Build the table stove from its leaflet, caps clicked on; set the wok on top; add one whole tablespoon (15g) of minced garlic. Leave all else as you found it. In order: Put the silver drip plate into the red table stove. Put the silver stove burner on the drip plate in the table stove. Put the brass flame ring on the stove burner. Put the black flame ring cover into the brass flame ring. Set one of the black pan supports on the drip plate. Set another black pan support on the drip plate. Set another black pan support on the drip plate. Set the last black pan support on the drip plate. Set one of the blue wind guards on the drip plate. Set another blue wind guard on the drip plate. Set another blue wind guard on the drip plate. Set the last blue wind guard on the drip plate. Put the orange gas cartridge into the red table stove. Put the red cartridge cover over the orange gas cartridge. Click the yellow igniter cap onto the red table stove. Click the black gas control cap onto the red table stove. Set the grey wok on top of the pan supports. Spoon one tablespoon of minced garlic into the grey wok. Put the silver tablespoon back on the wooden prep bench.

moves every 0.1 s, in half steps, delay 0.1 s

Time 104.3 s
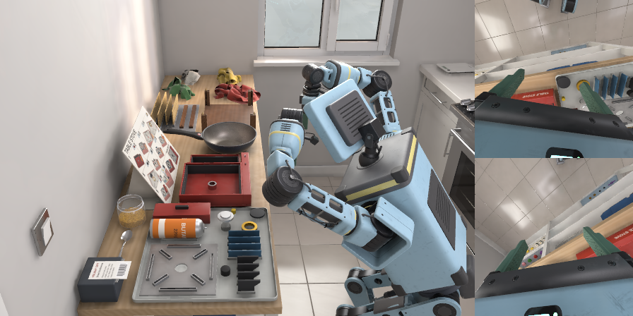C530 R570707683500600499461499408110e643671704 L541718602500600500461500408110e528686529

hold
R500496500 L500496500
R501490498e504484493 L500490500e495504504
R501480498e508470488 L501478498e492502509
R501468498e508460488 L501470498e495492508
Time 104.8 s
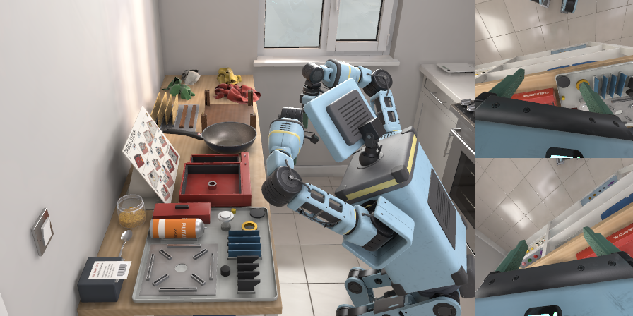C530 R570706683500600499461499408110e643670703 L541717602500600500461500408110e528686529

R502462501e508454488 L502462501e497482508
R500454500e506450487 L501454503502500501500e499476509
R500446500e504448486 L500446500e502472508
R500448500e503450488 L498448499e503468507
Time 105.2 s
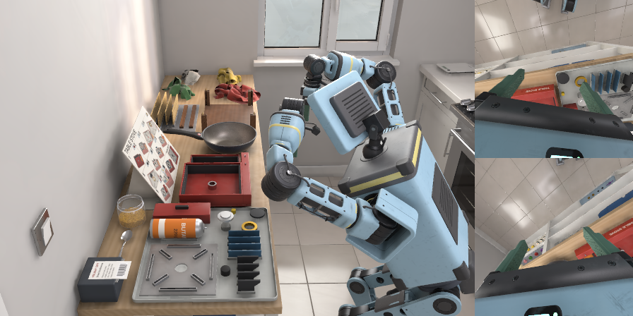C530 R571696683499600499460499408110e645660700 L542707602499600501461501408110e527683531

R500456500502500501500e504452491 L500456500e503468507
R500456500e504454491 L500458500e503466507
R500458500e504456491 L500458500499500502500e504466505
R500462500e504458493 L500460500e503468502
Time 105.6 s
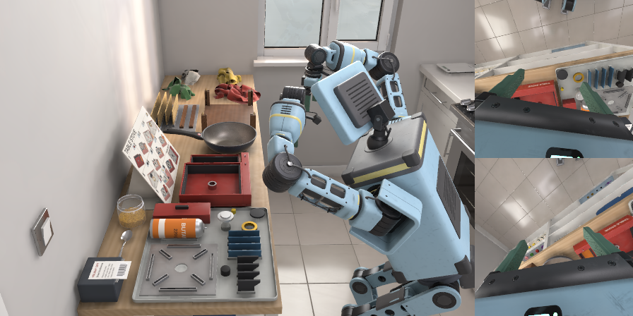C530 R571686683499600500460500408110e645650698 L542697602499600501461501408110e528676532

R500460500e504458493 L500460500e503466502
R500458500e504456493 L500458500e504466501
R503456499e504454493 L500456500e504464501
R501454498e505452492 L500454500e506462502
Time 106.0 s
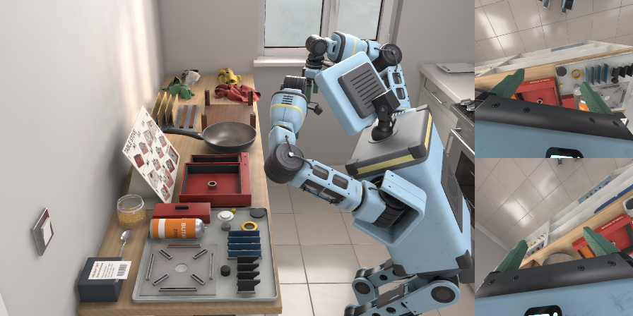C530 R571677683499600500460500408110e646641696 L542688602499600501461500408110e529669533

R500456500e505452492 L500458500e504462501
R500454500e505452492 L503454499e507460500
R502456501499500502500e505452492 L503454499502500501500e507460500
R503456499e505452492 L500456500e507462500
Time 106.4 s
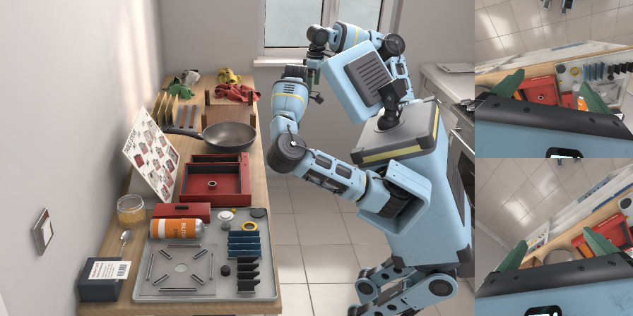C530 R571667683499600500461499408110e646630694 L542678602499600501461500408110e530660533

R501458498e504452491 L500458500e510460499
R498458499e504452491 L500458500e512458500
R500458500e504452491 L501460498e512460500
R502454501e505450489 L501456498e514460500
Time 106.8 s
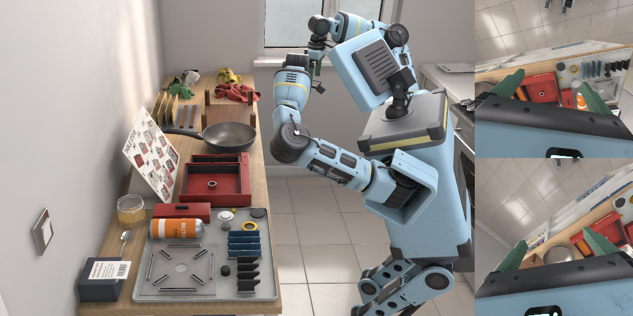C530 R571658682498600500461499408110e647620692 L542669602498600501461500408110e532651533

R502458501e504450486 L502456501e516460501
R500462500e503454488 L500460500e519462500
R498468499e498460492 L497468501e520466499
R497474501e499466494 L496474502e524466496
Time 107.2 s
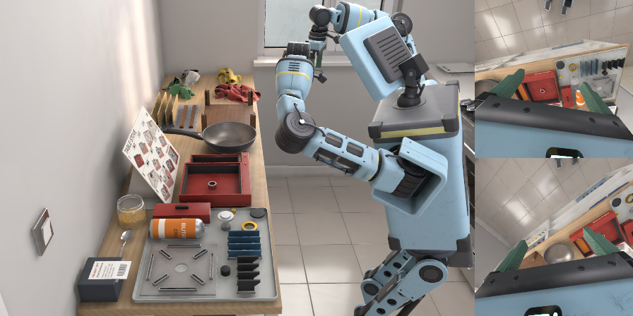C530 R572649682498600500460499408110e648609690 L542660602498600501461501408110e536643533

R496486502501500498500e494478498 L496486502498500499500e521476497
R495498504499500497500e490494501 L496498502499500497500e512490500
R493506503e492506505 L496508502499500497500
R496504502
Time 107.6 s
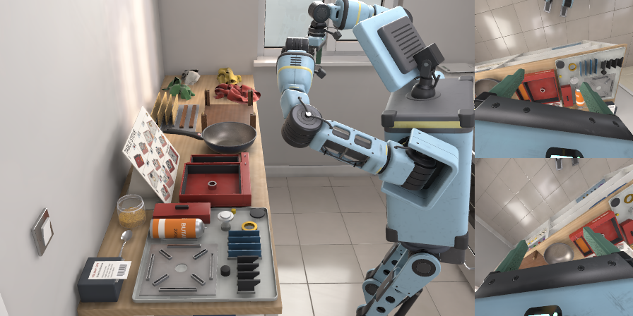C530 R571647683500600499460499408110e647604689 L542658602500600501461501408110e540638532

hold
hold
hold
B501499500
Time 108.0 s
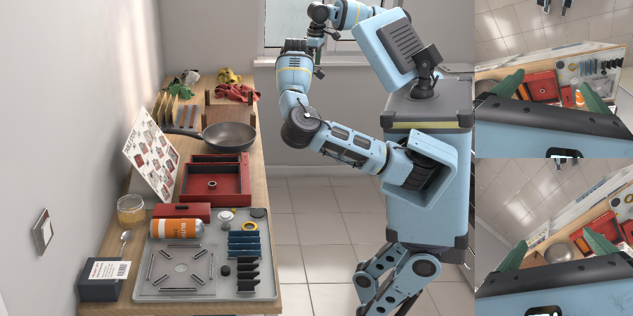C530 R570647683499600499461499408110e646605690 L541658602500600501461501408110e539639533

B505496502
B511491504
B518485506
B524480508
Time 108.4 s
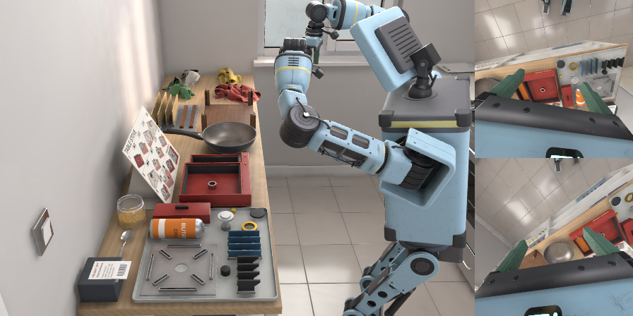C530 R568646685499600500461499408110e645605692 L540658604500600501462501408110e538639534

B530476510
B534473512
B538470513
B541467514
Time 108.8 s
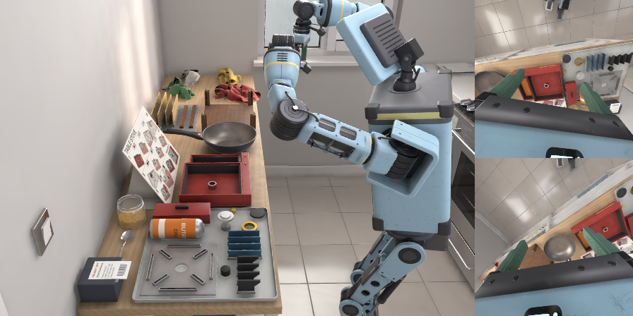C530 R556647698499600499464499407110e634605706 L531658616500600501464501407110e532639545

B544465515
B545463515
B545463515
B545464516
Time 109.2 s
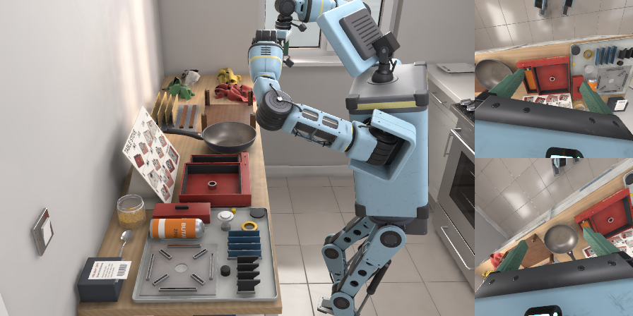C530 R539647716500600499468499405110e617605726 L517658633500600501469501405110e522639561

B544465515
B542467514
B539469513
B535472512
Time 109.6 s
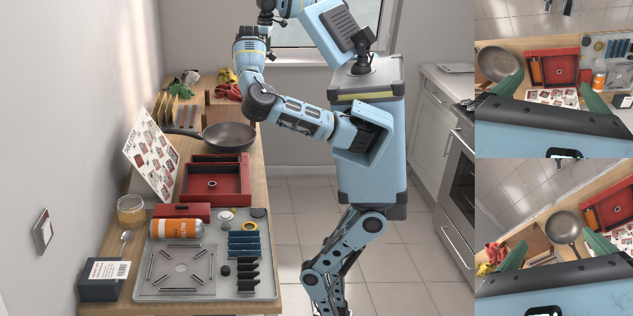C530 R522647732500600499473499404110e599605746 L503658648500600501473501404110e512639577

B530475511
B524480509
B519485506
L503498495500500500500 B513490504
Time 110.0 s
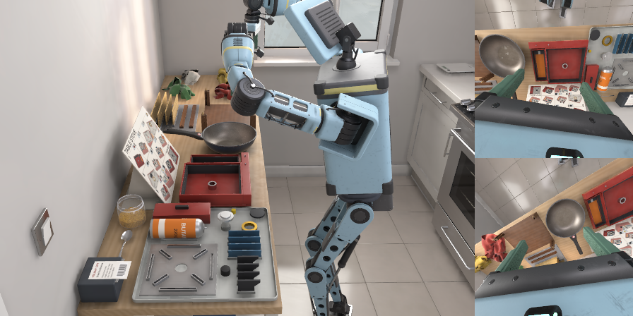C530 R510647742500600499475499403110e585605759 L494658658500600500476500403110e504639588

B507495502
hold
hold
hold
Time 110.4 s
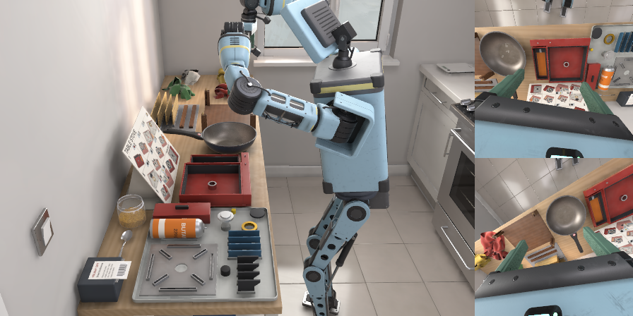C530 R507647744500600499476499403110e582605763 L492658660500600500476500403110e501639590

hold
hold
R509516508e509514520 L494514480500502500500e502494471
R523532513e518526538 L491530456500506500500e506490439
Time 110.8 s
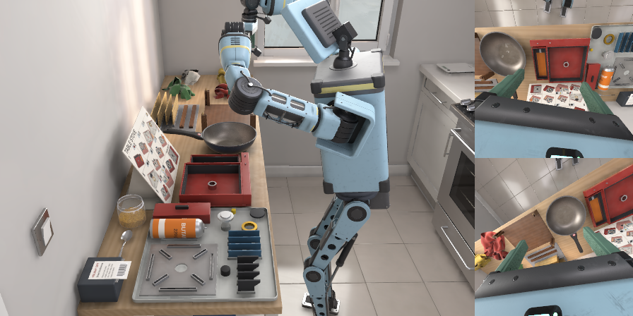C530 R508647744499600499476499403110e582605763 L492658659500600500476500403110e501639590

R535550520e530532548 L485546431500508500500e512490412
R543562526 L482556417500510500500e519490401
R546568528 L479562408500510500500e521504399
R545570529 L479562408498512499500e518526407
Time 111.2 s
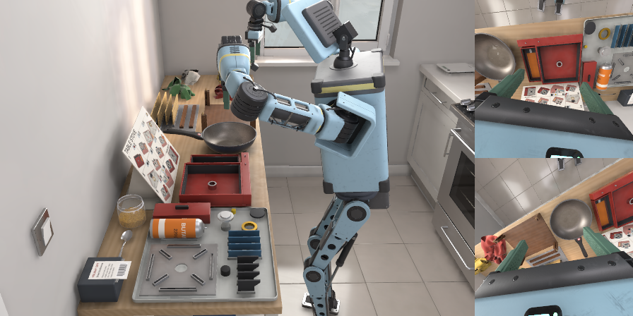C530 R515659749499600499476499403110e588611772 L488669644499600501470500405110e504636574

R545568529 L478562409498512499500e517540416
R545566529 L480560410500510500500e521542420
R545568529 L479564408500510500500e526546419
R545568529 L478562409500512500500e530544424
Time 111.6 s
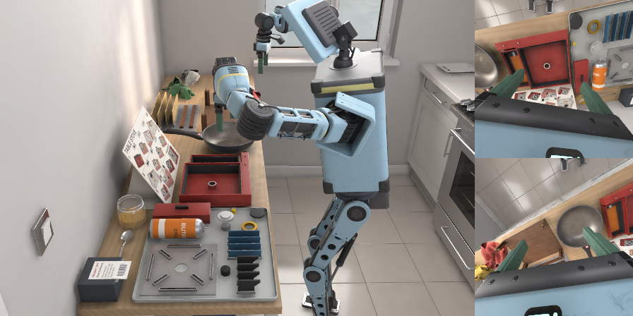C530 R525674756500600499476499403110e597620781 L484682624500600500462500407110e508644555

R545566527 L478560409500512500500e535540432
R545570529500500500500 L480562410498510499500e537538436
R545568529 L480562410500510500500e541534441
R545570529 L478564409500510500500
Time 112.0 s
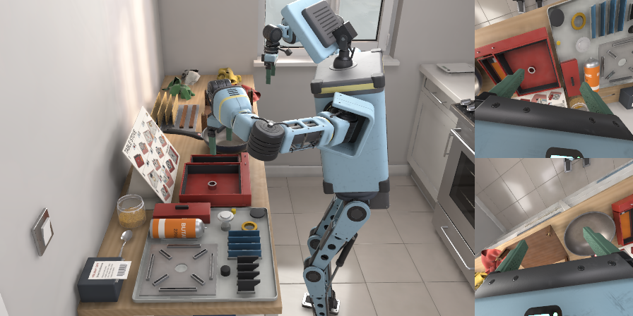C530 R535688762499600499476499403110e607631788 L479696605500600500455500411110e515653539

R545566529 L478558409499510502500
R546570528 L478562409497510501500
R545568529 L477562411500512500500
R545568529 L478562409500512500500
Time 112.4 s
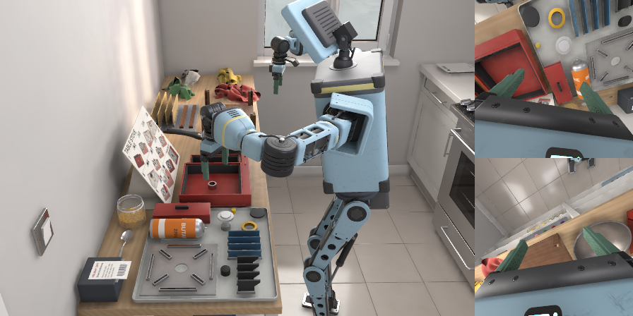C530 R545703768499600499476499403110e617647794 L474709585500600500448500415110e525660528

R545568529 L478562409500510500500
R545568529 L478562409499510502500
R546570528 L478562409499510502500
R546570528e551602469 L478562409500510500500
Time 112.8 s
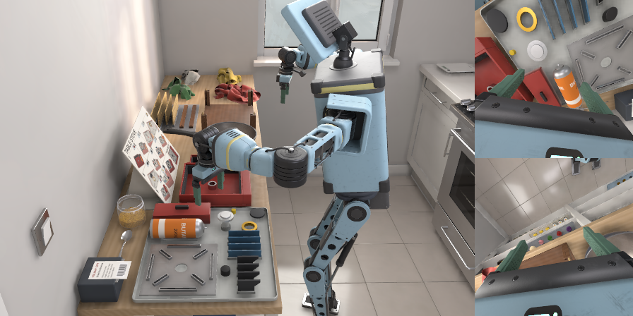C530 R554718775499600499476499403110e627673794 L469723565500600500441500419110e532665522

R547568531e557564468 L477562411500512500500
R547568531e558548466 L479566415499512502468
R547568531e553546463 L482574421499512502500
R545566529 L486582434500510500500
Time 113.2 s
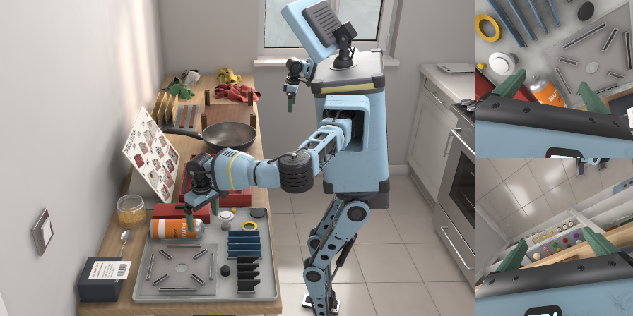C530 R564733781499600499476499403110e639691787 L465737546499600500434500425098e536668519

R535552523 L490572457500508500500
R523536515 L493552478499504502500
R513518509 L497528493
R504506505 L500510500
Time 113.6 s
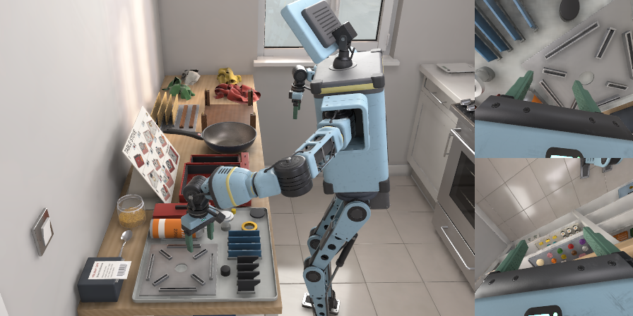C530 R571743785499600499476499403110e648698780 L463751538500600500431500428078e535671520

hold
hold
hold
L499514502
L497528501
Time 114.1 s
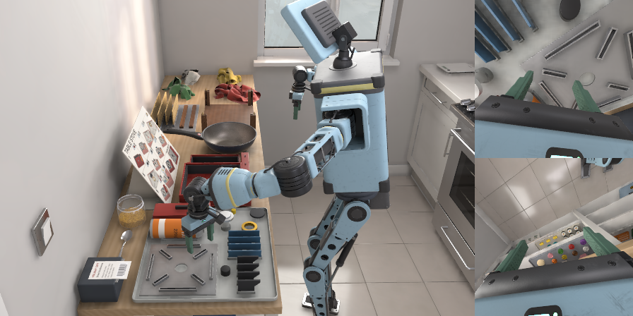C530 R571743786499600499476499403110e648698779 L463751538499600500431499428078e535672520

L497538501
L497538501
L499530502
L500520500
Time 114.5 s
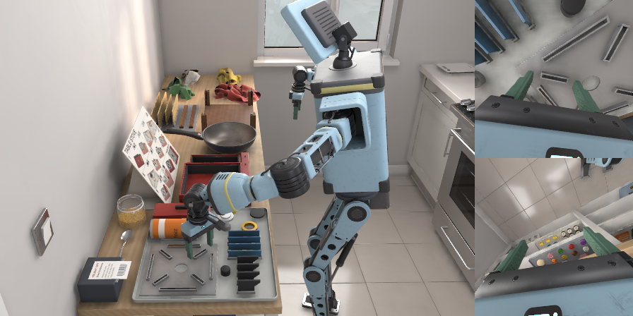C530 R571743786499600499476499403110e648698779 L462758538499600500431499428078e532674522

L500510500
hold
hold
L500500500500500500460
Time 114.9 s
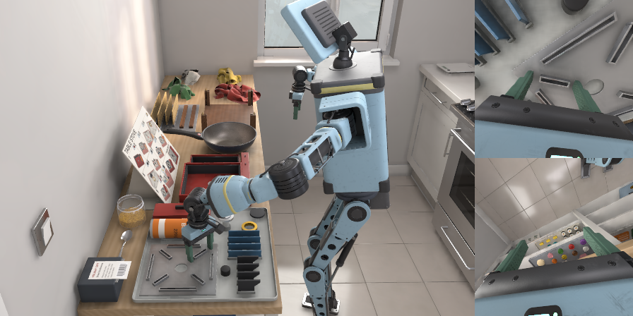C530 R571743786499600499476499403110e648698779 L462761538499600500431499428078e532675523

L500500500500500500460
L500500500500500500460
L500500500500500500460
L500500500500500500490
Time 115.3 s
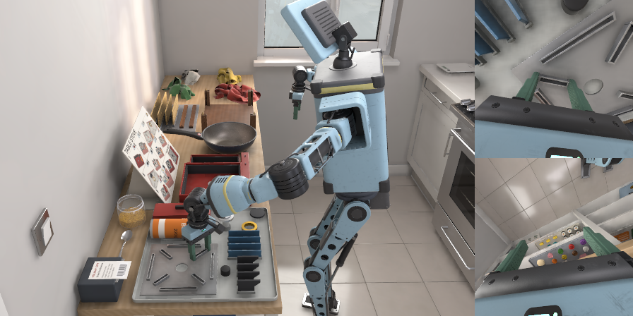C530 R571743786499600499476499403110e648698779 L462761538499600500431499428057e532675523

L500500500500500500490
L500500500500500500490
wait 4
L500482500
L500462500e507480493
L497440501
L499426502
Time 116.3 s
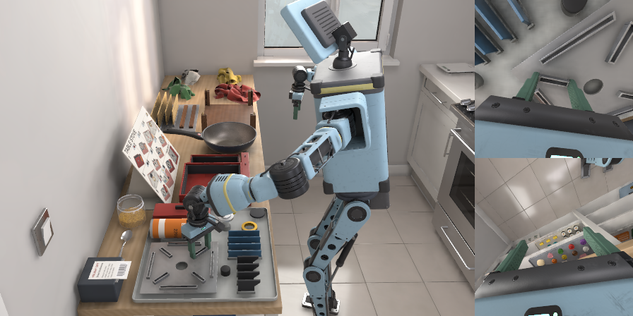C530 R571743786499600499476499403110e648698779 L462758538500600500431500428057e532674522

L501418510
L504420524
R500500500 L509442556
L514468585
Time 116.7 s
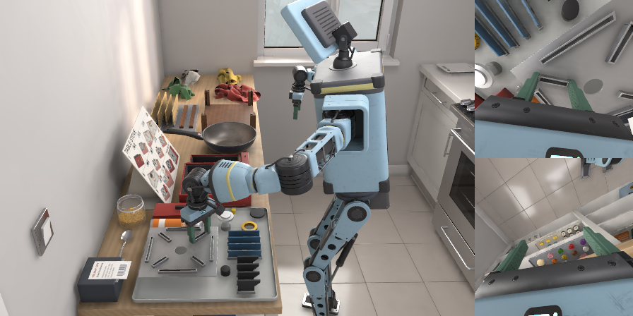C530 R571743786499600499476499403110e648698779 L463741541500600500431500428057e535669520

L517486602
L518494605e474496519
L519498603e469496523
L517498602e465500528
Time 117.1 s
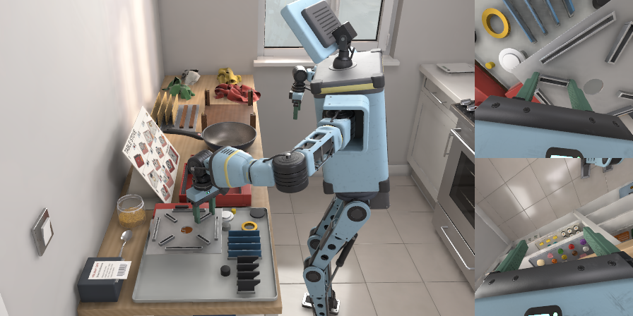C530 R571743786499600499476499403110e648698780 L466737561500600500431500428057e532669522

L518498605e459504533
L518496605e459502538
L519500603e456504543
L516496604e455502547
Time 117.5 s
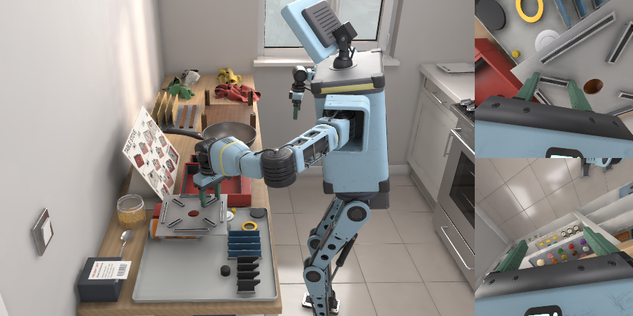C530 R571743786499600499476499403110e648698780 L470737583500600500431500428057e524669529

L519500603e452504552
L519496603e453504558
L519498603e453506565
L516496604e457504570
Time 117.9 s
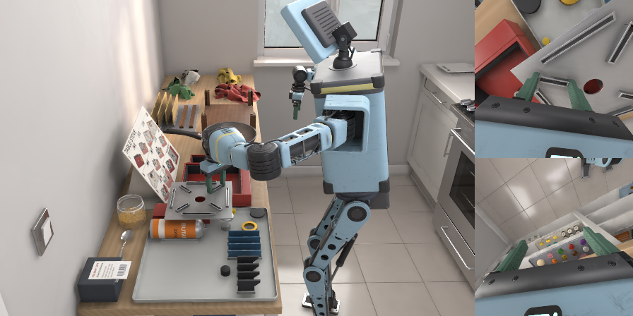C530 R571743786499600499476499403110e648698780 L474737606500600500431500428057e514670540

L516498604e458504575
L516496604e460504579
L519500603e463506583
L519498603e468504586
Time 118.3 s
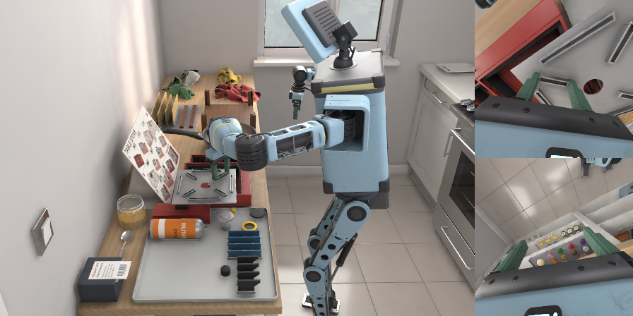C530 R571743786499600499476499403110e648698780 L477737628500600500431500428057e504671556

L519500603e474504591
L516506596e481508588
L511520567e490514563
L505530532e495518533
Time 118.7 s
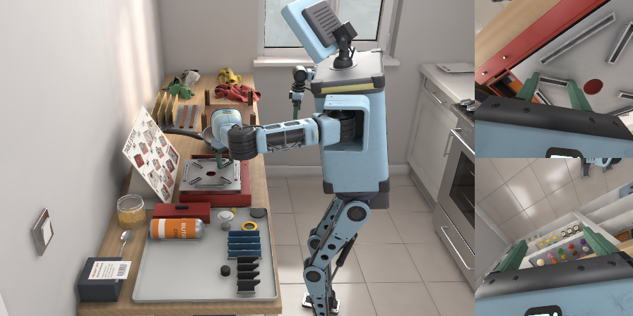C530 R571743786499600499476499403110e648698780 L481738650500600500431500428057e499673575

L500522507e500510512
hold
hold
hold
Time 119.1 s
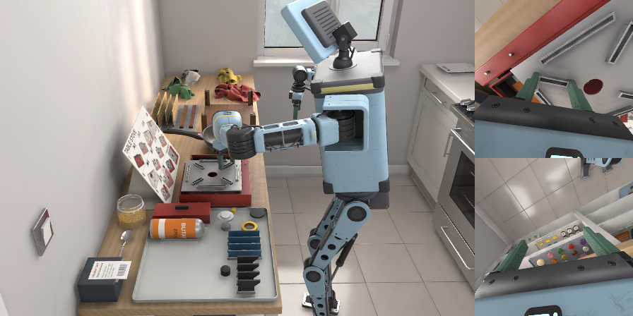C530 R571743785499600499476499403110e648698780 L482742654500600500431500428057e498675579

L500498500
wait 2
L500500500
L497504501
L497506501
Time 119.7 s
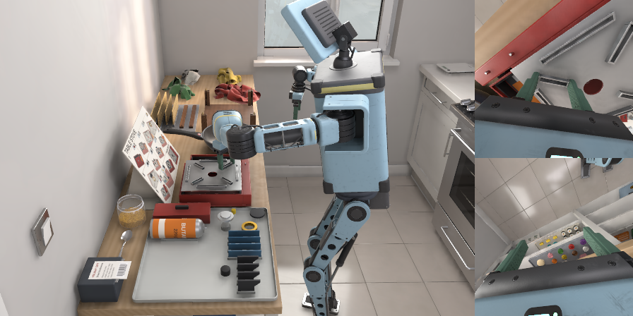C530 R571743786499600499476499403110e648698780 L482742654500600500431500428057e498675579

L497506501
L498508499
L500508500
L500506500
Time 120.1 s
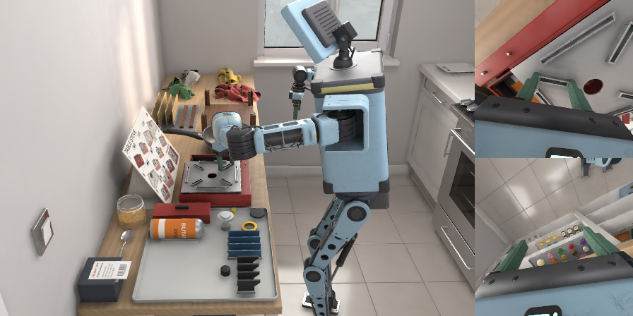C530 R571743786499600499476499403110e648698780 L481744654500600500431500428057e498676580

L500506500498500503500
L499508497
L501508498
L500508500
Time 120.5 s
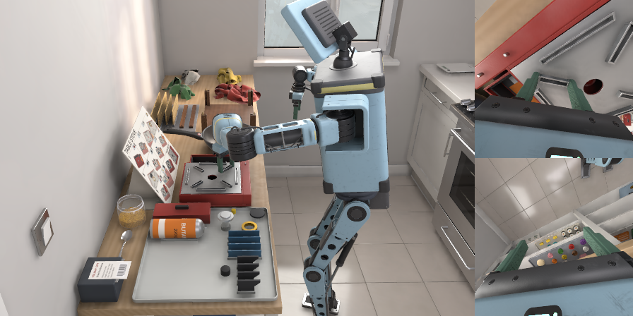C530 R571743786499600499476499403110e648698780 L481746654499600500431499428057e499677580

L500508500
L500506500
L500498500499500502500
hold
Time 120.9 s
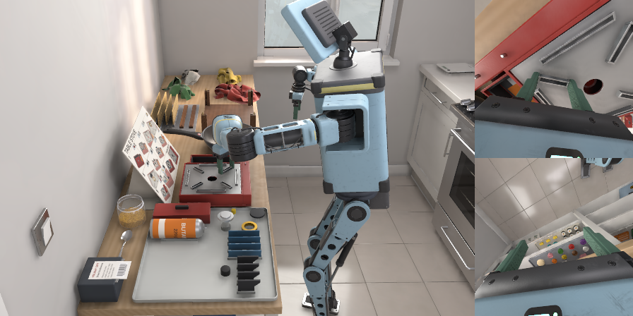C530 R571743786499600499476499403110e648698780 L481748654499600500431499428057e499678580

hold
hold
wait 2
L500498500499500502512
L500500500501500498500
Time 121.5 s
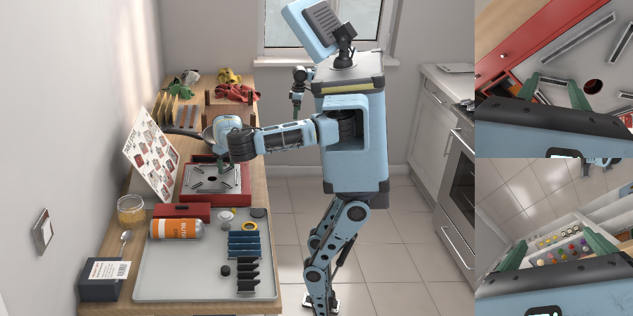C530 R571743786499600499476499403110e648698780 L481748654499600500431499428057e499678580

hold
L501502498
hold
L501488496499502502500
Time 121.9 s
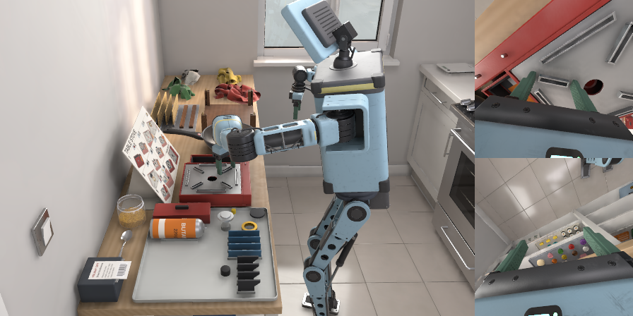C530 R571743786499600499476499403110e648698780 L482748654500600500431500428069e499678580

L500468493499502502509
L499452473499506502500
L501446443500510500500
L500456419500512500500
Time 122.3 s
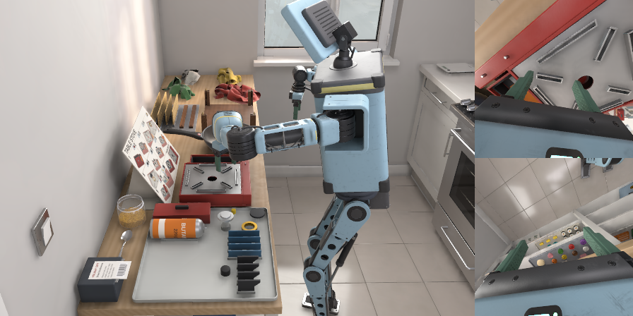C530 R571743786499600499476499403110e648698780 L481741650499600499428499430078e499675577

L503478404500514500500
L502494398500514500500e531486408
L502498398500512500500e537486410
L502498398498512499500
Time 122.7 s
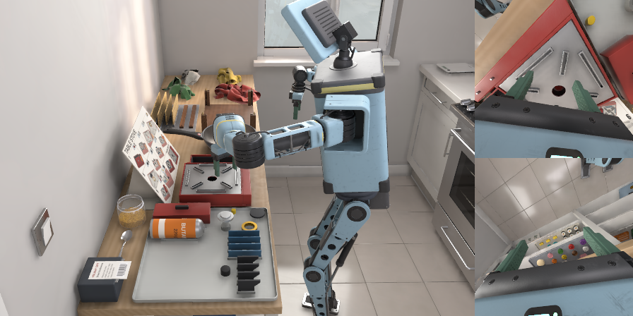C530 R571743786499600499476499403110e648698779 L482736630498600500422499438078e504671558

L503500397498514499500
L503500397500514500500
L502500398500512500500
L502500398498512499500
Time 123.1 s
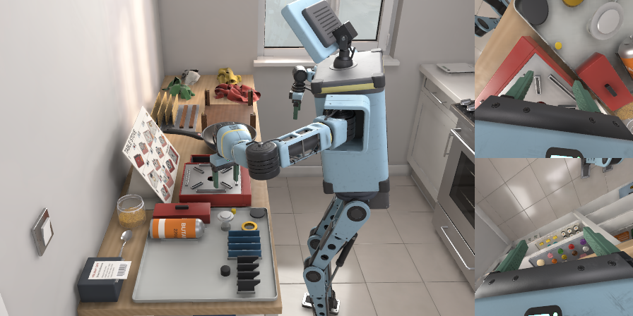C530 R571743786499600499476499403110e648698780 L482736607498600500416499446078e514670540

L502500398498512499500
L503500397500514500500
L502502398500514500500
L500508419500510500500
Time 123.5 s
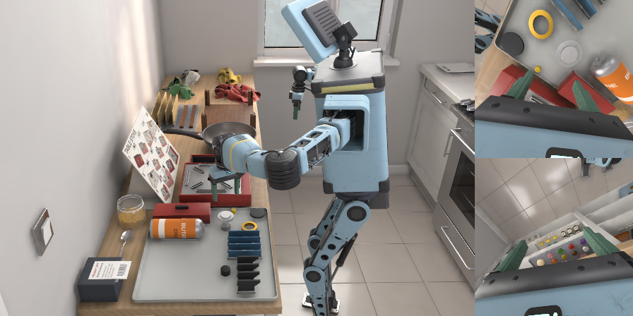C530 R571743786499600499476499403110e648698780 L483736585499600500411499454078e528669525

L499518450500506500500
L499518476
hold
hold
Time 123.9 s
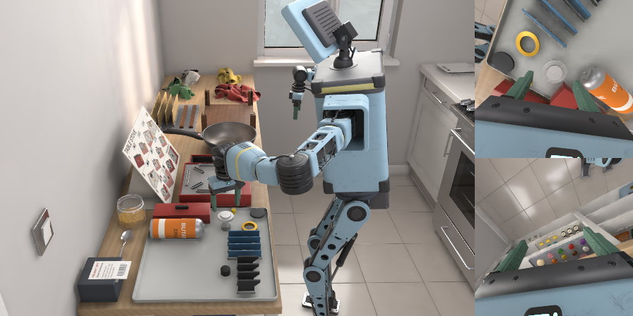C530 R571743786499600499476499403110e648698780 L483739575499600500409499458078e536669520

hold
hold
L499516502
L497534501e491502506
L498542499
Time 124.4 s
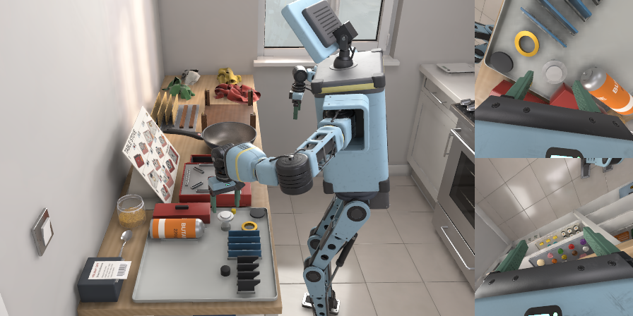C530 R571743786499600499476499403110e648698780 L483741576499600500409499458078e535669520

L498540499500500500500
L503534499
L500522500
L500510500
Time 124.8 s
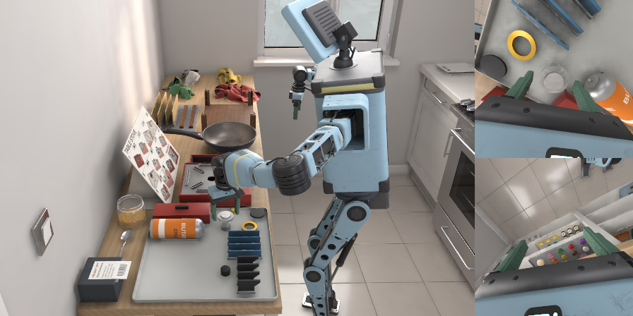C530 R571743786499600499476499403110e648698780 L483749575499600500409499458078e534671521

L500504500
hold
L500500500500500500460
L500500500500500500460
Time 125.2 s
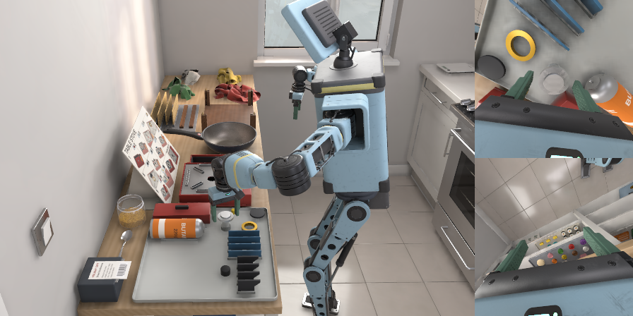C530 R571743786499600499476499403110e648698780 L482750575499600500409499458077e533671521

L500500500500500500460
L500500500500500500460
L500500500500500500490
L500500500500500500490
L500500500500500500490
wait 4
L501480503
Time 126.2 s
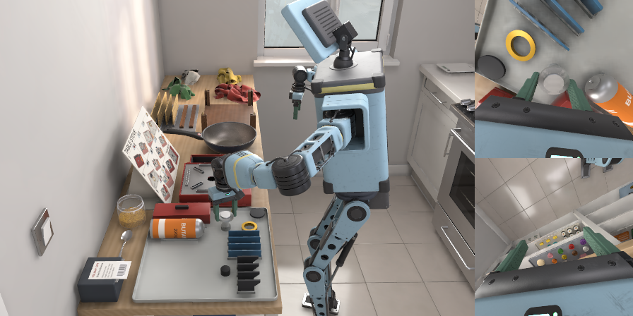C530 R571743786499600499476499403110e648698780 L482750575499600500409499458057e533671521

L497456508
L493428526
L488414547
L482422572
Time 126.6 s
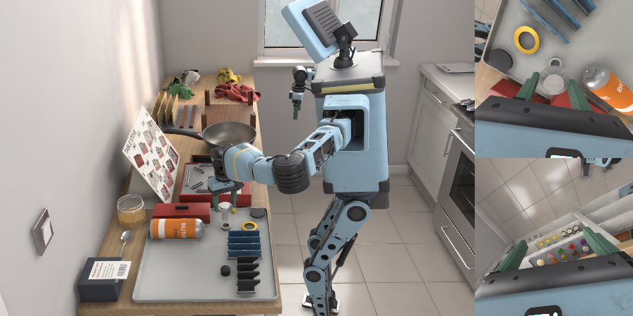C530 R571743785499600499476499403110e648698780 L482739579499600500410499457057e533670521

L479444591e436482551
L476472603
L472490608
L473498611
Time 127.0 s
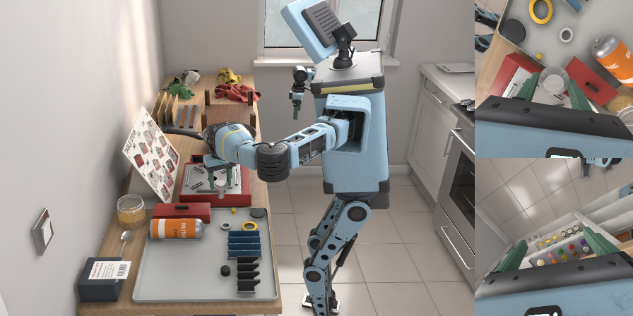C530 R571743786499600499476499403110e648698780 L477729599499600500409499458057e521666532

L474500610
L474500610e444500593
L474504610e451500597
L474518605e459508595
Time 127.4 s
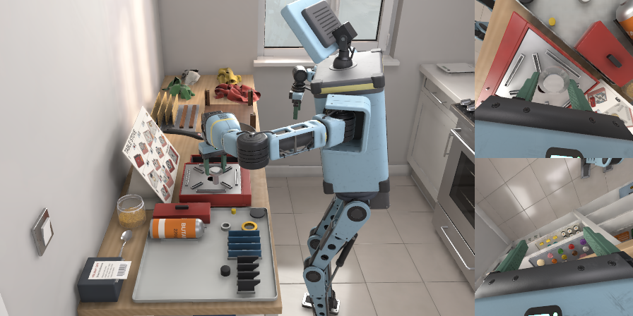C530 R571743786499600499476499403110e648698780 L471729623499600500409499458057e507667551

L478536593e469520587
L486546558e483524558
L493544522e495522526
L499530502e499514504
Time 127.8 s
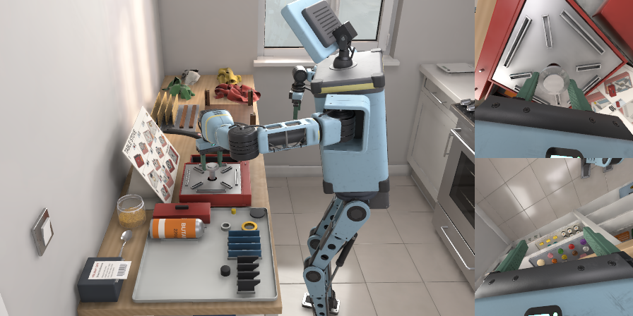C530 R571743786499600499476499403110e648698780 L467736639499600500409499458057e500670569

L499512497
hold
hold
hold
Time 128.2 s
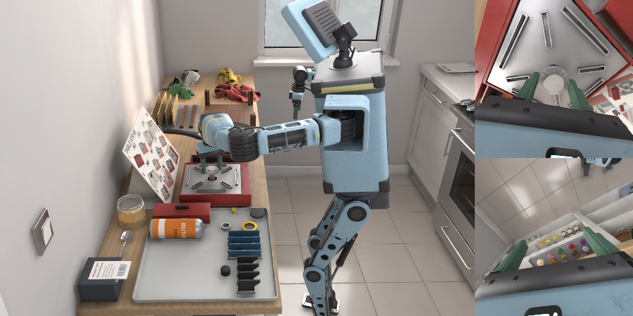C530 R571743786499600499476499403110e648698780 L467739639499600500409499458057e500672569

hold
L500502500
L501506503
L499508504
L499510502
L500510500
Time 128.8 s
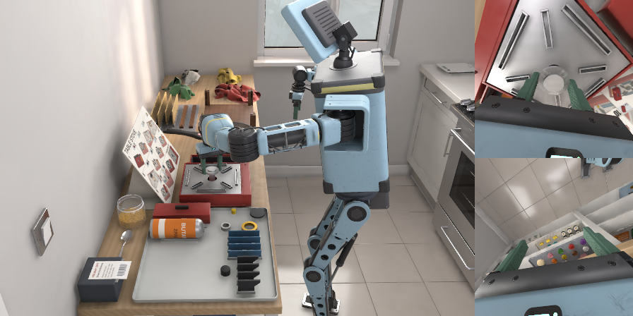C530 R571743786499600499476499403110e648698780 L467740639499600500409499458057e500673570

L500510500
L500508500
L500510500
L500510500
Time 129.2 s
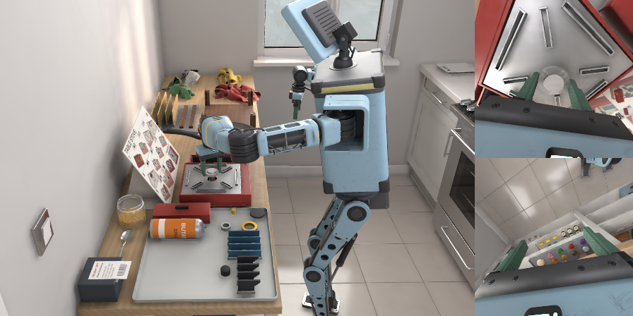C530 R571743786499600499476499403110e648698780 L467742639499600500409499458057e500674570

L500510500
L500510500
L502510501
L502510501
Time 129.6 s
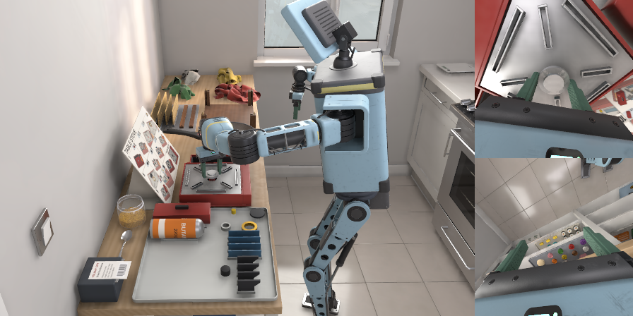C530 R571743786499600499476499403110e648698780 L467745639499600500409499458057e500675570

L500510500
L500510500
L499510502
L499508502
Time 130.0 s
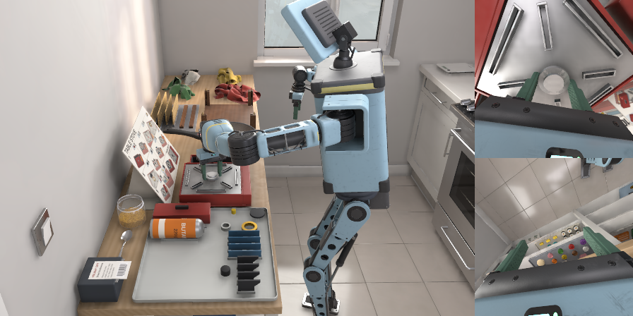C530 R571743786499600499476499403110e648698780 L467747639499600500409499458057e500676571

L500500500
hold
hold
hold
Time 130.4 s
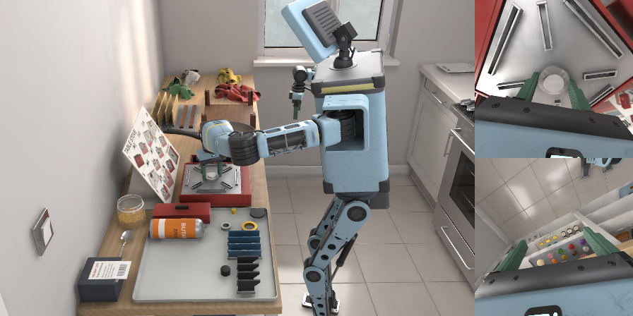C530 R571743786499600499476499403110e648698780 L467747639499600500409499458057e500677571

hold
hold
L500500500500500500513
hold
hold
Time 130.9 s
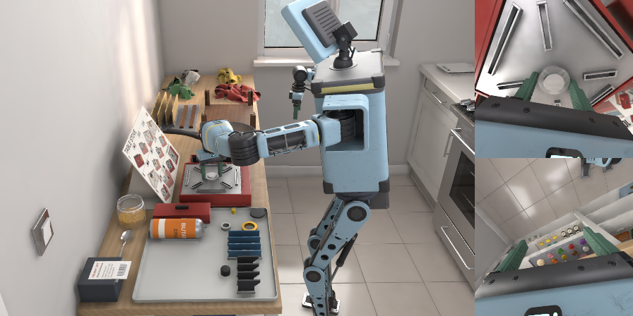C530 R571743786499600499476499403110e648698780 L467747639499600500409499458068e500677571

hold
hold
L500488500
L502470497500500500506
L514458475500502500500
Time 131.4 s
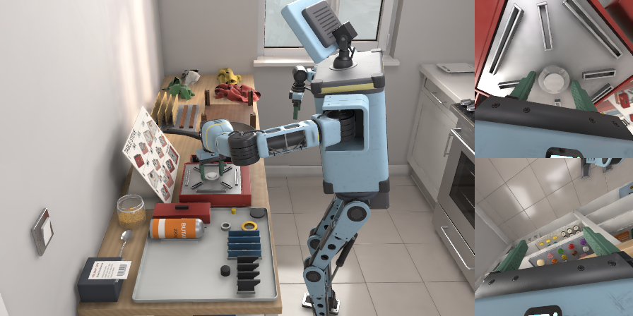C530 R571743786499600499476499403110e648698780 L467746639499600500409499458070e500676571

L531458446
L543472423500504500500
L550488413500504500500
L553498411500504500500
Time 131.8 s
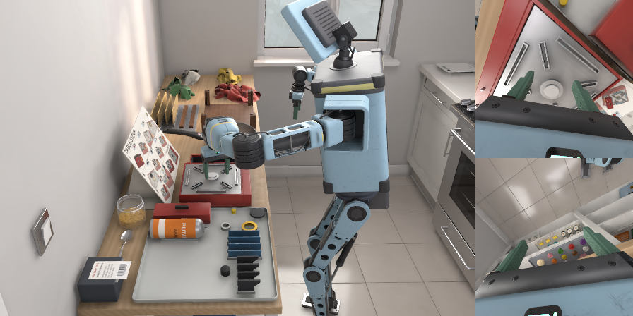C530 R571743786499600499476499403110e648698780 L474738627499600500408499460076e503672559

L553500411e550490413
L552500412498504499500e555488416
L551500411e561490421
L552502410499504497500
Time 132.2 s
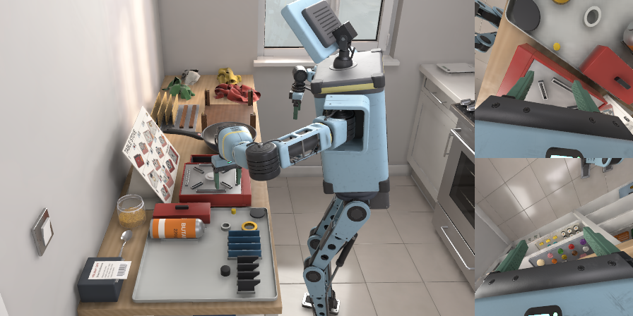C530 R571743786499600499476499403110e648698779 L485738608498600500407498462076e514671540

L552502410501504498500
L551502411500504500500
L551504411500504500500
L548520419498504499500
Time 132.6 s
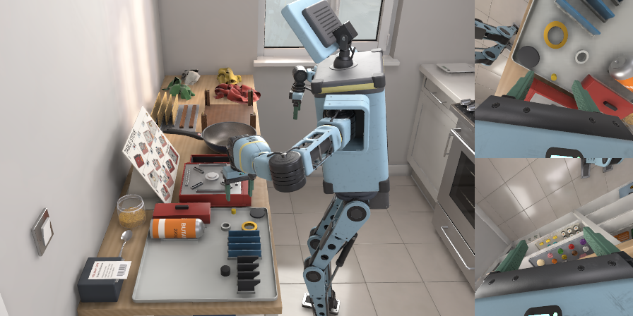C530 R571743786499600499476499403110e648698780 L496739589498600500406499465076e531669523

L541544429498504499500
L527552451
L515548474500502500500
L505532492
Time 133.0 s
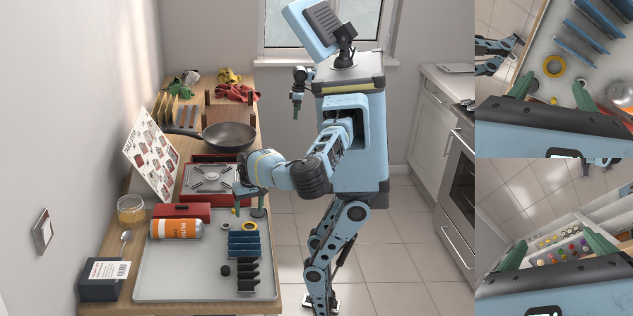C530 R571743786499600499476499403110e648698780 L504748575499600500406499467076e545669514

L501514498
hold
hold
hold
L500516500
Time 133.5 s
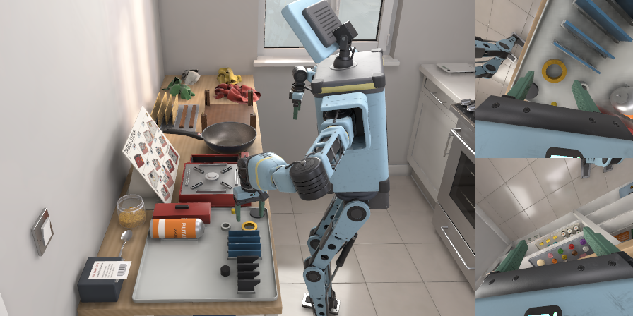C530 R571743786499600499476499403110e648698780 L504751575499600500405499467076e546670514

L498534499
L498546499
L500546500
L500536500
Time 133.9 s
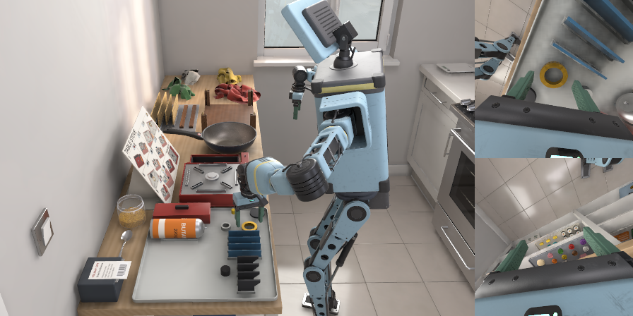C530 R571743786499600499476499403110e648698780 L504758575499600500405499467076e544672515

L500522500
L500512500
hold
L500500500501500498500
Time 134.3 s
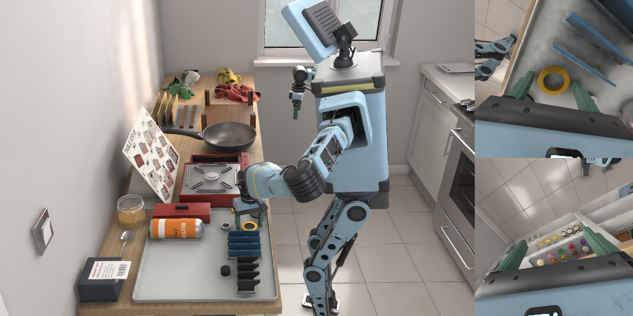C530 R571743786499600499476499403110e648698780 L504763575499600500405499467076e542673516

L500498500501500498460
L500498500500500500460
L500500500500500500460
L500500500500500500460
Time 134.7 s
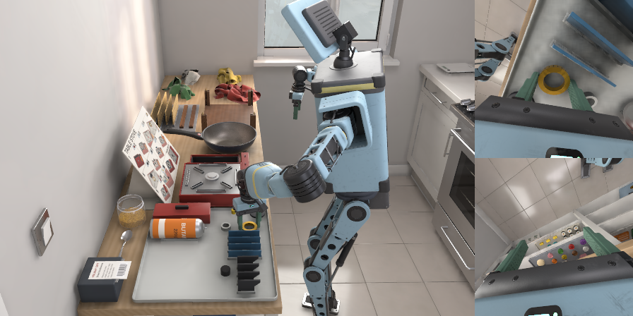C530 R571743786499600499476499403110e648698780 L504762575499600500405499467058e542673516

L500500500500500500490
L500500500500500500490
L500500500500500500490
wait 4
L500482500
L499460502
L493436510
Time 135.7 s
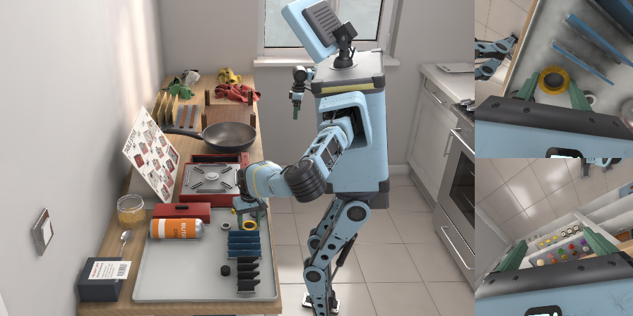C530 R571743786499600499476499403110e648698780 L504760575499600500405499467057e543673516

L490420520
L477414540
L466424559e445484529
L454450578e421492549
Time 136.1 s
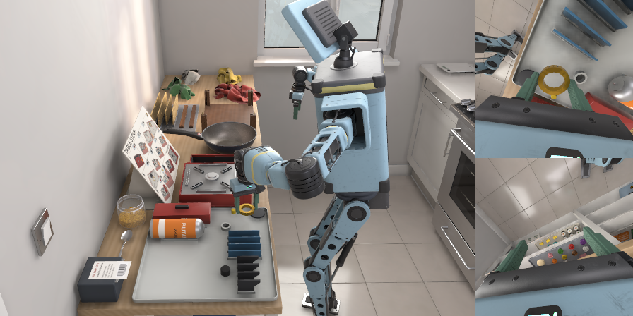C530 R571743786499600499476499403110e648698780 L500743581499600501405499467057e542670516

L447474589e408498564
L446492598e408506576
L444500597e413508582
L444498597e424506587
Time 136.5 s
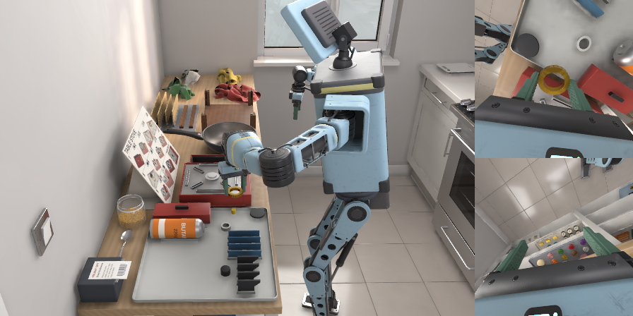C530 R571743786499600499476499403110e648698780 L489738600500600500405500467057e524669529

L444500597
L443498599
L446502598
L444500597
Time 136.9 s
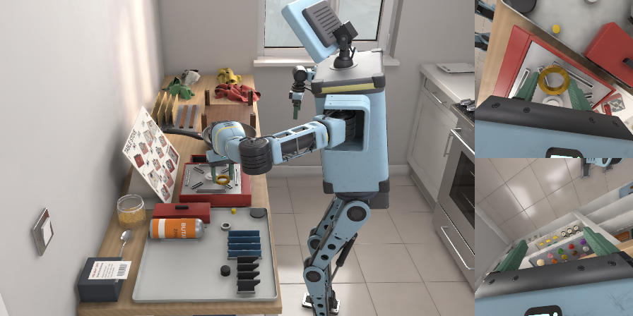C530 R571743786499600499476499403110e648698780 L477738621500600500406500467057e509671548

L447502592
L461512568
L478520538
L490516512
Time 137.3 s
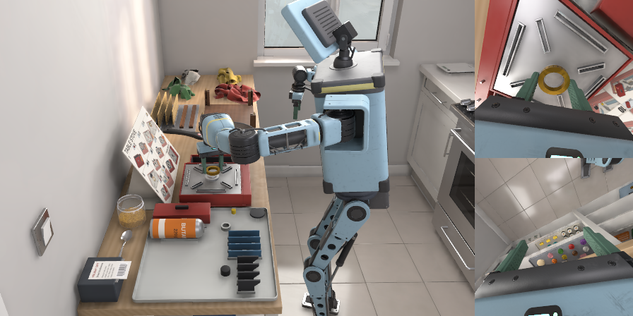C530 R571743786499600499476499403110e648698780 L468739639500600500405500467057e501673568

hold
L501500498
Le498492499
hold
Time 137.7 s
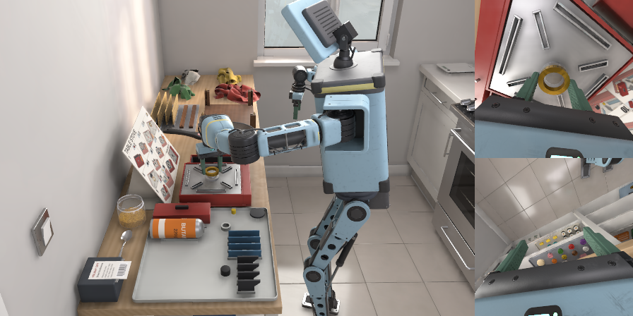C530 R571743786499600499476499403110e648698780 L467741639499600500405499467057e500674570

hold
hold
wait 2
L500504500
L499508502
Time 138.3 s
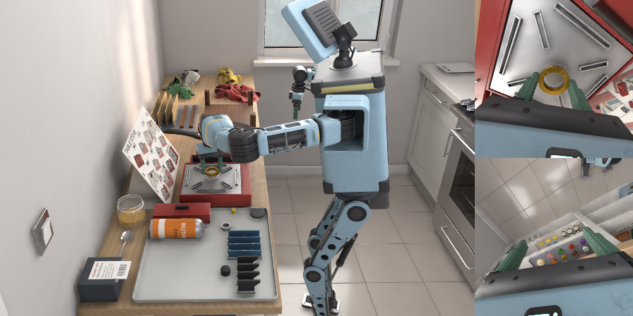C530 R571743786499600499476499403110e648698780 L467741639499600500405499467057e500673570

L499510502
L500510500
L500512500
L500512500
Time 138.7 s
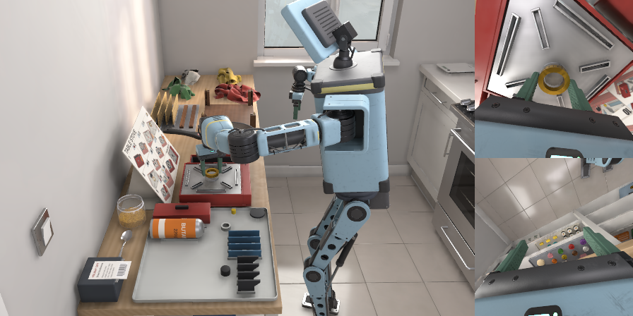C530 R571743786499600499476499403110e648698780 L467743639499600500406499467057e500674570

L502510501
L502510501
hold
L500500500
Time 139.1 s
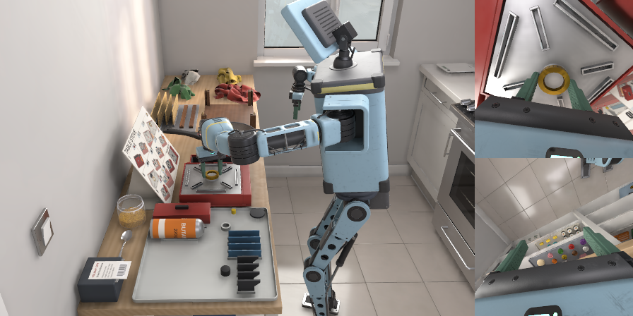C530 R571743786499600499476499403110e648698780 L467745639499600500406499467057e500675570

hold
hold
hold
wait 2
L500500500500500500513
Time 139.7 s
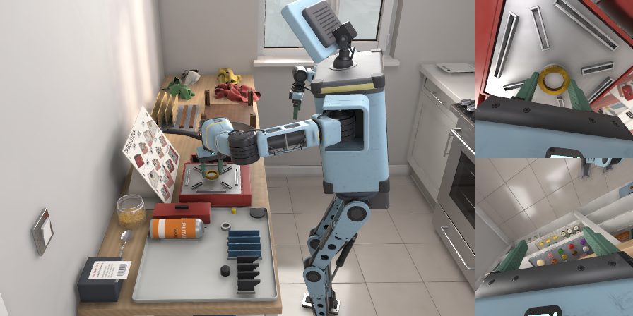C530 R571743786499600499476499403110e648698780 L467745639499600500405499467057e500675570

hold
hold
hold
L500496500
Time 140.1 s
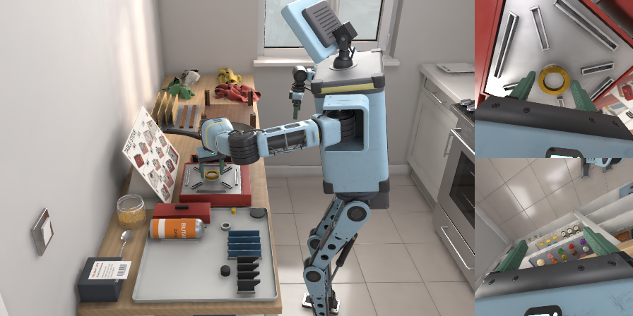C530 R571743786499600499476499403110e648698780 L467745639499600500405499467070e500675570

L501480498
L507466490500500500506
L527462465
L547470440
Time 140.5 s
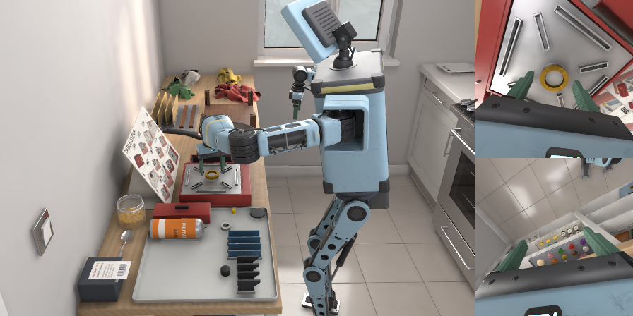C530 R571743786499600499476499403110e648698780 L468740638499600500405499467076e500674569

L556482425
L560494419
L561500421e542490417
L560500422
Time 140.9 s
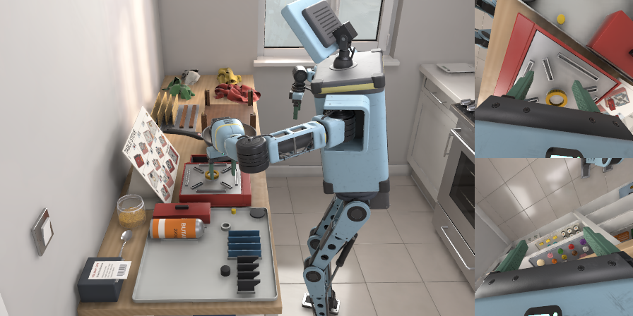C530 R571743786499600499476499403110e648698780 L480737622499600501406499467076e507671552

L560500422
L560502422
L559512421
L555526426
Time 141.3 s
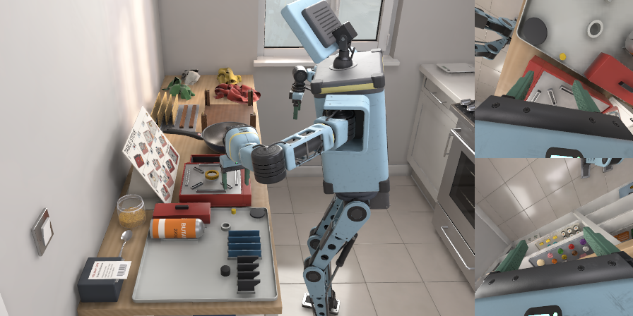C530 R571743786499600499476499403110e648698780 L493737605499600501405499467076e518670535

L545552441
L533568457
L519564474
L508546488
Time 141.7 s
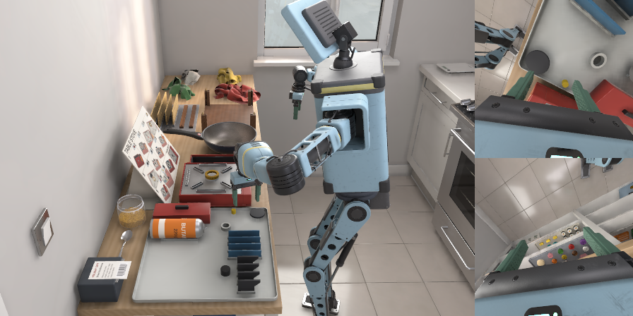C530 R571743786499600499476499403110e648698779 L502749593500600500405500467076e530673524

L502524497499500502500
hold
hold
hold
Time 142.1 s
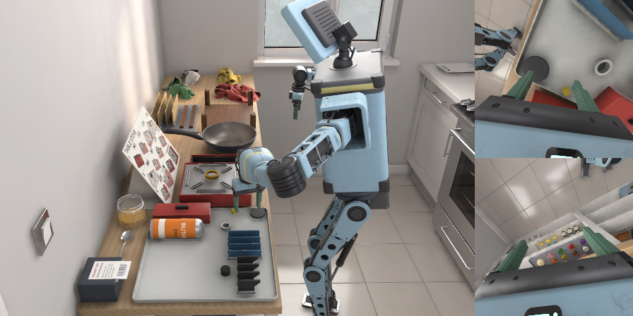C530 R571743786499600499476499403110e648698780 L503753593499600500405499468076e530675524

hold
L500512500
L503522499
L503526499e494502506
L500524500
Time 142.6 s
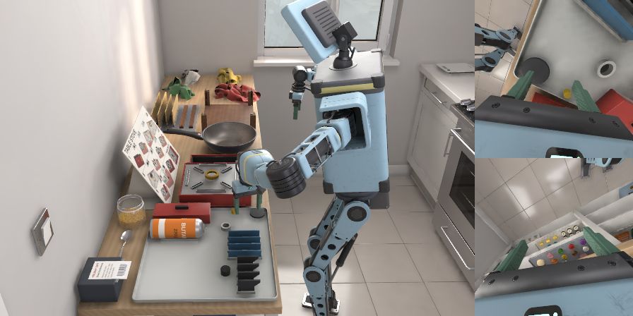C530 R571743786499600499476499403110e648698780 L503756592499600500405499467076e530676524

L499518502
L500516500
L498508499
L495504497
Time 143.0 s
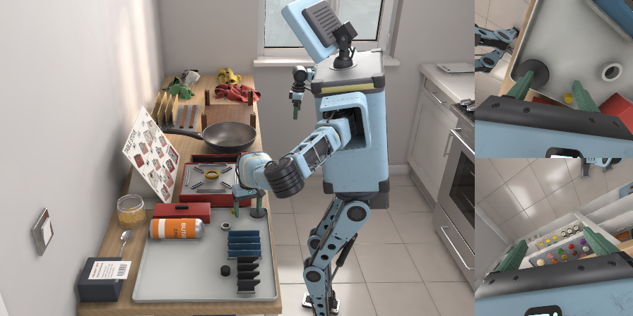C530 R571743786499600499476499403110e648698780 L503760593499600500405499468076e529676525

L489504495
L484502492
L481502492
L481502492
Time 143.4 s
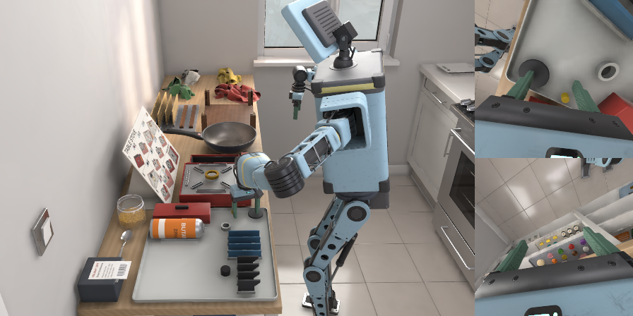C530 R571743786499600499476499403110e648698780 L501760592499600500405499468076e529676525

L484502495
L489504495
hold
L495504497
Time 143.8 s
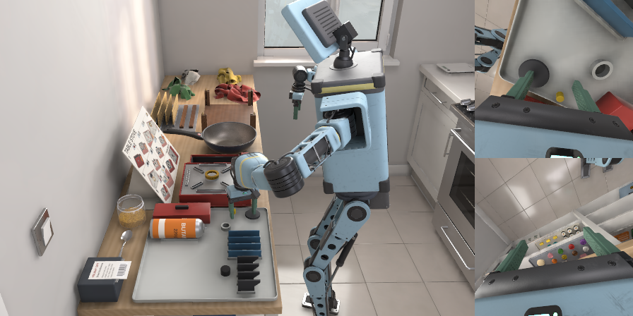C530 R571743786499600499476499403110e648698780 L498760591500600500405500468077e529676525

hold
hold
L497494498
L501488498
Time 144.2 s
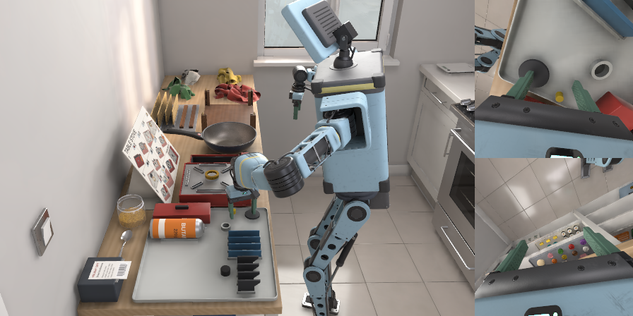C530 R571743786499600499476499403110e648698780 L498760591500600500405500468076e529676525

L512484503
L528484509
L539492513
L542502513
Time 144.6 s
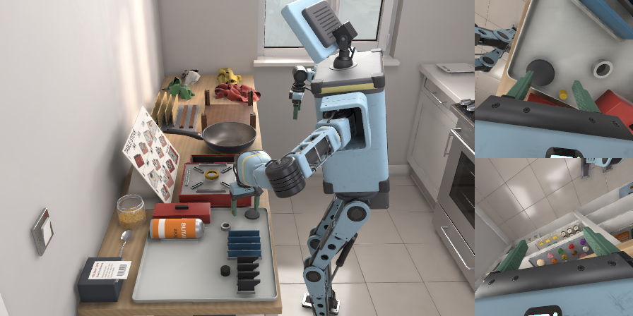C530 R571743786499600499476499403110e648698780 L502757592499600500405499467076e530675524

L530514510
L514520504
L505520503
L502516501
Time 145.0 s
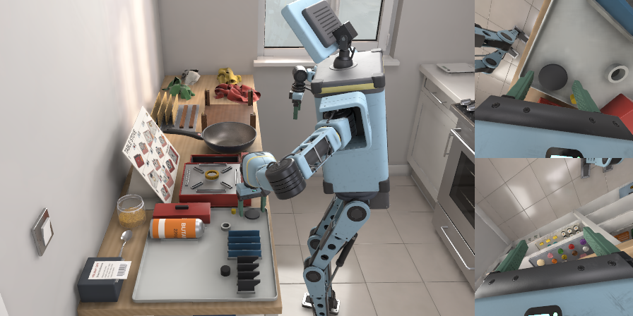C530 R571743786499600499476499403110e648698780 L507760594499600500405499468076e530677525

L500508500
hold
hold
L500500500498500499460
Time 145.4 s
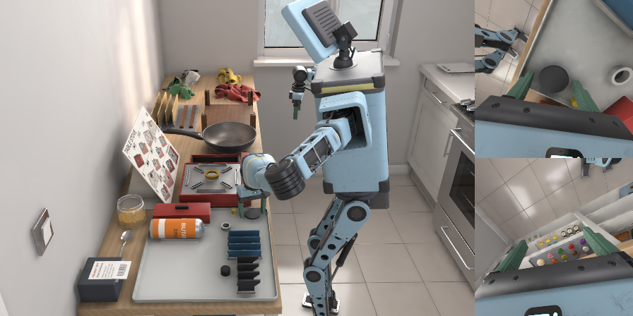C530 R571743786499600499476499403110e648698780 L507761594499600500405499468076e529677525

L500500500498500499460
L500500500500500500460
L500500500500500500460
L500500500500500500490
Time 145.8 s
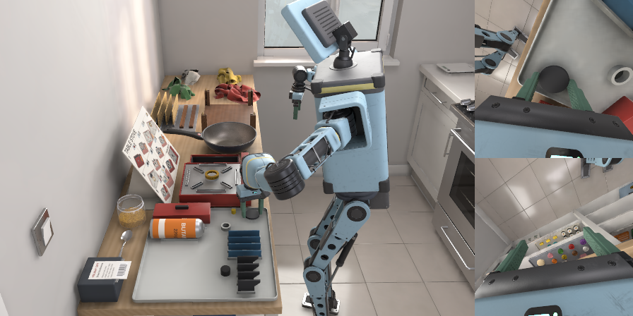C530 R571743786499600499476499403110e648698780 L507761594499600499405499467057e529678525

L500500500500500500490
L500500500500500500490
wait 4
L498482503
L492460509
L482434520
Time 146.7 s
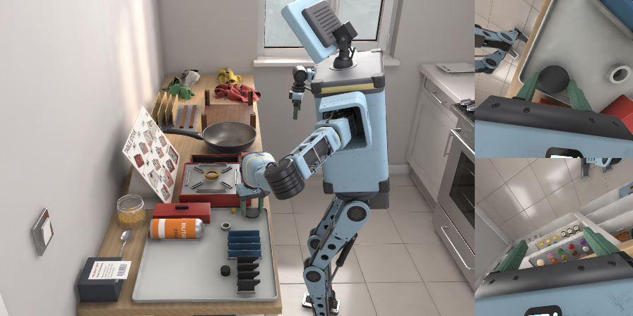C530 R571743786499600499476499403110e648698780 L507759594499600499405499468057e529677525

L473418530e477470514
L464414541
L456424550
L445446562
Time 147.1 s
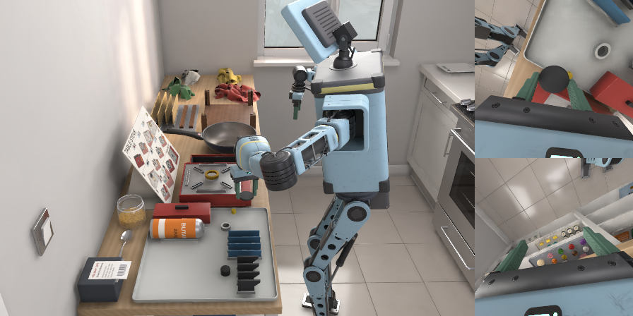C530 R571743786499600499476499403110e648698780 L500742601499600499405499467057e525672528

L437468571
L434486576
L433496578e446498579
L431500579e451498583
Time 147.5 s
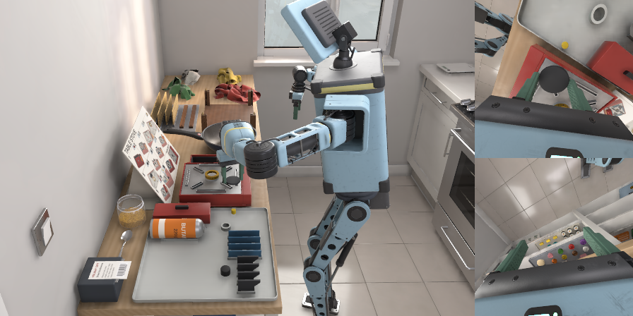C530 R571743786499600499476499403110e648698780 L487735617500600499405499467057e513670542

L430500578502500501500e457500584
L430500578e461504585
L435502574e467506584
L453512553e480508563
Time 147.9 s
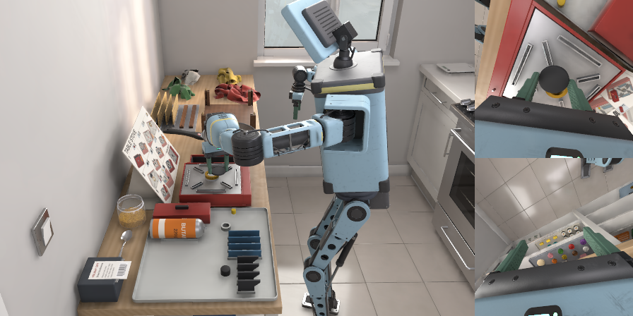C530 R571743786499600499476499403110e648698780 L472735633500600500405500467057e503670560

L474518529
L489514510
hold
hold
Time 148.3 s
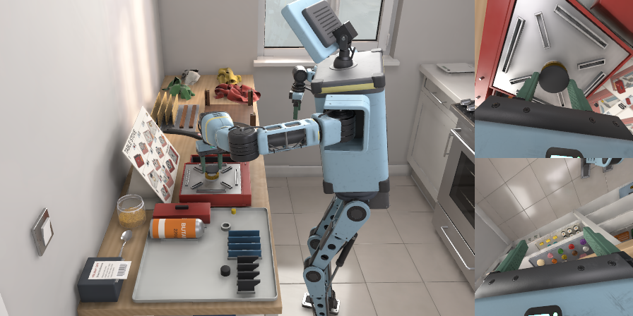C530 R571743786499600499476499403110e648698780 L467738639499600500405499467057e500672570

hold
L500500500
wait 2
L500502500
L500506500
L500508500
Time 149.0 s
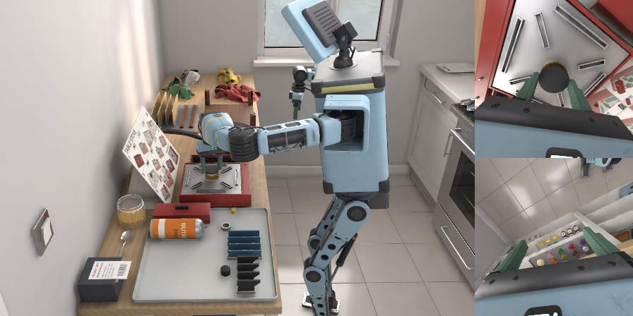C530 R571743786499600499476499403110e648698780 L467738639499600500405499467057e500672570

L500510500
L500508500
L500508500
L499508502
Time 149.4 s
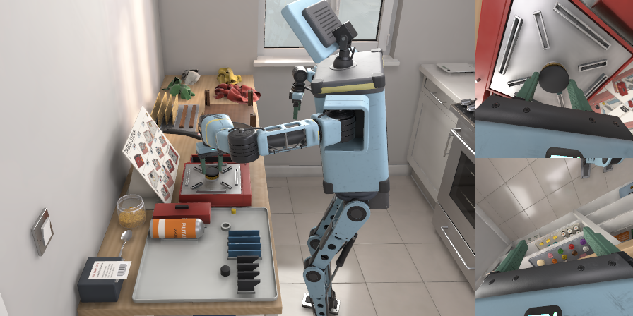C530 R571743786499600499476499403110e648698780 L467740639499600500405499467057e500673570

L500510500
L500508500
L500508500
L502508501
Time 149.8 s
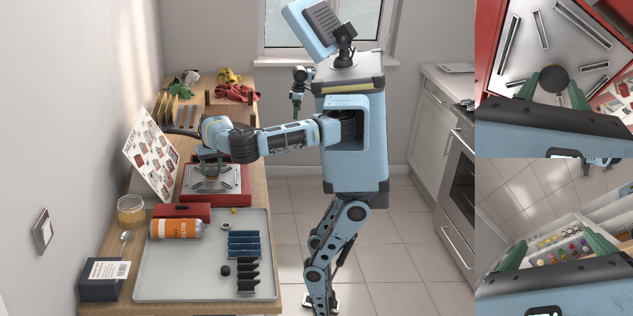C530 R571743786499600499476499403110e648698780 L467742639499600500405499467057e500674570

L500500500
hold
hold
hold
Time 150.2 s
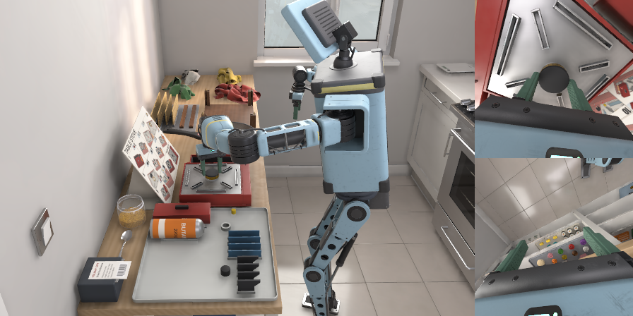C530 R571743786499600499476499403110e648698780 L467742639499600500405499467057e500674570

hold
hold
L500500500500500500513
hold
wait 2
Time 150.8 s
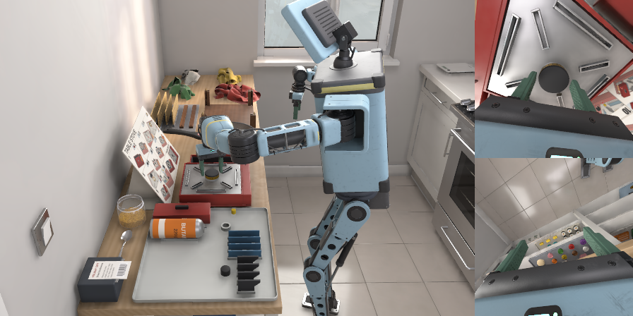C530 R571743786499600499476499403110e648698780 L467742639499600500405499467070e500674570

hold
L503486495500504500500
L504470486500510500460
L507468467500520500460
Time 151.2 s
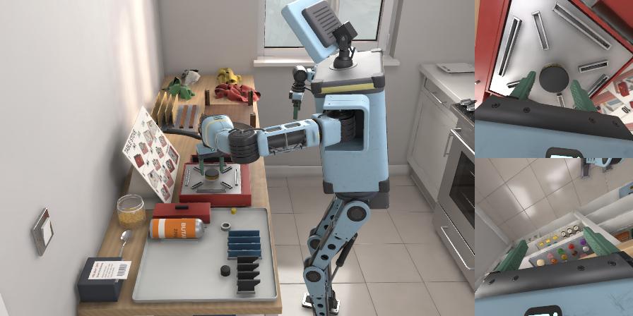C530 R571743786499600499476499403110e648698780 L467740639499600500405499469070e500674570

L515476443500530500460
L520488429500534500470
L521494423500536500500
L524500420500538500500
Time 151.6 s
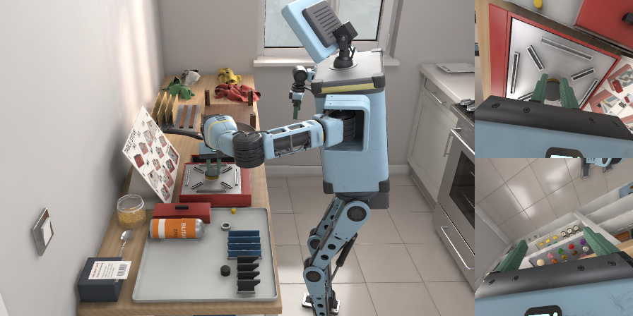C530 R571743786499600499476499403110e648698780 L471736626499600500400499491024e503671559

L525500418500538500500e538490427
L523500417498538499500e543488430
L524500415498538499500e546492432
L524500415500536500500e551494433
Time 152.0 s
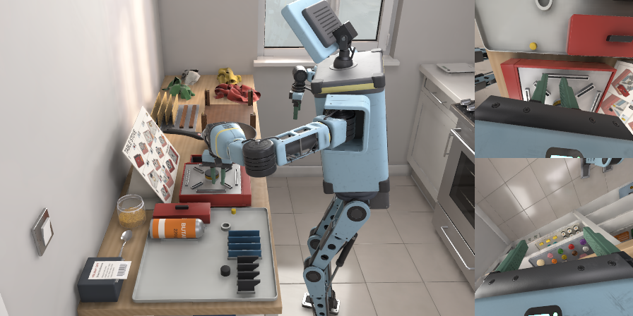C530 R571743786499600499476499403110e648698780 L476736609499600500402499519024e512670543

L526502417501536498500e554496435
L523498417500538500500e558494440
L523500417500538500500
L524502415498538499500
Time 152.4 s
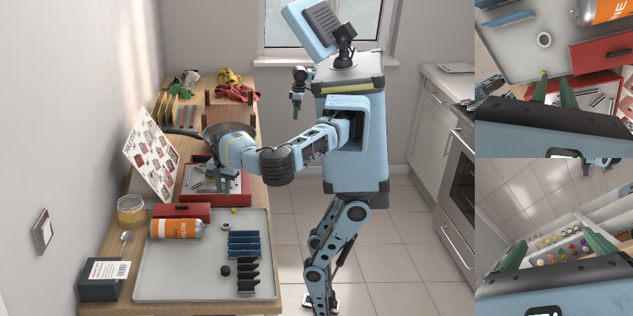C530 R571743786499600499476499403110e648698780 L481736591499600500411499545024e524668529

L524500415498538499500
L523500417500538500500
L523500417500538500500
L524500415500538500500
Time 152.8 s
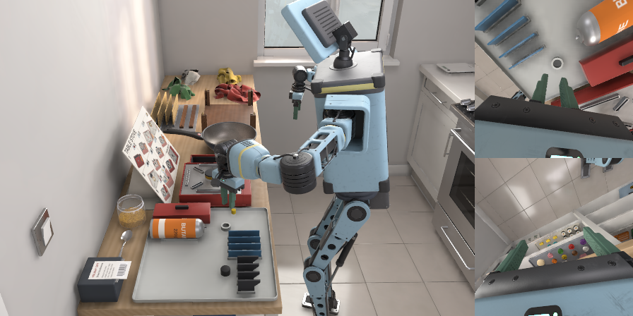C530 R571743786499600499476499403110e648698780 L486736572499600500427499568024e538668518

L524500415500538500500
L523500417500538500500
L523500417498538499500
L523500417498538499500
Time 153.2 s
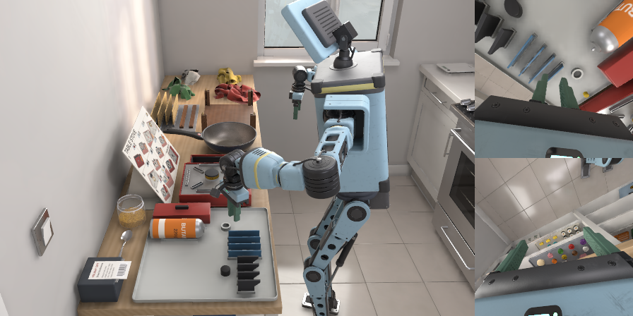C530 R571743786499600499476499403110e648698780 L491736554499600501449499586024e553666511

L523500417500538500500
L524500420500538500500
L524502420500538500500e554500490
L520506425500536500500e545504493
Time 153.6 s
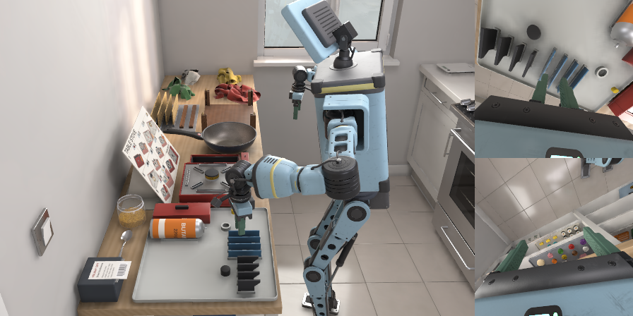C530 R571743786499600499476499403110e648698780 L496736537500600500475499597024e565665508

L519512431500534500500
L513522451499526502500
L506532476500516500500
L503526492500508500500
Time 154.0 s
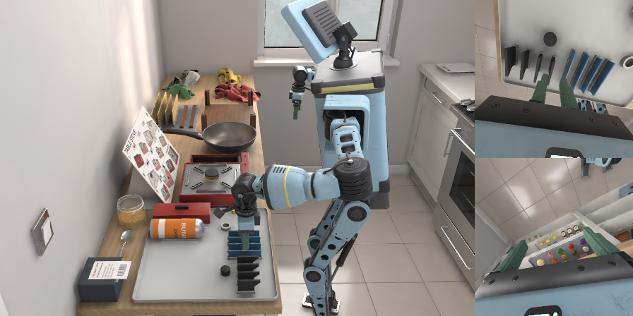C530 R571743786499600499476499403110e648698780 L500740524499600501496499600024e573665507

hold
hold
hold
L500500500
hold
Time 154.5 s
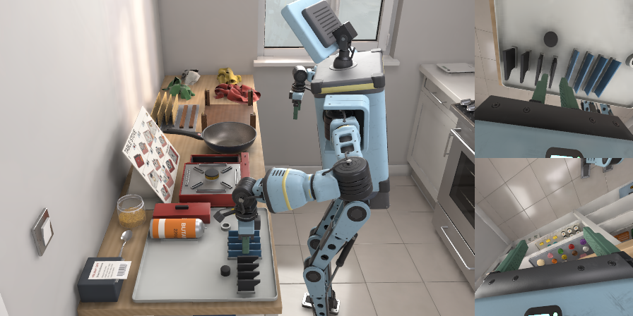C530 R571743786499600499476499403110e648698780 L500742523499600501498499600024e573665507

hold
L500516500
L500530500
L501540498499500502500
L501540498
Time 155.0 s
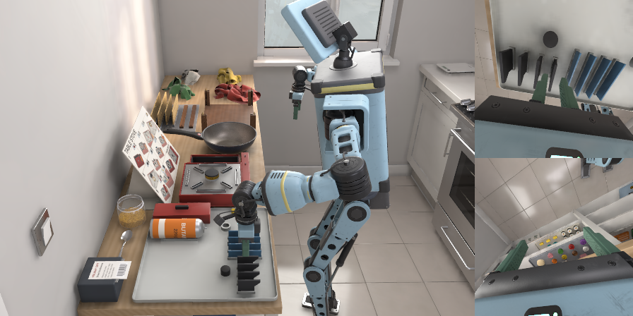C530 R571743786499600499476499403110e648698780 L500746523499600501498499600024e572665507

L500538500
L499534502
L500528500
L500520500
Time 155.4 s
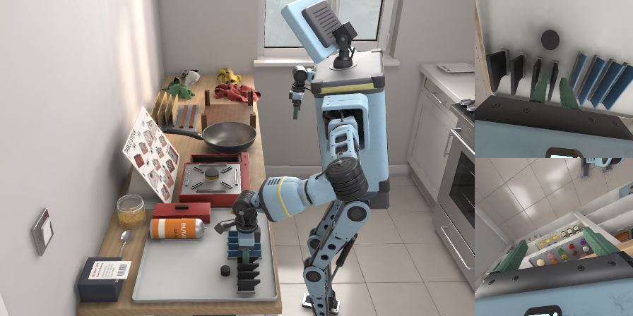C530 R571743786499600499476499403110e648698780 L500754523498600500498500600024e569665507

hold
L500504500
hold
L500500500500500500476
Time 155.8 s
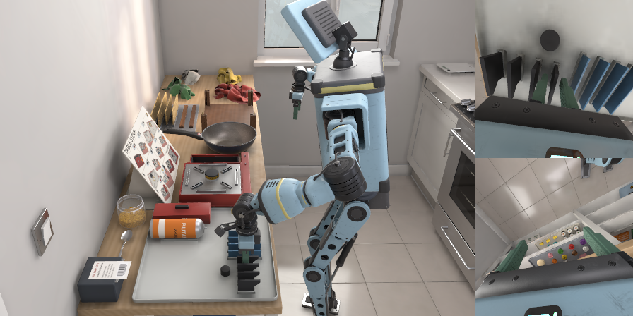C530 R571743786499600499476499403110e648698780 L500756523498600500498500600024e568666507

hold
hold
hold
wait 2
L500482500
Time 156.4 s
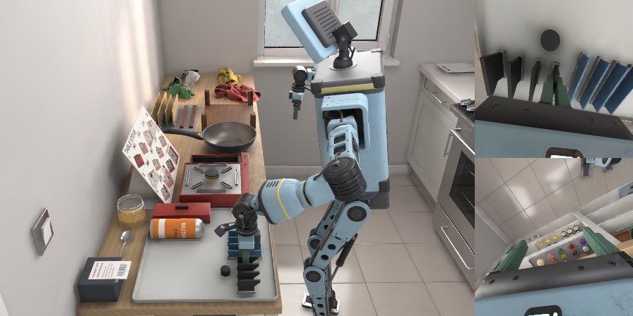C530 R571743786499600499476499403110e648698780 L500756523498600500498500600006e568666507

L500460500
L500440500
L501428503500496500500e528504497
L498430513500482500500e521502497
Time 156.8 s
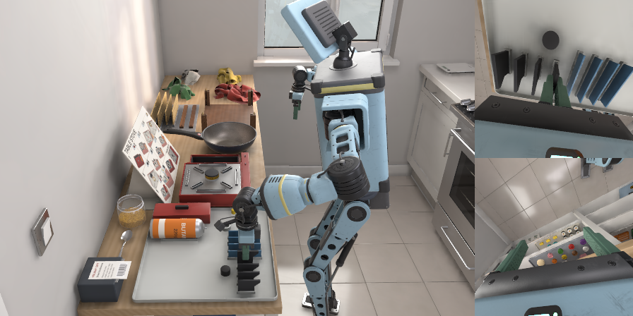C530 R571743786499600499476499403110e648698780 L500749523498600500498500600006e571665507

L496438524500468500500e504502501
L493448536500462500500
L492460545501462498500
L489466550500462500500
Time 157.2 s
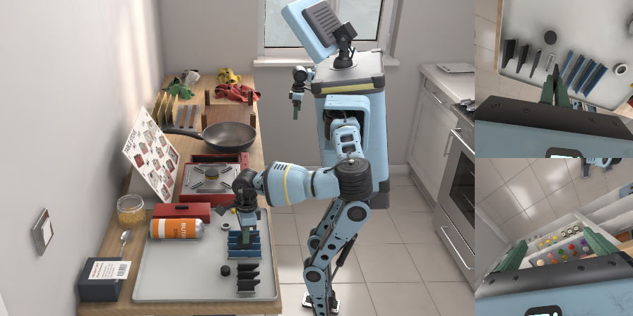C530 R571744785500600499476499403110e648698780 L500736528498600500479500598006e573665507

L492484549500462500500
L491494554500462500500
L491496558501460498500
L488498562501460498500
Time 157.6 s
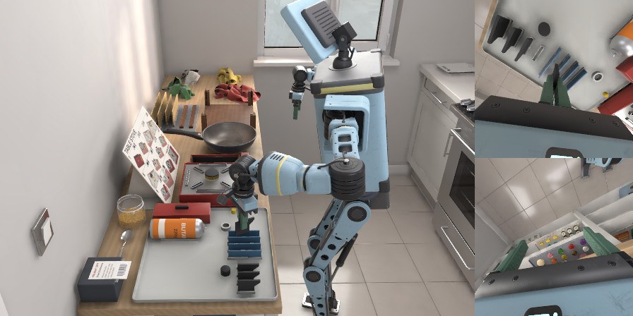C530 R571743786499600499476499403110e648698780 L497731539498600500452499588006e568665507

L487498563500462500500
L489500564500462500500
L489500564502460501500
L489500564502460501500
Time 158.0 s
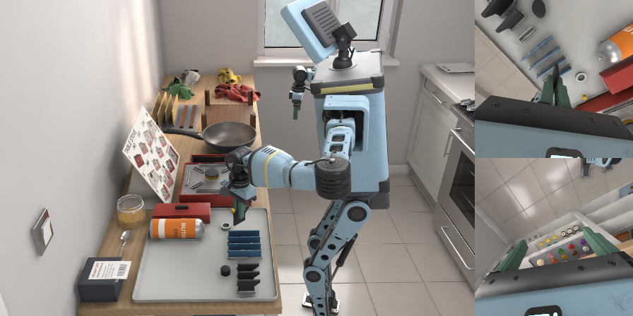C530 R571743786499600499476499403110e648698780 L495731553499600499429500571006e559666509

L489498564500462500500
L490500563500462500500
L489500564501460498500e447498523
L489500564501460498500
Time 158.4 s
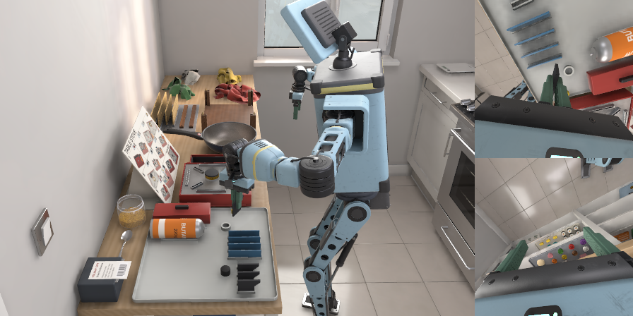C530 R571743786499600499476499403110e648698780 L492731566499600499412499547006e549667513

L487498563502460501500
L490502563500462500500
L489498564500462500500
L487498563500460500500
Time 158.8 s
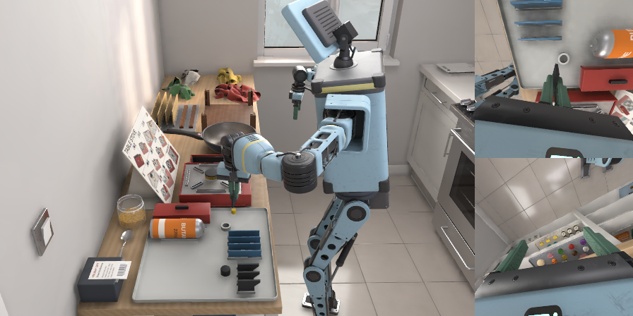C530 R571743786499600499476499403110e648698780 L490731580499600500402499520006e537667519

L487500563502460501500
L490498563502462501500e450496539
L490498563500462500500
L487498563500460500500
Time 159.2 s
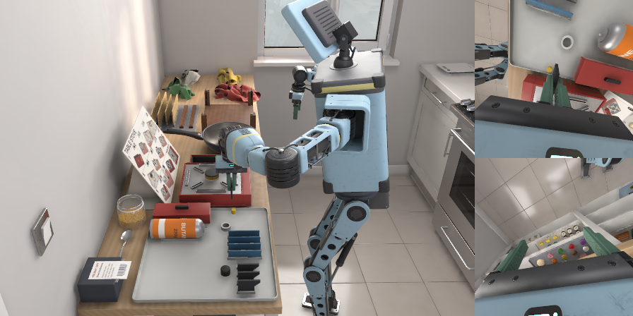C530 R571743786499600499476499403110e648698780 L488731594499600500400499491006e526667527

L487498563502460501500
L489500564501462498500
L490500563501462498500
L491500558500460500500
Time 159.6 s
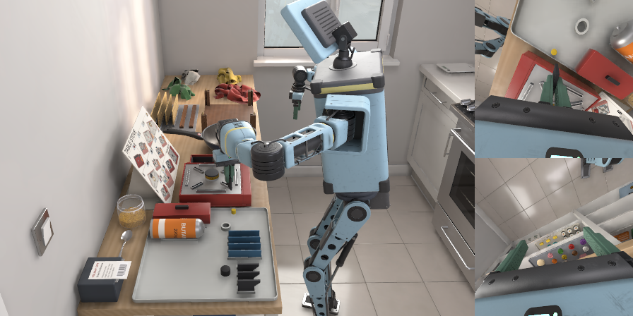C530 R571743786499600499476499403110e648698780 L485730608499600500407499463006e516668537

L489504553502460501500
L489512553502462501500
L491520551500464500500
L493528536500474500500
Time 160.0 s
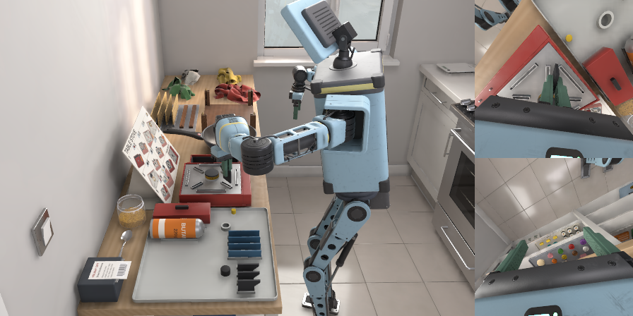C530 R571743786499600499476499403110e648698780 L483732620499600500422500438006e509670547

L498530518500486500500e494508517
L499520504500494500500
L500506500
hold
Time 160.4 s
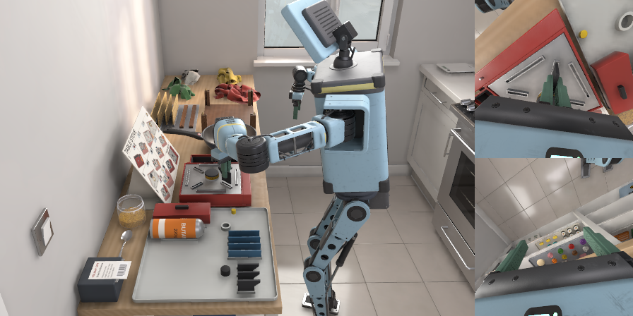C530 R571743786499600499476499403110e648698780 L482737625499600500430499428006e507672552

hold
hold
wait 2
L500504500
L498508499
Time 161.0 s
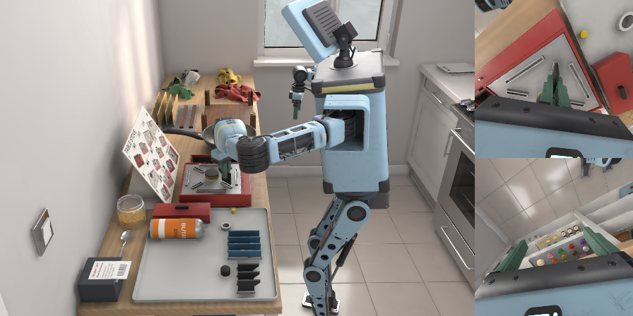C530 R571743786499600499476499403110e648698780 L482737625499600500430500428006e507672552

L498510499
L500510500
L502510501
L500510500
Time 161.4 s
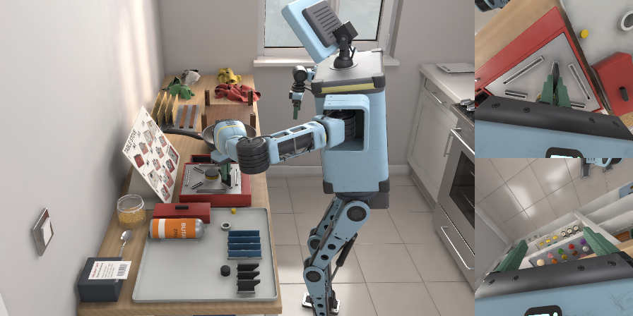C530 R571743786499600499476499403110e648698780 L482739625499600500431500428006e507673552

L500510500
L500512500
L500510500
L500508500
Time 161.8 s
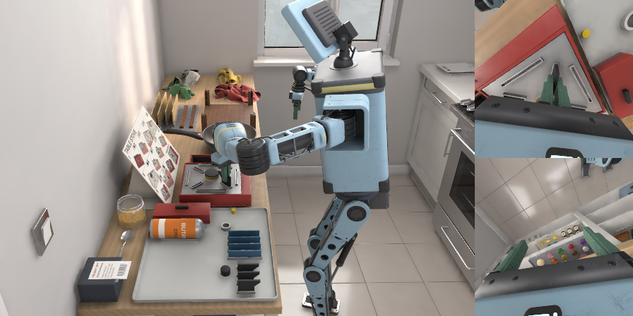C530 R571743786499600499476499403110e648698780 L482742625499600500430499428006e507674552

hold
L500508500
hold
L500500500
hold
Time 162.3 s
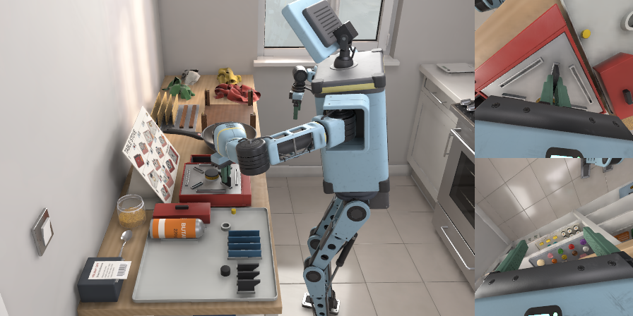C530 R571743786499600499476499403110e648698780 L482742625500600499430499428006e507674553

hold
hold
hold
hold
L500500500500500500514
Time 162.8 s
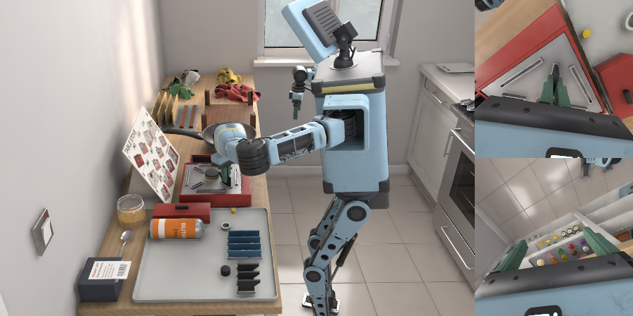C530 R571743786499600499476499403110e648698780 L482742625499600500430499428006e507674552

hold
hold
hold
L500496500
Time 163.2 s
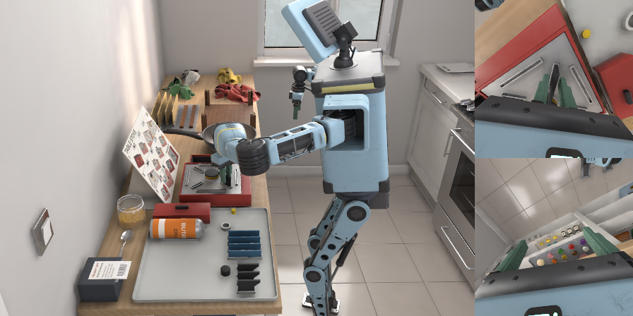C530 R571743786499600499476499403110e648698780 L482742625499600500430499428020e507674552

L500478500
L502460494500498500505
L504446472500494500500
L510446444500488500500
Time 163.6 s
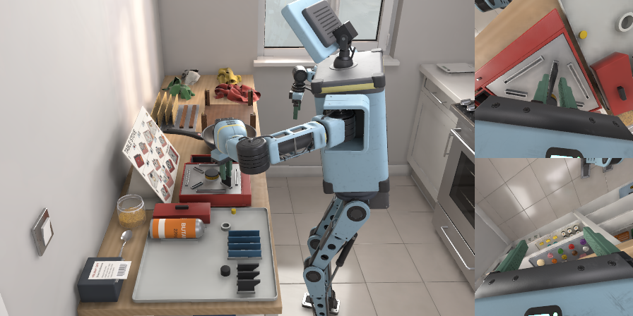C530 R571743786499600499476499403110e648698780 L482736624499600500431499427025e507672551

L514464416500482500500
L519486398500478500500
L519498391500478500500
L518500392500478500500
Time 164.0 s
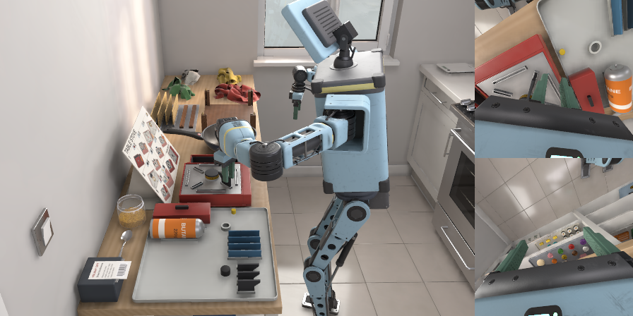C530 R571743786499600499476499403110e648698780 L485730605499600500442500419025e516669537

L518502392498478499500e577488429
L518500392498480499500
L518500392500480500500
L519500391500480500500
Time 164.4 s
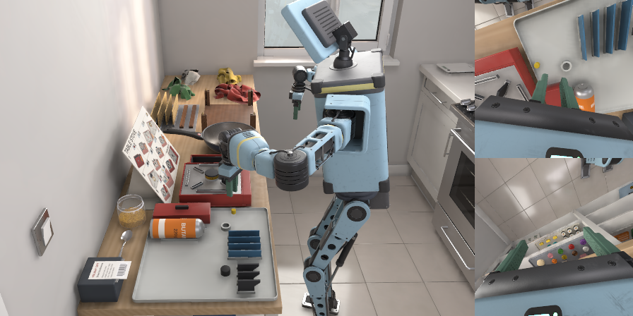C530 R571743786499600499476499403110e648698780 L489730582499600500455500411025e533667521

L519502391498480499500
L516500391498478499500
L515500393500478500500
L518500392500480500500
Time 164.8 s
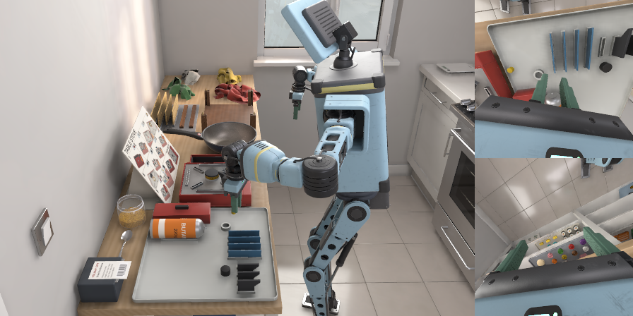C530 R571743786499600499476499403110e648698780 L493730558499600500470500405025e552666511

L518500392500480500500
L518500392500480500500
L518502392498478499500e559500491
L517510394498478499500
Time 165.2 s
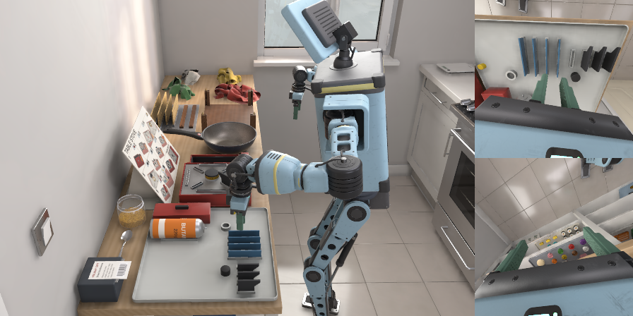C530 R571743786499600499476499403110e648698780 L497730535499600501484501401025e568664507

L515532404500478500500
L513550422499480502500
L506554454499486502500
L504544479500492500500
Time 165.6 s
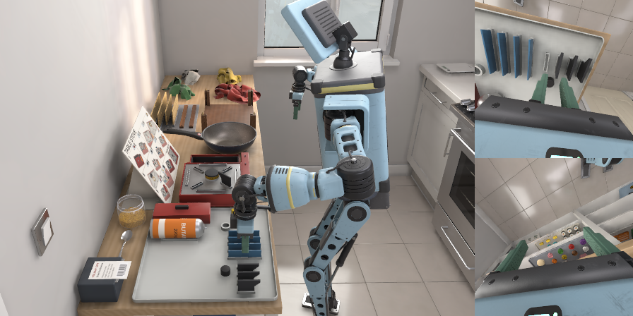C530 R571743786499600499476499403110e648698780 L500738516499600500500500400025e575664507

L502524494
hold
hold
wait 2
L499516502498500499500
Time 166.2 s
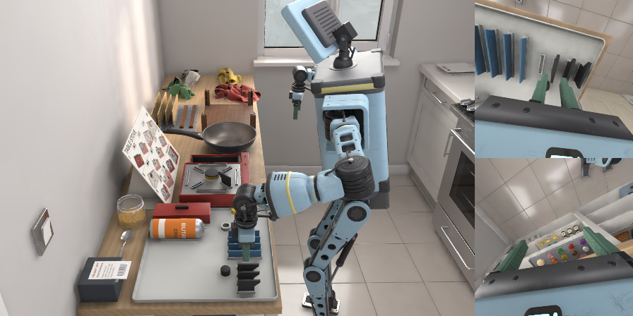C530 R571743786499600499476499403110e648698780 L500742514499600501502501400025e574664507

L499532502
L498540499
L498540499
L500538500
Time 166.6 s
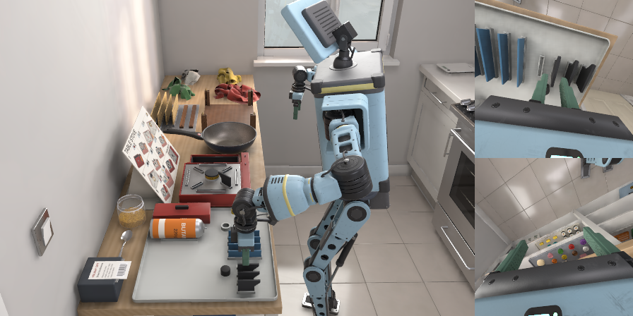C530 R571743786499600499476499403110e648698780 L500748515500600500502500400025e572664507

L500534500
L500528500
L500520500
L500510500
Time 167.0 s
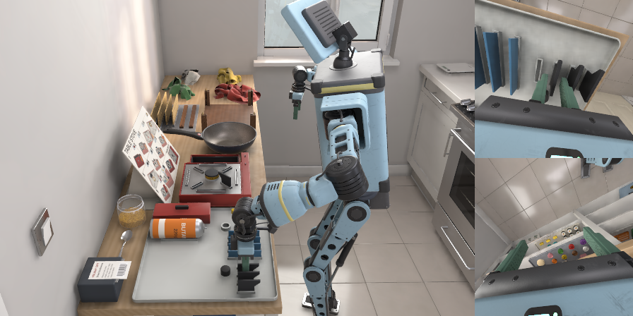C530 R571743786499600499476499403110e648698780 L500755515500600500502500400025e569665507

hold
hold
L500500500500500500475
hold
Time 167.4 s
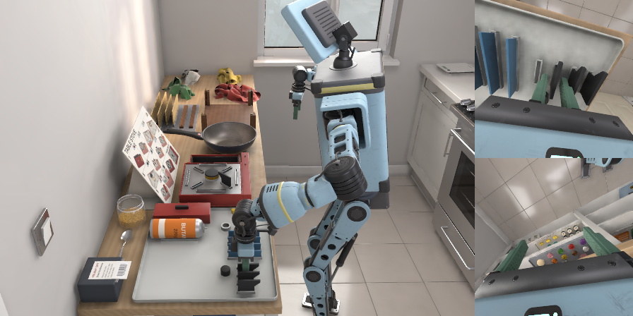C530 R571743786499600499476499403110e648698780 L500756515500600500502500400025e568665507

hold
hold
hold
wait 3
L500482500
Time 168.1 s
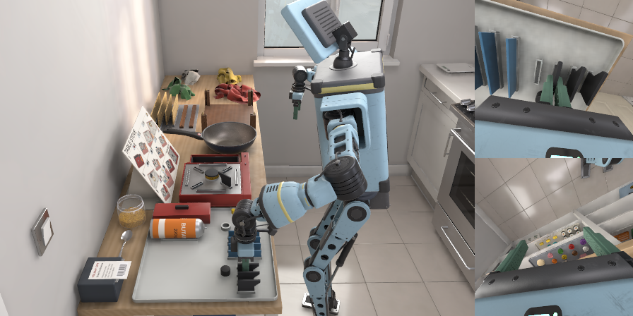C530 R571743786499600499476499403110e648698780 L500756515500600500502500400006e568665507

L500460500
L499438502e524500496
L498422506500502500500e528502497
L493410522500506500500
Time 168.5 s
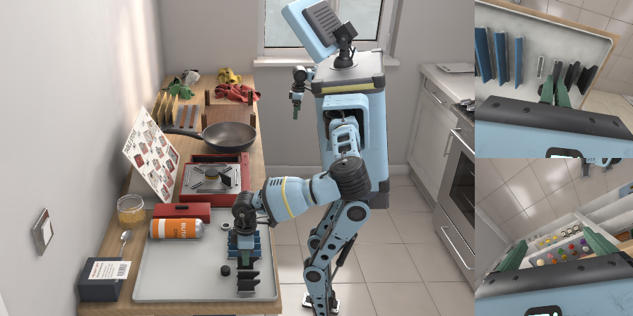C530 R571743786499600499476499403110e648698780 L500747515499600500502500400006e572665507

L488410540498512499500
L477414564500516500500
L471434581500518500500
L467462595500518500500
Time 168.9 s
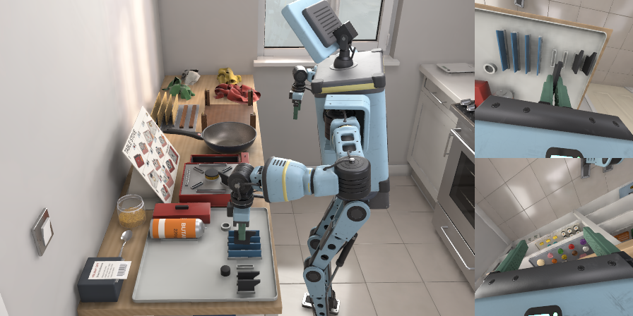C530 R571743786499600499476499403110e648698780 L496728525499600500493499400006e573664507

L464484603501516498500
L464496606501516498500
L463500607500516500500
L464500606502516501500
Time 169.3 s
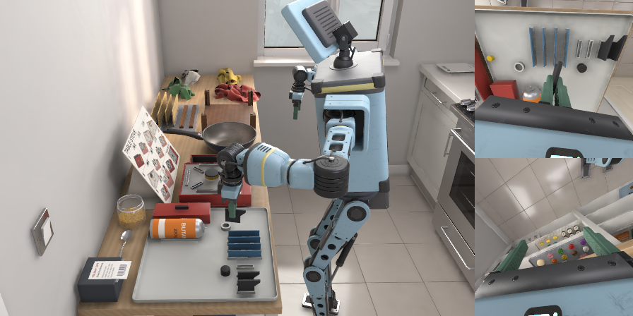C530 R571743786499600499476499403110e648698780 L489725547500600499480499402006e559665509

L464500606502516501500
L464500606500514500500e413500541
L463500607500514500500
L462498606502516501500
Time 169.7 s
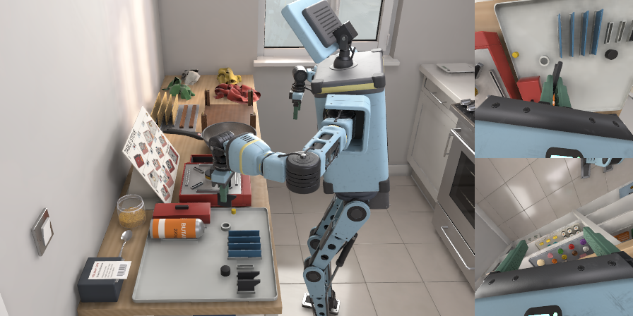C530 R571743786499600499476499403110e648698780 L481725570500600499470499405006e541666517

L464500606500516500500
L464500606500516500500
L463498607502516501500
L462498606502514501500
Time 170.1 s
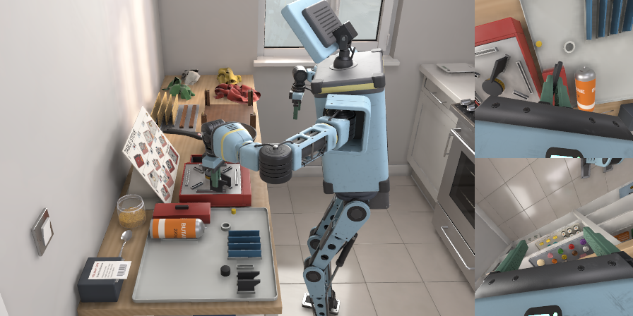C530 R571743786499600499476499403110e648698780 L473725593500600499458499409006e523667530

L463498605500514500500e435498584
L464500606500516500500e441496590
L463500607502516501500e449498593
L463500607502516501500
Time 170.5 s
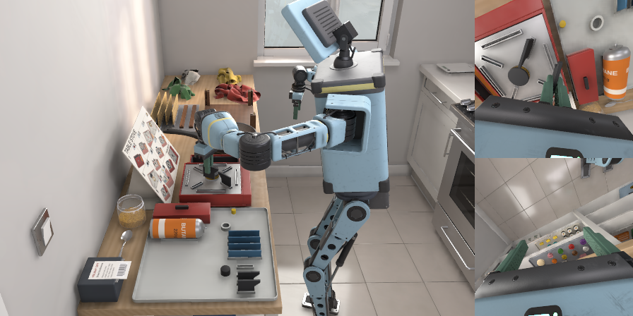C530 R571743786499600499476499403110e648698780 L465724616500600499448499414006e508667548

L464500606502516501500
L464500606500516500500
L463506605500516500500
L467530595501516503500
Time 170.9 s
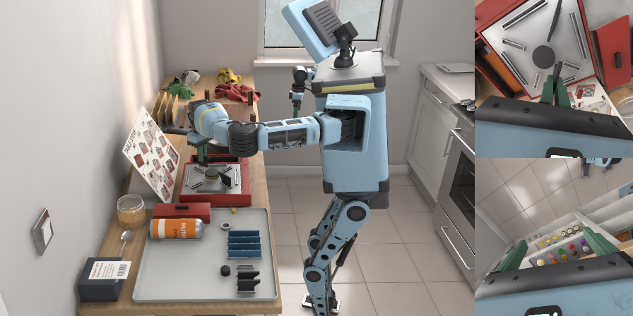C530 R571743786499600499476499403110e648697780 L458724639500600500439500421006e500668570

L472552580501516503500
L483558548500512500500e498524561
L491550521e499518531
L497530505502502501500e500512507
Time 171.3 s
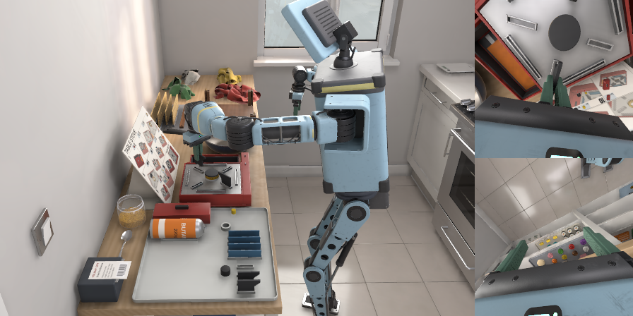C530 R571743786499600499476499403110e648697780 L453734654500600500431500427006e498672590

hold
hold
hold
hold
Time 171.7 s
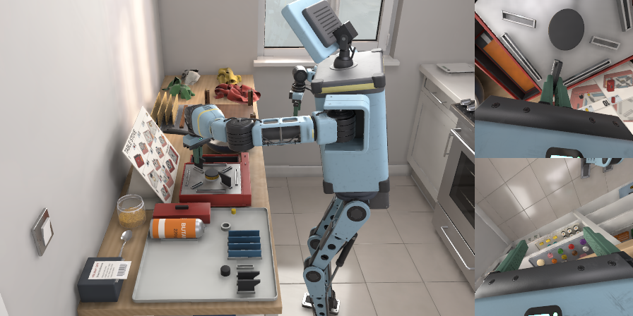C530 R571743786499600499476499403110e648698780 L452737654499600500431500428006e498674591

hold
L499500497
L499504497
L501508498
L500508500
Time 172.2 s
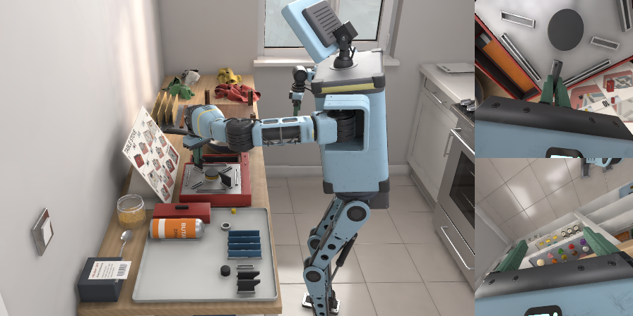C530 R571743786499600499476499403110e648698780 L452737654499600500431500428006e498674591

L500508500
L500510500
L500510500
L500508500
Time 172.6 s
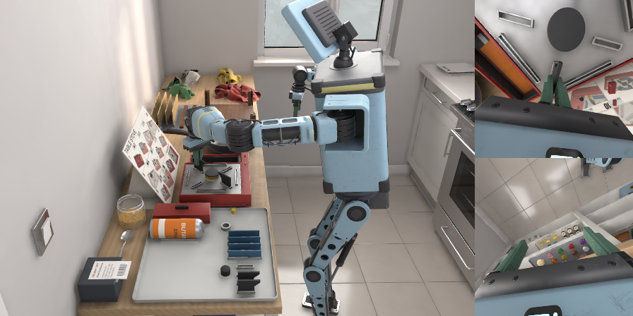C530 R571743786499600499476499403110e648698780 L452739653499600500431500428006e498675591

L500508500
L502508501
L502508501
L500508500
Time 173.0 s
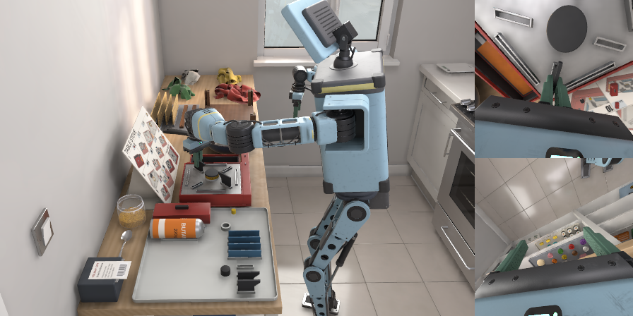C530 R571743786499600499476499403110e648698780 L452741653499600500431500428006e498676591

L500510500
hold
L500500500
hold
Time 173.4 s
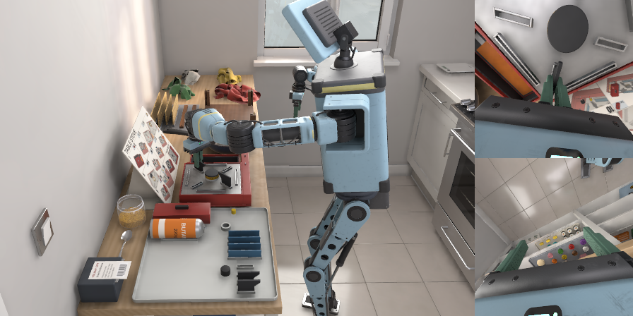C530 R571743786499600499476499403110e648698780 L452742654499600500431499428006e498676592

hold
hold
hold
hold
L500500500500500500514
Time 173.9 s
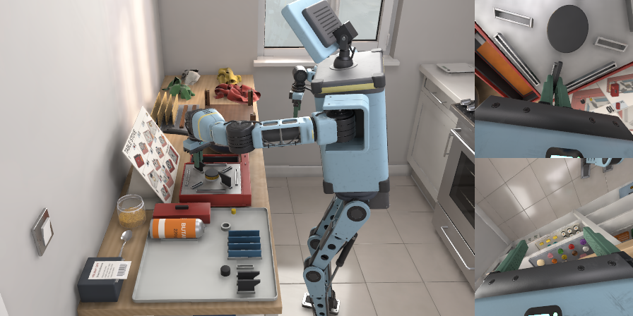C530 R571743786499600499476499403110e648698780 L452742654499600500431500428006e498676591

hold
hold
hold
hold
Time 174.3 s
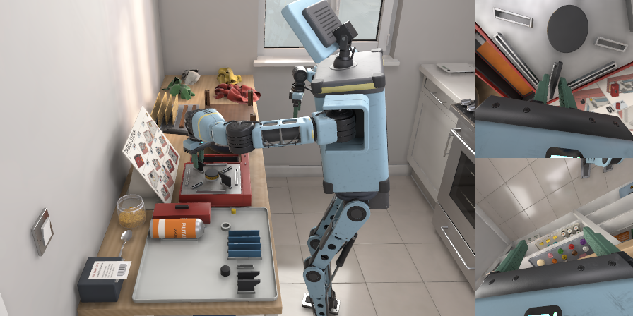C530 R571743786499600499476499403110e648698780 L452742654499600500431500428020e498676591

L500486500
L499468497500500500505
L506450480500496500500
L514444457500492500500
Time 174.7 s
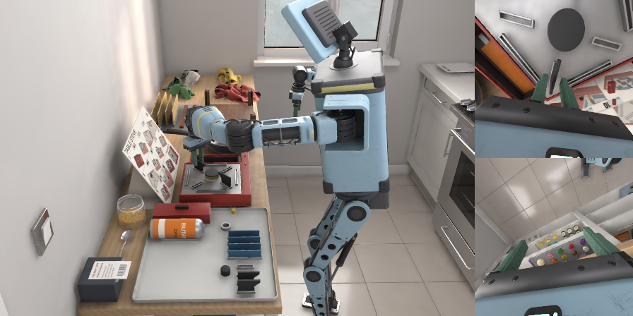C530 R571743786499600499476499403110e648698780 L453737653499600500431500428025e498675590

L523458429500488500500
L530480410500486500500
L533496398498484499500e521490394
L533498398498484499500e529490397
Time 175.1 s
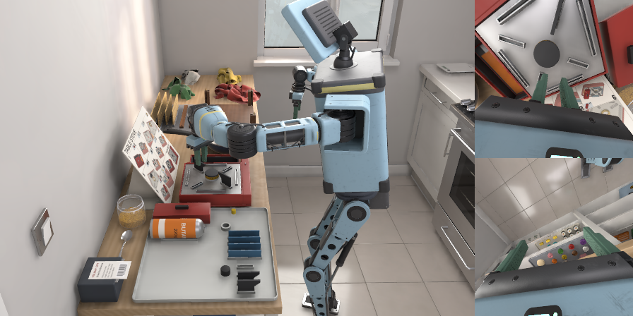C530 R571743786499600499476499403110e648698780 L458730637499600500438499422025e499671574

L533500398501486498500e536494401
L533502398501486498500e542496403
L533500398498484499500
L533500398498484499500
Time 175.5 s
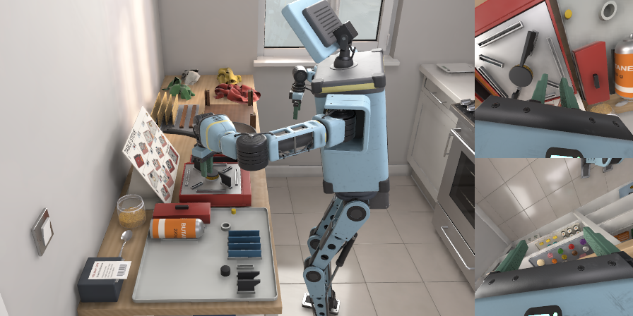C530 R571743786499600499476499403110e648698780 L465730615499600500447500415025e506669552

L533498398500486500500
L533500398500486500500
L533500398498486499500
L533502398498486499500
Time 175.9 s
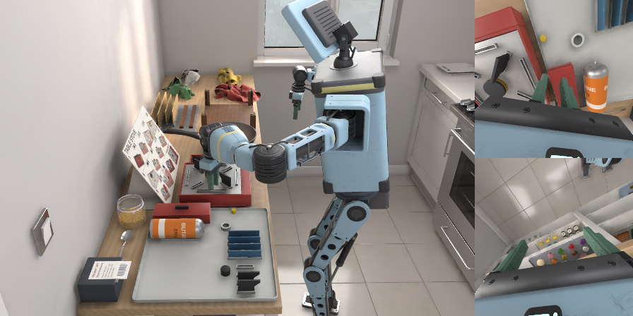C530 R571743786499600499476499403110e648698780 L472730593499600500457500410025e519669534

L533502398500486500500
L532500399500484500500
L532500399501484498500
L533500398499486497500
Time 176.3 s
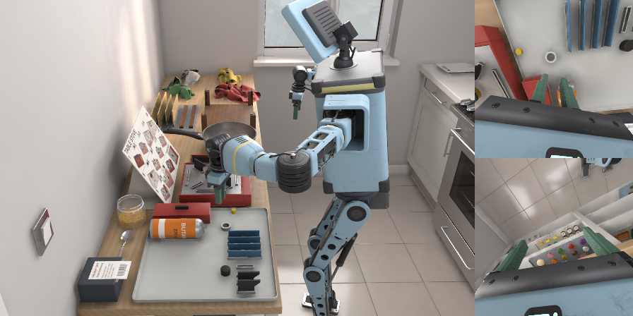C530 R571743786499600499476499403110e648698780 L479730571499600500467500406025e535668520

L533500398498486499500
L532498399500486500500
L532500399500486500500
L533500398498484499500
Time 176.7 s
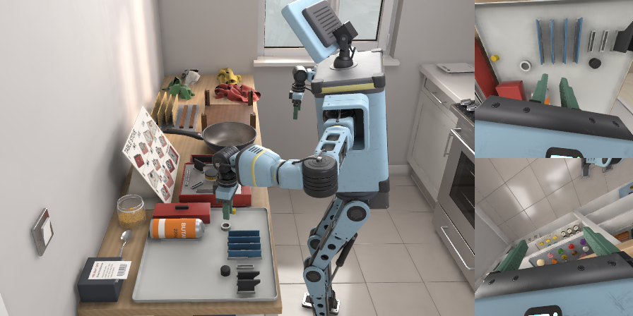C530 R571743786499600499476499403110e648698780 L486730549499600501477500403025e552666512

L533500398498484499500e567494482
L533500398500486500500e564498487
L532502399500484500500
L532506399500484500500
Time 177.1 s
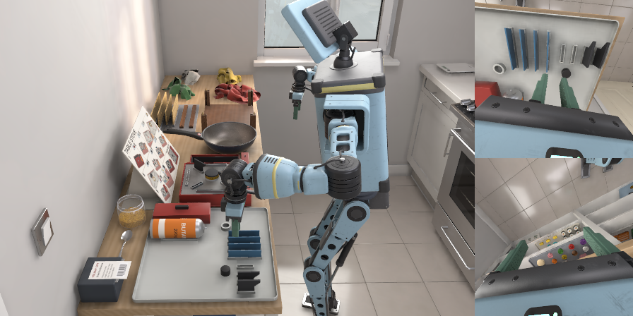C530 R571743786499600499476499403110e648698780 L494730527499600500488500401025e567664508

L530524407500484500500
L525544418497484501500
L517554444498488499500
L509548472500494500500
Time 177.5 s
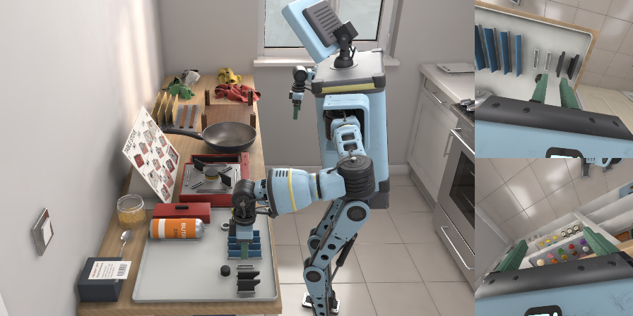C530 R571743786499600499476499403110e648698780 L500737508500600500500500400025e575663507

L503532492
hold
hold
hold
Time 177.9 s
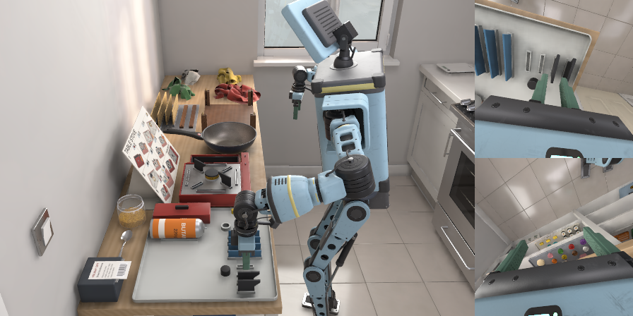C530 R571743786499600499476499403110e648698780 L500742506500600500502500400025e574663507

L500500500
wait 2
L500516500
L498530499500498500500
L498540499
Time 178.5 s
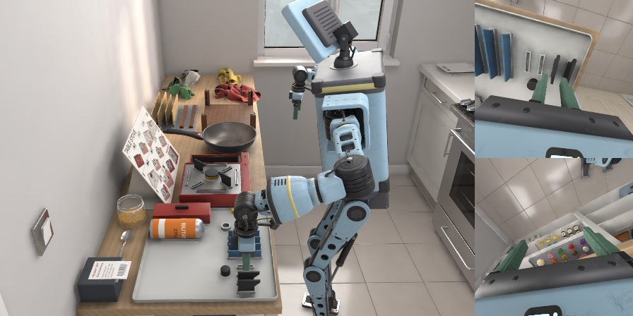C530 R571743786499600499476499403110e648698780 L500745506500600500502500400025e574663507

L498540499
L500538500
L500534500
L500528500
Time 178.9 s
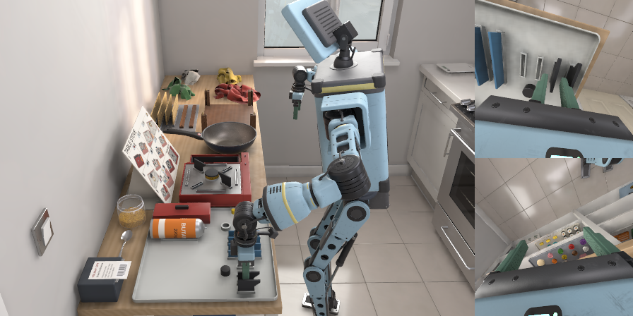C530 R571743786499600499476499403110e648698780 L500753506500600500502500400025e571664507

L500520500
L500510500
L500504500
hold
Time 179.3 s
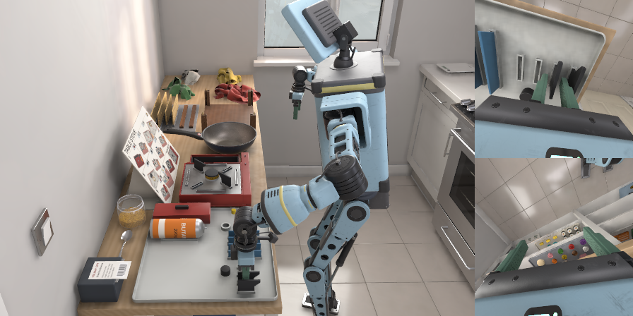C530 R571743786499600499476499403110e648698780 L500757506500600500502500400025e569665507

L500500500500500500475
hold
hold
hold
hold
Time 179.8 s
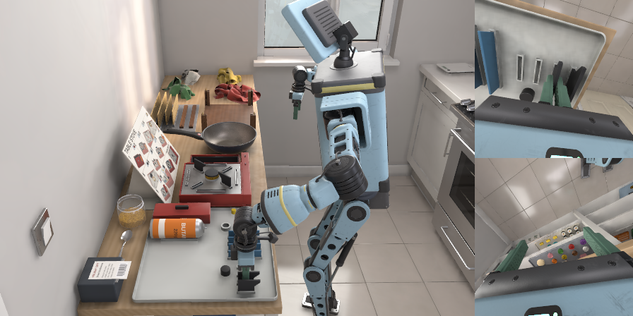C530 R571743786499600499476499403110e648698780 L500757506500600500502500400006e568665507

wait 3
L500482500e508504498
L500460500e521504497
L499438502
L498426506500498500500
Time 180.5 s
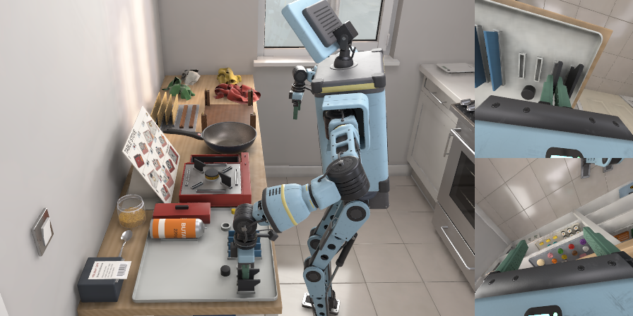C530 R571743786499600499476499403110e648697780 L500752506499600500502500400006e571665507

L491414525500492500500
L481416547500484500500
L469438573500482500500
L463466593501480498500
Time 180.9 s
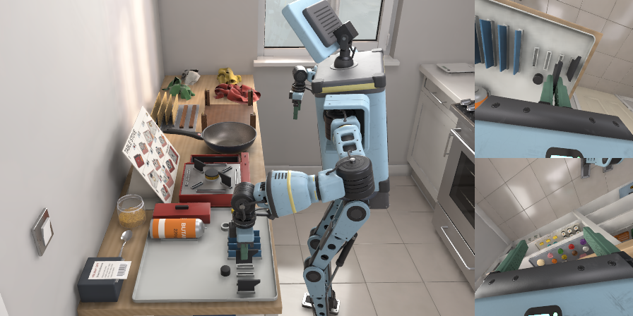C530 R571743786499600499476499403110e648697780 L498735511499600500509500400006e574664507

L459486602501480498500
L458496604500482500500
L458500604500482500500
L459500602500482500500
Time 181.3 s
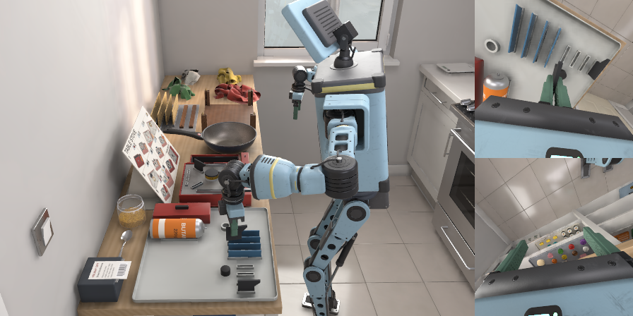C530 R571743786499600499476499403110e648697780 L490731532500600500523500403006e563664508

L459500602500482500500
L459500602500482500500
L460500605502482501500
L461500604502482501500e419504543
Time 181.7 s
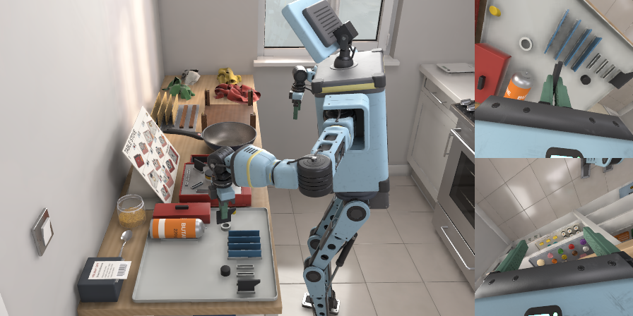C530 R571743786499600499476499403110e648697780 L481731554500600499535500406006e546667514

L459500602500482500500
L458498601500482500500
L458498604502482501500
L459500602502482501500
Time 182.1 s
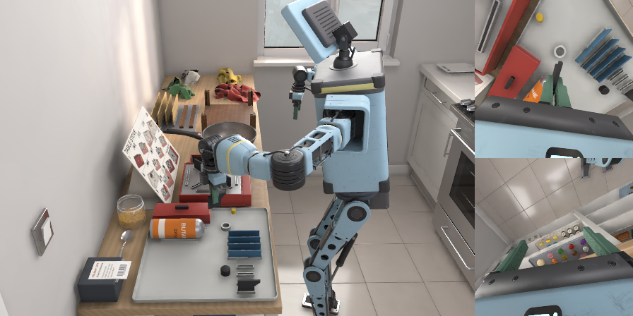C530 R571743786499600499476499403110e648698780 L472731576500600500548500412006e529668524

L459500602500482500500
L459498602500482500500e434500579
L458498604502482501500e440498585
L458500604502482501500e445502588
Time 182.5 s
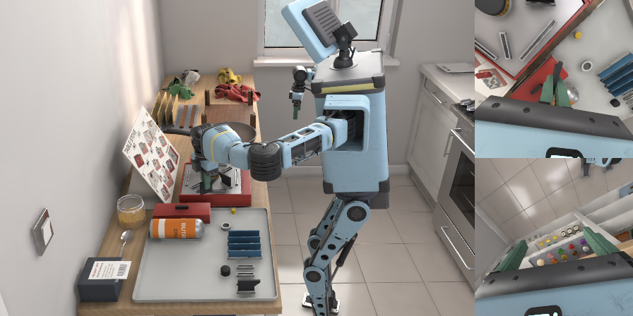C530 R571743786499600499476499403110e648698780 L463731599500600500559500419006e514669540

L459508602500482500500e451508594
L462516595500482500500e457512591
L475524565501486503500
L489538528501492503500
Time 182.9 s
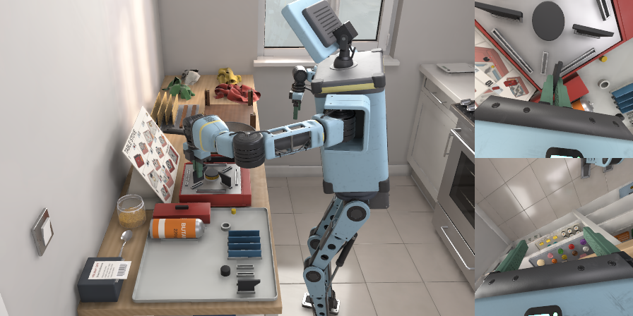C530 R571743786499600499476499403110e648697780 L454732620500600500570500428006e503670560

L497526505
hold
L500500500500500500500
hold
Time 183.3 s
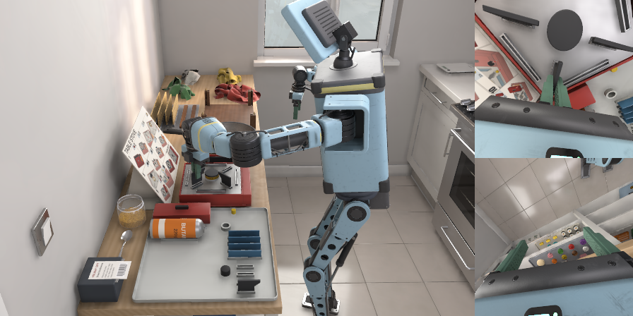C530 R571743785499600499476499403110e648698780 L453737624499600500572501431006e502673564

hold
hold
hold
L500504500
L499508502
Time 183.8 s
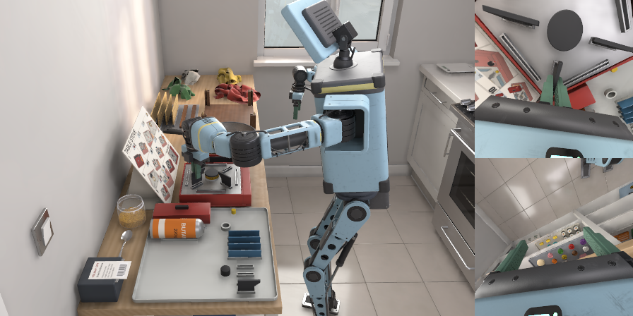C530 R571743786499600499476499403110e648698780 L453737624499600500572501431006e502673564

L499510502
L500510500
L501510498
L500510500
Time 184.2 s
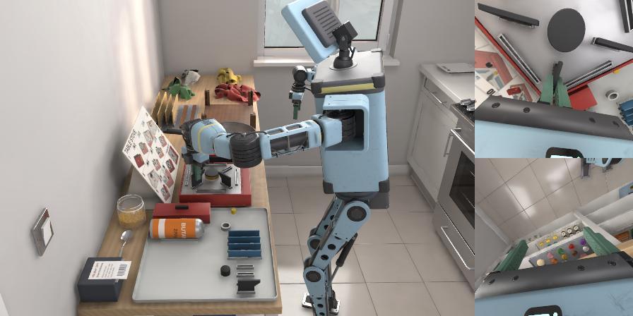C530 R571743786499600499476499403110e648698780 L453739624499600500572501431006e502674564

L500514500
L500500500500500500500
hold
hold
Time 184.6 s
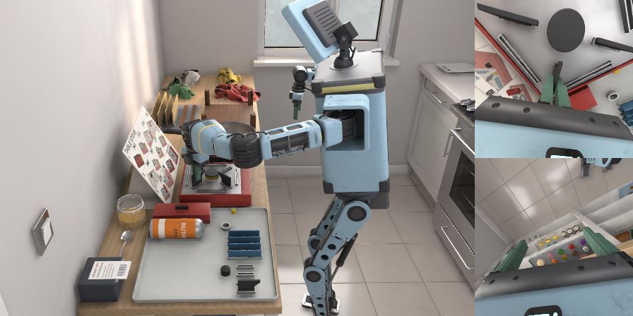C530 R571743786499600499476499403110e648698780 L453739625500600501572501431006e502675564

hold
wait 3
L500498500
L500496500
L498494499
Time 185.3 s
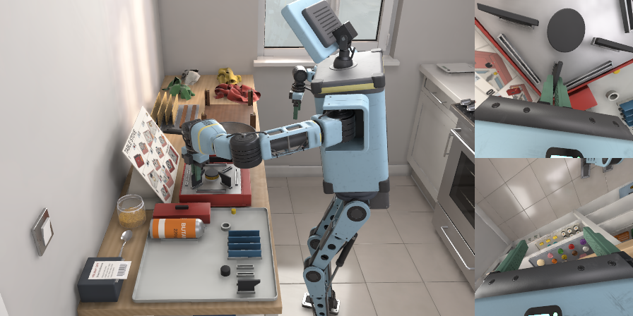C530 R571743786499600499476499403110e648698780 L453739625499600501572501431006e502675564

L499496497
L499500497
L500506500
L500510500498500499500
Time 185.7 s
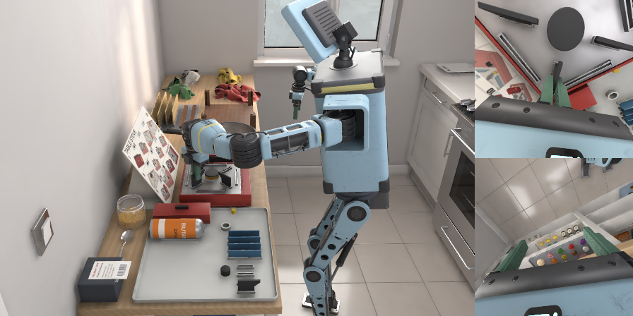C530 R571743786499600499476499403110e648698780 L453739624499600501572501431006e502674564

L500510500
L500508500
L500510500
L500510500
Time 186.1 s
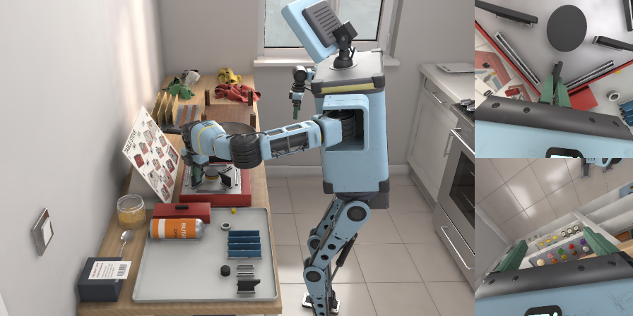C530 R571743786499600499476499403110e648698780 L453741624500600500572500431006e502675565

L500510500
L500508500
hold
hold
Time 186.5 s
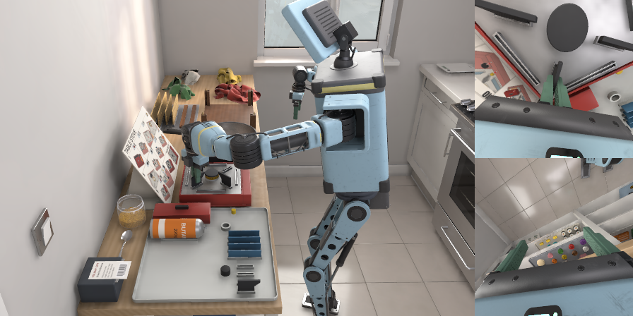C530 R571743786499600499476499403110e648698780 L453742624499600500572500431006e502676565

L498500499
hold
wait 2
L500500500
hold
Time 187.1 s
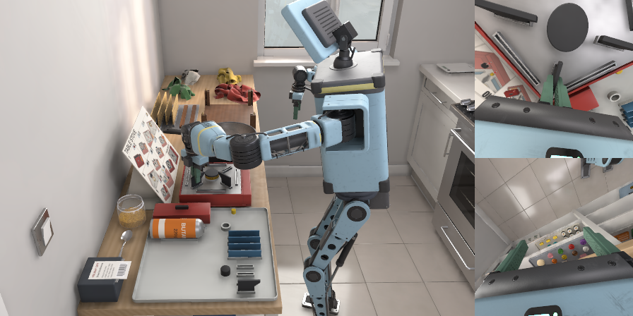C530 R571743786499600499476499403110e648698780 L452742624500600500572500431006e502676565

hold
hold
L500500500500500500514
hold
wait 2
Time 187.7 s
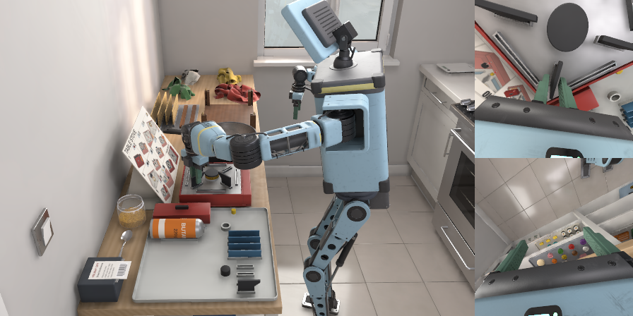C530 R571743786499600499476499403110e648698780 L452742624500600500572500431020e502676565

hold
L500490500
L503476499500500500505
L508458484500502500500
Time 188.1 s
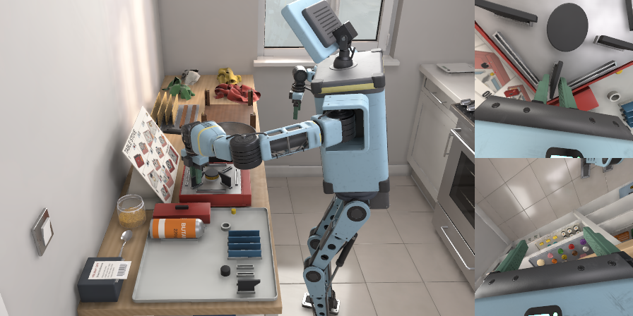C530 R571743786499600499476499403110e648698780 L453741624500600500572500431020e502676565

L513444461500506500500
L524452434500512500500
L535476410500518500500
L539494396500520500500
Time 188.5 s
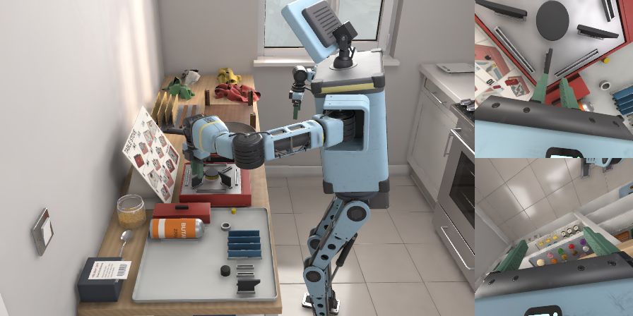C530 R571743786499600499476499403110e648698780 L456731616499600500569500428025e505671556

L539500396500518500500e555490412
L538500398500518500500e558488418
L539500396498518499500e564490424
L542502396499516497500
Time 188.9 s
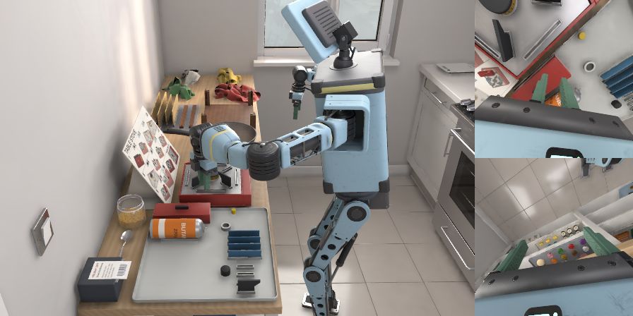C530 R571743786499600499476499403110e648698780 L464731594499600500558501419025e516669537

L539498396501516498500
L539502396498518499500
L538500398498518499500
L539500399500516500500
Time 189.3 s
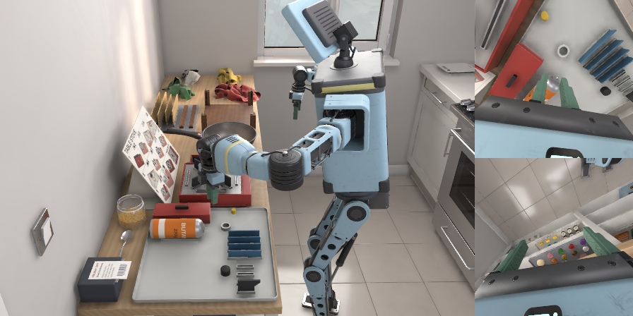C530 R571743786499600499476499403110e648698780 L472731572499600500547500412025e532668522

L539500396500516500500
L539500396500518500500
L539500396500518500500
L539500396498518499500
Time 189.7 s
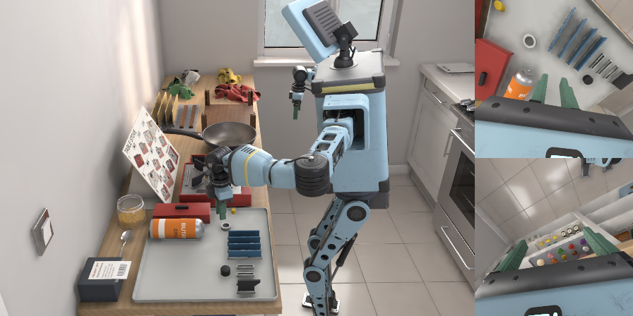C530 R571743786499600499476499403110e648698780 L481731550499600500535500406025e549666513

L539500396498516499500
L538500398500516500500e563494484
L539500396500518500500e561500487
L539502396500518500500
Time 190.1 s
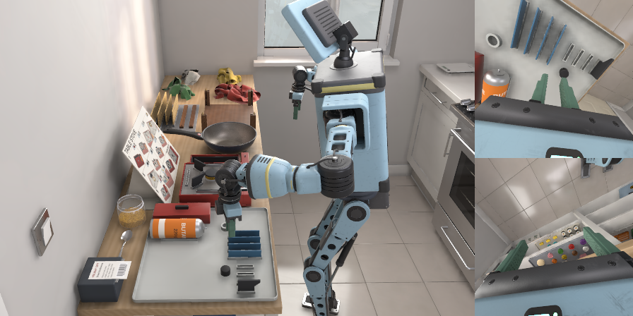C530 R571743786499600499476499403110e648698780 L489731527499600500523500403025e564664508

L538504398498518499500
L536522404498518499500
L531542415500518500500
L522554440500516500500
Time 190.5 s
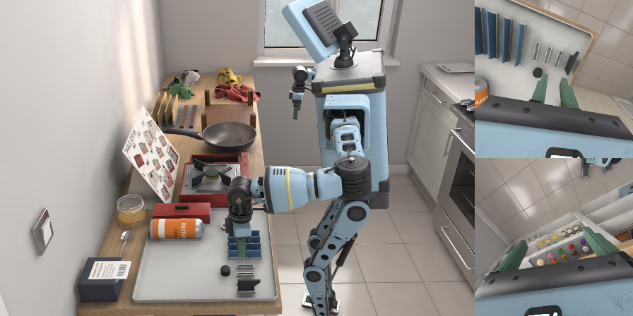C530 R571743786499600499476499403110e648697780 L497733506500600500510500401025e574664507

L511552469
L502534489498504499500
hold
hold
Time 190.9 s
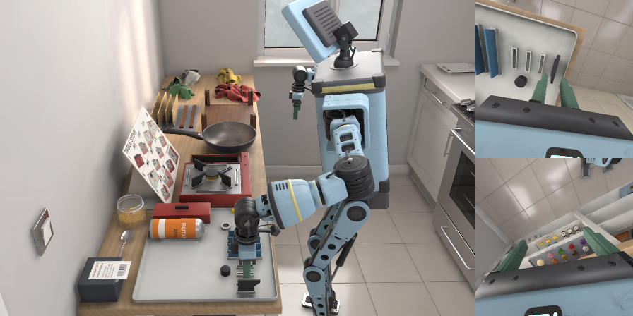C530 R571743786499600499476499403110e648697780 L500743497500600500503500400025e574664507

hold
hold
L500516500
L500530500
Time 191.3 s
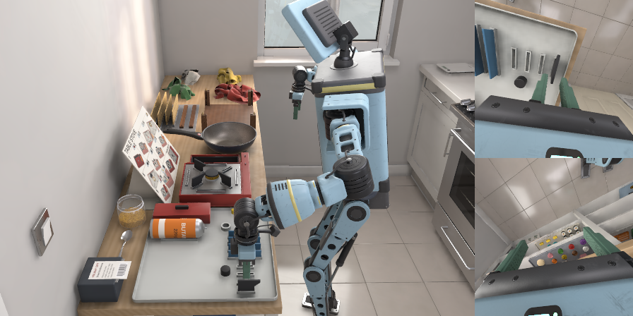C530 R571743786499600499476499403110e648697780 L500743497500600499502499400025e574664507

L500536500
L501536498502500501500
L498536499
L500534500
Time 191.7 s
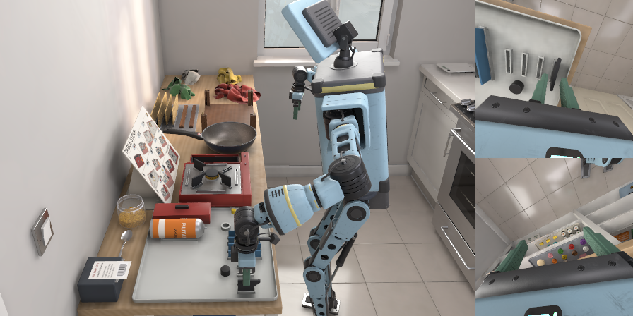C530 R571743786499600499476499403110e648697780 L500751497500600500502500400025e571664507

L500526500
L500518500
L500510500
hold
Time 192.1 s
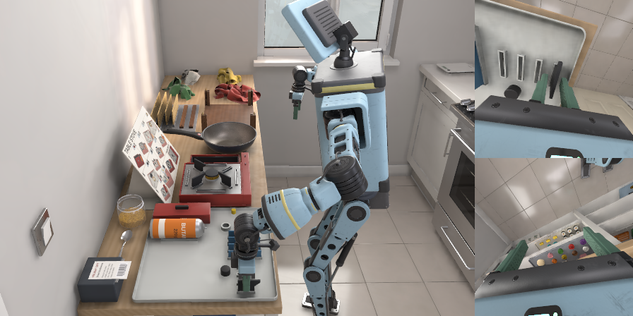C530 R571743786499600499476499403110e648697780 L500756497500600500502500400025e568665507

L500500500
L500498500500500500475
hold
L500500500
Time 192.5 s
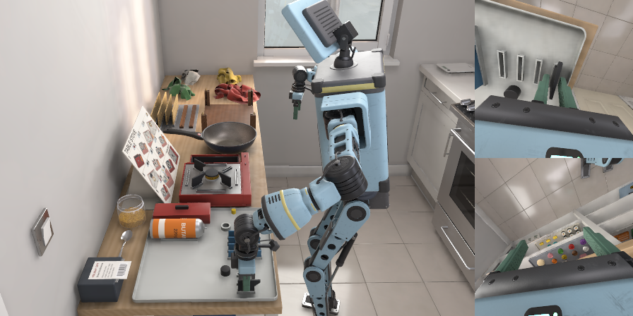C530 R571743786499600499476499403110e648697780 L500756497500600500502500400012e568665507

hold
hold
hold
L501482503500502500500
L499458509500506500500
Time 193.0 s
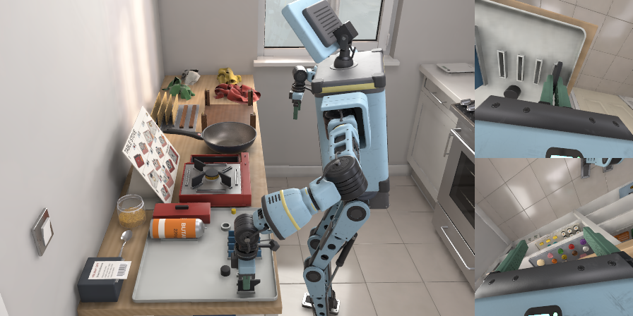C530 R571743786499600499476499403110e648697780 L500756497500600500502500400006e568665507

L496432524500520500500e528498497
L497416538500532500500e528498497
L494408546500538500500e523496498
L493410551500538500500e520496499
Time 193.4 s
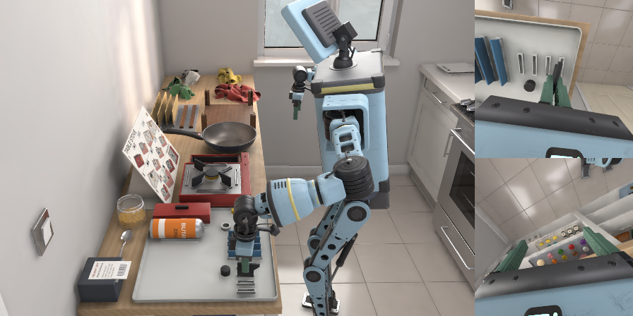C530 R571743786499600499476499403110e648698780 L500741503499600500485500401006e574664507

L493428558500538500500
L492442567500538500500
L491464580501538498500
L488480592501540498500
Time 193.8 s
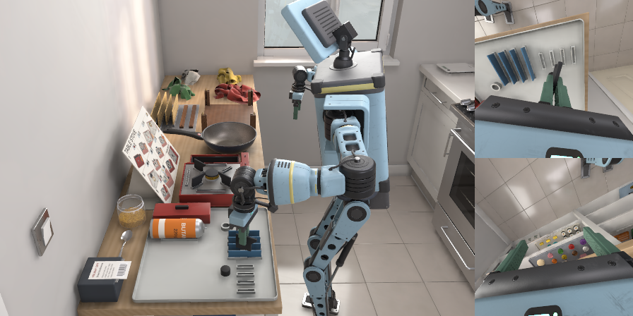C530 R571743786499600499476499403110e648698780 L498726516499600500458499409006e576663507

L488492599500540500500
L488498602500538500500
L488502602500538500500
L488500602500538500500
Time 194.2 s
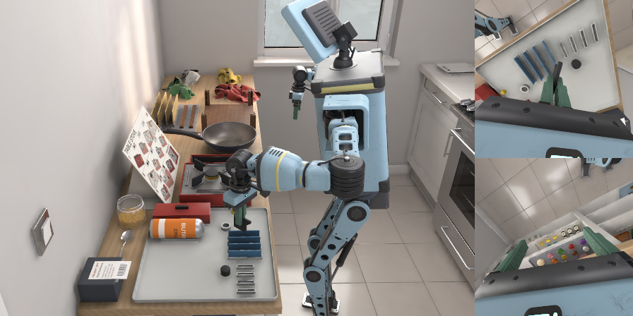C530 R571743786499600499476499403110e648698780 L496725537499600499434499425006e569663507

L488500602501538498500
L488500602501538498500
L487500604502538501500
L487498604502538501500
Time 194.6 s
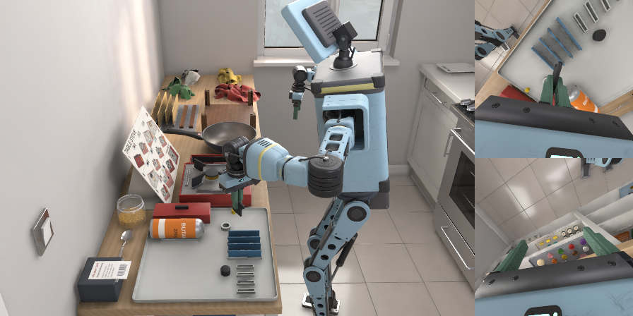C530 R571743786499600499476499403110e648698780 L493725560500600500415499447006e555665510

L488498602500538500500e423506534
L488500602500538500500e417504544
L486500603500538500500e418504549
L488500602501538498500e419508555
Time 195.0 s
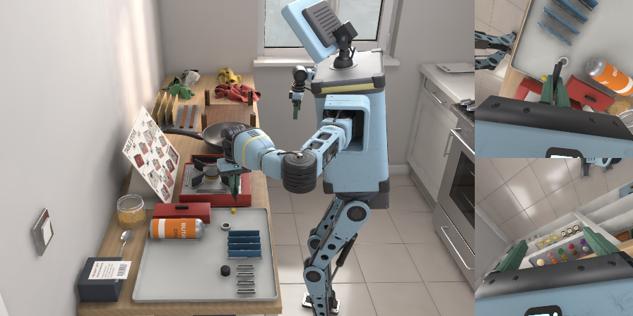C530 R571743786499600499476499403110e648698780 L490725582499600499404499473006e539667518

L487496604502538501500e425504561
L488502602500540500500e425506568
L486498603502538501500e429504573
L488502602501538498500e433506578
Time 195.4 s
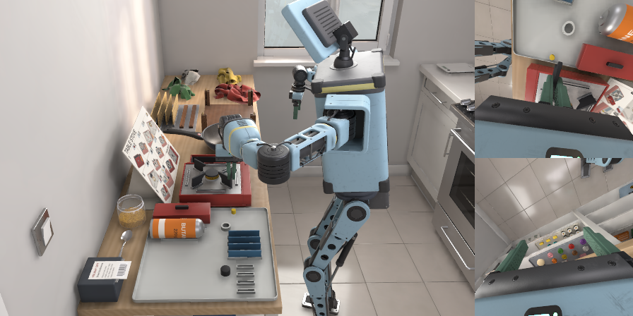C530 R571743786499600499476499403110e648697780 L488724604499600500400499502006e521668531

L488498602502538501500e439504582
L487496601502538501500e446502587
L488500602500538500500e451502590
L488500602500538500500e456502593
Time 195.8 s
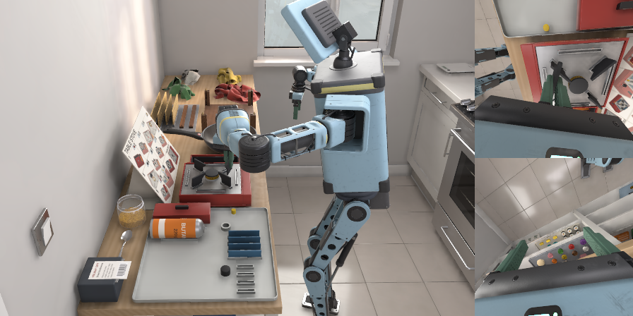C530 R571743786499600499476499403110e648698780 L485724626500600500405500530006e508669549

L487502597502538501500e465502590
L490510589502538501500
L491530580502538501500
L492554567500536500500
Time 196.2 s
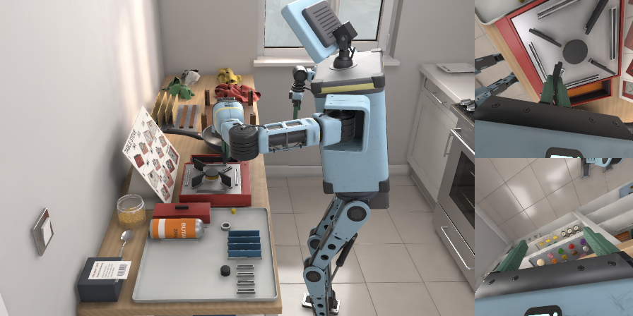C530 R571743786499600499476499403110e648698780 L483726646499600500417499556006e500670568

L493556543500526500500
L497546519502516501500
L499526504
hold
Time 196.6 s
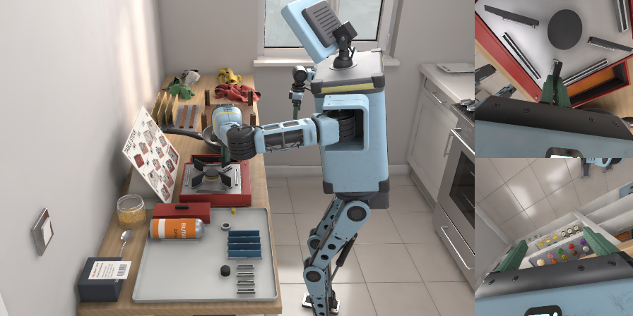C530 R571743786499600499476499403110e648698780 L481737654499600500428499569006e499675578

hold
hold
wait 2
L498502499
L498506499
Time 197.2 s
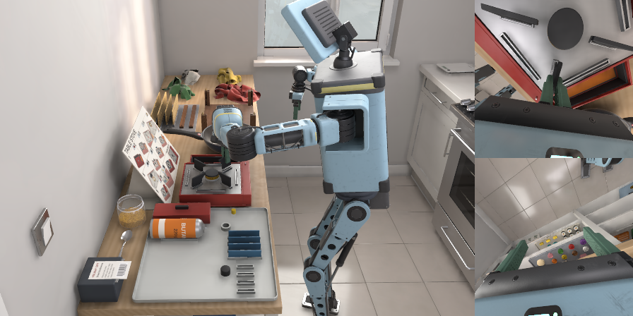C530 R571743786499600499476499403110e648698780 L482737654499600501428499569006e499676578

L501510498
L501510498
L501510498
L500510500
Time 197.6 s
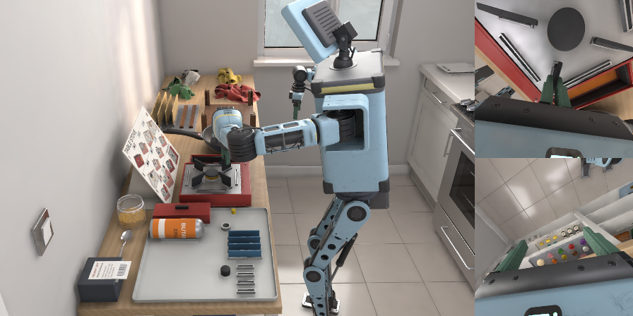C530 R571743786499600499476499403110e648698780 L481739654499600501428499569006e499677578

L500512500
L500510500
L500510500
L500510500
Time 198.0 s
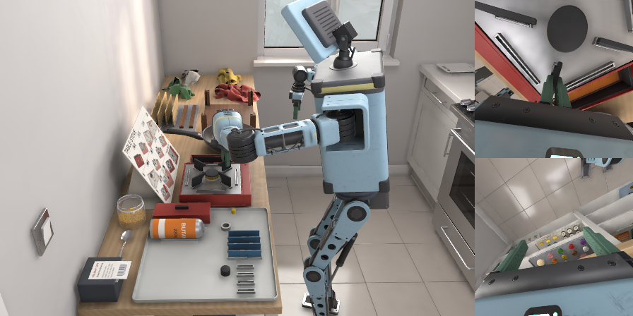C530 R571743786499600499476499403110e648698780 L481741654499600501428499569006e499678578

L500508500
L500508500
hold
L500500500
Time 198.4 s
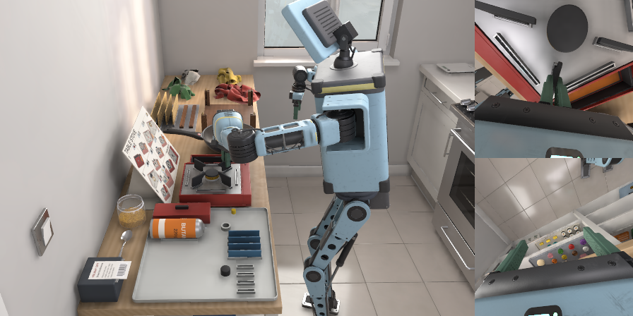C530 R571743786499600499476499403110e648698780 L481742654499600500428499569006e499679579

hold
L500500500500500500500
hold
hold
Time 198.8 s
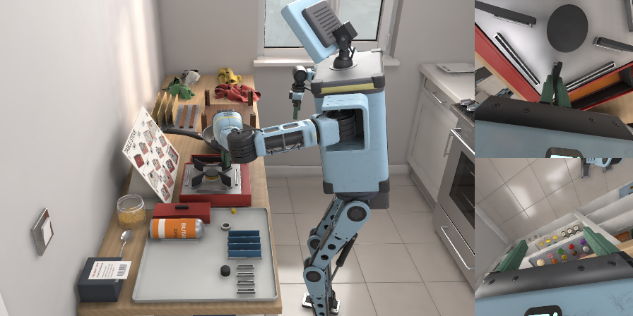C530 R571743786499600499476499403110e648698780 L481742654499600500428499569006e499679578

hold
L500500500500500500514
hold
hold
hold
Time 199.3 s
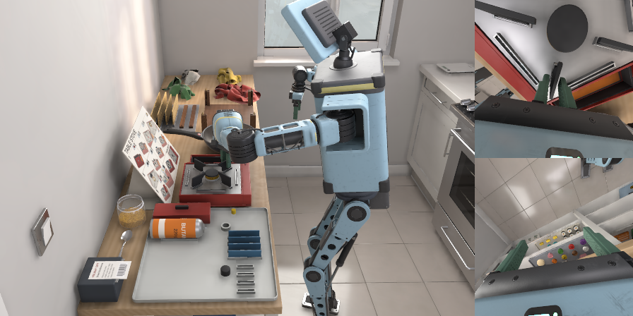C530 R571743786499600499476499403110e648698780 L481742654499600500428499569020e499679579

L500492500
L500476500
L501458491500502500500
L505444470500508500503
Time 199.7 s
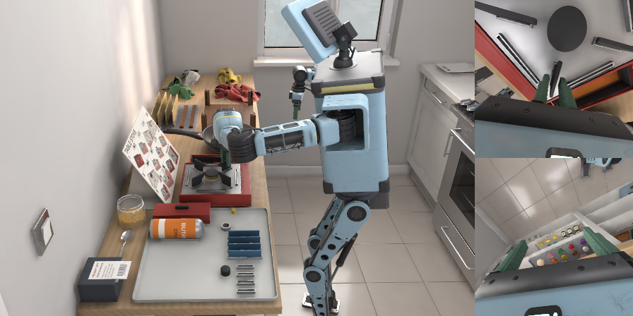C530 R571743786499600499476499403110e648698780 L481740654499600500428499569020e499678578

L512448441500514500500
L515468414500520500500
L519490398498524499500
L521498394500526500500e537490400
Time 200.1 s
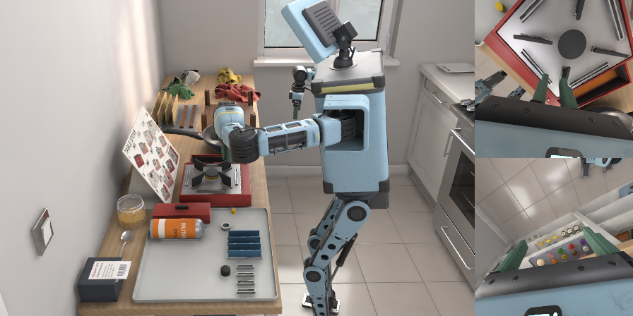C530 R571743786499600499476499403110e648698780 L484730643498600500435499576023e501673566

L521500394500524500500e546488401
L521500394498522499500e553490403
L521500394498522499500e560492408
L521504394499524497500e567494412
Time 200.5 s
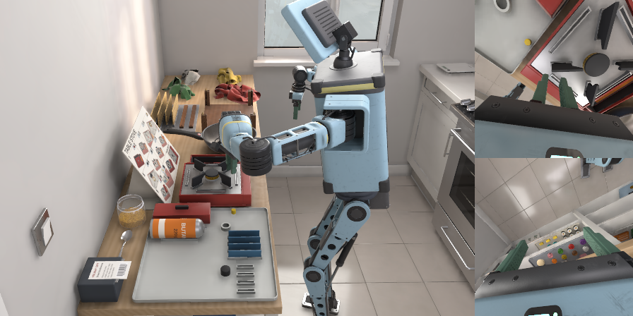C530 R571743786499600499476499403110e648698780 L488729620498600500449499586023e510671545

L519502393500524500500e573492417
L518500395500522500500
L521500394498522499500
L520498396498522499500
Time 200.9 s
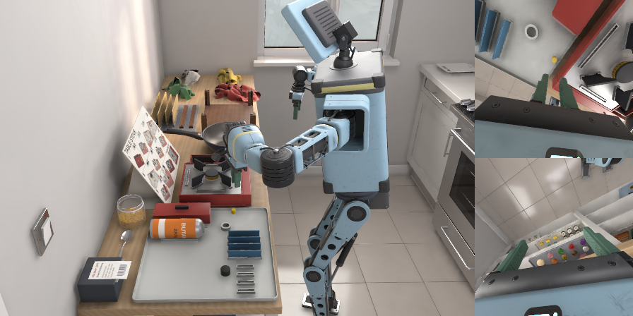C530 R571743786499600499476499403110e648698780 L492730597499600501465499594023e526669527

L520504396498524499500
L520512396500526500500
L517528404500526500500
L515556422498524499500
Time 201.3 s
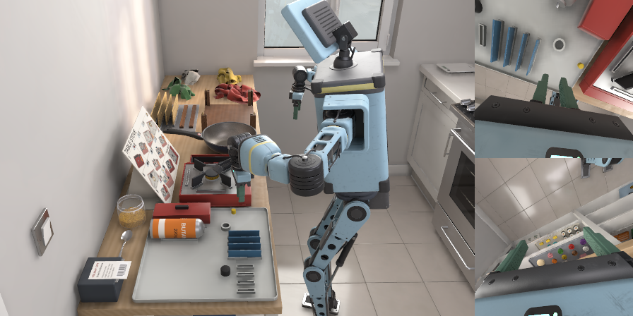C530 R571743786499600499476499403110e648698780 L497731574499600501482499598023e546667514

L509570446498520499500
L505562470500514500500
L502542487500508500500
L501520496
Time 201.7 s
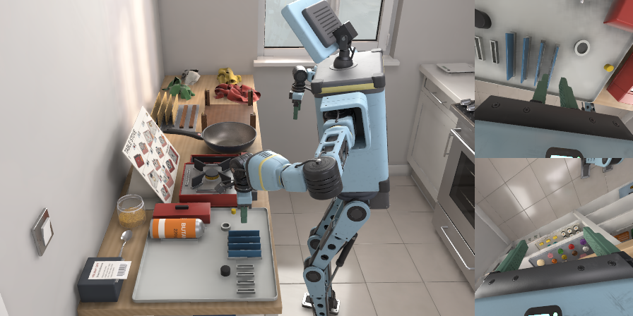C530 R571743786499600499476499403110e648698780 L499744562500600500497500600023e554667511

hold
hold
hold
hold
L502518501
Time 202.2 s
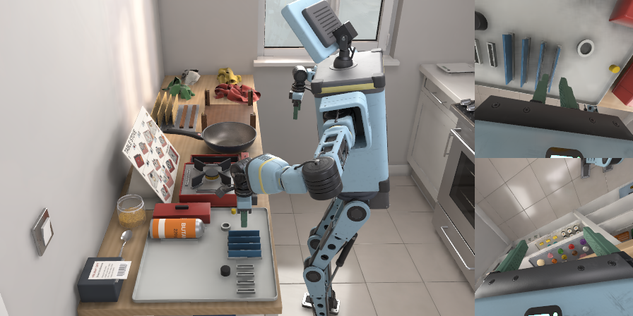C530 R571743786499600499476499403110e648698780 L499746561500600500498500600023e554667511

L502538501
L500548500
L500546500
L500536500502500501500
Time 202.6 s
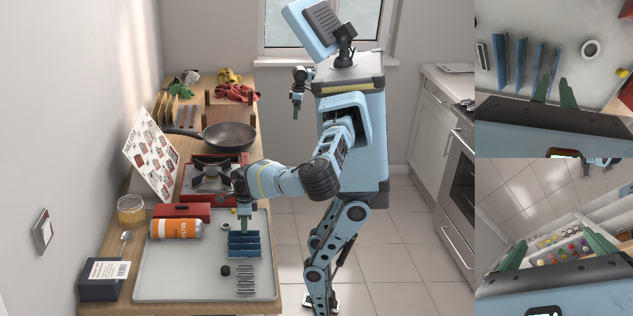C530 R571743786499600499476499403110e648698780 L499754561500600500498500600023e552669512

L500526500
L500514500
hold
hold
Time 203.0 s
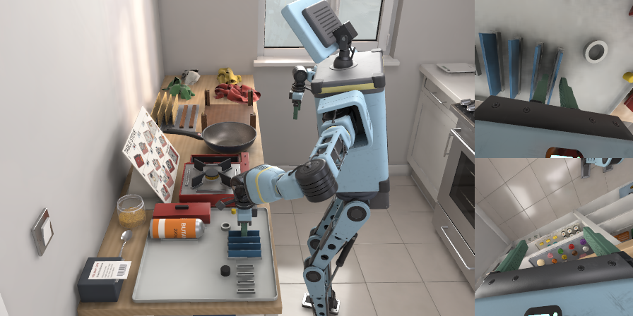C530 R571743786499600499476499403110e648698780 L499759561499600501498499600023e550670512

L500500500500500500477
hold
hold
hold
hold
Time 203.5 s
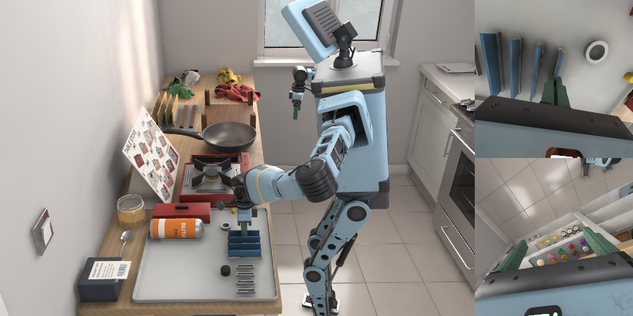C530 R571743786499600499476499403110e648698780 L499759561499600501498499600003e550670512

hold
L501482503
L501460503
L498436511
L492420519
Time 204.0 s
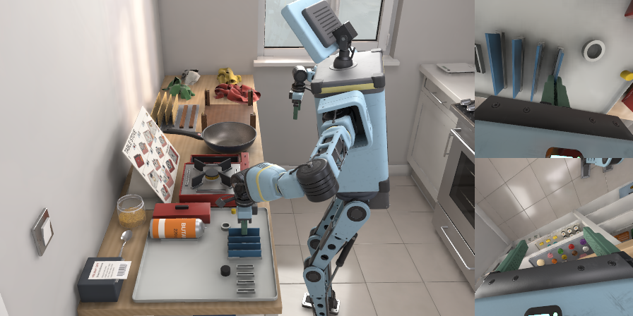C530 R571743785499600499476499403110e648698780 L499755562499600501498499600003e551669512

L488410533
L485410545
L481420562
L476436577e433496530
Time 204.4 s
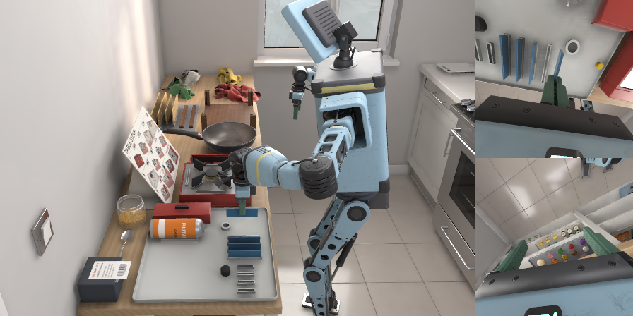C530 R571743786499600499476499403110e648698780 L497737568499600501498499600003e550667512

L470462590
L467482598
L469496602
L468498604
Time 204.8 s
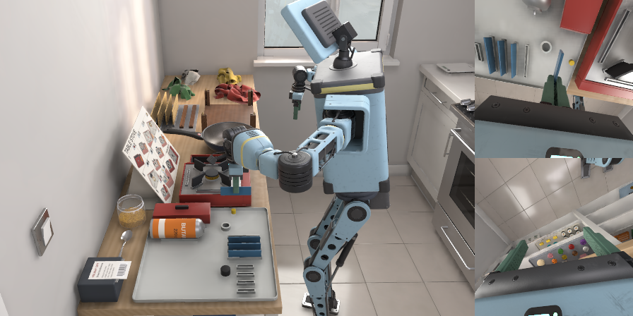C530 R571743786499600499476499403110e648698780 L491727587500600501498499600003e533667521

L468500604
L467500602
L467500602e433500588
L468500604e440498592
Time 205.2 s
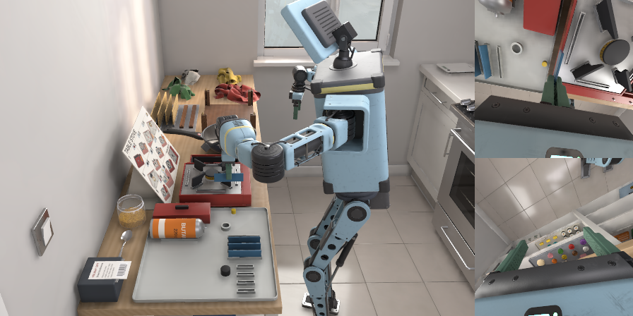C530 R571743786499600499476499403110e648698780 L484727609500600500498500600003e516670538

L468500604e446500594
L468502604
L467500602
L467498602
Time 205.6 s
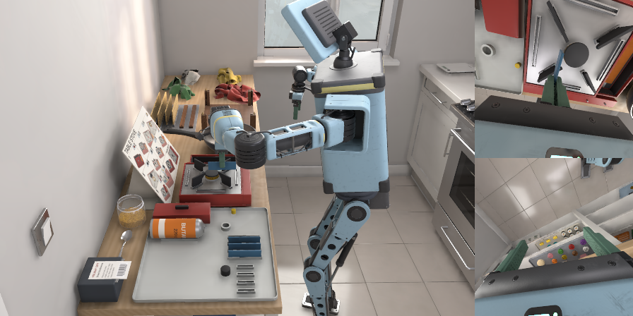C530 R571743786499600499476499403110e648698780 L478727631500600500498500600003e504670558

L468502604
L469508602
L472530591
L475552575e498520584
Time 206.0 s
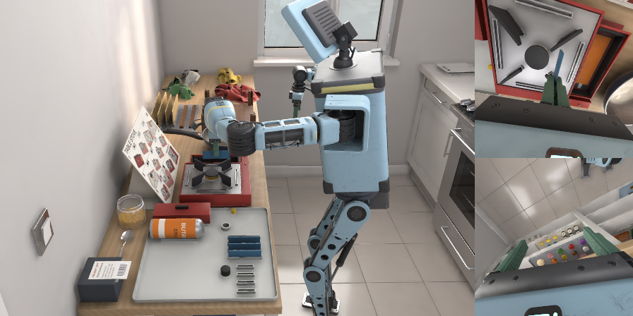C530 R571743786499600499476499403110e648698780 L471728653500600500498500600003e498671580

L484560547
L491548521
L498530503
L498510499
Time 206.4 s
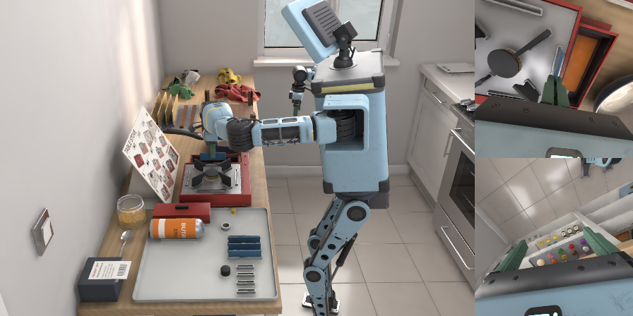C530 R571743786499600499476499403110e648698780 L467738665499600500498500600003e498676593

hold
hold
hold
L499502497
L499506497
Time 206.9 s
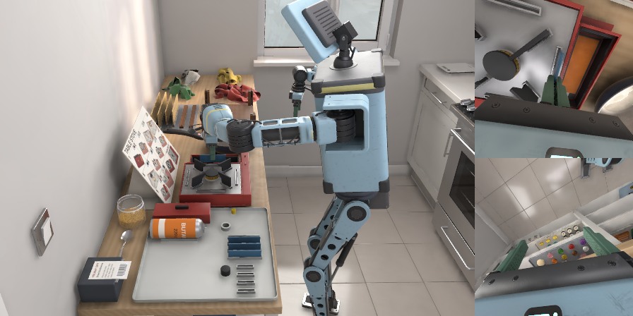C530 R571743786499600499476499403110e648698780 L467739665499600501498499600003e498677593

L499508497
L498510499
L498512499
L500512500
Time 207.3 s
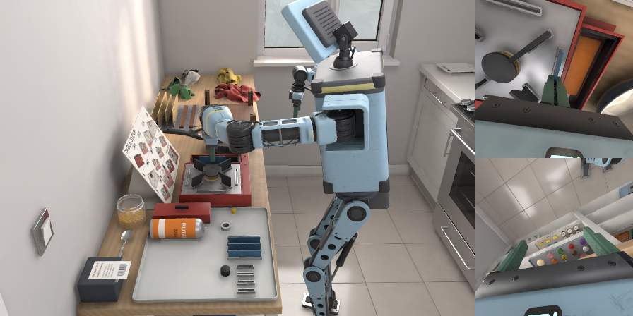C530 R571743786499600499476499403110e648698780 L467741664499600501498499600003e498677593

L500510500
L500514500
L499514502
L500510500
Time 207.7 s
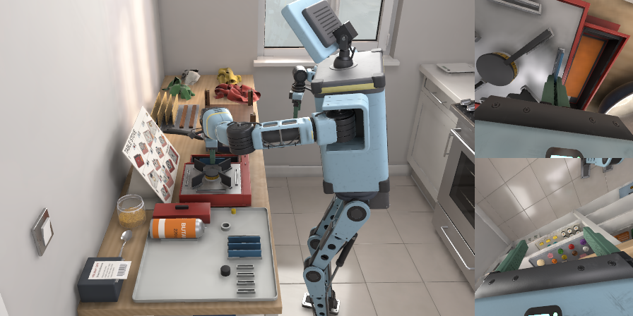C530 R571743786499600499476499403110e648698780 L467744664499600501498499600003e498679593

L500508500
hold
hold
L500500500
hold
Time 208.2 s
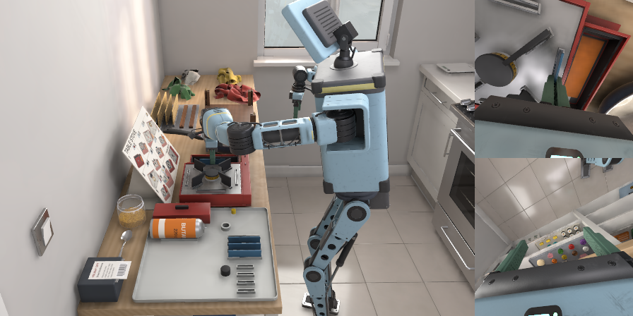C530 R571743786499600499476499403110e648698780 L467744664499600501498499600003e499679594

hold
hold
L498500499500500500513
hold
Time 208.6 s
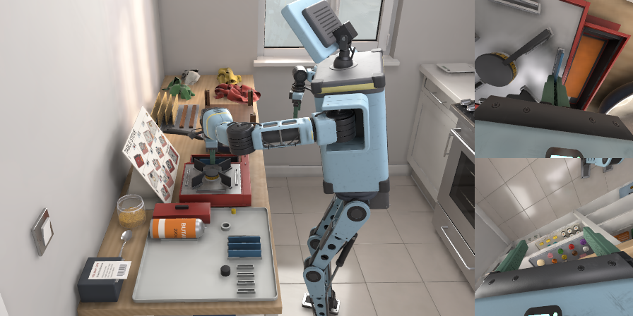C530 R571743786499600499476499403110e648698780 L467744664499600501498499600003e498679594

hold
hold
L502496501
L502484501
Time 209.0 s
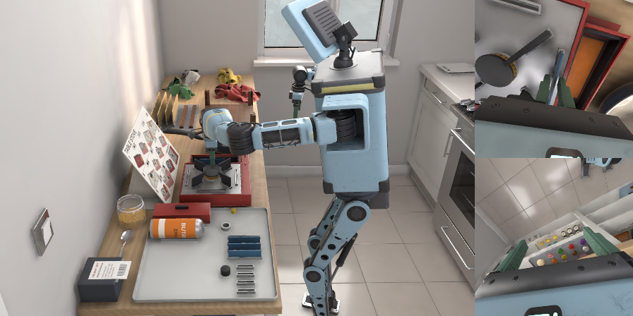C530 R571743786499600499476499403110e648698780 L467744664499600501498499600016e498679594

L503464492
L507440471
L514434445500500500506
L524454420
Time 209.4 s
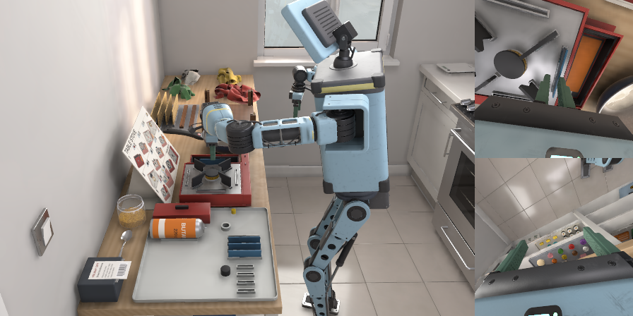C530 R571743786499600499476499403110e648698780 L468735660499600501498499600017e498676590

L529482404e511486399
L531494398e520490396
L531498398e526494398
L531500398e534496400
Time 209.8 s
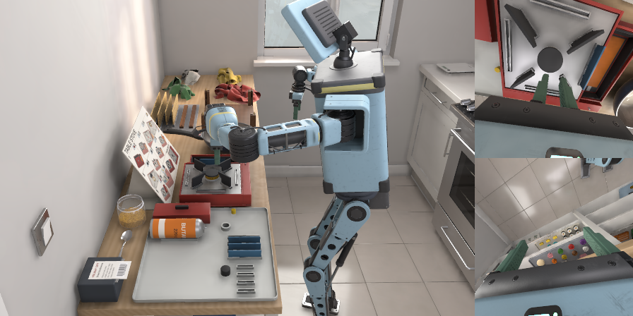C530 R571743786499600499476499403110e648698780 L474730640499600501498499600022e500672569

L532504396e540498402
L529500397e548494405
L530502395
L529500397
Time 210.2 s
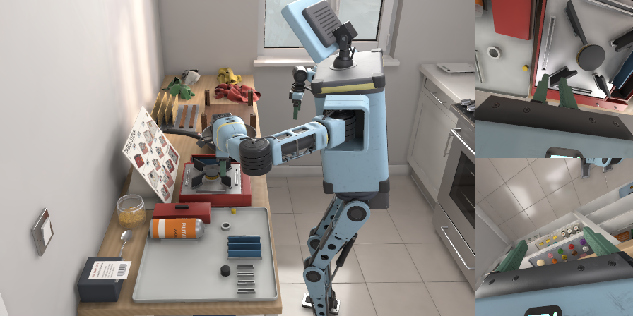C530 R571743786499600499476499403110e648698780 L480731618499600501498499600022e509671548

L531500398
L531500398
L531500398
L531502398
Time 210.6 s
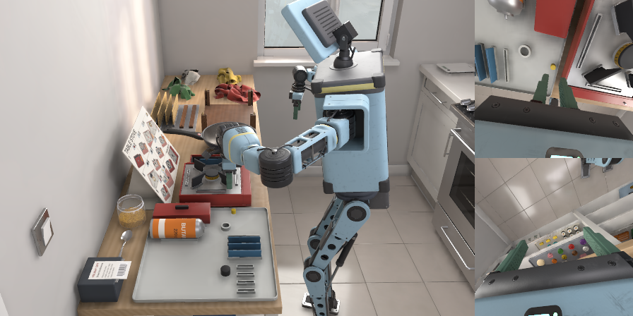C530 R571743786499600499476499403110e648698780 L487731596499600501498499600022e523670530

L528500399
L528500399
L531504398
L531510398
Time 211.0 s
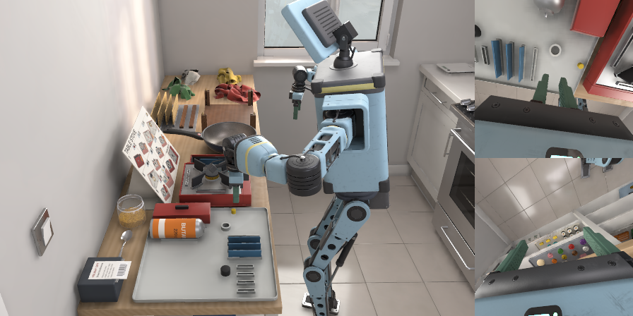C530 R571743786499600499476499403110e648698780 L493731574499600501498499600022e542668516

L527526408
L523554424
L514570445
L509564468
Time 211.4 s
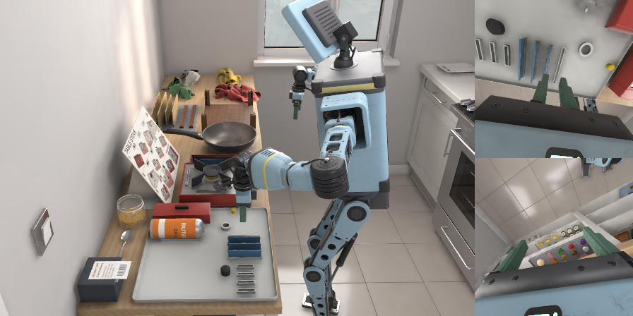C530 R571743786499600499476499403110e648698780 L499739555499600501498499600022e558665510

L503544485
L501520496
hold
hold
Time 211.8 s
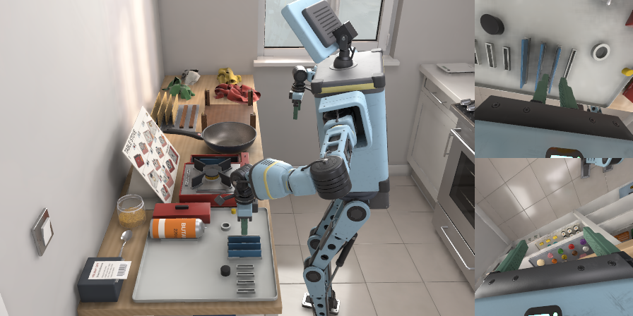C530 R571743786499600499476499403110e648698780 L499747552499600501498499600022e559666509

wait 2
L501518503
L501538503500498500500
L502546501
L500542500
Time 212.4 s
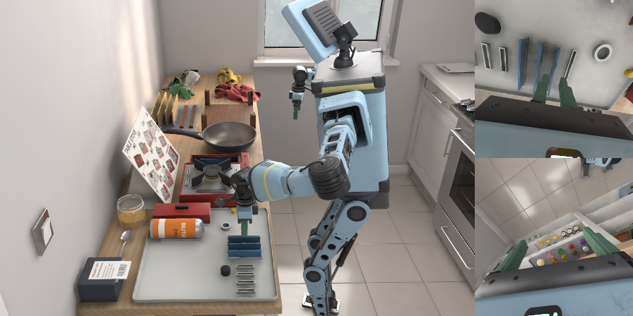C530 R571743786499600499476499403110e648698780 L499751553499600501497499600022e557667510

L500532500
L502524501
L500512500
hold
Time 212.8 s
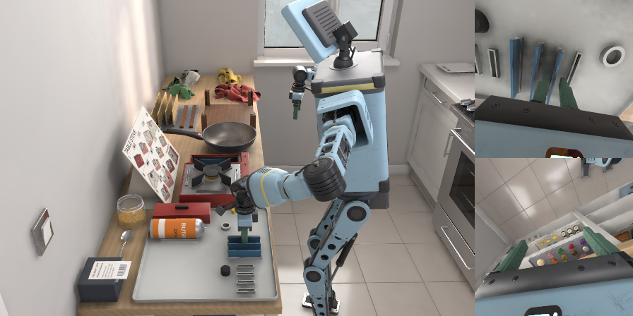C530 R571743786499600499476499403110e648698780 L499758553499600501497499600022e555668511

hold
L500500500500500500478
hold
hold
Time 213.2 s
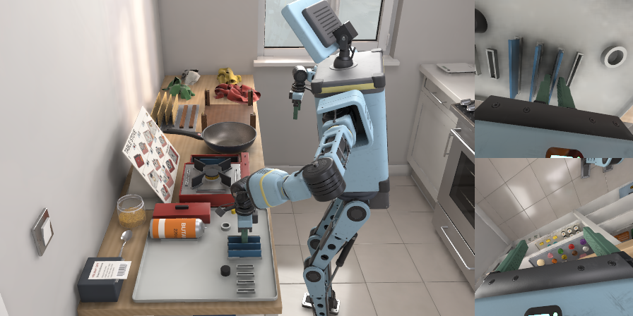C530 R571743786499600499476499403110e648698780 L499759553499600501497499600008e555668511

hold
hold
hold
L501480503
L499460504500498500500
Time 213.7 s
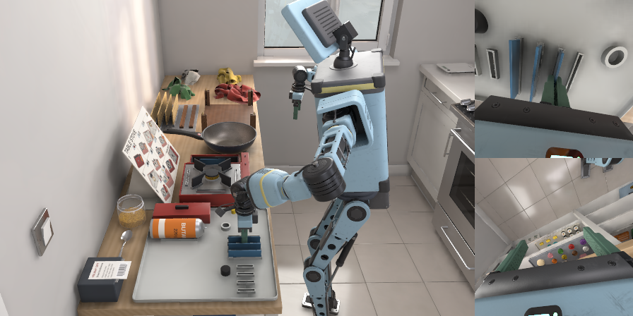C530 R571743786499600499476499403110e648698780 L499759552499600500497500600003e555668511

L493436510500490500500
L487420516500482500500
L481410528500474500500
L475410539500466500500
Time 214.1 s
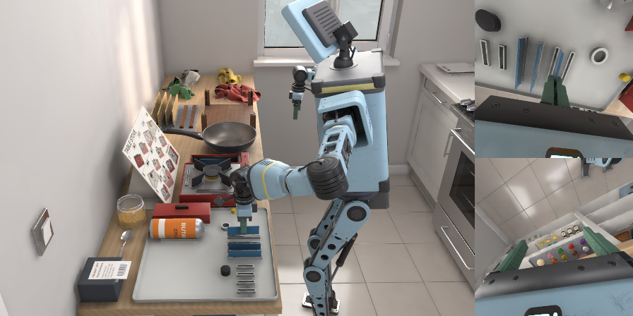C530 R571743786499600499476499403110e648698780 L498747555499600500491499600003e557666510

L467424550500462500500
L459442559501460498500
L451464571499460497500e420504534
L446480579500462500500e411500545
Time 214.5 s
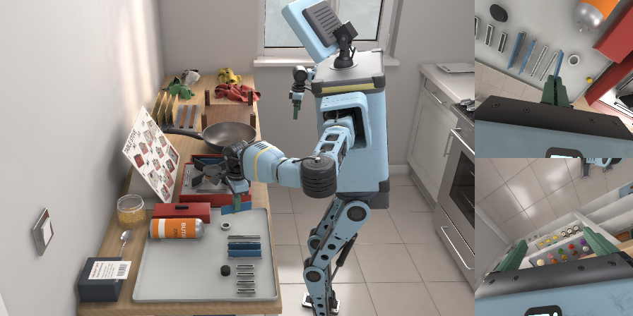C530 R571743786499600499476499403110e648697780 L491730565499600501464499593003e549667513

L442490586499462502500
L443500587500460500500
L441500590500460500500
L441502590500462500500
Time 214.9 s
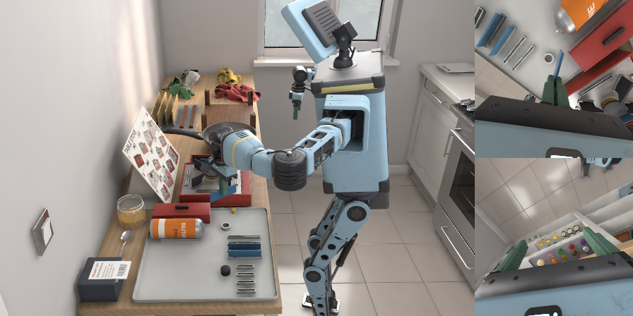C530 R571743786499600499476499403110e648698780 L479727583499600500439500579003e530668524

L439500589502462501500
L439498589501460503500
L442500589499460502500
L441502590500462500500e443500592
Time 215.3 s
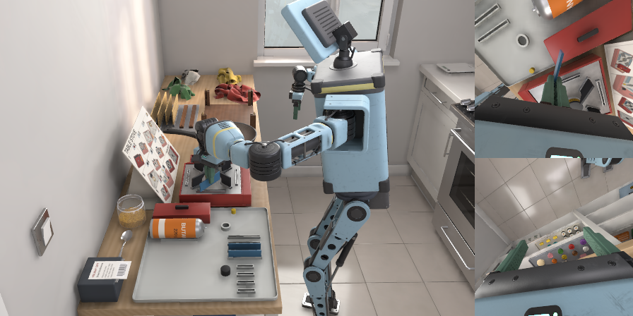C530 R571743786499600499476499403110e648698780 L467727602499600500419499558003e514669540

L441500590502462501500e451498594
L439500589502462501500e457500599
L443502584499462502500
L449510579499460502500
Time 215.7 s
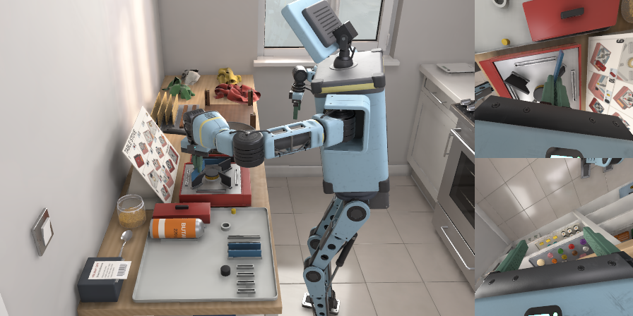C530 R571743786499600499476499403110e648697780 L454727622500600500406500533003e503670561

L454530570501462503500
L460552558502464501500
L474558536500474500500
L487548516500484500500
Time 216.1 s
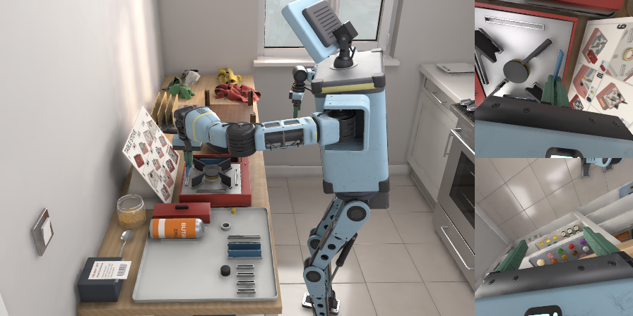C530 R571743786499600499476499403110e648697780 L444733637500600500400500505003e498673581

L496528502
L498510499
hold
hold
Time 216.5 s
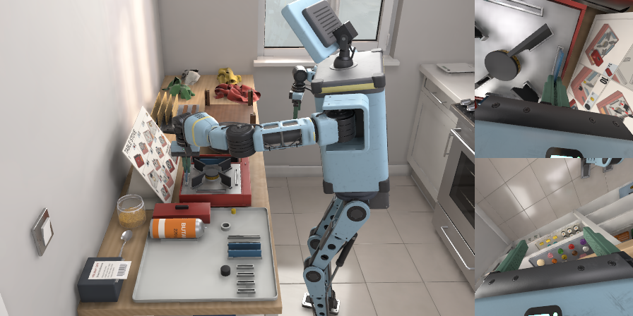C530 R571743786499600499476499403110e648697780 L442739639500600500400500498003e498677585

hold
L500502500
L498506499
L498510499
L500510500
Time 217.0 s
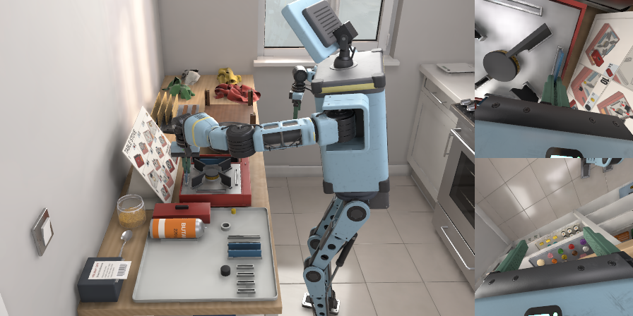C530 R571743786499600499476499403110e648697780 L442741639500600500400500498003e498677586

L500510500
L500510500
L500512500
L500512500
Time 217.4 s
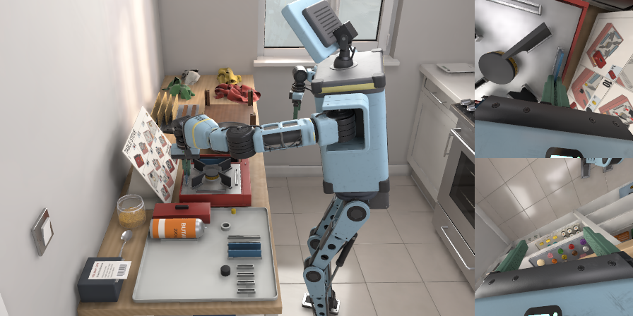C530 R571743786499600499476499403110e648697780 L442743639500600500400500498003e498678586

L500512500
L500510500
L500512500
hold
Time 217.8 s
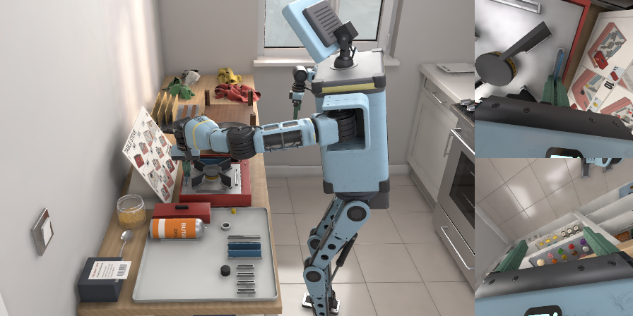C530 R571743786499600499476499403110e648697780 L442744639499600500400499498003e499679586

L500500500
L500500500500500500500
hold
hold
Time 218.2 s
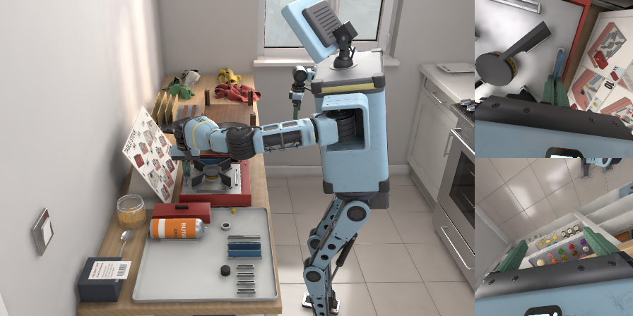C530 R571743786499600499476499403110e648697780 L442744639499600500400499498003e499679586

hold
hold
L500502500500500500513
hold
hold
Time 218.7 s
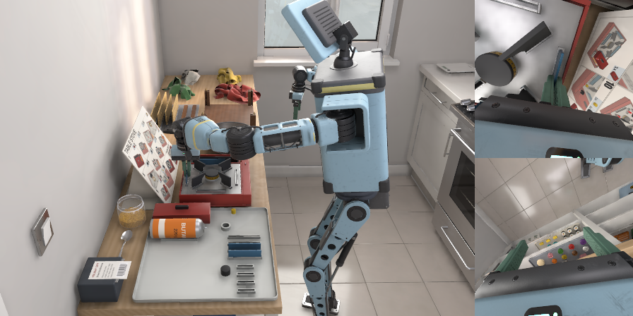C530 R571743786499600499476499403110e648697780 L442744639499600500400499498011e499679586

hold
L500494500
L500478500
L503458495500496500500
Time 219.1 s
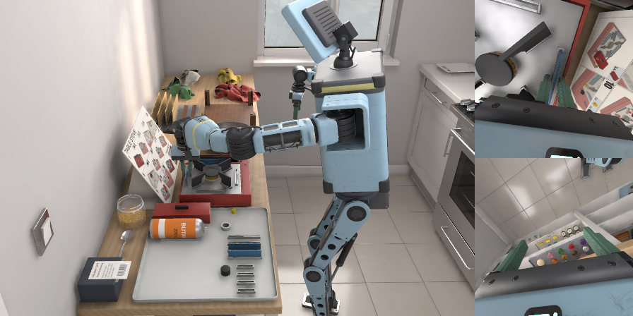C530 R571743786499600499476499403110e648697780 L442743639499600500400499498016e499679586

L515438477500484500500
L528432454500472500506
L537452436500466500500
L543480427500464500500
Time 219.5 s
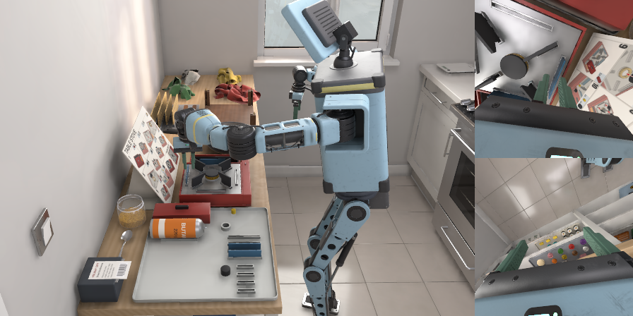C530 R571743786499600499476499403110e648697780 L446731633499600500401499484022e499674577

L548496419500462500500e527492403
L552498412500462500500
L555498409501462498500
L557502408499462497500
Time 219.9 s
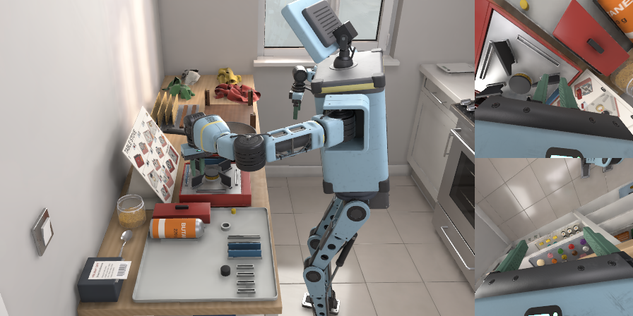C530 R571743786499600499476499403110e648697780 L457730615498600500410498457022e505672556

L556502410499462497500
L555500409500462500500
L555500409500462500500
L555500409499462497500
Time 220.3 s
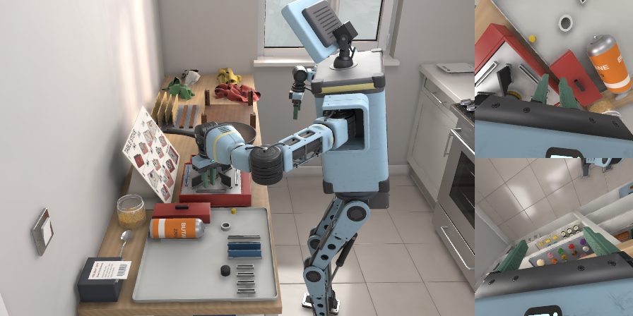C530 R571743786499600499476499403110e648697780 L469730595498600500425499434022e517672537

L553500411499462497500
L553500411500462500500
L555500409500464500500
L556500410500464500500
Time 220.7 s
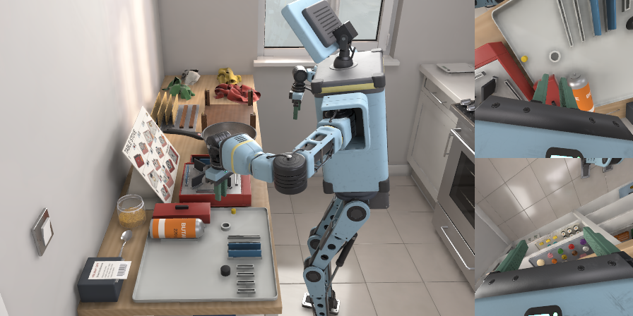C530 R571743786499600499476499403110e648697780 L480730576499600500447499415022e533670522

L556502410498462499500
L552502412499462497500
L547510421501462498500
L541524429500462500500
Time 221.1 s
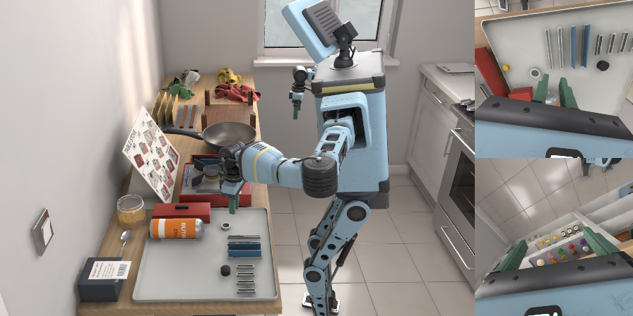C530 R571743786499600499476499403110e648697780 L492731557499600500473500404022e552666512

L537552440500462500500
L529568452500466500500
L517564470500476500500
L507546486500488500500
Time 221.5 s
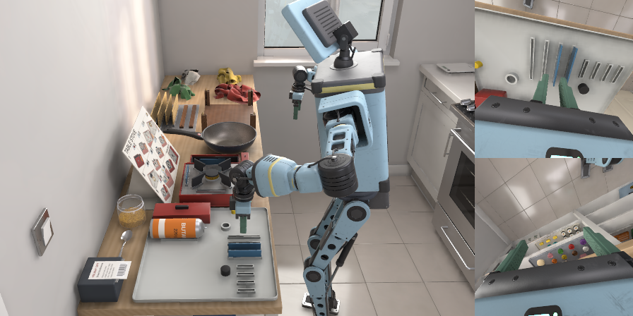C530 R571743786499600499476499403110e648697780 L499742545499600500499500400022e563663508

L502524497500496500500
hold
hold
hold
L500500500
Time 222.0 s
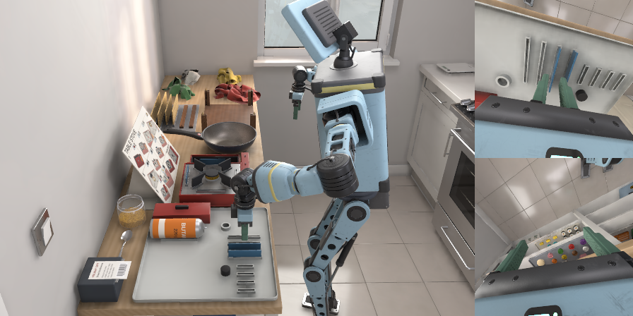C530 R571743786499600499476499403110e648697780 L499746544499600500502500400022e563663508

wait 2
L500520500
L500538500
L500548500
L500546500
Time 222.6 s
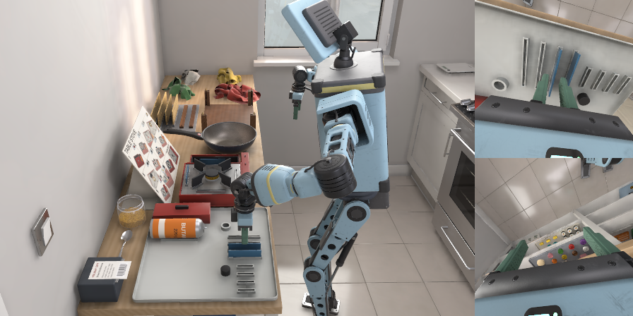C530 R571743786499600499476499403110e648697780 L499752544499600500502500400022e562664509

L500538500
L500526500
L500514500
hold
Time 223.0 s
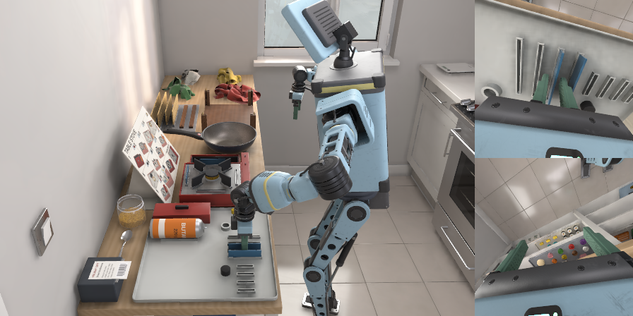C530 R571743786499600499476499403110e648697780 L499759544499600500502500400022e558666509

hold
L500498500500500500478
hold
hold
hold
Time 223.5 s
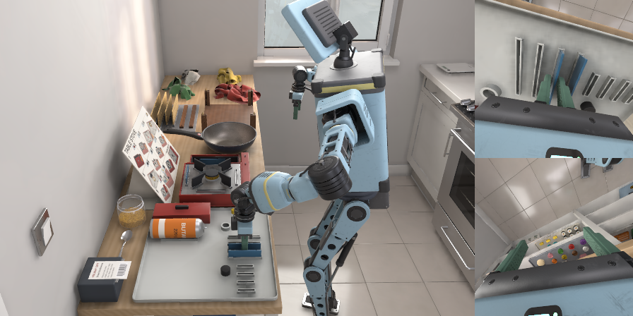C530 R571743786499600499476499403110e648697780 L499759544499600500502500400007e558666509

hold
hold
L500482500
L499460502
L495436511
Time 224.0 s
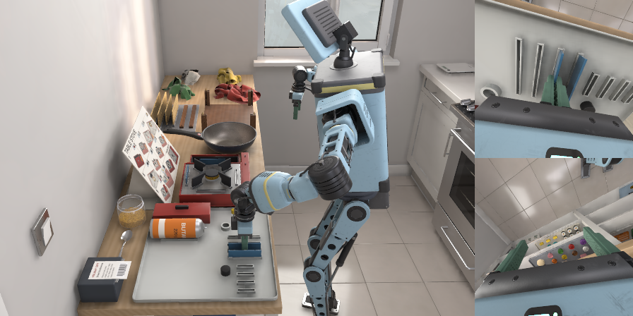C530 R571743786499600499476499403110e648697780 L499758544499600500502500400003e559666509

L493418522
L485406533
L479408546
L470422564
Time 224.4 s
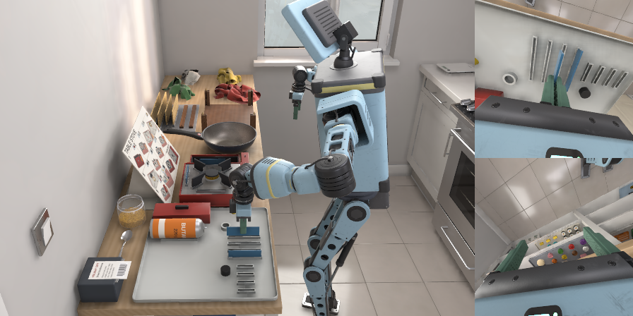C530 R571743786499600499476499403110e648697780 L498741548499600500502500400003e561664509

L465440580
L459464593e414518533
L454486599e406514541
L451496601
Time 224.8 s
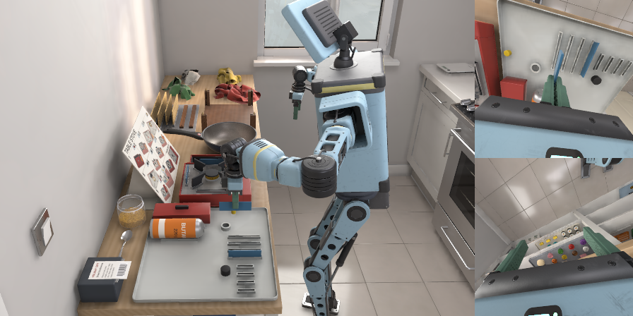C530 R571743786499600499476499403110e648697780 L491728564500600500502500400003e549667513

L454502604
L454500604
L455500602
L453502601
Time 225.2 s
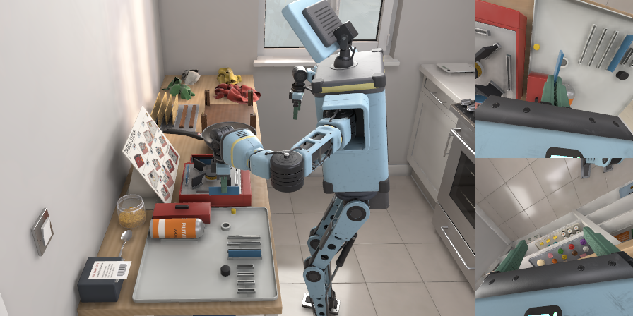C530 R571743786499600499476499403110e648697780 L480727586500600500502500400003e528670525

L454508599e428508582
L460530591e440512578
L466550578
L478558548
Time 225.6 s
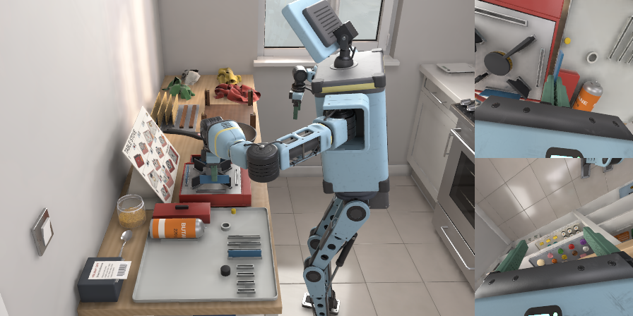C530 R571743786499600499476499403110e648697780 L471730608500600500502500400003e513672542

L489550521
L498530503
hold
hold
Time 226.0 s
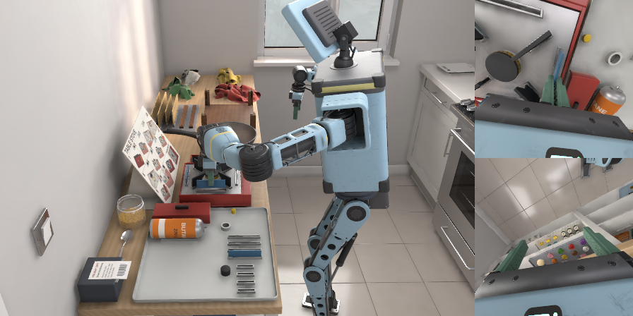C530 R571743786499600499476499403110e648697780 L468740614499600500502500400003e509677549

hold
hold
L500502500
L497504501
L496504499
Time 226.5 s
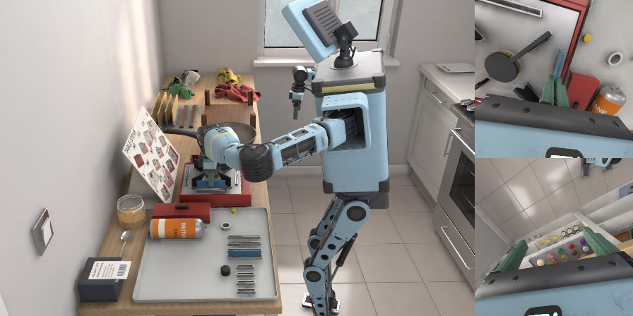C530 R571743786499600499476499403110e648697780 L468740614499600500502500400003e509677549

L496504499
L496506499500498500500
L497508501
L500510500
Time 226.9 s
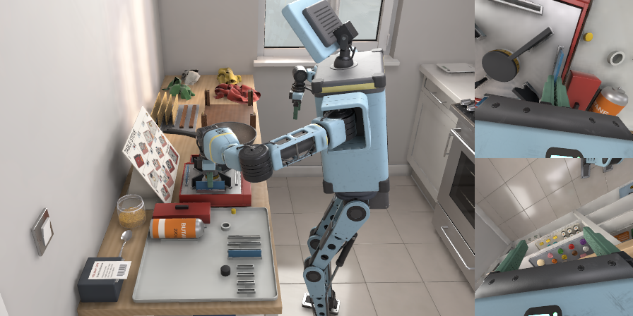C530 R571743786499600499476499403110e648697780 L467741614500600500502500400003e509678549

L500510500
L500512500
L500516500
L500500500
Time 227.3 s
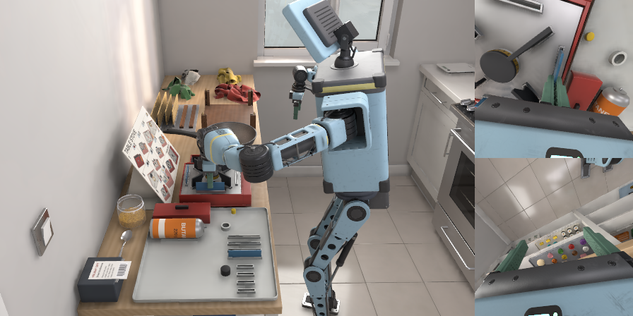C530 R571743786499600499476499403110e648697780 L467742614498600500502500400003e509678549

hold
hold
hold
hold
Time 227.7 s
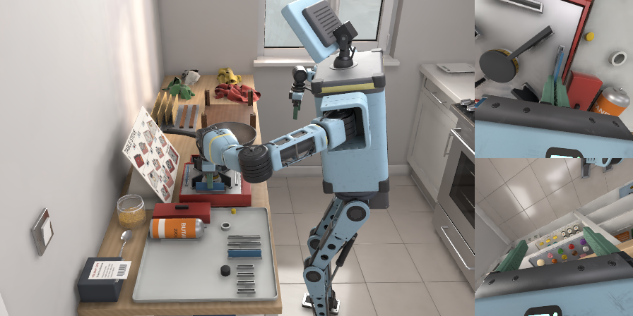C530 R571743786499600499476499403110e648697780 L467742614500600500503500400003e509679550

L500500500
hold
L500498500
L500494500
L503494499
L506498499
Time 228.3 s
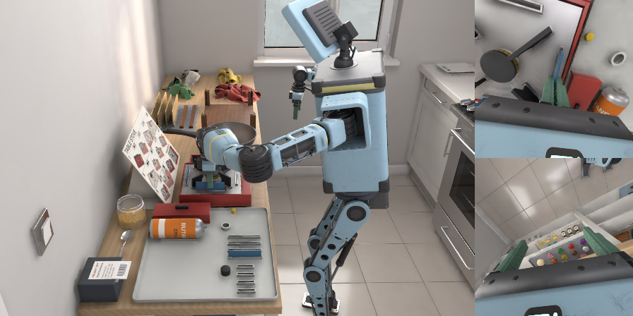C530 R571743786499600499476499403110e648697780 L467742614499600500502500400003e509678549

L504504498
L502508501
L500510500
L500510500
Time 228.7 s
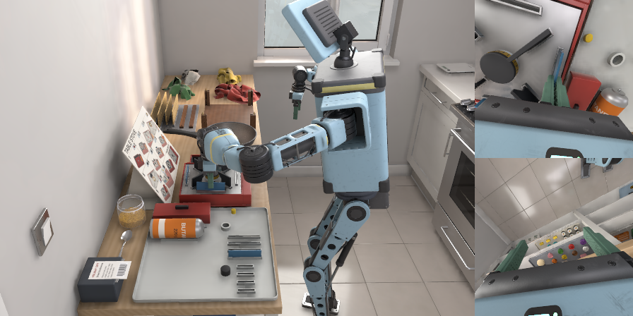C530 R571743786499600499476499403110e648697780 L468742614499600500503500400003e509679549

L500510500
L500512500
L498514499501500498500
L500512500
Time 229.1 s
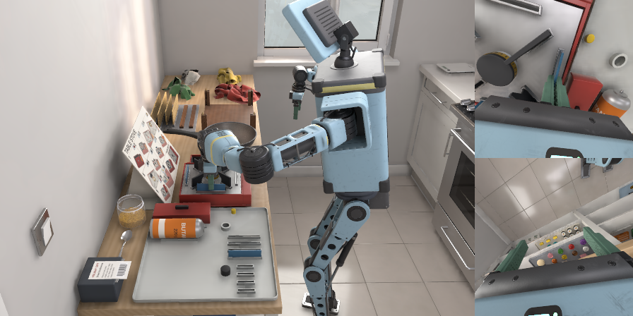C530 R571743786499600499476499403110e648697780 L468744614500600500502500400003e509679549

hold
L500508500
L500500500
hold
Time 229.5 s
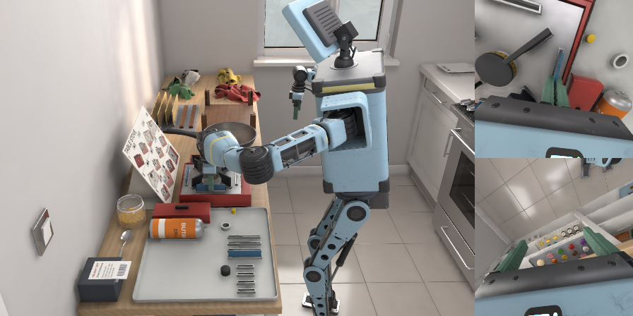C530 R571743786499600499476499403110e648697780 L467745614500600500503500400003e509680549

hold
hold
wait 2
L500500500500500500513
hold
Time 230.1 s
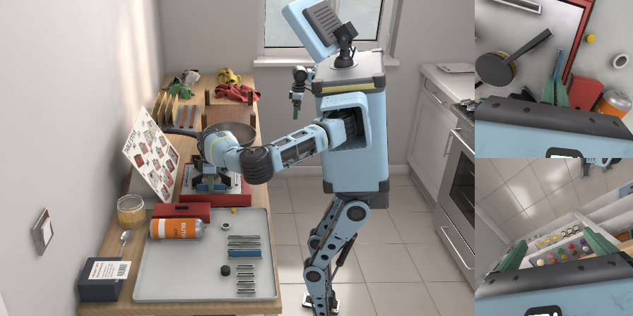C530 R571743786499600499476499403110e648697780 L468745614500600500503500400003e509680549

hold
hold
L500490500
L500474500
L506452487
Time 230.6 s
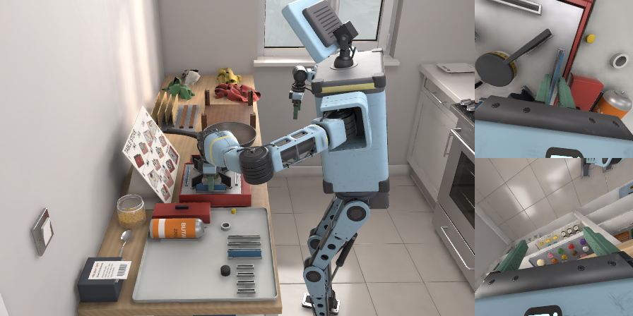C530 R571743786499600499476499403110e648697780 L468744614500600500502500400016e509680549

L515434467
L525436440500500500506
L534462415
L540486402
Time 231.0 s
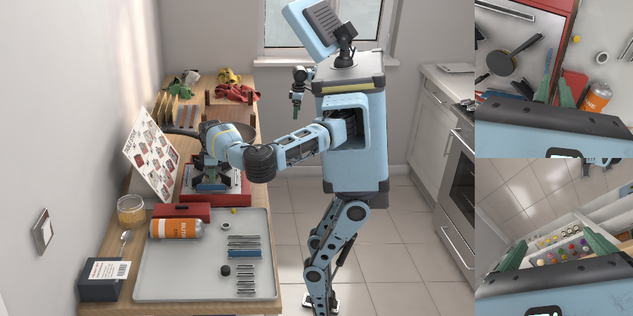C530 R571743786499600499476499403110e648697780 L470732607499600500503500400022e513674542

L542496399
L542500399
L541502398
L541500398498500499500
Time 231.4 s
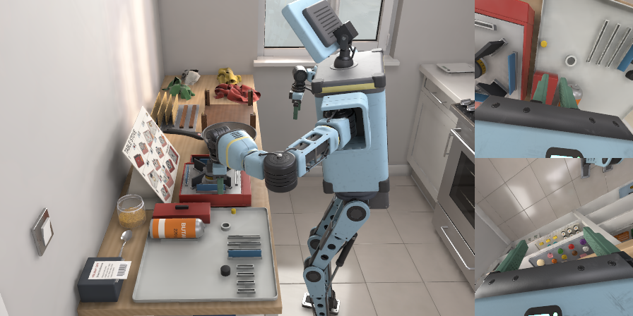C530 R571743786499600499476499403110e648697780 L479730586500600501503501400022e528672525

L542500399
L542500399
L541500398
L541504398
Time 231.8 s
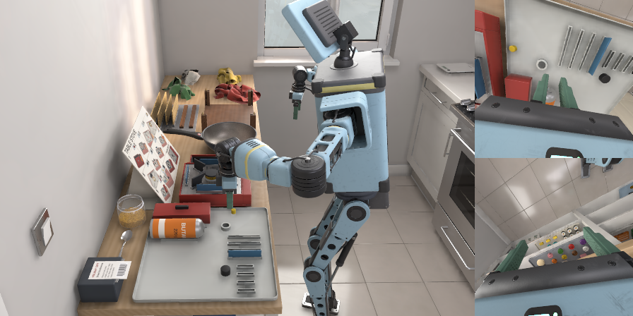C530 R571743786499600499476499403110e648697780 L488730564500600500503500400022e547667514

L541510400
L537530410e569488483
L529558426
L519570448
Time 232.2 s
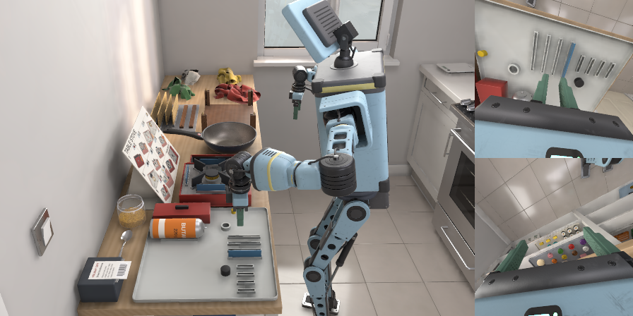C530 R571743786499600499476499403110e648697780 L497733543500600500503500400022e565663508

L511564472
L503540488
L502518497
hold
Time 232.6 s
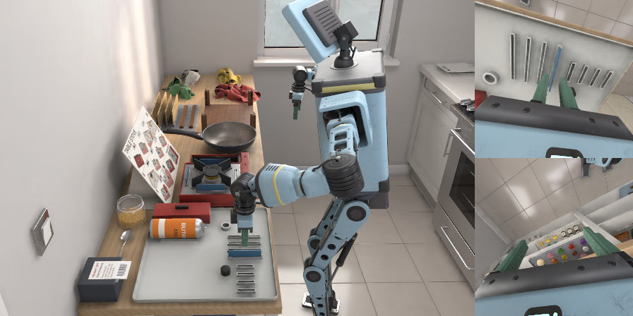C530 R571743786499600499476499403110e648697780 L500746535500600500503500400022e567663508

hold
hold
hold
L499518502
L499538502
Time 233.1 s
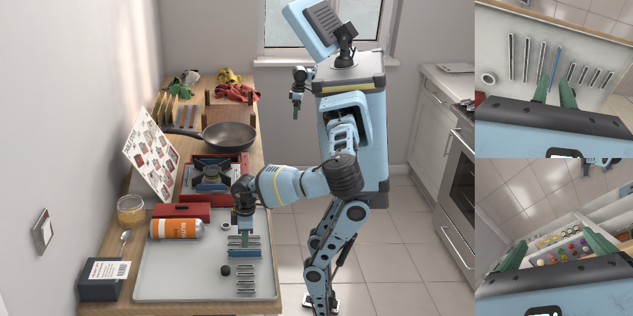C530 R571743786499600499476499403110e648697780 L500746535500600500503500400022e567663508

L500550500
L500546500501500503500
L500538500
L500526500
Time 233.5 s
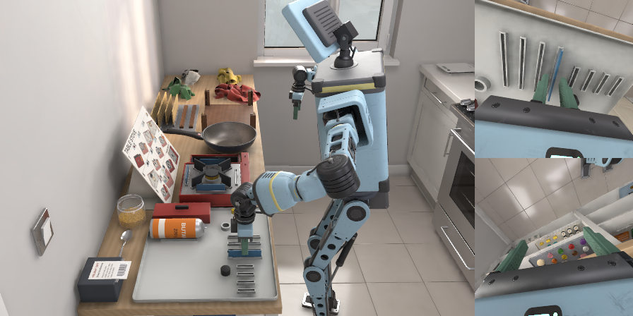C530 R571743786499600499476499403110e648697780 L500756535500600500503500400022e563664508

hold
L500504500
L500500500
L500500500500500500478
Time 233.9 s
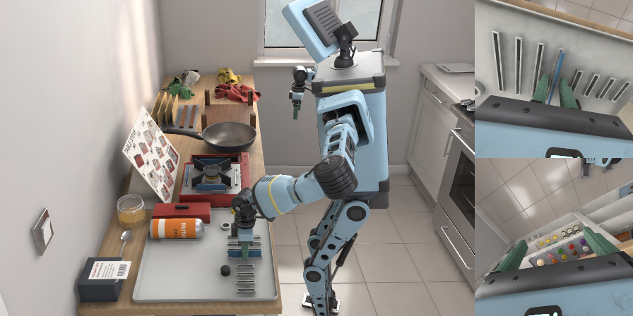C530 R571743786499600499476499403110e648697780 L499759535499600500503500400022e562665508

hold
hold
hold
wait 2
L501482503500502500500
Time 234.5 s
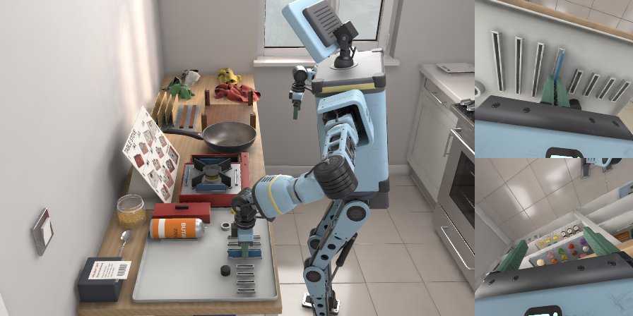C530 R571743786499600499476499403110e648697780 L500759535499600500503500400003e562665508

L499460509500506500500
L498432525500518500500
L498414539500530500500
L497406548500536500500
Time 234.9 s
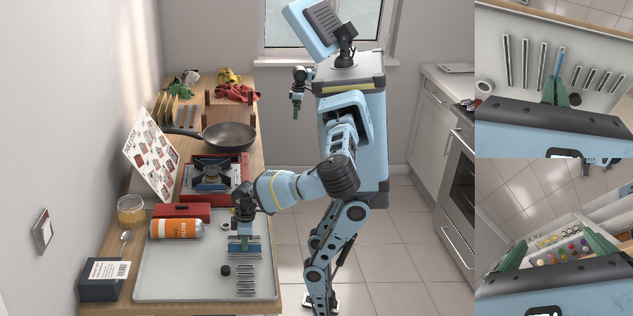C530 R571743786499600499476499403110e648697780 L499751537499600500496500400003e564663508

L496412550498538499500
L495426559498538499500
L495444571501538498500
L493464584501536498500
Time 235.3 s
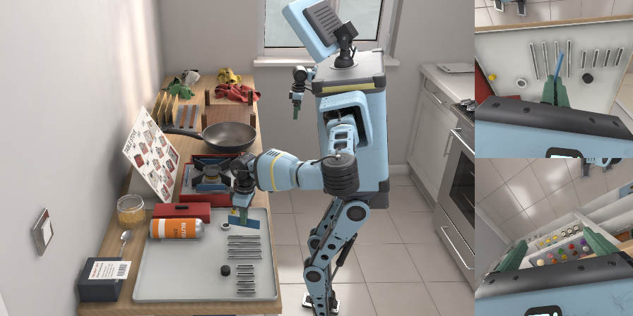C530 R571743786499600499476499403110e648697780 L499732549498600499469499405003e564663508

L493482595500536500500
L493494603500538500500
L492500604500538500500
L493500605500536500500e413516541
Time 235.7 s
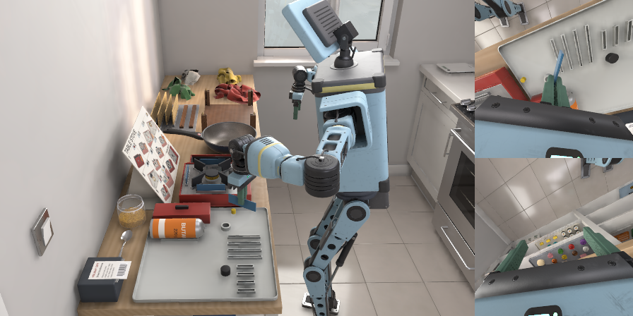C530 R571743786499600499476499403110e648697780 L497727568499600500444499417003e551666512

L493500605502536501500
L491498606502536501500
L492500607501538498500
L492500607500538500500
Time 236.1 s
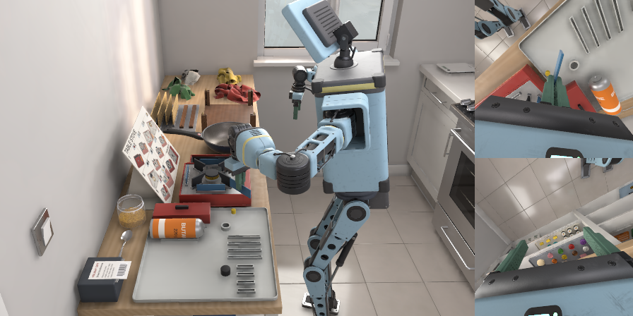C530 R571743786499600499476499403110e648697780 L496727591499600500424499435003e532670522

L492500604500536500500
L492500604502536501500e429508583
L492500604500538500500e434504586
L492504600500538500500
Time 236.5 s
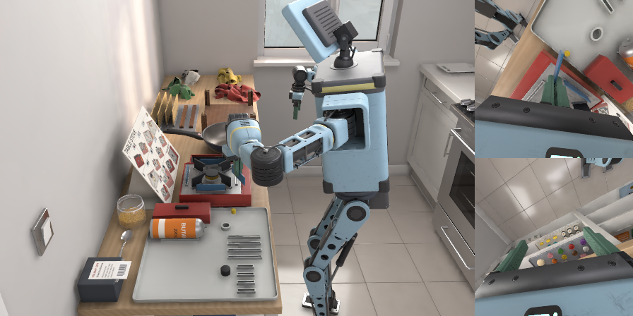C530 R571743786499600499476499403110e648697780 L494727614499600500409499458003e515673539

L495510592500536500500
L495532580502536501500
L494552568503534499500
L496556543501524498500
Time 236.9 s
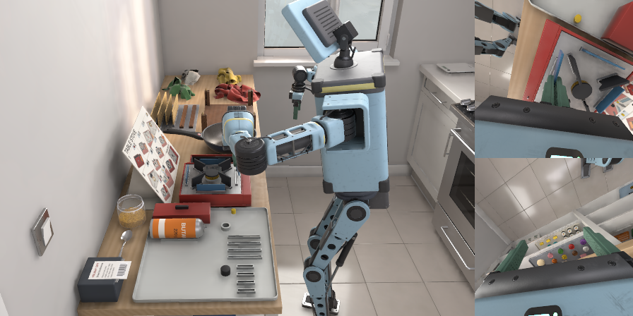C530 R571743786499600499476499403110e648697780 L493730634499600500401499485003e505676557

L499546521500514500500
L501526506
L499508502502502501500
L500500500
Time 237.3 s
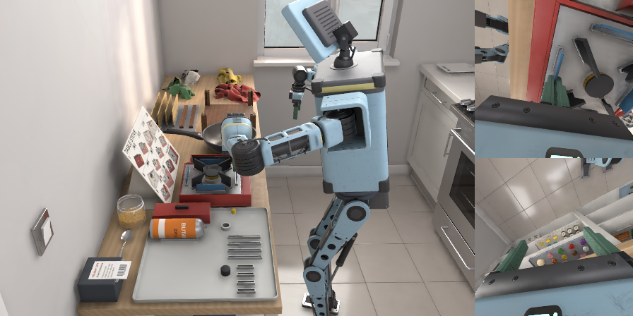C530 R571743786499600499476499403110e648697780 L492740640499600500400499498003e503681563

hold
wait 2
L501502498
L502506497
L502510497
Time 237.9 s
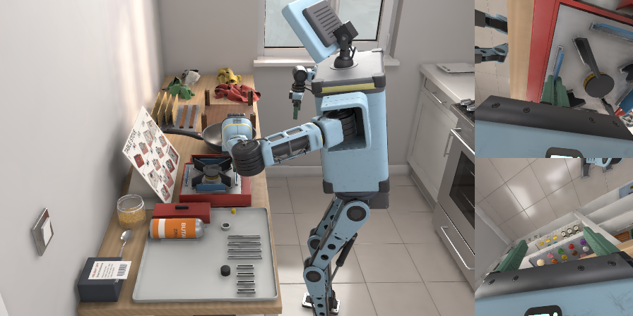C530 R571743786499600499476499403110e648697780 L492740640499600501400499498003e504681563

L499510497
L498512499
L500512500
L500512500
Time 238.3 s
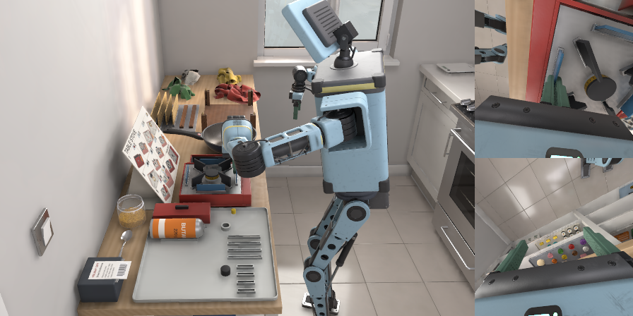C530 R571743786499600499476499403110e648697780 L492742639499600501400499498003e504682562

L500510500
L500510500
L500512500
L500510500
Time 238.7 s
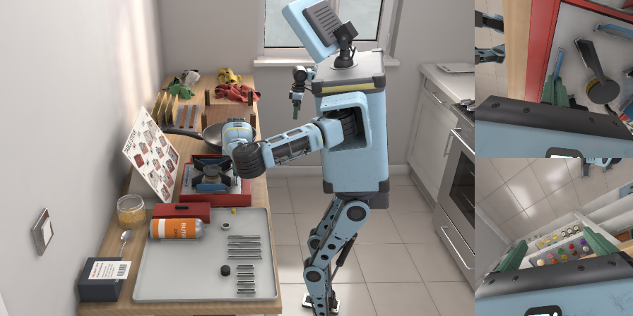C530 R571743786499600499476499403110e648697780 L492744640499600501400499498003e504683563

hold
L500500500
hold
hold
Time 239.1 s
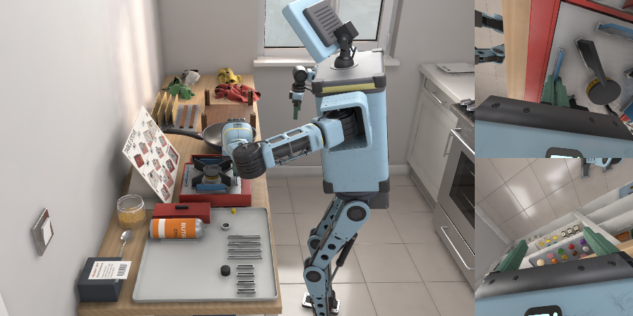C530 R571743786499600499476499403110e648697780 L492745640499600501400499498003e504683563

hold
hold
hold
hold
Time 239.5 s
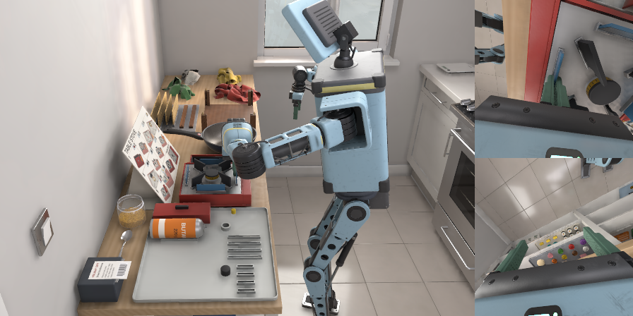C530 R571743786499600499476499403110e648697780 L492745640499600501400499498003e504683563

hold
hold
hold
hold
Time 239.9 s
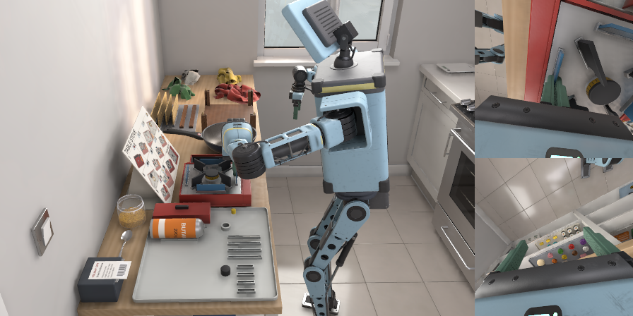C530 R571743786499600499476499403110e648697780 L492745640499600501400499498003e504683563

hold
hold
L500500500500500500513
hold
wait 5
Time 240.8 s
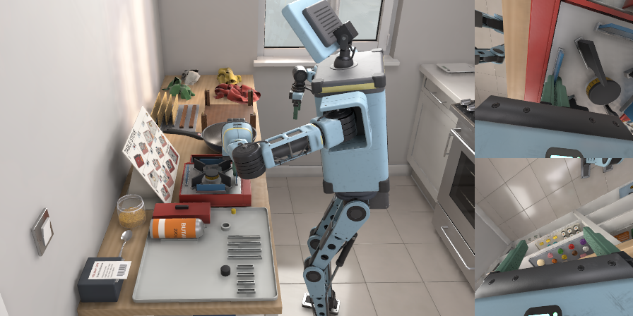C530 R571743786499600499476499403110e648697780 L492745640499600501400499498007e504683563

hold
L500492500
L500476500
L494456494500494500500
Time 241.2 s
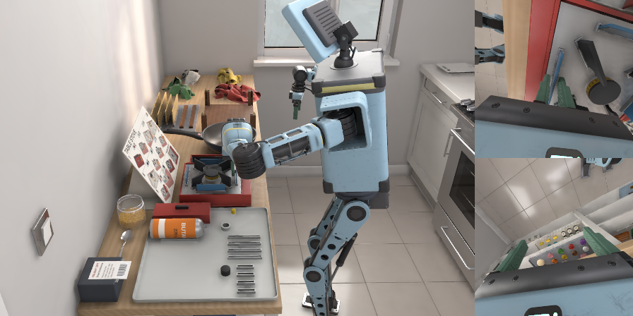C530 R571743786499600499476499403110e648697780 L492744640499600501400499498016e504683563

L486440481500480500500
L477440466500470500540
L467458452498464499540
L461478443498462499540
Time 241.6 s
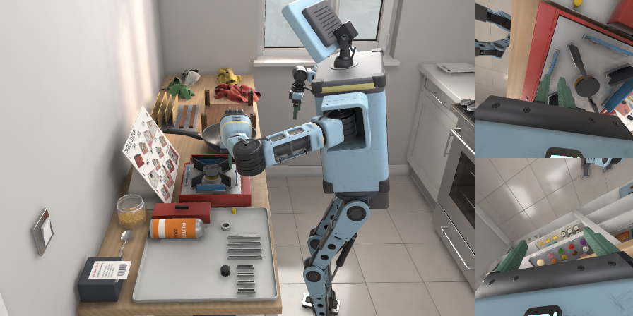C530 R571743786499600499476499403110e648697780 L490733636499600501401499485024e505678559

L457492438500462500540
L454498434500462500531
L453500433500462500500e521490461
L451500432500462500500e520488463
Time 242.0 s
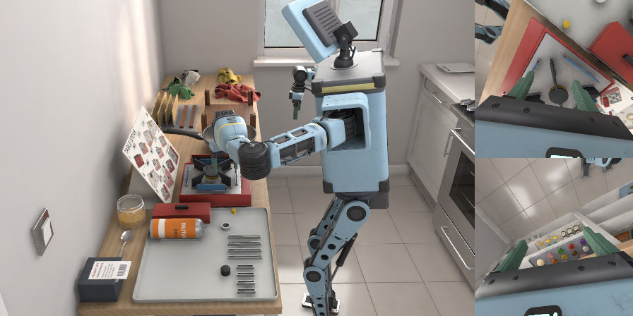C530 R571743786499600499476499403110e648697780 L481730623499600500409500458082e508676550

L451500432499462502500
L452502431500464500500
L452498431500464500500
L452500431500462500500
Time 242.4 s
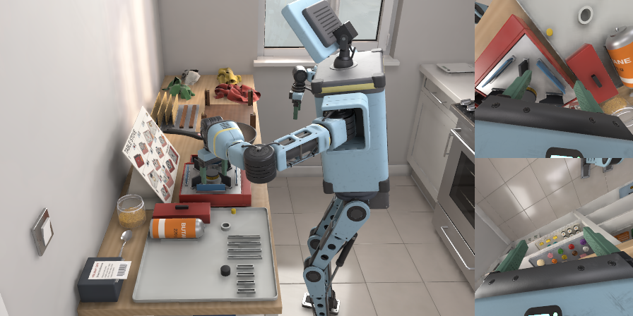C530 R571743786499600499476499403110e648697780 L470730608499600500424500435084e513675542

L451500432500462500500
L451500432498462499500
L451500432497462501500
L452500431499462502500e505492492
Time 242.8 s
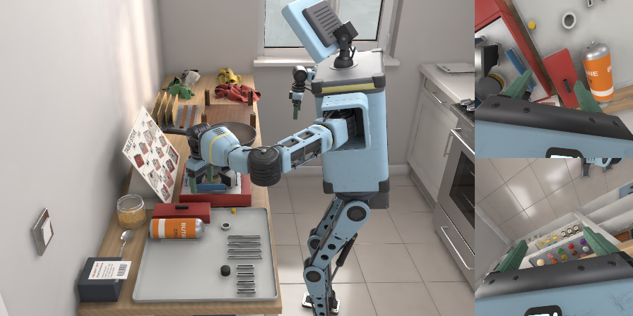C530 R571743786499600499476499403110e648697780 L460730593500600500446500416084e515674539

L450500430500462500500e503492495
L451500432500462500500e499496502
L455504437499462502500e497498505
L457508441499464502500
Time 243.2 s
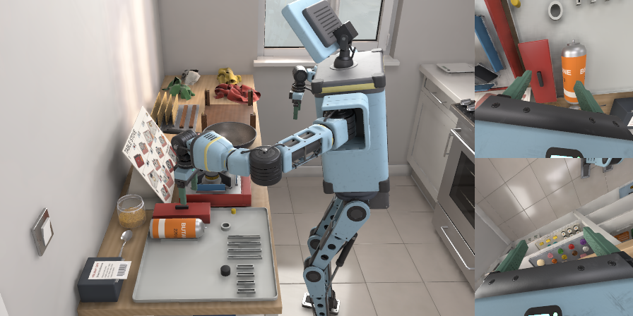C530 R571743786499600499476499403110e648697780 L449730578500600500471500404084e516673538

L461520443500464500500
L467530455500470500500
L480536475499480502500
L492532490499488502500
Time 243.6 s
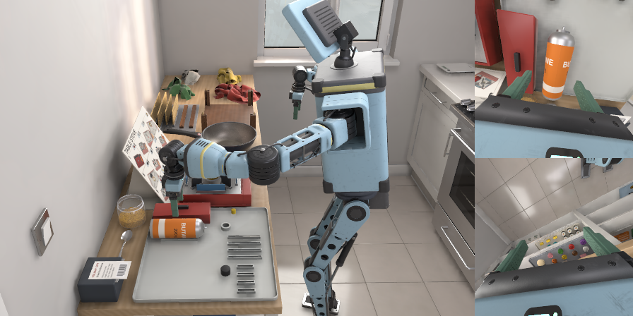C530 R571743786499600499476499403110e648697780 L441734566500600501497501400084e514674541

hold
L500504500
hold
hold
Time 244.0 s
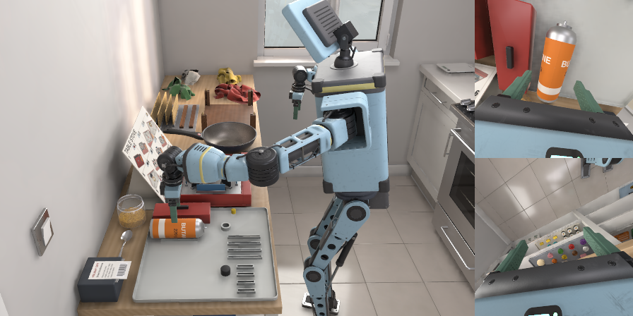C530 R571743786499600499476499403110e648697780 L440738565499600500502500400084e514676541

hold
L500514500
L500530500
L502540501498500499500
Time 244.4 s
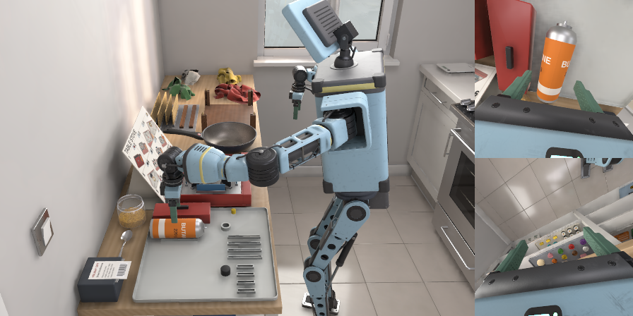C530 R571743786499600499476499403110e648697780 L440739565499600500502500400084e514677541

L501540503
L499540502
L498534499
L501528498
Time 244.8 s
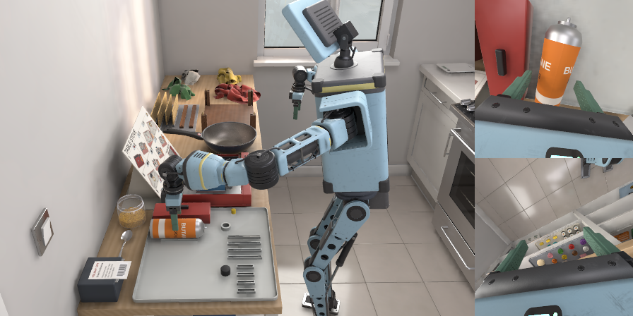C530 R571743786499600499476499403110e648697780 L440747565500600499502499400084e513680543

L500520500
L500510500
hold
hold
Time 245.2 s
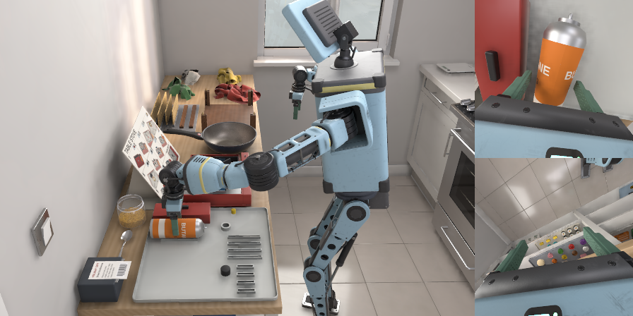C530 R571743786499600499476499403110e648697780 L440752565500600499502499400084e513682544

L500500500500500500460
L500500500500500500460
L500500500500500500460
L500500500500500500490
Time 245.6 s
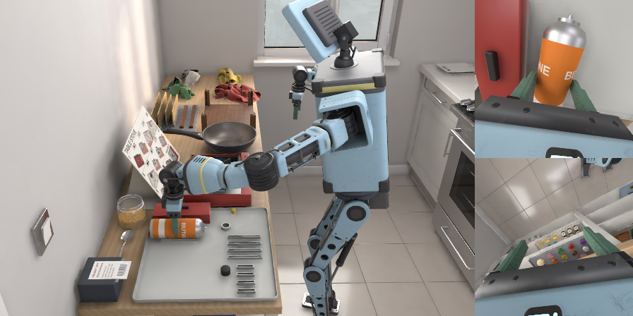C530 R571743786499600499476499403110e648697780 L440752565500600499502499400066e513682544

L500500500500500500490
L500500500500500500490
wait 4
L500482500
L500462500
L499438502
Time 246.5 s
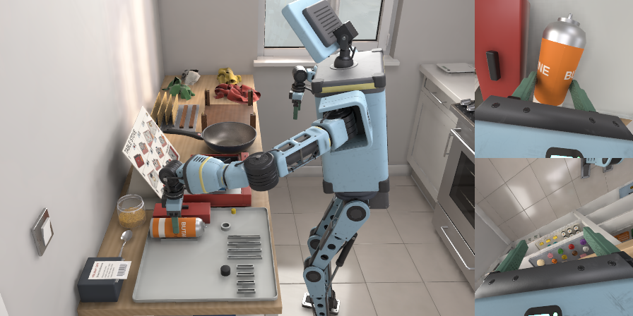C530 R571743786499600499476499403110e648697780 L440750565500600499502499400065e513682544

L501424506e500464488
L505412518e499460490
L509406534e498462496
L512414558e492470505
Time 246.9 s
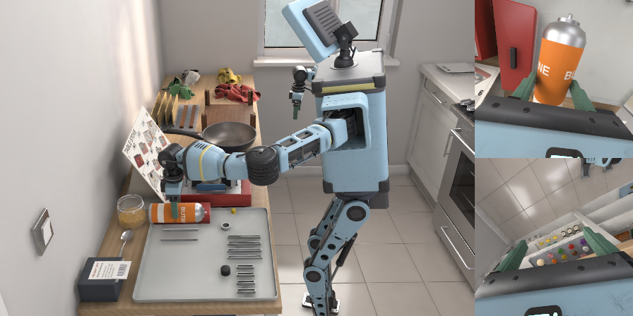C530 R571743786499600499476499403110e648697780 L441733568500600499502499400065e514675541

L516428575e487476513
L522456591e483488522
L523474601e480494530
L525492605e479502536
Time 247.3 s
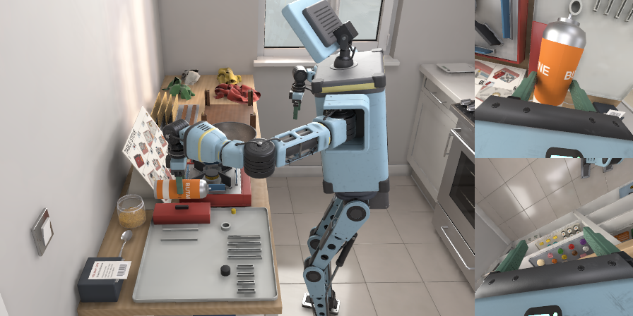C530 R571743786499600499476499403110e648697780 L445720585500600499502499400065e512670544

L525500605e475504541
L525498605e475502546
L525498605e473504552
L524496606e475502557
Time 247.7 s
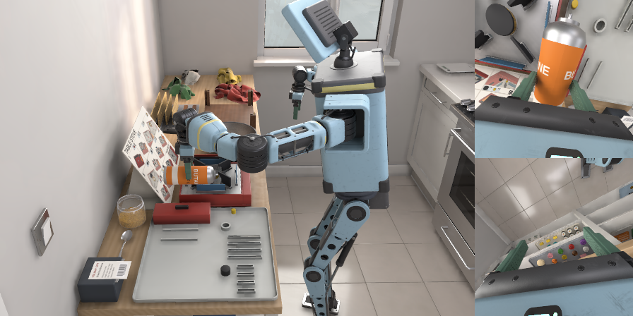C530 R571743786499600499476499403110e648697780 L450720607500600499502499400065e506671552

L524498606e476502563
L524498606e478502567
L525500605e480502571
L525500605e482502575
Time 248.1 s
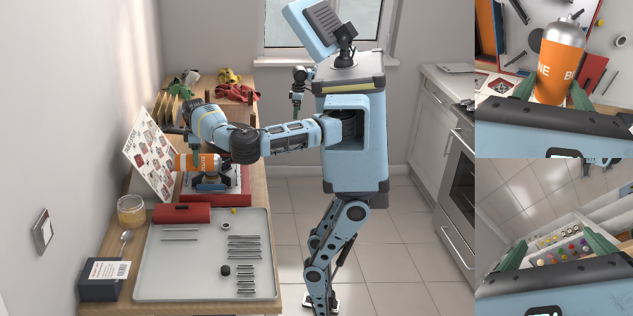C530 R571743786499600499476499403110e648697780 L455720630500600499502499400065e501671566

L525496605e485500578
L524498606e489500583
L524498606e494498587
L524496606e499496590
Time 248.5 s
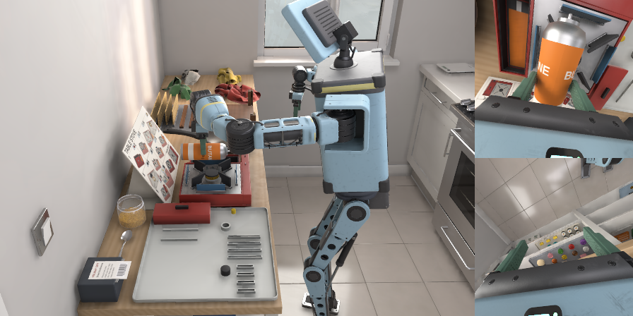C530 R571743786499600499476499403110e648697780 L460720653500600499502499400065e498672583

L525498605e505496591
L525504605e510498595
L522516598e516504592
L515552565e516524563
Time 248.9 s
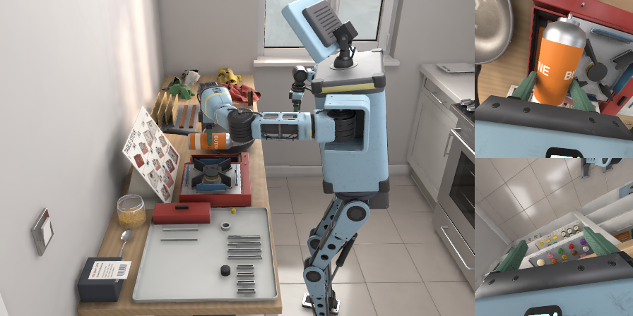C530 R571743786499600499476499403110e648697780 L466721675500600499502499400065e499671603

L508582529e512540529
L501582506e509540508
L500556500
L498524499
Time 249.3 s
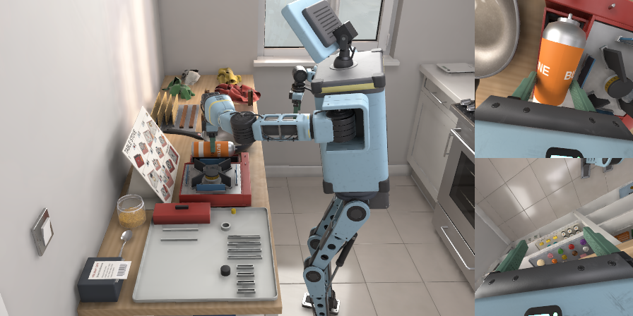C530 R571743786499600499476499403110e648697780 L467736682500600499502499400065e502678613

L501508498
hold
hold
hold
L500498500
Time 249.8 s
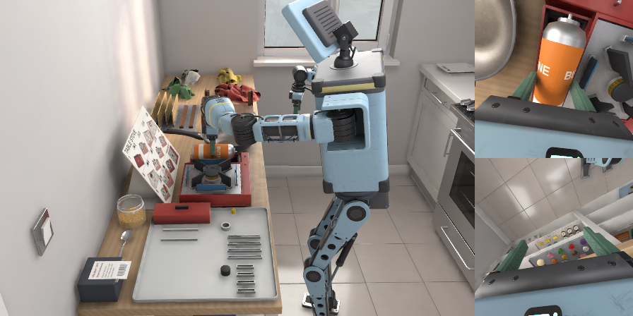C530 R571743786499600499476499403110e648697780 L467738681500600499502499400065e502680613

hold
L500502500
L498504499
L499508497
L500508500
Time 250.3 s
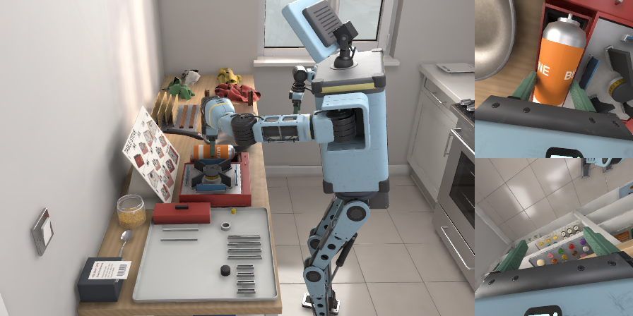C530 R571743786499600499476499403110e648697780 L467739681500600499502499400065e502680613

L500510500
L500508500
L501510498
L500510500
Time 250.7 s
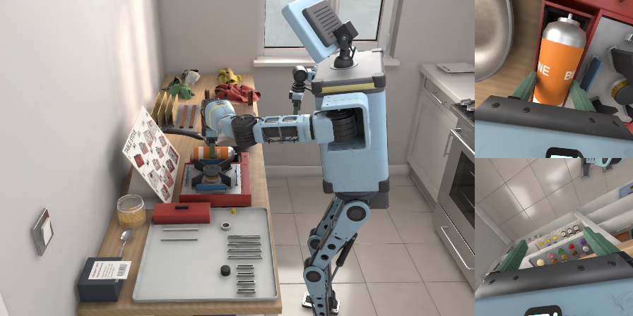C530 R571743786499600499476499403110e648697780 L467741681499600499502499400065e502681613

L500510500
L502508501
L502508501
L500508500
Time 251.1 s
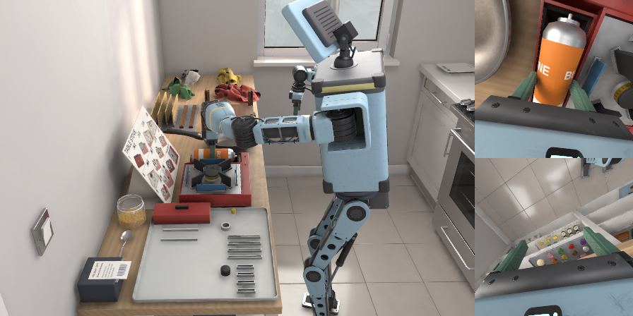C530 R571743786499600499476499403110e648697780 L467744681500600499502499400065e503683613

L500510500
L500510500
L500510500
L500508500
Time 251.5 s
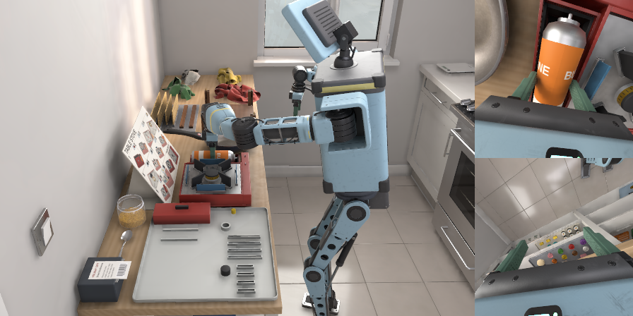C530 R571743786499600499476499403110e648697780 L467747681500600499502499400065e503684614

L500510500
L500510500
L502510501
L502506501
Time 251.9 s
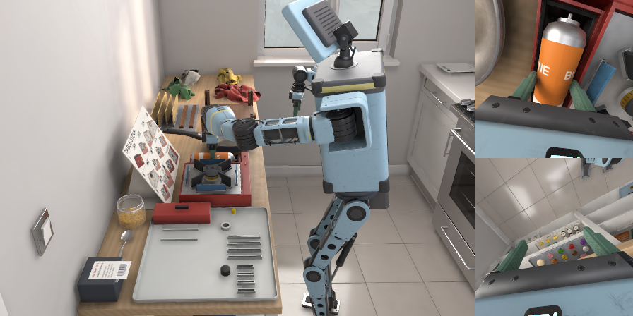C530 R571743786499600499476499403110e648697780 L467749681500600499502499400065e504685614

L500504500
L500498500
hold
hold
hold
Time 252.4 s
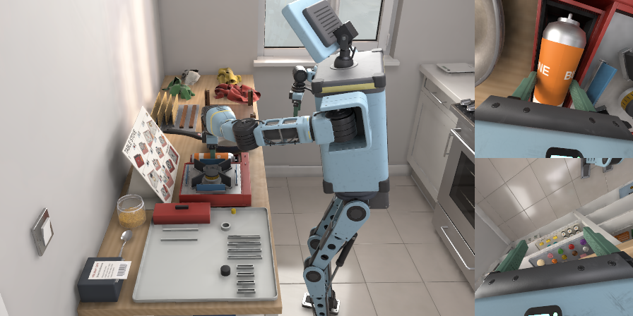C530 R571743786499600499476499403110e648697780 L467749681500600499502499400065e504685614

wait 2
L500500500500500500510
L500500500500500500506
L502500501
hold
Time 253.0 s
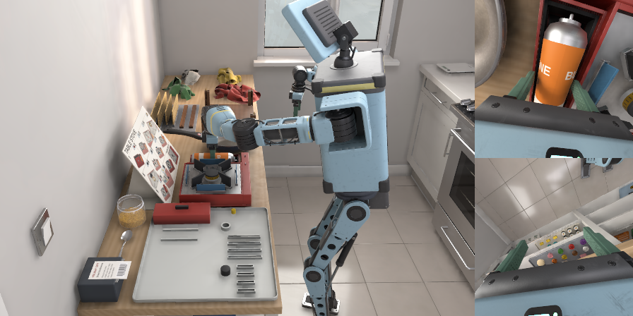C530 R571743786499600499476499403110e648697780 L467749682499600499502499400072e504685614

hold
L501488498
L499470497
L498442489
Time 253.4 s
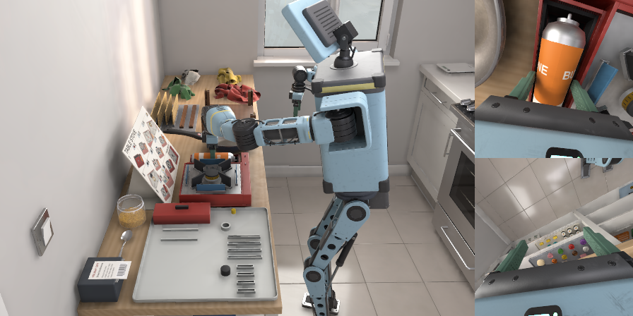C530 R571743786499600499476499403110e648697780 L467749682499600499502499400071e504685614

L495422478498500499461
L486426455
L479440429
L475464407e483480413
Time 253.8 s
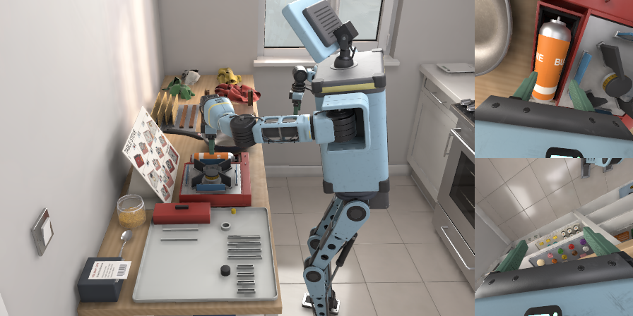C530 R571743786499600499476499403110e648697780 L465734677500600499502499400056e501679608

L473484399e489488407
L471496395500498500500e497496410
L471500395e502500413
L470500397500500500500e507498416
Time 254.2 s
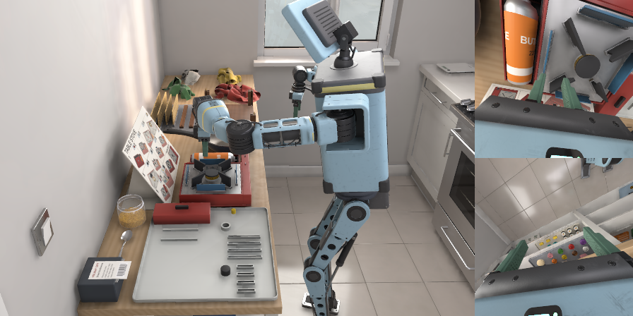C530 R571743786499600499476499403110e648697780 L460730656500600499503499400032e498677589

L472502396
L471498395
L471500395
L471502395
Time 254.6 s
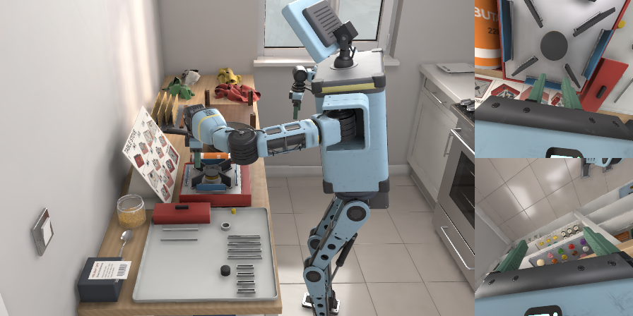C530 R571743786499600499476499403110e648697780 L453729633500600499503499400032e500676571

L471502398
L471500398e520490444
L470502397500498500500e521490449
L472518403e520500458
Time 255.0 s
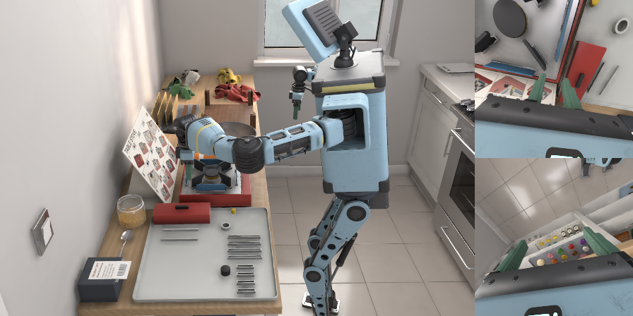C530 R571743786499600499476499403110e648697780 L447730611500600499503499400032e504676558

L476542413500500500500e518512469
L483552439
L490548467
L498532489
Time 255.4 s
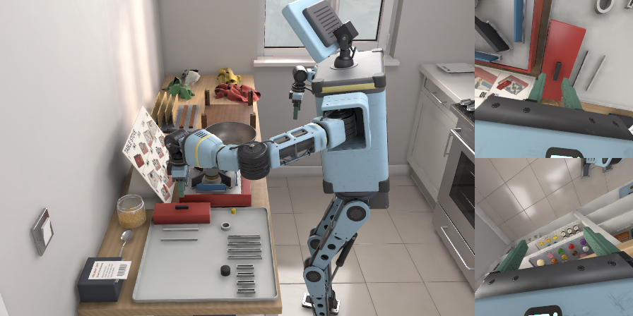C530 R571743786499600499476499403110e648697780 L442737593500600500503500400032e508677552

L499514497
hold
hold
hold
L501514503
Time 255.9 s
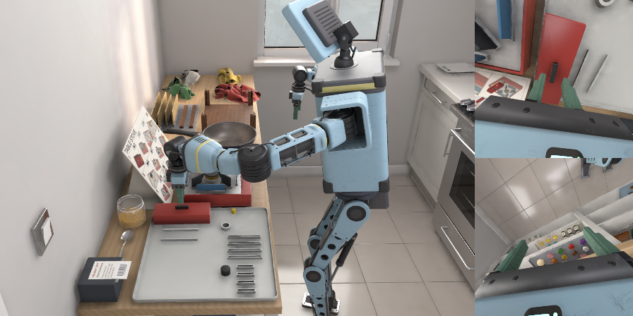C530 R571743786499600499476499403110e648697780 L441741591500600500503500400032e508679552

L501528503500498500500
L500538500
L498538499
L500530500
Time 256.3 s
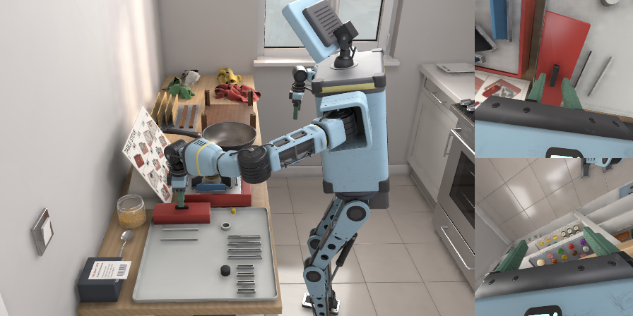C530 R571743786499600499476499403110e648697780 L441746591500600500504500400032e508681553

L499520502
L500510500
hold
hold
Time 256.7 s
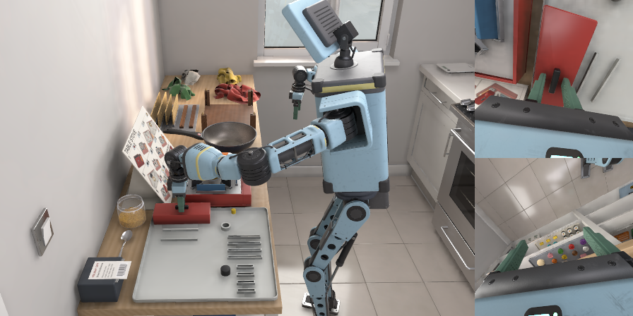C530 R571743786499600499476499403110e648697780 L441751591500600499504499400032e508684554

L500500500500500500468
hold
hold
hold
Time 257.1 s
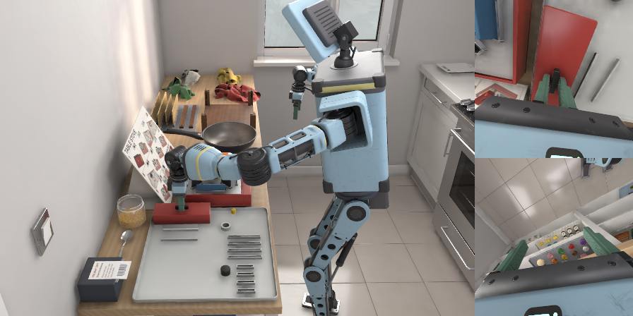C530 R571743786499600499476499403110e648697780 L441751591500600499504499400012e508684554

hold
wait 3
L500482500
L500460500
L500438500
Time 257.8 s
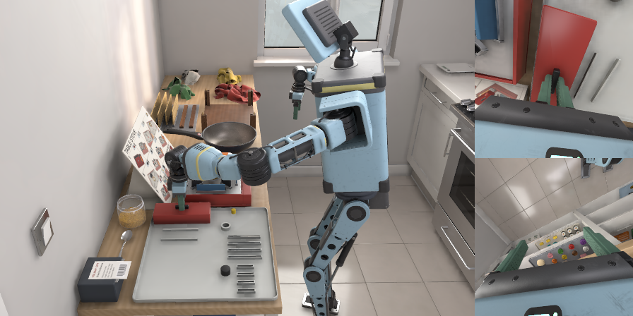C530 R571743786499600499476499403110e648697780 L441750591500600499504499400012e508683553

L500426500e498464489
L499420502
L501420503
L503420509
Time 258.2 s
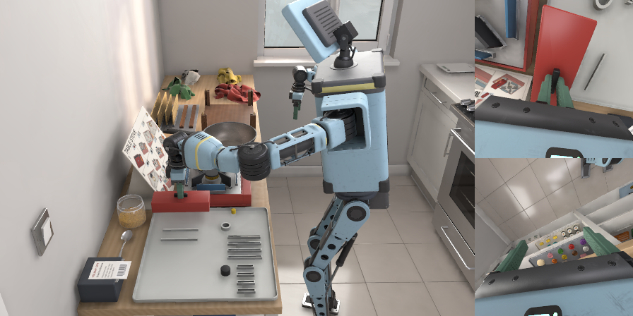C530 R571743786499600499476499403110e648697780 L441735591500600500504500400012e508677551

L506422523
L518448557
L526476591e483490534
L531492606e480496545
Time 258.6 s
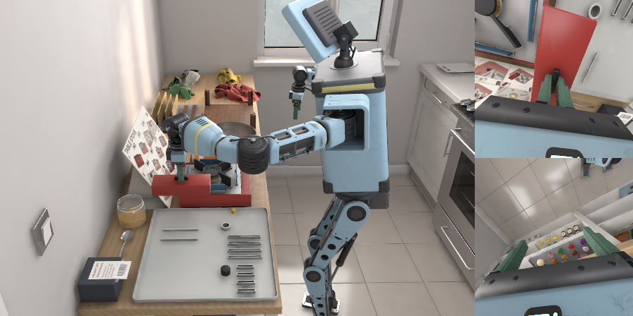C530 R571743785499600499476499403110e648697780 L443720597500600500504500400012e507671552

L531496606e480500549
L532500605500502500500e479504553
L532502605e481504559
L531498606e482502565
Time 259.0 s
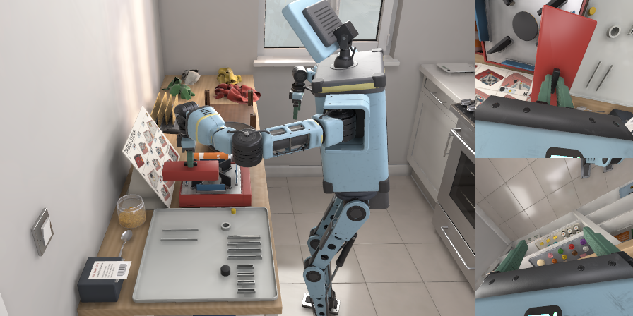C530 R571743786499600499476499403110e648697780 L450719620500600499504499400012e502671563

L531498606e484500568
L532500605e486502572
L531496606e490500577
L531498606503502499500e494498582
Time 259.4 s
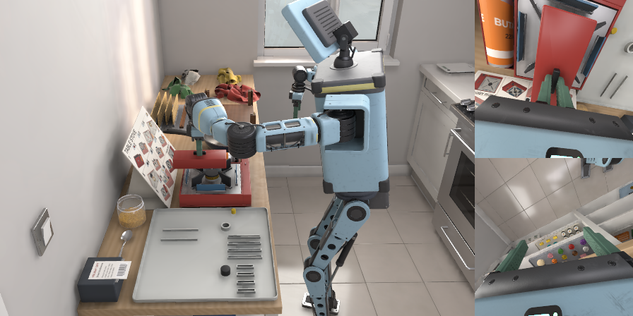C530 R571743786499600499476499403110e648697780 L457719643500600499503499400012e498672578

L532500605
L532500605
L530504603
L527522594
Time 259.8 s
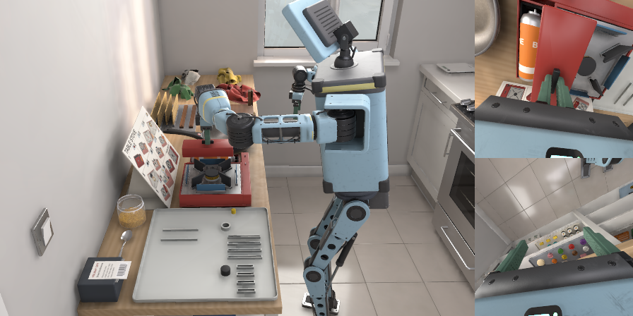C530 R571743786499600499476499403110e648697780 L464719665500600500502500400012e498672596

L522542576
L515552543
L504546512
L498528499
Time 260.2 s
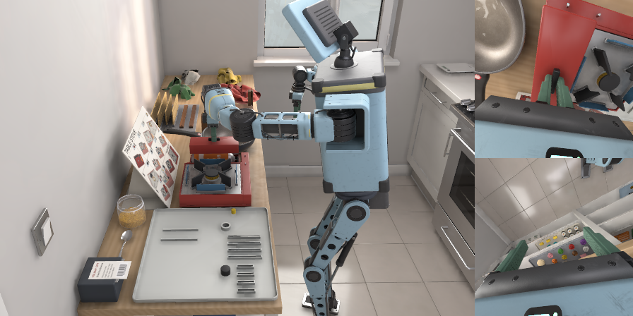C530 R571743786499600499476499403110e648697780 L469727682500600500502500400012e501675611

hold
hold
hold
hold
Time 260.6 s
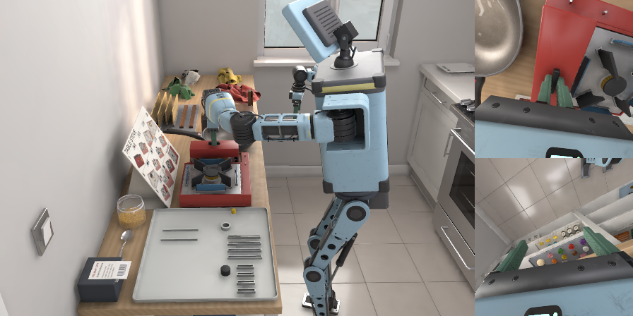C530 R571743786499600499476499403110e648697780 L468730681500600500502500400012e501677611

hold
L500500500
L500502500499500502500
L503506499
L503508499e498498496
L500510500e499498497
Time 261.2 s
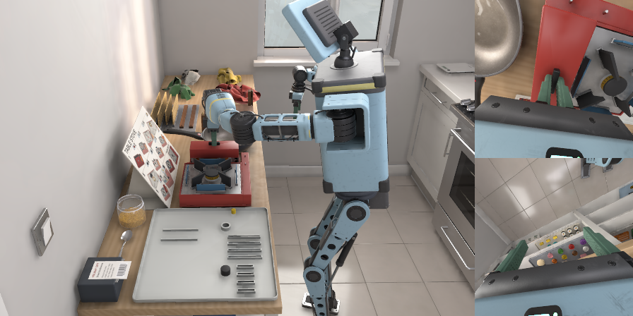C530 R571743786499600499476499403110e648697780 L469731681499600500502500400012e501678611

L498510499
L500510500
L500512500
L500510500
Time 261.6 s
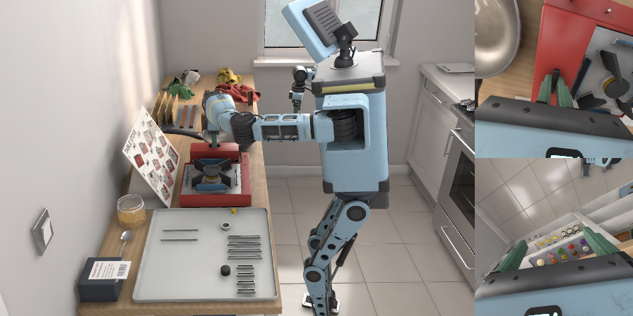C530 R571743786499600499476499403110e648697780 L468734681499600500502500400012e501678611

L500510500
L500512500
L500512500
L500510500
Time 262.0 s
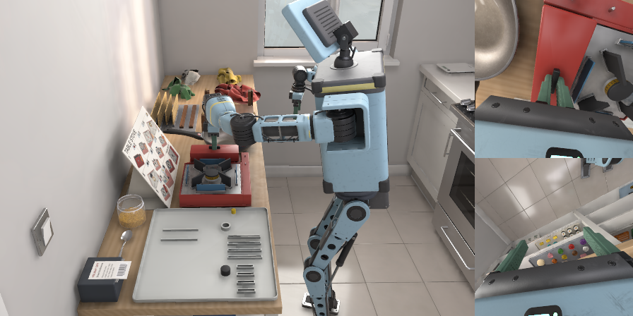C530 R571743786499600499476499403110e648697780 L468736681499600500502500400012e501679611

L500510500
L502510501
L502510501
L500510500
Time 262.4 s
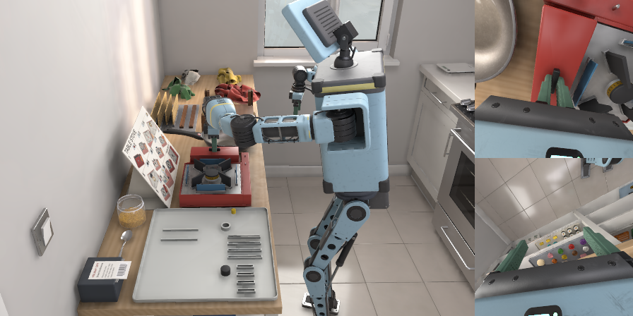C530 R571743786499600499476499403110e648697780 L468739681499600499502500400012e502681611

L500512500
L500508500
L500504500
L500500500
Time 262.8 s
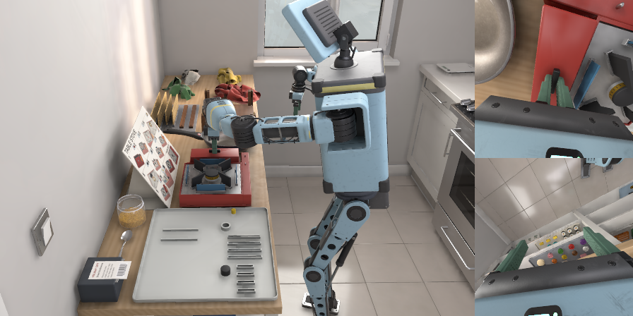C530 R571743786499600499476499403110e648697780 L468740681499600500502500400012e502681612

hold
hold
hold
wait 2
L500500500500500500514
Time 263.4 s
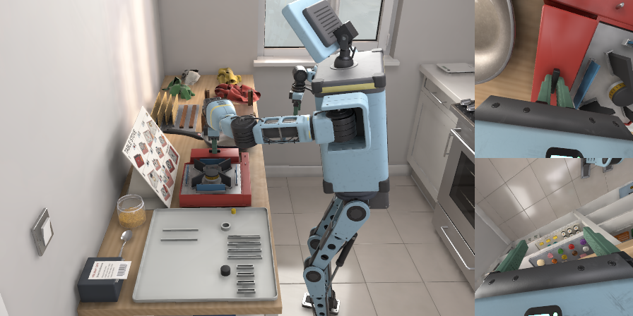C530 R571743786499600499476499403110e648697780 L468740681499600500502500400012e502682612

hold
hold
hold
L501490498500502500500
L502474497500504500500
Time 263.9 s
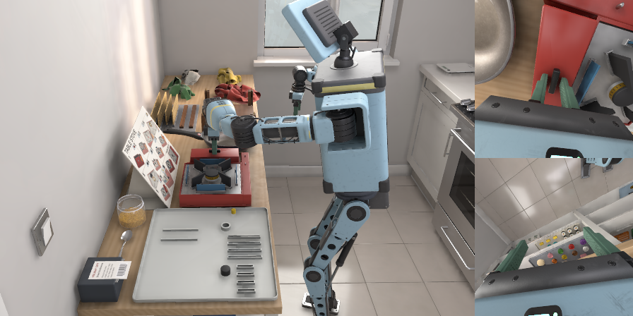C530 R571743786499600499476499403110e648697780 L468740681499600500502500400026e502682612

L504458483500512500510
L509450461500524500500
L513456444500532500500
L516476439500536500500
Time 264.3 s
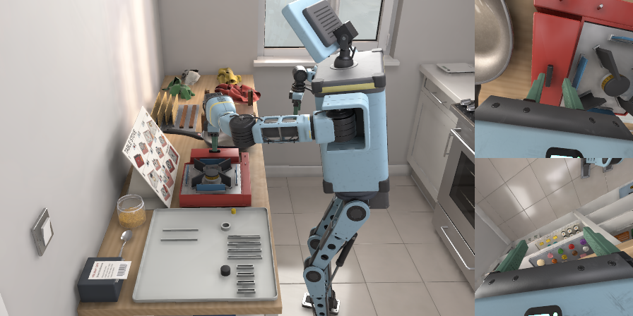C530 R571743786499600499476499403110e648697780 L470733678499600500493500400036e500678606

L517492437500538500500
L519498431498538499500
L519500424498536499500e499496421
L520500422499536497500e503494418
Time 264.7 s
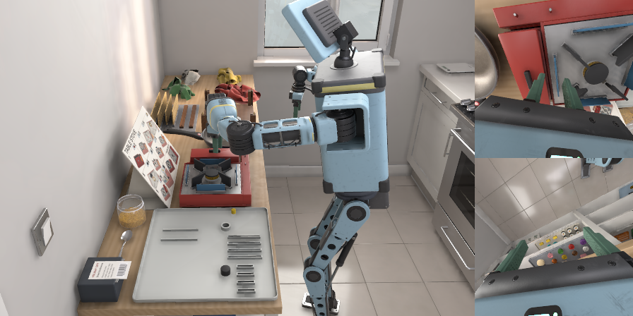C530 R571743786499600499476499403110e648697780 L473729664498600500466499406036e498678590

L520500422501538498500e509496420
L520500422500538500500
L521500423500536500500
L521502423498536499500
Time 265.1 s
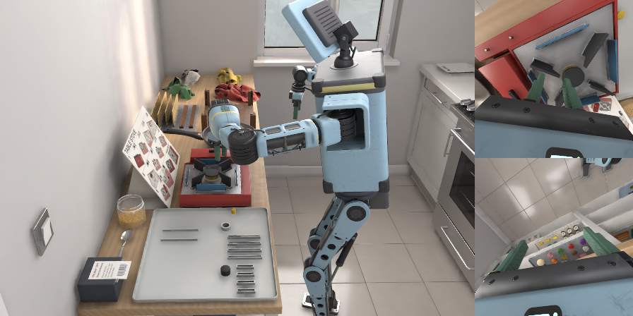C530 R571743786499600499476499403110e648697780 L477729647499600500441499419036e500677572

L519500424498536499500
L519500424500536500500
L520500422500536500500
L520500422498538499500
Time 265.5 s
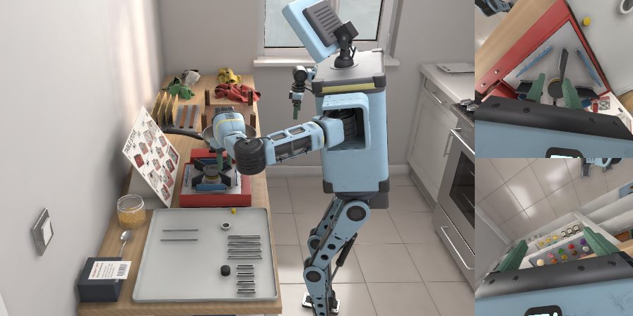C530 R571743786499600499476499403110e648697780 L481730631499600500422499438036e506676556

L520502425498538499500
L519504427500536500500e540486435
L519508431500536500500
L517516437498536499500
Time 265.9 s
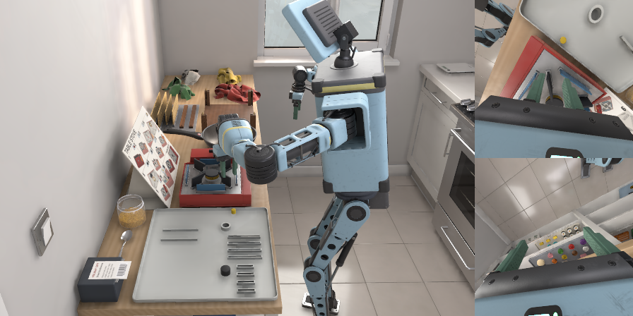C530 R571743786499600499476499403110e648697780 L486730614499600500408499462036e514675541

L514532445498536499500
L512552453500538500500
L507558467500532500500
L505550482500520500500
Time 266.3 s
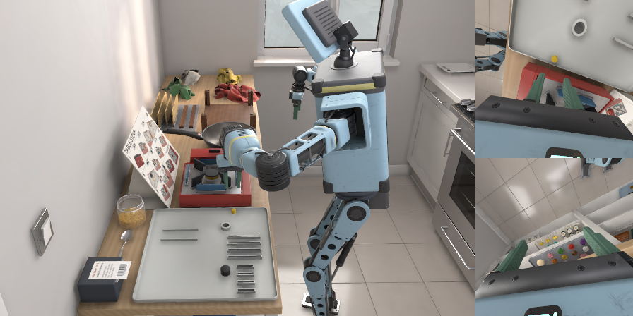C530 R571743786499600499476499403110e648697780 L489737602499600500401499488036e522675532

L503532492500510500500
L499514497
hold
L500500500
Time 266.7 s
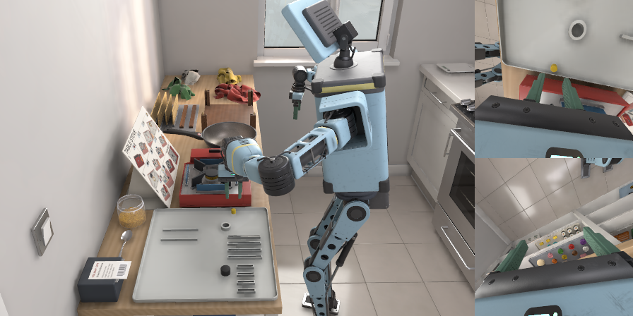C530 R571743786499600499476499403110e648697780 L489744599499600500400499498036e524677530

hold
hold
L500516500
L500534500
L502548501
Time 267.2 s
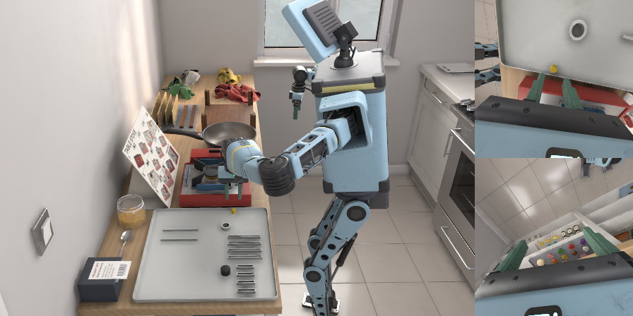C530 R571743786499600499476499403110e648697780 L489747599499600500400499498036e524678530

L499552502
L499552502
L500548500
L500536500500500500500
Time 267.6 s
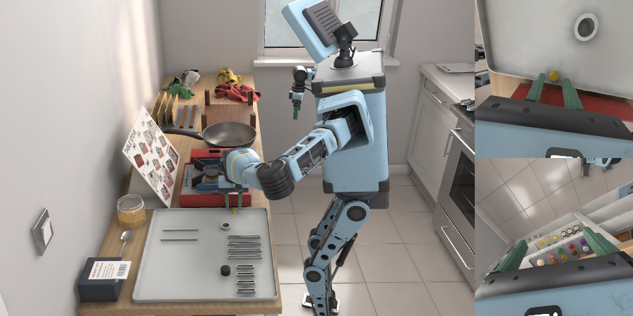C530 R571743786499600499476499403110e648697780 L489758600499600500400499498036e523682532

L500522500
L500510500
hold
hold
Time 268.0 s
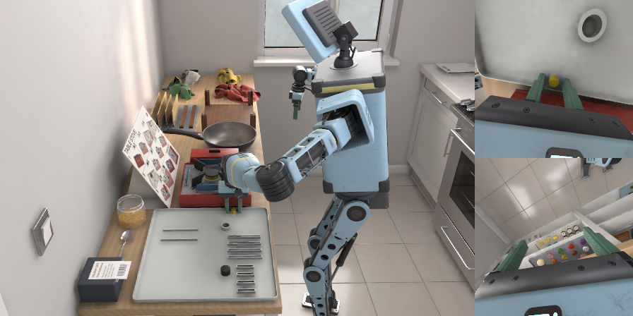C530 R571743786499600499476499403110e648697780 L489762599499600500400499498036e523684533

L500500500500500500465
hold
hold
hold
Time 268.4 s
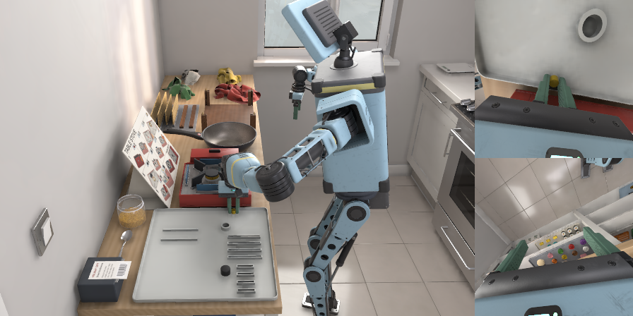C530 R571743786499600499476499403110e648697780 L489762599499600500400499498018e523684533

hold
hold
L501480503500498500500e496486499
L502456508500494500500
L505428525500482500500
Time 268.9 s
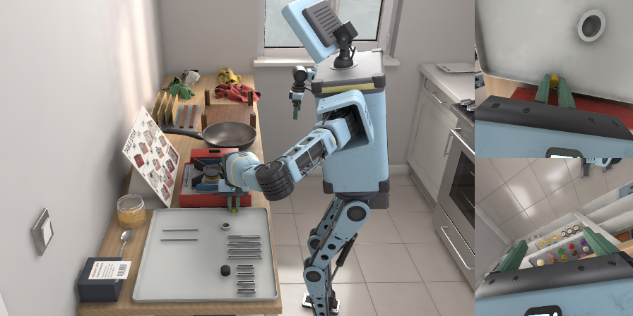C530 R571743786499600499476499403110e648697780 L489759600499600500400499497017e523683533

L509412542500468500500
L509404551500462500500
L511408557500462500500
L511424567498462499500
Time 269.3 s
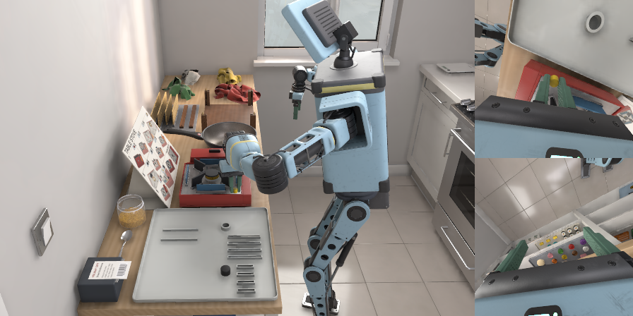C530 R571743786499600499476499403110e648697780 L491740609498600500403499474017e519679535

L514446581498462499500e451488564
L516470596500462500500e448496580
L519488606500462500500e450506591
L522498610501460498500e454514599
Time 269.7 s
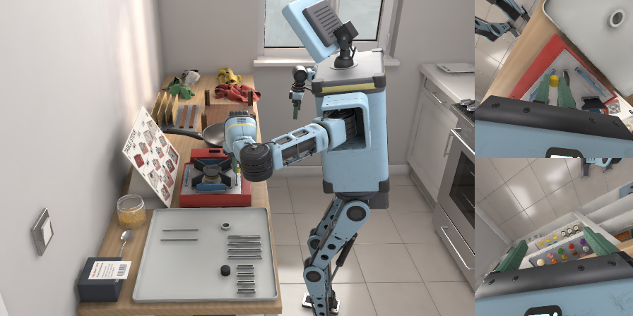C530 R571743786499600499476499403110e648697780 L495730627499600499414499449017e509676548

L521498611502462501500e462512602
L520502609502462501500e471512603
L519508603502462501500
L518528590500462500500
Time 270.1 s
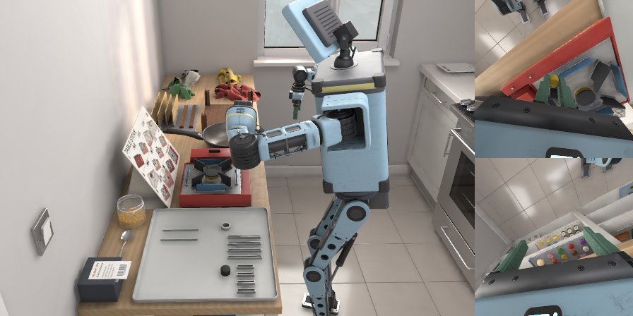C530 R571743786499600499476499403110e648697780 L499730651499600499432499427017e501679571

L516546575501464498500
L509552549502474501500
L504546524502486501500
L503528507502494501500
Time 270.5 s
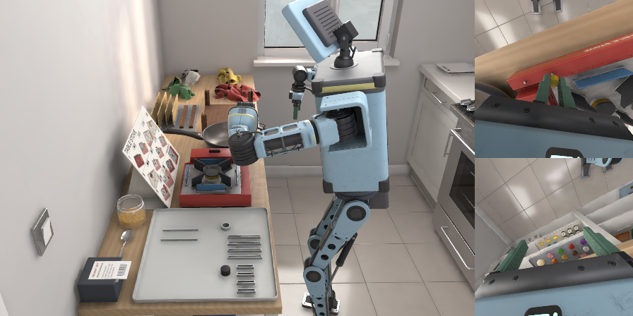C530 R571743786499600499476499403110e648697780 L502739665499600499450499413017e500685587

hold
hold
L498500499
hold
hold
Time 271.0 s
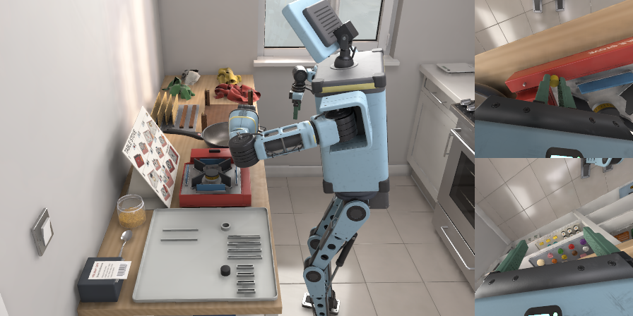C530 R571743786499600499476499403110e648697780 L502742665499600500451499413017e501687587

L500500500
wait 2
L500504500
L500508500
L500510500
L500510500
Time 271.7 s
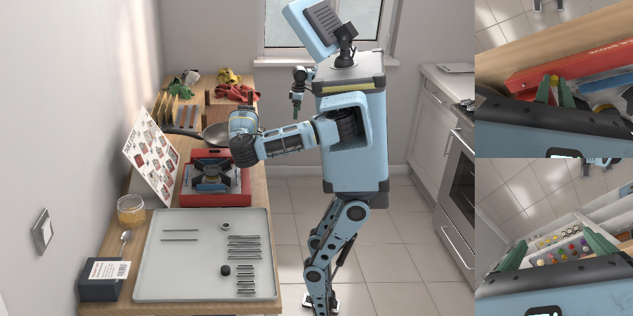C530 R571743786499600499476499403110e648697780 L502743665499600500451499413017e501688587

L500510500
L500512500
L500510500
L500510500
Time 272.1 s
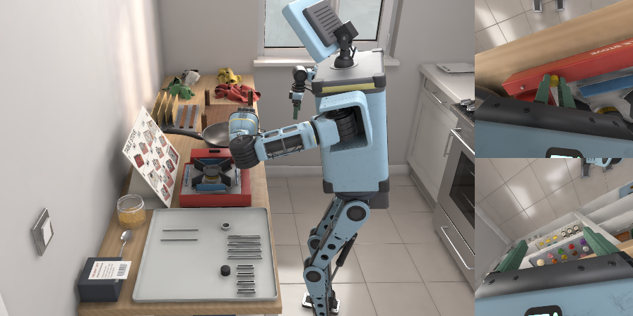C530 R571743786499600499476499403110e648697780 L502745665499600500451499413017e501689587

L500510500
L500510500
L500510500
L500516500
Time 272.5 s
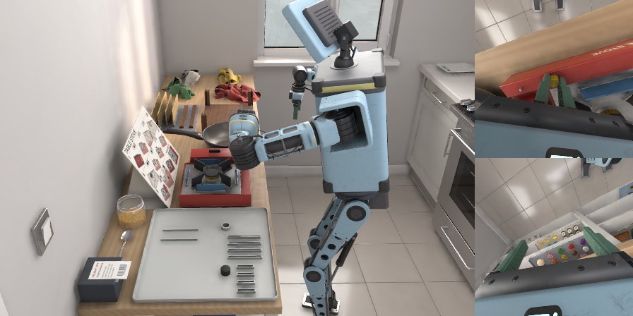C530 R571743786499600499476499403110e648697780 L502747665499600500451499413017e501690587

L500520500
L499500502
L500498500
hold
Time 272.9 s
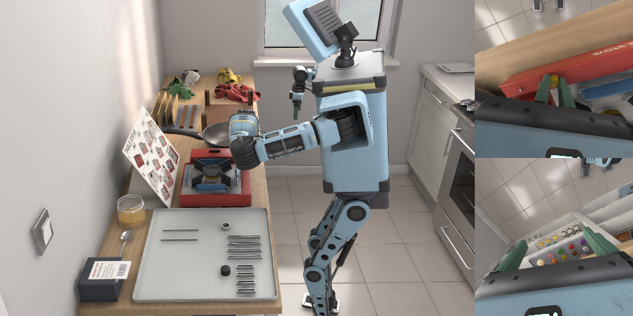C530 R571743786499600499476499403110e648697780 L502747665499600500451499413017e501690587

hold
hold
hold
L500498500500500500513
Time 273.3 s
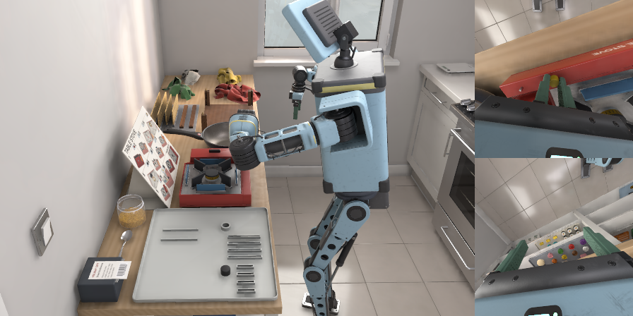C530 R571743786499600499476499403110e648697780 L502747665499600500451499413017e501690587

hold
hold
hold
hold
L500486500
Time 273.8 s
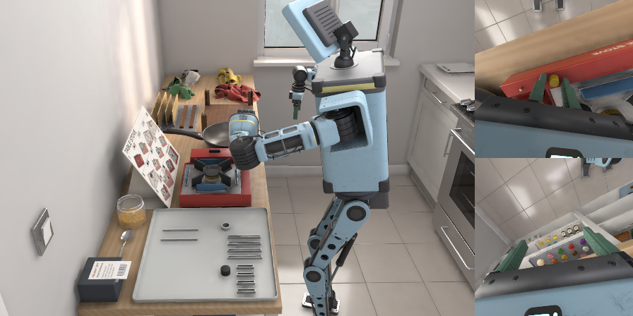C530 R571743786499600499476499403110e648697780 L502747665499600500451499413030e501690587

L500468500
L499444490500498500500
L496428473500494500520
L493434445500492500500
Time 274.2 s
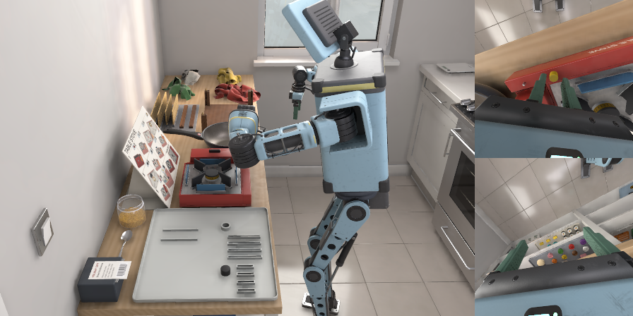C530 R571743786499600499476499403110e648697780 L502740664499600500452499412030e501687586

L491458415498490499500
L488480397498490499500e515482400
L486492393500490500500e524484394
L486500393500490500500e533488395
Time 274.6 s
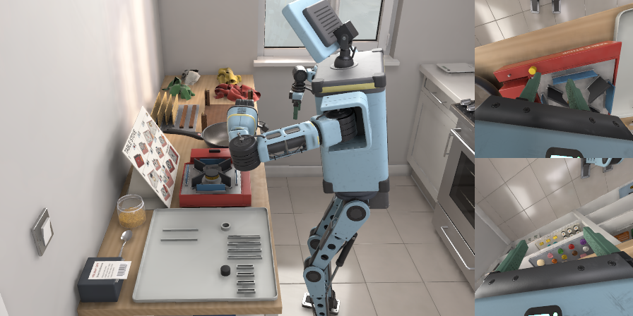C530 R571743786499600499476499403110e648697780 L500730648499600500458499409050e502682571

L489504392498490499500
L487500391498490499500
L487500391500490500500
L486500393500490500500
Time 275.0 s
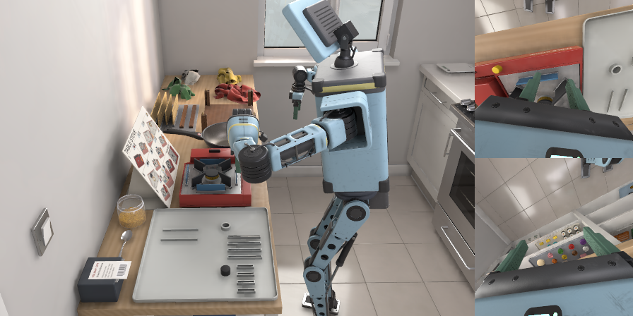C530 R571743786499600499476499403110e648697780 L497730625499600500465499406050e510679548

L488500394498490499500
L488500394498490499500
L488500394500490500500
L486500393500490500500
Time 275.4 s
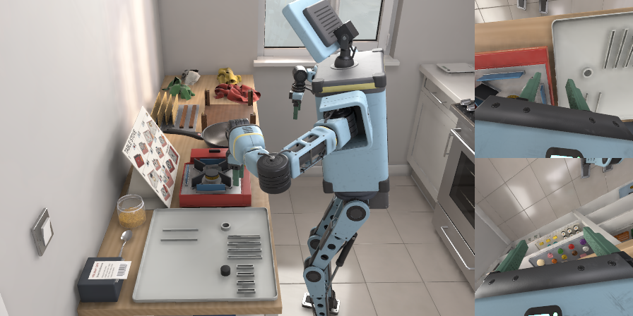C530 R571743786499600499476499403110e648697780 L494730602499600500472500404050e524676530

L487500391498490499500
L486500393498490499500
L486500393500490500500
L486500393500490500500
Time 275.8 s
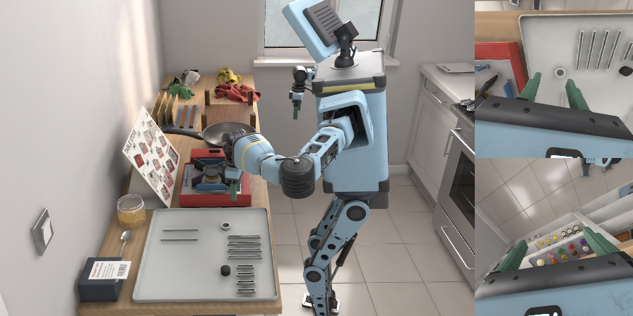C530 R571743786499600499476499403110e648697780 L491730579500600500479500402050e539671518

L486500393499490502500
L486500393500490500500
L486500393500490500500
L486502393498490499500
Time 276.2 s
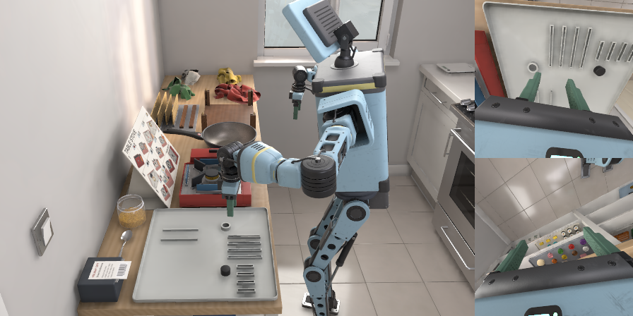C530 R571743786499600499476499403110e648697780 L488730555499600500486500401050e552666511

L486504393498490499500
L488516397500490500500
L488534404499490502500
L489560421499488502500
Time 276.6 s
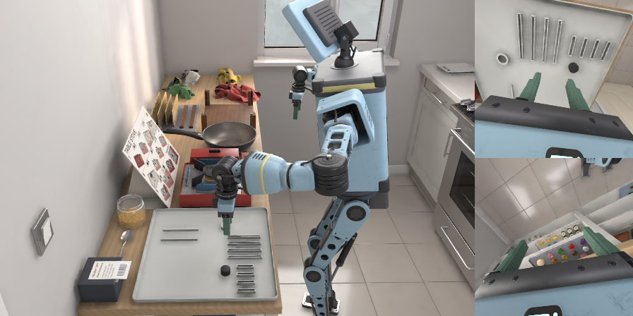C530 R571743786499600499476499403110e648697780 L486731533500600501494500400050e559663509

L492582442500488500500
L495580463500492500500
L498560482
L500532493
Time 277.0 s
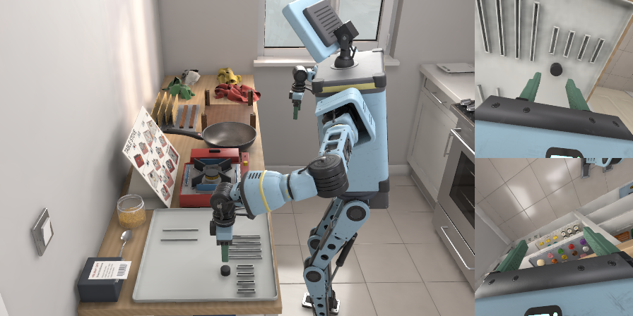C530 R571743786499600499476499403110e648697780 L484746519500600500501500400050e557665510

hold
hold
hold
hold
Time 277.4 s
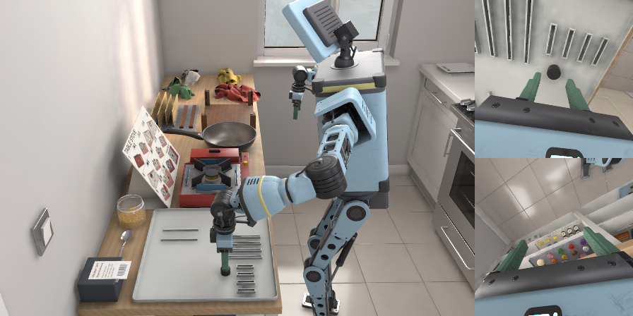C530 R571743786499600499476499403110e648697780 L484751518499600500502500400050e556666510

L500516500500498500500
L500534500
L499544502
L499542502
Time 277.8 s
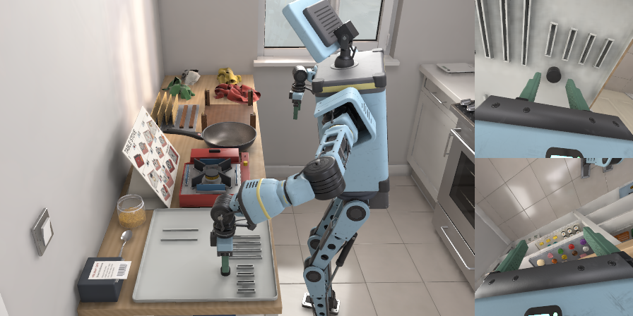C530 R571743786499600499476499403110e648697780 L484755518499600500503500400050e555667511

L500536500
L501524498
L500512500
hold
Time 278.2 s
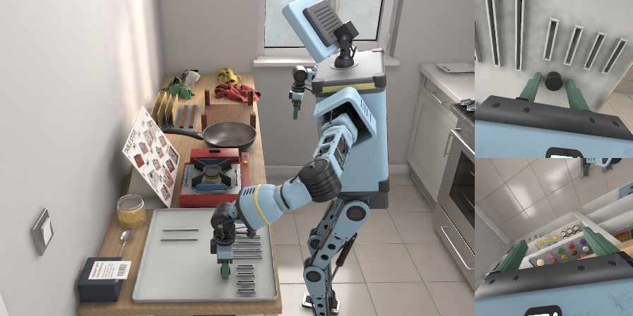C530 R571743786499600499476499403110e648697780 L484762518499600500502500400050e552670512

hold
L500498500498500499460
L500498500498500499460
L499500502500500500460
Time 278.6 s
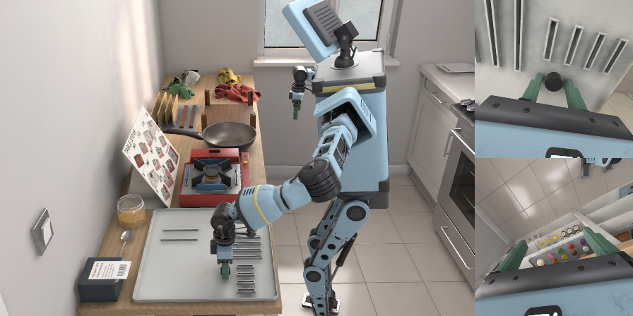C530 R571743786499600499476499403110e648697780 L484762518500600499502499400038e552670512

L500500500500500500469
hold
hold
L501480506
L501456513
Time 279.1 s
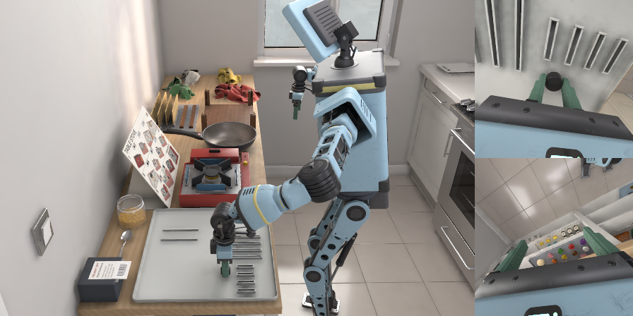C530 R571743786499600499476499403110e648697780 L484762518500600499502499400031e552670512

L503428528
L504412541
L505404551
L506408557
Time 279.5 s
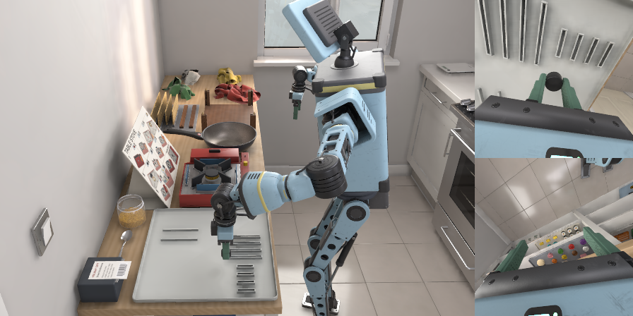C530 R571743786499600499476499403110e648697780 L485745525499600499502499400031e556666510

L508424572
L510446588
L510470602
L512488606
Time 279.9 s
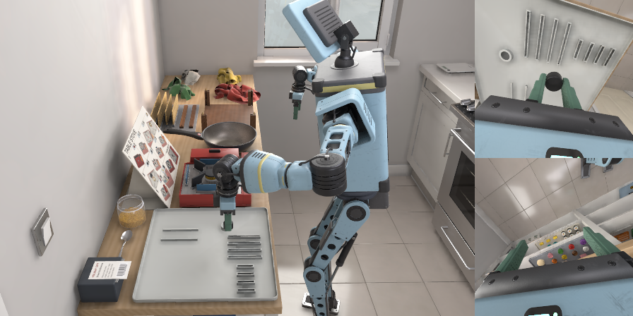C530 R571743786499600499476499403110e648697780 L486731542500600499503499400031e557664510

L513498609
L512500610
L512500610
L513502609e438526533
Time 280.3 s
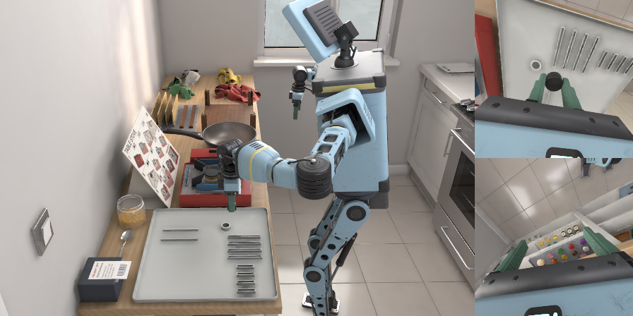C530 R571743786499600499476499403110e648697780 L489730565500600499502499400031e548668513

L513502609e433524540
L512500610
L512500610
L512500610
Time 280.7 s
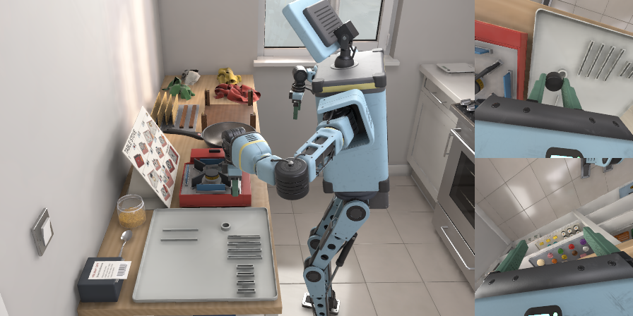C530 R571743786499600499476499403110e648697780 L492730589500600499502499400031e534674522

L512500610
L512500610
L511500608e435520584
L511500608502500501500e440516588
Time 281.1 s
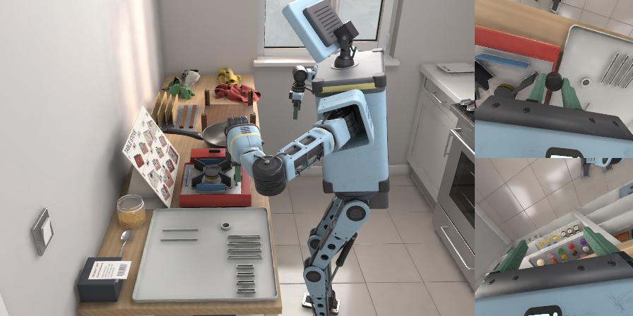C530 R571743786499600499476499403110e648697780 L494730613500600499502499400031e519682537

L512500610e448516595
L512500610e453516601
L512498610
L513502609
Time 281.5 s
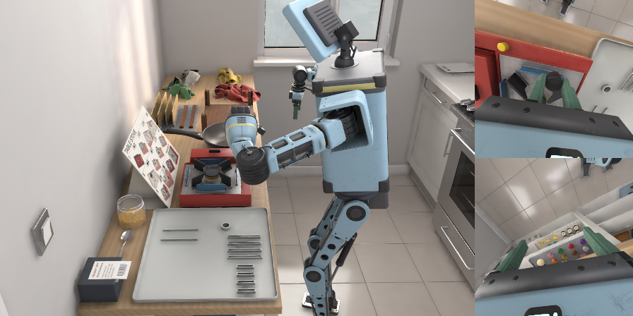C530 R571743786499600499476499403110e648697780 L497730636500600499502499400031e507685557

L512498610
L512500610
L512500610
L511504608
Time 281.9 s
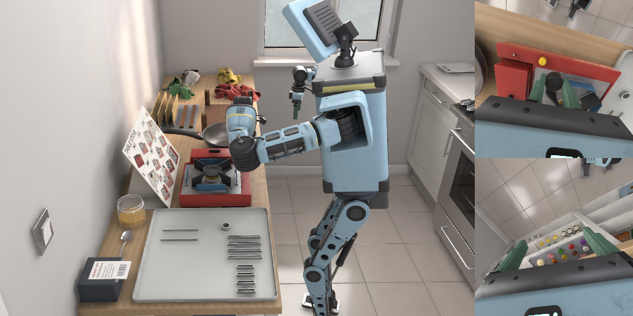C530 R571743786499600499476499403110e648697780 L499730660500600499502499400031e501687581

L511520600e504502596
L510538590e510508583
L507548559
L502546525
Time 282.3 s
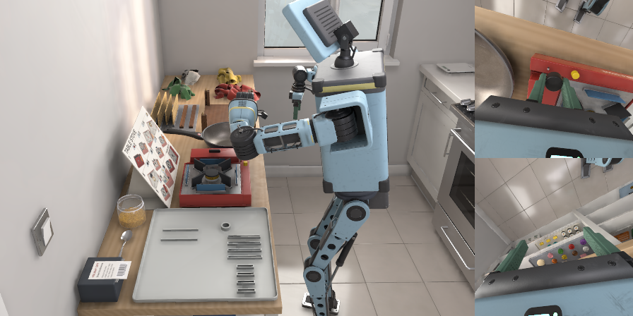C530 R571743786499600499476499403110e648697780 L502735681500600499502499400031e502688602

L499528504
hold
hold
L500502500
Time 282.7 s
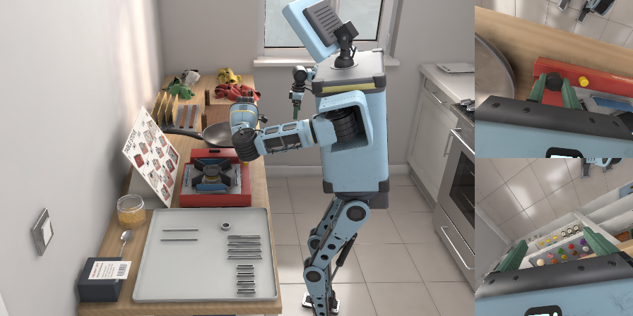C530 R571743785499600499476499403110e648697780 L502740682499600500502500400031e503691605

hold
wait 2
L500502500
L500506500
L502510501
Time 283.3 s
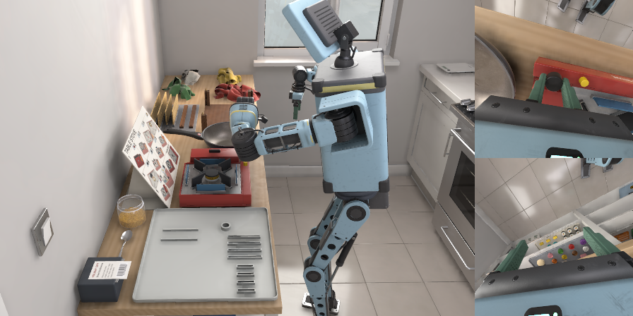C530 R571743786499600499476499403110e648697780 L502740682499600500502500400031e503691605

L502510501
L500510500
L500510500
L500510500
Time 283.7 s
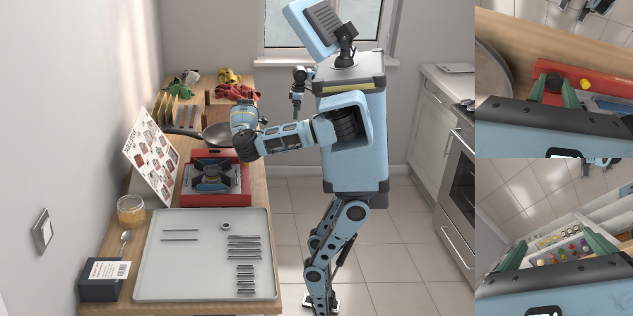C530 R571743786499600499476499403110e648697780 L502742682499600499502499400031e504692605

L500510500
L500510500
L500512500
L500512500
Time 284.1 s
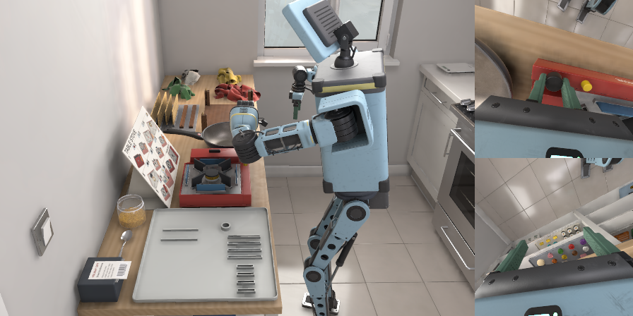C530 R571743786499600499476499403110e648697780 L502744682499600499502499400031e504693605

L500510500
L502510501
L502514501
L502518501
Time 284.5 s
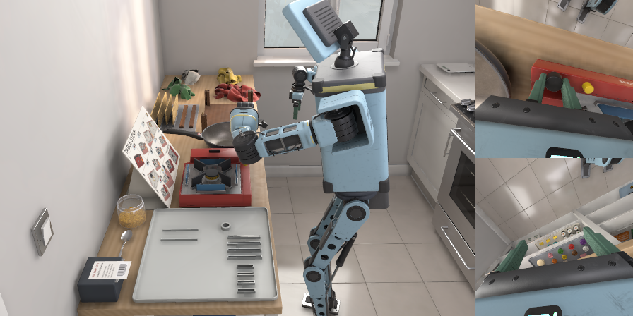C530 R571743786499600499476499403110e648697780 L502746682499600499502499400031e505694605

L502522501
L501498503
L502498501
hold
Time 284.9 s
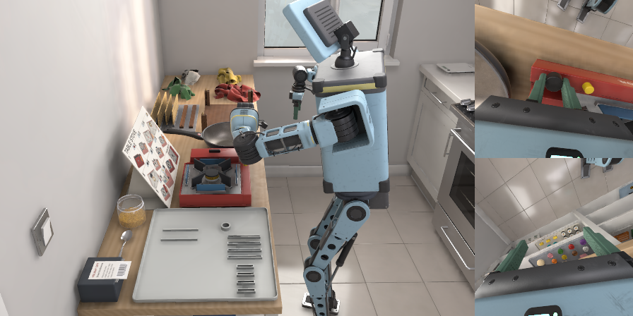C530 R571743785499600499476499403110e648697780 L502747682499600499502499400031e505694605

hold
hold
hold
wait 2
L502496501
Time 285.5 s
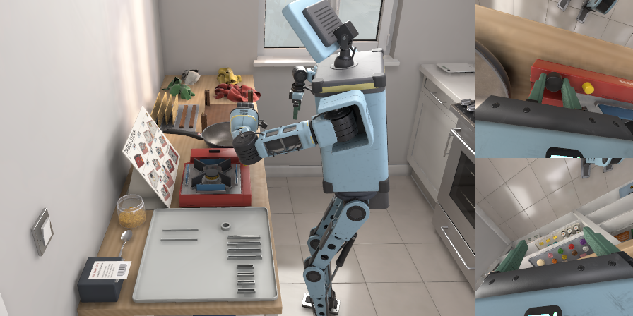C530 R571743786499600499476499403110e648697780 L502747682499600499502499400031e505695605

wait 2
Re501510496
Re494530487
Re490548479
Re486552477
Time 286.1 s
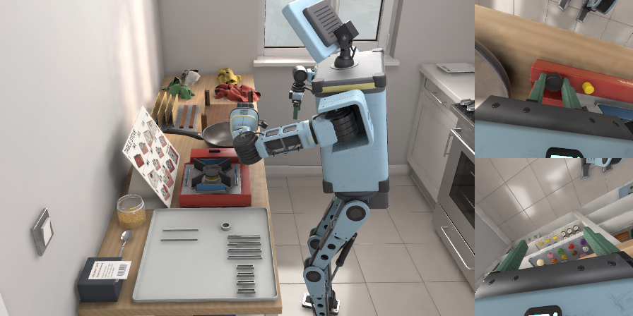C530 R571743786499600499476499403110e648700778 L502747682499600499502499400031e505694605

Re483552475
Re487538480
hold
hold
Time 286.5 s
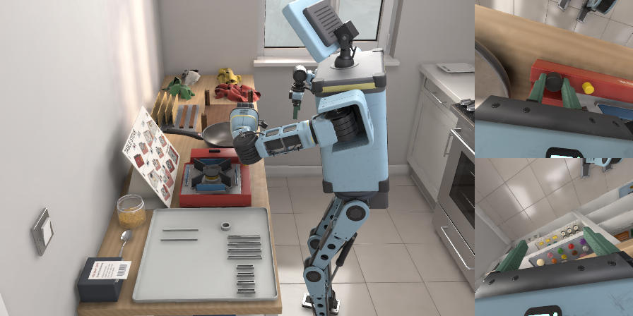C530 R571743786499600499476499403110e645710774 L502747682499600499502499400031e505694605

hold
L500500500
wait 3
R498498499 L500500500500500500513
R488480497497498501500e492478519
R474458495497496501460e483452541 L500496500
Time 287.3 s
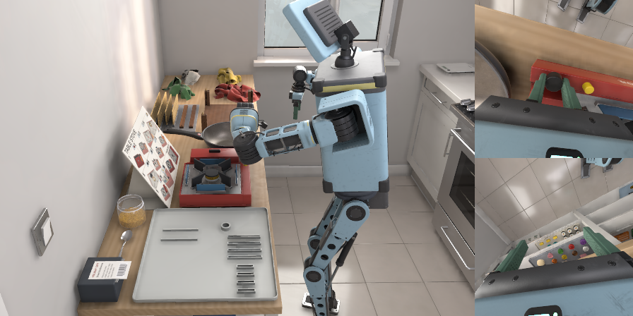C530 R571743786499600499476499403110e645710773 L502747682499600499502499400031e505694605

R451444492494492501460e465416565 L500480500
R432444487493490500460e451388575 L499466502499500497500
R434458488493492500460e449398560 L490454508503502499500
R447482489494494501460e457426537 L485458512506504499500
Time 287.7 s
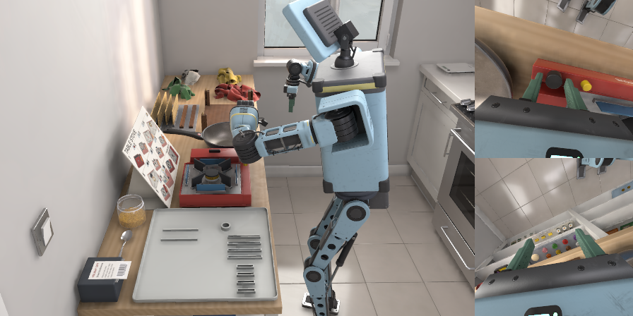C530 R561733784499600496481496402074e638694786 L502743682500600499502499400044e504693605

R456494490494494501466e464438526 L484462513508506498500
R459494490496494502500e462416525 L482462517508508498500
R462496492497496501500e460388521 L481468514506506499500
R476498496e473416511 L487478508504504501500
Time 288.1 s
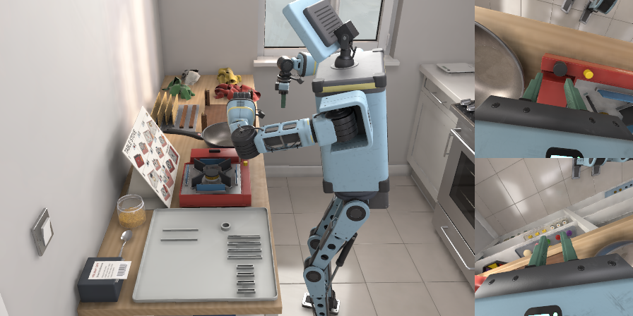C530 R551730781500600492486492401026e629676793 L498734685501600504498504400044e503689606

Re491464503 L496494502
Re500492500
R500498500499500502500
R500500500
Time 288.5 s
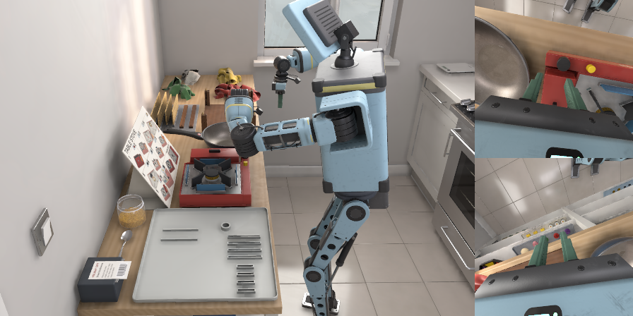C530 R548729781500600492486492401026e625664795 L497731686501600506496506400044e503687606

Re500510500
R498500499
hold
Re500502500
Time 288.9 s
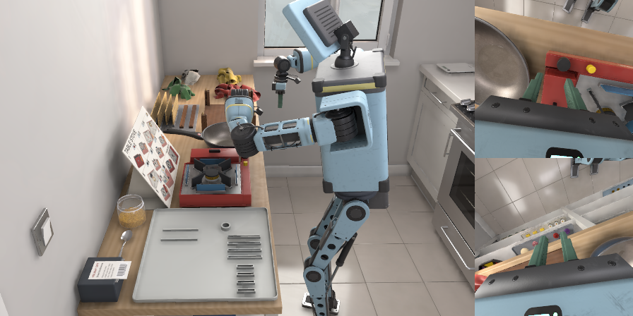C530 R548730781499600491486491401026e625666794 L497732686501600506496506400044e503687606

hold
hold
hold
R498500499e497496501
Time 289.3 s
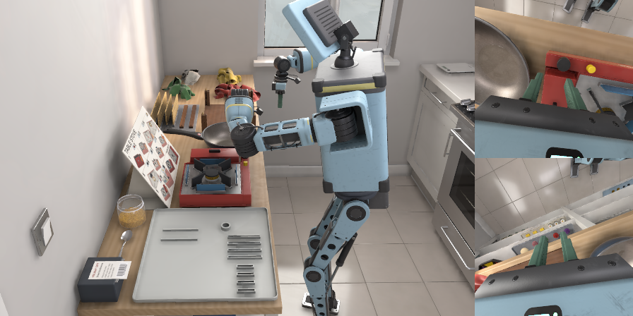C530 R548729781499600491486491401026e625666794 L497731686501600506496506400044e502687606

R498500499500498500500e497496501
Re498500499
hold
hold
hold
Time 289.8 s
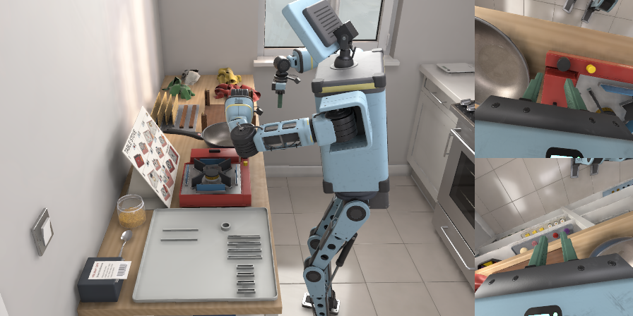C530 R548729781499600491487491401026e625665795 L497731686501600506496506400044e502687606

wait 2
Re498498499
R487498498e493590493 L490498508503502499482
R449498491497496501500e451622492 L457490534510510499500
R403502477493490500500e399540505 L424488558518518498500
R364504466492484497500e356528504 L411510566521522497500
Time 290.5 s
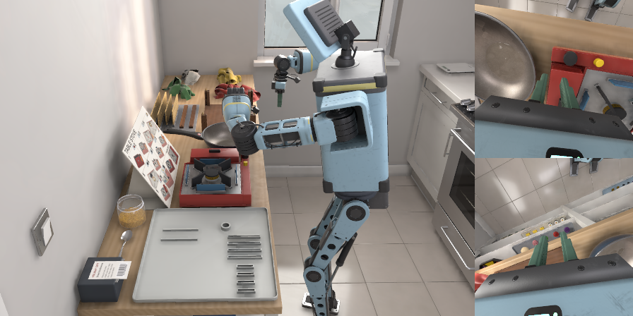C530 R547729782498600490485490402026e625672794 L491730691502599511491511401026e503686608

R329496462493480500500 L420532560521520497500
R303488458493476500500 L446540543517514499500
R285486456494474498500e274528477 L470540524512510500500
R278478456496472499500e267514462 L487522508
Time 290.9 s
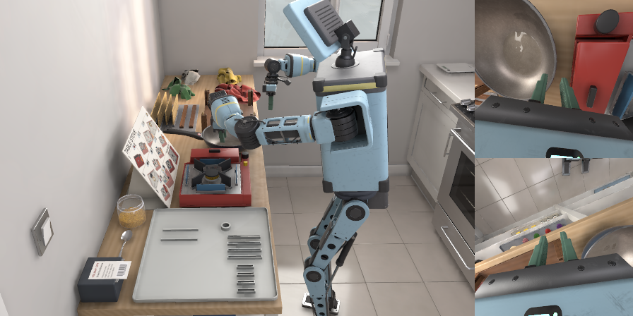C530 R534732779498598483488482402026e614680794 L477736702506597523479524405026e506686618

R283470456497474501500
R305466462499478502500
R356490468497484501500
R399522479493488503500
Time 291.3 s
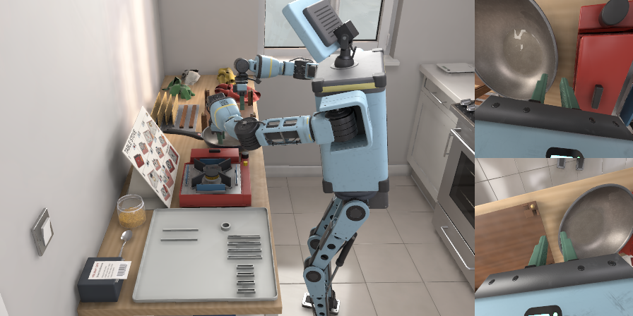C530 R497729771502598479502478402026e576683785 L476738702506597525478525406026e506687619

R419536485493490503500
R444542490494494501500
R468538494496496502500
R488524500
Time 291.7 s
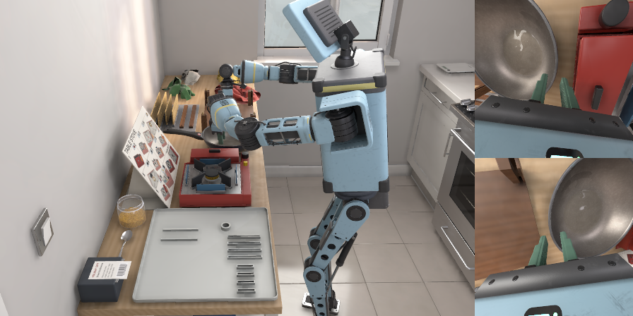C530 R482736768503597474508474404026e557684772 L476738702506597525478525406026e506687618

hold
hold
R502502501
hold
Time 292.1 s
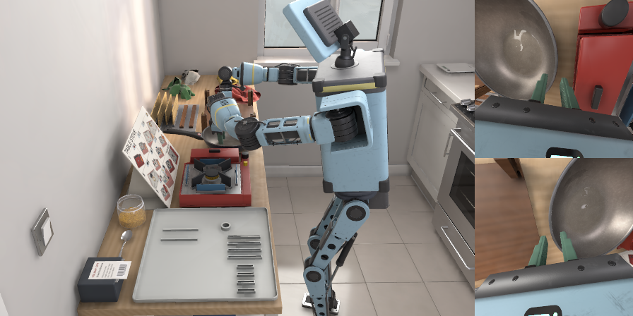C530 R481738768502596474509474404026e556685770 L476738702506597525478525406026e506687618

hold
hold
R499518497 L501520506
R499538494 L501540510
R498550492 L501550513
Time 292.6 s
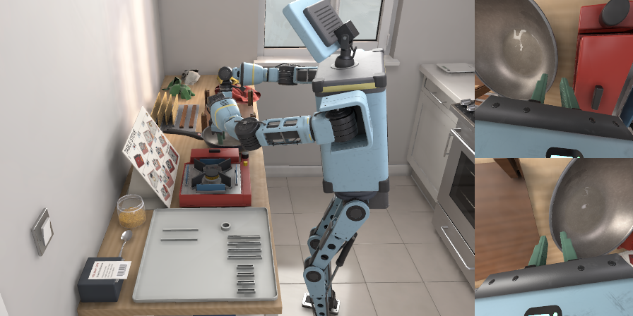C530 R481739768502596474509474404026e556685770 L476739702506597525478525406026e507688619

R500544493 L502544511
R501536491500498500500 L503536509
R501526491 L501526506
R501514496 L499514504
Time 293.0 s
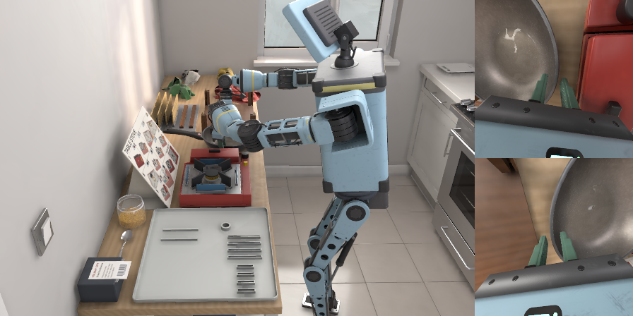C530 R481749767502596474510474404026e555689768 L476749705506597524478525406026e510692623

hold
R500500500 L500500500
R500500500500500500474 L501500498500500500474
hold
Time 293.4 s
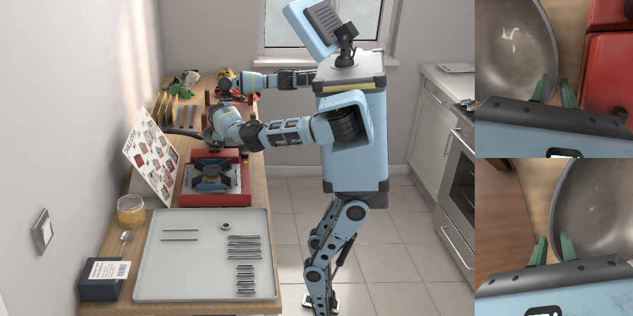C530 R481750766502596474510474404026e555690767 L476750705506597525478525406026e510692624

R500500500 L500500500
hold
hold
L503500499499502502500
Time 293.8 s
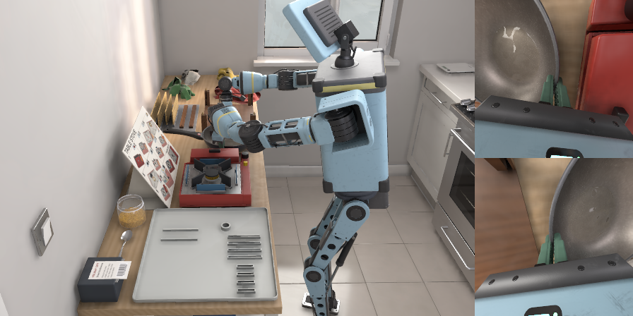C530 R481750766502596473511472405004e555690767 L476750705506596526479526406005e510693623

hold
hold
R498490503 L503490499
R498478503 L503478499
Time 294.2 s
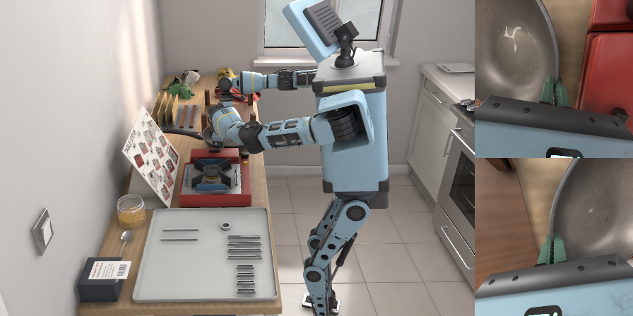C530 R481750766503596472512472405004e555690767 L476750705506596527480528406005e510693623

R496460502 L503460499
R497448501504506501500 L502448497
R502436494506510499500e510470518 L498436492496510502500
R506426487506516499500 L492426487496514502500
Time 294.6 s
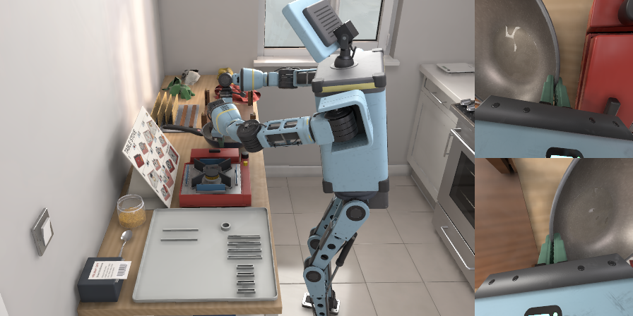C530 R481744766502596472512472405004e556688769 L476744705506596527480527406005e509691621

R509416479504520501500 L481416481496520502500e483446496
R512416470504524501500 L477416473496524502500e483444496
R514422457506528499500 L475424462496526502500
R513434444506528499500 L471436453496528502500
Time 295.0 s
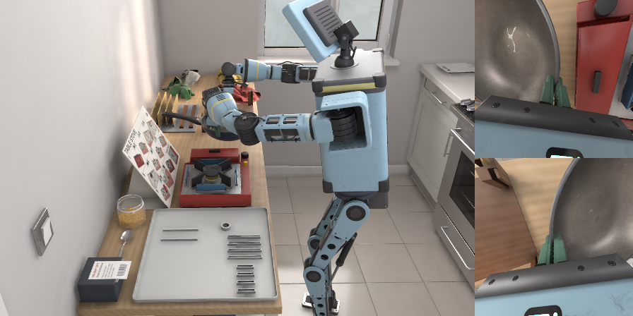C530 R484728761499596472502472404004e561683775 L472728701509596526470527409005e505682620

R511456431504528498500 L469456442496528502500
R508470422503528499500 L469470434496528502500
R509482413503528499500 L469484427496526502500
R508488407503528499500e486502488 L469488423498526503500
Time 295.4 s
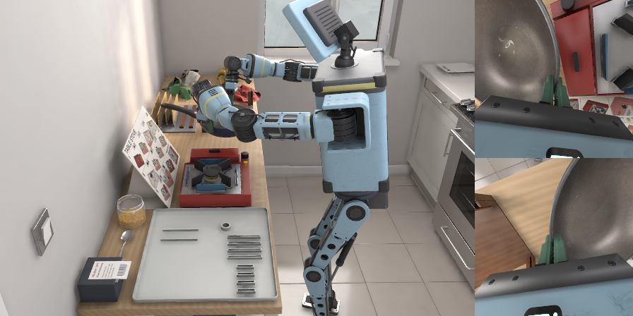C530 R486719746495596472485472405004e563683777 L465719690513596524455527415005e502677614

R506492403503528499500e480500482 L469492420498526503500
R506492403504528498500 L468494422496526502500
R506492403504528498500 L469494423496528502500
R504494402503526499500 L471496424498526503500
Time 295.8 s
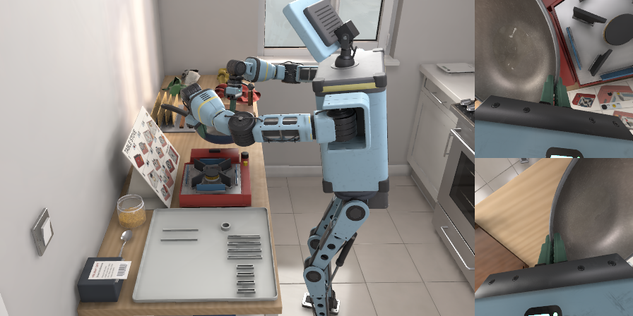C530 R488718726490596474470472409004e560684774 L458718674517596522442528424005e500676605

R505494401501526498500 L471494424497526505500
R504492398501528498500 L470494425498528503500
R504492398501528498500 L471494427498528503500
R503492400501528498500 L471494427498526503500e495484471
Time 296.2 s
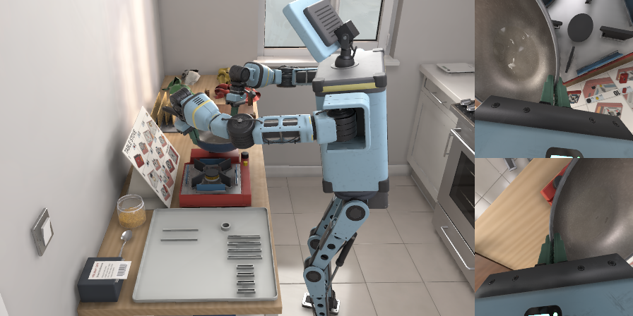C530 R489717705486596476455473415004e553687766 L451717658521596519430528434004e499674598

R502492398501528498500e451496439 L473494428498526506500e494482472
R501492396500528500500e453494433 L472494429498526506500e497484479
R501492396498526499500e455494426 L474494430499528504500e498486484
R502496398499526497500 L475500431498526503500
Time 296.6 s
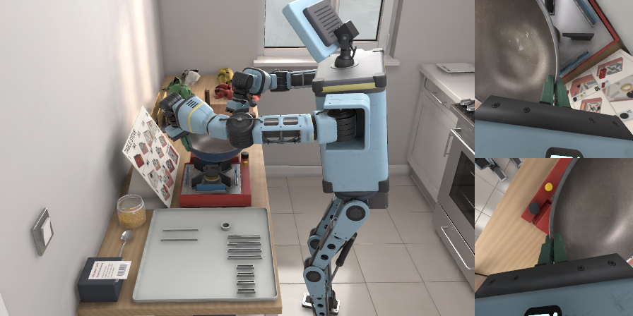C530 R490717683482596480442473423004e543687753 L445717643523596515420528446004e498671594

R497502420 L481504442499518504500
R493506445498510499500 L488508452
R492512464498508499500 L494514465
R493514474 L496518473
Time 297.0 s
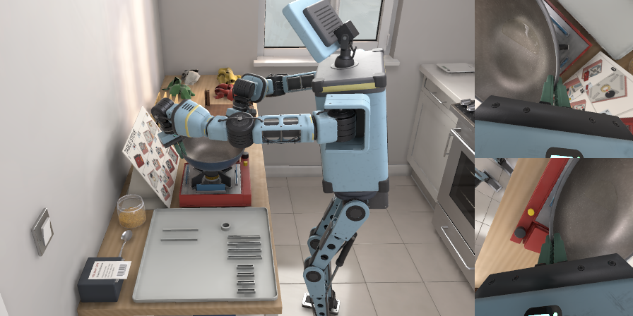C530 R490718666481596481435473429004e537688740 L441718630525596513415528455004e498671591

R495514485 L496516483
R495512492 L497514491
R497508498 L498510496
R497504501 L501508498
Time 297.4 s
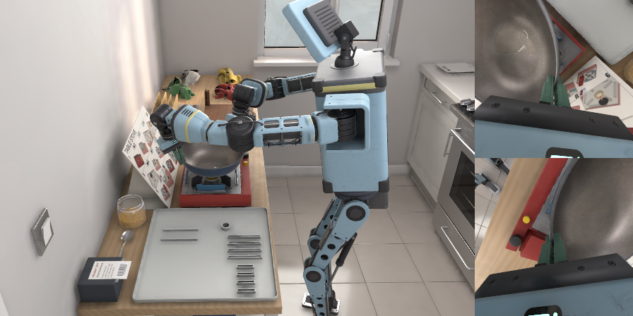C530 R490722661481596481434473430004e536690736 L440722626525596513415528455004e498673589

hold
R496502502
hold
hold
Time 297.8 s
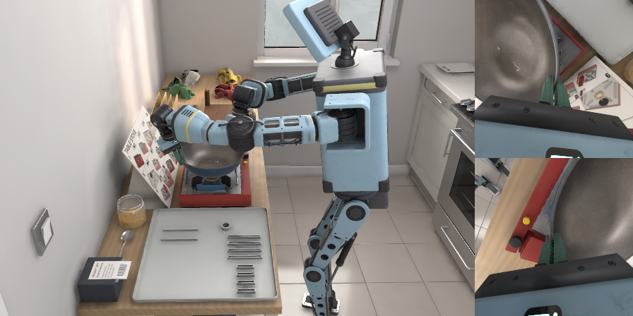C530 R490723661481596480434473430003e537690737 L441722626525596512415528455005e498673589

R496500502503506499518 L499506497499504504518
hold
hold
R498498499
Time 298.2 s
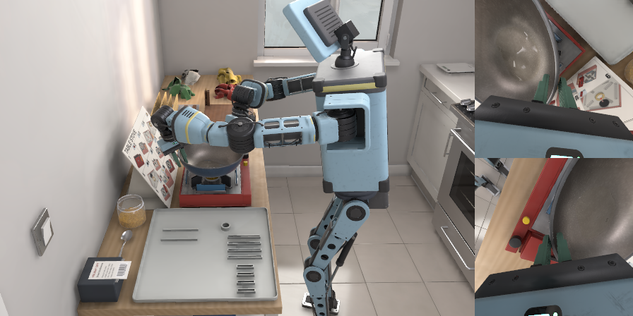C530 R489723662481596480433473431020e537690737 L441723626524596512414527456023e498674588

hold
L499498502
R502490504 L496490499
R506474506 L492474497
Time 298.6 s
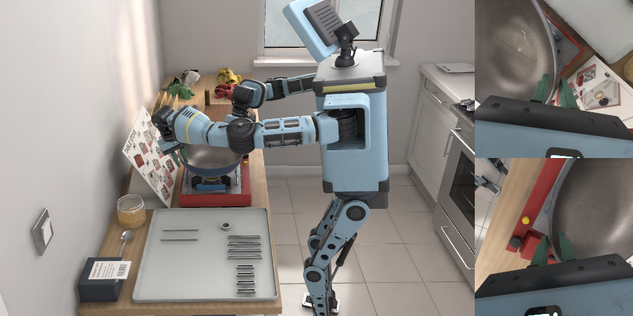C530 R489723662481596481433473431021e536690736 L441723626523597512414526457023e498674587

R509450508501500498500 L491452496
R511430509 L489432495
R509426508e491456503 L490426493
R505438503 L495438497
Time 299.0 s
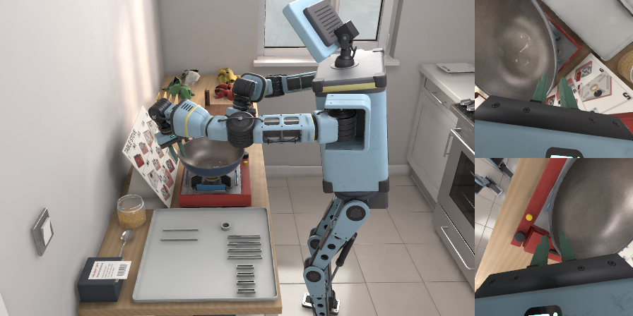C530 R491713663482597482432474431021e535686737 L439714625523597512414526457023e498668591

R500458500 L498460499
L500484500
R500496500
hold
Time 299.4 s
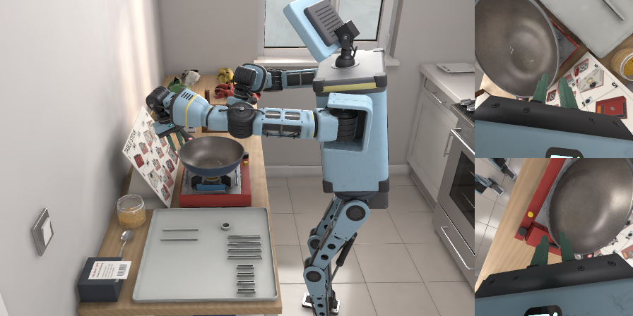C530 R491704663482597482432474431021e534680737 L438704625523597512414526457023e498662594

hold
B499501499
B497503496
B495506492
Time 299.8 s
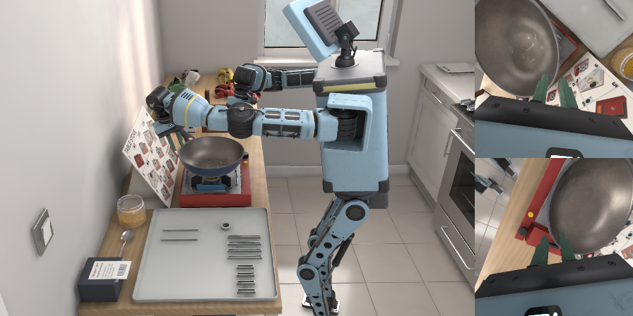C530 R492704664482597482432474431021e534680737 L438704625523597512414526457023e498662593

B492510488
B489514483
B486517479
B484520475
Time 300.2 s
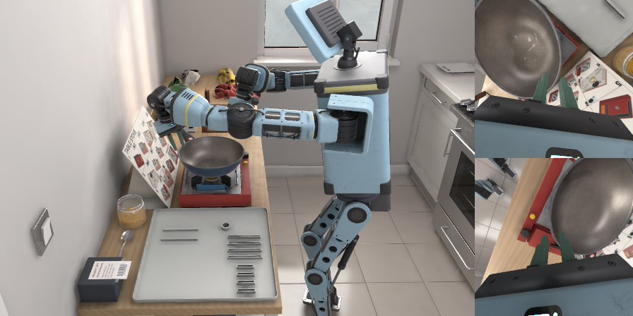C530 R494704663481597482430474433021e539680734 L439704626523597511412526460023e498662592

B481523472
B479526468
B477528465
B475531462
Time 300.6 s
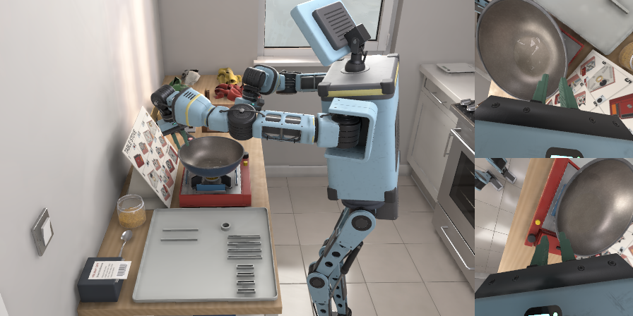C530 R501704660480597484425474439021e552680728 L443704628524597509409526467023e499662590

B474533459
B473535457
B471537455
R498500499 B470539453
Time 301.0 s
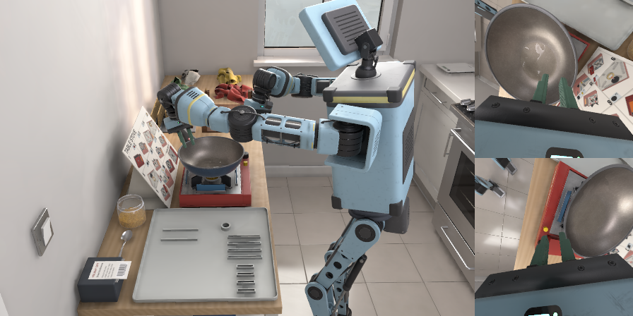C530 R510704656478597486418474449021e568680717 L449704631525597506406526478023e499662586

B469540452
B468540451
B468541450
B468541449
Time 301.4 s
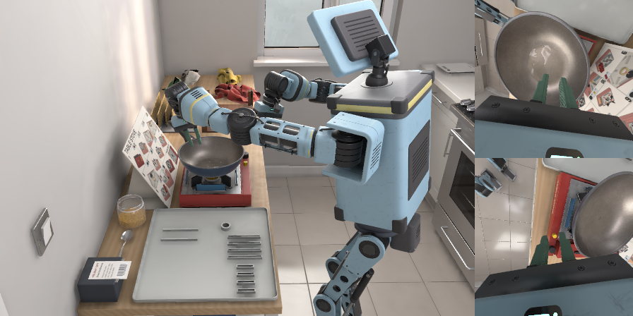C530 R520704648476597490412474461021e586680700 L456704632526597502404526492023e499662581

B468541450
B468541450
B469540451
B470539452
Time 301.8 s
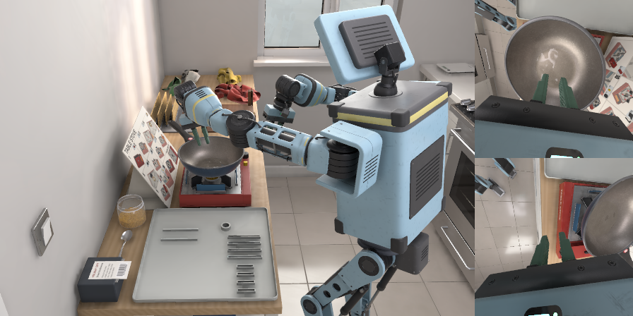C530 R529704640475597493407474475021e602680681 L463704633526597498404526507023e499662576

B470537454
B471536456
B473534459
B475532461
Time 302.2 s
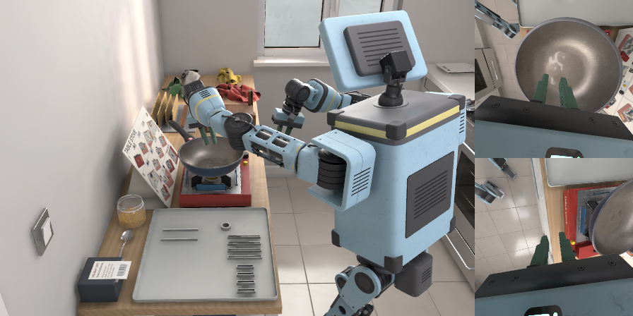C530 R536704631474597497404474488021e615680661 L470704634525597495405526520023e498662572

B477530464
B478527467
B480524470
B483521473
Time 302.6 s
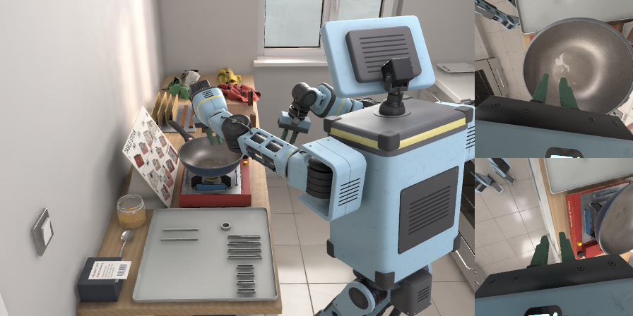C530 R540704622474597500403474499021e622680645 L475704633525597492408526530023e496662568

B486518477
B488515482
B490511486
B493508490
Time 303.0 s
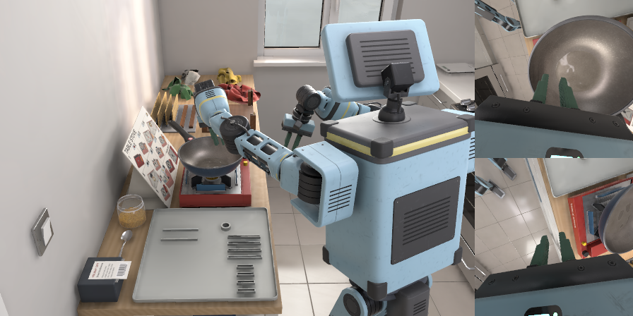C530 R543704617474597502404474505021e626680634 L479704632524597491411526537023e495662566

B496504494
hold
hold
hold
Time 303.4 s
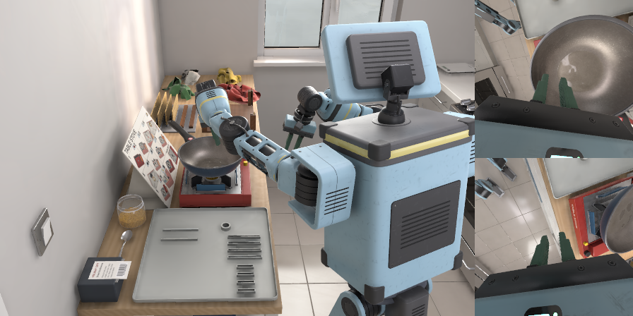C530 R544704616474597502404474507021e627680630 L480704632524597490411526538023e495662566

hold
hold
R508506495507496504500 L484502480502498501500
R518512495513494509500 L465504458503496502500
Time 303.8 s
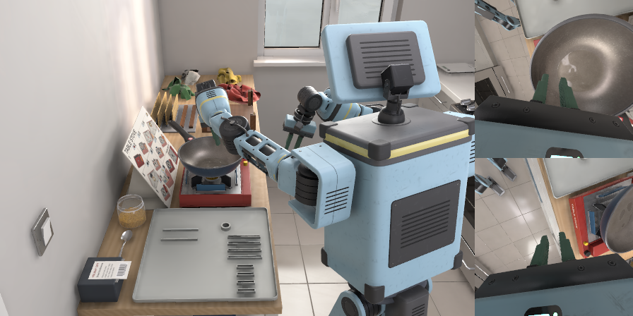C530 R544704616474597502404474507021e627680631 L480704632524597490411526538023e495662566

R525518490520492513500 L443504434505492503500
R532520487523488515500 L432504422507492504500
R536524485526486515500 L427506414507492504500
R536522485526488515500 L429506415505492503500
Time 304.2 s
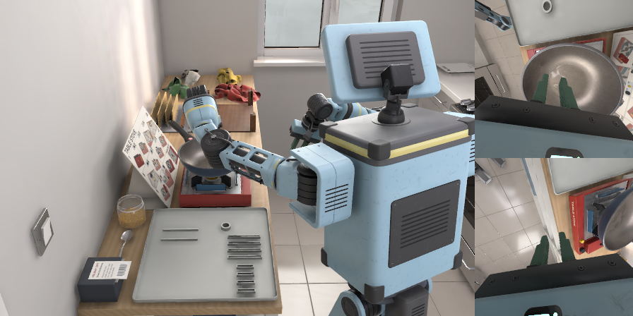C530 R549707614466593513406466497021e635684632 L469705620522598495409522535023e479668550

R528518487522490514500 L428504417505490503500e450506408
R520512491513492509500 L428506417507490504500e459502409
R509506497507496504500 L427506414507492504500e467504412
L428504417507492504500e474502416
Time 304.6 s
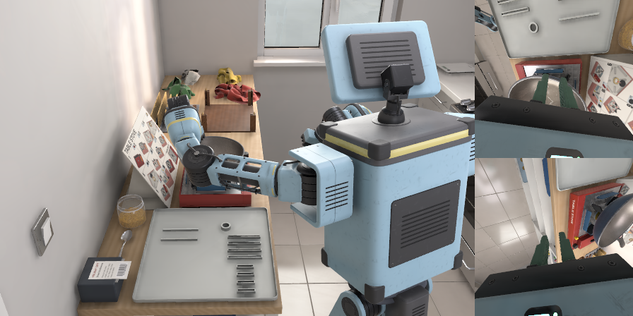C530 R555712612456586524410459484021e644687634 L454707602519598500406518530023e468671530

L428510417505492503500
R500500500 L428506417505492503500
L428502417507490504500
L426506416507490504500
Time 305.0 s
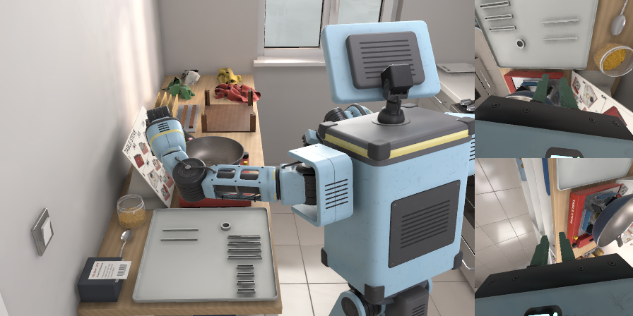C530 R556712611455586525411458483021e644688634 L438708584516599506404514525023e463671512

L426506416507492504500
L428506417507492504500
L428506417507490504500
L428508417506490506504
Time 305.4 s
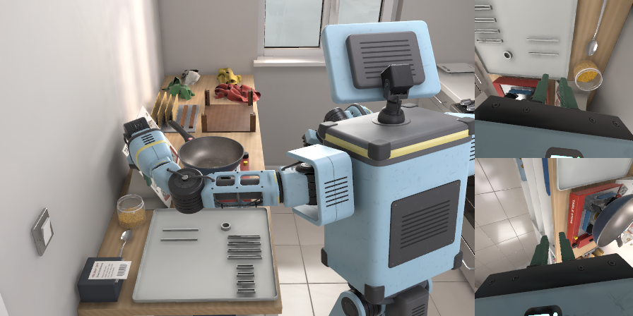C530 R556712611455586525411458483021e644688634 L422709566512598513402510519023e462670498

L428516420506492506500
L433532423507492504500
L442556436507490504500
L452578449507490504500
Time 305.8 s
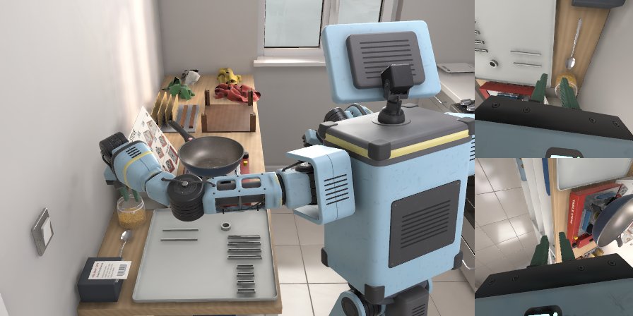C530 R556712611455586525411458483021e644688634 L407713548508598518401506513027e463670490

L463594462507490504500
L469602468507490504500e507518490
L472604470506490506500
L473598473506492506500
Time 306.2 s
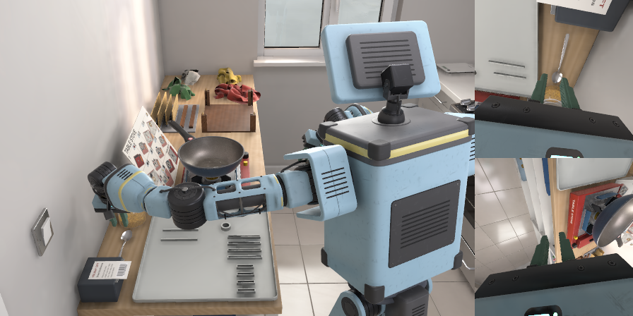C530 R556712611455586525411458483021e644688634 L398733539503597523400502505027e463674487

L485582483505496503500
L493556493
L498528499
hold
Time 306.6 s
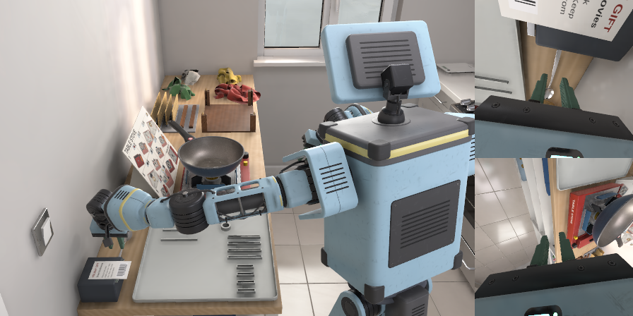C530 R556712611455586525411458483021e644688634 L395750535500596527400500502027e464680490

hold
L500500500
hold
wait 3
L499520504
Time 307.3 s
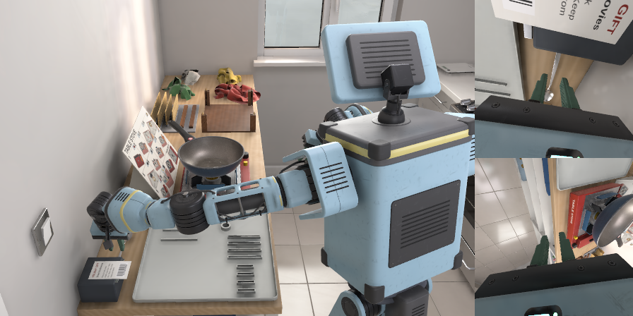C530 R556712611455586525411458483021e644688634 L395751535500596526400499502027e464681491

L500538507501500503500
L499548509
L497544508
L499534509
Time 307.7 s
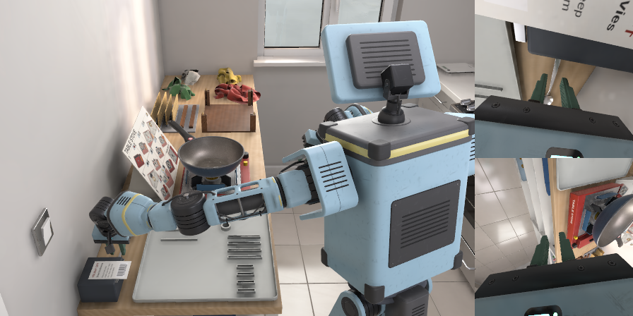C530 R556712611455586525411458483021e644688634 L394758536499596527400498502027e464684494

L501520506
L501508503
L500504500
hold
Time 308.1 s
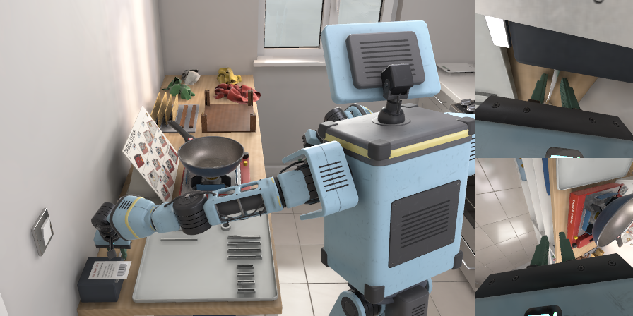C530 R556712611455586525411458483021e644687634 L395763538499596527400498502027e465687498

L500500500500500500474
hold
hold
hold
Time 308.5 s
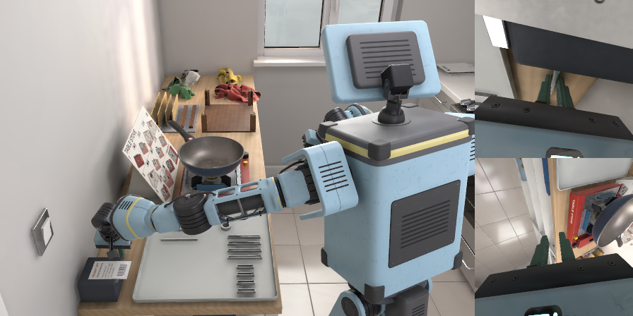C530 R556712611455586525411458483021e644688634 L395763538499596527400498502009e465687498

hold
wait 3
L499488502
L499472502499502502500
L492454502492508509500
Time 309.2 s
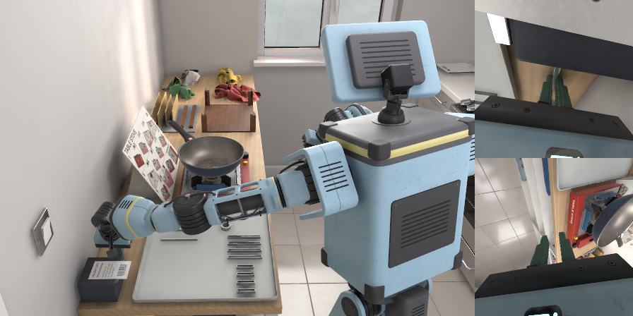C530 R556712611455586525411458483021e644688634 L394761538499596526400498502008e465687498

L484442502483514515500
L481436504479518517500
L480436506476520518500
L480436509475520520500
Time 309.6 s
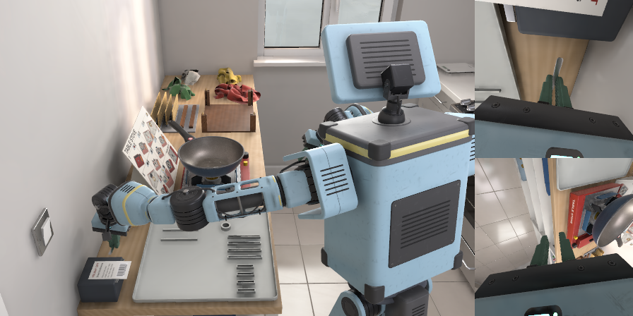C530 R556712611455586525411458483021e644687633 L391749538490598515402488513008e464681494

L482436510476520522500
L483434511476520522500
L484434513477520521500e496474507
L485438516477520521500e495476511
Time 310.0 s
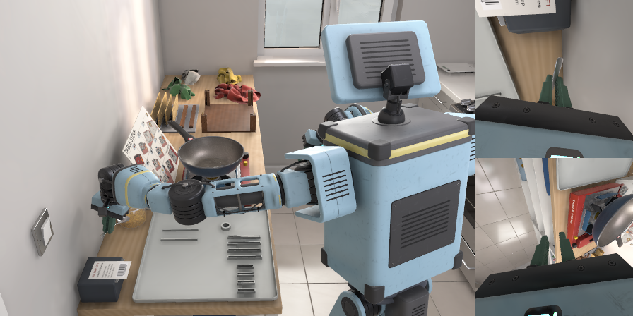C530 R556712611455586525411458483021e644688634 L387735540476597499408477531008e463675494

L487440520477520521500
L490444527475520520500
L489450531475520520500
L492456538475518520500
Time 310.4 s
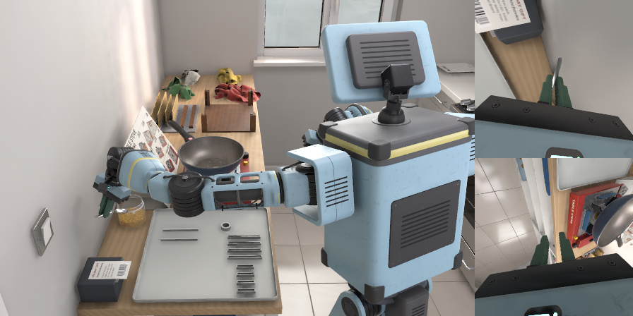C530 R556712611455586525411458483021e644688634 L385722545461591487418471549008e462671497

L493458543474518519500
L497462553472518517500
L498468558472516517500
L500476562471516519500
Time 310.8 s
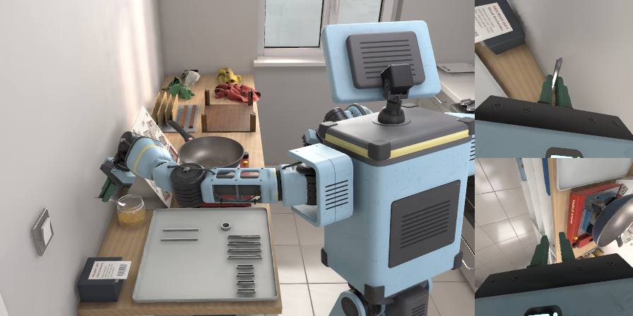C530 R556712611455586525411458483021e644688634 L383713555447581476429472565008e462670507

L501480565471516519500
L501484568472516517500
L501486568473516516500
L503490554479512515500
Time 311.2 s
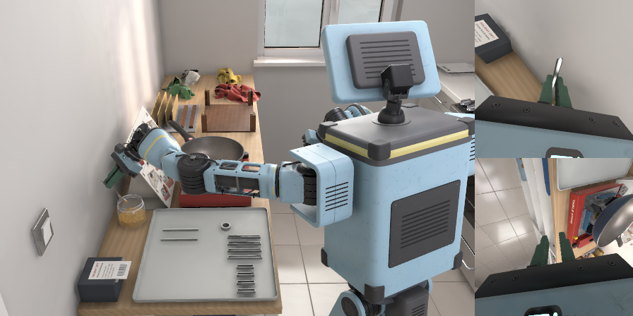C530 R556712611455586525411458483021e644688634 L384709569433567467441479578008e465670522

L504492538485508512500
L502496518
L501500506497502501500
L498500499
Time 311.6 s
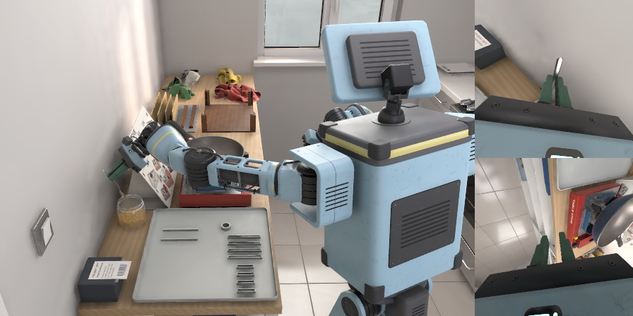C530 R556712611455586525411458483021e644688634 L384707576427559465446483583008e469671532

hold
hold
hold
L502520501499500502500
L502540504498500503500
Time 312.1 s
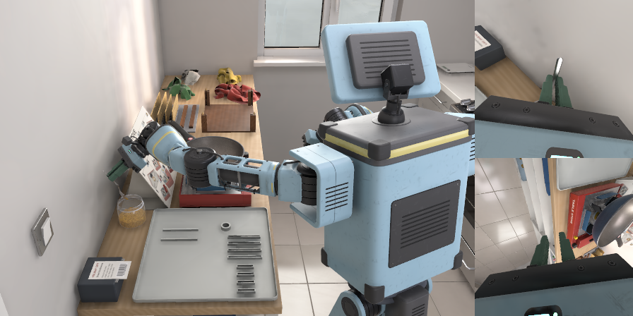C530 R556712611455586525411458483021e644688634 L384707576427559465446483583008e469671532

L504558505495500504500
L506562506495500504500
L506566506495500504500
L504564505495500504500
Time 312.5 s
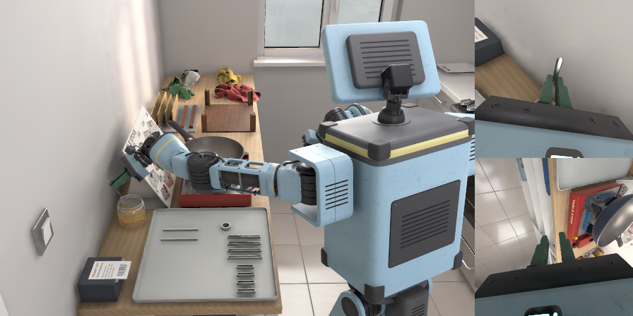C530 R556712611455586525411458483021e644688634 L385718577426556463447484583008e471677535

L502552504500500500500
L502540501506500494500
L499530497516500487500
L498526496525500480500
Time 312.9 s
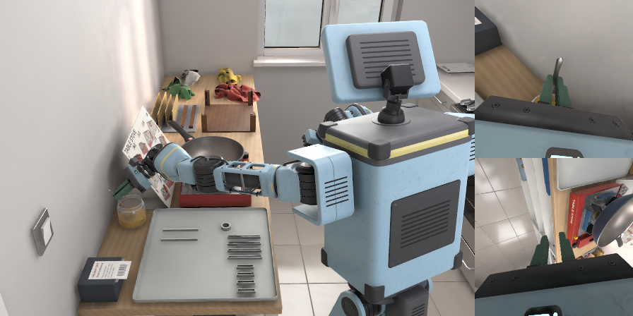C530 R556712611455586525411458483021e644688634 L385729578426556463447484583008e474682540

L498524499529500478500e480488468
L502524504529500478500e484490473
L506520506527500477500
L507516504529498478500
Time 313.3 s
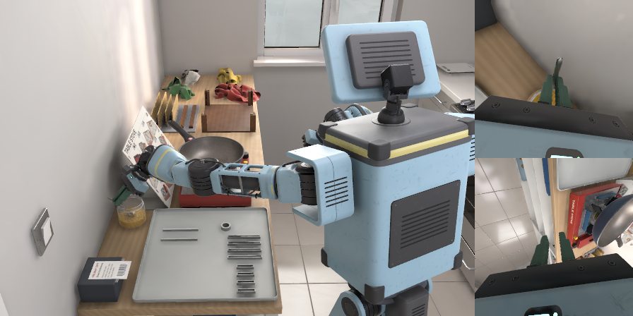C530 R556712611455586525411458483021e644688634 L385735577436572475444477579008e471681534

L503508495528490480500
L498500484526484481500
L497494479526482481500
L499496476526480481500
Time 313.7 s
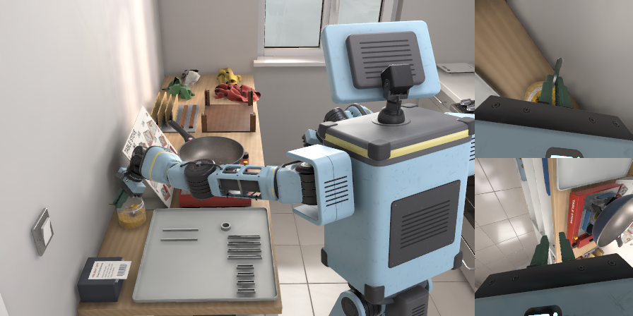C530 R556712611455586525411458483021e644688634 L386737577449585488435471570008e469680530

L502498475527478484500
L503496473525476488500
L505490474525478488500
L505488477525484488500
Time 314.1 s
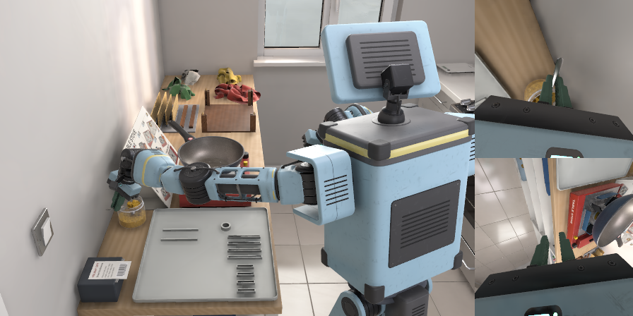C530 R556712611455586525411458483021e644688634 L386737571460592498422467553008e466679522

L503484481524488489500
L505478484523490491500
L522478488518492483500
L540480490513494473500
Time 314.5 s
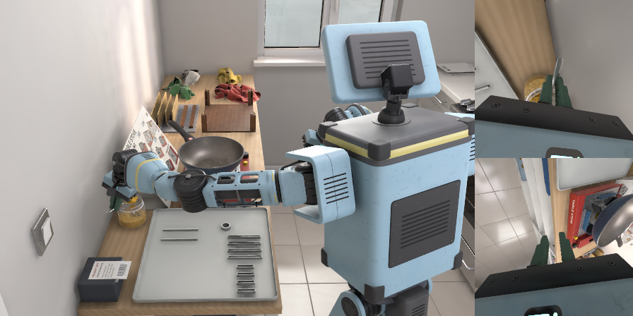C530 R556712611455586525411458483021e644688634 L387733567467594510414466538008e464678511

L554482497510496466500
L562480504507498467500
L561470520504508479500
L556460534503518492500
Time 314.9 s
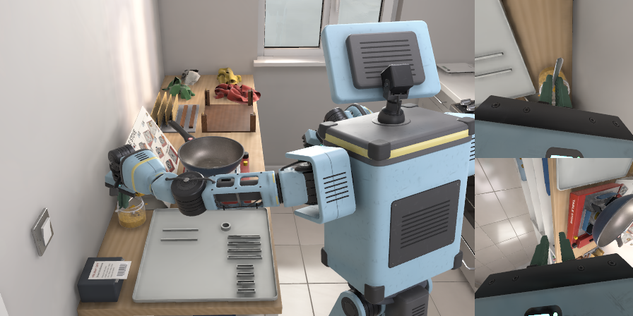C530 R556712611455586525411458483021e644688634 L397729566487598517407482533008e463677506

L552452546501522498500
L549452549500520500500e498482513
L552452553500520500500e498480518
L550452554500520500500
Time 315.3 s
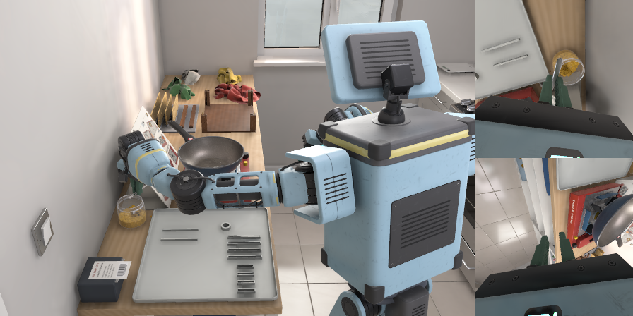C530 R556712611455586525411458483021e644687633 L409720575493598519412485546008e463675506

L552458555498522499500
L551458557500522500500
L554468564500520500500
L554480571500518500500
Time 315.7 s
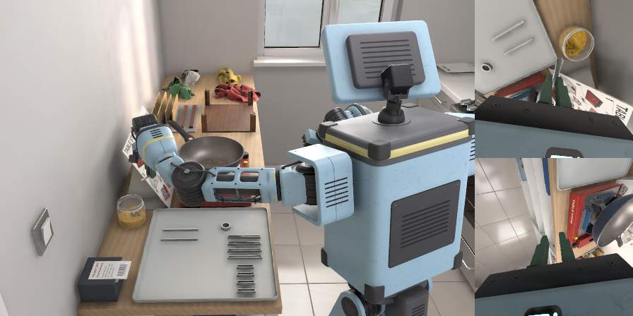C530 R556712611455586525411458483021e644687634 L420710587496598520421485559008e463672512

L553492575499518502500
L551502576499518502500
L552504577499516502500
L552504577499516502500
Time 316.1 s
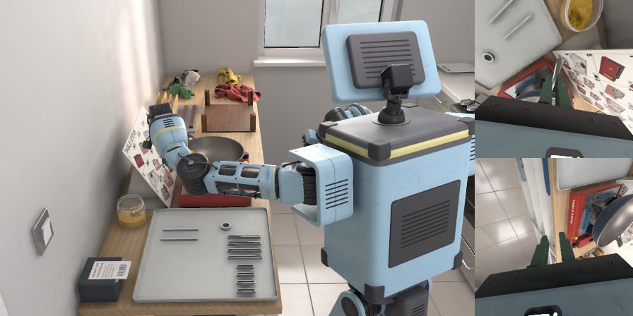C530 R556712611455586525411458483021e644688634 L431708603498598519430485569008e466672524

L553504580499518502500
L552504577500516500500
L542504563500514500500
L530502546501510503500
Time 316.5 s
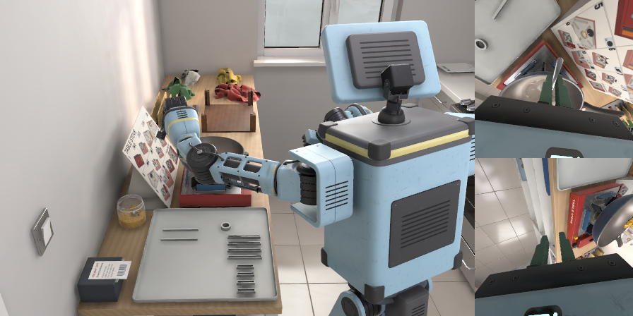C530 R556712611455586525411458483021e644687633 L443709619499598518439485578008e472671539

L516500523
L506500506
L498502499501500498500
L498500499
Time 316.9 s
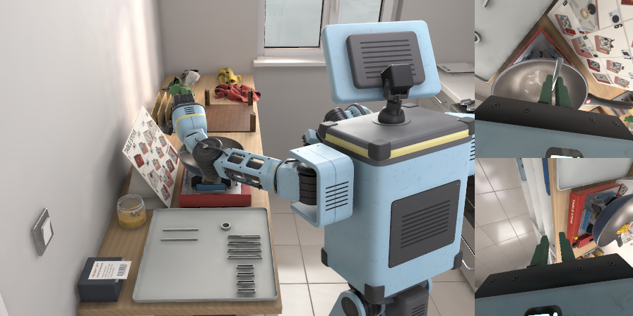C530 R556712611455586525411458483021e644687634 L447709625499598518443484580008e475671544

hold
hold
hold
hold
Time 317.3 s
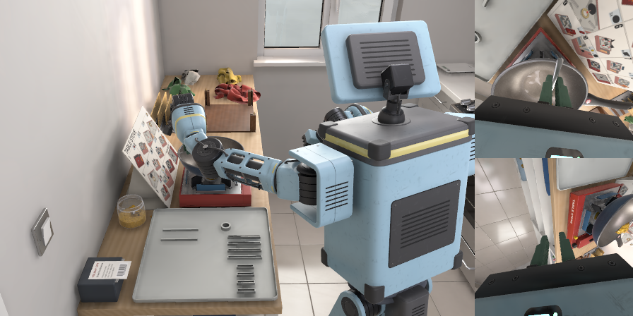C530 R556712611455586525411458483021e644688634 L447709625499598519443484580008e475671544

L486500481500496500500
L471498457501490498500e475498458
L454496432502486497500
L444494418502484497500
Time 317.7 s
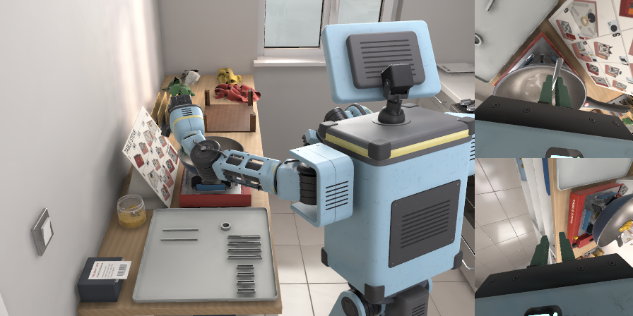C530 R556712612455586525411458483021e644687633 L444709621499598519440484578008e473671540

L441496411501482498500
L443494412501480498500
L441496414501480498500
L441502414499480497500
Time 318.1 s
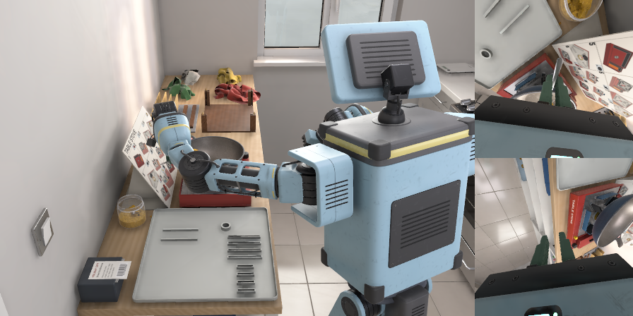C530 R556712611455586525411458483021e644687633 L432708603498598520430484569008e466672524

L441512419501480498500
L439524425501478498500
L439538432500476500500
L441546437500476500500
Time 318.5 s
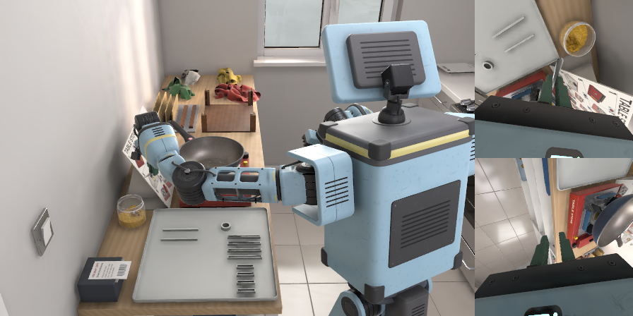C530 R556712611455586525411458483021e644687633 L419711586496598520420485558008e463673511

L441548440500476500500
L442548443500476500500e500504478
L442548446499476502500
L443544451498478503500
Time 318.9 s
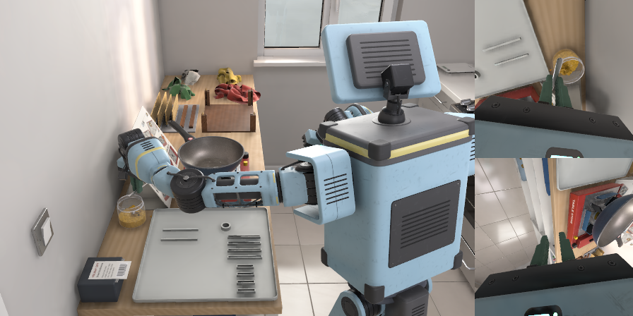C530 R556712611455586525411458483021e644687633 L406721573493598519410486542008e463674506

L444526466489488510500
L445508481479496517500
L450496496473502523500
L453494503470504524500
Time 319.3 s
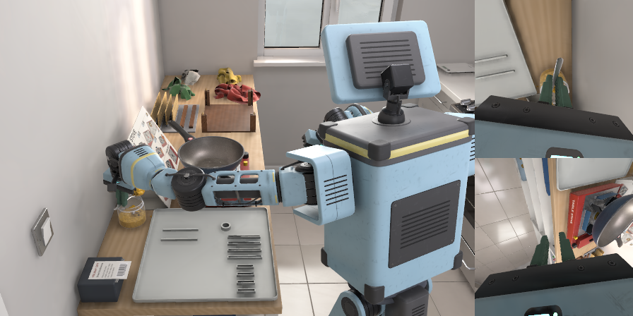C530 R556712611455586525411458483021e644687633 L394727564485598510408483534008e463675511

L463492509473510523500
L474490514475516520500
L479488517479524517500
L484488521480526516500
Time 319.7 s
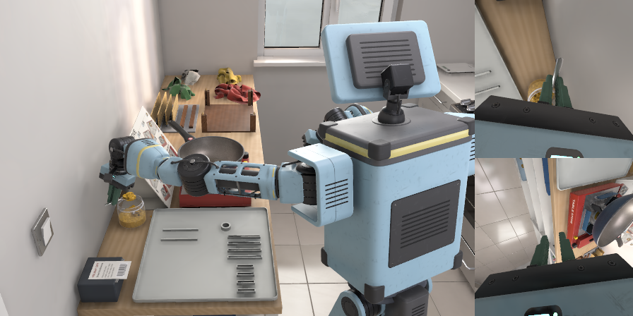C530 R556712611455586525411458483021e644687633 L386726565470595492414476544008e466672525

L487490520480528516500
L491492525481528514500
L491492525481528514500
L494492527481528514500
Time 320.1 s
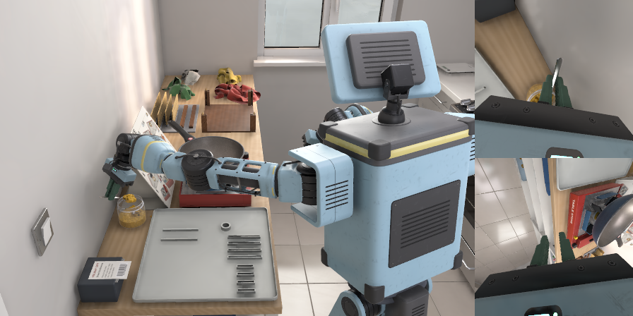C530 R556712611455586525411458483021e644687633 L383723570457589486428475564008e468672530

L497492527483528515500
L498494525483526515500
L498494525481526514500
L499494528481526514500
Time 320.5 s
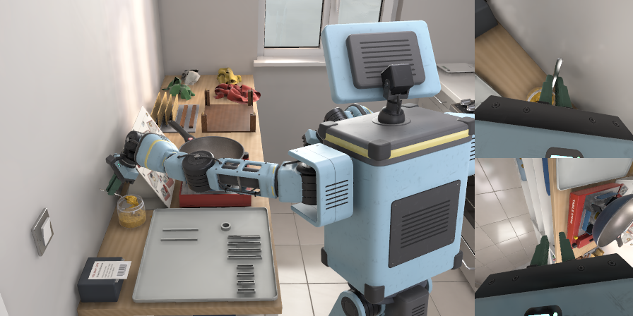C530 R556712611455586525411458483021e644687633 L382722575444582484445478580008e468673530

L504494524481520519500
L510492518480512523500
L515490514479506525500
L514486512480502527500e503500507
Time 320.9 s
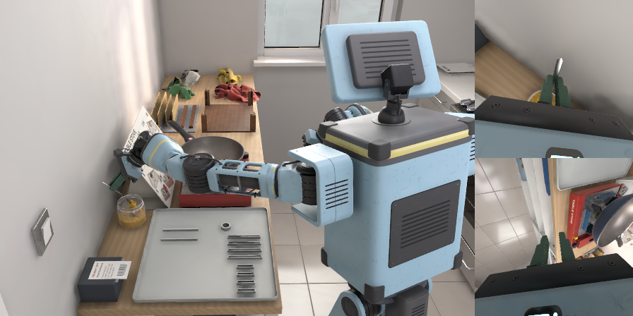C530 R556712611455586525411458483021e644687633 L383720580432571482460484590008e468675530

L513478506483498527500e501496510
L511472502486494522500
L507482500492496512500
hold
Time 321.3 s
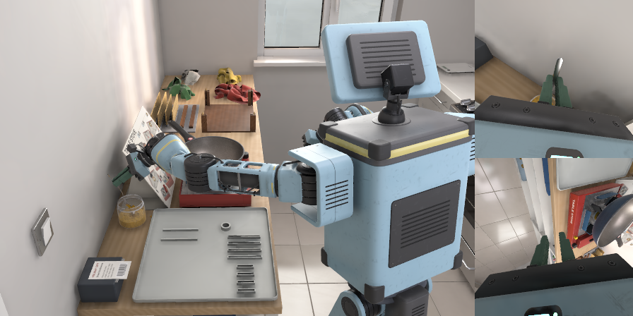C530 R556712611455586525411458483021e644688633 L386716582420554473462489592008e469675531

hold
L498498496501498498500
L494482484508488495500
L491466473513478494500
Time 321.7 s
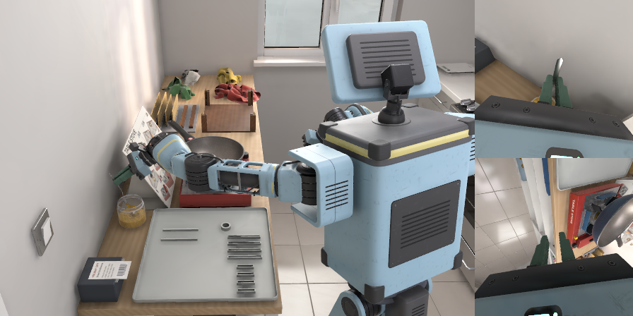C530 R556712611455586525411458483021e644687633 L386715582420553472461489591008e469675531

L491464470513476494500
L495472478510482495500
L498484489
hold
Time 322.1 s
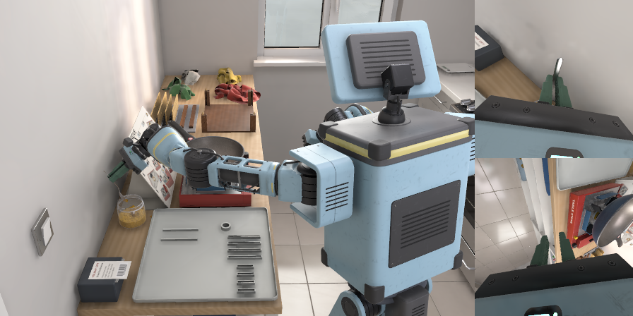C530 R556712611455586525411458483021e644687633 L384708576427559465447483583008e469671532

hold
hold
hold
hold
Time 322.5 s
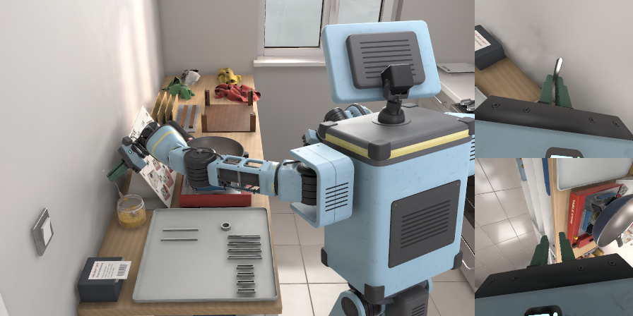C530 R556712611455586525411458483021e644688633 L384708576427559465446483583008e469671532

hold
hold
L502520501
L503542502
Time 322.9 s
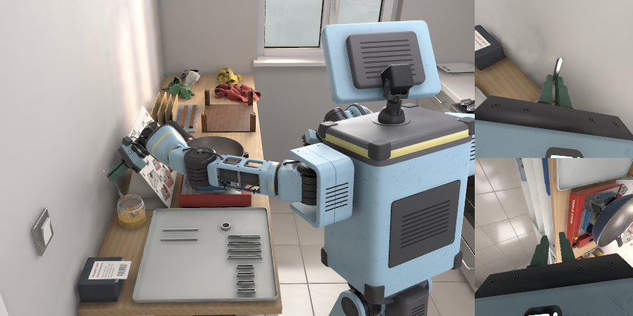C530 R556712611455586525411458483021e644687633 L384708576427559465447483583008e469671532

L502558504501500498500
L502562504
L504568505
L504566505
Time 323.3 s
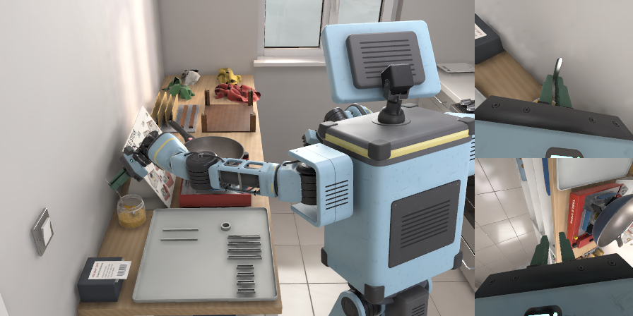C530 R556712611455586525411458483021e644687633 L384718576428560465446483583008e470676534

L504554505504500498500
L502542501506500494500
L500532500515500488500
L500528500522500481500
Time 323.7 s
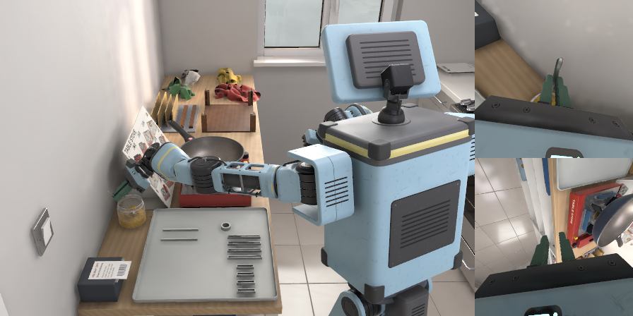C530 R556712611455586525411458483021e644687633 L385730577429562467446482582008e473681537

L502524501526500479500
L506522506526500479500
L503516502526496481500
L502508497526492481500
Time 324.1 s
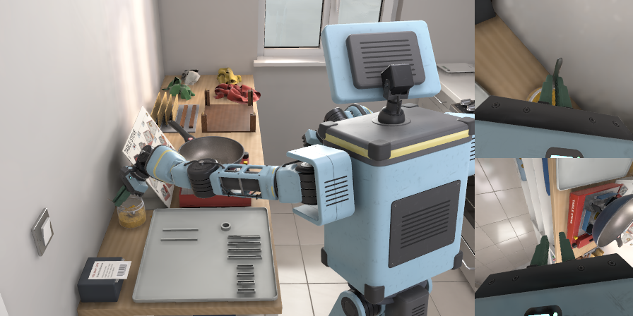C530 R556712611455586525411458483021e644687633 L386736578439576479443476579008e471681533

L502502487526486481500
L500496481526482481500
L498496477525480483500
L501496477525480483500
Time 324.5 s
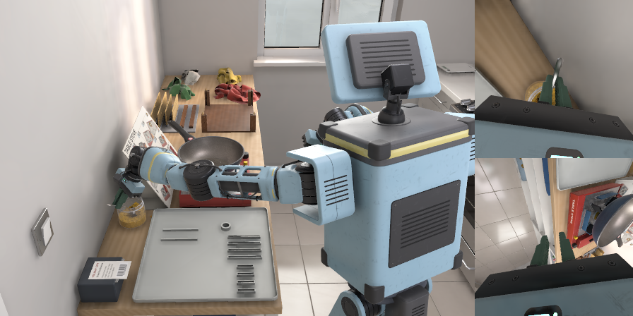C530 R556712611455586525411458483021e644687633 L386737575451587489432470567008e469680528

L503498473526478486500
L505496474525478488500
L504490476524482489500
L505482482524486489500e487488451
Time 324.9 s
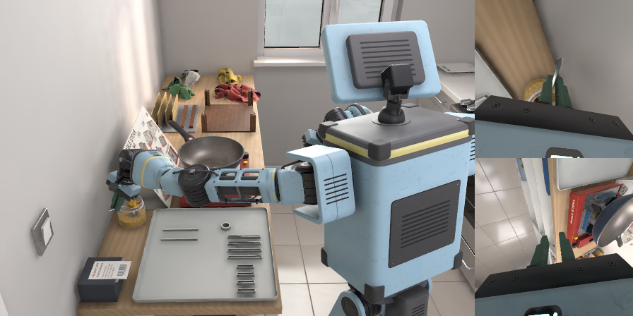C530 R556712611455586525411458483021e644687633 L386737570462592499420467550008e466680520

L505478484523490491500e488488449
L510478488522492488500e490492453
L529484488516494479500
L546484492510496470500
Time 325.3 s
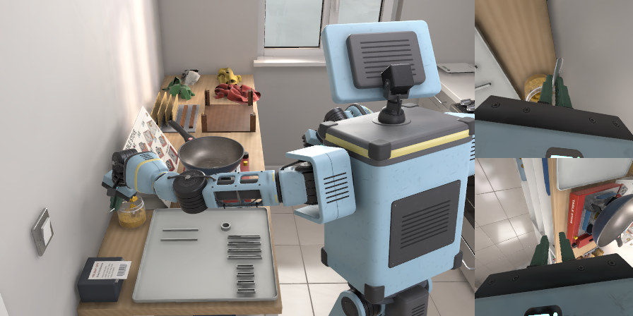C530 R556712611455586525411458483021e644688633 L388733567468594512413466537008e464678509

L557478501506500468500
L562474512504504472500
L558466528504510483500
L553458539502518494500
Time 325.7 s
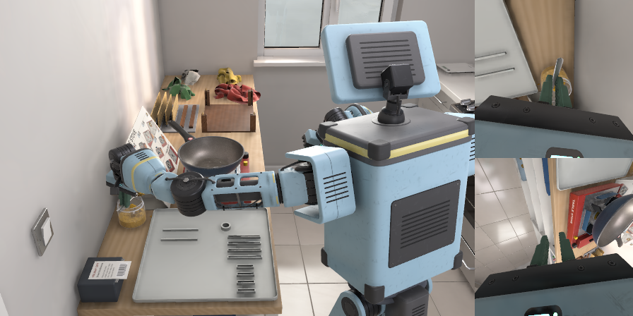C530 R556712611455586525411458483021e644688634 L399728567488598518408483535008e463677505

L550454547501520498500
L549454549500520500500
L550454552500520500500
L550454552500520500500
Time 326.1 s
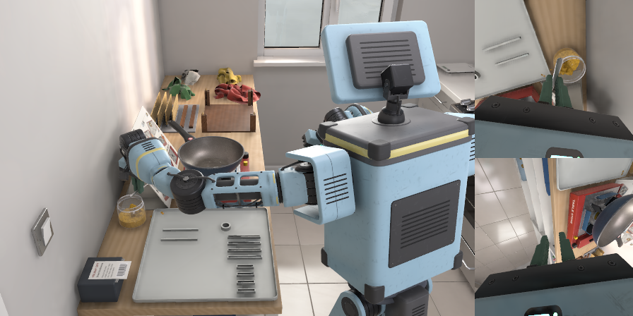C530 R556712611455586525411458483021e644688634 L410719576493598520413485547008e463675506

L550456554500520500500
L550462559500520500500e504484538
L551474564500520500500
L551484569500518500500
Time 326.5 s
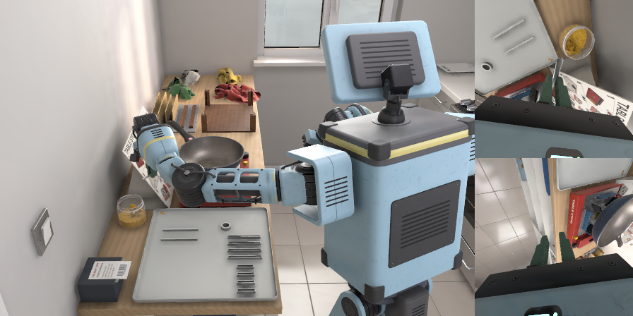C530 R556712611455586525411458483021e644688634 L421710588496598520421485559008e463672513

L553496573497518501500
L551500576499516502500
L551504576499516502500
L551504576499516502500
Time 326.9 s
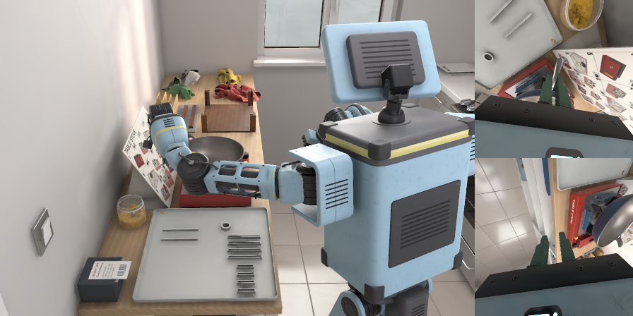C530 R556712611455586525411458483021e644687633 L432708603498598519430485570008e466672525

L552504577499516502500
L552504574499516502500
L542504561499514502500
L529502543500510500500
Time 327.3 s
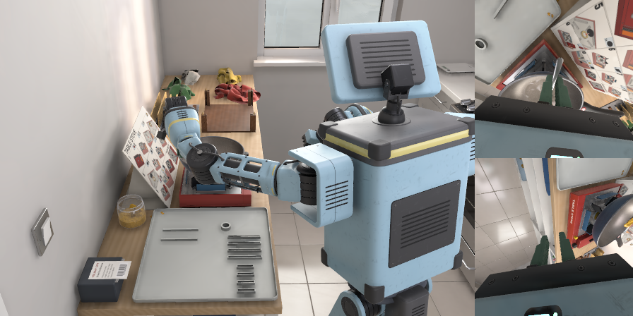C530 R556712611455586525411458483021e644687633 L443709619499598518439485578008e472671539

L514500523
L505500508
hold
hold
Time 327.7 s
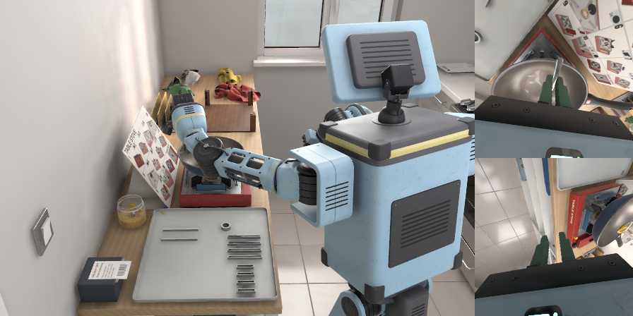C530 R556712611455586525411458483021e644687633 L447709626500598518442485580008e476670545

hold
hold
L498494503501504510500
L496488507501508520500
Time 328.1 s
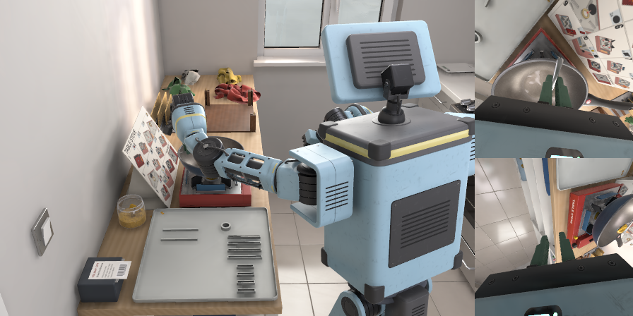C530 R556712611455586525411458483021e644687633 L447709625500598518442485580008e476671545

L497482508501512527500
L497480508501512532500e490490489
L499480509500512533500e492488490
L501480510500514533500
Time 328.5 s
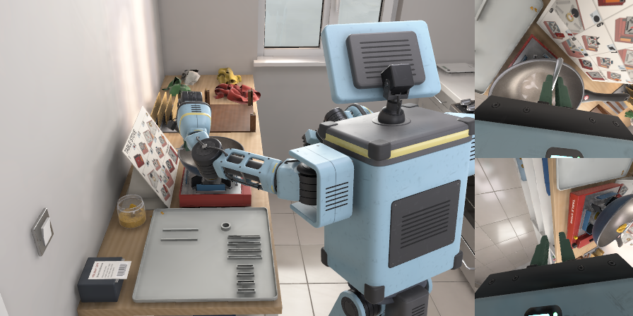C530 R556712611455586525411458483021e644687633 L446706627482597519452475584008e474670543

L502482511500514533500
L502482511501514534500
L505482510501514534500
L507482507500514533500
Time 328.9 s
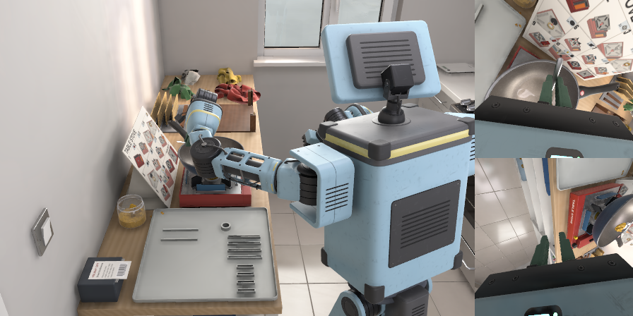C530 R556712611455586525411458483021e644687633 L446702629461589522469464588008e473669541

L509482508500512533500
L509482508500512533500
L512484508500514533500
L514486507501514534500
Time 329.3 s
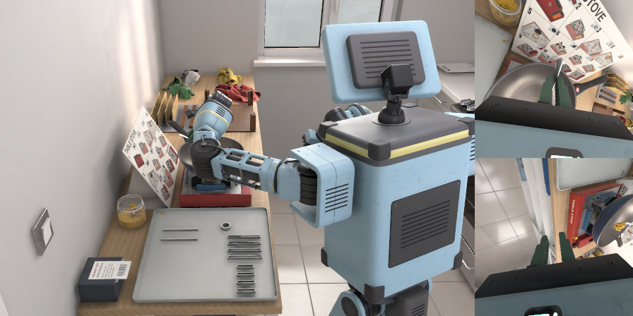C530 R556712611455586525411458483021e644687633 L448698631442577527487459590008e472668540

L514488507501514534500
L514488507500514533500
L517488506500512533500
L518490505500512533500
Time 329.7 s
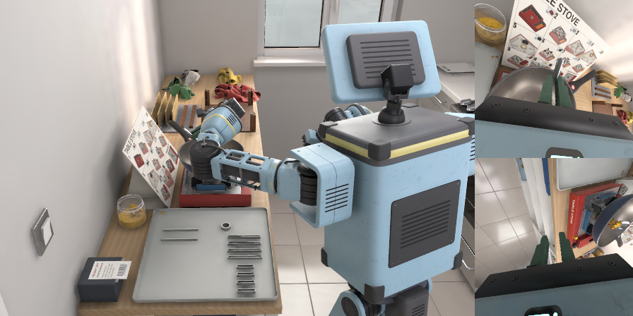C530 R556712611455586525411458483021e644687633 L451695633427560534508458591008e472669539

L517494504501510527500
L511496502501508520500
L506498502e498494499
hold
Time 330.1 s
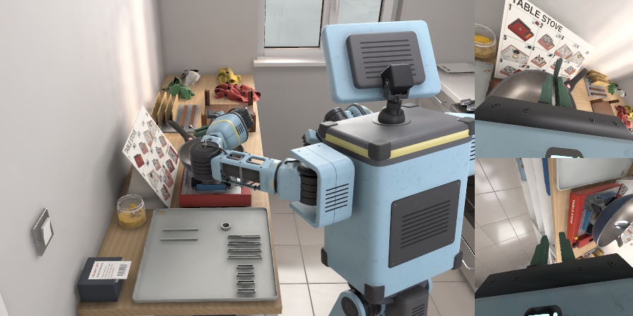C530 R556712611455586525411458483021e644687633 L454693633419544540523461589008e472670539

L500500500500500500500
hold
hold
hold
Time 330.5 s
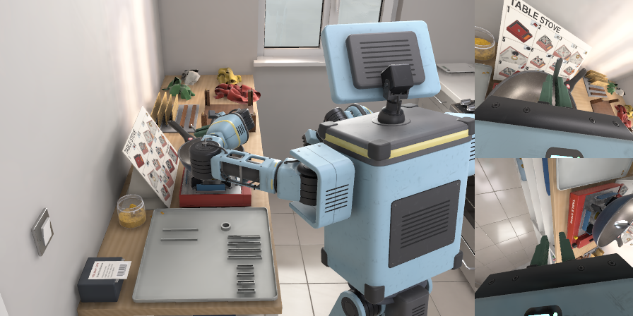C530 R556712611455586525411458483021e644688634 L455693633419543540524461589008e472669539

hold
hold
hold
hold
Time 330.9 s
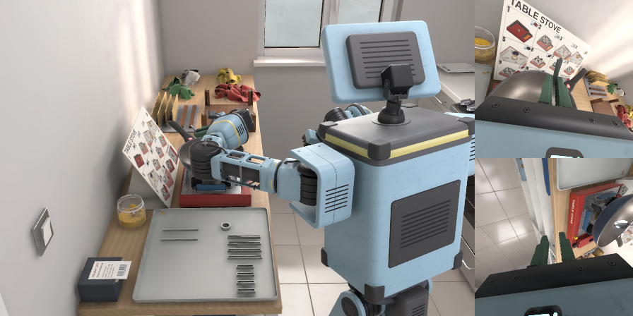C530 R556712611455586525411458483021e644688634 L455693633419543540524461589008e472669539

hold
hold
hold
hold
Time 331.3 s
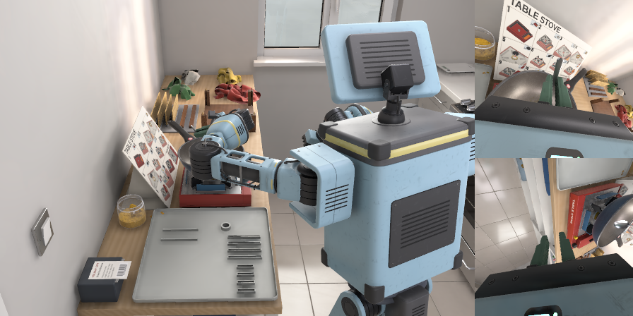C530 R556712611455586525411458483021e644688634 L455693633419543540524461589008e472669539

hold
hold
hold
hold
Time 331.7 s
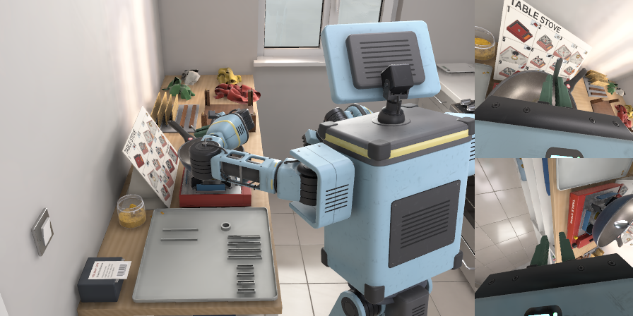C530 R556712611455586525411458483021e644688634 L455693633419543540524461589008e472669539

hold
hold
hold
hold
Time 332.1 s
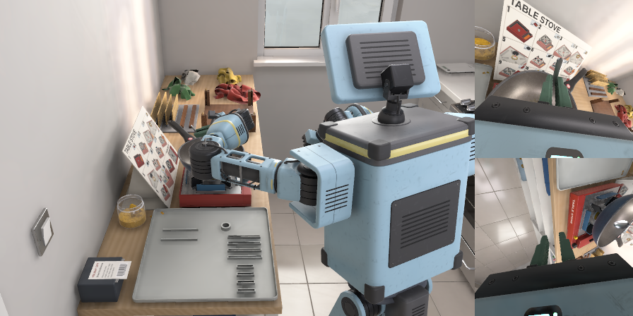C530 R556712611455586525411458483021e644688634 L455693633419543540524461589008e472669539

hold
hold
hold
hold
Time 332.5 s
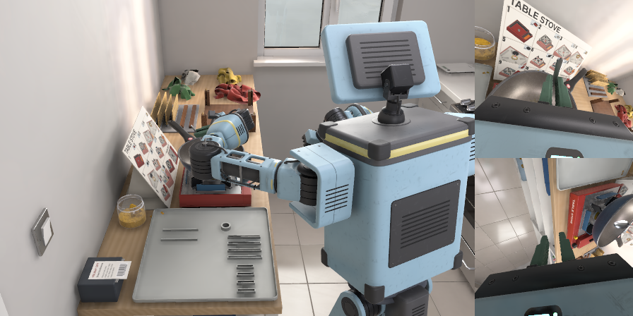C530 R556712611455586525411458483021e644688634 L455693633419543540524461589008e472669539

hold
hold
hold
hold
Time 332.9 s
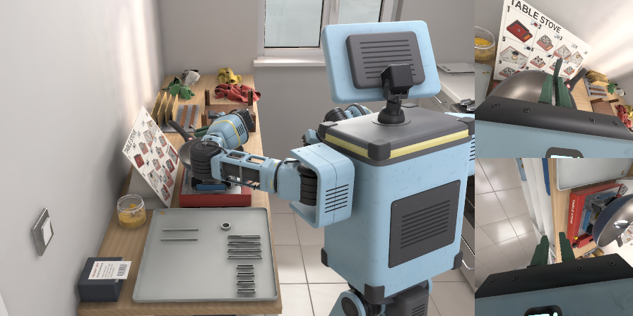C530 R556712611455586525411458483021e644688634 L455693633419543540524461589008e472669539

hold
hold
hold
hold
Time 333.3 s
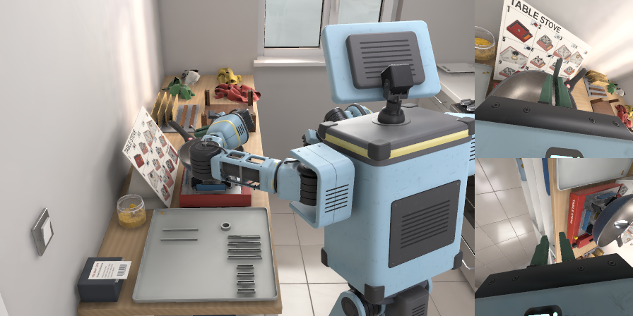C530 R556712611455586525411458483021e644688634 L455693633419543540524461589008e472669539

L498498499501494496500
L497496493502488489500
L497494491505482482500
L494494487505478477500
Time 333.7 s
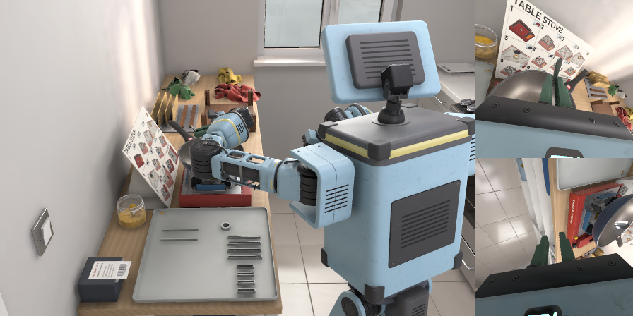C530 R556712611455586525411458483021e644688634 L454693633419545537518460590008e472669540

L494494484505476477500
L495496482505474477500
L495498482505474477500
L495500482505476477500
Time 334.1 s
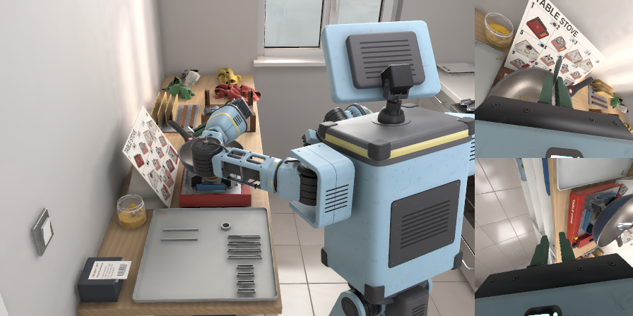C530 R556712611455586525411458483021e644688634 L453692630422558525495455589008e473668542

L496500481506476476500
L495502478506474476500
L493500474506476476500
L487498468507476478500
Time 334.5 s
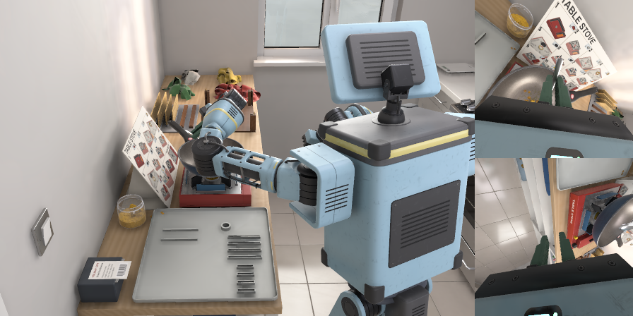C530 R556712611455586525411458483021e644688634 L452692625430570515471454584008e474668543

L471498450510476478500
L457504431513476477500
L445510419513478477500
L442514417511480479500
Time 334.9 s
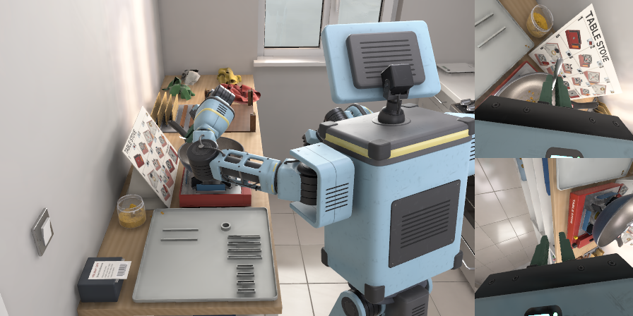C530 R556712611455586525411458483021e644688634 L447692615441580509449455574008e470669536

L440516416511480479500e473502418
L442518417511478479500
L446524415511478479500
L450536415511478479500
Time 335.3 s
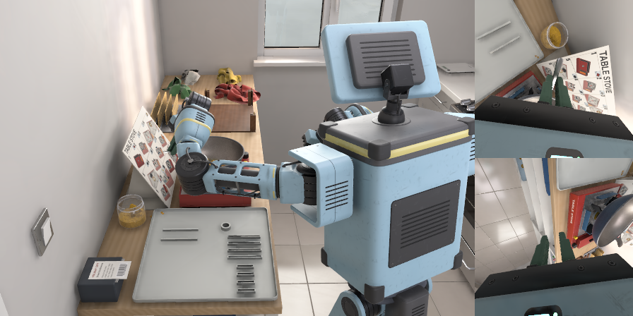C530 R556712611455586525411458483021e644687633 L434696597453588508432459560008e464670518

L456544417513480480500
L464552419512480482500
L470560421510480480500
L475566421511480479500
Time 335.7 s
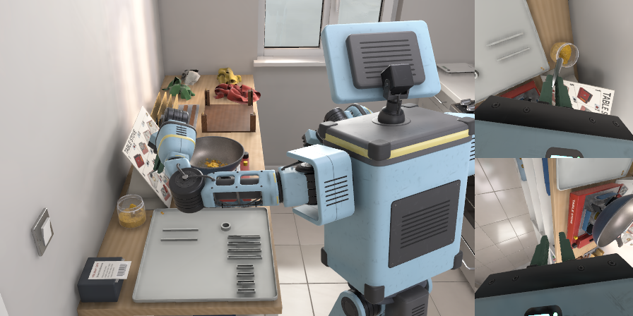C530 R556712611455586525411458483021e644688633 L424705579466593510418465545008e462672500

L476568423511480479500
L476566423513480480500
L478566424513480480500
L478566424511478479500
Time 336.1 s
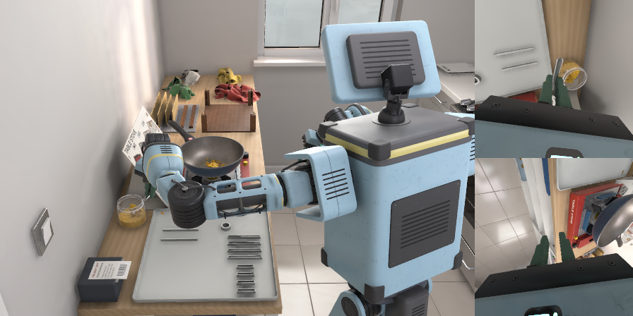C530 R556712611455586525411458483021e644687633 L419720563479597514408475529008e464672484

L480568425511478479500
L479568426513480480500
L475570431513480480500
L468568439510480480500
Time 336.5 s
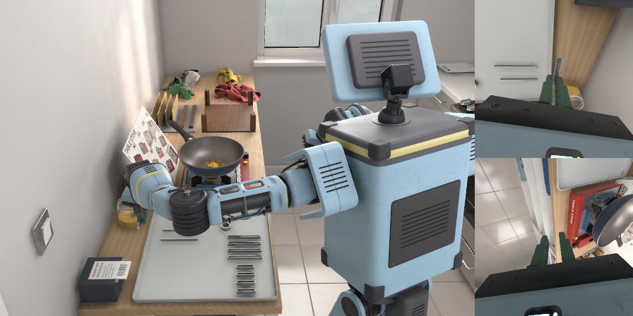C530 R556712611455586525411458483021e644687633 L414734546491597521401488512008e466669474

L454568458507486486500
L439562480504494493500
L438554496501498498500
L443544503
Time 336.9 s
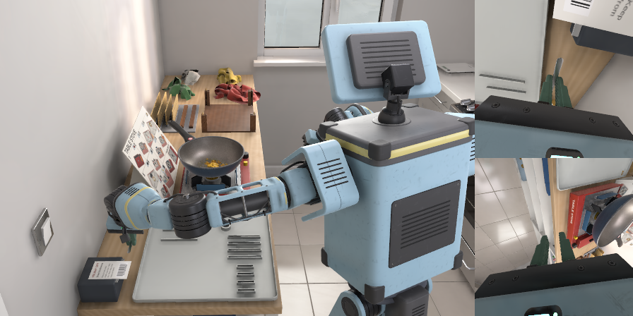C530 R556712611455586525411458483021e644687633 L405749537499596527400499502008e465674478

L452540507
L470540506
L485540505
L494530501
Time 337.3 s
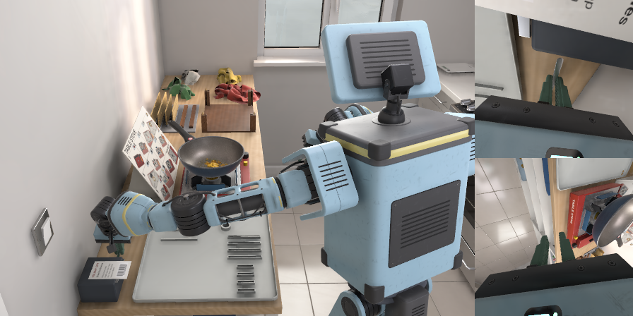C530 R556712611455586525411458483021e644687633 L395758537499596527400499501008e465684494

L499516502
L500506500
L500506500
hold
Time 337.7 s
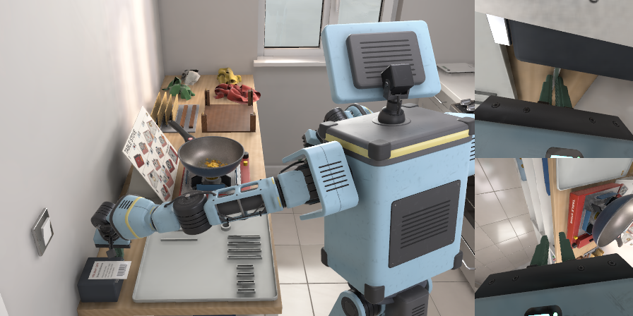C530 R556712611455586525411458483021e644687633 L394762538499596527400498501008e465687498

hold
hold
L500500500500500500518
hold
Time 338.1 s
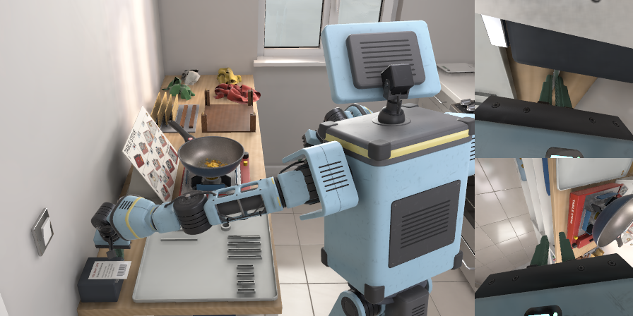C530 R556712611455586525411458483021e644687633 L394763538499596526400498502008e465687499

hold
hold
L500488500
L500468500e493474474
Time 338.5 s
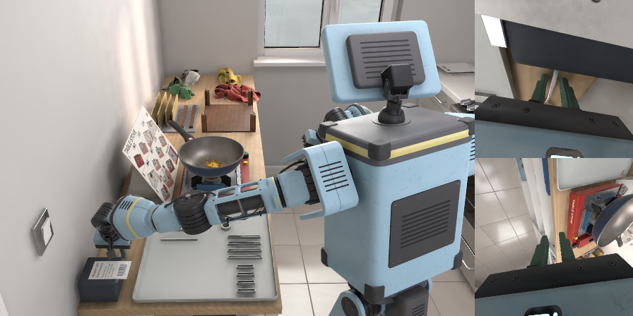C530 R556712611455586525411458483021e644687633 L394763538499596526400498502026e465688499

L500442500
L501422498
L500410500
L500408500
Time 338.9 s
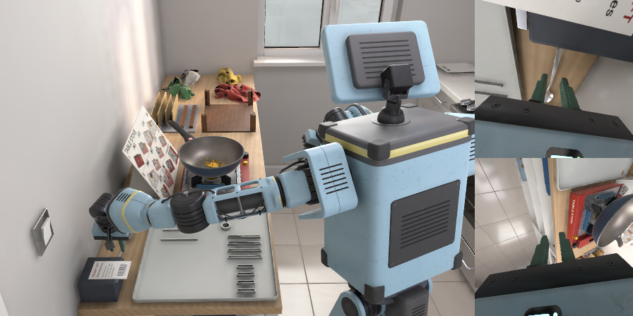C530 R556712611455586525411458483021e644688634 L394752538499596526400498501026e464681492

L500420500
L500438500
L500464500
L499484502
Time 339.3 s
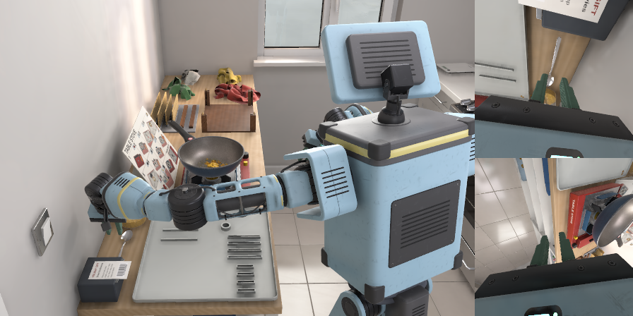C530 R556712611455586525411458483021e644688634 L394735537499596526400498501026e463674487

L500498500
hold
hold
hold
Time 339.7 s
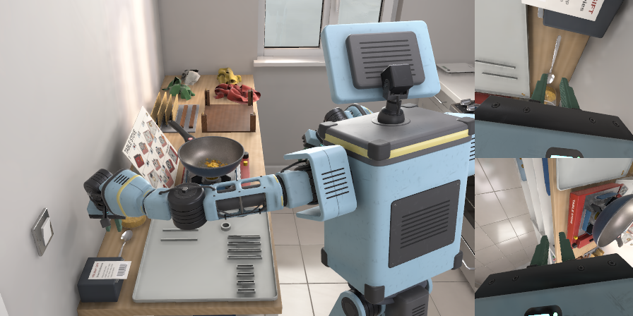C530 R556712611455586525411458483021e644688634 L394733537499596527400498502026e463673487

hold
hold
hold
hold
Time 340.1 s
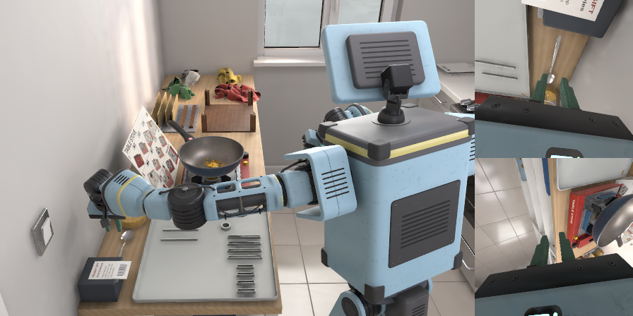C530 R556712611455586525411458483021e644688634 L394733537499596527400498502026e463673487

hold
hold
hold
hold
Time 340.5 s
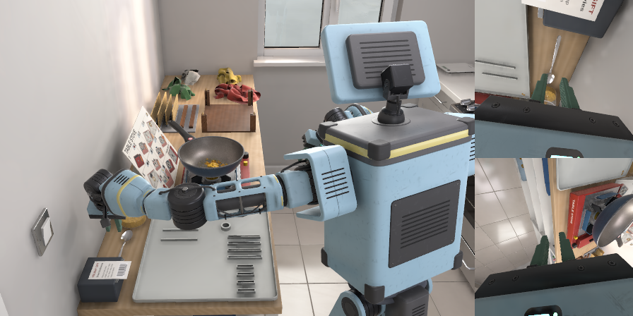C530 R556712611455586525411458483021e644688634 L394733537499596527400498502026e463673487

hold
hold
hold
hold
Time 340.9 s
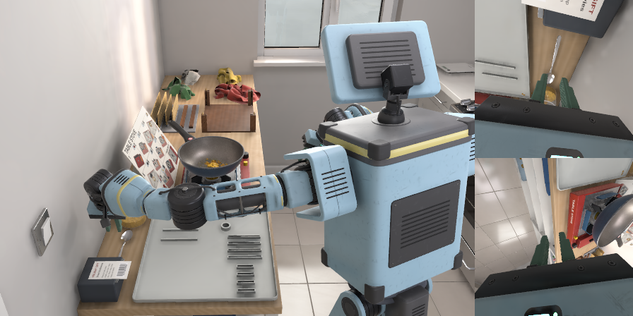C530 R556712611455586525411458483021e644688634 L394733537499596527400498502026e463673487

done
